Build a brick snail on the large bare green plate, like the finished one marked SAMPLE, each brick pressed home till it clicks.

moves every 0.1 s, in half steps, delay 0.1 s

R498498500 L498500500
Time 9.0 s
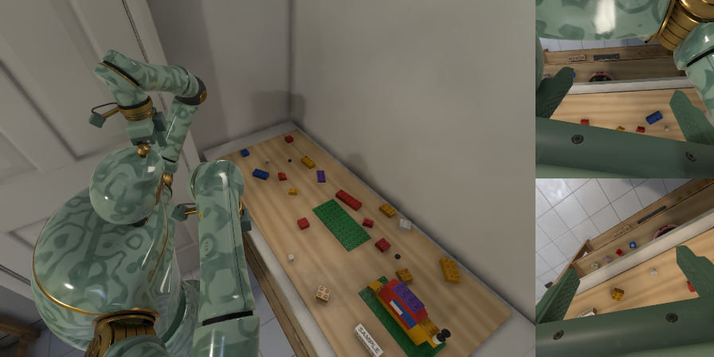C544 R470627319500600499482501598110e477593251 L422602373499600500481500598110e433584434

B501499501
B502497502
B504493504
B507490506
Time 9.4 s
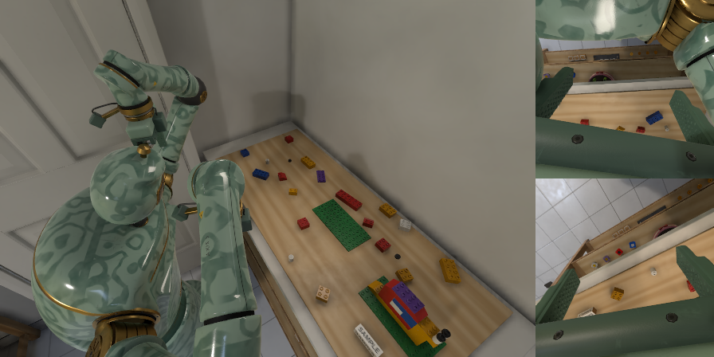C544 R471627318500600499482501598110e477593250 L423602373499600500481500598110e434584434

R500500498 L500498498 B510487508
B512483509
B513480511
B515477513
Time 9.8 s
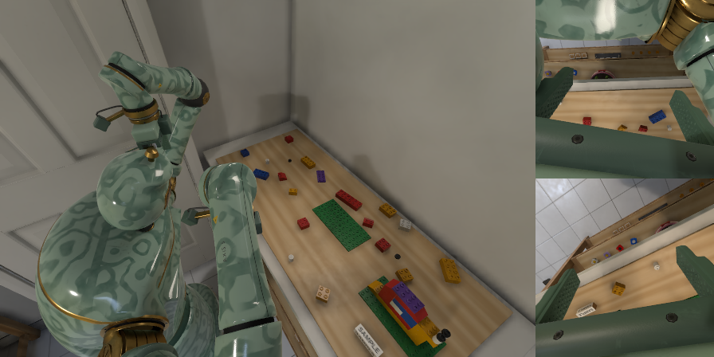C544 R476627316500600499479501598110e484593248 L427602369499600500478500598110e436584431

B518475515
B520473516
B521471517
B521470517
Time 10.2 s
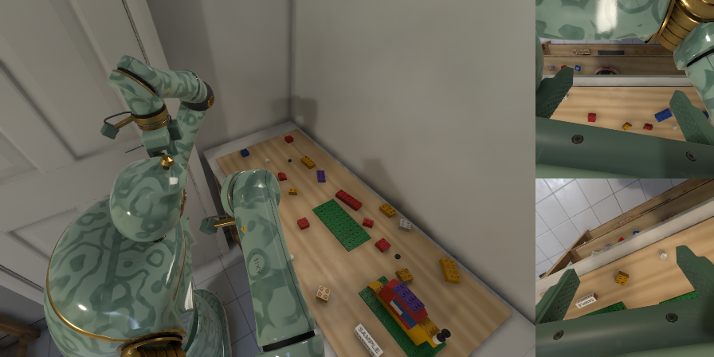C544 R487627311500600499475501597110e496593244 L435602362499600500474500597110e441584425

B522468518
B523466520
B524466520
B525466520
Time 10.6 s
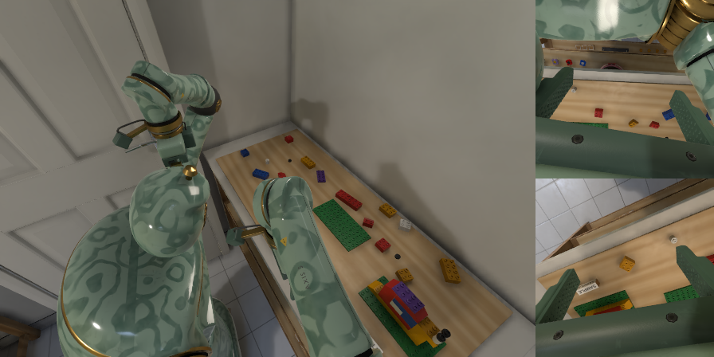C544 R499627306500600499469501595110e512593240 L445602354499600500468500595110e447584417

B525466520
B524465520
B523466519
B522468519
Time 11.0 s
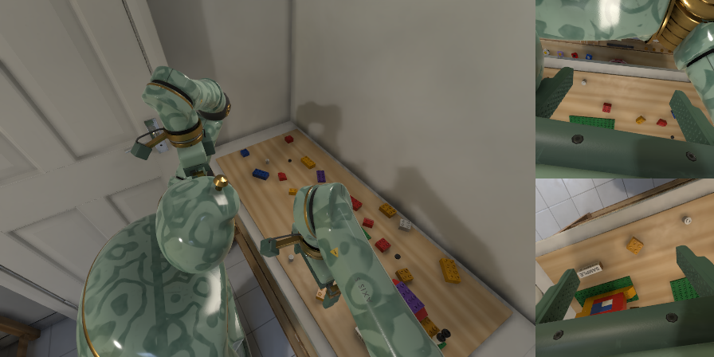C544 R515627301500600499463501593110e534593235 L458602345499600500462500593110e456584408

B522469519
B521471517
B520473515
B517475514
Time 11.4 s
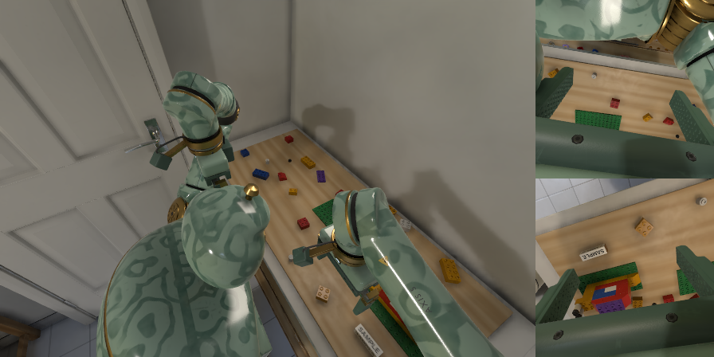C544 R526627298500600499459501591110e546593234 L467602340499600500458500591110e462584403

B515477513
B514480512
B512484510
B510487508
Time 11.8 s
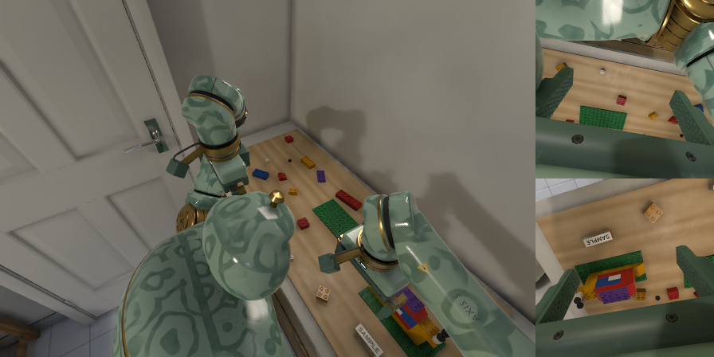C544 R535627296500600499456501590110e558593233 L474602336499600500455500589110e467584398

B507490506
B505493504
B502496502
hold
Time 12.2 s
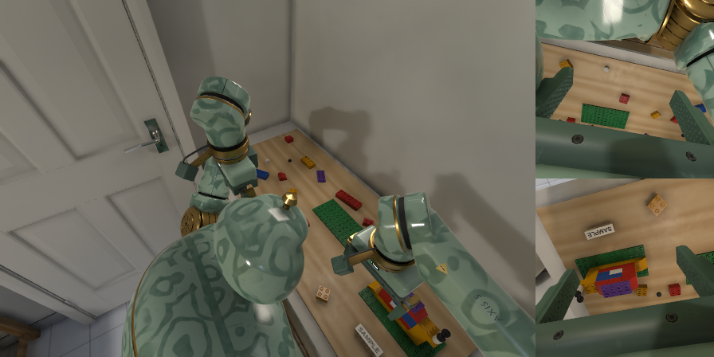C544 R539627296500600499454501589110e564593233 L477602334499600500453500588110e470584396

hold
hold
hold
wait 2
L498500500500498502500
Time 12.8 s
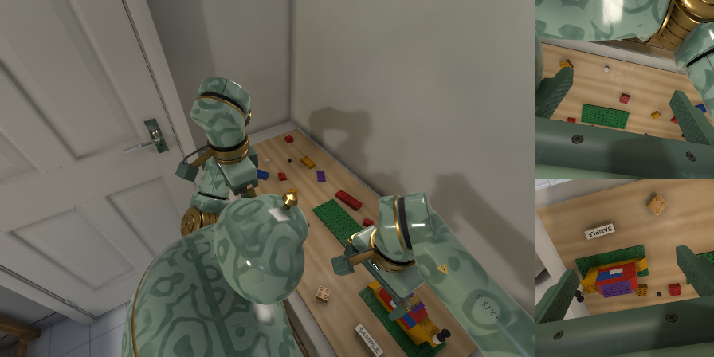C544 R539627296500600499454501589110e565593232 L477602334499600500453500588110e470584396

L498502500498494504500e495502505
L496504500495492505500
L494504499495490505500e491506511
L494506499493488507500e486506512
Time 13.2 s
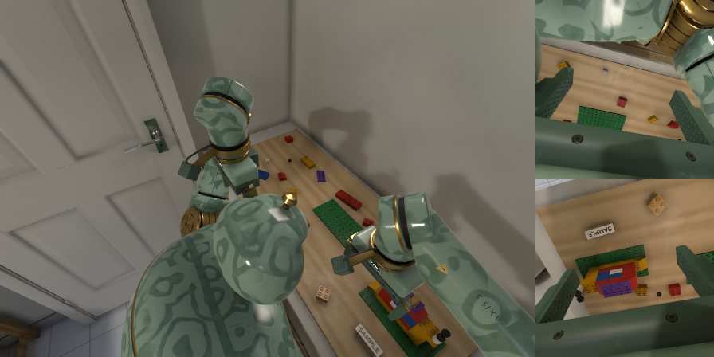C544 R539627296500600499454501589110e565593232 L477603334496600498450500586110e470584397

L492506497491484511500e484508514
L491508495488482515500e484510516
L489508493486478516500e482512518
L487506490484474518500e482514520
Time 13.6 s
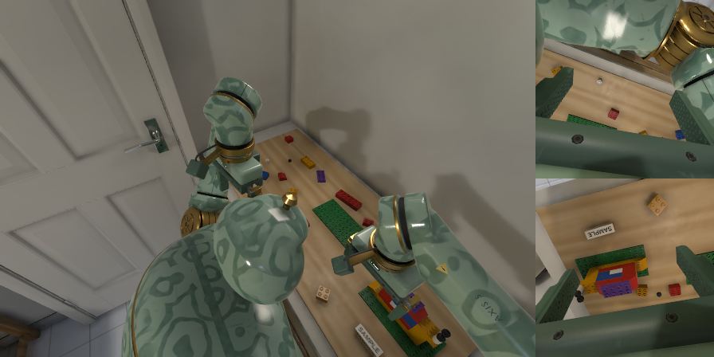C544 R539627296500600499454501589110e565593232 L475604334488599489439501579110e467586400

L486502486481470522500e482516520
L484500482479468528500e477518521
L482496478476464531500e475520523
L481488474473460537500e473522525
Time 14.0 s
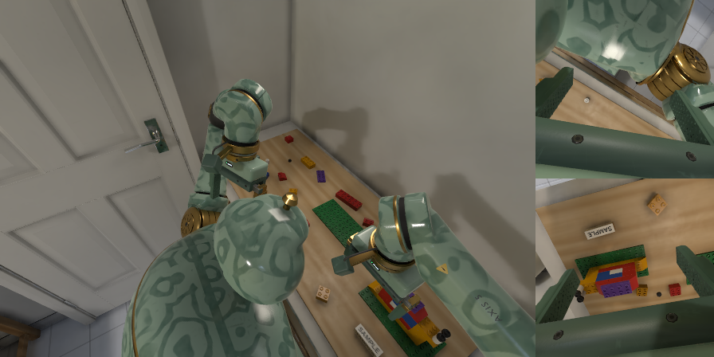C544 R539627296500600499454501589110e565593232 L472605331476593472423499564110e462589404

L481478470469454543500e467524526
L486468468468450551500e465526526
L492458467465448558500e465530526
L502444468462446566500e465532526
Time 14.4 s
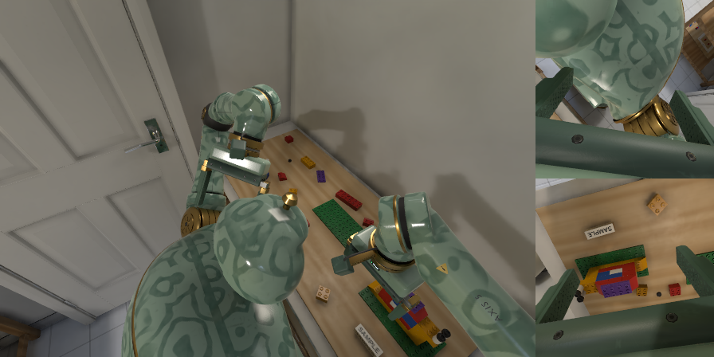C544 R539627296500600499454501589110e565593232 L469600324463573442409481536110e456594409

L511430473461444576500e461534526
L526418485458444586500
L543410497455448593500
L563404515452450603500
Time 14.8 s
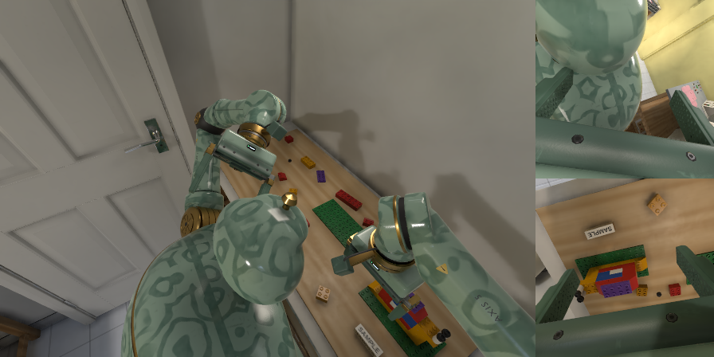C544 R539627296500600499454501589110e565593232 L475583320466521409428431511110e446603415

L582406536448454613500
L602416558444458616500e450540514
L624438579438460620500e450540510
L638468595436460617500e450544510
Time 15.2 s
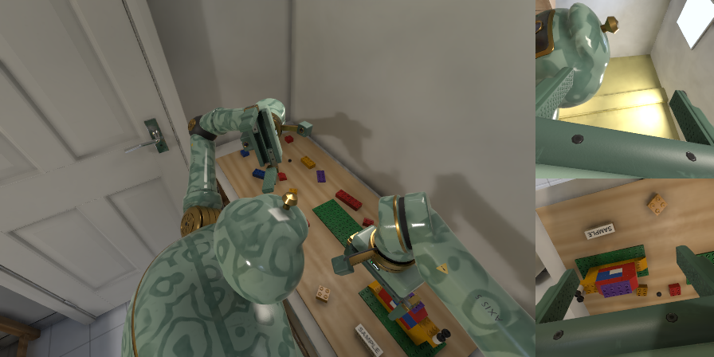C544 R539627296500600499454501589110e565593232 L493567329497472404487405528110e440609418

L643508601439460610500e457540507
L634544596448460599500e463534504
L620576589459458588500e466528502
L603602581473456579500e470524500
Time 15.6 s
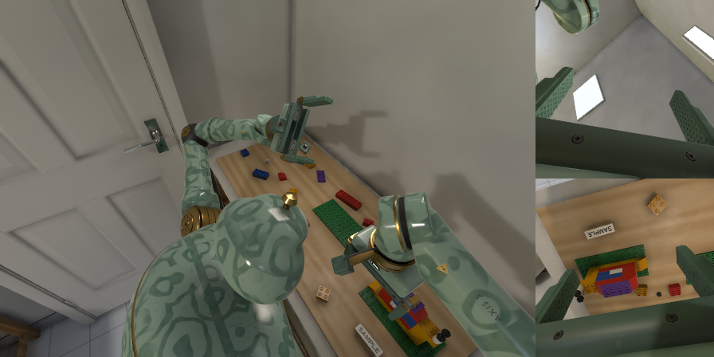C544 R539627296500600499454501589110e565593232 L525574352559457432540442571110e429619419

L584620572481456574500e476520499
L566628570488456571500e484516498
L552632575494458570500e486514500
L539624583494460566500
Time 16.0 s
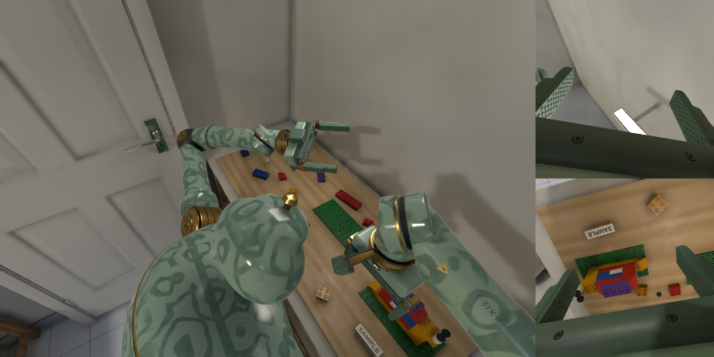C544 R539627296500600499454501589110e565593232 L539597366589486456539469587110e426622419

L528620590494460564500
L519608599493458562500
L508594604493458558500e512502503
L499584609491458555500e515504506
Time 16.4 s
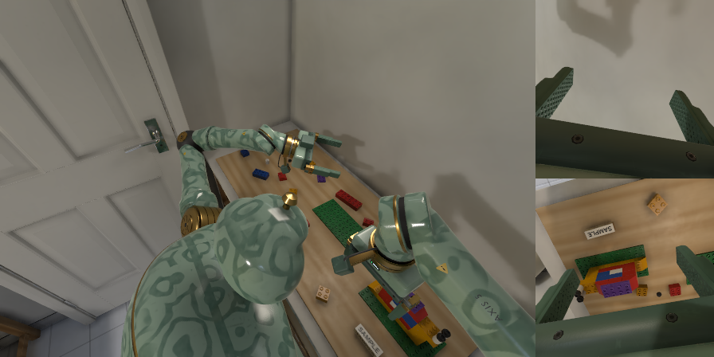C544 R539627296500600499454501589110e565593232 L544622386595527483521490597110e425624419

L491572608490460551500e522500505
L484560603490462549500e521500507
L477554596491464545500e523504507
L471550589489466543500e526500505
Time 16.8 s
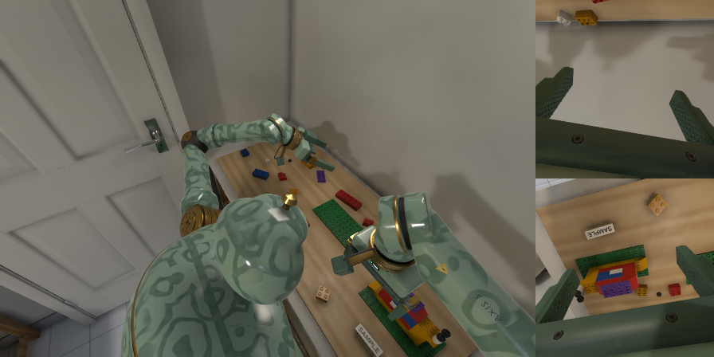C544 R539627296500600499454501589110e565593232 L541637408580560504494500600110e428625420

L467542579489468539500e523504507
L464538568492472537500e523506507
L463534558492476533500e519506506
L464530552492480531500e518504504
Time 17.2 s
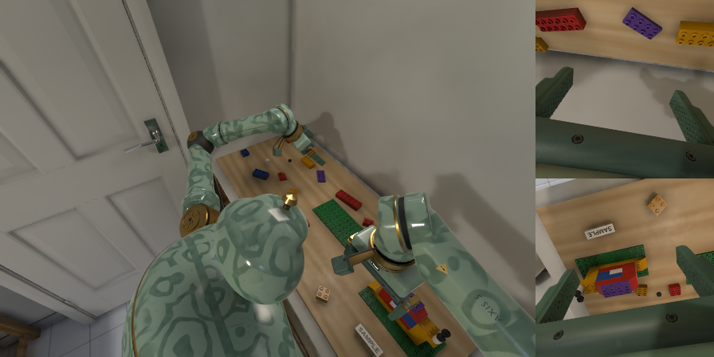C544 R539627296500600499454501589110e565593232 L534647424558581514472504596110e433626421

Re500500500 L465526544493482527500e520508504
L468522536493486525500e516508504
L470520531493488521500e514508502
L473516527494490519500e516506502
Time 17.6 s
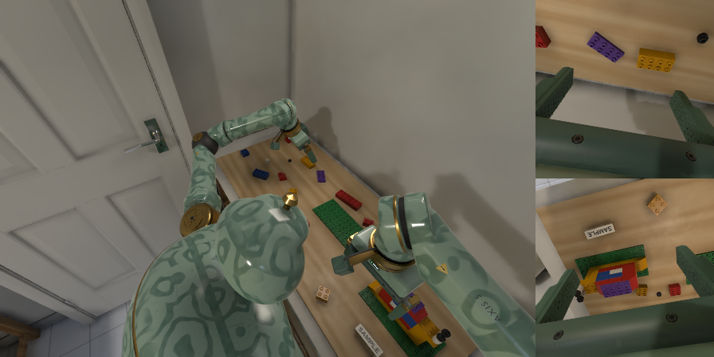C544 R539627296500600499454501589110e565593232 L526653433539591514460502592110e436627422

L475514523496492518500e512504501
L478512518496494514500e508504501
L482510512497494510500e506506501
L487506511499496508500e506504501
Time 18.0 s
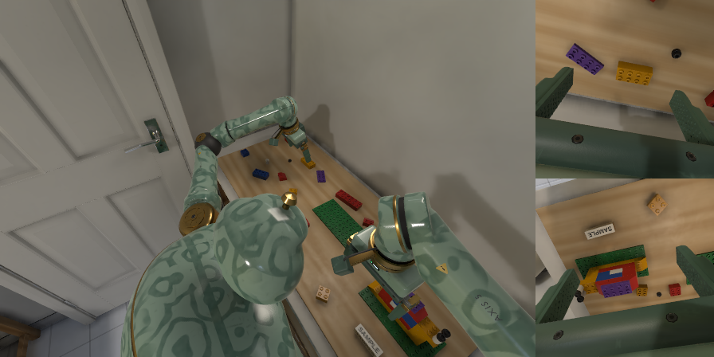C544 R539627296500600499454501589110e565593232 L521656437527595513455501589110e438629423

L491502505499498506500e504502500
L496500502e504502500
hold
L498498500
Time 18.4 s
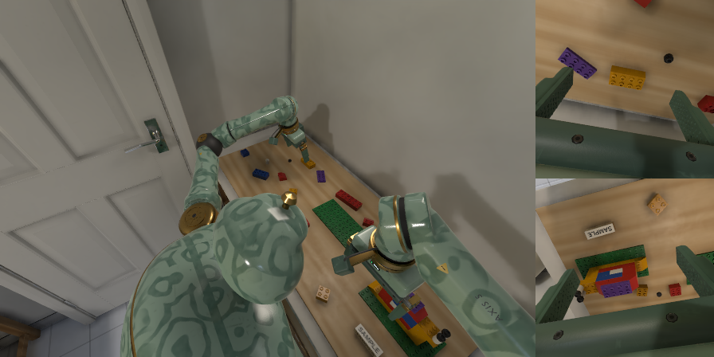C544 R539627296500600499454501589110e565593232 L520657439524596512453500588110e439630423

hold
hold
R498494500 L498494500
R496482498e494488497 L496480498500500498500e500492498
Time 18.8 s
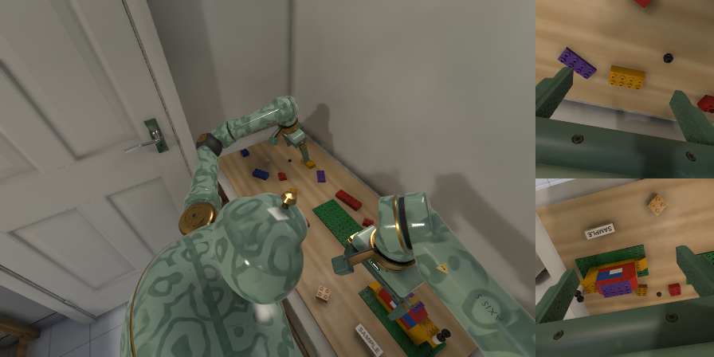C544 R539627296500600499454501589110e565593232 L520657439524596512453500588110e439630423

R495466495500500498500e487470494 L496462498e500478496
R495452495e481454492 L496448498502500498500e503464492
R494442497e477446491 L496440498e505456493
R498446500e477448491 L498446498e505456491
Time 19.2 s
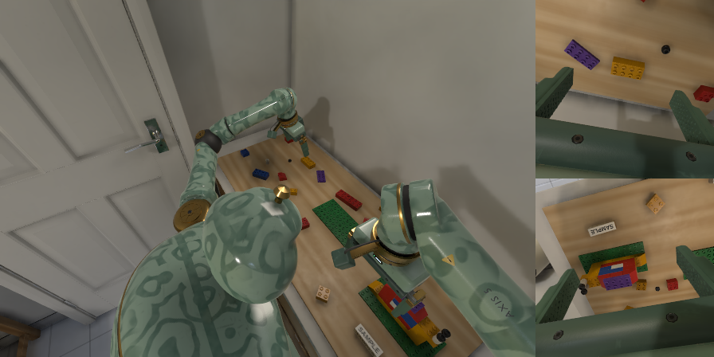C544 R538617295501600499454501589110e560584231 L519646438525596513453500588110e440623421

R500456500e481454492 L500456500e503458492
R502462500e485458492 L502462500e503460492
R502460500e485458494 L500460500e503460490
R502462500e485458494 L500462500e503460490
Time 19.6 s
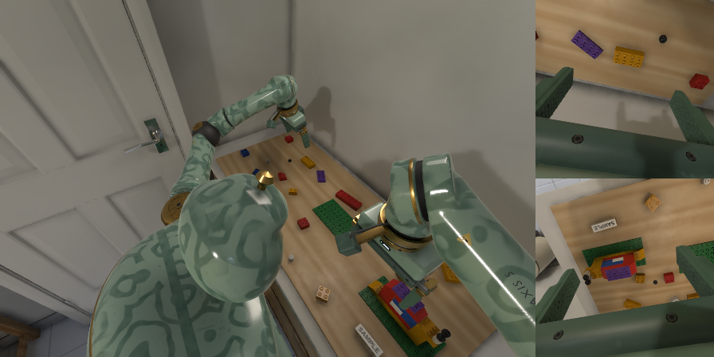C544 R538609295501600499454501589110e557576230 L519639438525596513453500588110e440616420

R502474500e489464495 L502476502500500502500e503466492
R504492502 Le504486496
L502502500
R502500500500500502500
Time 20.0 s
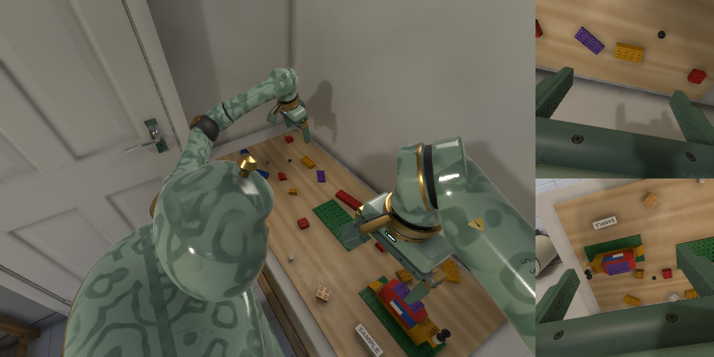C544 R539606296501600499454501589110e555570229 L520635439523596513453500588110e441610419

hold
hold
L503504492498510502500
R500500500 L510518487497522506460
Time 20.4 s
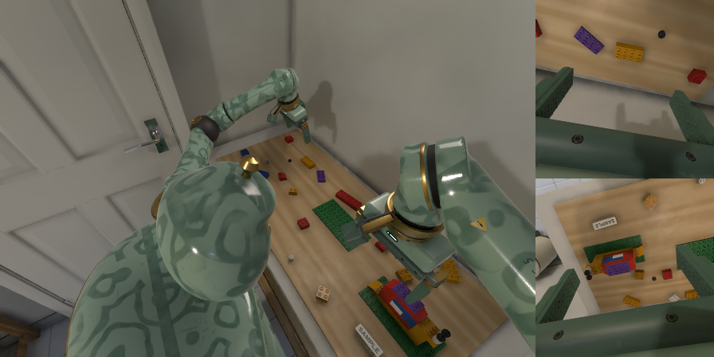C544 R539605296500600499454501589110e555570229 L520635439524596513454500589110e441610419

L514534482497542512460
L515546478496560518460
L514554484498568520478
L511558491499574522500
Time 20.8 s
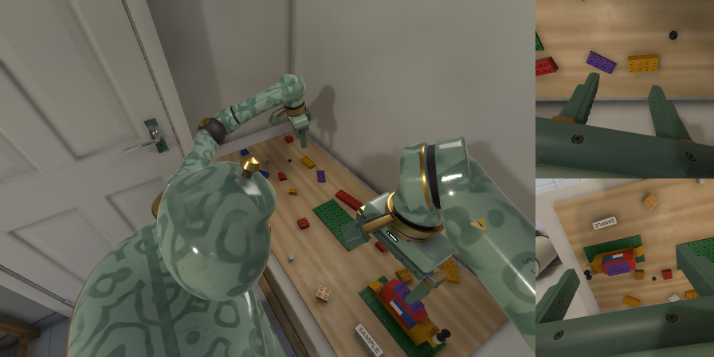C544 R539605296500600499454501589110e555570229 L523643435516599502487500599047e446612418

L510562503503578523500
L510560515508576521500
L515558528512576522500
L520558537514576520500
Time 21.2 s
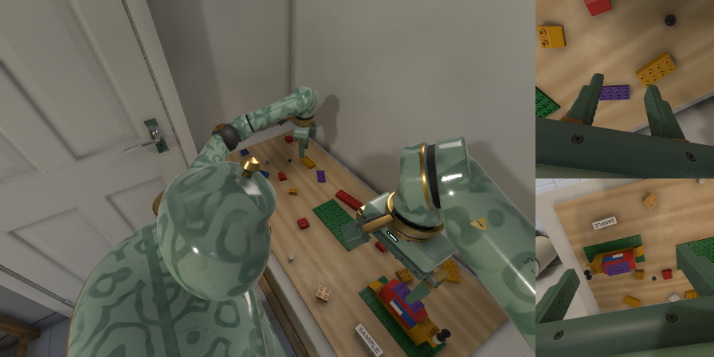C544 R539605296500600499454501589110e555570229 L525657437499600500542500591047e456618417

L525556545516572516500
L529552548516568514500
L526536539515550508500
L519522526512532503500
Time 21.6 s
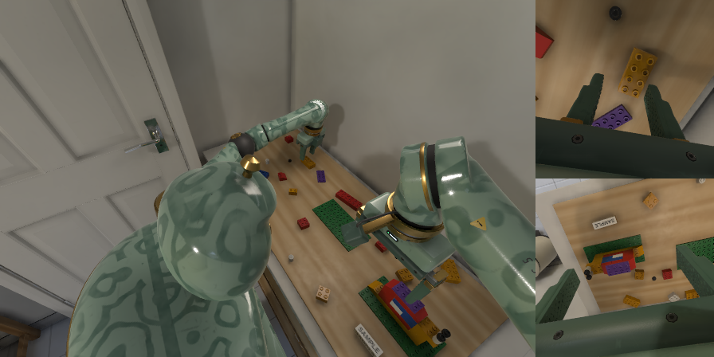C544 R539605296500600499454501589110e555570229 L530668445489599512581502558047e469624412

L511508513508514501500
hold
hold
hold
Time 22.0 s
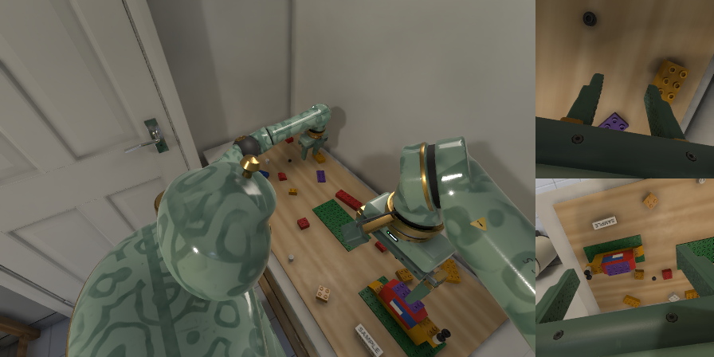C544 R539605296500600499454501589110e555570229 L532670448490598517587501550047e472626410

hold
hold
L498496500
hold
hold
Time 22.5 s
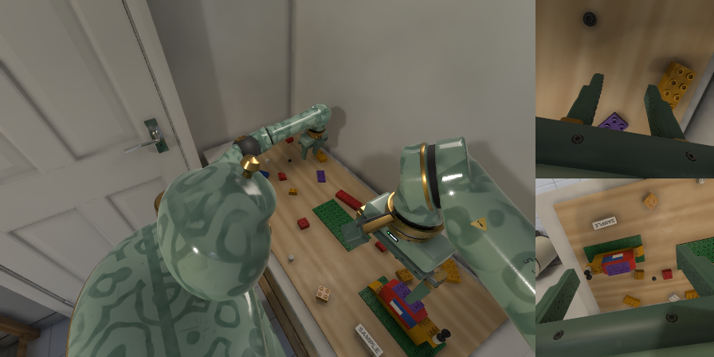C544 R539605296500600499454501589110e555570229 L532670448490598517587500550047e472626410

hold
L489498509502500502500
L475498521507498505500
L456500535513494508500
L442500546517492508500
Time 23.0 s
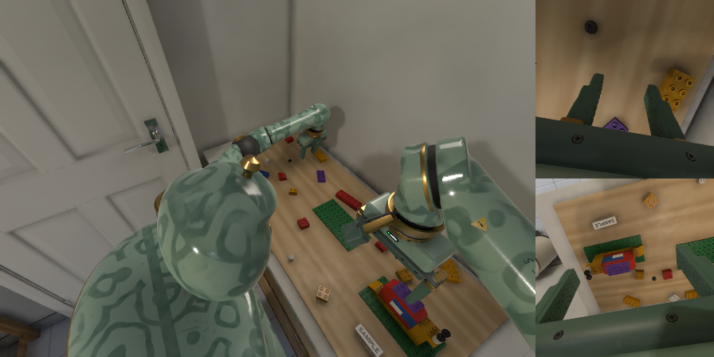C544 R539605296500600499454501589110e555570229 L529670451487597520586501551047e469626411

L449500540513494508500
L467500526509496507500
L482500512
hold
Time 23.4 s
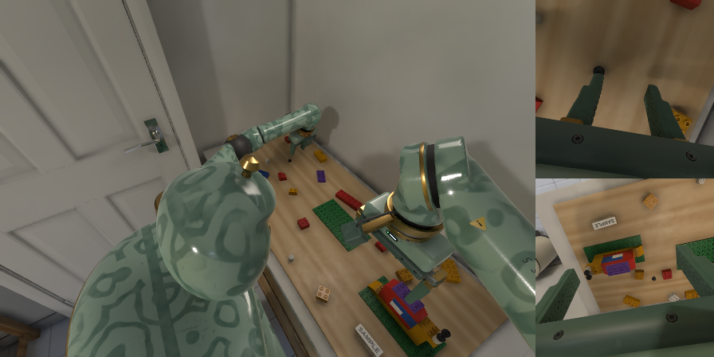C544 R539605296500600499454501589110e555570229 L520670458482594528584500554047e465627413

hold
hold
B499503497
B497511486
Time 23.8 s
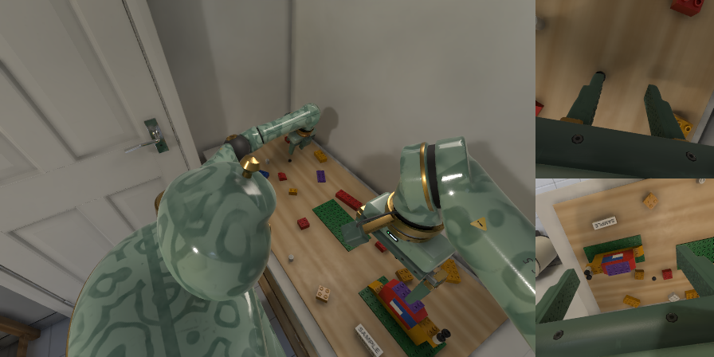C544 R539605296500600499454501589110e555570229 L520670459481594528584501554047e464627413

B494523472
B492534459
B491541451
B491543448
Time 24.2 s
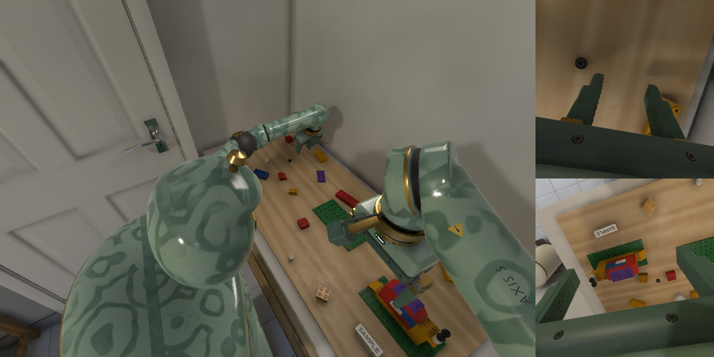C544 R533605295500600499462501593110e546570227 L529670459484594530589500546047e469627418

B490542448
B491538454
B493529465
B496518478
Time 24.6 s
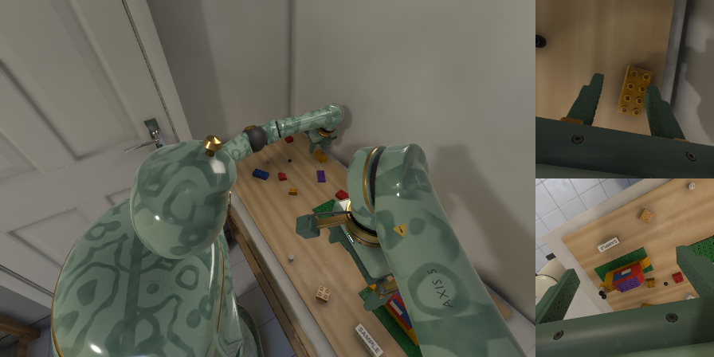C544 R524605295500600499476501597110e527570226 L543670458488594532594501533047e478627426

hold
hold
hold
hold
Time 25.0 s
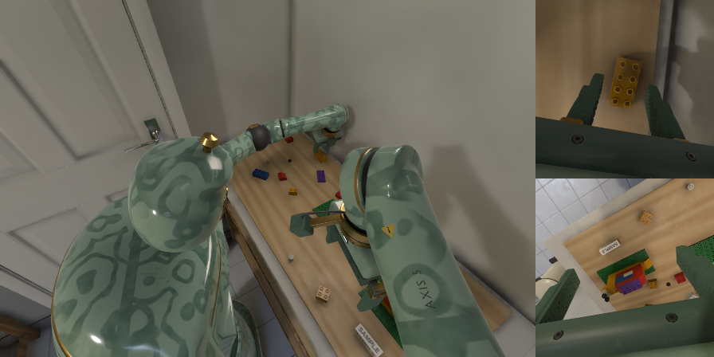C544 R523605295500600499479501598110e522570226 L546670457489594532595501531047e481627428

hold
hold
hold
L500514502
L502532502
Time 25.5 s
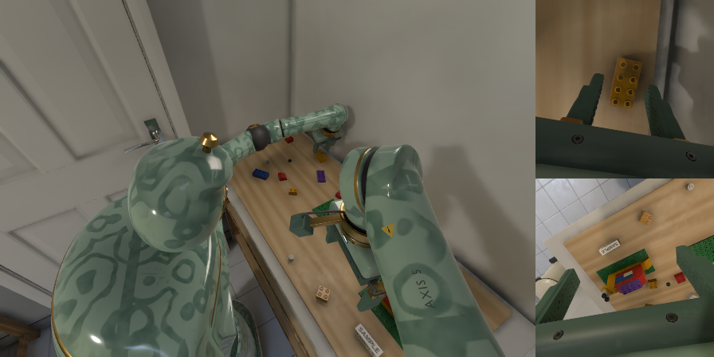C544 R523605295500600499478501598110e522570226 L546670457489594532595501531047e481627428

L502536502
L502530500502500498500
L500520498
L498510500500500500460
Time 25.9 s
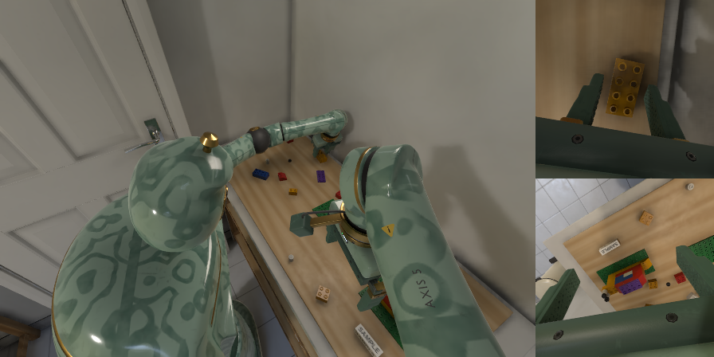C544 R523605295500600499478501598110e522570226 L547677458489594532595500531047e481630427

L498504500500498500460
L500502500500500500463
hold
L500498500
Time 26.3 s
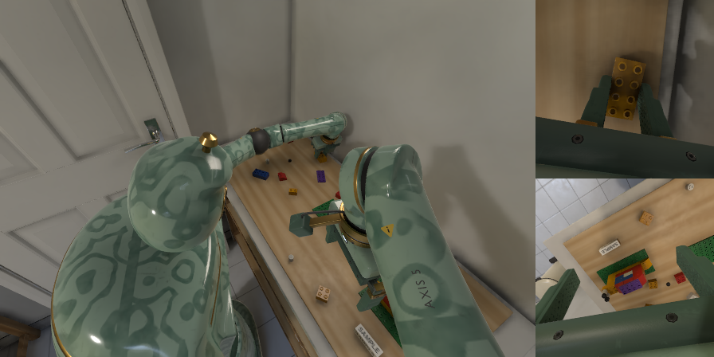C544 R523605295500600499478501598110e522570226 L547678458489594533595500531030e481630427

L498484498
L499466492
L500460464
L504464432
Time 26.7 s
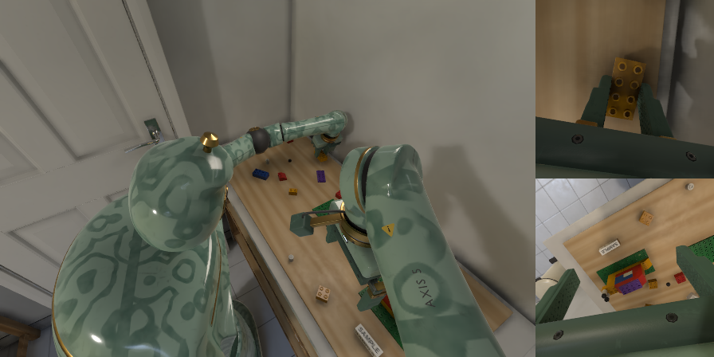C544 R523605295500600499478501598110e522570226 L547675457489594533595500531030e481629427

L506476398500502502500
L507484372500504502500
L506486362498504502500
L507488358498504502500
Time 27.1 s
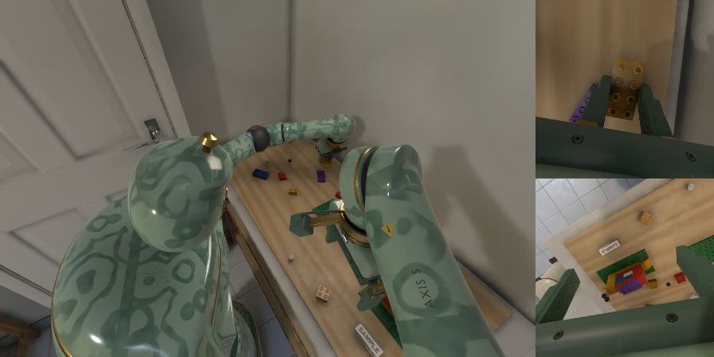C544 R523605295500600499478501598110e522570226 L548670437490594534596499529030e482628427

L509490358
L508494360498504502500
L509496358
L507498358500504500500
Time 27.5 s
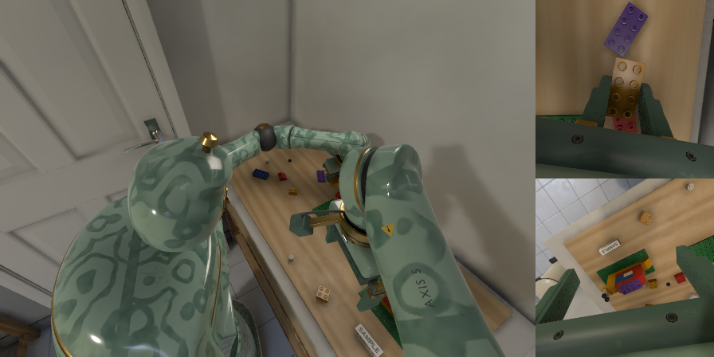C544 R523605295500600499478501598110e522570226 L550668408491594533596500527030e490623421

L507502358500504500500
L508508362e555494426
L507510370498502500500e552500422
L506512378498504500500e543502423
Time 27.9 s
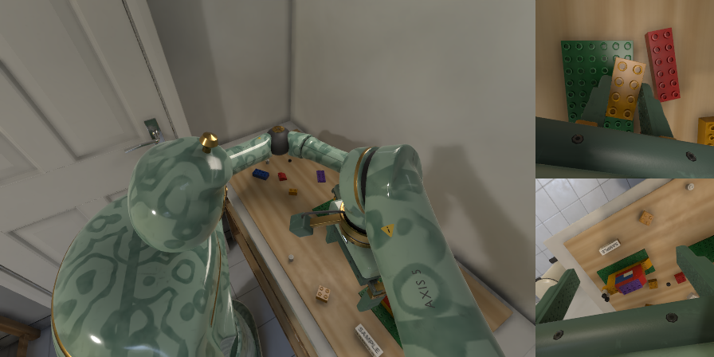C544 R523605295500600499478501598110e522570226 L552669379492594534597500525030e501619408

L505508408
L503506440500502500500
L501502474
hold
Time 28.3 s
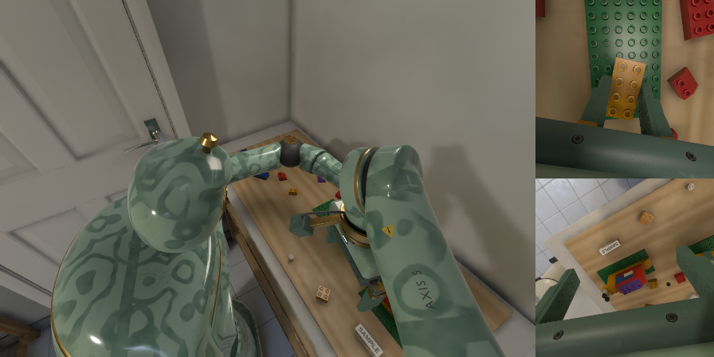C544 R523605295500600499478501598110e522570226 L553671359492594534597500523030e509619394

hold
hold
hold
B500499501
B502495511
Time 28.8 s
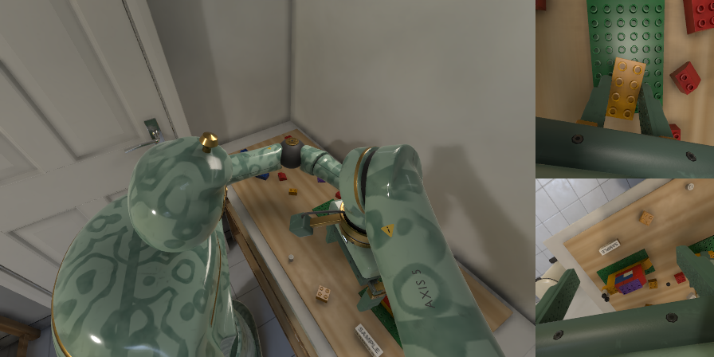C544 R523605295500600499478501598110e522570226 L553671358492594534597500522030e509619393

B505488527
B509481545
B511476557
B512475561
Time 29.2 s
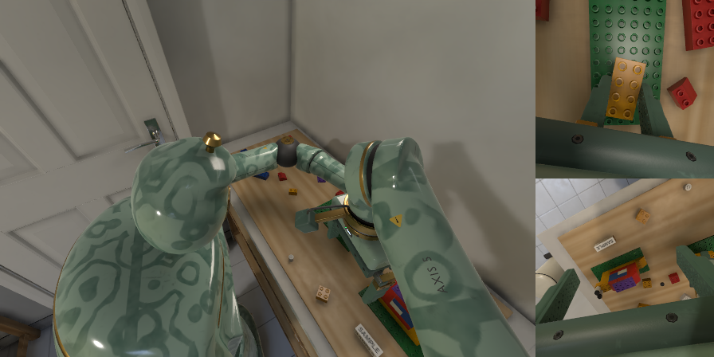C544 R526605298500600499471501596110e530570230 L551671363490594533596500530030e505619395

B511476557
B509481545
B505488528
hold
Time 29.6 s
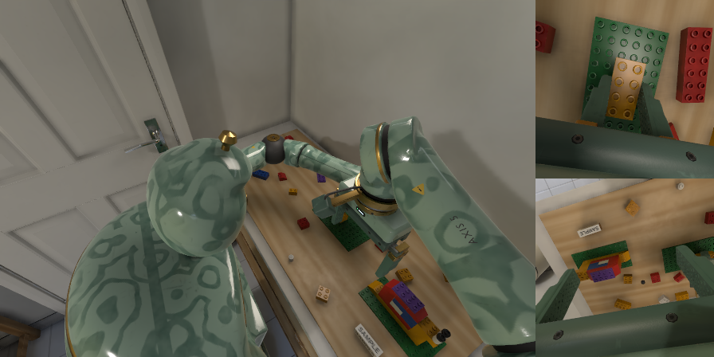C544 R532605307500600499456501590110e547570240 L546671376485594531589500545030e495619400

hold
hold
hold
L500510502
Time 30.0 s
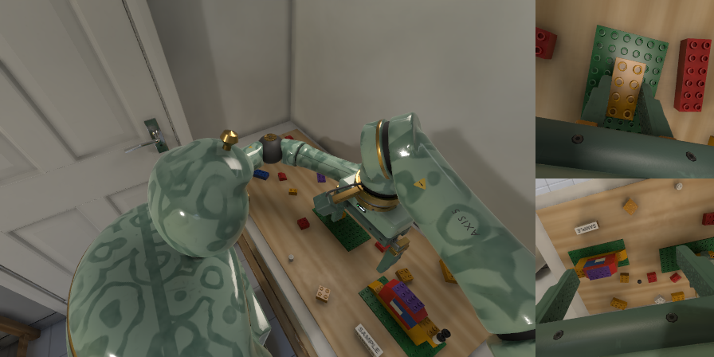C544 R532605308500600499455501589110e548570241 L545671377484594531589500546030e493618400

L498518504500500498500
L498520504
L498518502
L500512500
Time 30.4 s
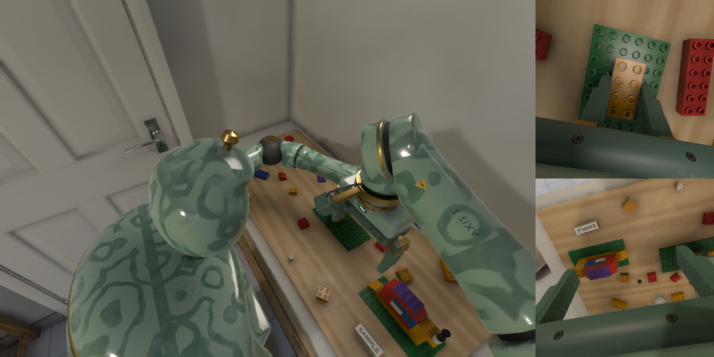C544 R532605308500600499455501589110e548570241 L545675377485594531589499546030e493622400

L500508500
hold
hold
hold
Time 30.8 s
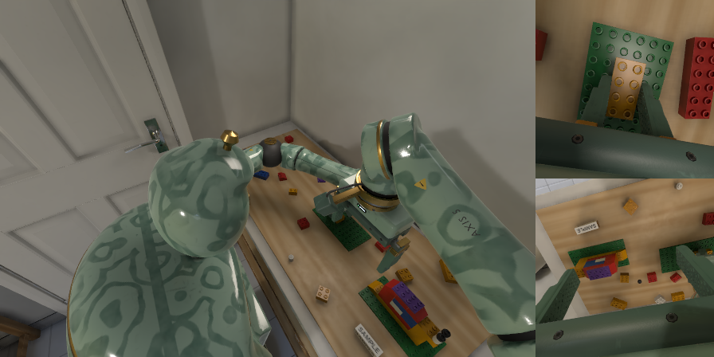C544 R532605308500600499455501589110e548570241 L545676377485594531589499546030e493623400

L498512500
L498522500
L498528500
L500530500
hold
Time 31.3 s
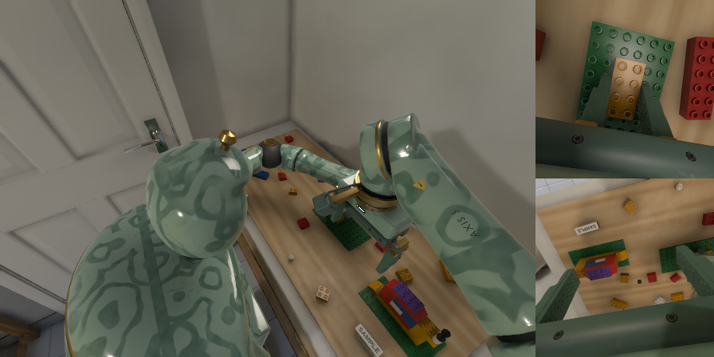C544 R531605308500600499454501589110e548570241 L545677377485594532589498546031e493623400

hold
L498518500
L498508500
L498506500
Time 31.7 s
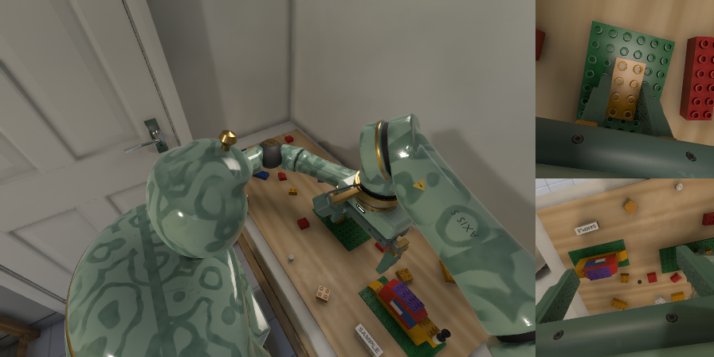C544 R532605308500600499455501589110e548570241 L545677377485594532589498546031e493623400

hold
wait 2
L500502498
L500500498500500500510
hold
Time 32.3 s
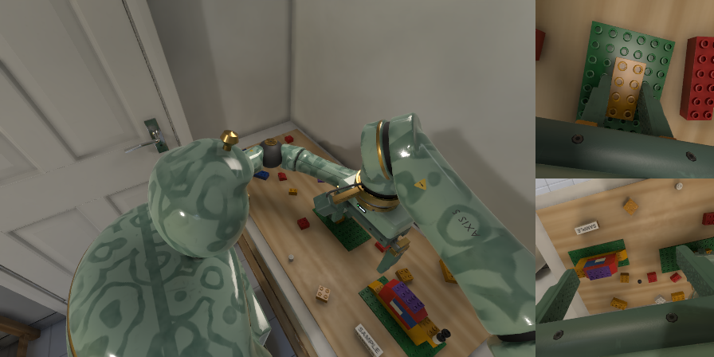C544 R532605308500600499455501589110e548570241 L545677377485594532589499546030e493623400

hold
hold
R500500500500502500500 L498496500
R508508499500510502500 L498484500
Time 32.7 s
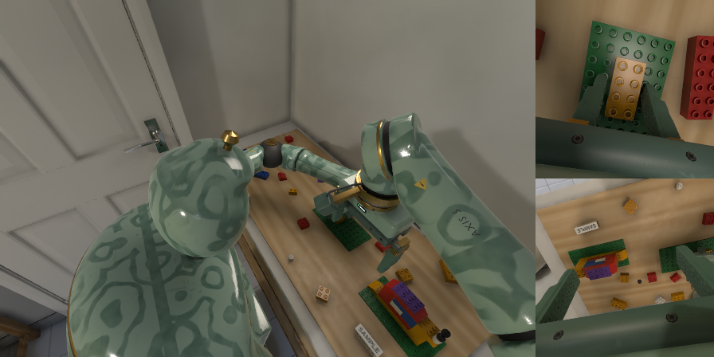C544 R532605308500600499455501589110e548570241 L546677377485594532589499546040e493623400

R519518496500520504460 L498468502500502500500
R537536494497540506460 L490460513496508498500
R553552496497558508460 L479460528492518497507
R564562502499568510478 L459476554485532494500e435520571
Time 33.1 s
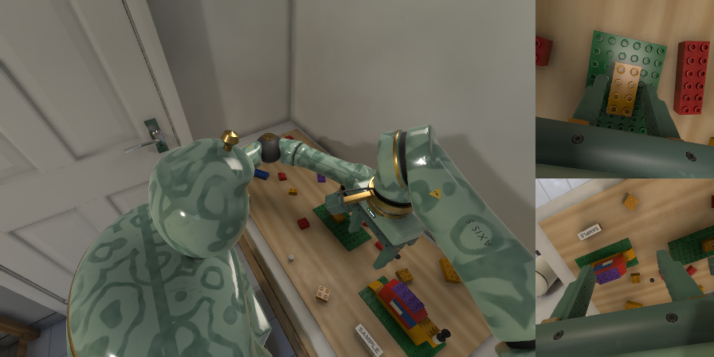C544 R538611307496600498475501597068e550573240 L544671379487594531591498542040e492619402

R570566506501572512500 L441494570479544493500e405552585
R573568513501576510500 L422506577474550495500e383564585
R577568517503576510500 L412506578472552497500e373558572
R580566522505574511500 L407508572474550499500e373546555
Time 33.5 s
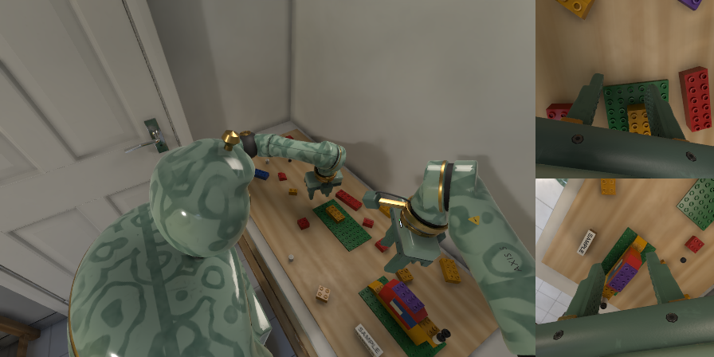C544 R553625309488599503529501596048e556585238 L531669393499599516599499511047e473627418

R586566526507576509500 L410508562478546501500e385532539
R593568529507576507500 L428506546483534504500e415520524
R599568532509576507500 L452504529489522505500
R607570531509574505500 L477504511
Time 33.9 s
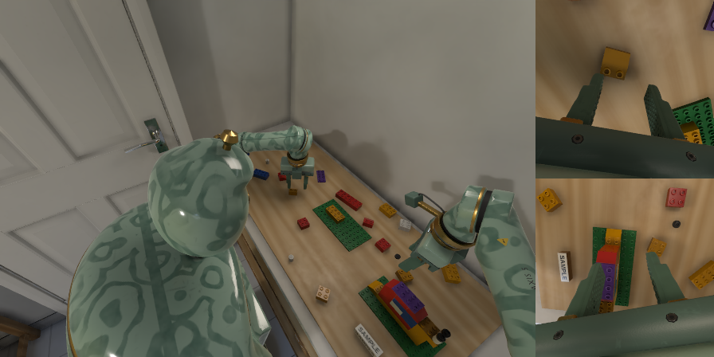C544 R572639315486598515575501566048e561597238 L514671405501600501598499483047e450635427

R611572529510574503500 L492502503498504502500
R614576528512570501500
R616580526512570499500
R613578519510564497500
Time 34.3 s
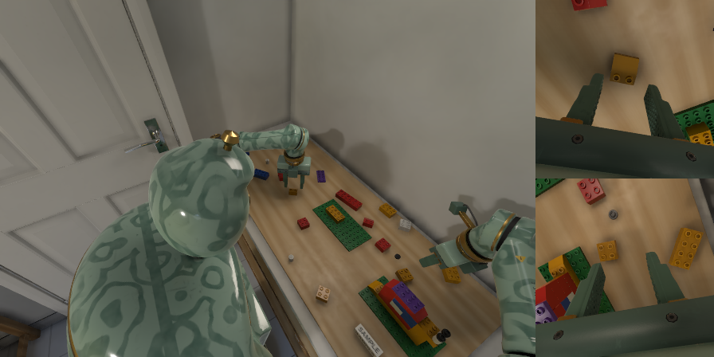C544 R596656321493596527598502519048e563609243 L513671406500600500598500479047e446635428

R605570514510558497500
R579552509508544497500
R552532504504528496500
R526512503502512496500
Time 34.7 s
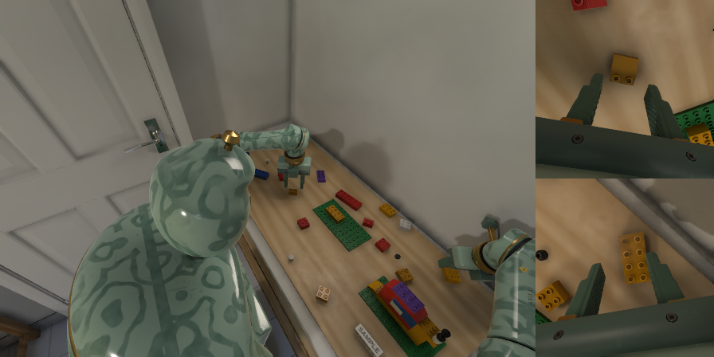C544 R615669324505594533598502481048e563618252 L513671406500600500598500479047e446635428

hold
hold
R498496502500500498500
hold
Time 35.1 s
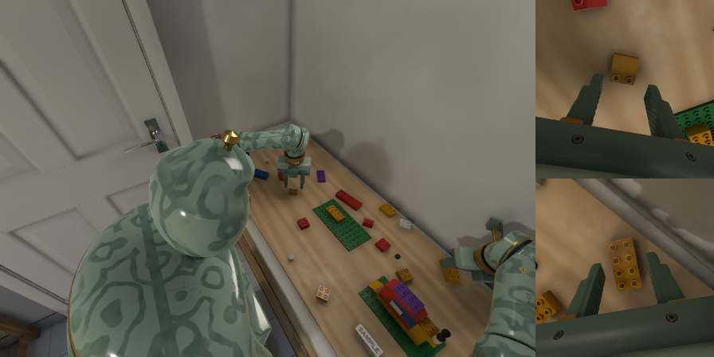C544 R617670324507594533598501478048e563619254 L513671406500600500598500479047e446635428

R500498500
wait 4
R498498500
R498496500
R498496500
hold
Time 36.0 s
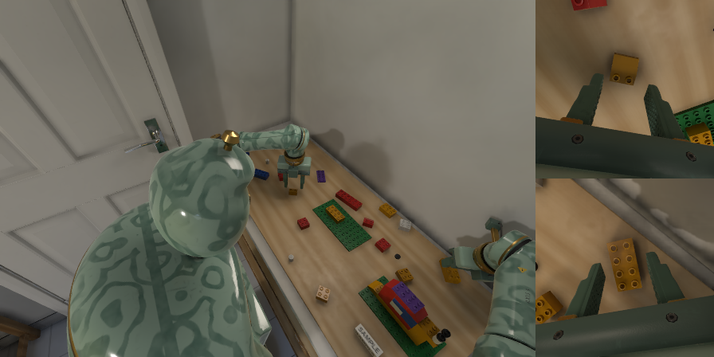C544 R617670324507594533598500478048e563619254 L513671406500600500598500479047e446635428

hold
R496512498
R494526497
R496528498
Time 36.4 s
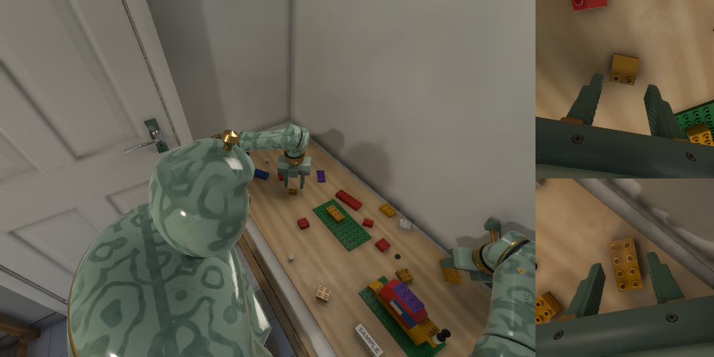C544 R617672324507594533598500478048e563620253 L513671406500600500598500479047e446635428

R498522500
R498516500
R498512500500500500460
R500504500500500500460
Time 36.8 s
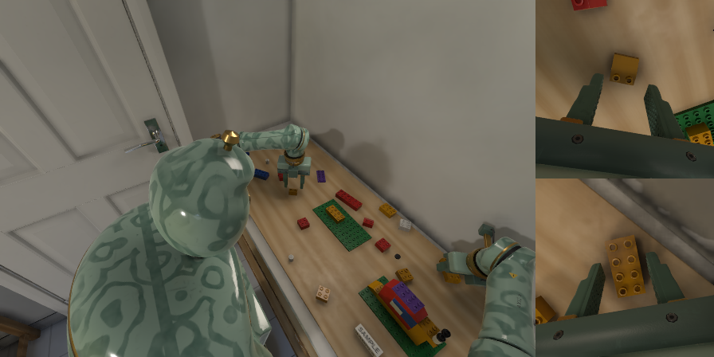C544 R616677324507594533598500478044e563623253 L513671406500600500598500479047e446635428

R500500500500500500469
hold
R500498500
R498484500
R494470503500498500500
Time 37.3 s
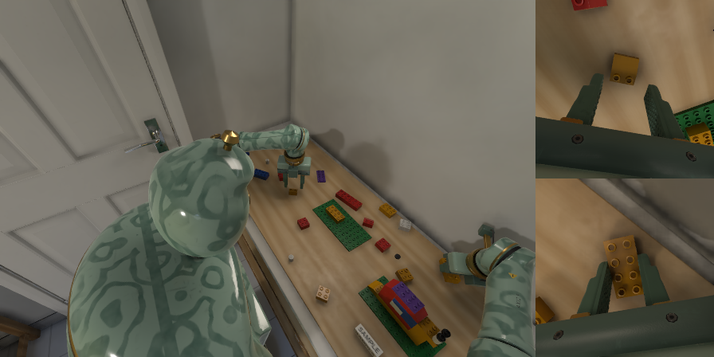C544 R616677324507594533598500478031e563623253 L513671406500600500598500479047e446635428

R474464517500492498500
R448466532500484500500
R421472551500474500500
R402480565502468502500
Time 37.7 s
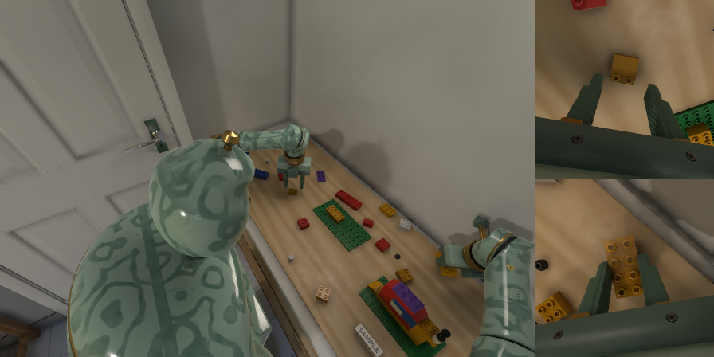C544 R611670328506594533599499484031e563620252 L513671406500600500598500479047e446635428

R391486570502466502500
R387488569500466500500
R390492565500466500500
R392496566500466502500
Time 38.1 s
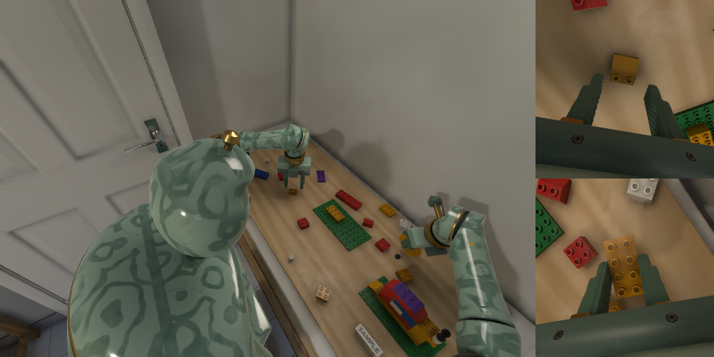C544 R589667342498594534600500508031e563618256 L513671406500600500598500479047e446635428

R392498566500466502500
R392498562502466500500
R399498555502470500500
R414500546500474500500
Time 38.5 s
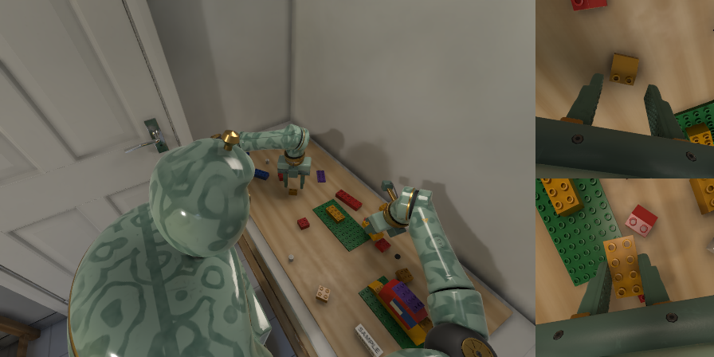C544 R566667356489594532594500533031e561618267 L513671406500600500598500479047e447635428

R442506531500482500500
R468512516500490502500
R487510505
R498502500502498500500
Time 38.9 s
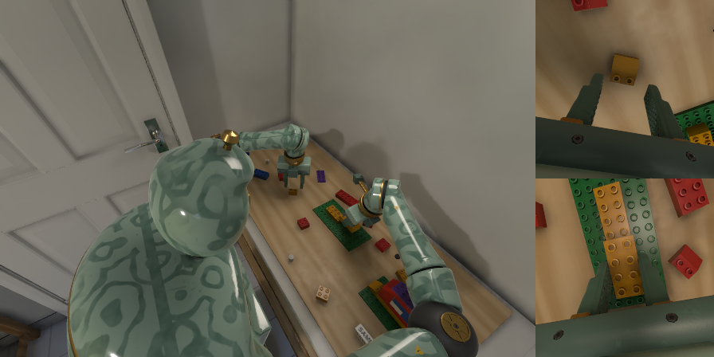C544 R553668363484594530589500546031e558619274 L513671406500600500598500479047e446635428

R500498500
hold
L500500500
R503498494498500500500 L497512506500498500500
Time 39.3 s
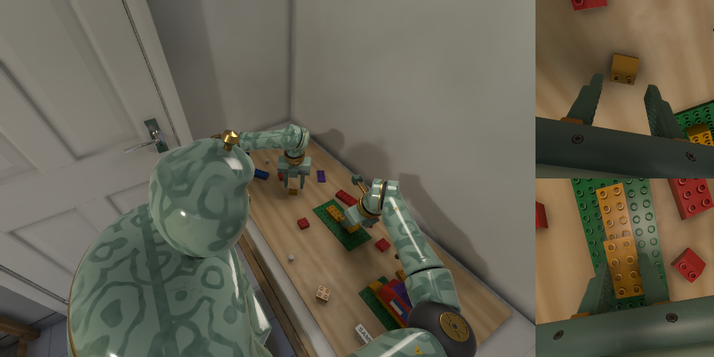C544 R553669363484594531589500546031e558619274 L513671406500600500598500479047e446635428

R503502490498498502500 L497526510
R503512492 L497532508500498498500
R500524496 L500532502
R500524500 L500524500
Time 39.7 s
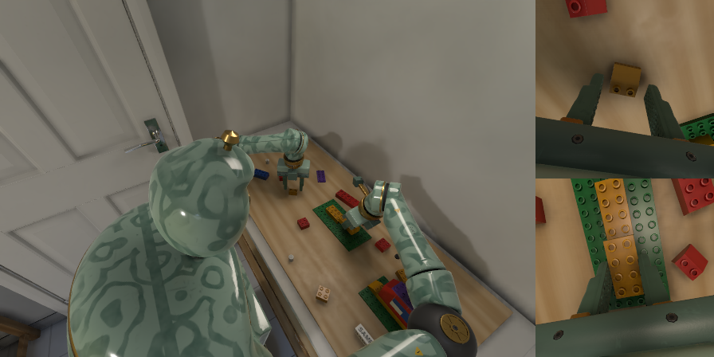C544 R553671362483594530588501547031e559620274 L512677407500600499598500481047e445638427

R498518502 L500516500502500500460
R498510502 L498508500500500500460
R498506500 L498502498500500500460
L498500500500500500490
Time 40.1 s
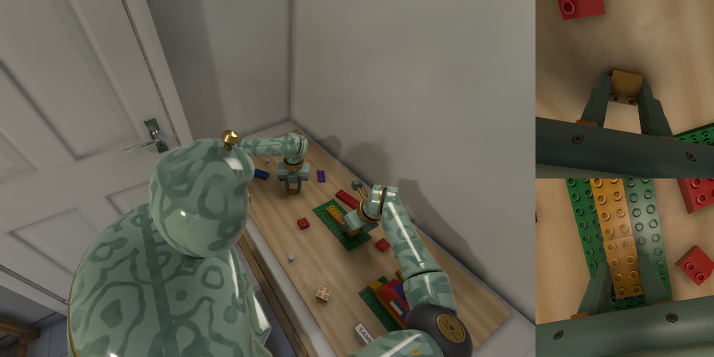C544 R553674362483594530588501547031e558622274 L512680408500600500598500481031e444641427

R498502500 L500500500500500500490
L500500500500500500490
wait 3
R498512500
R498524500
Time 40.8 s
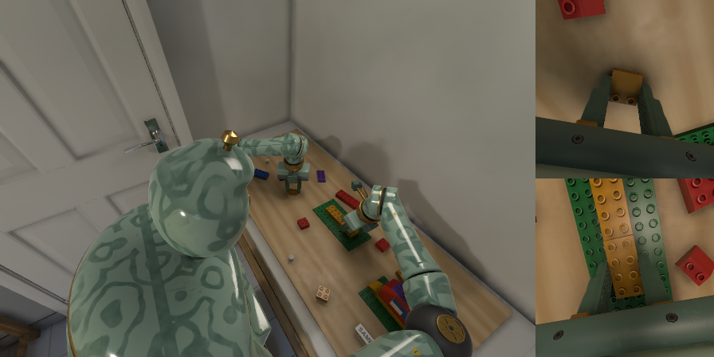C544 R553674362483594530588501547031e558622274 L512680408500600500598500481030e444641427

R498530500
R498532500
hold
hold
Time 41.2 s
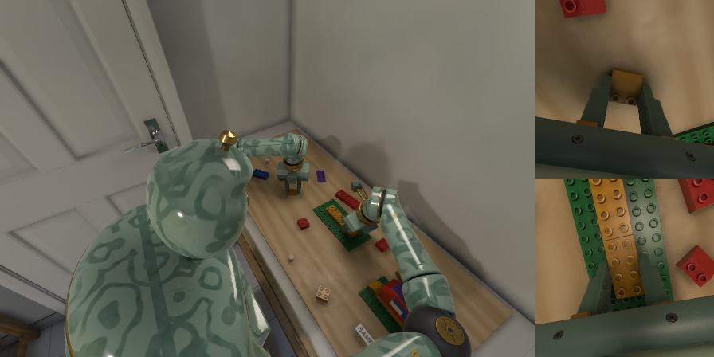C544 R553675362483594531588500547031e558623274 L512680407500600500598500481030e444641427

R498520500
R498510500
R498508500
hold
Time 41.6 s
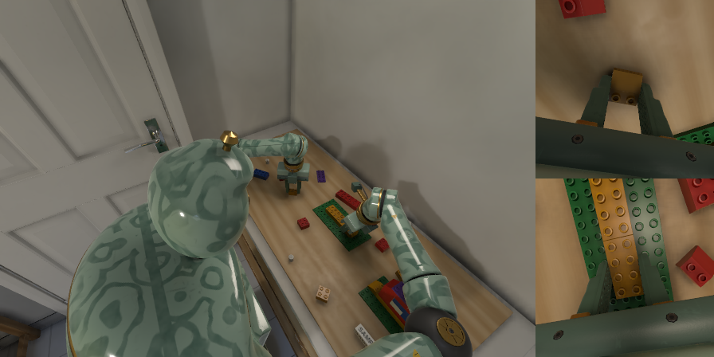C544 R553675362483594531588500547031e558623273 L512680407500600500598500481030e444641427

R498508500496500500500
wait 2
R498504500498500500500
R498500500500500500510
hold
R498498500
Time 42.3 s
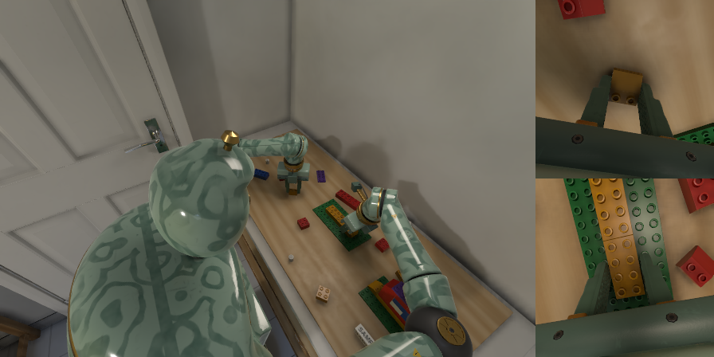C544 R553675362483594531588500547041e558623273 L512680408500600500598500481030e444641427

hold
R500496498 L498498500
R500482498 L498484500
R495464493500500500507 L502468496500496500500
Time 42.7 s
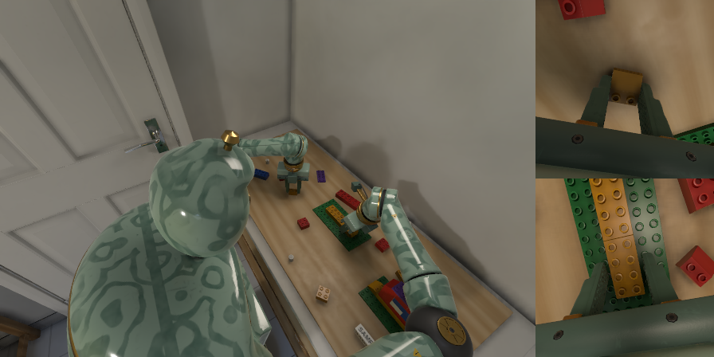C544 R553675362483594531588501547041e558623273 L512679408500600500598500481030e444641427

R475456469496500498500e509480477 L522458480500484500500
R457460439493500495500 L547458463500468500500
R438472408487500494500 L575466442500448500500
R424480390485500492500 L593474428498434500500
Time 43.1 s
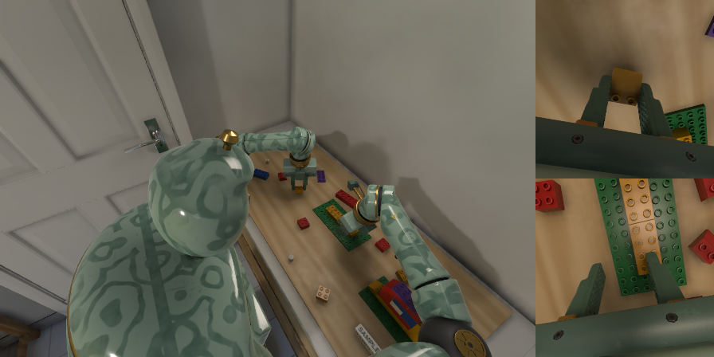C544 R547667353486595528588500547048e560619268 L519671403500600500600500497030e451635427

R421484386483500492500 L593480430498434500500e599476459
R426484393485500494500 L582486439498442498500
R443490419487498494500 L555500458500460498500
R462494447490498497500 L531510477500478498500
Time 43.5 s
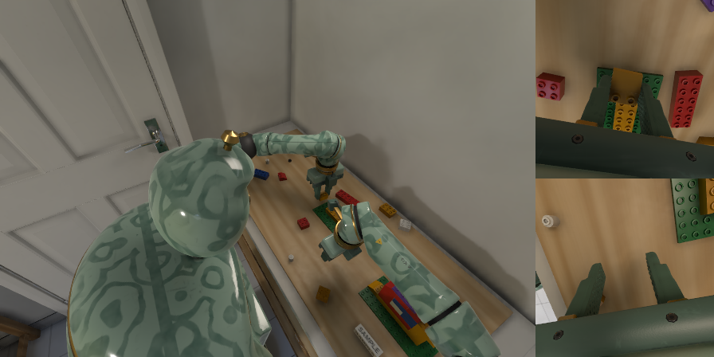C544 R532663331492598518588499547048e563613256 L538668389500600500591500541030e471629419

R481496476 L511510491
R493498491
hold
hold
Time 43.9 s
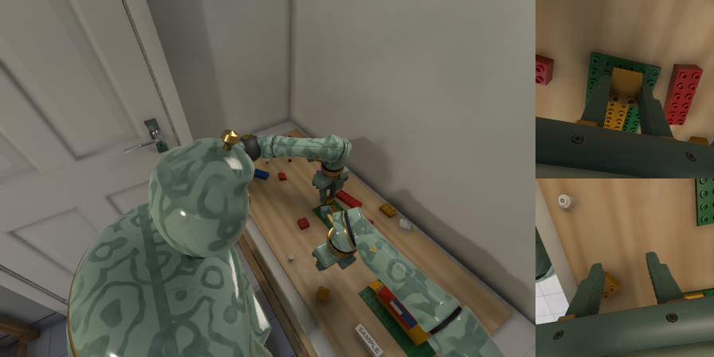C544 R528663326493599515588500547048e563611253 L540670387501600500589499546030e475629416

R498500500
hold
R498500500
L500500500
R498500500
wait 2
L498508500
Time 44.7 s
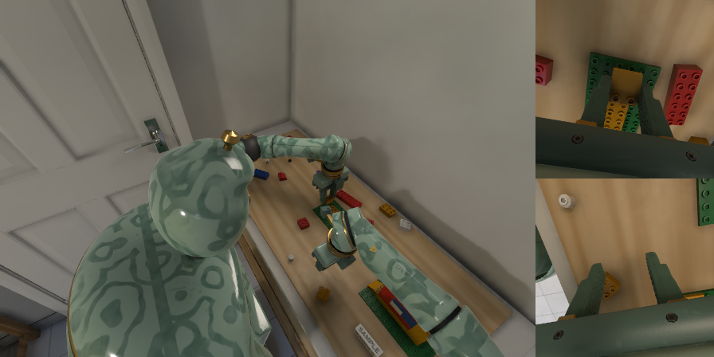C544 R528663326492599514588500547048e563611253 L540670387501600500589499546030e475629416

L498518500502498502500
L498524500
L498526500
L500524498
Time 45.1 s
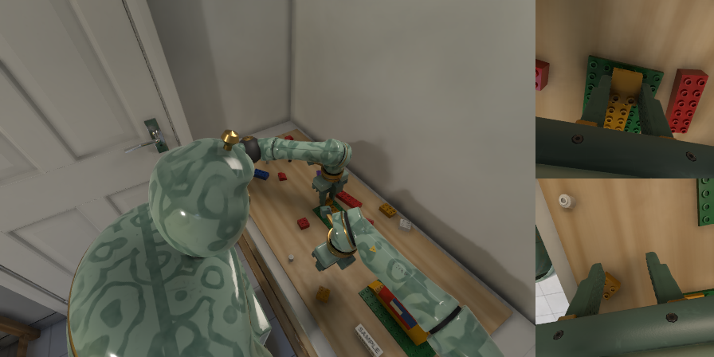C544 R528663326492599514588500547048e563611253 L540674387499600501588500547030e475631416

L500518498
L500510496
L500508498
L500512498
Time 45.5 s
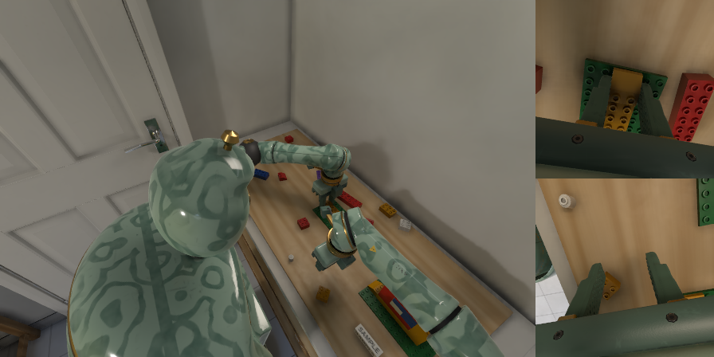C544 R528663326492599514588500547048e563611253 L540677387500600501588500547030e475634415

L500516500
L500520500
L500518500
hold
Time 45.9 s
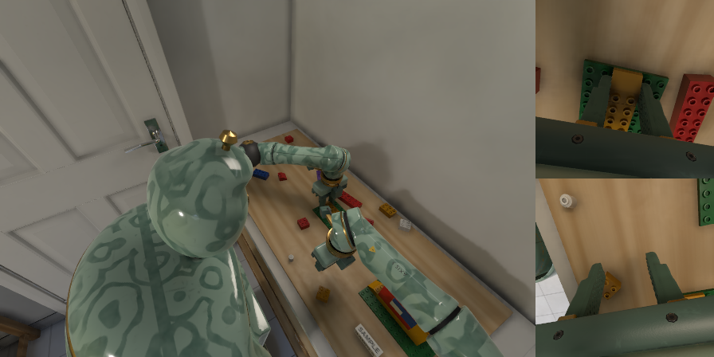C544 R528663326492599515588500547048e563611253 L540678387500600501588500547030e475635415

hold
L498512500
L498506500
hold
hold
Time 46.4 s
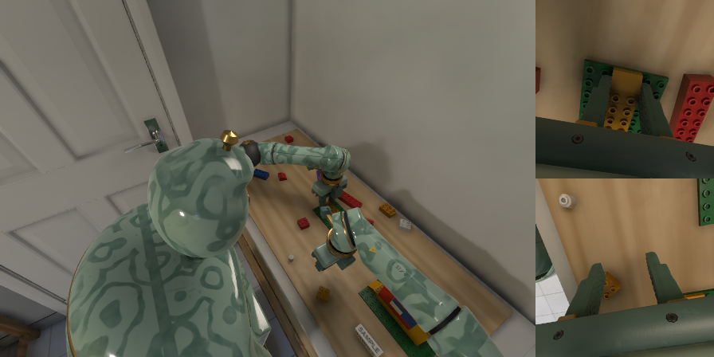C544 R528663326492599514588500547048e563611253 L540678387500600501588500547030e475635415

L500504500
L498502500500500500510
L498500500
hold
hold
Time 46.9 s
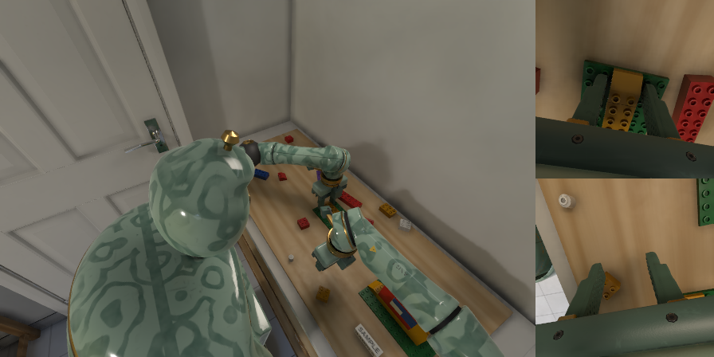C544 R528663326492599514588500547048e563611253 L540679387500600501588500547040e475635415

R498500498 L500496498
R497504494500492500500 L500482500
R494508485502480500500 L502464502
R489514471502462500500 L516450520
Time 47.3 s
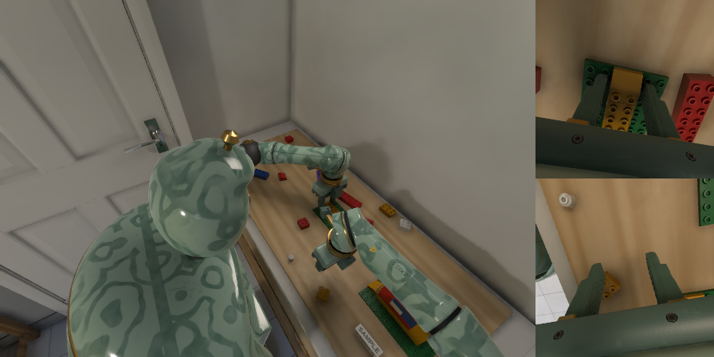C544 R528663326492599514587500549048e563611253 L540677387500600501588500547040e475634416

R485522456502448502500 L533444542498500498506
R484524450502440502500 L553452565496500498500e524480485
R484524450502440502500 L561464578494500497500e535486474
R489518460502456502500 L549478564
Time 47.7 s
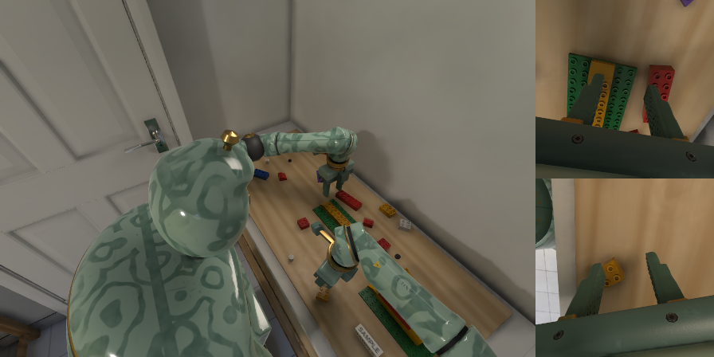C544 R525668317486598512565500576048e564613246 L547667395501600499588500547046e479627414

R493512473502472502500 L533486542498500498500
R495504487500486500500 L516494520
hold
hold
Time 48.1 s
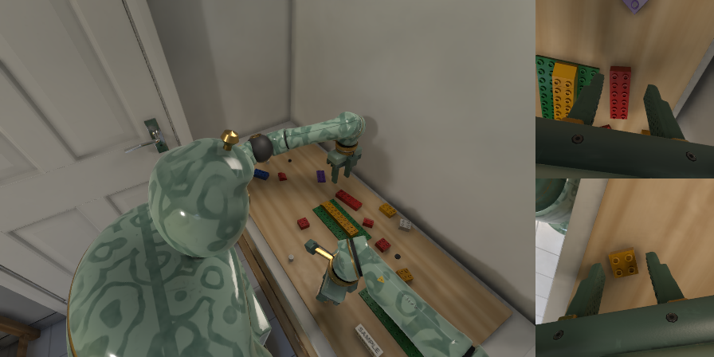C544 R523670311482598509545500589048e563613241 L555663405501600497588501547046e484625410

R500500500
hold
hold
hold
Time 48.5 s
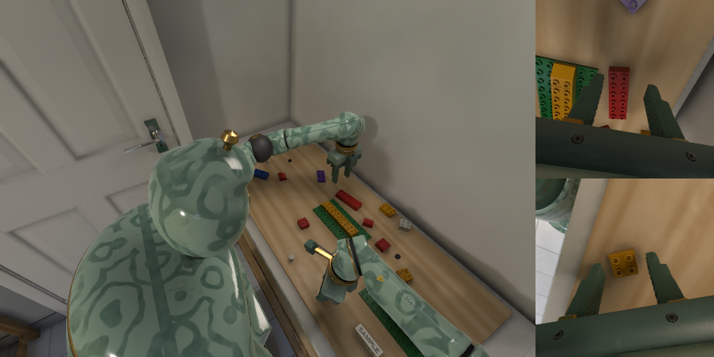C544 R524670312483598509545500589048e563613242 L555664405501600497588500547046e484625410

R500498498
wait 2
R500500500
hold
R498508498
R499522494
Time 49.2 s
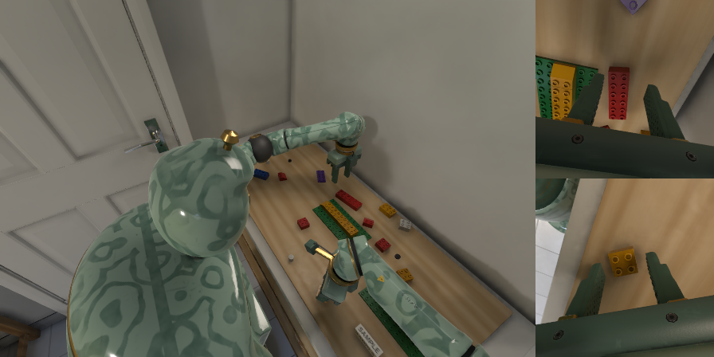C544 R524670311483598509545500589048e563613241 L555664405501600497588500547046e484625410

R499532494
R498530496
R500524498
R500516500
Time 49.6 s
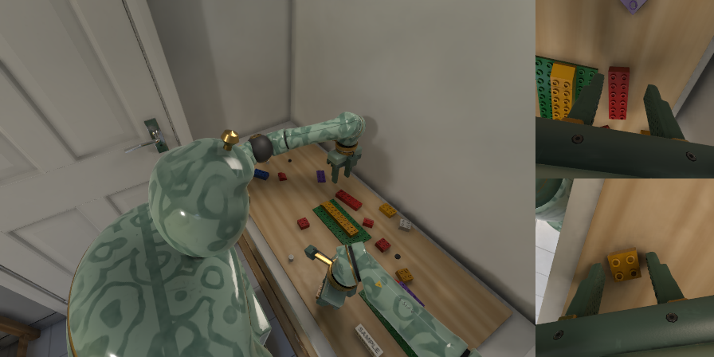C544 R524676311483598509545500589048e563616241 L555664405501600497588500547046e484625410

R500508500500500500460
R498502500500500500460
R498500500500500500463
hold
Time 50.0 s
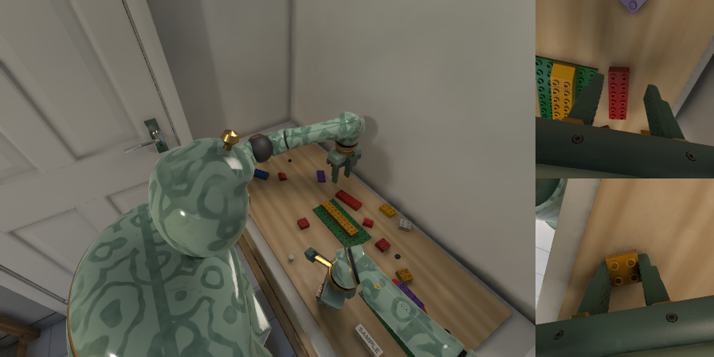C544 R524678311482598509545500589031e563618241 L555664405501600497588500547046e484625410

R500490500
R500472502
R512462520500506500500
R530464550500518500500
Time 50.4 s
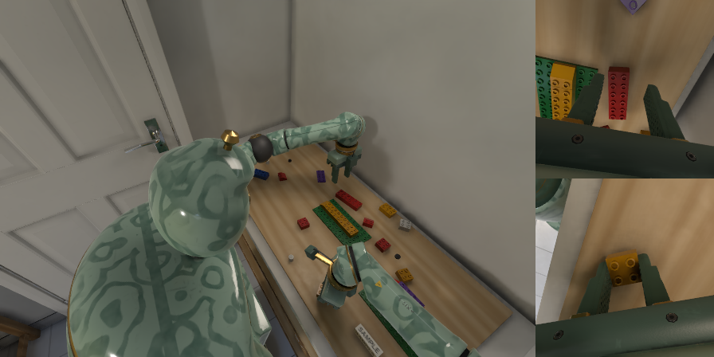C544 R524675311483598509545500589031e563616241 L555664405501600497588500547046e484625410

R551472583500530500500
R564478604500538500500
R573482615502542500500
R575482618502544498500
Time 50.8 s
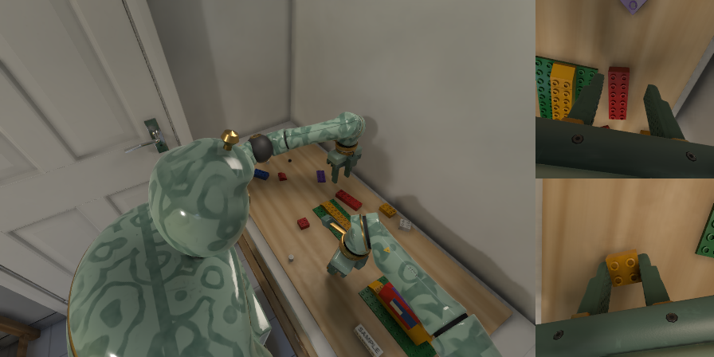C544 R536669329484598512564501577031e563614252 L555664405501600497588500547046e484625410

R575486614502544498500
R572490607502542498500
R560498586502534498500
R540504557502522496500
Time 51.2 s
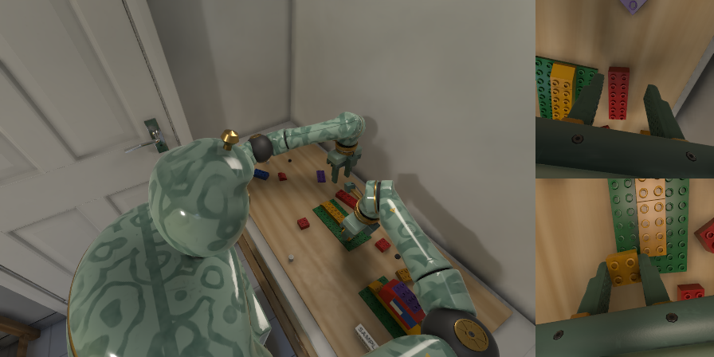C544 R551667353488598516584502554031e560613270 L555664406501600497588500547046e484625410

R521508529502512496500
R509504511
hold
hold
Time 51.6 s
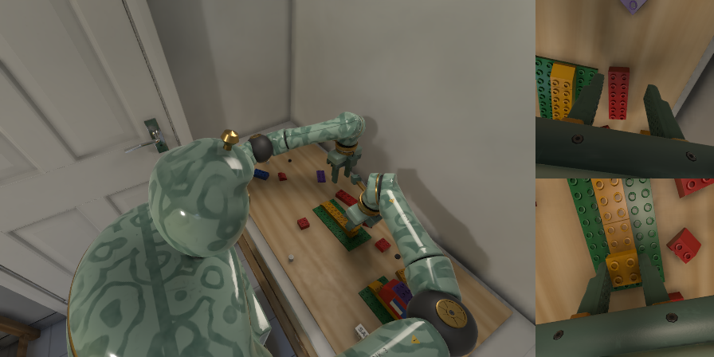C544 R555668359491598518588500547031e557613277 L555664405501600497588500547046e484625410

hold
R498500498
hold
R498506498498500502500
R498512500
R498514500498500500500
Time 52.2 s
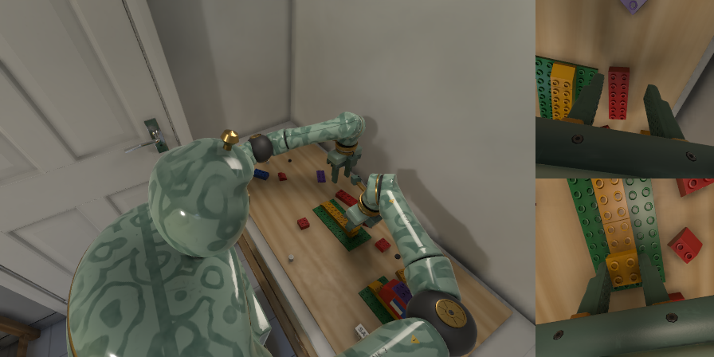C544 R555669358490598517588501547031e557614277 L555664405501600497588500547046e484625410

R498510500
R498508500
R500506500
R500510498
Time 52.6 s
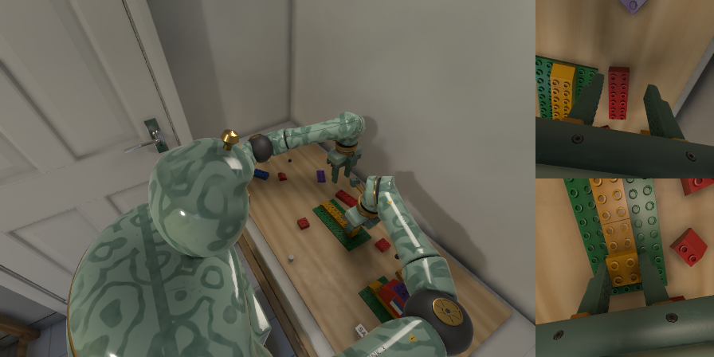C544 R555671359490598517588501547031e557615278 L555664405501600497588500547046e484625410

R500516498
R500520498
R500518498
R500518498
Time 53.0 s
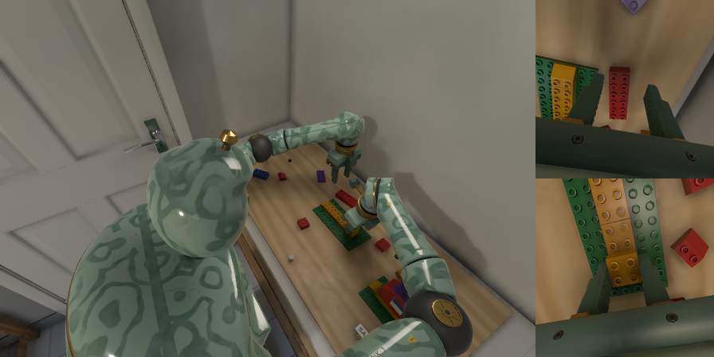C544 R555672359491598517588500547031e557616277 L555663405502600497588500547046e484625410

hold
R500512498
R500506498
hold
hold
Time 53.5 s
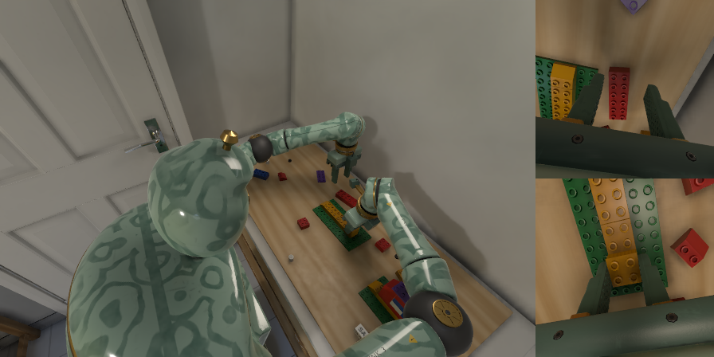C544 R555672359490598517588500547031e557616277 L555664405501600497588500547046e484625410

hold
L500498500
hold
R500504498
R500502500500500500510
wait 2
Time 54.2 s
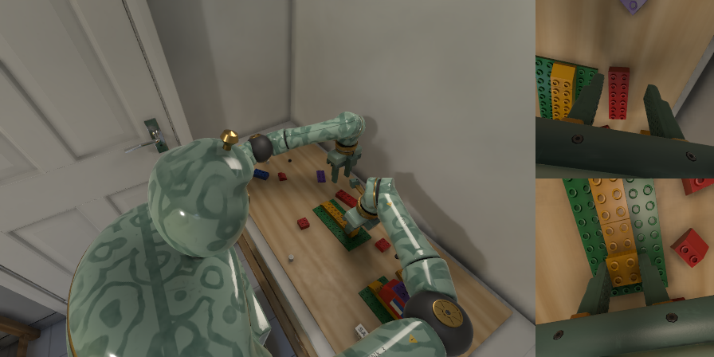C544 R555672359490598517588500547035e557616277 L555663405501600497588500547046e484625410

R498498498
R498494498
R498482500
R500468498
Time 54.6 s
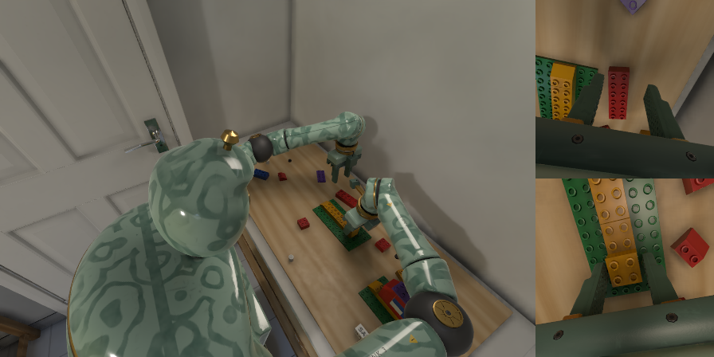C544 R555672358490598517588500547041e557616277 L555663405501600497588500547046e484625410

R501456490498494500500
R507452479498482498507 L500500498
R518472454496462496500 L505506489502496500500
R531498427493444495500 L515512474502490500500
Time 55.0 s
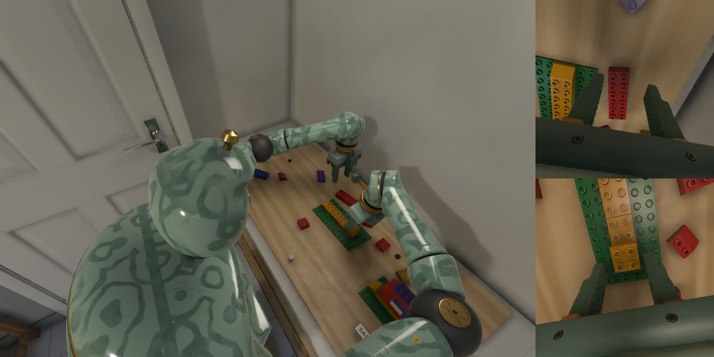C544 R556664356490598516585500552048e557610276 L555664405501600497588500547046e484625410

R545512411491428493500 L528524451502480502500
R556518402491420489500 L533534439504474502500
R564518405493416487500 L526534453504480502500
R567518411495416487500 L513526473502490500500
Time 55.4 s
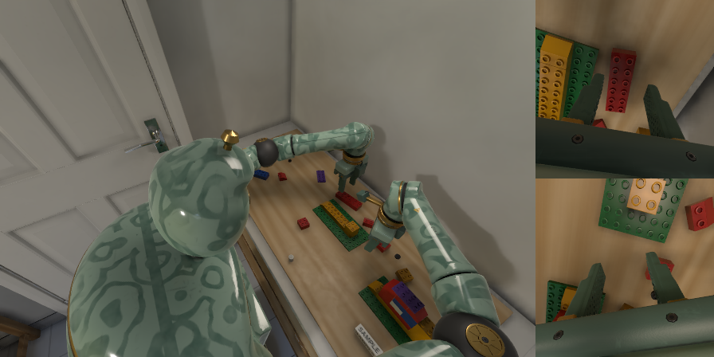C544 R565665339490599506550500586048e561606265 L560669397500600499582500558046e489626404

R568516421495420487500 L503514490500496500500
R560516435497430488500 L500502496
R546512453499448490500
R527510473501468494500
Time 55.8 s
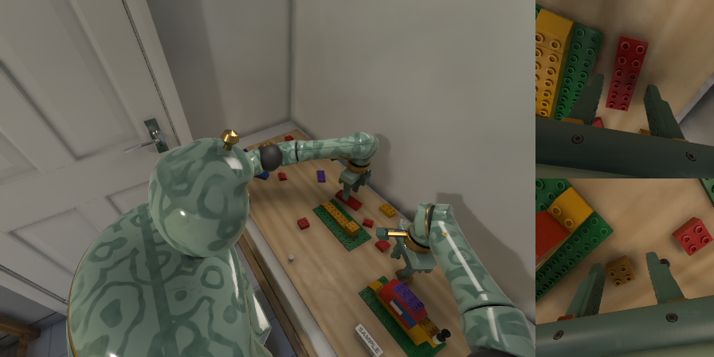C544 R579669322498600500495500600048e562604253 L562672393500600500579500562046e491628402

R511506489498484498500
hold
L498500500
hold
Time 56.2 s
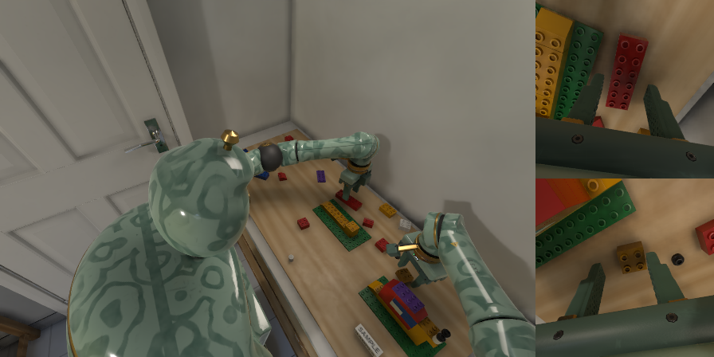C544 R582671319500600500480500598048e563604251 L562672393500600500579500562046e491628401

hold
hold
R498498500
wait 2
L498514502
L498530502
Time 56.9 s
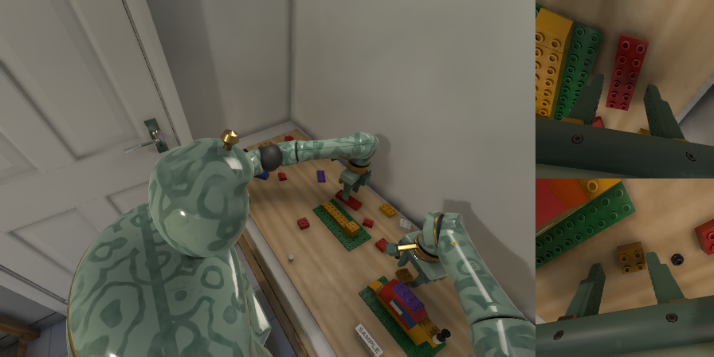C544 R582671319500600499480501598048e562604251 L562673393500600500579500562046e491628402

R498498500 L498536502
L498532500
L498522500
L500512500500500500460
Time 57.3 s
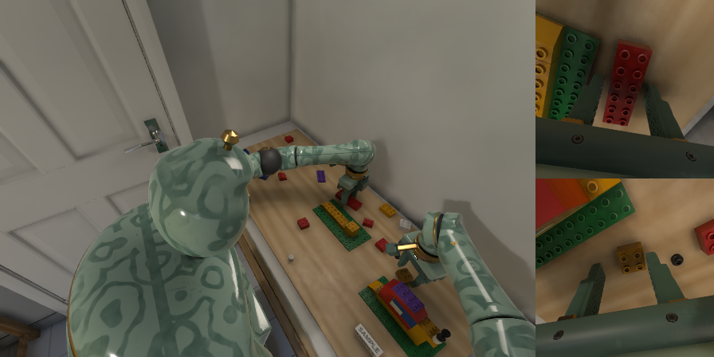C544 R582671319500600499480501598048e563604251 L562680394500600500579500562046e490633401

L500502498500500500460
L498500498500500498461
hold
L498496500
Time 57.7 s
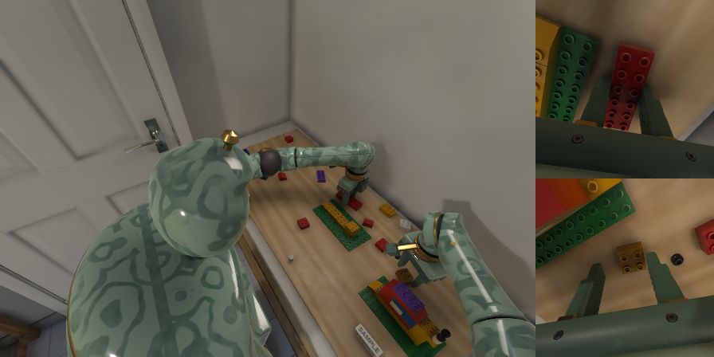C544 R582671319500600499480501598048e562604251 L562681393500600500579499562031e490633401

L498480500
L495460493500502500500
L478440467500508500500
L457432439500514502500
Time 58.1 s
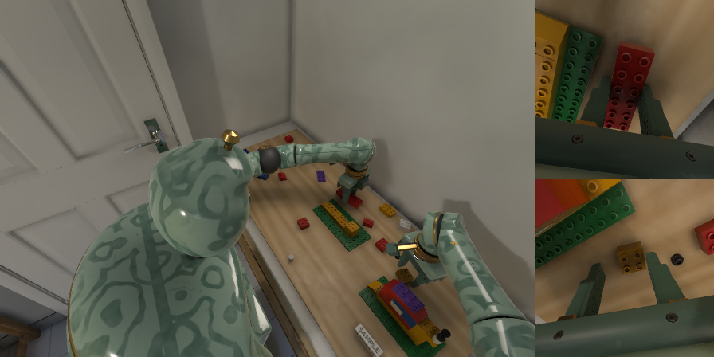C544 R582671319500600499480501598048e563604251 L561675392501600500579499561031e490631402

L441442421500520502500
L435460416500522502500
L451488436500518502500
L470506460498510502500
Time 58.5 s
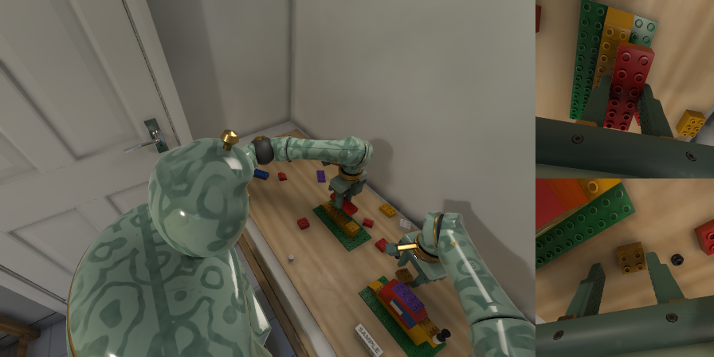C544 R582671319500600499480501598048e562604251 L550665376501600501587498549031e486626408

L486510482498504502500
hold
hold
hold
R503512508 L500506502
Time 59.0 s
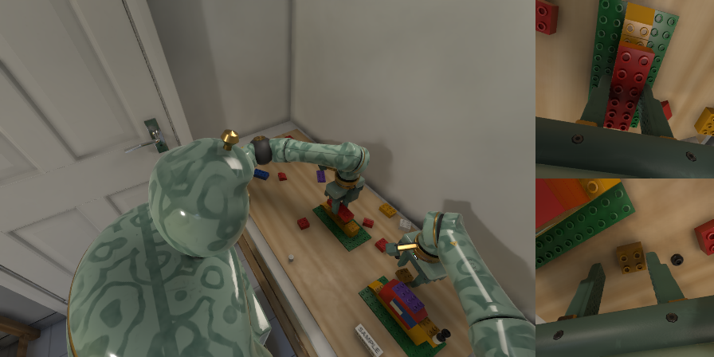C544 R582671319500600499480501598048e562604251 L547666373500600500588500547031e485626408

R504524515502498500500 L499512506500498502500
R503530510 L499520506
R500528504 L500526500
R498522500 L500522496
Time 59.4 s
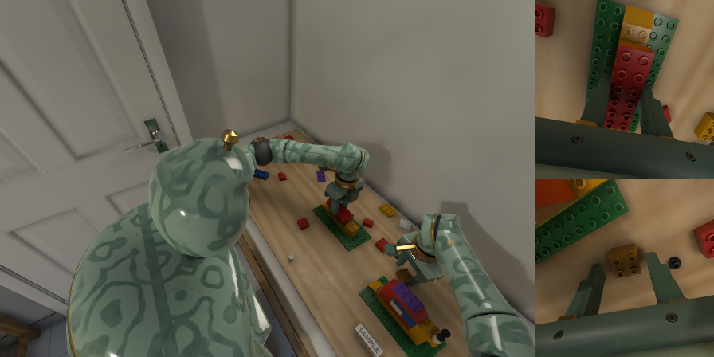C544 R583675321500600500479500598048e563607253 L547669374499600500588501547031e485628408

R500516500500500498460 L500516496
R498508500500500498460 L500510498e500516496
R498502500500500500460 L500508498
hold
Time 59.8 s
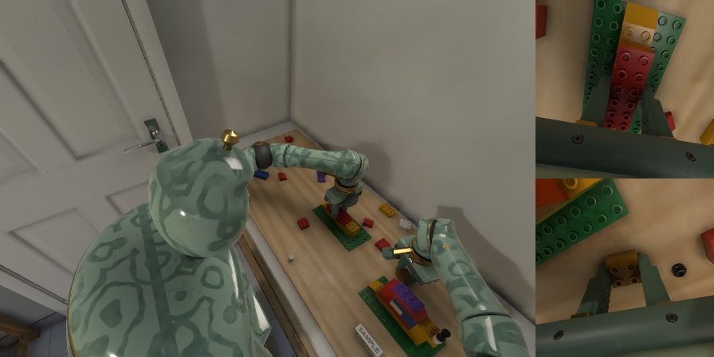C544 R583679321501600500479500598031e563609253 L548673374499600500588501547031e485632407

hold
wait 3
L496500500
L494500499502502500500
hold
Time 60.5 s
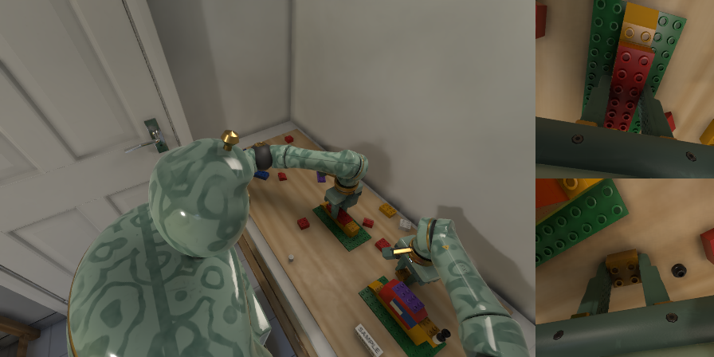C544 R583679321500600500479500598031e563609253 L547673373499600500588501547031e485632407

L498500498
hold
L498502498
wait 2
L500512500
L500524500
L500530500
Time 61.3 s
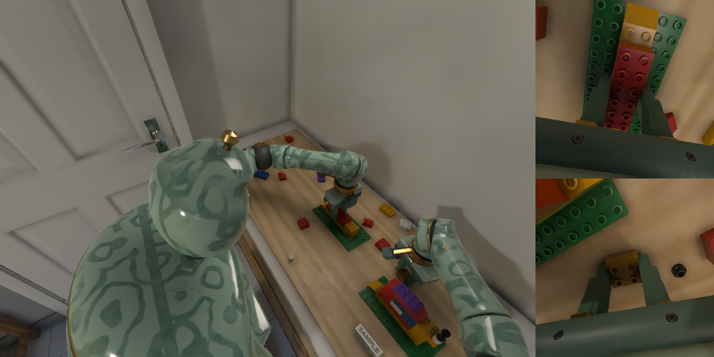C544 R583679321500600500479500598031e563609253 L547674373500600500588500547031e485632407

L500534500
L500530500
L498528500
L498520500
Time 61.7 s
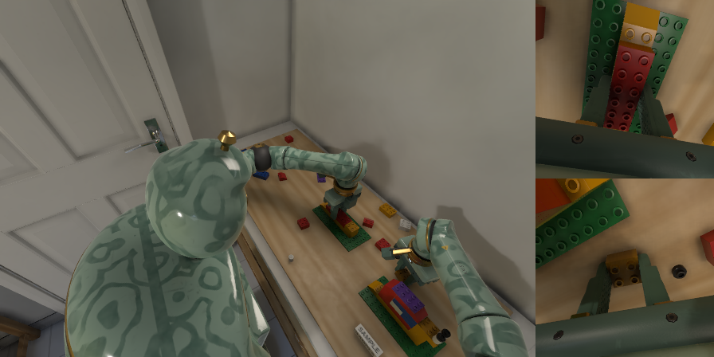C544 R583679321500600500479500598031e563609253 L547674373500600500589500547031e485633407

L498510500
L498508500
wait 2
L500504500
L500500500500500500510
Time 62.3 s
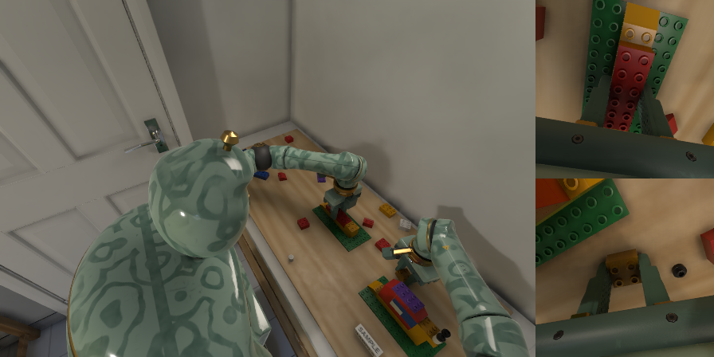C544 R583679321500600500479500598031e563609253 L547674373500600501589500547031e485632408

hold
hold
hold
R498498500 L498496500
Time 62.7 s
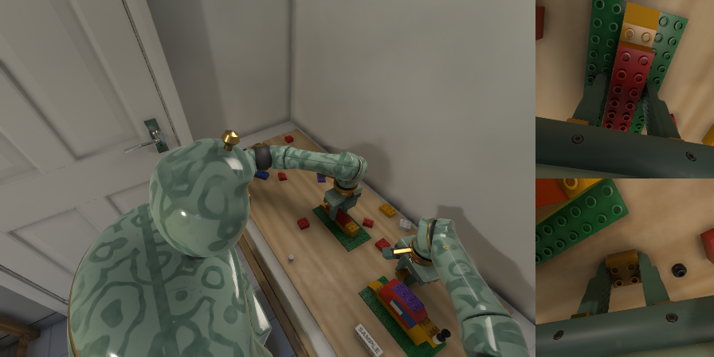C544 R583679321500600500479500598031e563609253 L547675373500600500589500547041e485632408

R498482500 L498482500
R493466505500506500500 L498466502
R477456527500528500500 L493450507498504500500
R459456554500552500500 L486444518496512498507
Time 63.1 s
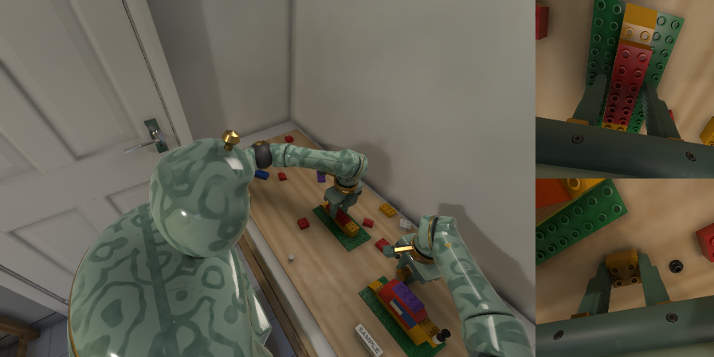C544 R583675321500600500481500598031e563607253 L547671374500600501589500546041e485630408

R443460574500572500500 L469462545493524495500
R434464585500584500500 L454486565491534495500e442520546
R431464589500590500500 L443500576488540497500e428534546
R429466590502590500500e474502582 L436504581486546498500
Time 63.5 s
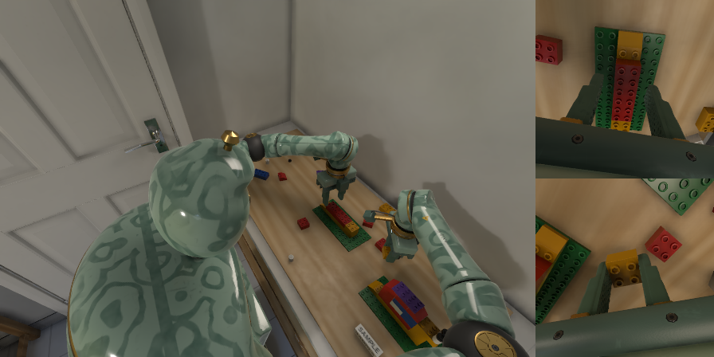C544 R572667335500600499529500596031e560604265 L542663382502600495595499532048e477628415

R432478585502586500500 L430506582486546498500
R439492577502580500500 L426508582486546498500
R455502557500560500500 L422506583486546500500
R472508533500536500500 L415506585486546502500e418492529
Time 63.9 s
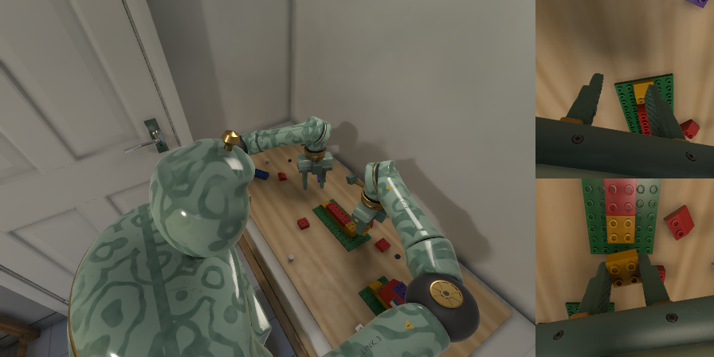C544 R558662353500600499580500560031e554604282 L527665399501599484600499499048e460634424

R488506515502516500500 L411506586488546503500e418478527
R496502504 L409506588487546505500e423468523
L404508593487546507500e431460518
L404506597487546507500e440454513
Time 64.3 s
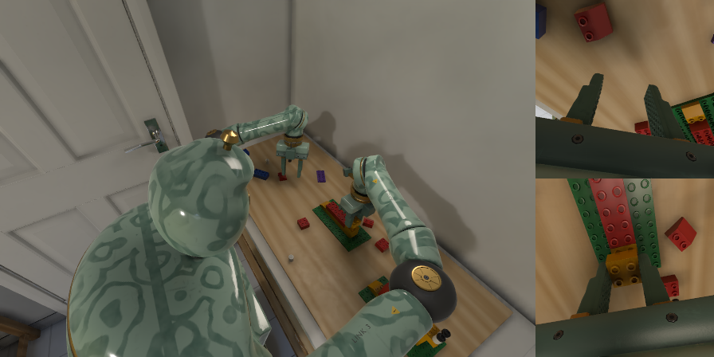C544 R554663358500600500589500546031e552606287 L508666418491596475594500466048e443630430

L401506601489546507500e450450510
L397506605489546509500e461456505
L396508611491546509500e475462503
L396506615493546509500e486466500
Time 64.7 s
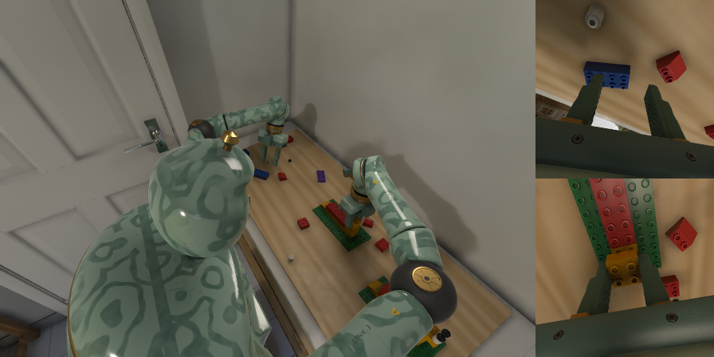C544 R555664358500600500589500546031e552606286 L487668440477593471578500437048e432621432

L400506613493542509500e502474500
L416508601495538509500e516484500
L441512572499528508500e520494502
L469514539501516506500
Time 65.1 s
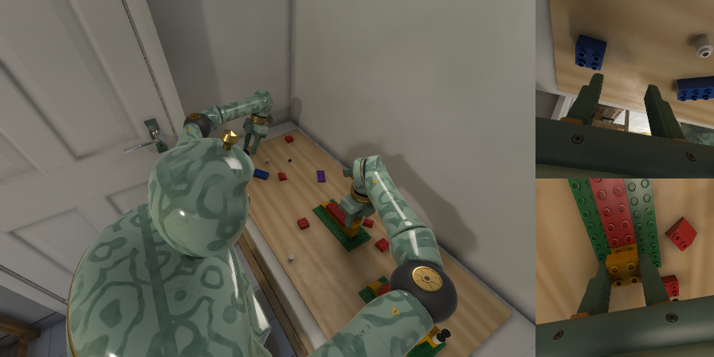C544 R555664358500600500589500546031e552606286 L466669464462589473555498417048e431615432

L488510517
hold
hold
hold
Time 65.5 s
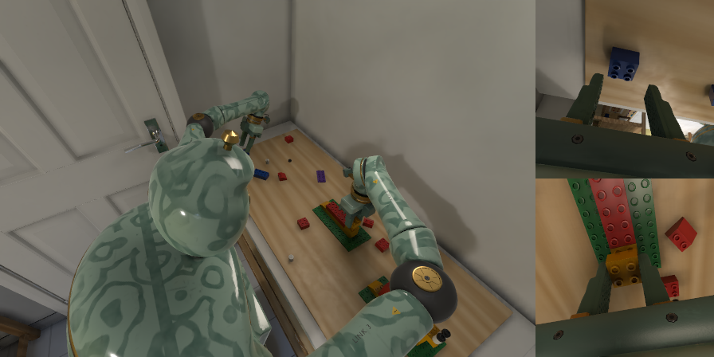C544 R555664358500600500589500546031e552606286 L462671469458588476549500413048e433616432

hold
L500498500
L500498498
L502498498
hold
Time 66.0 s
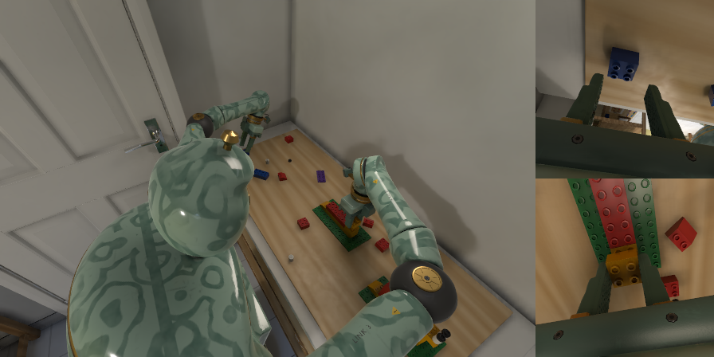C544 R555664358500600500589500546031e552606286 L462671469458588476549500413048e433616432

hold
hold
R500504500 L494510503
R502512500498500502500 L491522509500498498500
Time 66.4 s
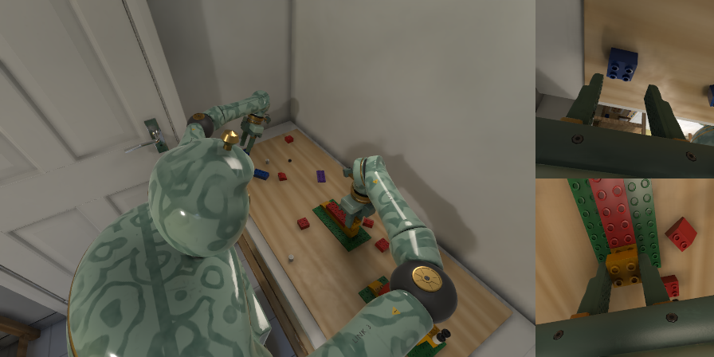C544 R555664358500600500589500546031e552606286 L462671469458588476549500413048e433616432

R500514500 L493528507
R500510500 L498526504
R500506498 L500520500
R498506498 L500514498500500500460
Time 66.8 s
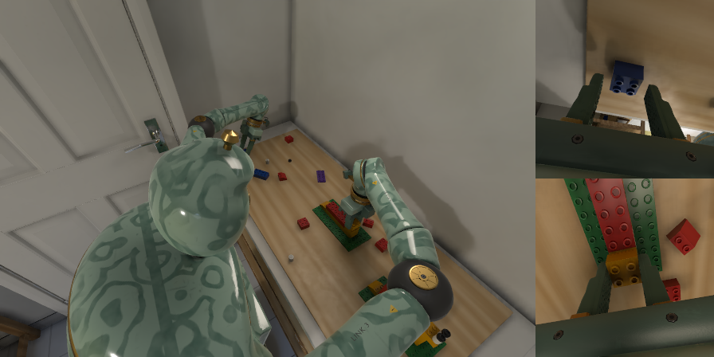C544 R555666358499600499589501546031e551607287 L461677470459588476550500414048e433618432

R498510500 L498508498500500500460
R498516500 L498502500500500500463
R498518500
R498520500
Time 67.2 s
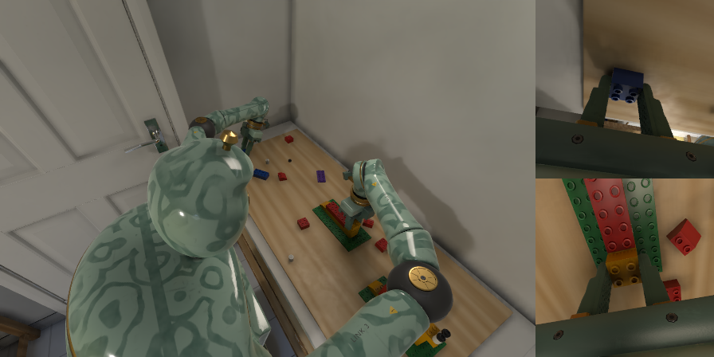C544 R555667358500600499589501546031e551608287 L461679470459588476550500414031e434619432

hold
hold
R498510500
R498506500
R498504500
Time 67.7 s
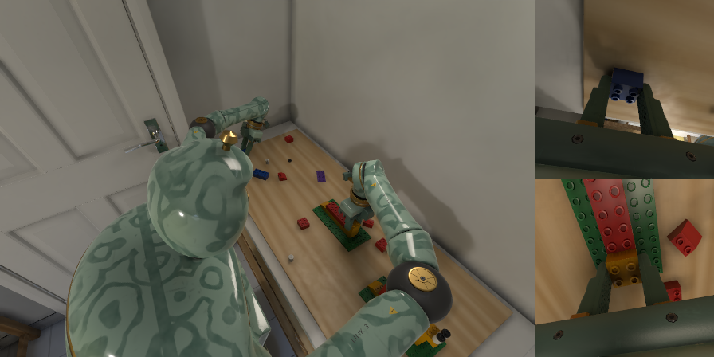C544 R555668358500600499589500546031e551608287 L461679470459588476550500414031e434619432

hold
hold
R498502500
R498500500500500500510
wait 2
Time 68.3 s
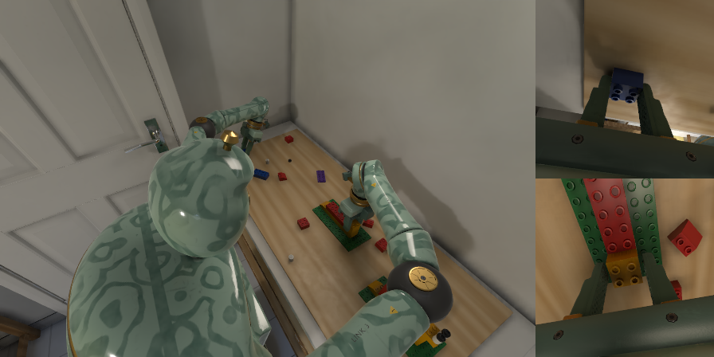C544 R555668358500600499589500546041e551608287 L461679470459588476550500414031e434619432

hold
R500496500 L500498500
R500482500 L500484498
R500468498500504500500 L503468492
R505462489498518500500 L516460468500492500500
R514464480496536500507 L533460439500482500500
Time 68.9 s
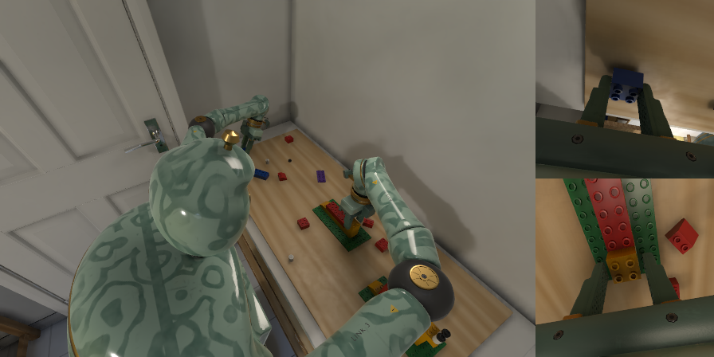C544 R555664358500600499589501545041e551606287 L462676470459588476550500413031e433618432

R526478469496558498500 L553468408498474502500
R531494459494576499500 L566476385498468502500
R529502455492584501500 L573480378498466500500
R525502457492588501500e515512472 L577482374496464500500
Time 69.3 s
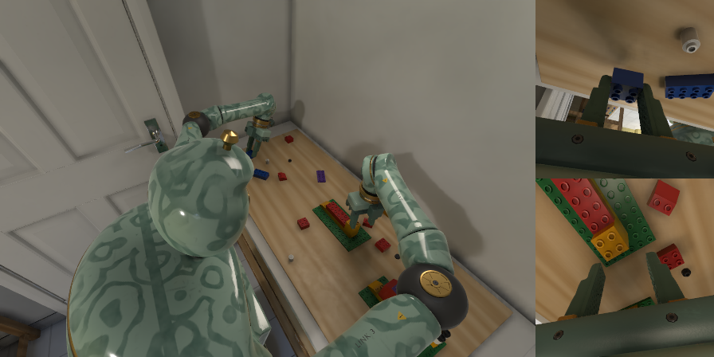C544 R560660352500600496600501507048e553604283 L472669452463588470564501423031e430613432

R521502460492588501500e515518472 L577484376496464500500
R519506462494588503500 L579484378498464500500
R518508468494588503500 L583486379498462500500e534486498
R515508472493588505500 L585486379498462500500e541486497
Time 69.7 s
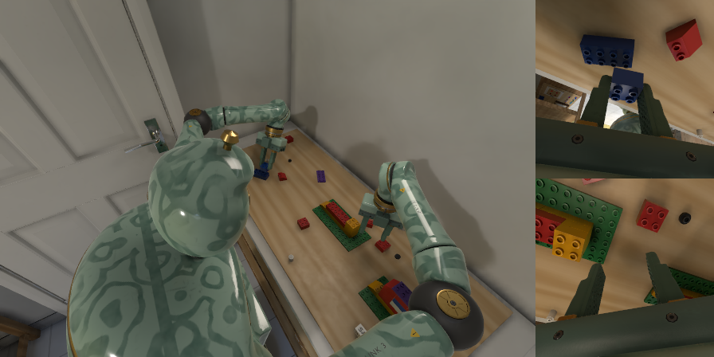C544 R565661344494600492584501446048e557607277 L488666427472588462581500442031e433611432

R515508476495588505500 L584486383498464500500e551486494
R514508482497586506500 L584484387498464500500
R516506488497586508500 L586484389498464500500
R519510492499588508500 L586486389498464498500
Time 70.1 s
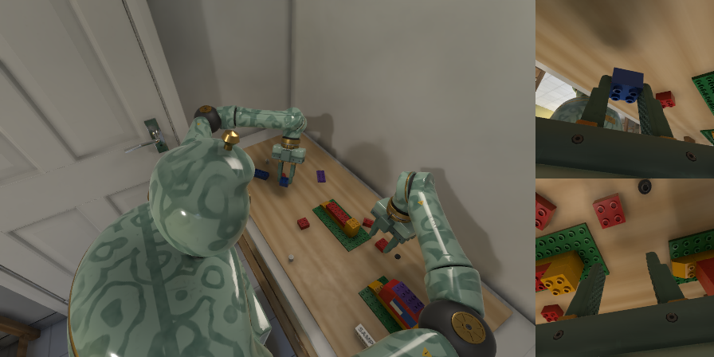C544 R568662339486599495534501406048e559611271 L506663403483588456594501465031e443608430

R524510499499588508500 L587486391498464498500
R530508502501588508500 L587486393498464498500e574486474
R536508504503588506500 L589486396498464500500e574480468
R542508505503588506500 L589486398498464500500e575478463
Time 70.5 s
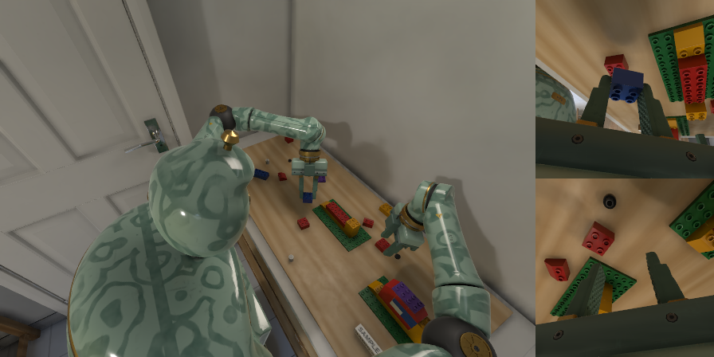C544 R573664338480598506470500405048e561618267 L524661380495588453599500490031e457606426

R548508506503588506500 L586486399500464498500
R556508505505588505500 L588488402500464498500
R564508502506586503500 L588492404498464498500
R573508497508588503500 L588494406498462498500e574478434
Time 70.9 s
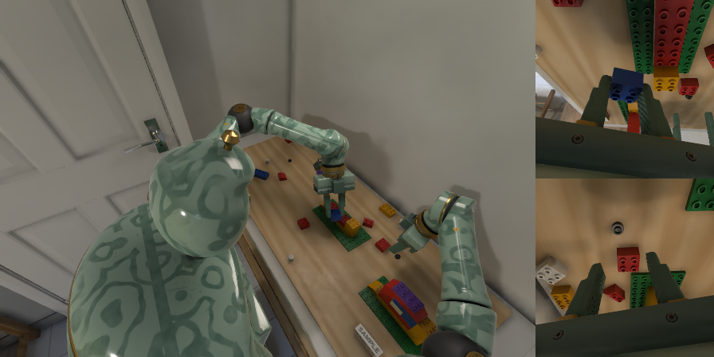C544 R584666340485597521419500442048e561624264 L542659359507588454599500515031e474601417

R577508493508588501500 L581496413500464498500
R582508486508588501500 L574496422500468498500
R581506479506582499500 L555498444500478498500
R577506477506574499500 L536498464498484498500
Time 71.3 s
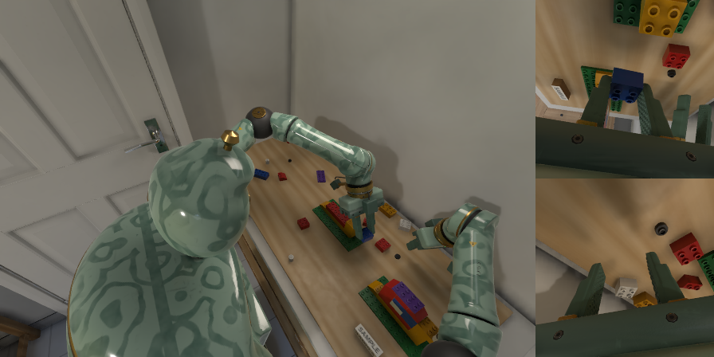C544 R600668338500595531400500503048e561628262 L559658341518588457592500539031e488598403

R557504481504556498500 L516498482
R534502486502534498500 L505500493500498500500
R515498492500516498500 L500500498
R504498496500506498500
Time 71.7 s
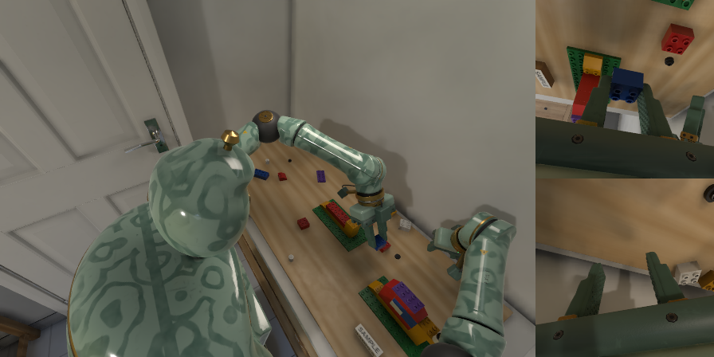C544 R613669334514594531410499544048e561629261 L564658336522588458589500546031e492597398

hold
hold
hold
hold
B500504500
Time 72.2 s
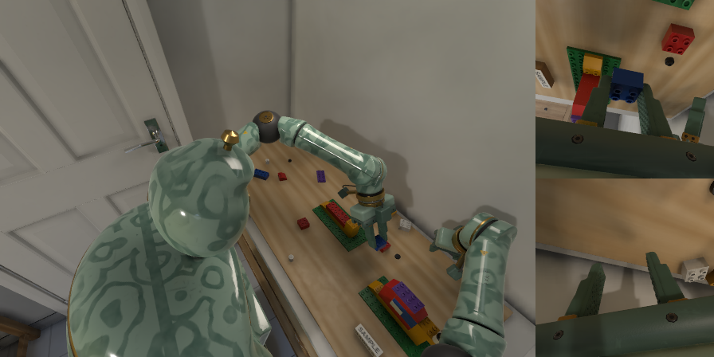C544 R614669334516594531411500546048e561629261 L564658336522588458589500546031e492597398

B501516501
B501532502
B502545502
R495498505 B502551503
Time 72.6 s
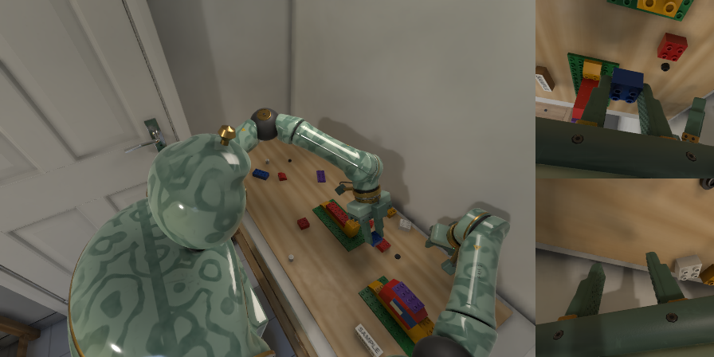C544 R611669340515594531411499546048e558629267 L562658342522588459589500546031e489597404

B503551502
B502543502
B501529501
B500514501
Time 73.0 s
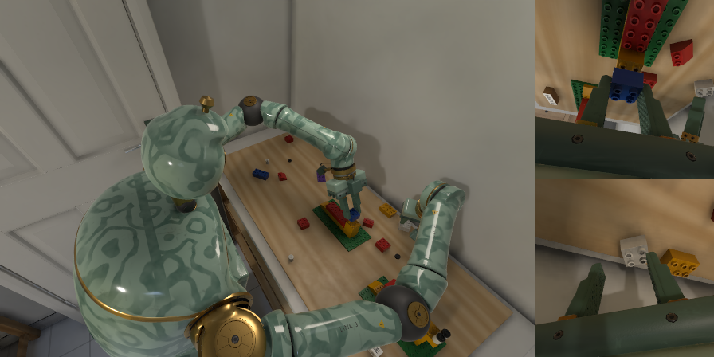C544 R602669361516594531411500545048e550629287 L552658363522588458588500547031e479597423

hold
hold
hold
hold
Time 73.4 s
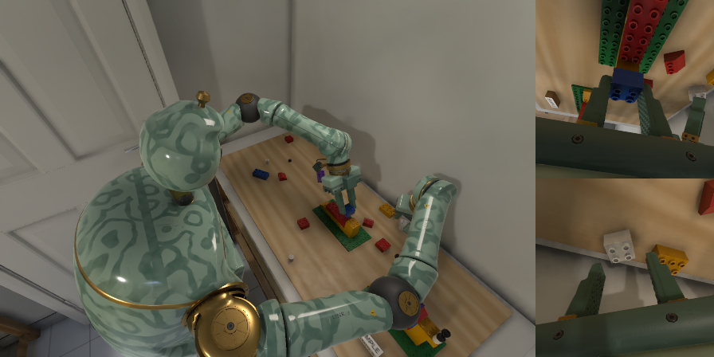C544 R600669363515594531411500545048e548629290 L551658365522588458588500547031e478597427

L500510504502500500500
L501524506
L500534504502500500500
L500536502
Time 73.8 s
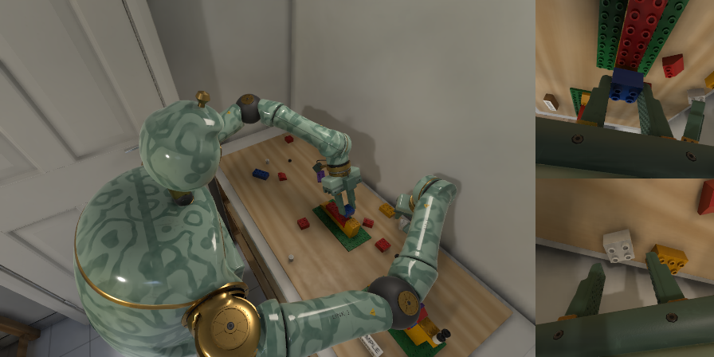C544 R600669363515594531411500545048e548629290 L551661366522589459589500547031e478599427

L500528498
L500518496
L500510496
L498508498
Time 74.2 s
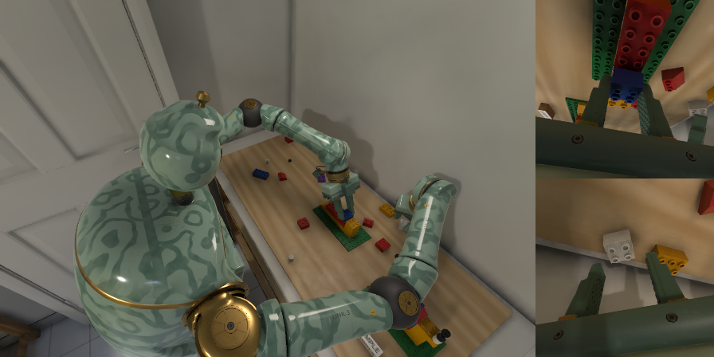C544 R600669364515594531411500545048e548629290 L551667366522589460588499547031e479602427

L498510498
L498516500
L498520500
L498518500
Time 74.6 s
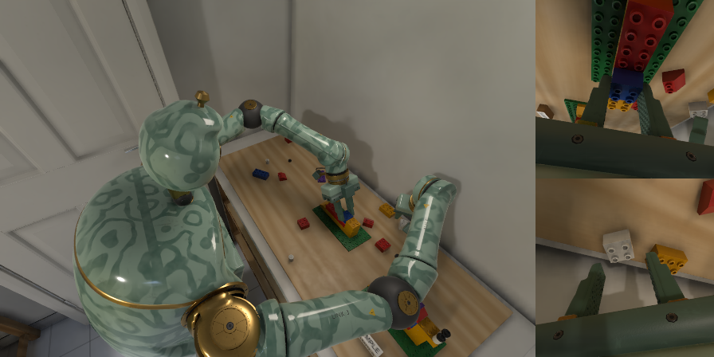C544 R600669364515594531411500545048e548629290 L551668366523589459588499547031e479603427

L498518500
hold
L498512500
L498506500
hold
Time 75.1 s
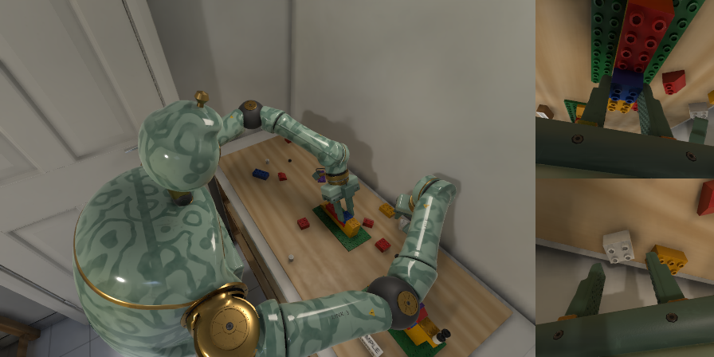C544 R600669363515594531411500545048e548629290 L551668366523588459588499547030e479604427

hold
L498504500
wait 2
L498502500
L498500500500500500510
hold
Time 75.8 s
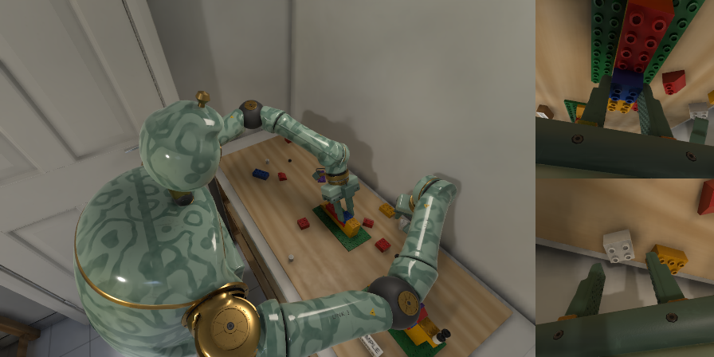C544 R600669364515594531411500545048e548629290 L551668366522589459588499547030e479603427

L498496500
L498480500
L496466502e494478501
L486458516502508500500e487472509
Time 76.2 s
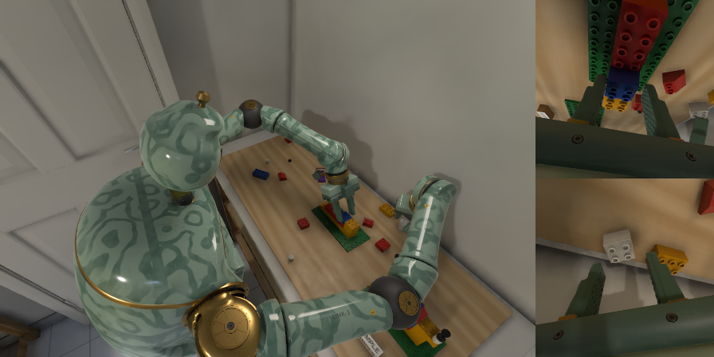C544 R600669364515594531411500545048e548629290 L551667366522589459588499547040e479603427

L471460537506516503507
L449478571511528505500
L432496601515538506500
L425510620518544504500e447506556
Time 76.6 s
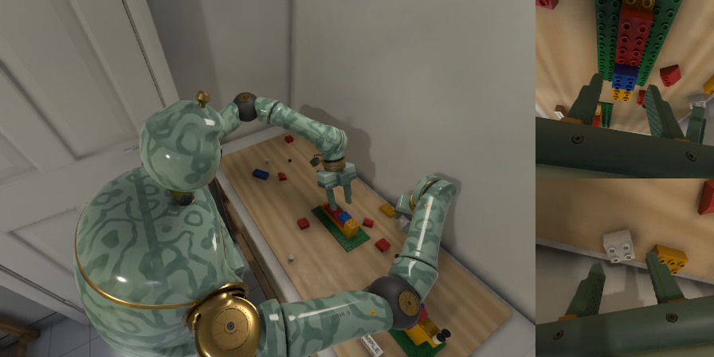C544 R600669363515594531411500545048e548629290 L546660374517591461593499537047e474598432

L426514628520546504500e444502552
L432514633522546503500e444504546
L437514638522546503500e445510542
L443514638522546501500e445512538
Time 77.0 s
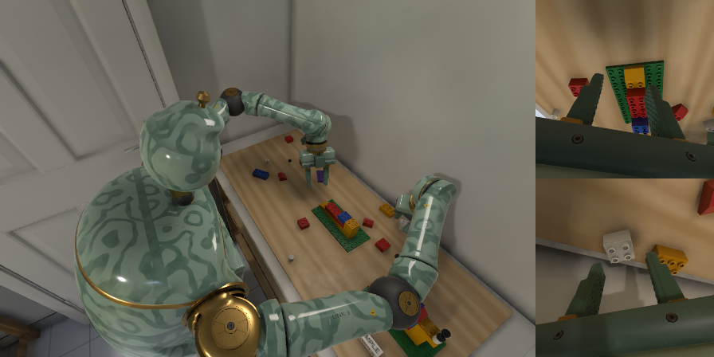C544 R600669363515594531411500545048e548629290 L529662404502596472600498501047e459600445

L449514639522546499500e448514534
L457514640521546496500e448516530
L463512641521544494500e455516525
L469512641521546492500
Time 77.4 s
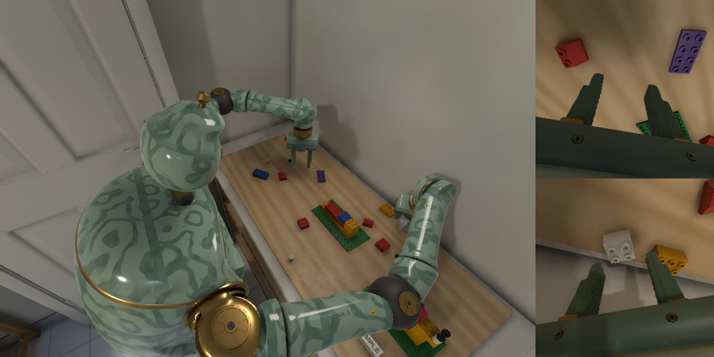C544 R600669364515594531411500545048e549629290 L520665430497599485596499471047e451603451

L476512638521546490500
L482512639520546488500
L486512633520544488500
L491512630518544486500
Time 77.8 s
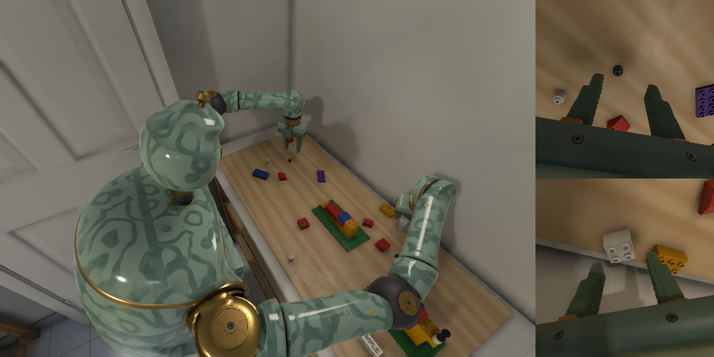C544 R600669364515594531411500545048e548629290 L515667459500600498581499441047e442608455

L495510624518546484500e483522506
L499510613516542484500e493518505
L501510595514536486500e500518502
L501512563509526489500
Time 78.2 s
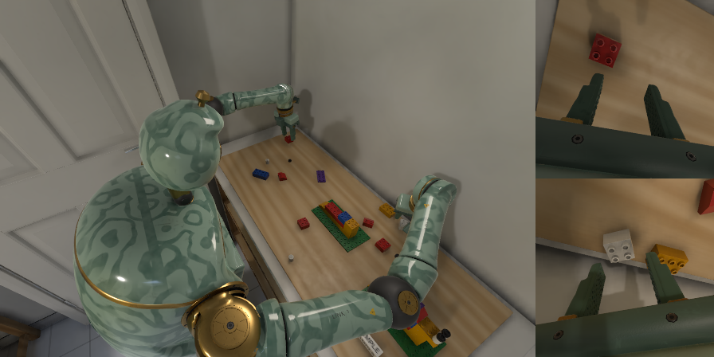C544 R600669364515594531411500545048e549630290 L514670487512599507555499417047e439614456

L502512538507516493500
L500508516
hold
hold
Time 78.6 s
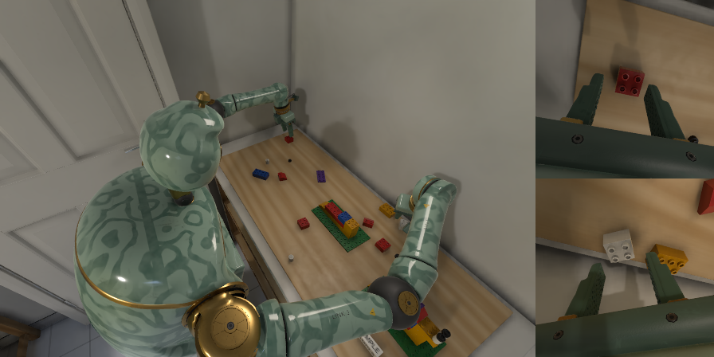C544 R600669364515594531411500545048e549629290 L514672494517598509547500411047e440616456

L498500500500500500500
hold
hold
R502514498
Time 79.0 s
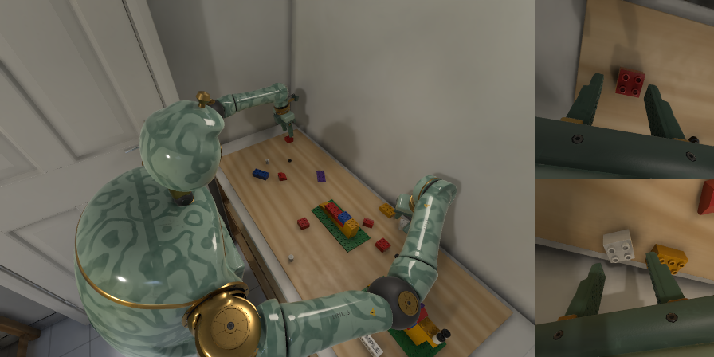C544 R600669364515594531411500545048e549629290 L514672494517598509546500411047e440616456

R502530498
R502534498
R500528500
R498518500
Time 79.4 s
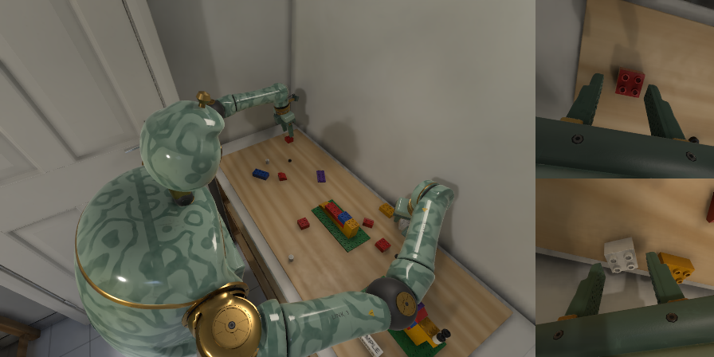C544 R601674363515594531411500545048e548632290 L514672494517598509546500411047e440616456

R498510500500500500460
R500504498500500500460
R500502500500500500463
hold
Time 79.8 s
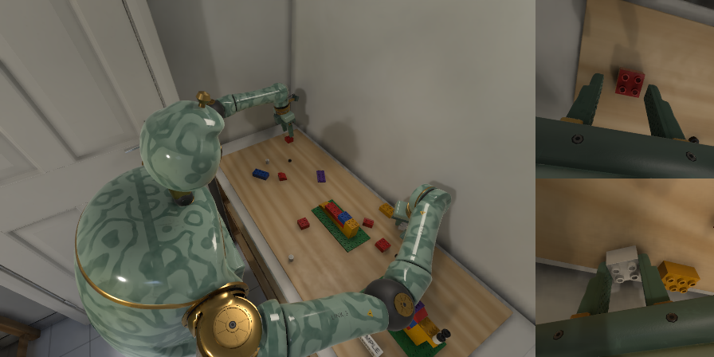C544 R601677363515594531411500545031e548633290 L514672494517598509546500411047e440616456

R498498500
R498484500
R496466502500498500500
R485452508500486500500
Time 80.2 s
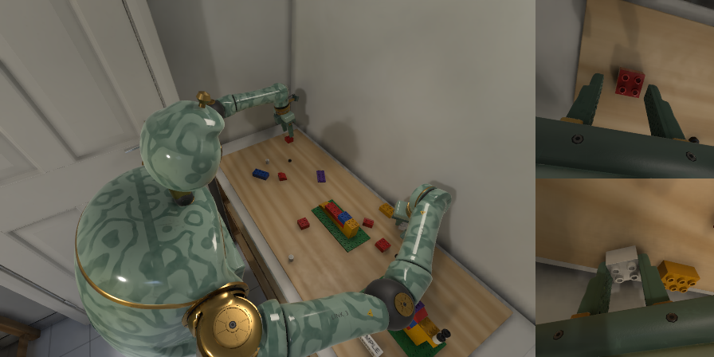C544 R601676364515594531411500545031e548633290 L514672494517598509546500411047e440616456

R468448516500470500500
R442456527500448500500
R419464535500426500500
R407470533500416500500
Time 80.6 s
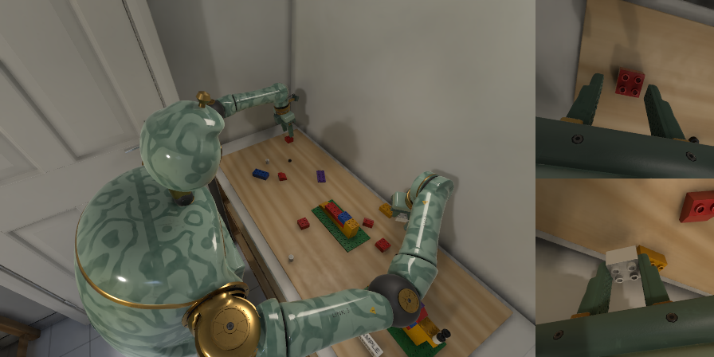C544 R594667367508594533403500524031e549628291 L514672494517598509546500411047e440616456

R402472527500412500500
R403472517500412500500
R404470509500412502500
R409474499500410502500
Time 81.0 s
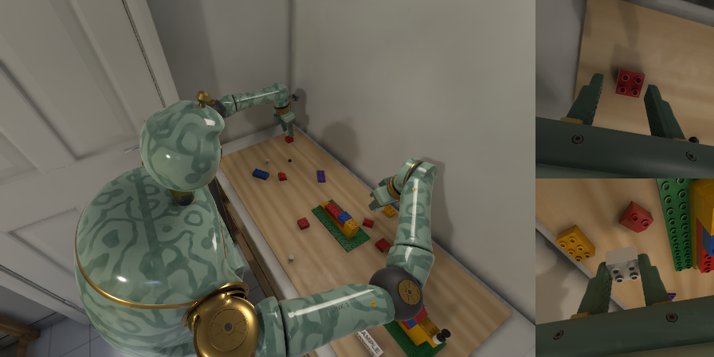C544 R574661373488594532407501462031e549624292 L514672494517598509546500411047e440616456

R414478492500410500500
R423486485500410500500
R428494481500408502500
R438498477500410502500
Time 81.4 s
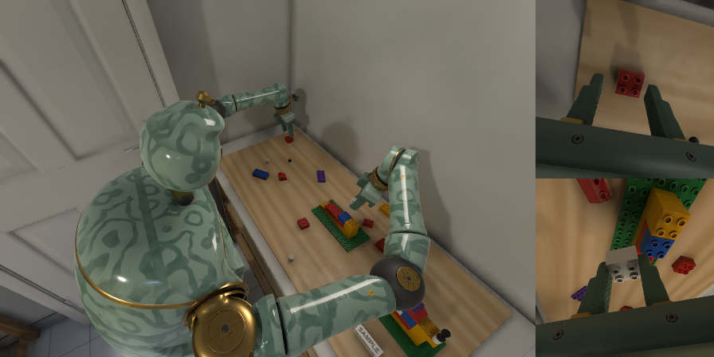C544 R557657371471594517450501413031e548618295 L514672494517598509546500411047e440616456

R449498474500410500500
R459498473500408500500
R467498476500408500500
R477498477500408500500
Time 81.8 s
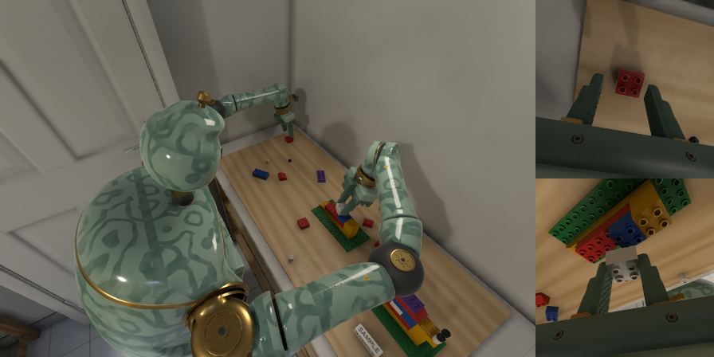C544 R545657366466594495514500401031e547611299 L514672494517598509546500411047e440616456

R486498480500408498500
R496498485500408498500
R503498492500410500500
R508498501500410500500
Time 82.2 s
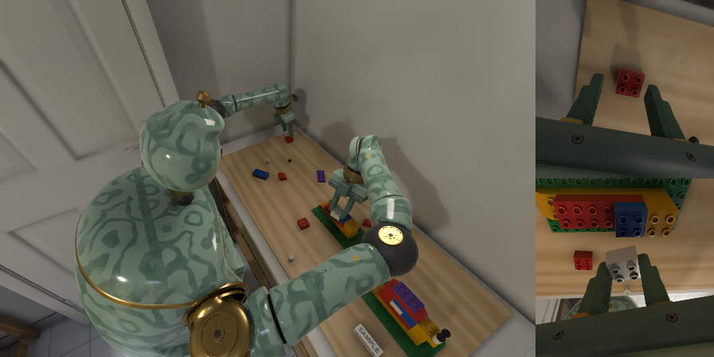C544 R542657362477594475573500432031e544603305 L514672494517598509546500411047e440616456

R511498509500410500500
R514498520500410498500
R515498528500410498500
R514498534500416500500e478490530
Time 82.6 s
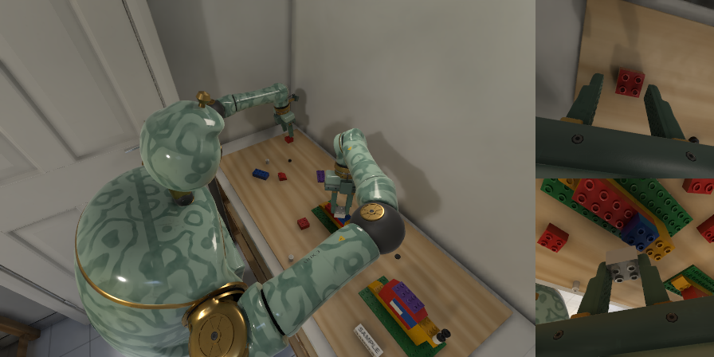C544 R545657364496594466600500490031e539596312 L514672494517598509546500411047e440616456

R512502536500426500500
R507508527502448500500
R502510516502470500500
R501508506500488500500
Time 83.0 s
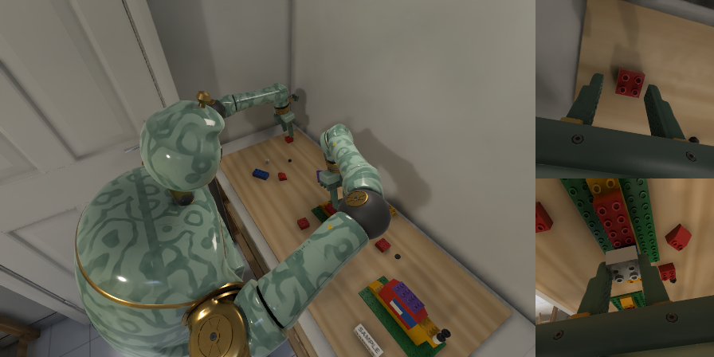C544 R547657371514594468591501542031e535595317 L514672494517598509546500411047e440616456

R500502502
hold
hold
hold
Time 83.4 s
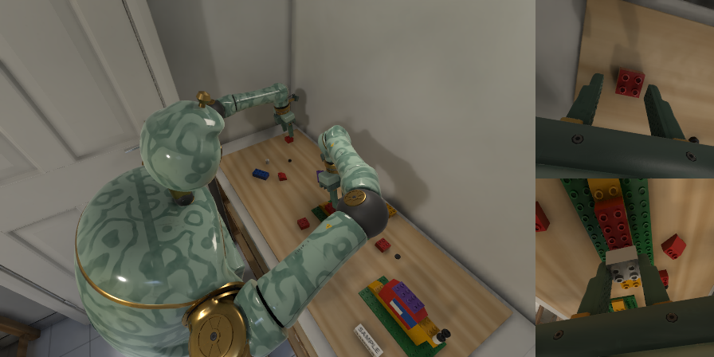C544 R547659372516594469589501546031e534596318 L514672494517598509546500411047e440616456

hold
R500498498
R500498496
hold
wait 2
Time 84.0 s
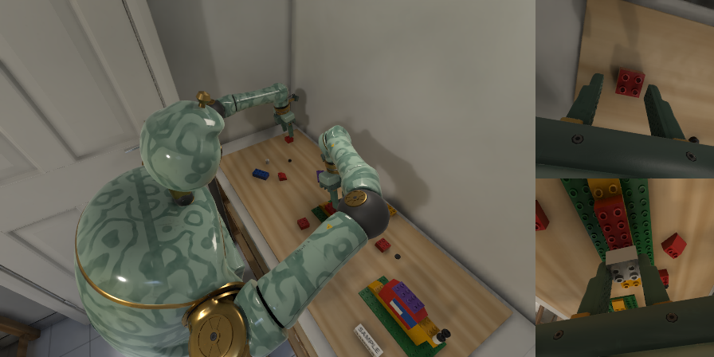C544 R548658372515594469589501546031e535595318 L514672494517598509546500411047e440616456

R496506500 L503510494
R492512499 L505524489
R492522499 L505530489
R496526500 L502528496
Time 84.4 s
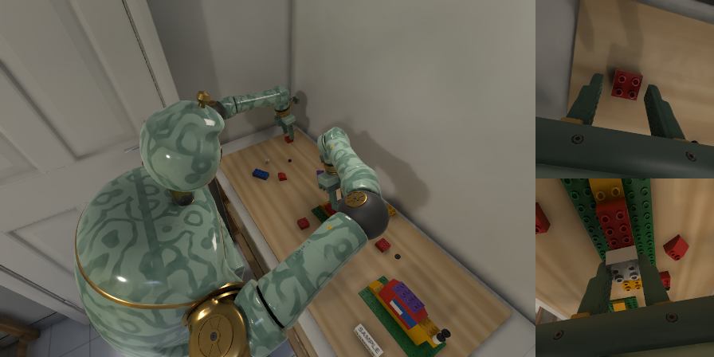C544 R547660372516594469589500546031e535596318 L515676493517598509546500411047e440617456

R498524496 L500524498
R500516496 L500516500500502498460
R500510496 L498506500500500498460
R500508498 L498502500500500500469
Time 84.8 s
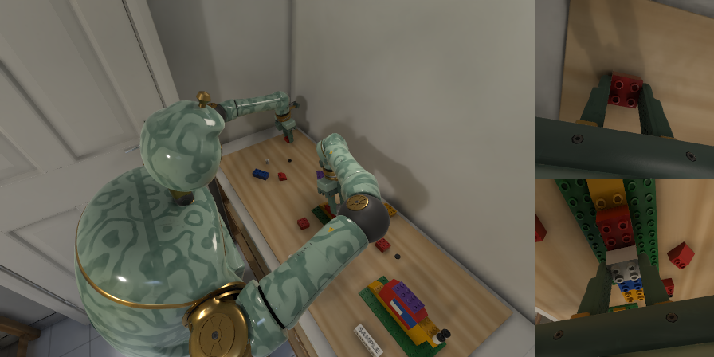C544 R547665371516594469589501546031e536599318 L515680492518598509546500411031e440619456

R500512500
R500516500
R500518500
R500516500
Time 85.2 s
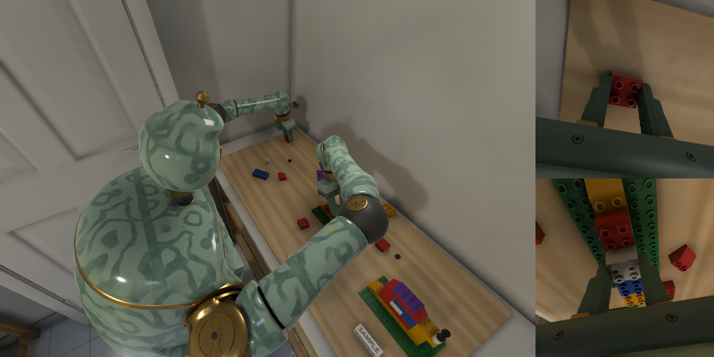C544 R547666371516594469589500546031e536600318 L515680492518598509546500411030e440619456

hold
R500516500500500502500
R500510500
R500506498
R500504500
hold
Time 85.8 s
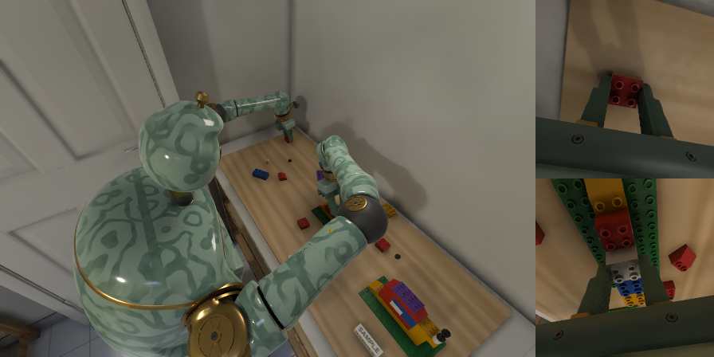C544 R547666371516594469589501546031e536600318 L515680492518598509546500411030e440620456

hold
R498502500
R498500500500500500510
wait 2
R500498500
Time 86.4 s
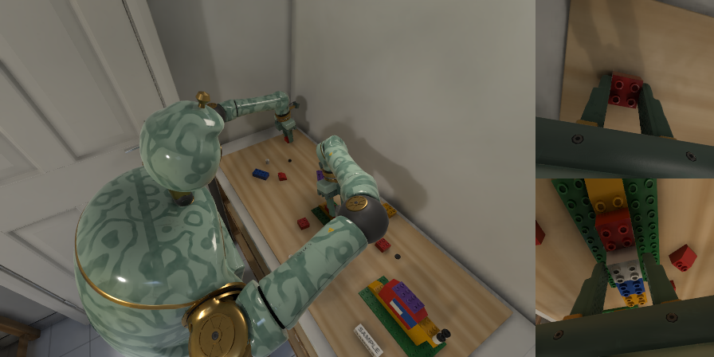C544 R547667371516594469589501546041e536600318 L515680492518598509546500411030e440620456

R500496500 L500498500
R500482500 L500484500
R502466496 L501468494500498500500
R520462480504500502500 L507458473500490500500
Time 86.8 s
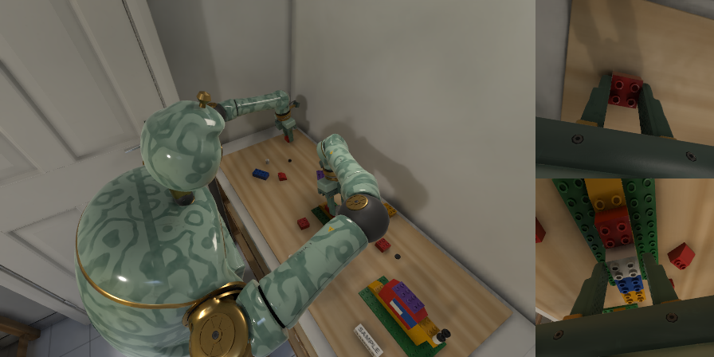C544 R547664371516594469589501546041e536599318 L515678493518598509546500411030e440619456

R543470461508500503523 L518456448500482500500
R572486438513500506500 L532466417500472502500e509472495
R590500424515500508500e548510403 L541478394498464502500e521470490
R600506417517500508500e544520396 L544484380498460502500e536472486
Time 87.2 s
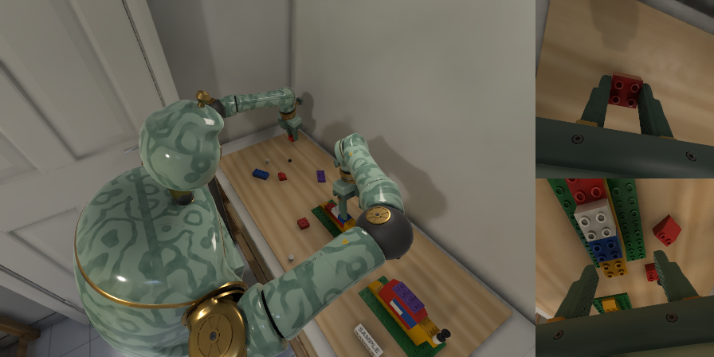C544 R558659362512596476589500546064e541595307 L520670480516598512560500420031e440614456

R601508415517500508500 L542486380498460502500e547474481
R601508415517500508500 L540484380498460500500
R598508417515500508500 L538482380498458500500
R594508420515500508500 L539484378498458502500
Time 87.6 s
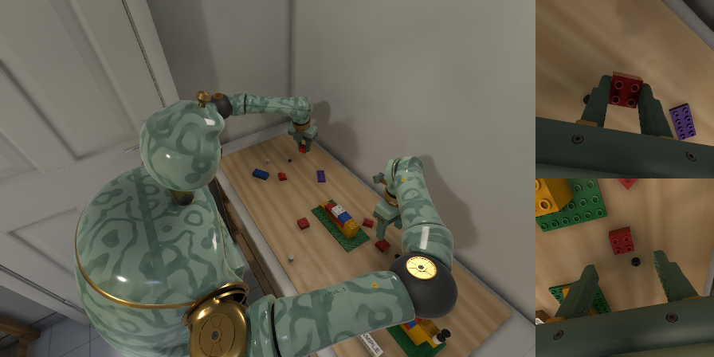C544 R579661344506599488589500546064e548599286 L529667454512598516580500441031e449608452

R587508428515502506500 L541484376498458502500
R565506445512502503500 L541484376500458500500e578462439
R540502466506500503500 L539484376500458500500e575462430
R518498486 L537484375498458500500e572464422
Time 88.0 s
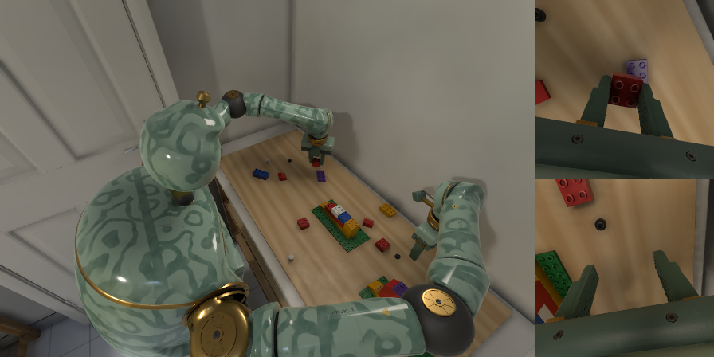C544 R596663331501600498589500546064e550604276 L539664428507598519595500468031e464601442

L537484373498460500500
R498500500 L537484373498460500500
L538484370498460500500
L535486377500460500500
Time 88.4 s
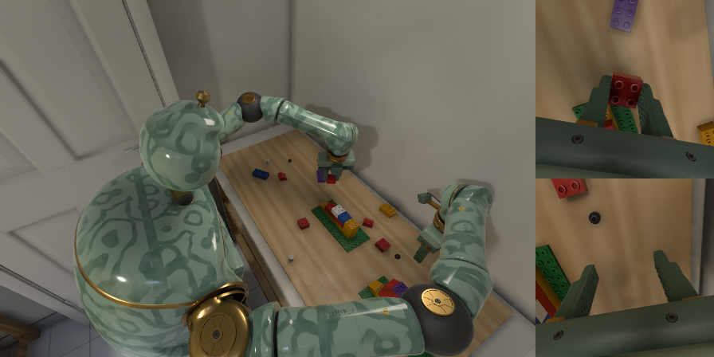C544 R597663330501600498589500546064e550604276 L547661401501598520600500498031e479595423

L531486387500464500500
L524490416498474500500
R498498500 L514496447498484500500
L507498477
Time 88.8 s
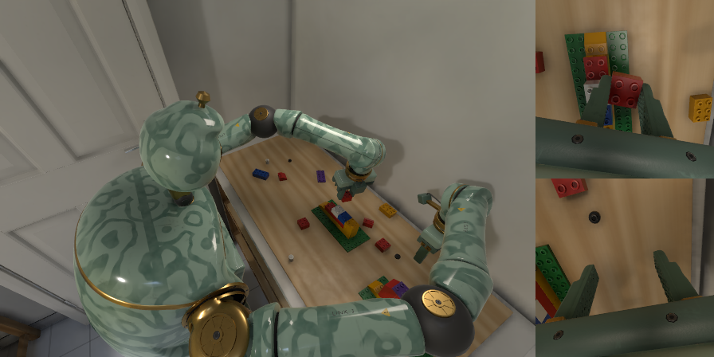C544 R597663330501600498589500546064e550604276 L553658380496598519598500521031e489595402

hold
hold
L498500500
hold
hold
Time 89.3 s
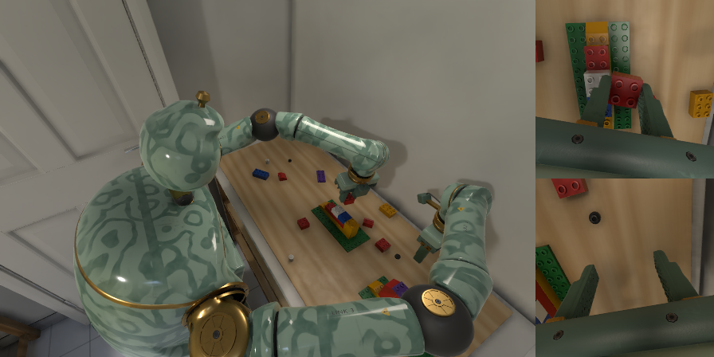C544 R597663330501600498589500546064e550604276 L554659378496598519597500522031e490596399

B499497503
B497489514
B494477528
B492466541
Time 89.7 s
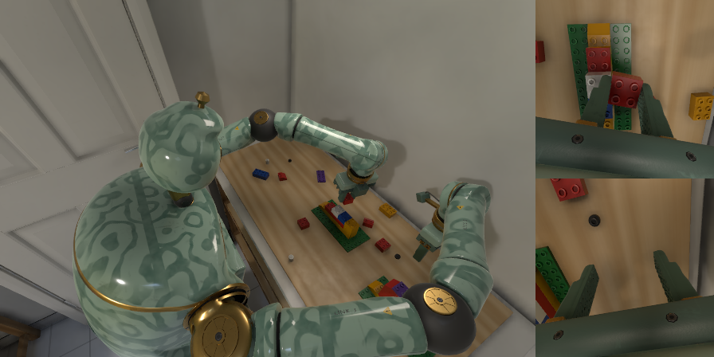C544 R597663332501600498588500548064e551604276 L552659379496598519597500525031e489596398

B490458550
B490456553
B490457552
B491463545
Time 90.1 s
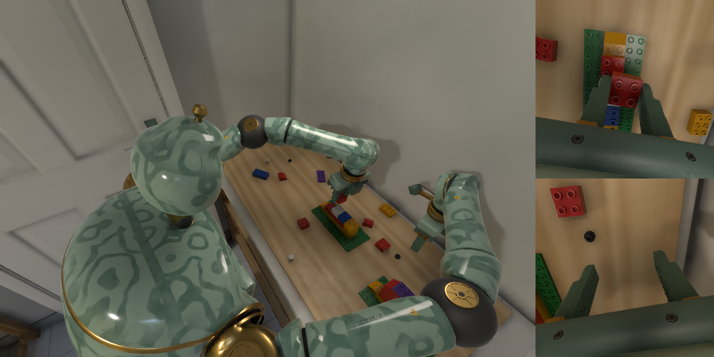C544 R598663340501600498580500561064e560604278 L547658380493598518592500538031e482596391

B493473534
B496484520
hold
hold
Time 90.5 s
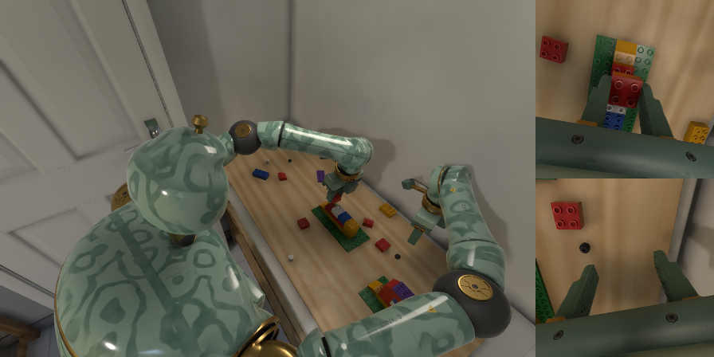C544 R597663345501600498574500567064e566604281 L543659381491598517589500546031e477596385

hold
hold
hold
L496510500502500500500
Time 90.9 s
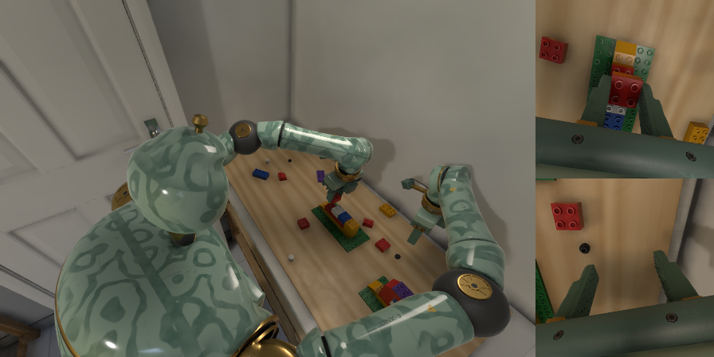C544 R597663345501600498574500567064e566604281 L543659381491598517589500546031e477596385

L492522499504500502500
L494530499
L498532498
L500528498
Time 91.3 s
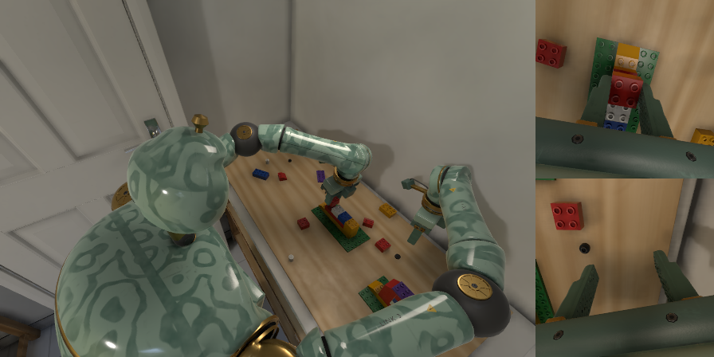C544 R597663345501600498574500567064e566604281 L542664381490598519589500546031e477598385

L500518496
L500510496
L500508498
L500512498
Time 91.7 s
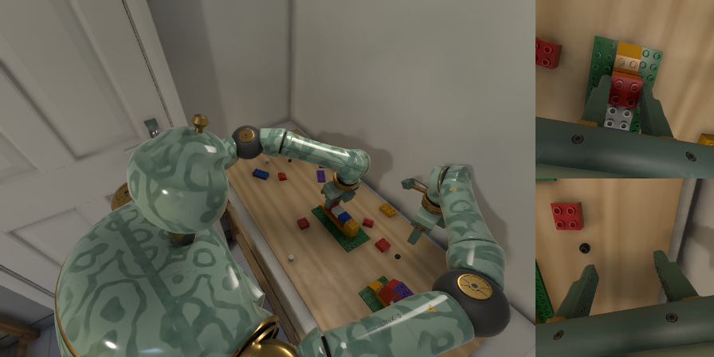C544 R597663345501600498574500567064e566604281 L543667380490598519589500546031e478600385

L500514500
L500518500
L500518500
hold
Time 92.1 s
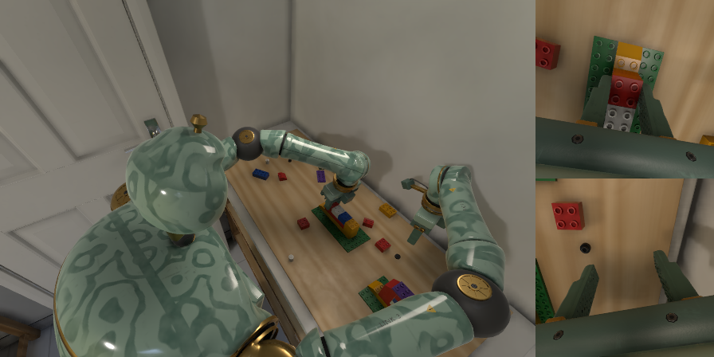C544 R597663345501600498574500567064e566604281 L543668380491598520589499546031e478601385

hold
L500510500
L500506500
L500504500
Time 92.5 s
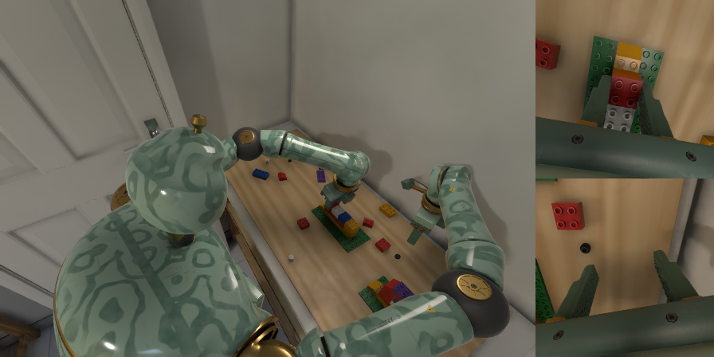C544 R597663345501600498574500567064e566604281 L543668380490598520589499546030e478601385

hold
hold
L498502500500500500500
L498498498500500500510
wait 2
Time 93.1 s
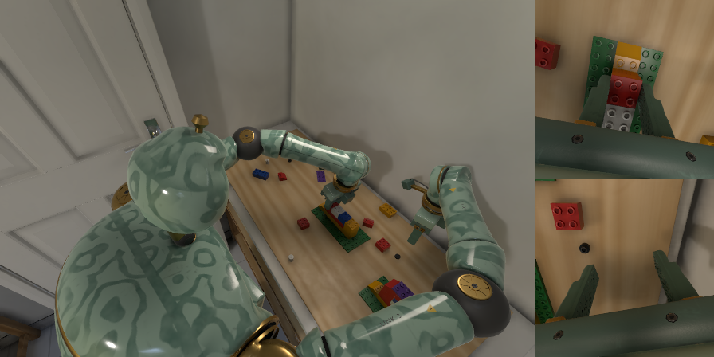C544 R597663345501600498574500567064e566604281 L543668380490598520589499546041e478601385

hold
R498500500500498500500 L500496500
R498500504498490498500 L500480500
R497502510496478496500 L498464502500504500500
R495504522495456493500 L495454509496518498500
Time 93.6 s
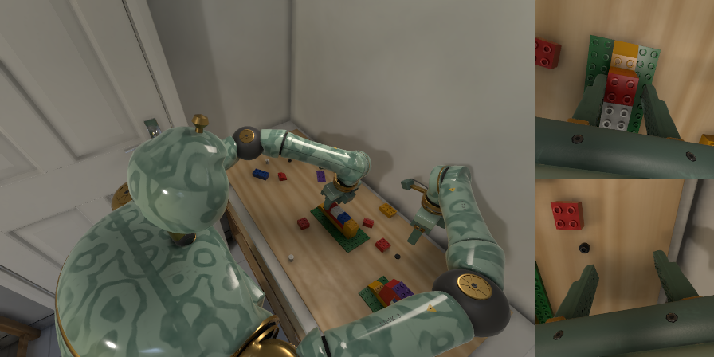C544 R597663346502600497571500571064e565604282 L543666380490598520589500546040e477599385

R494508534493436489500 L490458517492536497507
R494512548492424485500 L481476526488558497500e459488558
R497512560494418483500 L470492531482578496500e447504576
R496512572496416481500 L458500531480590498500
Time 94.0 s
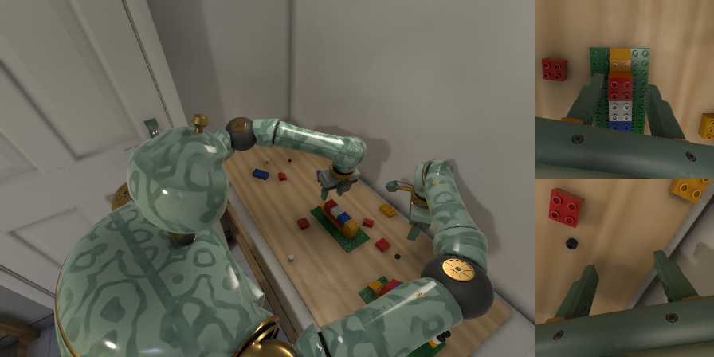C544 R597665352511599496537500593064e563604288 L541659384496599516598500522047e472596392

R493510580500416482500 L446504530480592502500
R488510585502420482500 L430508530481592506500
R484508583504428484500 L420512533483592510500
R484506565505446491500 L408516542484592512500
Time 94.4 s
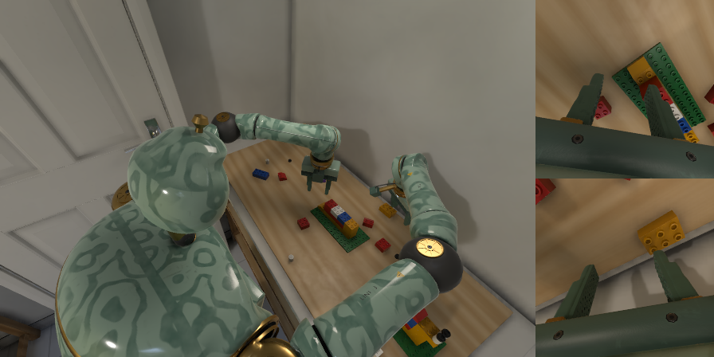C544 R595668369523597505477500597064e559606298 L530660390501600501590500457047e459603409

R489504541505466495500 L399520551486592514500
R494502519502486496500 L394520562490590517500
L393520574494592519500
L391522590497594522500
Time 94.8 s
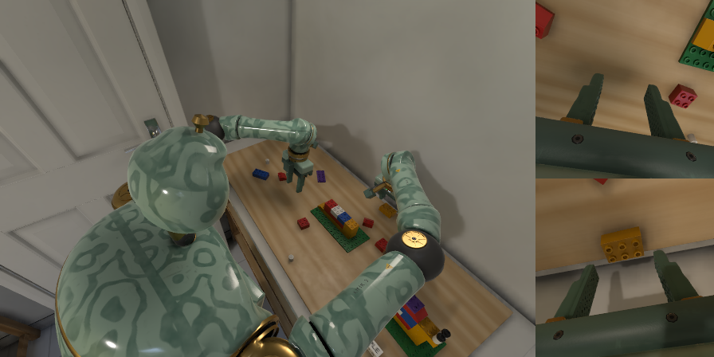C544 R593669379525596514450500587064e556608303 L509664401489599494544499410047e444611419

L397520601499590522500
R500498498 L409518606503584523500
L423518604506578519500
L448518578507556513500
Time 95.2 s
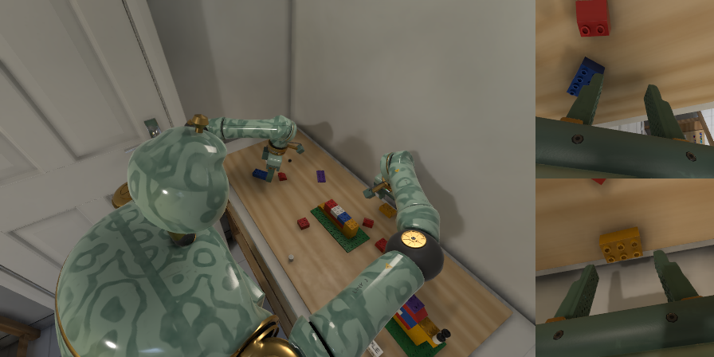C544 R593669379526596514451500587064e556608303 L488668421473596505479500402047e430617425

L472516547505532509500
L489510521504514504500
hold
hold
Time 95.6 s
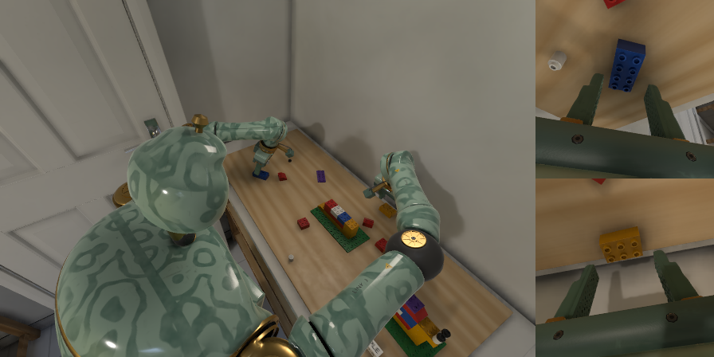C544 R593669379526596514451500587064e556608303 L481671433470594516452500412047e424622426

hold
hold
hold
R498500500
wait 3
R498514498
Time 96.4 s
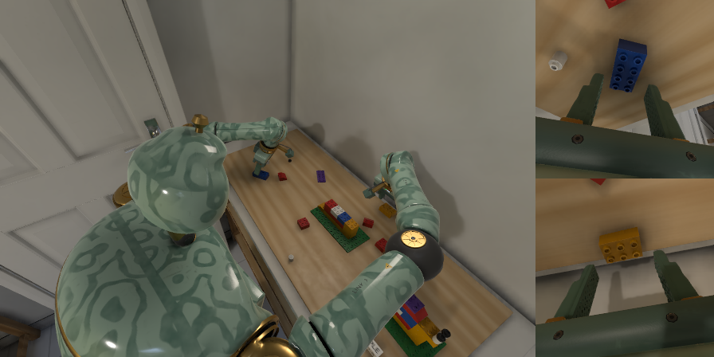C544 R593669379526596514451500587064e556608303 L480672433470594516453500412047e424622426

R498528496
R500534496
R500530498
R498522500
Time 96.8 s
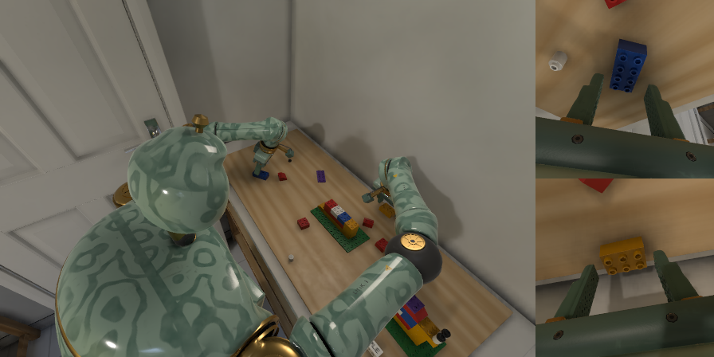C544 R593675379526596514451500587064e557611303 L481672433470594516453500412047e424622426

R498510500500498500460
R498504500500498500460
R500500500500500500460
R500500500500500500490
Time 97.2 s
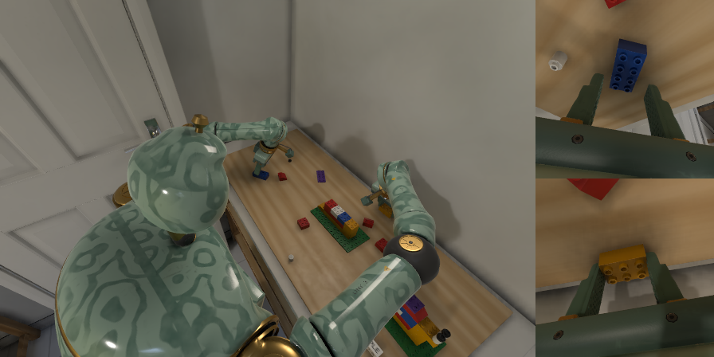C544 R593677379526596515450500587047e557613303 L480671433470594516453500412047e424622426

R498496498502500500490
R498484498502500500490
R496470498
R476456485
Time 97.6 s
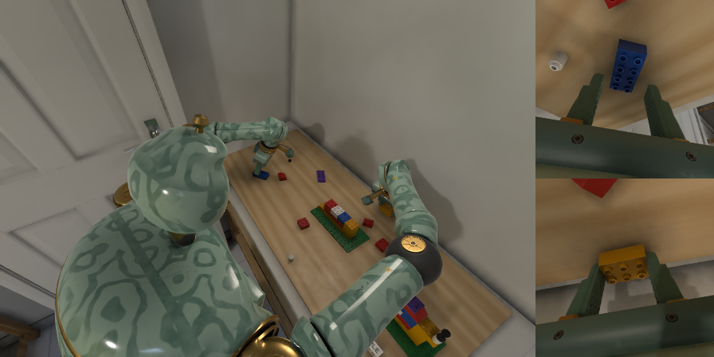C544 R593676379525596515450499587047e557612302 L481672433470594516453500412047e424622426

R451446470500502500500
R427444455
R412446445498504502500
R404448440
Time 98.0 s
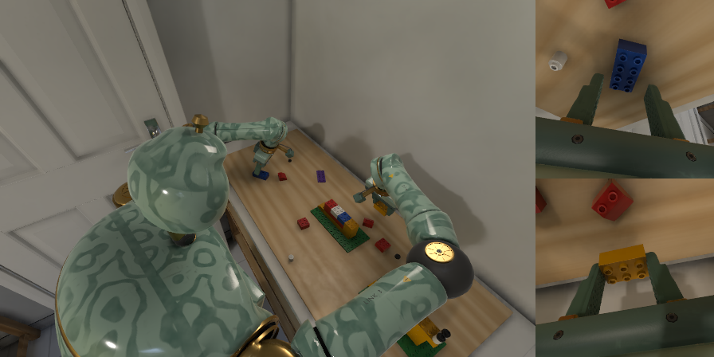C544 R581665372526595515451499587047e561603294 L480672433470594516453500412047e424622426

R402452440498504502500
R408466443
R418482448
R438496462500502502500
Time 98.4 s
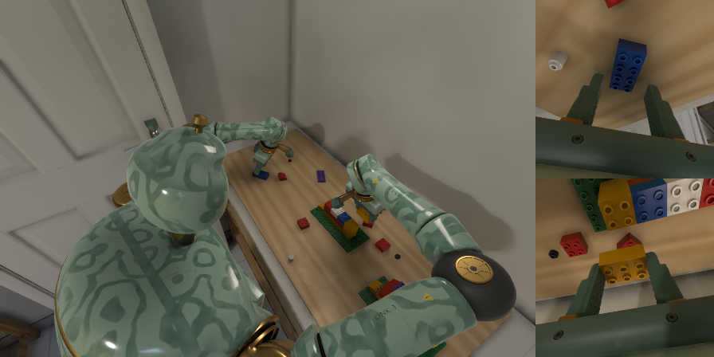C544 R562657360527595514453500588047e562593284 L480672433470594516453500412047e424622426

R462504477
R483506490
hold
R498500498
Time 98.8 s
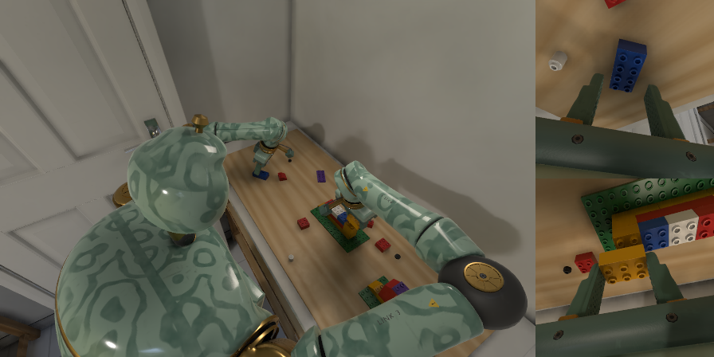C544 R555657356526595514453500589047e563592281 L480672433470594516453500412047e424622426

hold
L498502500
R496506500498498500500 L498514500
R494512499498496500500 L498528502
R496514500 L500532502
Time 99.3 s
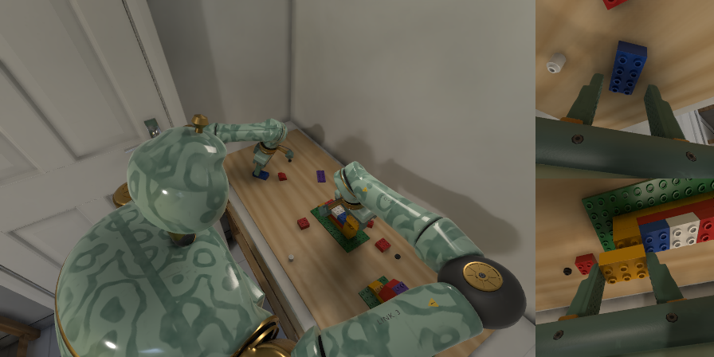C544 R555658356526596514453500588047e563592281 L480674433470594516452500412047e424623426

R500510498 L500528500
R500508498 L500518498
R498508500 L500512498500500500460
R498510500 L500504500500500500460
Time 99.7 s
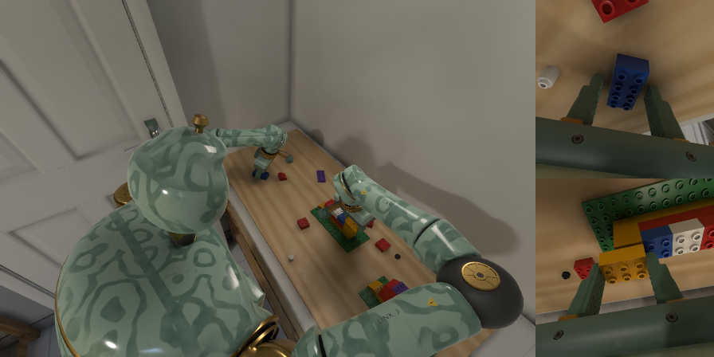C544 R555661356526596514452500588047e563593281 L480679433470594516452500412047e424627425

R498516500 L498502500500500500460
R500520498 L500500500500500500490
R500518498 L500500500500500500490
R500518498 L500500500500500500490
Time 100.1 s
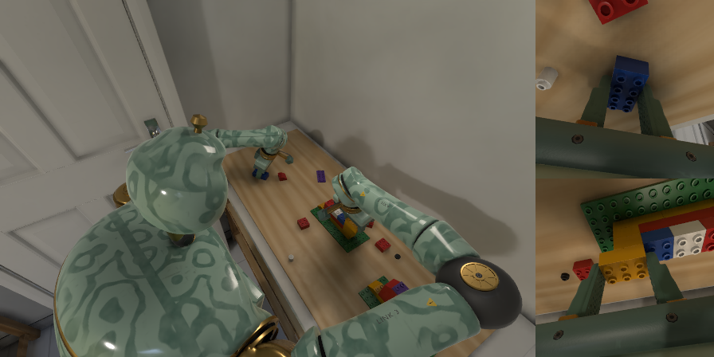C544 R555661356527595514452500588047e563594282 L480679433470594516452500412031e424628425

hold
R500512498
R500506500
hold
R498504500
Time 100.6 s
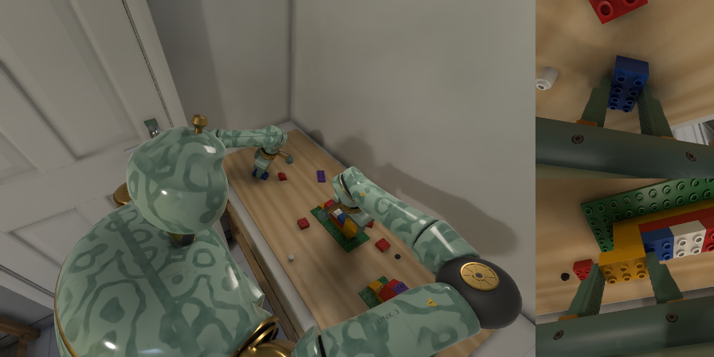C544 R555661356526595514452500588047e563594282 L480679433470594516452500412031e424628425

hold
hold
R498502500
R498500500500500500510
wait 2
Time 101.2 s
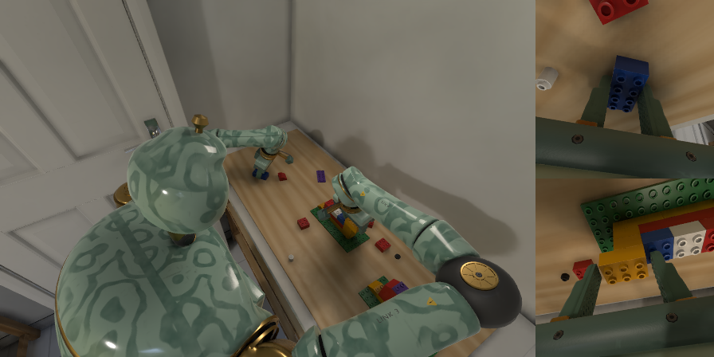C544 R554662356526595514452500588057e563594282 L480679433470594516452500412031e424628425

hold
R500496498 L500496500
R500484498 L500482498
R498472500 L501466494500496500500
R486466498e496486498 L505456472500478500500
R470470494500500502491e496490504 L514458447500456500500
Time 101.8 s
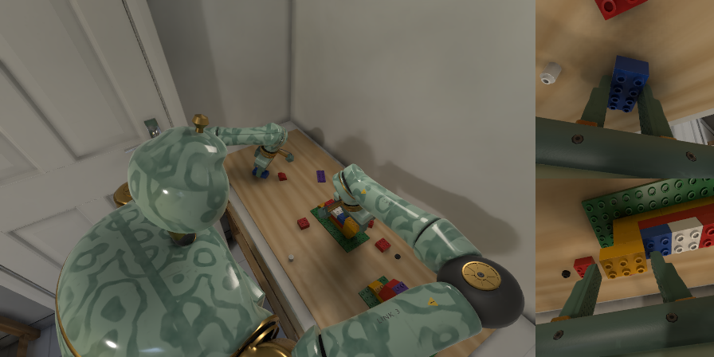C544 R555659356526595514452500588057e563592281 L481676433470594516453500412031e424625426

R443490489498500504500 L529462421498434500500
R417510486497500506500 L542470402498418502500
R395522484497500508500 L553474393498412502500
R384526480495500509500 L561474390498408500500
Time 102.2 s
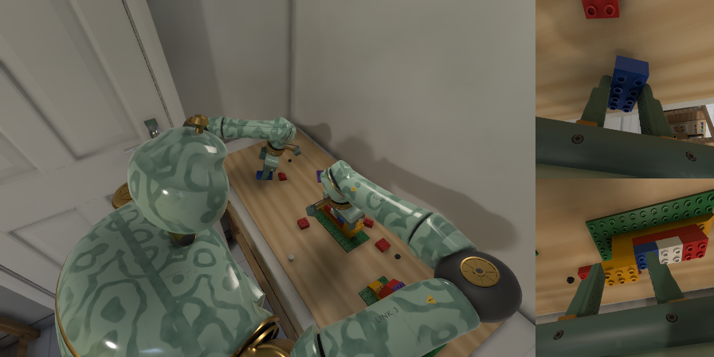C544 R544656354524596513452500588048e562591283 L486668418466594502496500400030e433613424

R387524481495500507500 L571474396498408498500
R399522484497500508500 L580474401498410500500
R425516487497498506500 L590474406498410500500
R453510490498498504500 L597472409498408498500e552474466
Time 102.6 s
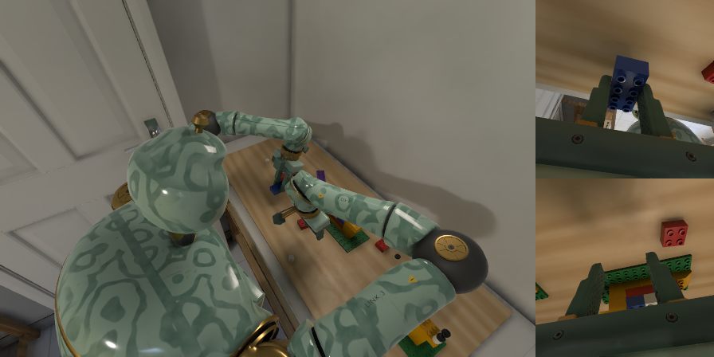C544 R521661350519598510452500588048e558593293 L501663396472594480559501419030e445605419

R478504495 L600474419498410498500e553472462
R492502499500500502500 L607474428500408498500e549484461
R500500500 L610474438500410498500e551508464
L611474447498410498500e551508460
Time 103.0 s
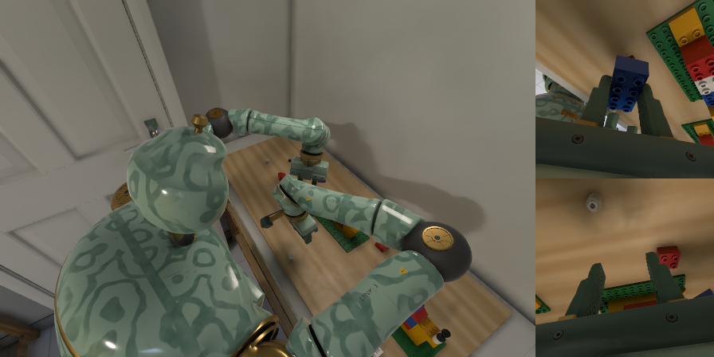C544 R514663349518598509451500587048e557594297 L525657378493594468598501481030e459601408

L602480458498416498500e545504459
L590486468500424498500e541500459
L565502481500446498500e530506471
L535510492500470498500
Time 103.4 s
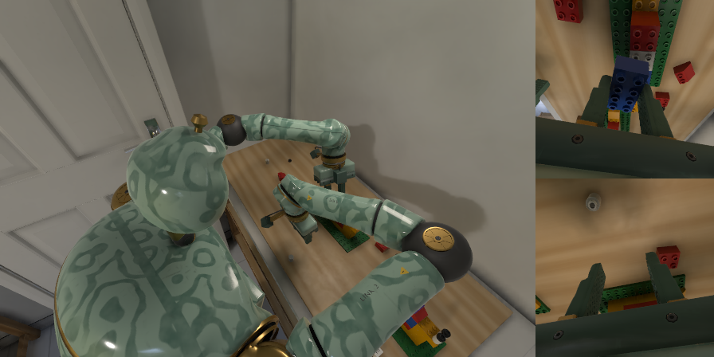C544 R514663349517598509451500587048e557593297 L544654370510594469594501533030e466601401

L514510498500486498500
hold
hold
hold
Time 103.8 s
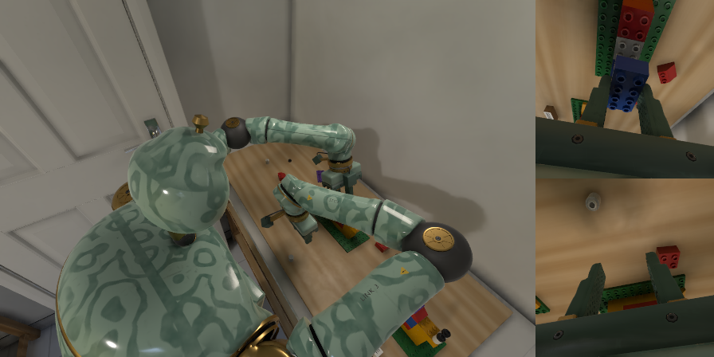C544 R515663349517598509451500587048e557594297 L548656369516594471589499547030e468602399

hold
hold
L496506500500498502500
L494514501502496502500
L494524501
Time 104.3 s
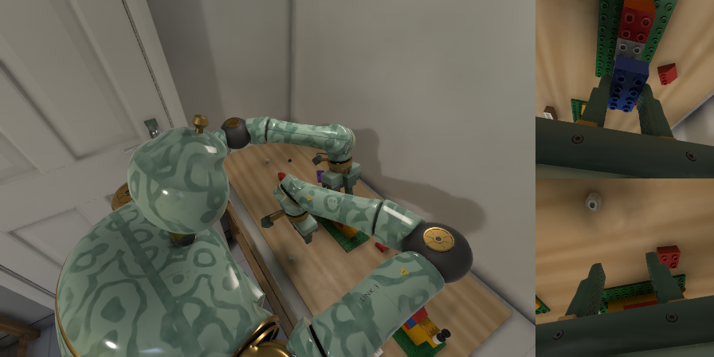C544 R515663349517598509451500587048e557594297 L548657369515595471588500547030e468602399

L498526500
L500522496
L500516496
L500512496
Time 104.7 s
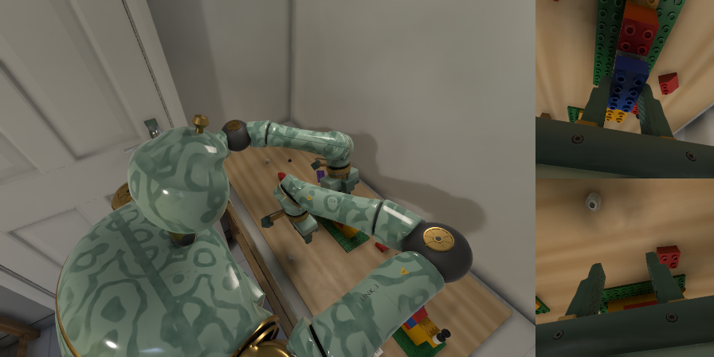C544 R515663349517598509451500587048e557594297 L548662369515595472588500548030e468605400

L500508498
hold
hold
L498500500500498500500
hold
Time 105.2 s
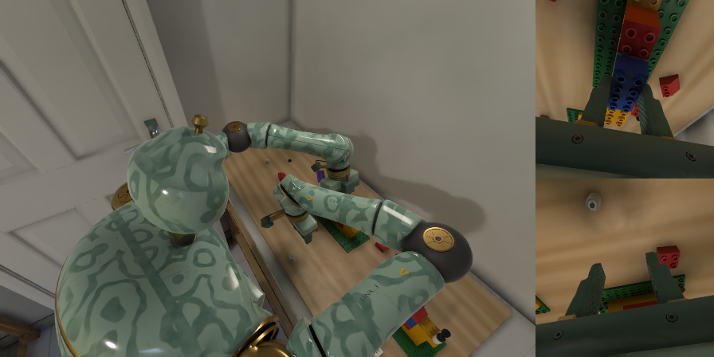C544 R515663349517598509451500587048e557594297 L548663369515595472588500548030e469606400

hold
L498500500
L498502500
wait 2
L498514500
L498524500
L498530500
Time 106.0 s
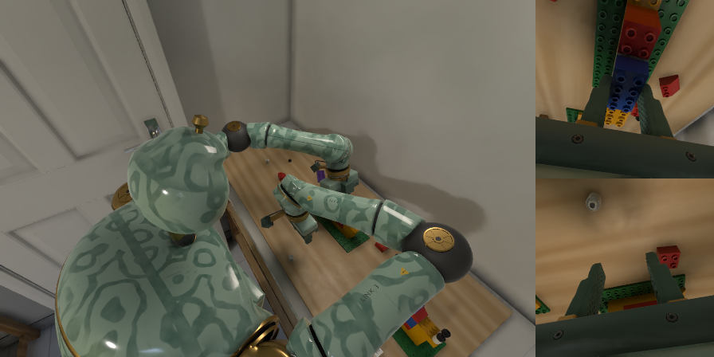C544 R515663349517598509451500587048e557594297 L548663369516595472587500549030e468606400

L498532500
L498532500
L498530500
L498520500
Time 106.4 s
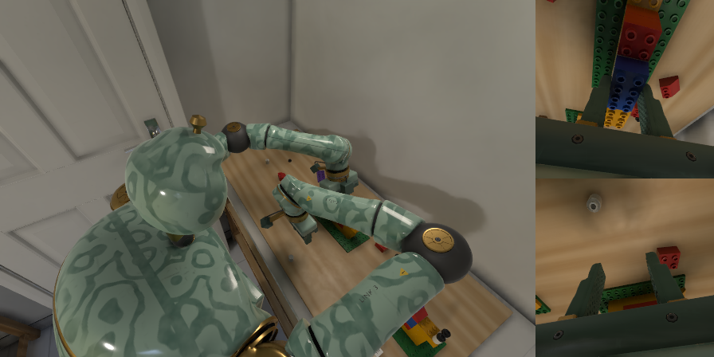C544 R514663349518598509451500587048e557594297 L548664369517595472587499549031e468607400

L498512500
L498510500
hold
hold
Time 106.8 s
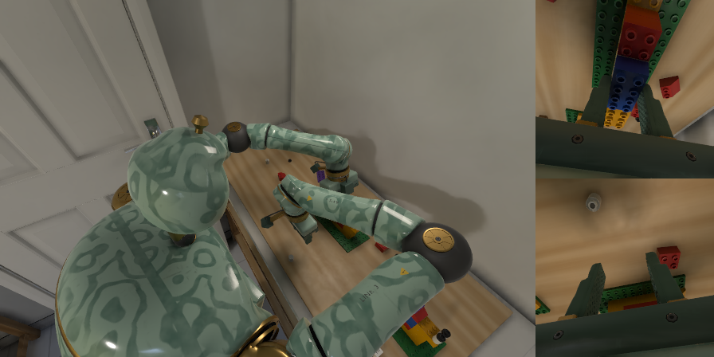C544 R515663349517598509451500587048e557594297 L548664369516594472587500549030e468607401

hold
L498504500
L498500500500500500510
hold
L500500498
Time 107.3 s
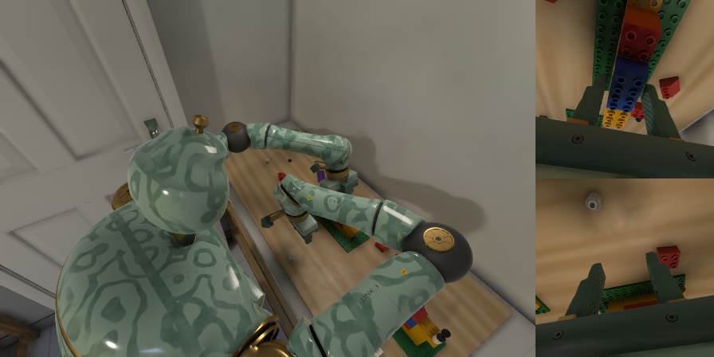C544 R515663349517598509451500587048e557594297 L548664369516594472587500549040e468607401

L500498498
L500496498
L498482500
R500500500500502500500 L496466502500502500500e496476498
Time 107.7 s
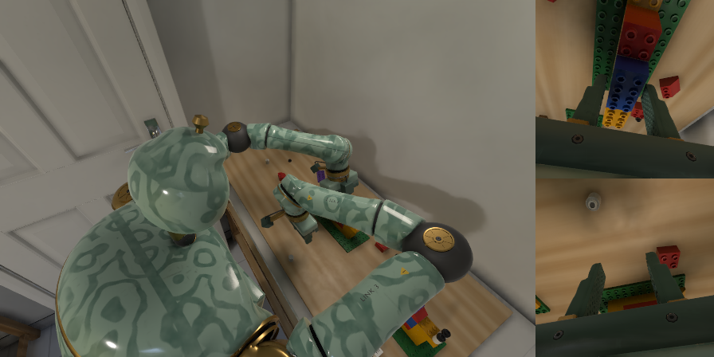C544 R515663349517598509451500587048e557594297 L548664369516595472587500549040e468607401

R502502500500512502500 L485456510502508500500
R504504500500524502500 L469456523504518500491
R505508505498544504500 L442478550506538503500
R507510511497564508500 L417502573510554503500
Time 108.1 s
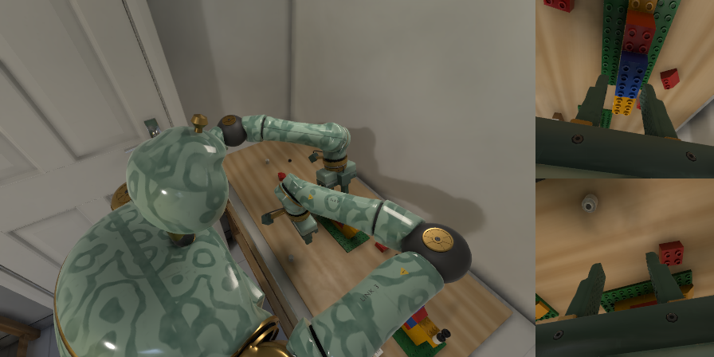C544 R516664350517598506468500595048e557595298 L541655374511595472593499535031e464601404

R504512517499580510500 L402518593512564503500e435514557
R502512520501584510500 L399522603512568501500e433516555
R499512526501586510500 L403524609512570499500e430520550
R498512532503586510500 L410524614514572500500
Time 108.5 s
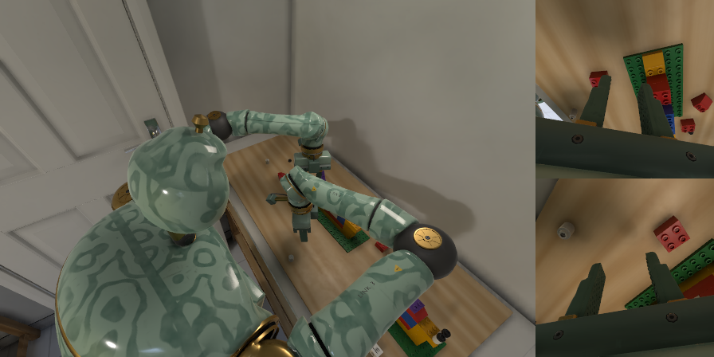C544 R516666353511599498520500598048e557600300 L523658392500597476600499495031e453604413

R500514538505588509500 L415524619514572498500
R501514544507586507500e494544519 L422526618513570495500
R503512547507582507500e494544517 L428524618513570493500
R505512545507574505500 L434524617513570493500
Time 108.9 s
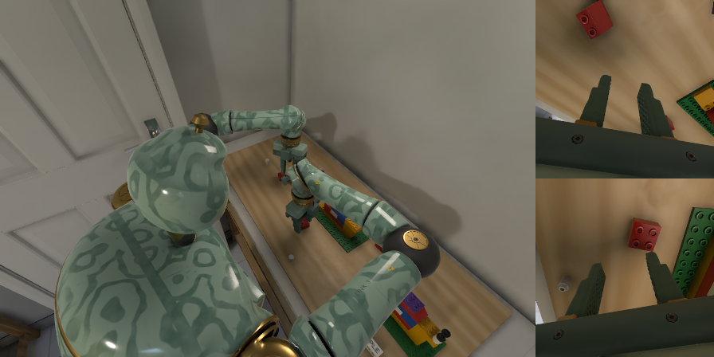C544 R516669362503600496575500567048e555608304 L506663417493599487584499446031e439610422

R506508537506554503500 L442524614511570491500
R503504523504534500500 L447524611511570491500
R501502510504516500500 L452522603509566489500e457532509
L459520590507560489500
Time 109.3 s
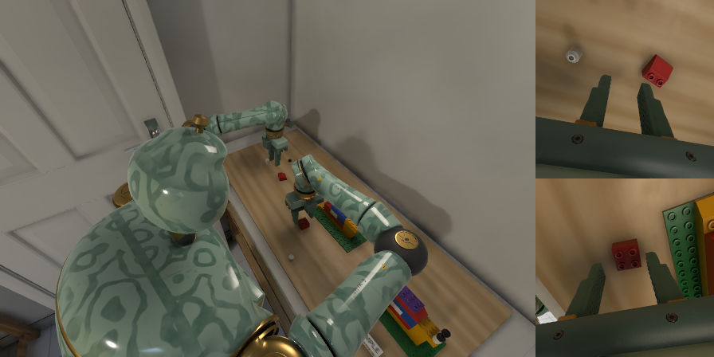C544 R517671369500600499593500536048e554614307 L494668440495600497546500411031e427618426

R500500500500500500500 L472516563505544493500
L484512536502528496500
L494506515502514498500
L498502504502504498500
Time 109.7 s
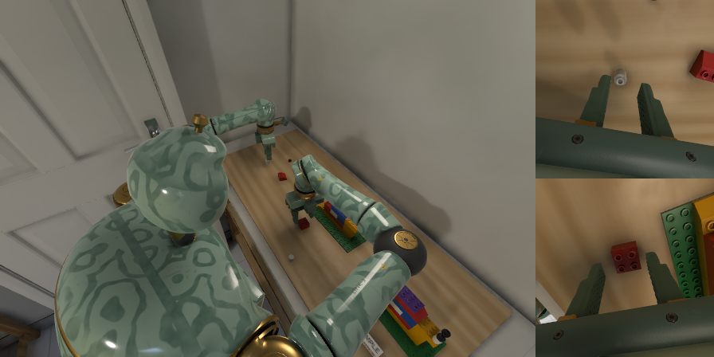C544 R518671369500600500593500535048e554614307 L489672452499600499519499402031e422623426

hold
hold
R502514496 L500498500
R502530496
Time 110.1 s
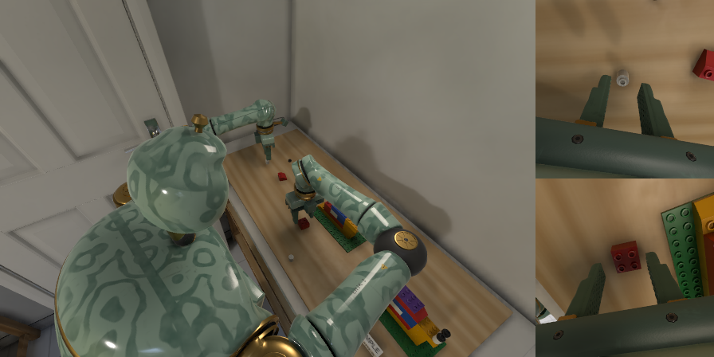C544 R518671369500600500593500536048e554614307 L489672453500600500518500402031e422623426

R502534496
R500528498
R500518500
R498510500502500500460
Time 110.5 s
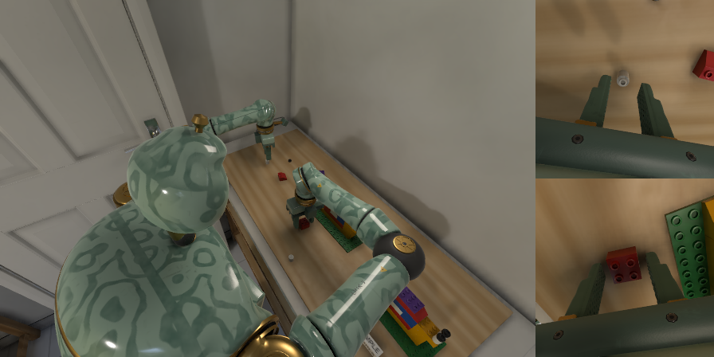C544 R518678369500600500593500536048e554618307 L489672453500600500518500402031e422623426

R498504498500500500460
R500502498500500500469
hold
R500498500
R500484500
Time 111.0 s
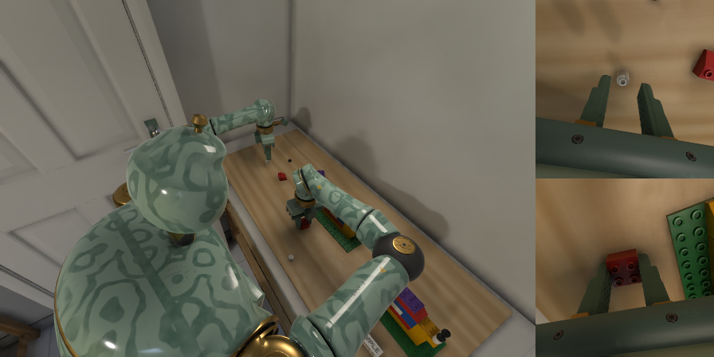C544 R518679369500600500593500536031e554619307 L489672453500600500518500402031e422623426

R504462500
R519428506500496500500
R539402515500494500500
R550400520500492500500
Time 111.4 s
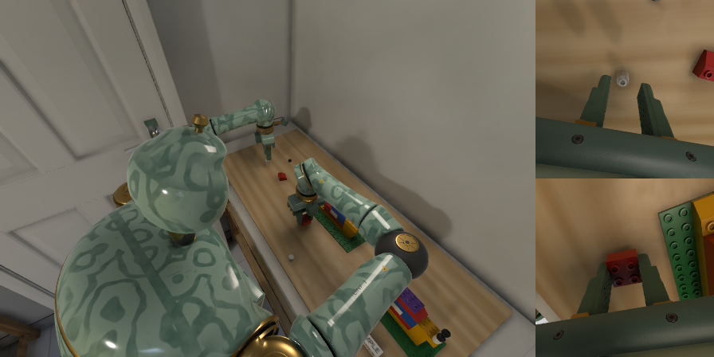C544 R520671370500600500593500537031e554613306 L489672453500600500518500402031e422623426

R560414521500490498500
R573448527500488498500
R579480529500488498500
R562504523500490500500
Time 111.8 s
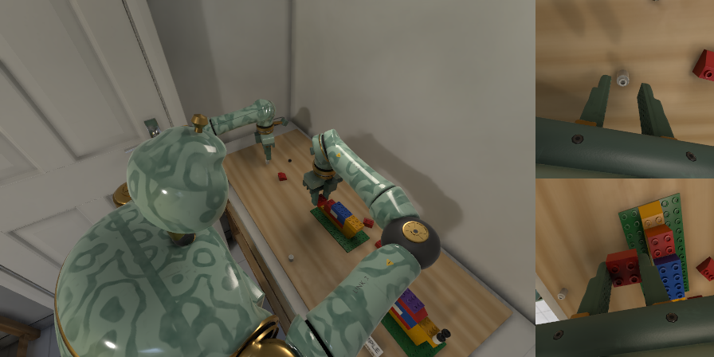C544 R533653374500600500590500543031e553601306 L489672453500600500518500402031e422623426

R537514512500494498500
R515512506
hold
hold
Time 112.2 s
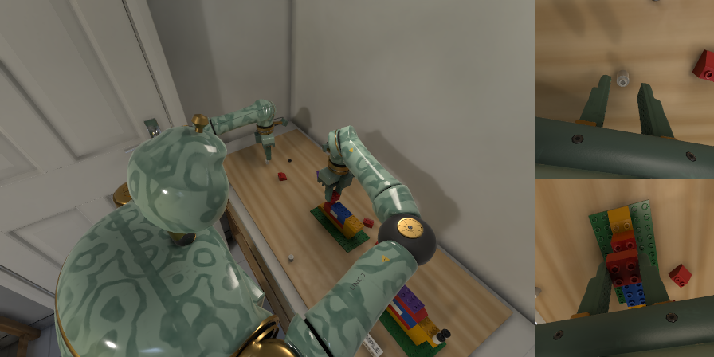C544 R542655378500600500588500548031e552602307 L489672453500600500518500402031e422623426

hold
R498504500500498502500
R496510504
R496518504
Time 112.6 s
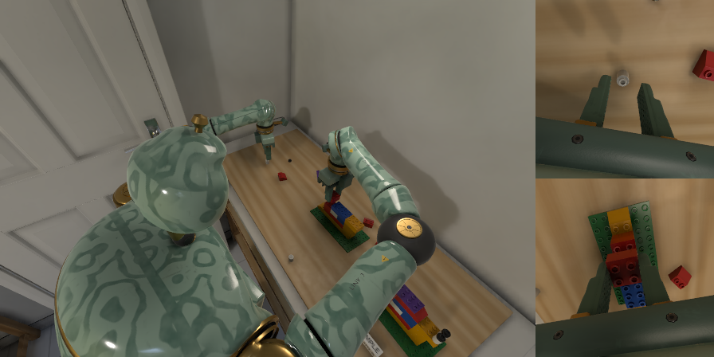C544 R542656378500600499587501548031e552602307 L489672453500600500518500402031e422623426

R498524500
R500524496
R502516496e507520495
R502510496e504516498
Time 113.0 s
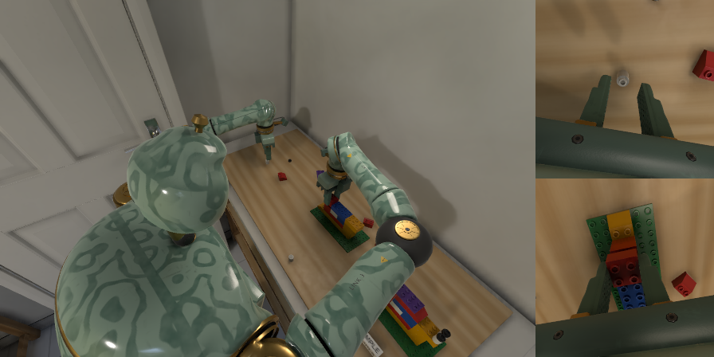C544 R542661378499600499587501549031e553605308 L489672453500600500518500402031e422623426

R500508498
R498510498
R498516498
R498520498
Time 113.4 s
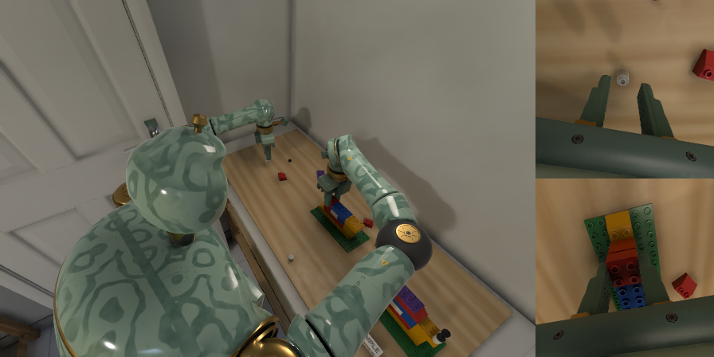C544 R542662378500600500587500548031e553607307 L489672453500600500518500402031e422623426

R498518498
R498518498
L500500500
R498512498
R498506498
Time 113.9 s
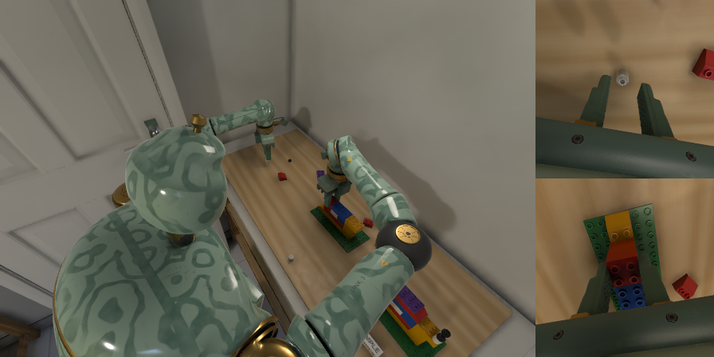C544 R542663378500600500587500548031e553608307 L489672452500600500518500402031e422623426

hold
hold
hold
hold
R498502500500500500500
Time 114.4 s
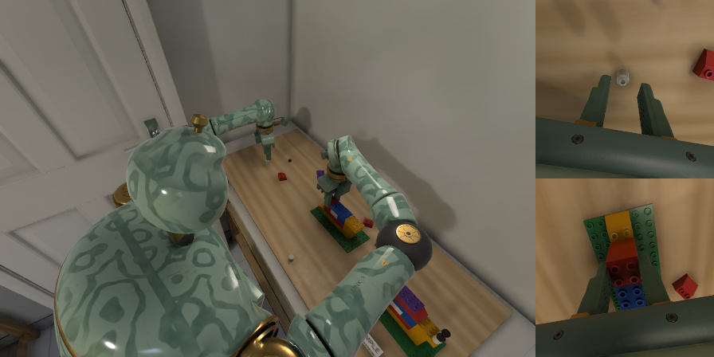C544 R542663378500600500587500549031e553607307 L489672453500600500518500402031e422623426

R498500500500500500510
hold
hold
hold
R500494498
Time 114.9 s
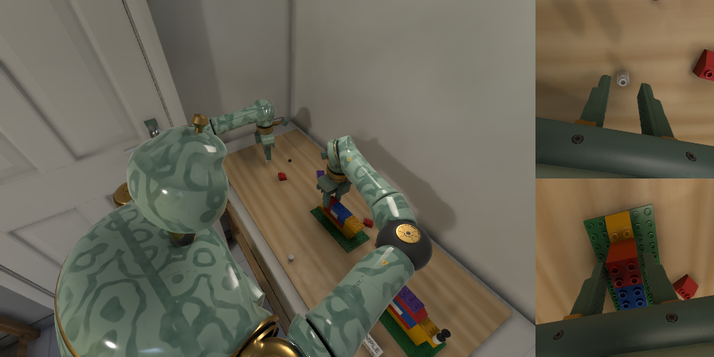C544 R542663378500600500587500549041e553608307 L489672453500600500518500402031e422623426

R500480498
R502466498500502500500
R515456494500516500500
R534456486500532500507
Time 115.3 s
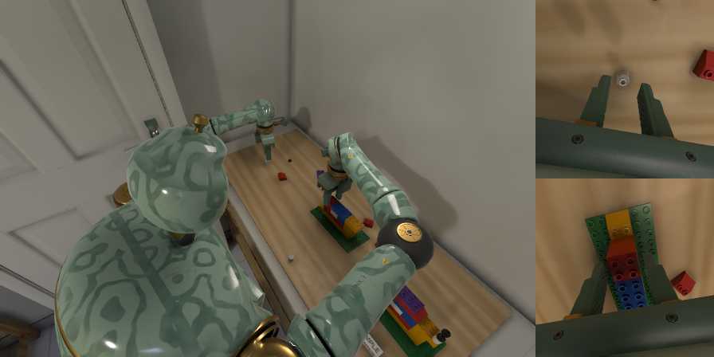C544 R542659378500600500588500548041e553605307 L489672453500600500518500402031e422623426

R561472477500556500500
R584494470500578500500
R591514466500584500500
R587530466500580500500
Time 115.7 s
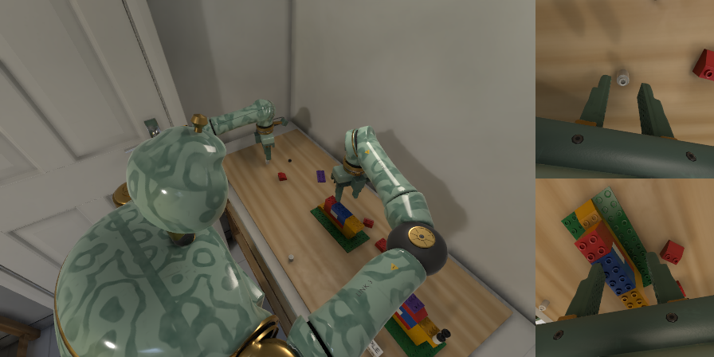C544 R554653374500600500599500511048e556603302 L489672453500600500518500402031e422623426

R570558472500566500500
R555578478500550498500
R534570486500534498500
R519544492500520500500
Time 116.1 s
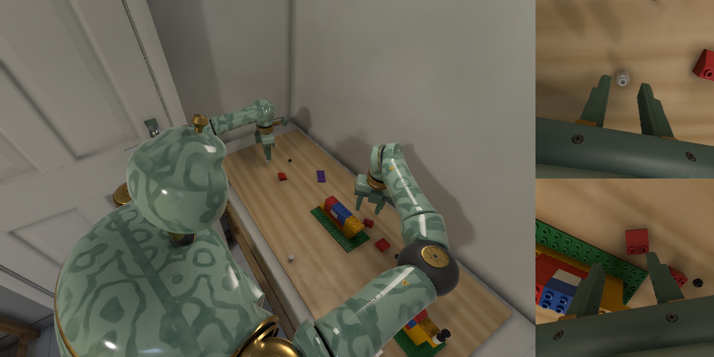C544 R570665368500600500593500462048e560611297 L489672453500600500518500402031e422623426

R509518495500508500500
hold
R500500500500500498500
R498498500
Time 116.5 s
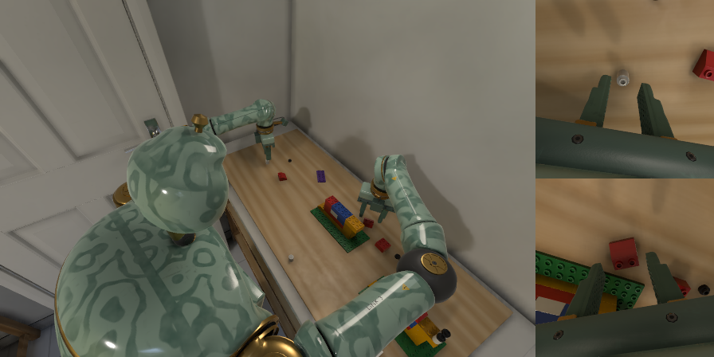C544 R572671367500600500589500454048e561614296 L489672453500600500518500402031e422623426

hold
R498500500
R500514500
R500528500
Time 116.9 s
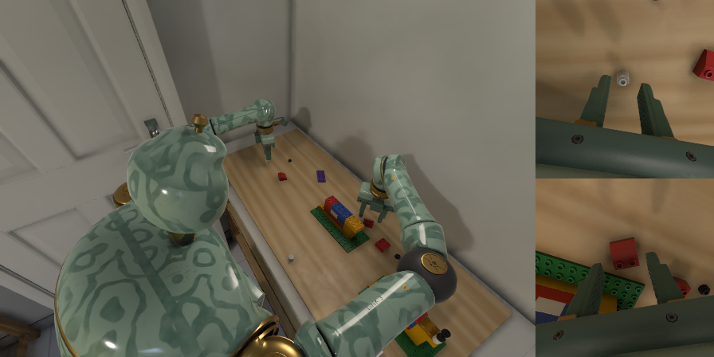C544 R572671367500600500589500454048e561614296 L489672453500600500518500402031e422623426

R498532498
R498528498
R500518500
R498512500500500500460
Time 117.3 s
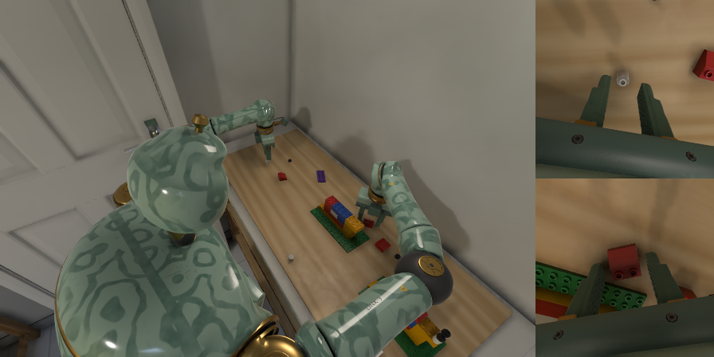C544 R572678367500600500589500454048e561618296 L489672453500600500518500402031e422623426

R498504500500500500460
R500500498500500500460
hold
R500496500
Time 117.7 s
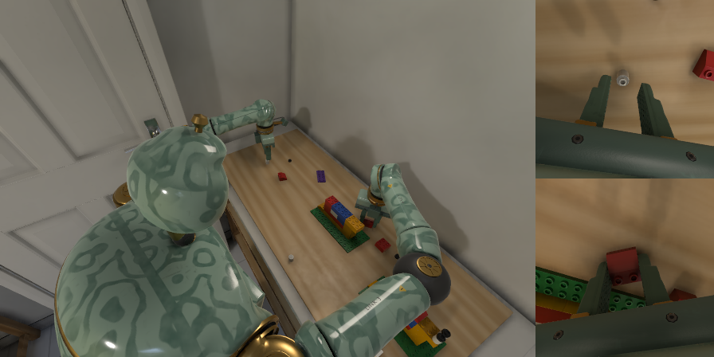C544 R572679367500600500589500454031e561619296 L489672453500600500518500402031e422623426

R498480500
R496460500500498500500
R483430504500486500500
R469404510500472500500
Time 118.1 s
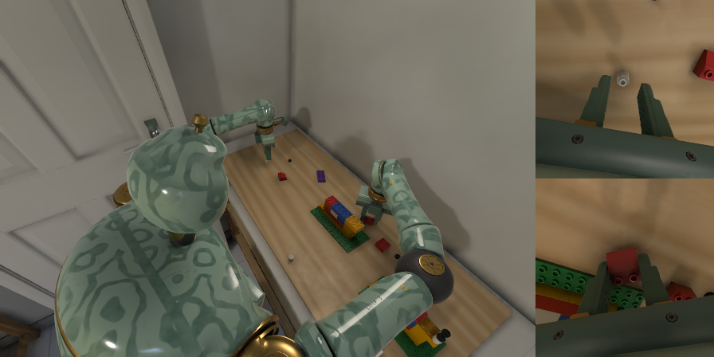C544 R572673367500600500589500455031e561617296 L489672453500600500518500402031e422623426

R456398515500460500500
R448412516500452500500
R433446522500438500500
R418476529498424500500e478486530
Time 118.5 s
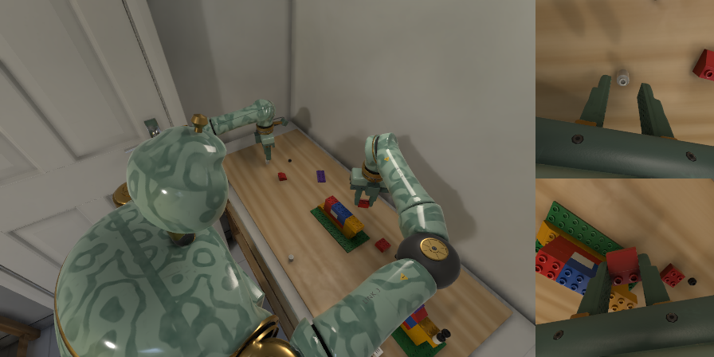C544 R562654371501600501599500485031e559604298 L489672453500600500518500402031e422623426

R412494530498420500500
R418500527500424502500
R442504517502446502500
R465508510502468500500
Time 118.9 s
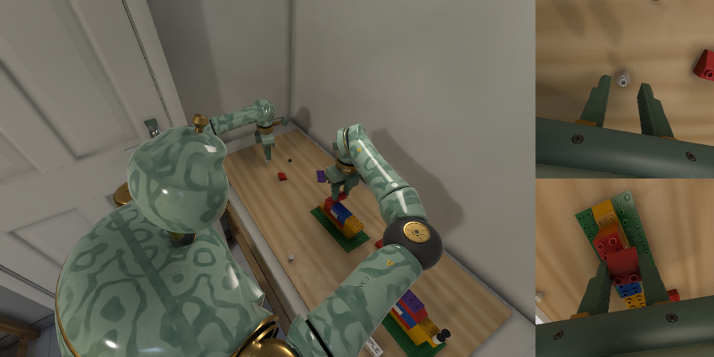C544 R544653377500600500590500543031e553602306 L489672453500600500518500402031e422623426

R483506504500486500500
hold
hold
hold
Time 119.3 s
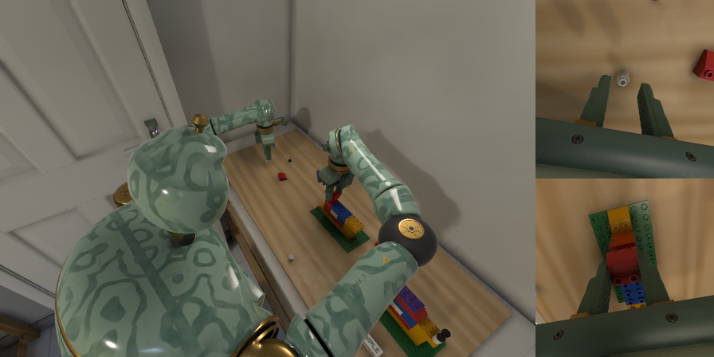C544 R542654378500600500587500549031e553602307 L489672453500600500518500402031e422623426

R500506498 L498514502
R500512498500500502500 L498530504
R500512498 L498534502
R500510498 L500528500
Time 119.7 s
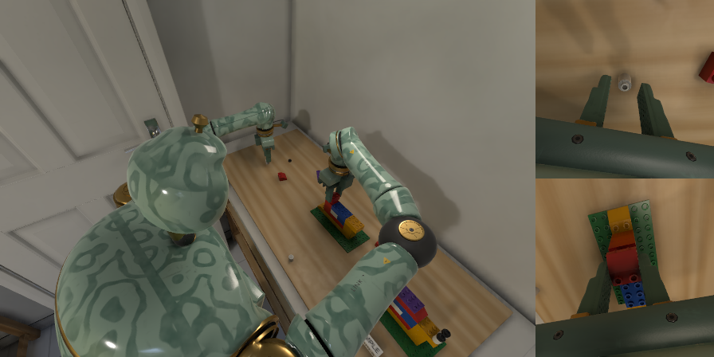C544 R542656378499600500588501548031e553603307 L489676453500600500518500402031e421625426

R498508498 L500518498
R498508500 L500512498500500500468
R500510500
R500516500
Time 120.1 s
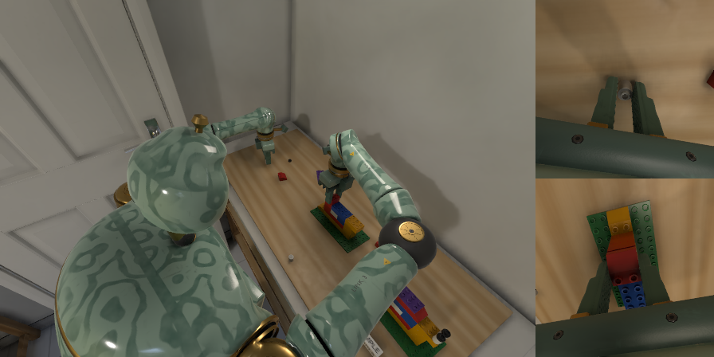C544 R542657378499600500587501548031e553604307 L489680453500600500518500402015e422627426

R500518500
R500518500498500500500 L500500500
hold
hold
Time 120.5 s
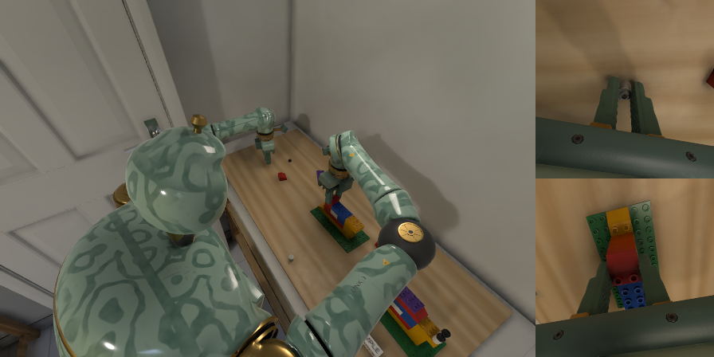C544 R542658378499600500588501548031e553605307 L488680453500600500518500402014e422628426

R500510498
R500506498
R500504500
hold
hold
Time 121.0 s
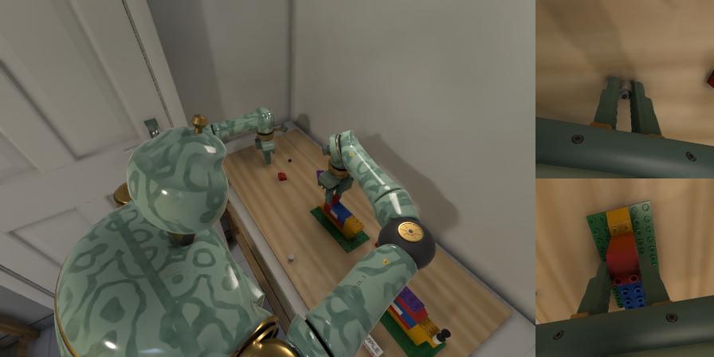C544 R542658378499600500587501548031e553604307 L488680453500600500518500402014e422628426

R500502500500500500500
R500500500500500500510
hold
R498498500
hold
R498494498 L500496500
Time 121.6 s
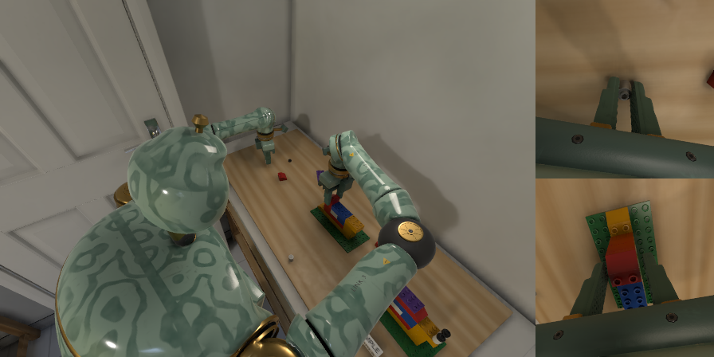C544 R542658378499600500588501548041e553604307 L489680453500600500518500402014e421628426

R500484498 L500482498
R502470496 L503464492
R517462490502500500500 L516452468500494500500
R540466483504500500507 L536448438500486500500
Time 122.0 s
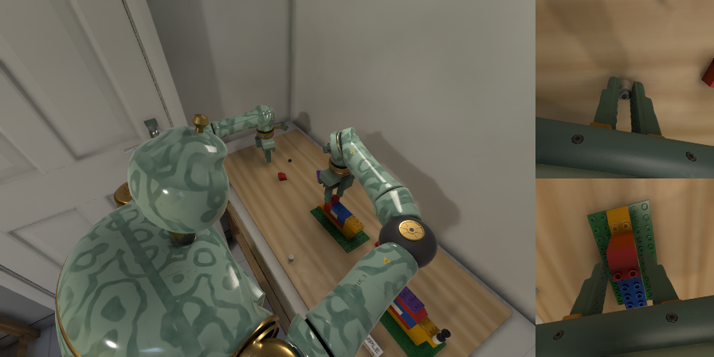C544 R543654377499600500587501549041e553601306 L489675452500600500519500402014e422625426

R572488470504500502500 L557452410500478502500
R597512459506500503500 L567458395498474502500
R610530453506500503500 L572462388498474500500
R610536453506500503500 L570462385498474500500e565458481
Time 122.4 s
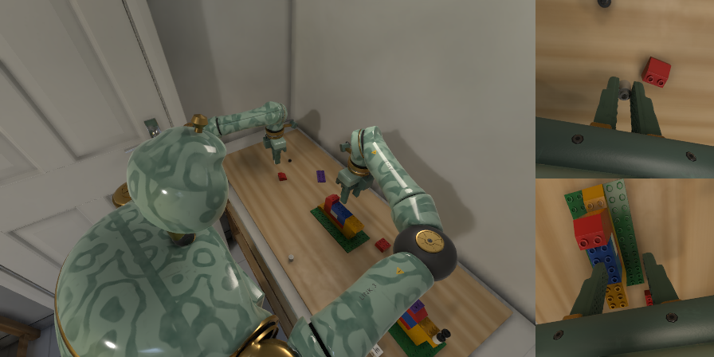C544 R559653371498600504587500549041e560603295 L502665433500600500535500406014e432618424

R604538456506500503500 L570462385498474500500
R593538459506500501500 L570462385498472500500
R568528468 L572462386498472500500
R541516481502500500500 L569460389498474500500
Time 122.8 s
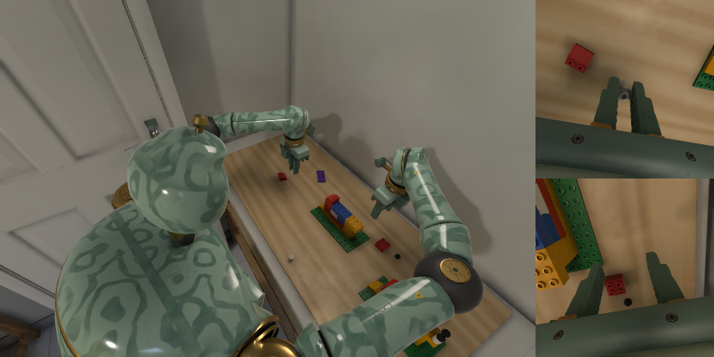C544 R579660363495600507587501549048e564607289 L515658411500600500550500414014e443611420

R517506492 L567462393500476500500
L562466401500476500500
R500498500 L547476423500482500500
L528486451498488498500
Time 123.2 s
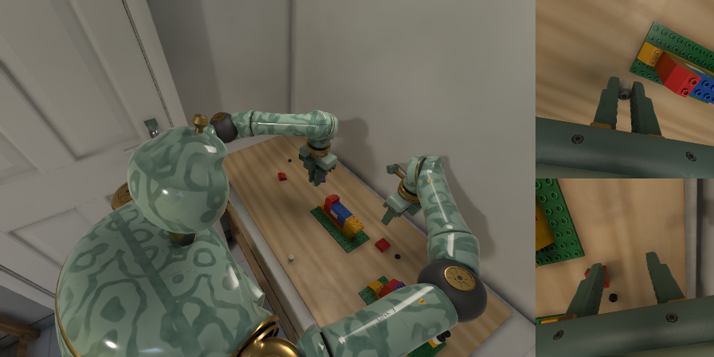C544 R584663360495600508587501549048e565609287 L530651389499600500566500425014e460602408

L513492477498494498500
hold
hold
hold
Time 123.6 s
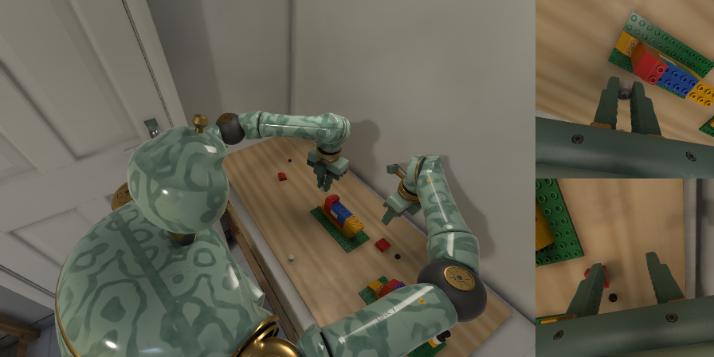C544 R584663360495600508587500549048e565609287 L534649382500600500570500428014e464601403

hold
hold
L498500502
hold
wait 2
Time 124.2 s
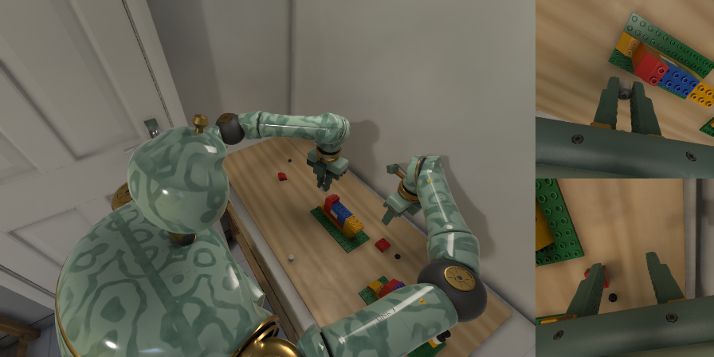C544 R584663360495600508587500549048e565609287 L534649383500600500570499428014e464601403

B500500496
B502500482
L498498498 B504500464
B505501449
B506501440
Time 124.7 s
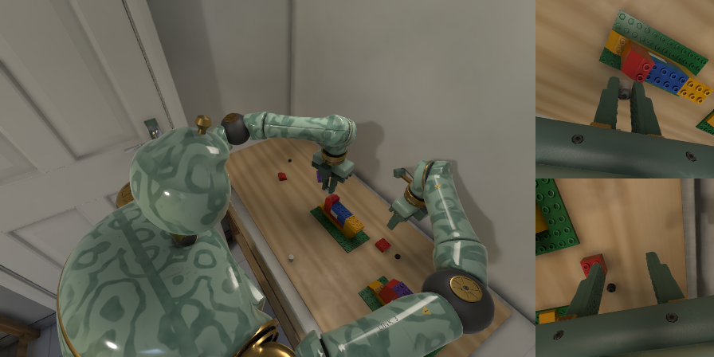C544 R590663350496600508591500542048e565609275 L541649376500600499564499424014e476601401

B506500440
B505500446
B503500460
B502500477
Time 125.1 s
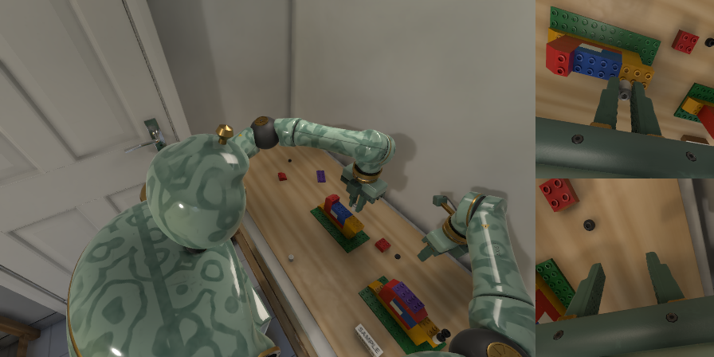C544 R600663326497600509596500528048e564609259 L555649359500600500552500415014e492601395

hold
hold
hold
hold
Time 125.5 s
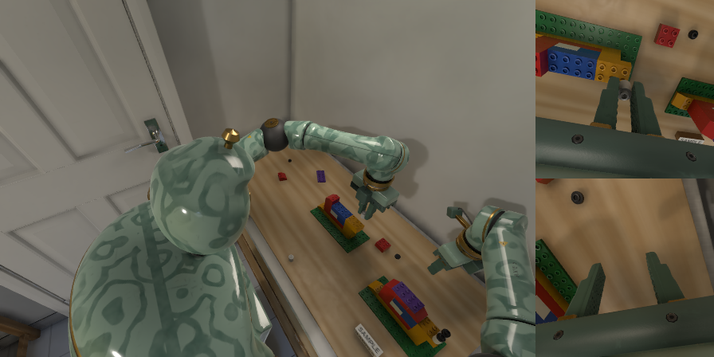C544 R601663320497600509597500524048e563609254 L558649355500600500549500413014e497601393

L500504498
L502530500502500500500
L504554500
L502544498502500500500
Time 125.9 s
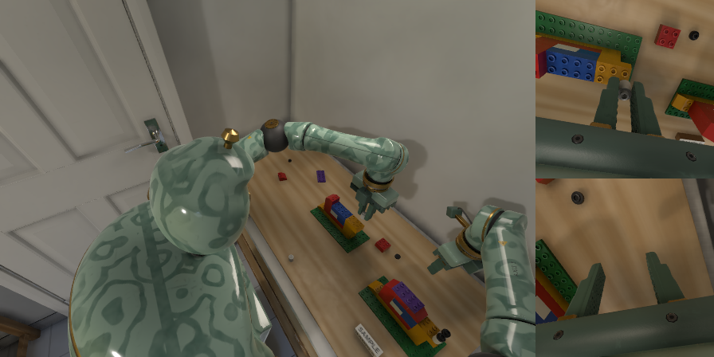C544 R601663320497600509597500524048e563608254 L559652355500600500549500413014e497602393

L500520498
L498506500
hold
L498500500
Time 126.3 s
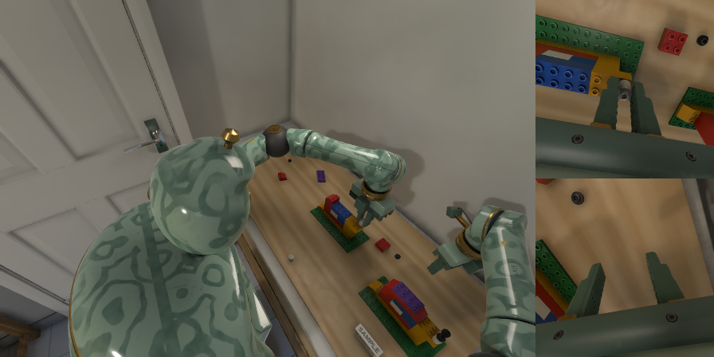C544 R601663320497600509597500524048e563608254 L559658354500600501549501413014e498606393

L496500498
L498500498
L500500498
hold
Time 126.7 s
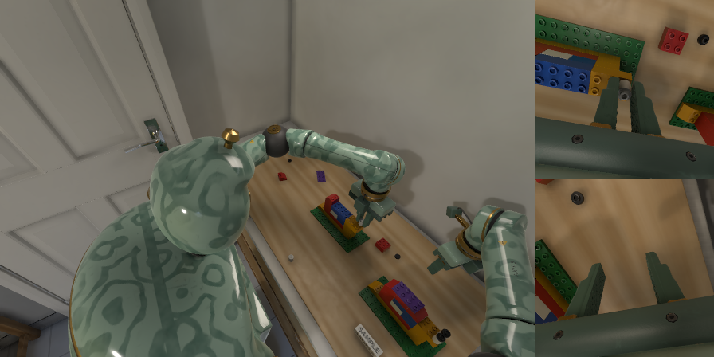C544 R601663320497600509597500524048e563609254 L559658354500600501549501413014e498606393

L500500500
L500502502
L498504500
hold
L498502500
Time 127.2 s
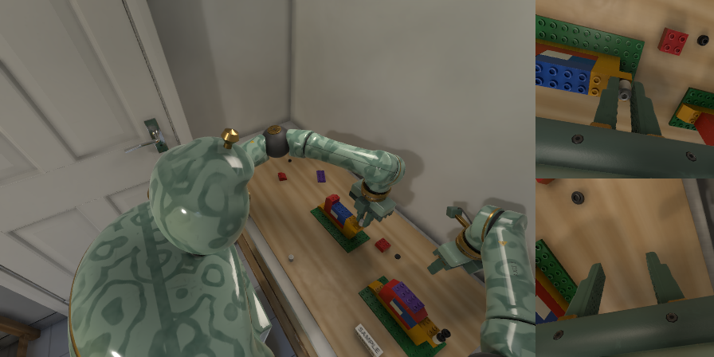C544 R601663320497600509597500524048e563609254 L559659354500600501549501413014e498607393

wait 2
L498504500
L498508500
L498510500
hold
L498510502
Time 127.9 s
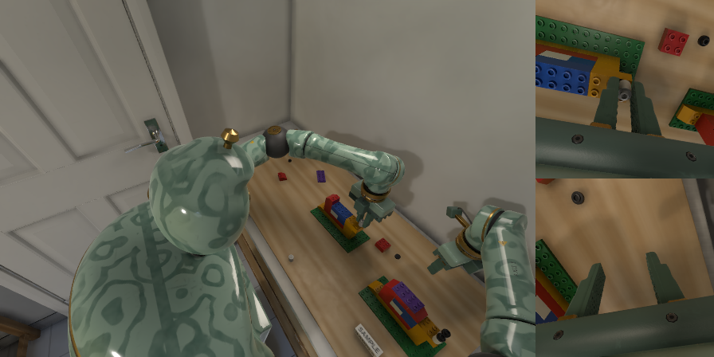C544 R601663320497600509597500524048e563608254 L559659354500600501549501413014e498607393

hold
L498506502
L498504500
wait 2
L498502500
L498500500500500500510
hold
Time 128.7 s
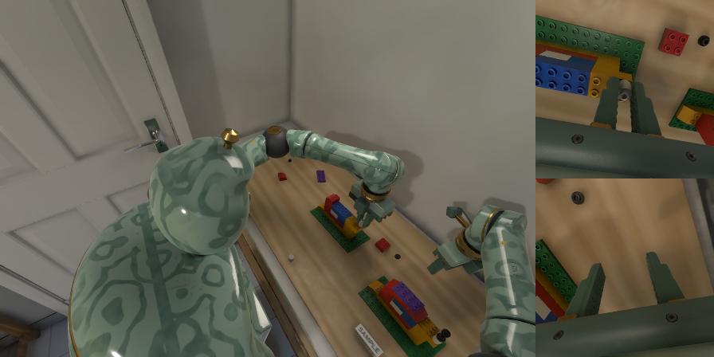C544 R601663320497600509597500524048e563609254 L559659354500600501549501413014e498607393

hold
hold
L500496500
L500482500
L498464502500498500500
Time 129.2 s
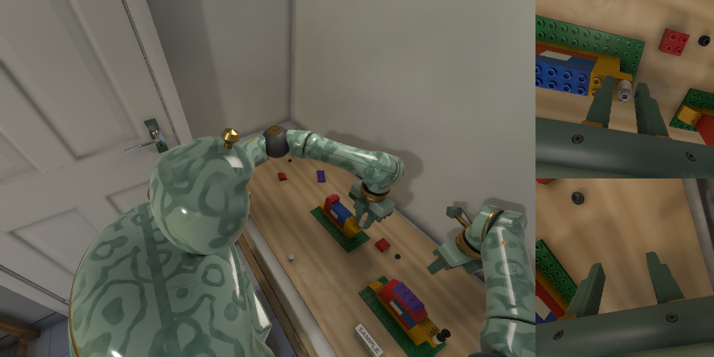C544 R601663320497600509597500524048e563608254 L559659354500600501549501413024e498607393

L488456515500484498500
R496500502 L480460536502464498523
R486502514502496500500 L468476565502440498500
R472506531504492500500 L456490583502420496500
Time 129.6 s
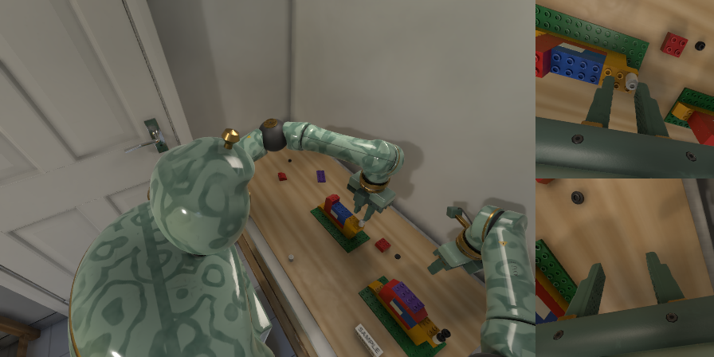C544 R601663320497600509597500524048e563609254 L557651358501600502559501420028e495601395

R447514556506486503500 L448498597504412496500
R424520578508480503500 L444500600506410499500
R415524589510476503500 L440504600506408501500e432466550
R417522585510476503500 L436508595506410501500
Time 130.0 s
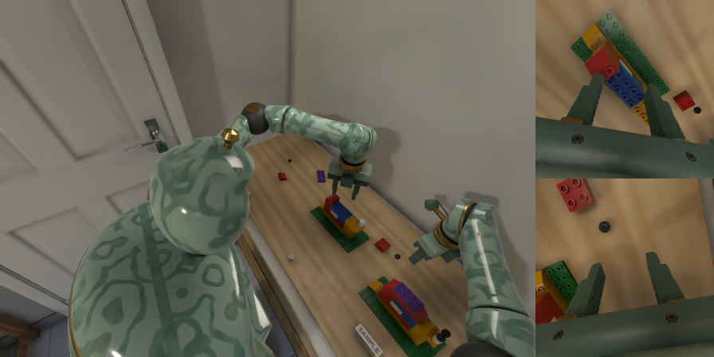C544 R591666331495599513594501534048e563611259 L547650378502600506595500469047e482595409

R434520565508482503500 L432516595506410503500
R457512541506490503500 L431526591506410503500
R480506518 L430534584505412505500
R493500505502498500500 L428536582505412505500
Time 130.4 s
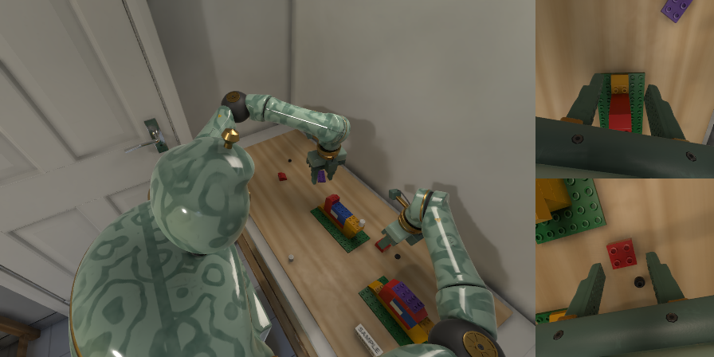C544 R577670345491598517589500546048e561615267 L531655400495599510591500542047e464591420

R498498500 L426536578504412504500
L425536572503412506500
L428536568503412506500e447520526
L430536562503414506500e445530526
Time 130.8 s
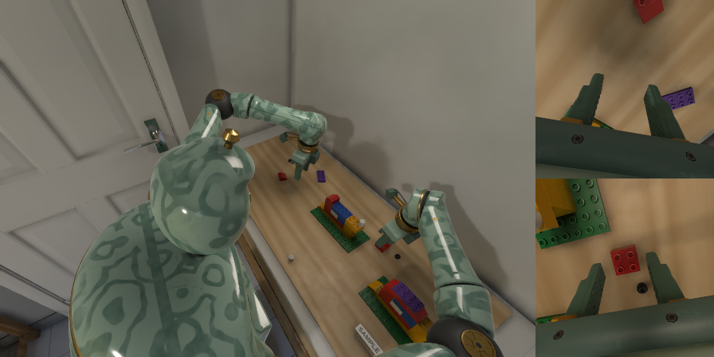C544 R577670346491598517588500547048e561615267 L518662414488599507554500584047e454592425

L435534555501418506500e449532522
L446530546499428506500e456532517
L464524532499448506500e470532513
L480520516500470504500e487520507
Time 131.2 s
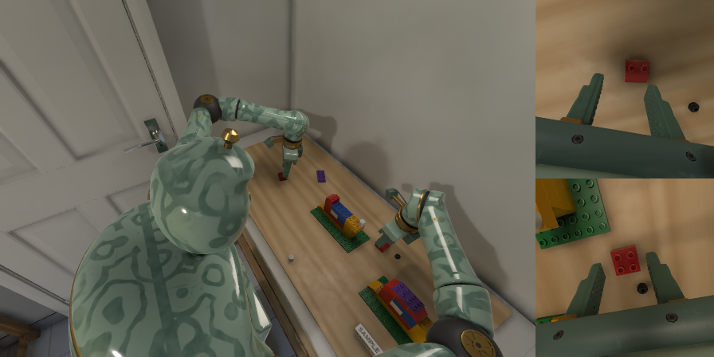C544 R577670346491598517588500547048e561615267 L504669426481598499497500600047e443598429

L491512505500488502500
hold
hold
hold
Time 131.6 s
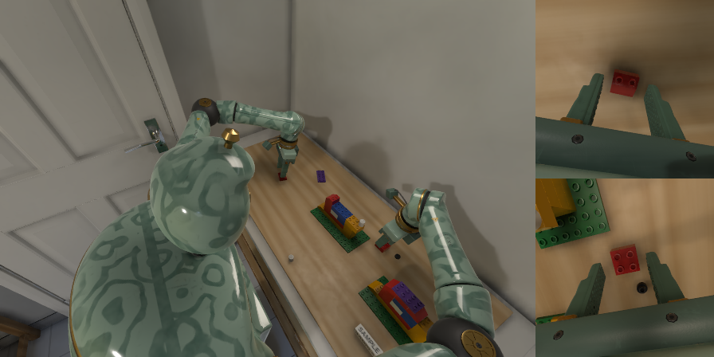C544 R577670346491598517588500547048e561615267 L501672429480598496483500599047e441601430

hold
hold
L500498498
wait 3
R498514500
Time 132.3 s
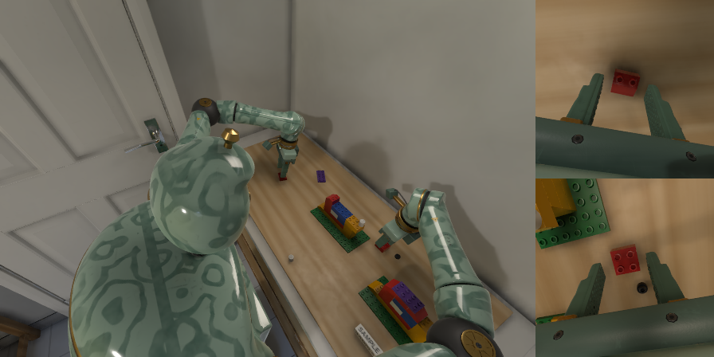C544 R577670346491598517588500547048e561615267 L502672428480598496484500599047e442601430

R498530500
R500534500
R500528500
R498518498
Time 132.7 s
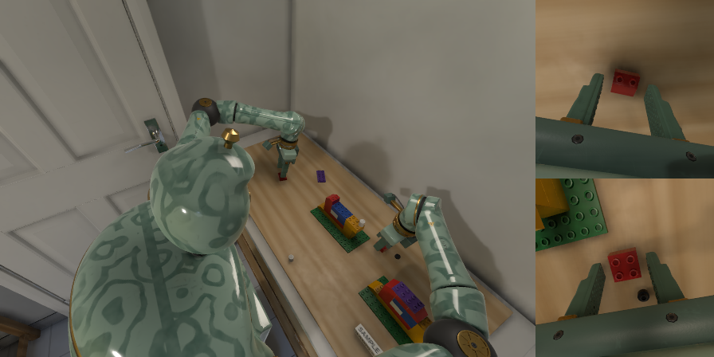C544 R577677346491598517588500547048e561619267 L502672428480598496484500599047e442601430

R498510498500498500460
R500504500500498500460
R500500500500500500460
R500500500500500500490
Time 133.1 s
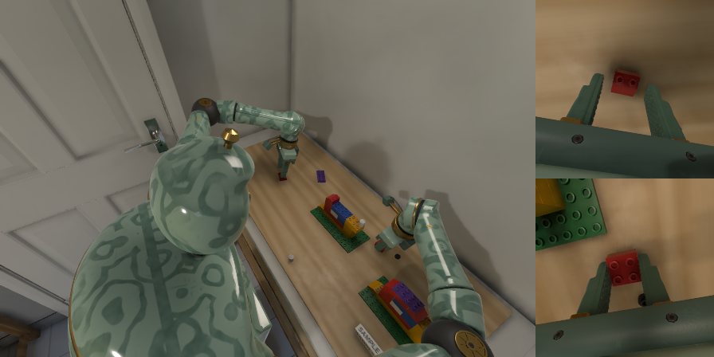C544 R577678346490598517588500548031e561619267 L502672428480598496484500599047e442601430

R500496500500500500490
R498484500500500500490
R498464502
R491432507
R480404512
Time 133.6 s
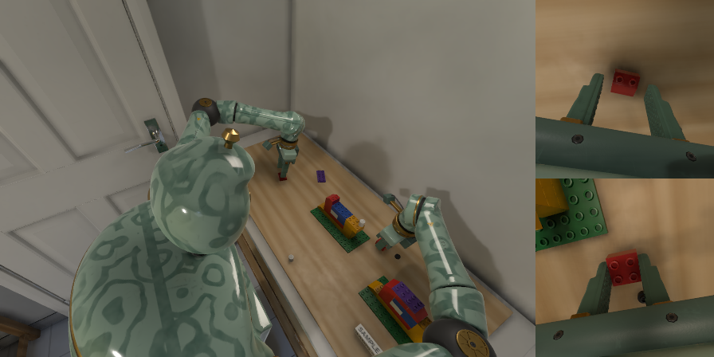C544 R577675346491598517588500547031e561617267 L502672428480598496484500599047e442601430

R474390519
R471396523500500500500
R464422530
R451450539
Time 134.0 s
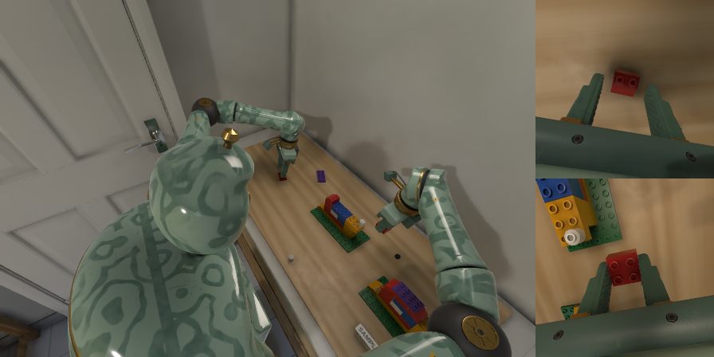C544 R572654350491598517588500547031e560605270 L502672428480598496484500599047e442601430

R429478554500498500500
R413492568
R411500572
R422502565
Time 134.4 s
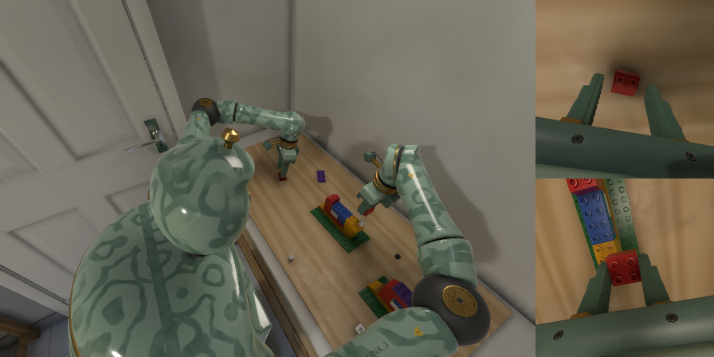C544 R558647361491598517588500548031e555601280 L502672428480598496484500599047e442601430

R444508544
R469512525502498500500
R487508509
hold
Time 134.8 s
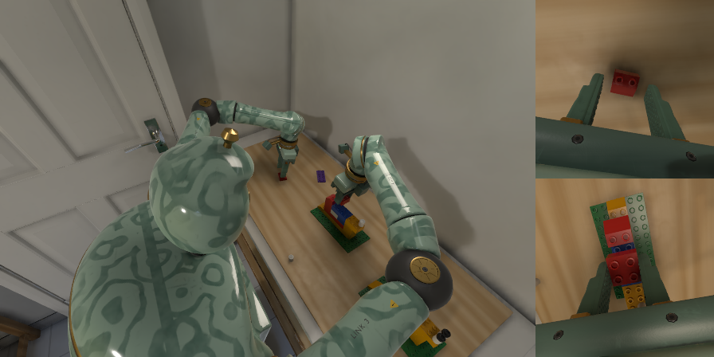C544 R546649371491598517587500549031e550602290 L502672428480598496484500599047e442601430

hold
hold
R500506496500500502500 L500514500
R502514496498500502500 L502528502502502498500
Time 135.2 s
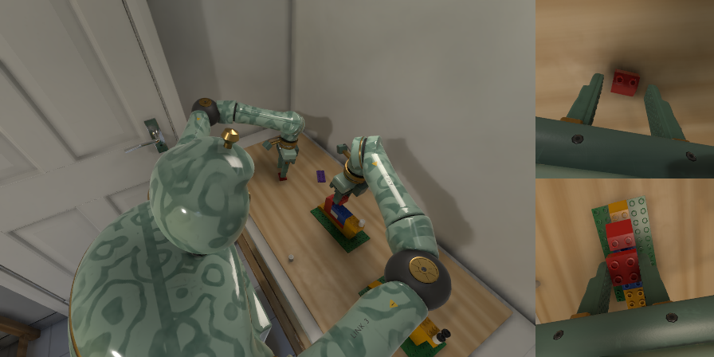C544 R546650371490598517587500549031e550603290 L502673428480598496484500599047e442602430

R502522498 L502532502
R500526500 L500526500
R498522500e504522500 L498518498
R498516502 L500510498500500500460
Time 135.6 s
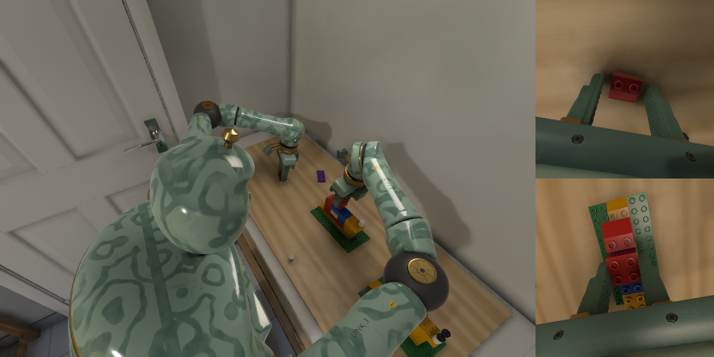C544 R546654371490598516587501549031e550605290 L502679429481598497485500599047e442604431

R498512502 L500504500500500500460
R498508500 L498500500500500500460
R498510498 L498500500500500500490
R498516498 L500500498500500500490
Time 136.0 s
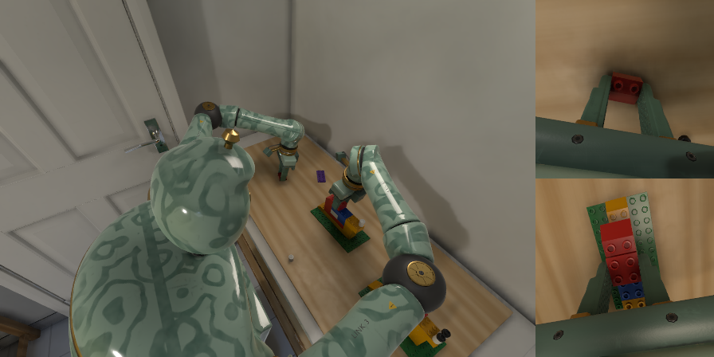C544 R546657371490598517587501549031e550608290 L502680429480598497485500599031e443605431

R498518498 L500500498500500500490
R498518498
hold
hold
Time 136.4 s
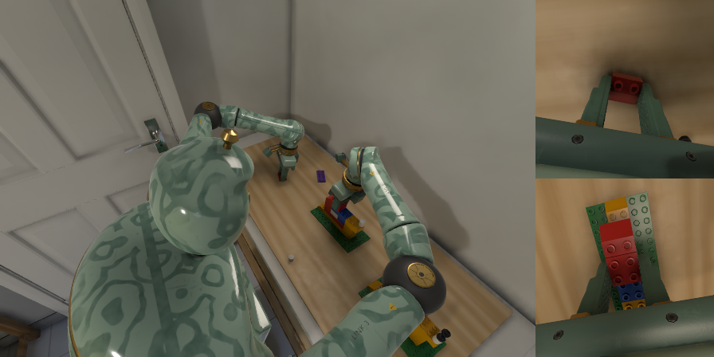C544 R546657371490598517587500549031e551608290 L502680429481598497485500599031e443605431

R498510498
R498506498
R498504498
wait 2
R498502498
R500500500500500500510
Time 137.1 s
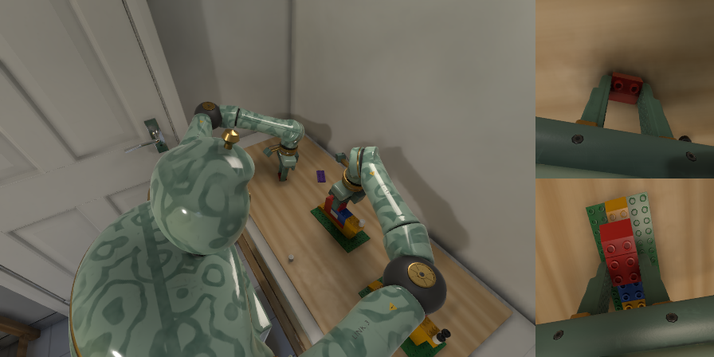C544 R546657371490598517587500549031e551608290 L502680429480598497485500599031e443605431

hold
hold
R498498498
R498496498 L500496500
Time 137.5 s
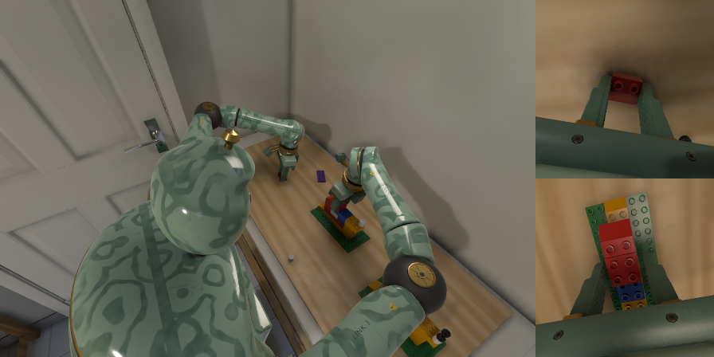C544 R546658371490598517587500549041e551608290 L502680429480598497485500599031e443605431

R498482498 L500482500
R498468496 L503462494500502500500
R496462479 L515446472500516500500
R493468455498500500491 L535438444500532500500
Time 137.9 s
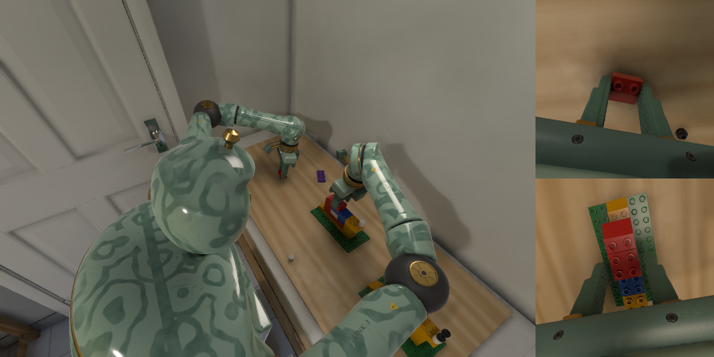C544 R546653371490598517587500549041e551606290 L503675428481598497486500599031e442603431

R491490420496500500500 L554438420500546500500
R489510392496500498500 L563440407502552500500
R487524376496500498500 L568442401502556500500
R485528371494500497500 L570444400500556500500
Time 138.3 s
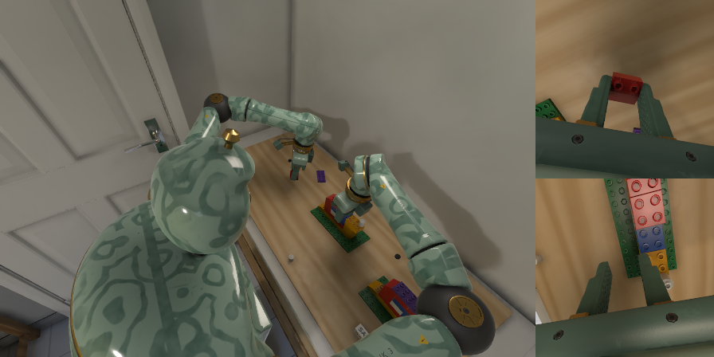C544 R544652353492598516587499549032e557604276 L515662411481598505520499598031e453596426

R485532369 L574444398498556500500
R485532371494500499500 L576446398500556500500
R485530375492498499500 L579460397500556498500
R487526390 L581478397500556498500
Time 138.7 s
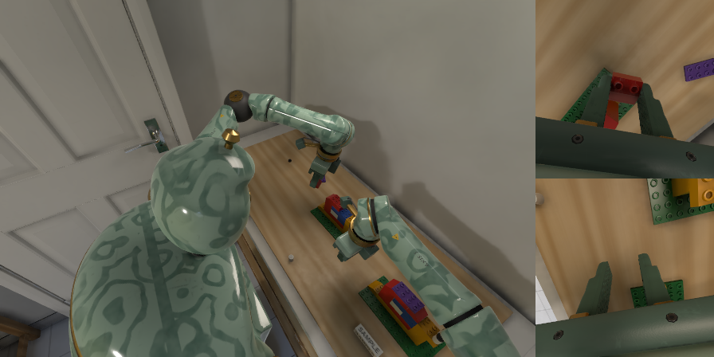C544 R541659326494599513587499549032e563607252 L531650389484598512558500581031e472589415

R490520418494500499500 L580492401500554498500
R494514447 L573500408500548498500
R495506473 L552508434498536498500
R497502492 L529514463498520498500
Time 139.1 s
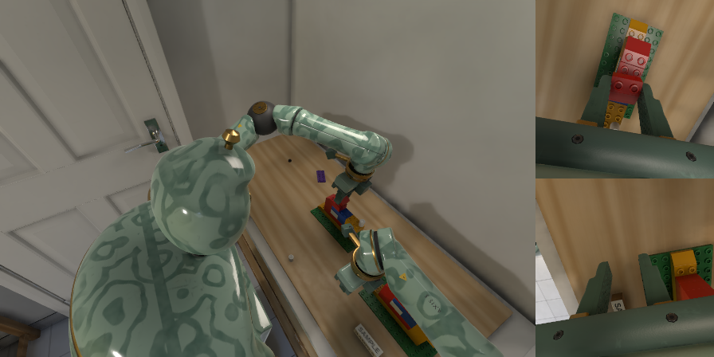C544 R539663310495599510587500549032e563609237 L547649369489598517584500554030e489590398

L512512487500508498500
hold
hold
hold
hold
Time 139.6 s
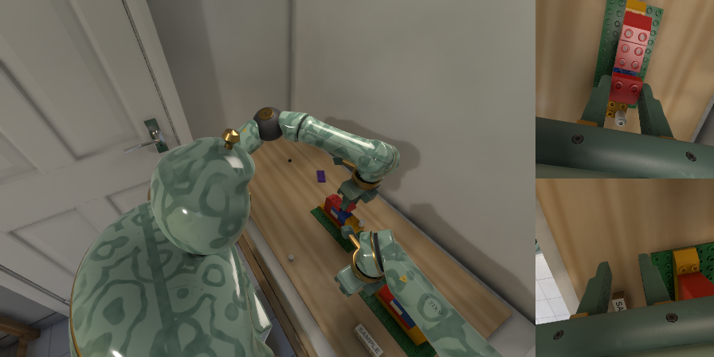C544 R539663310494599509587500549032e563609236 L550651366491598518587499549030e493593394

hold
L500500502
hold
L498500502
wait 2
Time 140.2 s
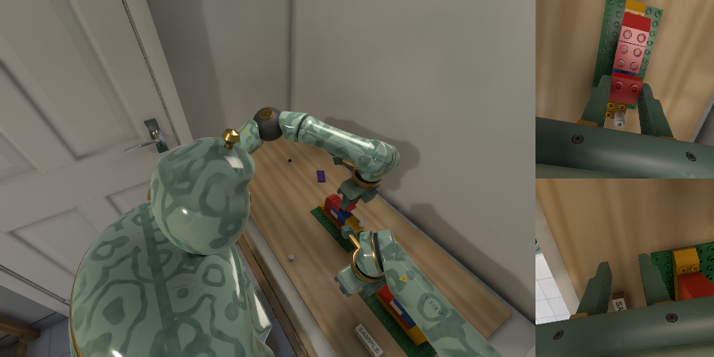C544 R539663310494599509587500549032e563609236 L550651366491598518587499549030e493593395

hold
L500506498
L500512498502500502500
L500522498
L498526500
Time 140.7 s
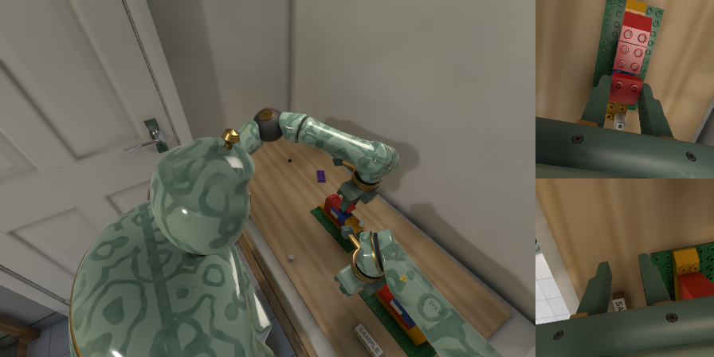C544 R539663310494599509587500549032e563609236 L550652366490598518587500549030e493594394

L498524502
L498516504
L498510502
L498508500
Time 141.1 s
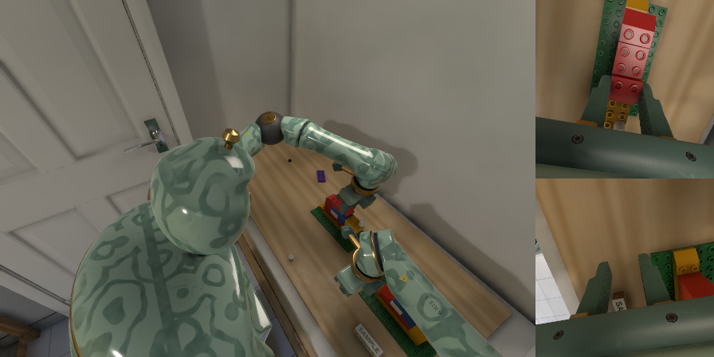C544 R539663310494599509587500549032e563609236 L550657366490598518587500549030e494597395

L498512500
L498518500
L498522500
L498526500
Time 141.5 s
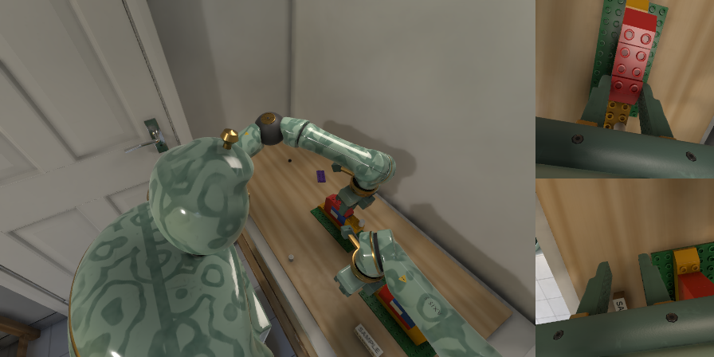C544 R539663310495599509587500549032e563609236 L550658366490598518587500549030e494597395

hold
hold
L498520500
L498514500
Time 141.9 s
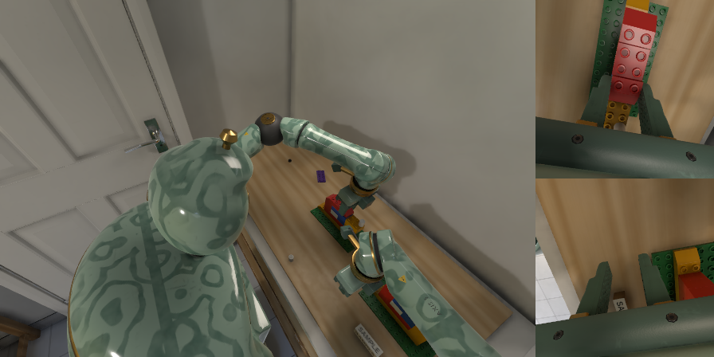C544 R539663310495599509587500549032e563609236 L550658366490598518587500549031e494597395

L498512500
hold
hold
L496508500
L494504499
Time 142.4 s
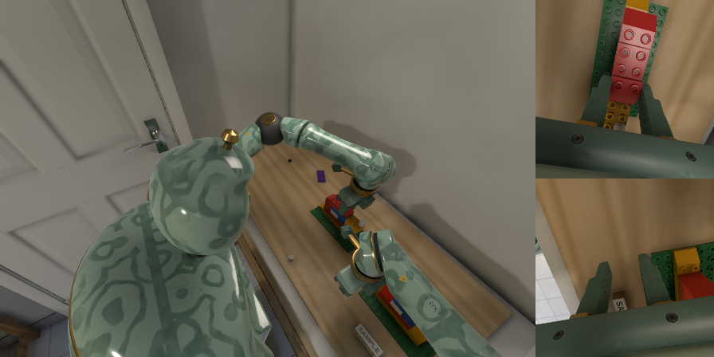C544 R539663310494599509587500549032e563609236 L550658366490598518587500549031e494597395

hold
L496504502
hold
L498504500
hold
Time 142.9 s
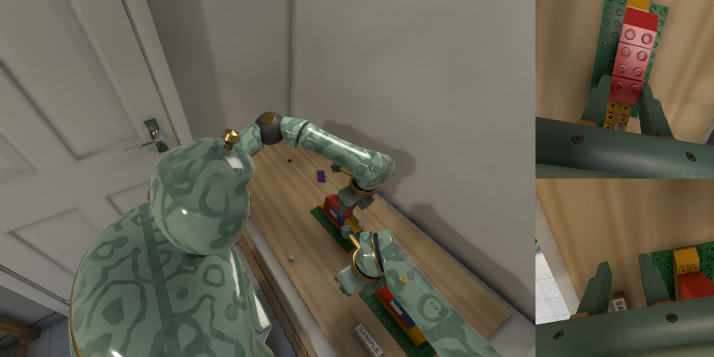C544 R539663310494599509587500549032e563609236 L549658366490598518587500549031e494597396

hold
L498510500
L498514500
L498516500
L498516500
hold
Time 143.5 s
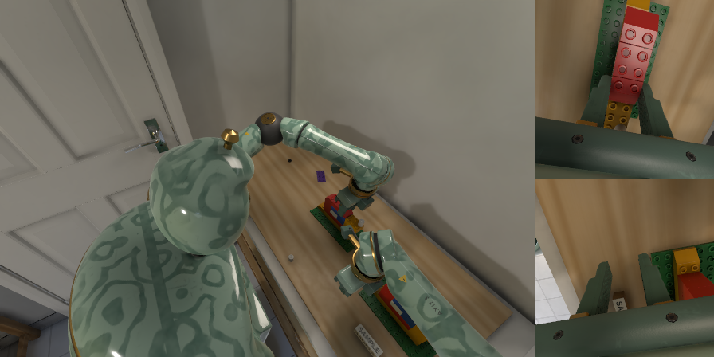C544 R539663310495599509587500549032e563609236 L549659366491598519587499549031e494598396

hold
L498510500
L498506500
L498504500
hold
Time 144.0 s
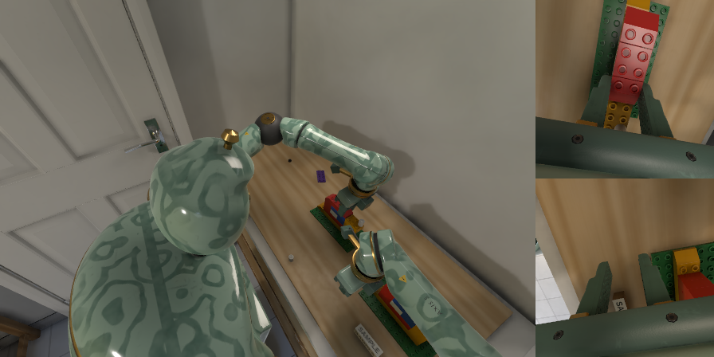C544 R539663310494599509587500549032e563609236 L549659366491598518587499549031e494598396

hold
L498502500
L498500500500500500510
hold
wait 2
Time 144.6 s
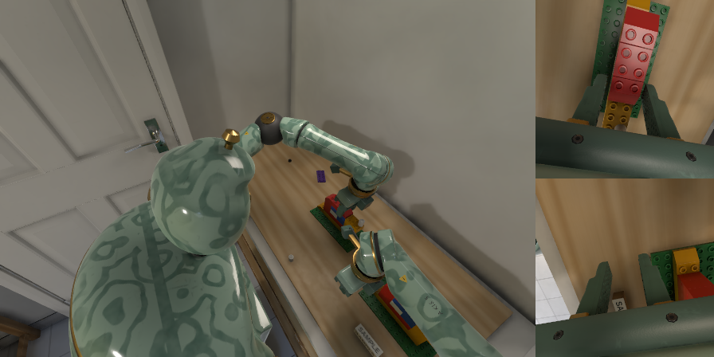C544 R539663310494599509587500549032e563609236 L549659366491598518587499549041e494598396

R498500502500502500500 L500496500
R491502507500510500500 L500480500
R482504518498522500500 L500462504
R466506534496544498500 L497454524498508498500
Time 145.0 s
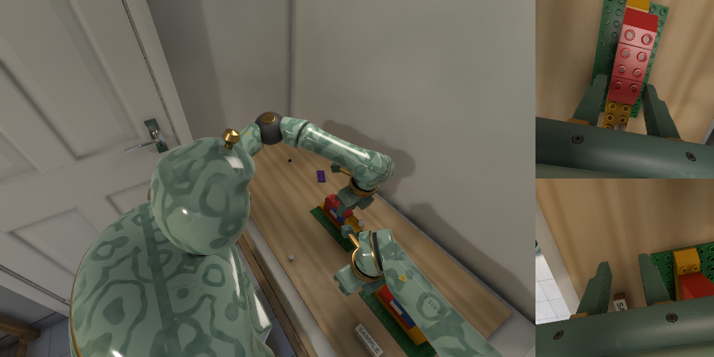C544 R538663311495599510589500546032e563609237 L549658366491598518587499549041e493597396

R448510548494564497500e504520583 L496458554494516497507
R435514557494578499500 L495476594490524497500
R428516560494584501500 L491498624491532495500
R425516558494586501500 L488524632489534495500
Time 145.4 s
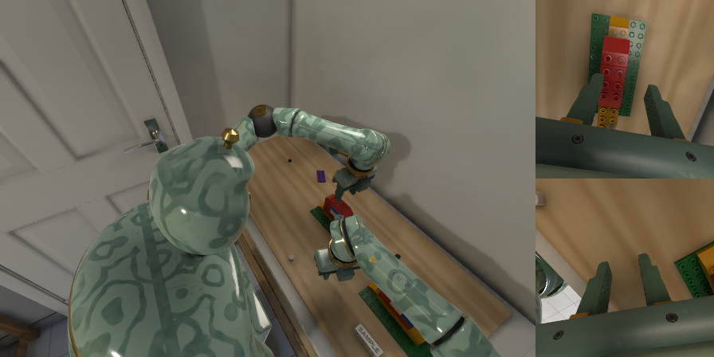C544 R529665320500600507600500505032e564613253 L549650378494599515592500539048e488595403

R419514557494586501500 L487540629488534497500
R419514553494582503500 L486556621490532497500
R424514549496576504500 L484568615490532497500
R443510536498556504500 L483572607490530499500
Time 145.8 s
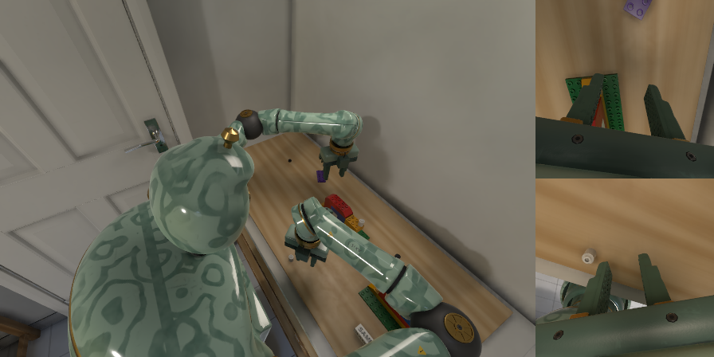C544 R513668332501600501584500446032e558619276 L546658405499600507599500516048e476608417

R463504522500534502500 L482566599492528499500e472546519
R483502510500516502500 L485548573494522497500
L491530545498514498500
L495514522
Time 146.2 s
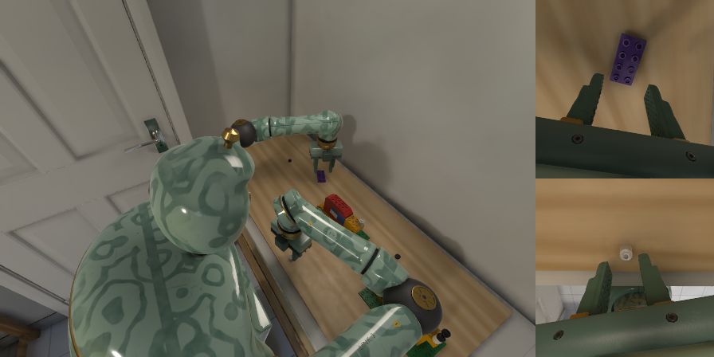C544 R504670338500600500565500424032e553623286 L542671425500600500600500496048e470618422

hold
L500498498500500500500
hold
hold
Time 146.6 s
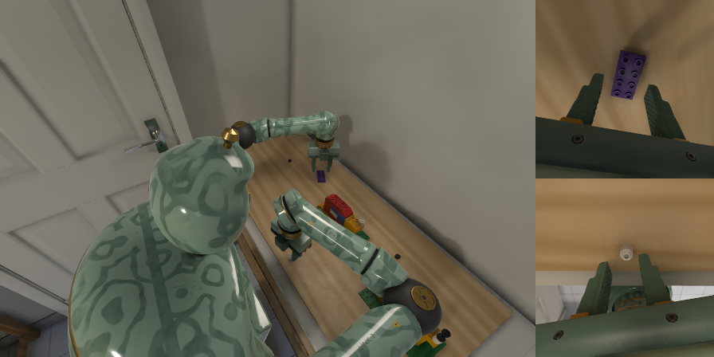C544 R504670338500600500565500424032e553623286 L542673428500600500600500493048e469620422

hold
hold
L500498498
L500498496
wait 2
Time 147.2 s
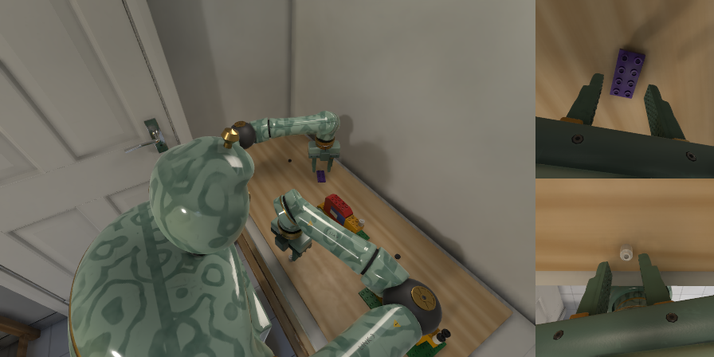C544 R504670338500600500565500424032e553623286 L542673428500600500600500493048e470620422

L500498500
hold
R500506498
R502522496
R502532496
R500532498
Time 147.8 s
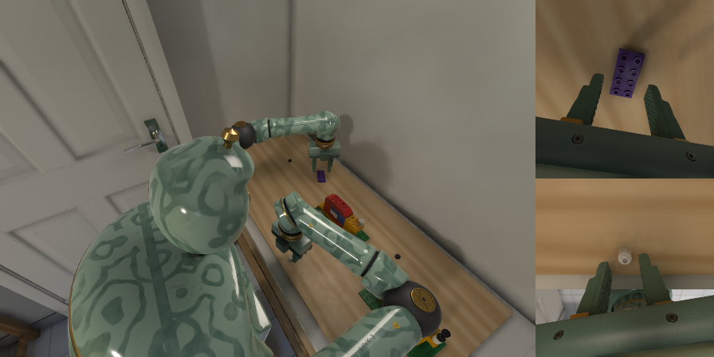C544 R505673337500600500565500424032e553624285 L542673428500600500600500493048e470620422

R500524500
R500516500
R498508500500500500468
hold
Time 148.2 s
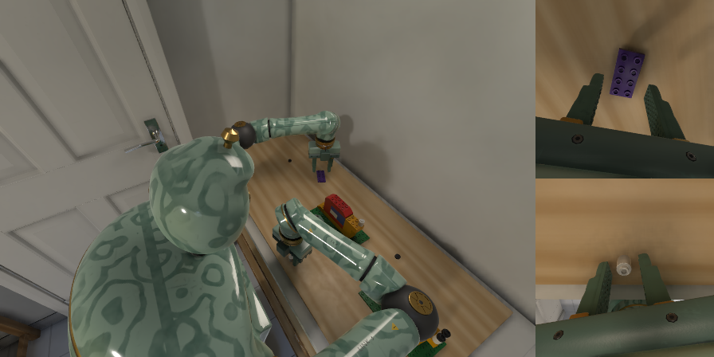C544 R505678337500600500565500424031e553628285 L542673428500600500600500493048e470620422

hold
hold
R500490498
R502472500
R523452507500504500500
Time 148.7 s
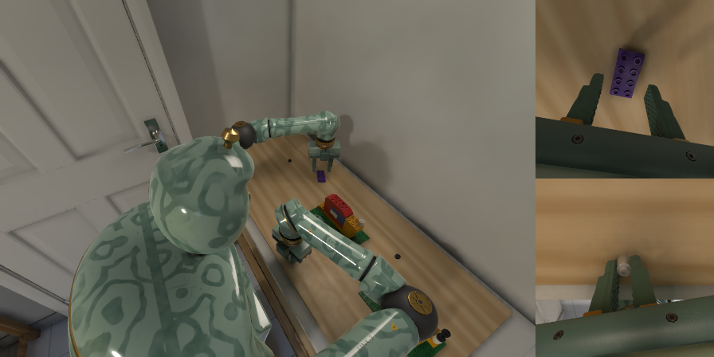C544 R505677337500600500565500424015e553626285 L542673428500600500600500493048e470620422

R559440515500508500500
R592436523500510500500e517456472
R611434529500512498500
R619432532500514498500
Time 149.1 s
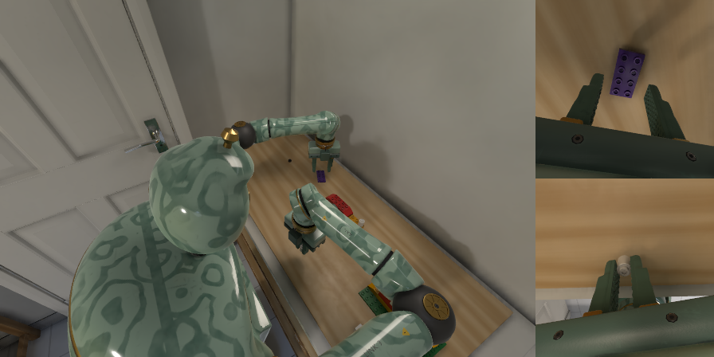C544 R516666340499600500562500421015e556619281 L542673428500600500600500493048e470620422

R621432532500514498500
R615438530500514498500
R605446529500512498500
R584466522502510498500
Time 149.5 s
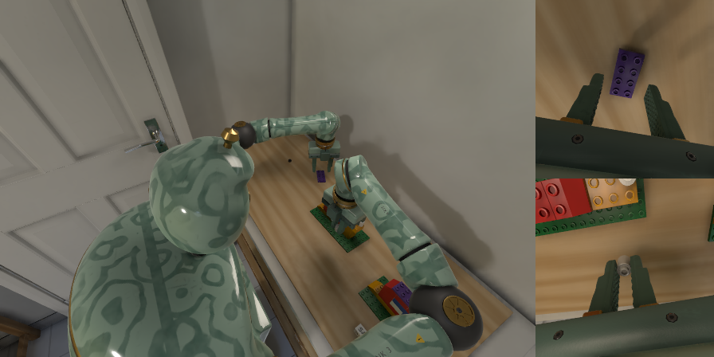C544 R541652347499600499553500415015e557607278 L542673428500600500600500493048e470620422

R553492514502506498500
R528510505
hold
R500502500
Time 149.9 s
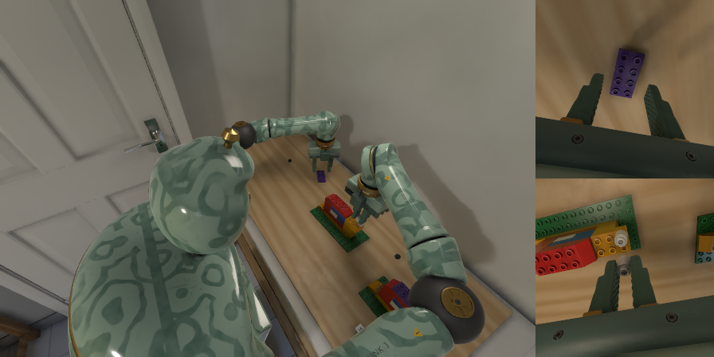C544 R554649351499600500549500413015e556604279 L542673428500600500600500493048e470620422

hold
hold
R498506500 L500516500
R496516500 L502530498500502500500
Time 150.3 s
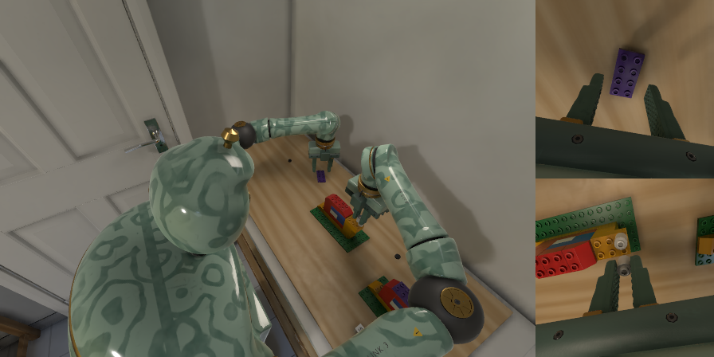C544 R554649351500600500549500413015e556604279 L542674428500600500600500493048e470620422

R496524500 L502536498
R498528500 L502530500
R498522500 L500520500
R500516500 L498510498500500500460
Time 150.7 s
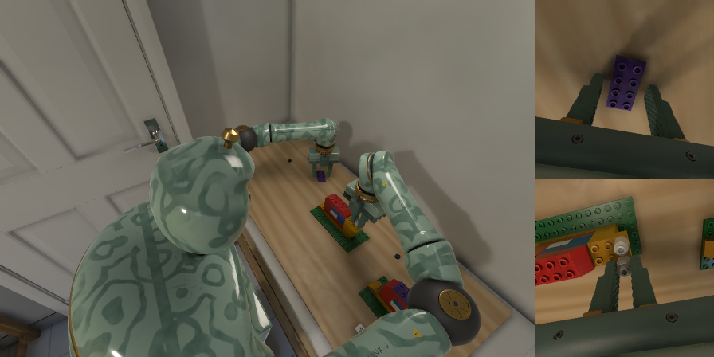C544 R554654351500600500549500413015e556607279 L543681428500600500600500492048e470623421

R500508500 L498502498500500500460
R500504498 L498500500500500500469
R500502498
R502502498
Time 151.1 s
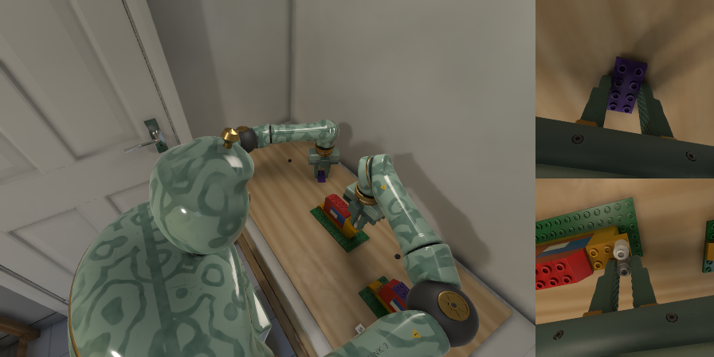C544 R554656351500600500549500413015e557609279 L543681427500600500600500492031e470624421

R502502500
hold
R498500502
hold
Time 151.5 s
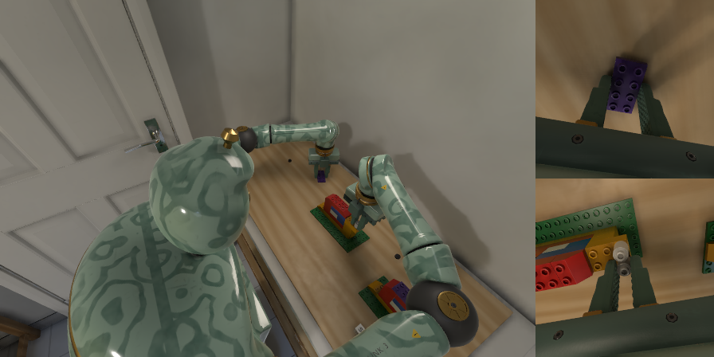C544 R554656351500600500549500413015e557609279 L542681428500600500600500492031e470624421

hold
R498500498
R498502498
R500504500
R500504500
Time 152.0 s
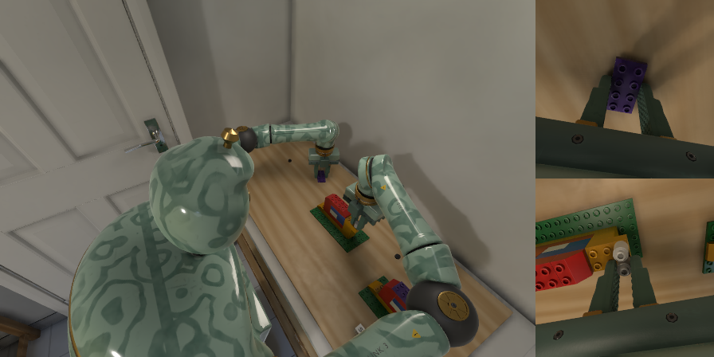C544 R554657351500600500549500413015e557609279 L543681428500600500600500492031e470624421

hold
hold
R500504500
R500508500
R500508500
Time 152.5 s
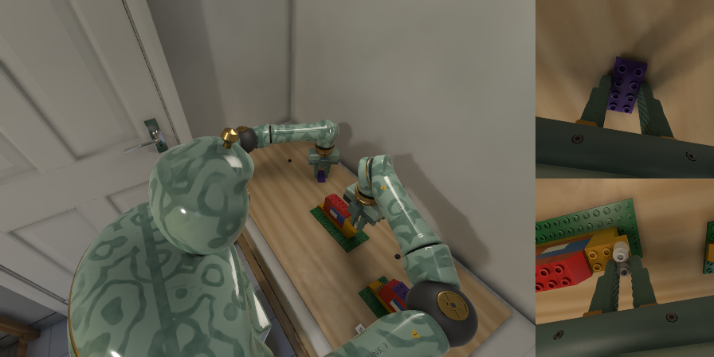C544 R554657351500600500549500413015e557609279 L542681428500600500600500492031e470624421

R500508500
hold
hold
R500506500
R500502500
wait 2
L500500500
R500500500500500500510
hold
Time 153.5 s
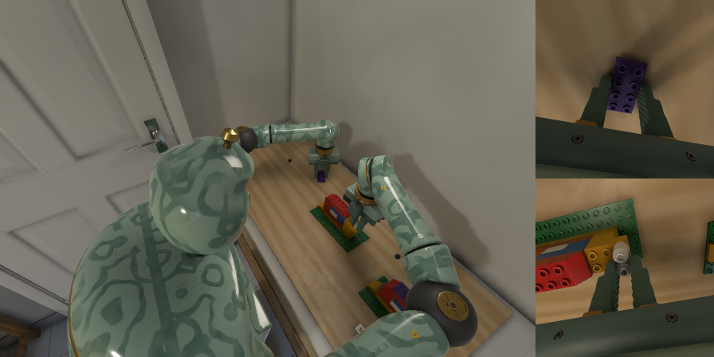C544 R554657351500600500549500413015e557609279 L542681427500600500600500492031e470624421

hold
hold
R498496498 L500498500
R498480498 L500484498
R504464496500500500507 L499464494
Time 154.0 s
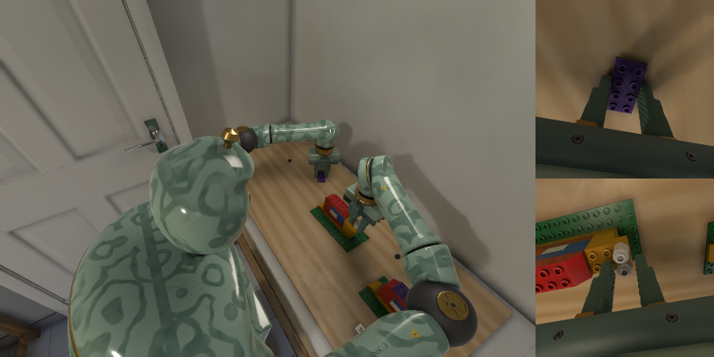C544 R554657351500600500549500413025e557609279 L543681428500600500600500492031e470624421

R532464486500494500500 L499438472500492498500
R562480473500488500500 L500422446500484500500
R587518460500484500500e516512468 L503416420500476502500
R600556455500482498500 L504418402498470502500
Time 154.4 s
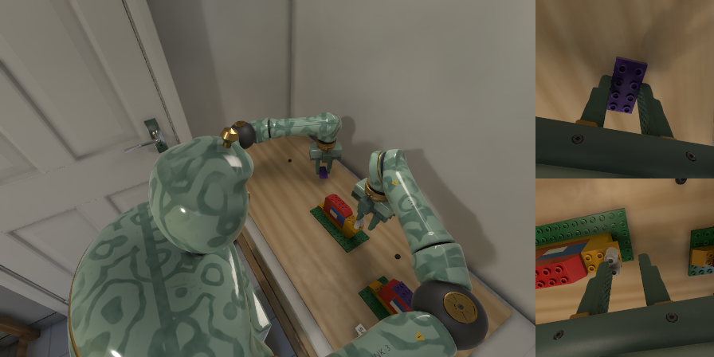C544 R561651348500600500553500415032e557605277 L543670422501600500600499498031e470618422

R596580457500482498500 L504422396498468500500
R585584462500484498500 L503424394498468500500
R560566471500490498500 L503446392498468502500
R538544482500494498500 L505472390498468502500
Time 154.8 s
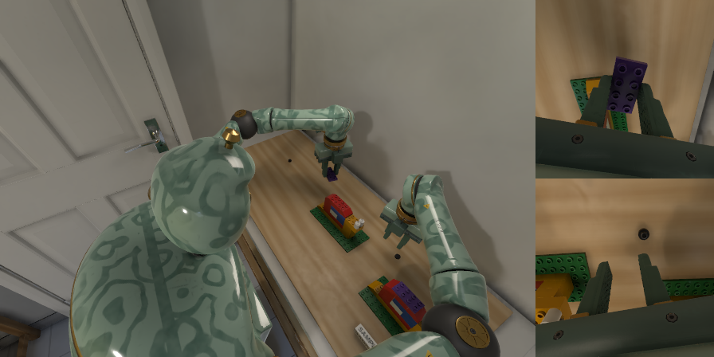C544 R581666340500600500563500423032e560613271 L544653401502600500598498520031e473606419

R517520492 L505490390498466500500
R504506498 L503498394498468500500
L501504422498476500500
R498498500500500500500 L501508454498486500500
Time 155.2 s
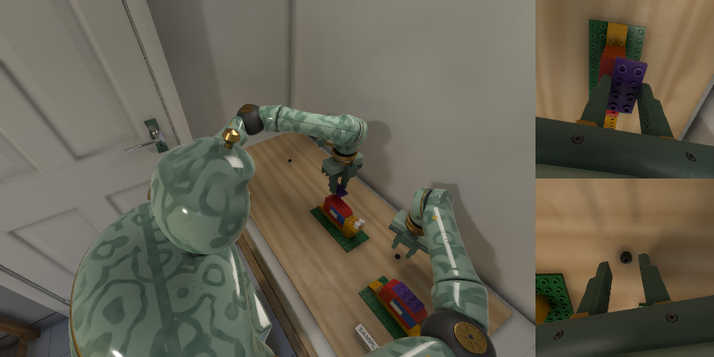C544 R586672337500600500565500424032e561616270 L545650376502600500589499545031e481599411

L500506482
L499502494
L498500498500500500500
hold
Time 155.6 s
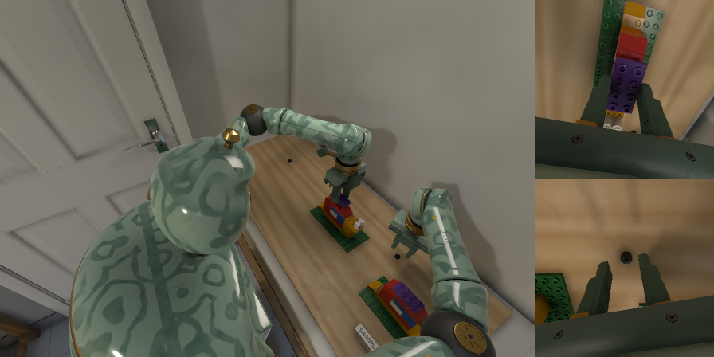C544 R586672337500600500565500424032e561616270 L546651372502600499587499549031e482599410

R498502500
R498514498 L498506500502500498500e498494500
R498526496 L496512500504500498500
R498530496 L496512500
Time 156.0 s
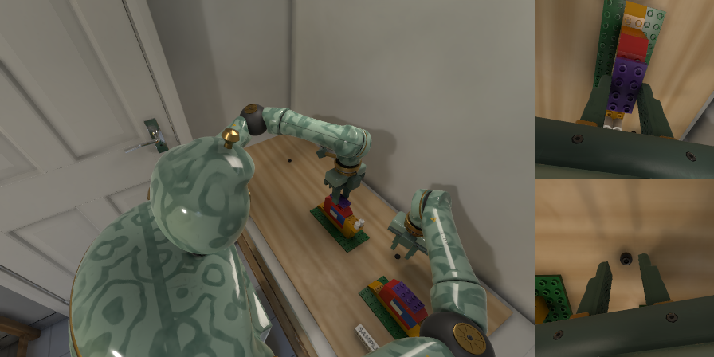C544 R586674337500600500565500424032e561617270 L546652372502600500587498549031e482598410

R498528498 L498512500
R498518500 L500510500
R498510500 L500506500
hold
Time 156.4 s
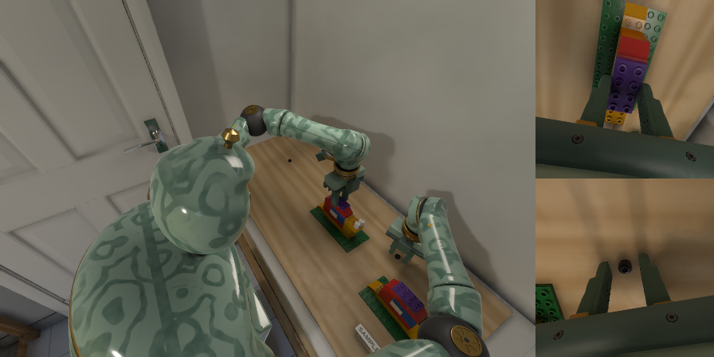C544 R586679337500600500565500424032e561620269 L545655372502600501587497549031e482599410

R500502500
hold
R500500500500500500469
hold
hold
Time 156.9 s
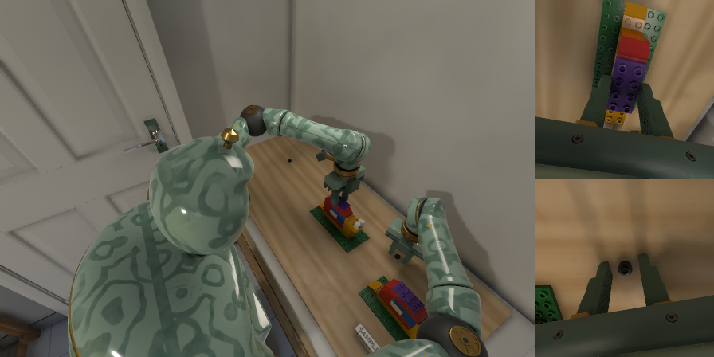C544 R586680337500600500565500424015e561621269 L545655372502600501587497549031e482599410

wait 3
L500502502500498500500
L500500502
hold
hold
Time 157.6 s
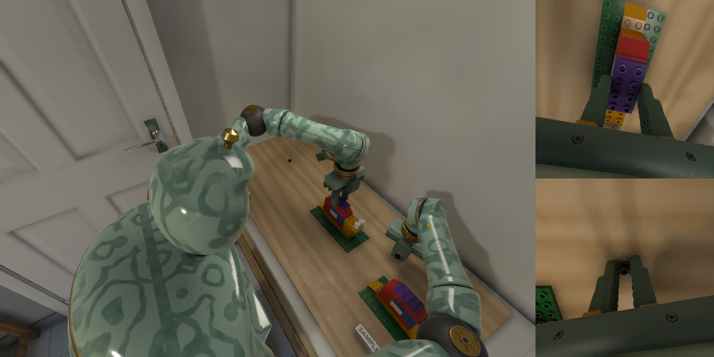C544 R586680337500600500565500424015e561621269 L545655373502600501587498549031e482599410

L498502500
R498498500
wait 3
L500514500
L500524500
R500500500 L498530502
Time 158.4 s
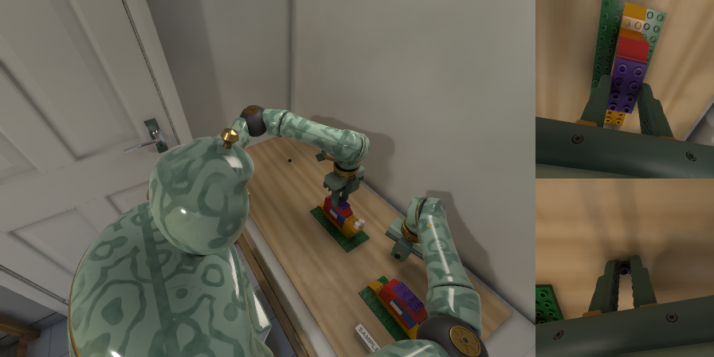C544 R585679337500600500565500424015e561620269 L546655373503600501587497549031e482599410

L500532502
L498530502
L498528502
L498518502
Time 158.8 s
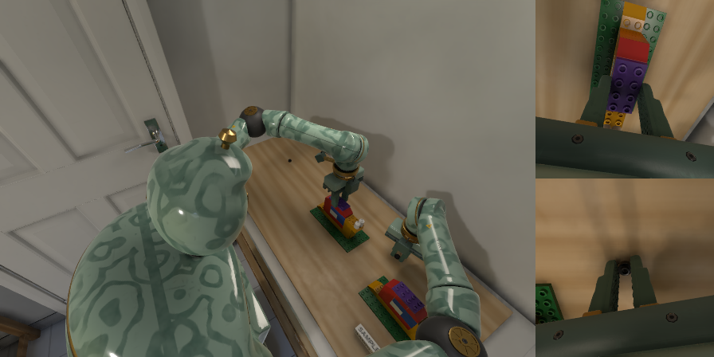C544 R585679337500600500565500424015e561621269 L546656373504600501587496549031e482600411

L498510500
L498508500
hold
hold
L498504500
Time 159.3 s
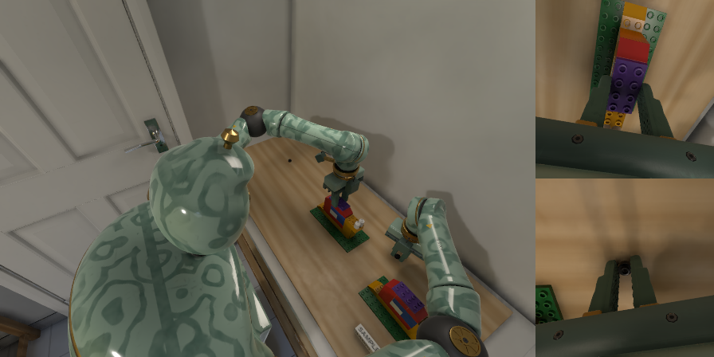C544 R586679337500600500565500424015e561621269 L546656373503600501587497549031e482600411

L500500500500500500510
hold
hold
hold
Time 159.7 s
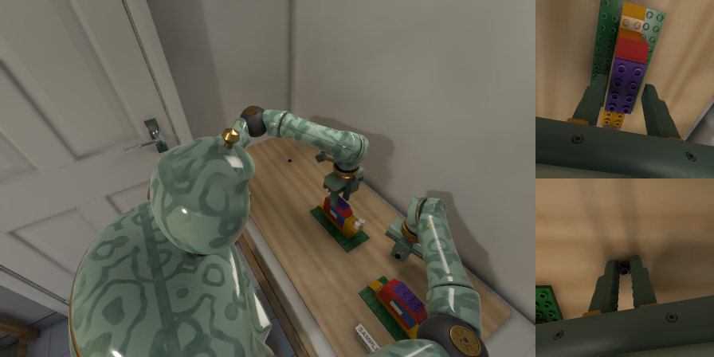C544 R586679337500600500565500424015e561621269 L546656373503600501587497549041e482600411

R498496500 L498496498
R498486500 L498482498
R496470502500502500500 L496466502500498500500
R481444510500504500500 L490456519500488500500
R461424522500508500500 L481460544500474500491
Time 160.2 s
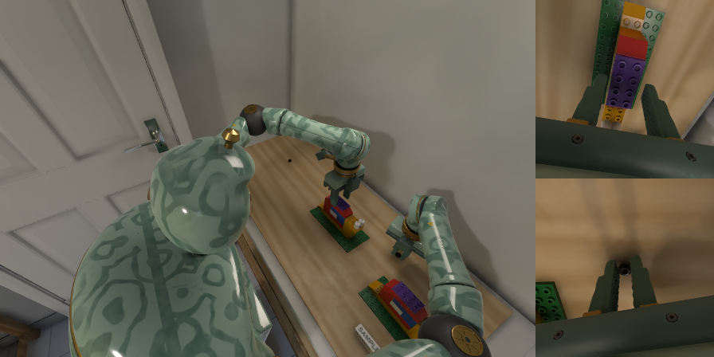C544 R585677337500600500565500424015e561619269 L545653373503600501587497550041e482598410

R444412534500510500500 L467480577500454500500
R435410539500512500500 L454506603498436502500
R437416539498514502500 L450526617498428502500
R439426537500512502500 L450538619498426502500
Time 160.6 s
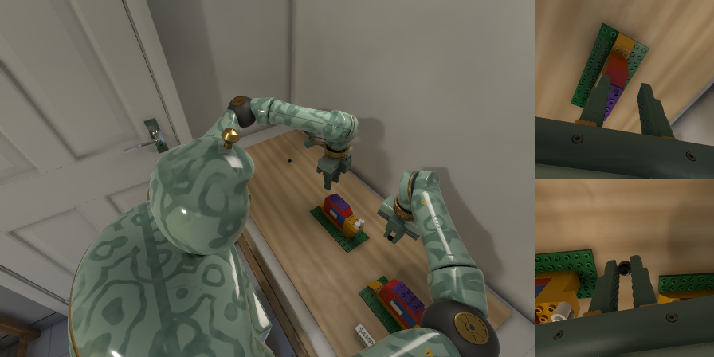C544 R575659343501600500559500420015e559609273 L539648388503600502567497574032e472594417

R437454537500512500500 L450542617500428502500
R437482535500512500500 L450544615500428502500
R450502528500510502500e489512527 L452544615498428502500
R470508517500506502500 L452544613498428500500
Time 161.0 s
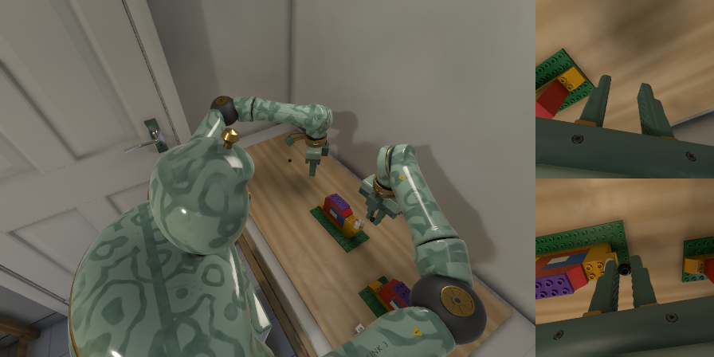C544 R561649352501600500551499414015e555604281 L527658416501600501512499599032e454600427

R487506507 L454542613500428500500
R496502502 L455542611498430500500
L457542608498432500500
L460538598500438500500
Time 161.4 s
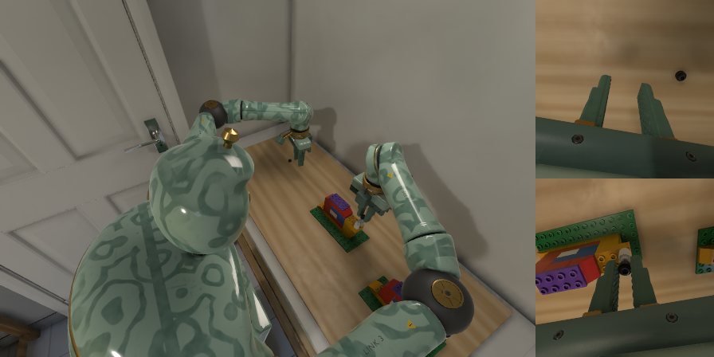C544 R558650353500600500549500413015e555605282 L519667437500600500467500594032e446604430

L471526573500454500500
L480516546500470500500
L491506521500486500500
hold
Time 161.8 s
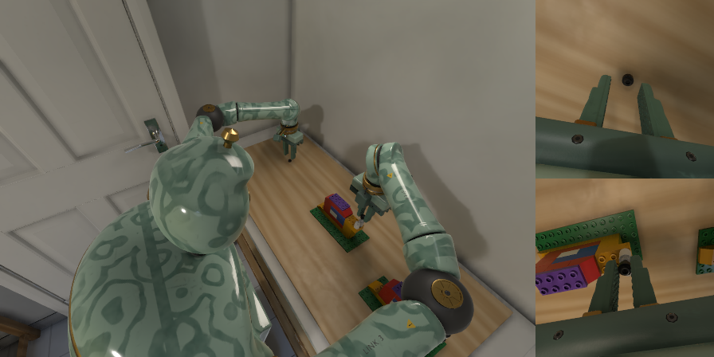C544 R558650354500600500549500413015e555605282 L512673454500600500435500576032e443608431

hold
hold
R500506500 L502514498502502500500
R500512500 L504530498
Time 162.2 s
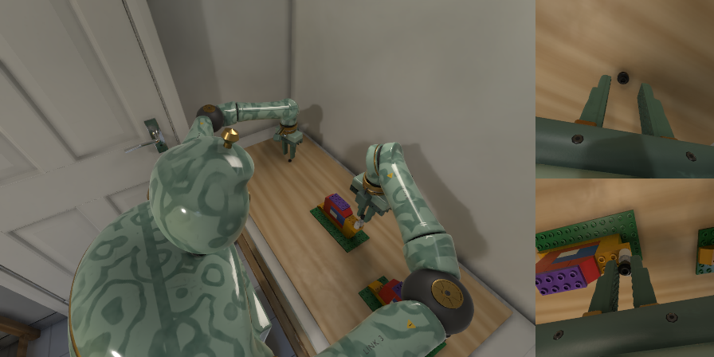C544 R558650353500600500549500413015e555605282 L512673454500600500434500575032e443608431

R500514500 L504536498500502500500e508508499
R500510500 L502528500
R498506500 L498518500
R496502500 L498510498500500500468
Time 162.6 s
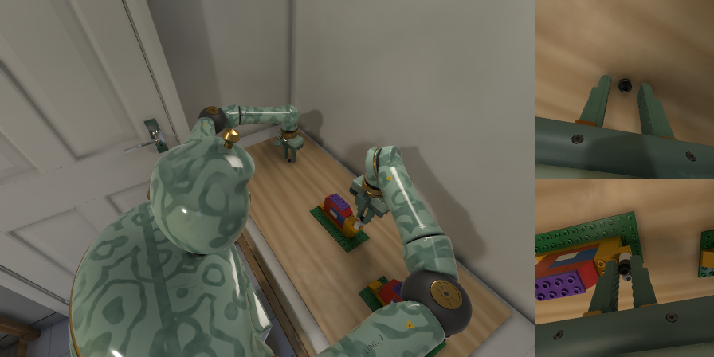C544 R559653354500600500549500413015e555607282 L512680454500600500435500576032e445609431

R496502498 L500504498
hold
hold
R500502498
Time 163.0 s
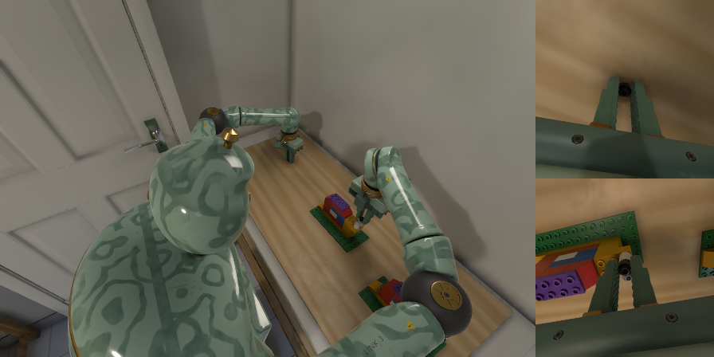C544 R558653354500600500549500413015e555607282 L512681454500600500435500576015e445610431

hold
hold
R500502500
R500504500
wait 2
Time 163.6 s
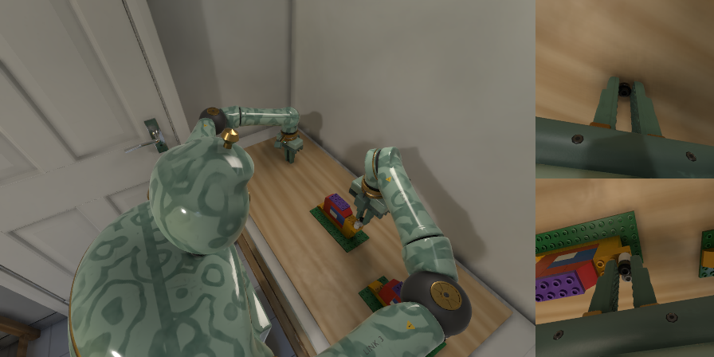C544 R558653354500600500549500413015e555607282 L512681454500600500435500576015e445610431

hold
R500504500
R500506500
R500508500
hold
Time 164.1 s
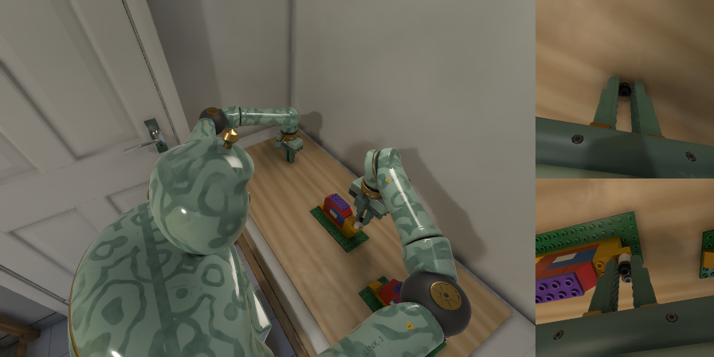C544 R558654354500600500549500413015e555607282 L512681454500600500435500576015e445610431

hold
hold
R500504500
R500502500
hold
hold
R498500500
R498500500500500500510
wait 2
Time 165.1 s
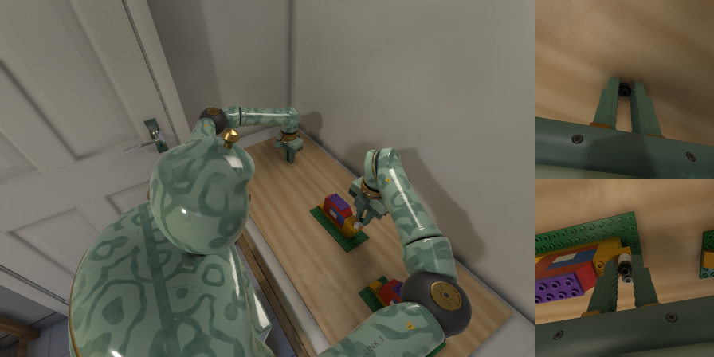C544 R558654354500600500549500413026e555607282 L512681454500600500435500576015e445610431

hold
R500496498 L498496500
R502482498 L498482500
R507468493500500498500 L501462492
R531474475503500494500 L512448465500502500500
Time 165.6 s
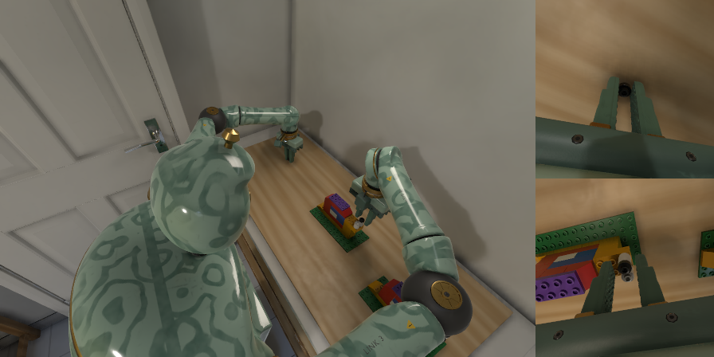C544 R559652354500600500549500413025e555607282 L512679454500600500435500576015e445610431

R560490455507500489500 L524444432500504500500
R588510436510500485500 L538448402500506500500
R604526424510500483500 L546452385500506500500
R608536420510500483500 L549454379500506502500e545460481
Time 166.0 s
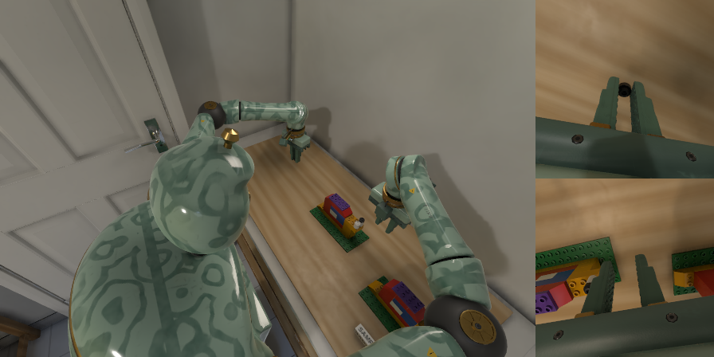C544 R573651343509600505549500413025e559605272 L519668439501600501437500578015e446604430

R608538420510500481500 L549454375500508502500e553452474
R604538424510500483500 L547452375500508500500
R595534429508502483500 L547452375498506500500
R569524448506500487500 L549454377498506500500
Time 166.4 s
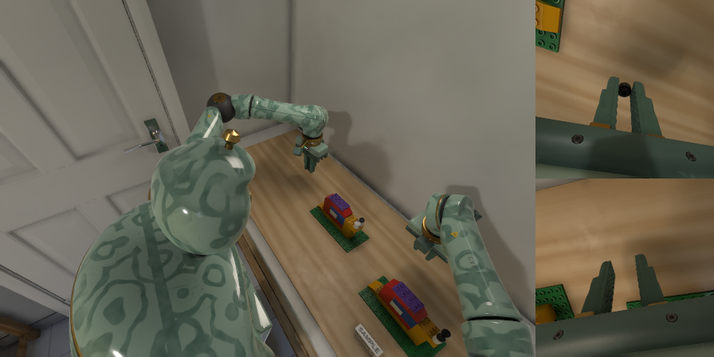C544 R595660327520597512549500413025e564612253 L529658413500600501441499581015e456595425

R542514467503500492500 L549456379500508500500
R520506486502500496500 L547464377500508500500
R505500495 L547474375498506500500
L549486375498506500500
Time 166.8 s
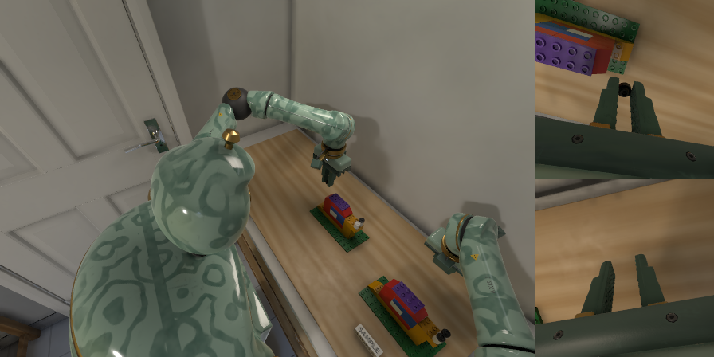C544 R604663321525596515549500413025e564615246 L540650386500600501446499584015e471587414

L551494375498506500500
L549500379500506500500
L543502390500506498500
L529510423498506498500
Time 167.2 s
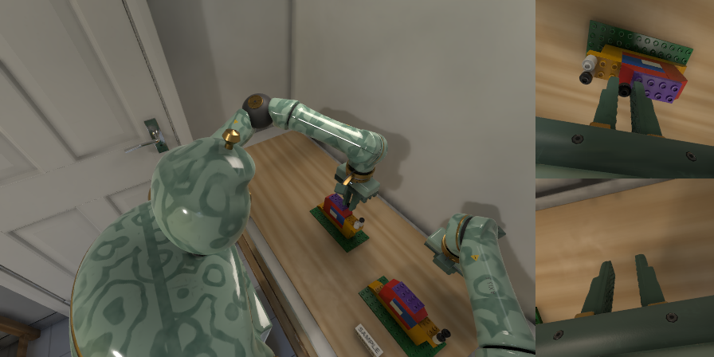C544 R604663321525596515549500413025e564615245 L551649360499600501449498586015e487585398

L517514458
L508510485
hold
hold
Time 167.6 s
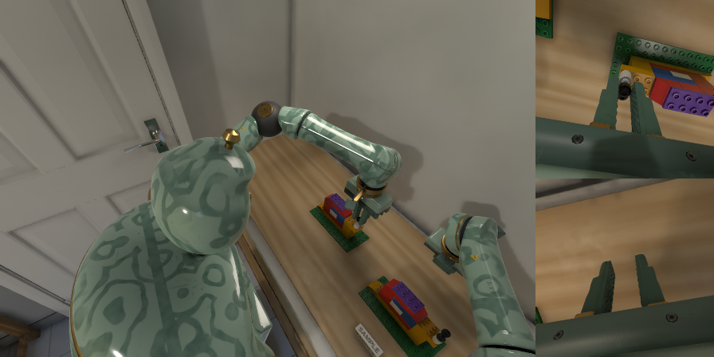C544 R604663321525596515549500413025e564615246 L554651352500600500451500587015e493586390

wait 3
L498500502
hold
hold
L498498500
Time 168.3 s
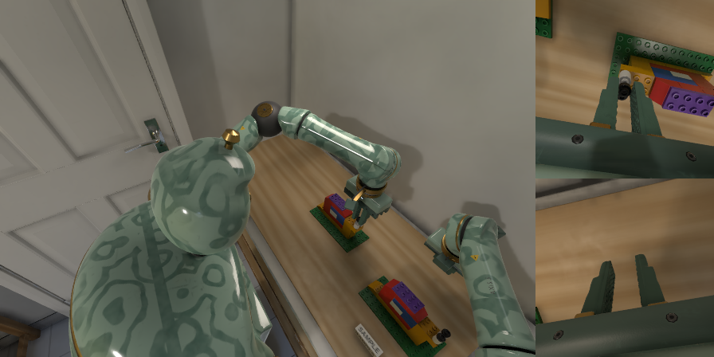C544 R604663321525596515549500413025e564615245 L554651352500600500451500587015e493586391

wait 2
L498504500502500500500
L498510500504500500500
L500514500
L500516500
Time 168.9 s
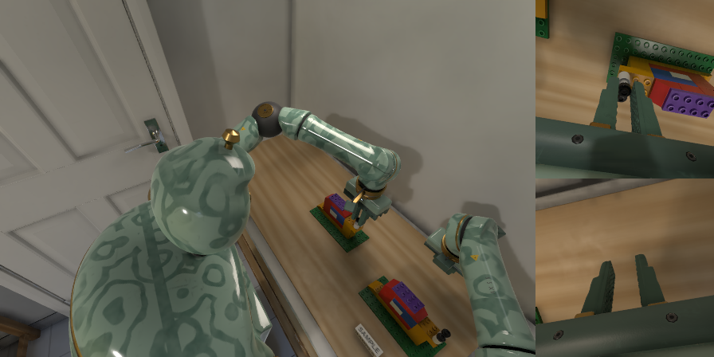C544 R604663321525596515549500413025e564615246 L554653352500600502451498587015e493587390

L500512502
hold
L500502500
hold
hold
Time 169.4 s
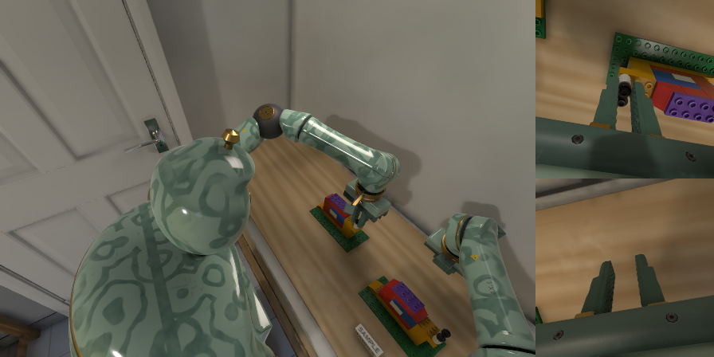C544 R603663321526596515549500413025e564615246 L554655353500600502451498587015e494588390

L502500502
L500500502
hold
L496500500
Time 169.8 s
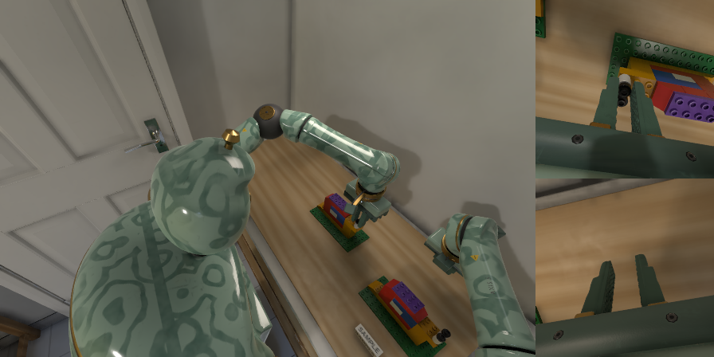C544 R604663321525596515549500413025e564615246 L554655353500600502451498587015e494588390

L496502498
L498504498
hold
L500504500
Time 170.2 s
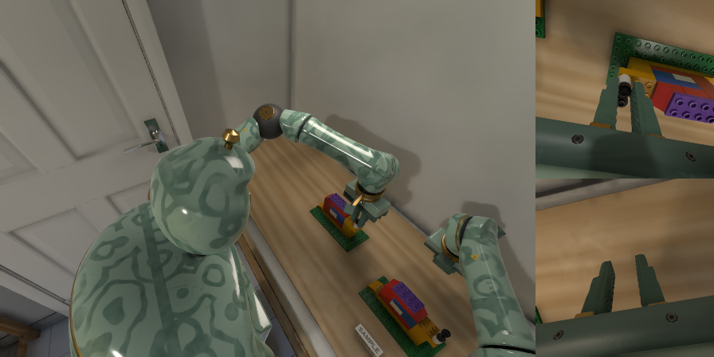C544 R603663321525596515549500413025e564615246 L554655353500600502451498587015e494588390

hold
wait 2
L500504500
L498508500
L498508500
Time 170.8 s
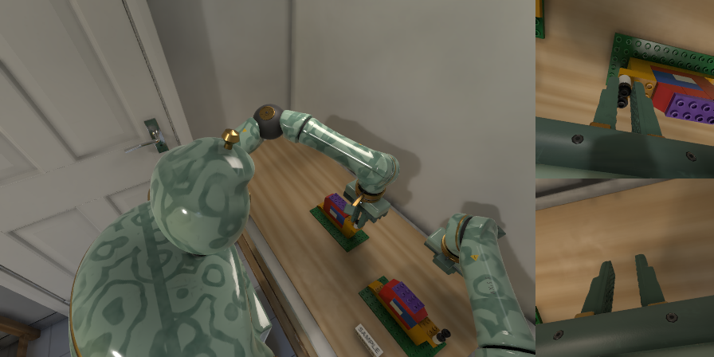C544 R603663321526596515549500413025e564615246 L554656353500600502451498587015e494589391

L498510500
hold
hold
L498508500
L498504500
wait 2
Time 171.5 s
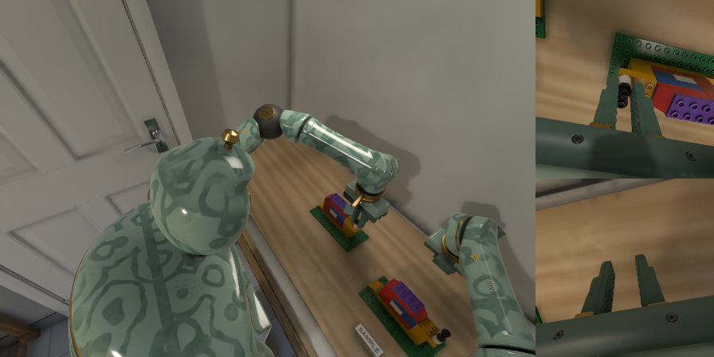C544 R603663321525596515549500413025e564615246 L554656353500600502451498587015e494589391

L500502500
L500500500500500500510
hold
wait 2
L498496500
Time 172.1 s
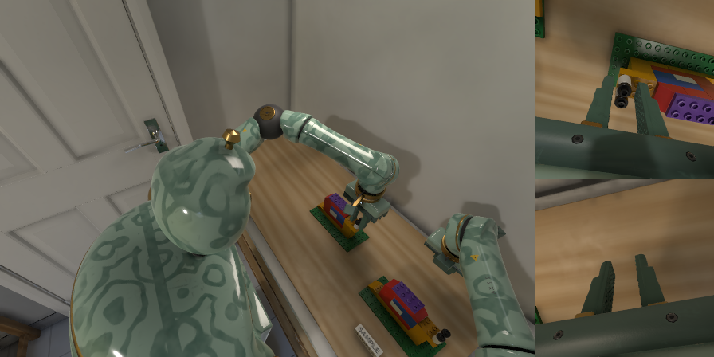C544 R604663321525596515549500413025e564615246 L554656353500600502451498587025e494589391

L498484500
L494468499
L474452499
L448442500500500500540
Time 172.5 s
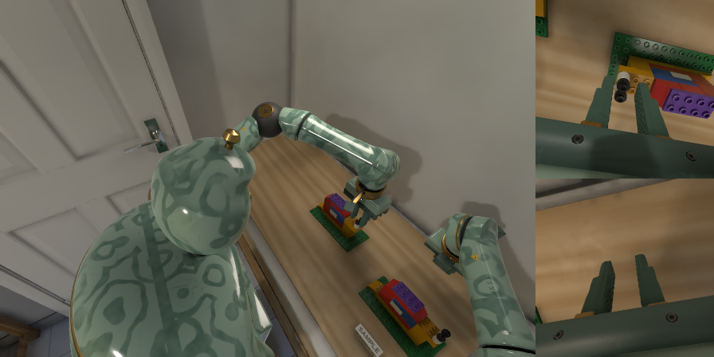C544 R604663321525596515549500413025e564615245 L553652353500600502451498587025e493587391

L423444501500500502540
L413452502500500502531
L429466502
L454480501
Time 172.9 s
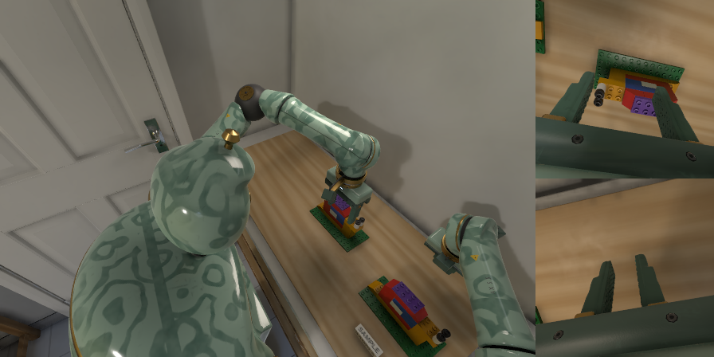C544 R603663321525596515549500413025e564615246 L538641353500600502451499587066e483577397

R500500500 L478492499
L492496499
hold
hold
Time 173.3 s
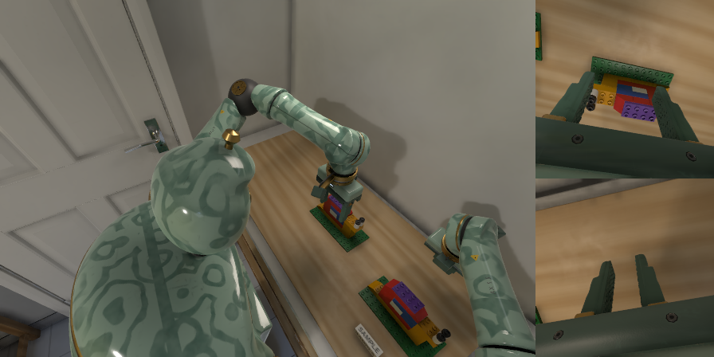C544 R604663321525596515549500413025e564615246 L534639353500600502451498587066e479575399

hold
hold
hold
hold
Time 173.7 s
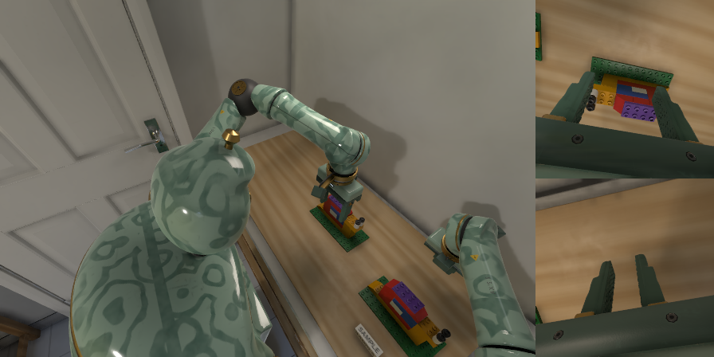C544 R604663321525596515549500413025e564615246 L534639353500600502451498587066e479575399

hold
hold
hold
hold
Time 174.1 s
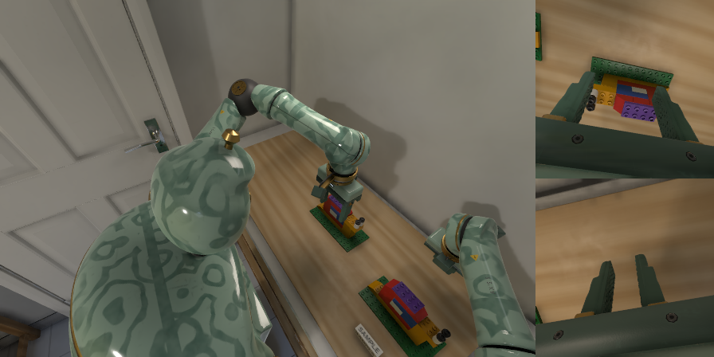C544 R604663321525596515549500413025e564615246 L534639353500600502451498587066e479575399

done
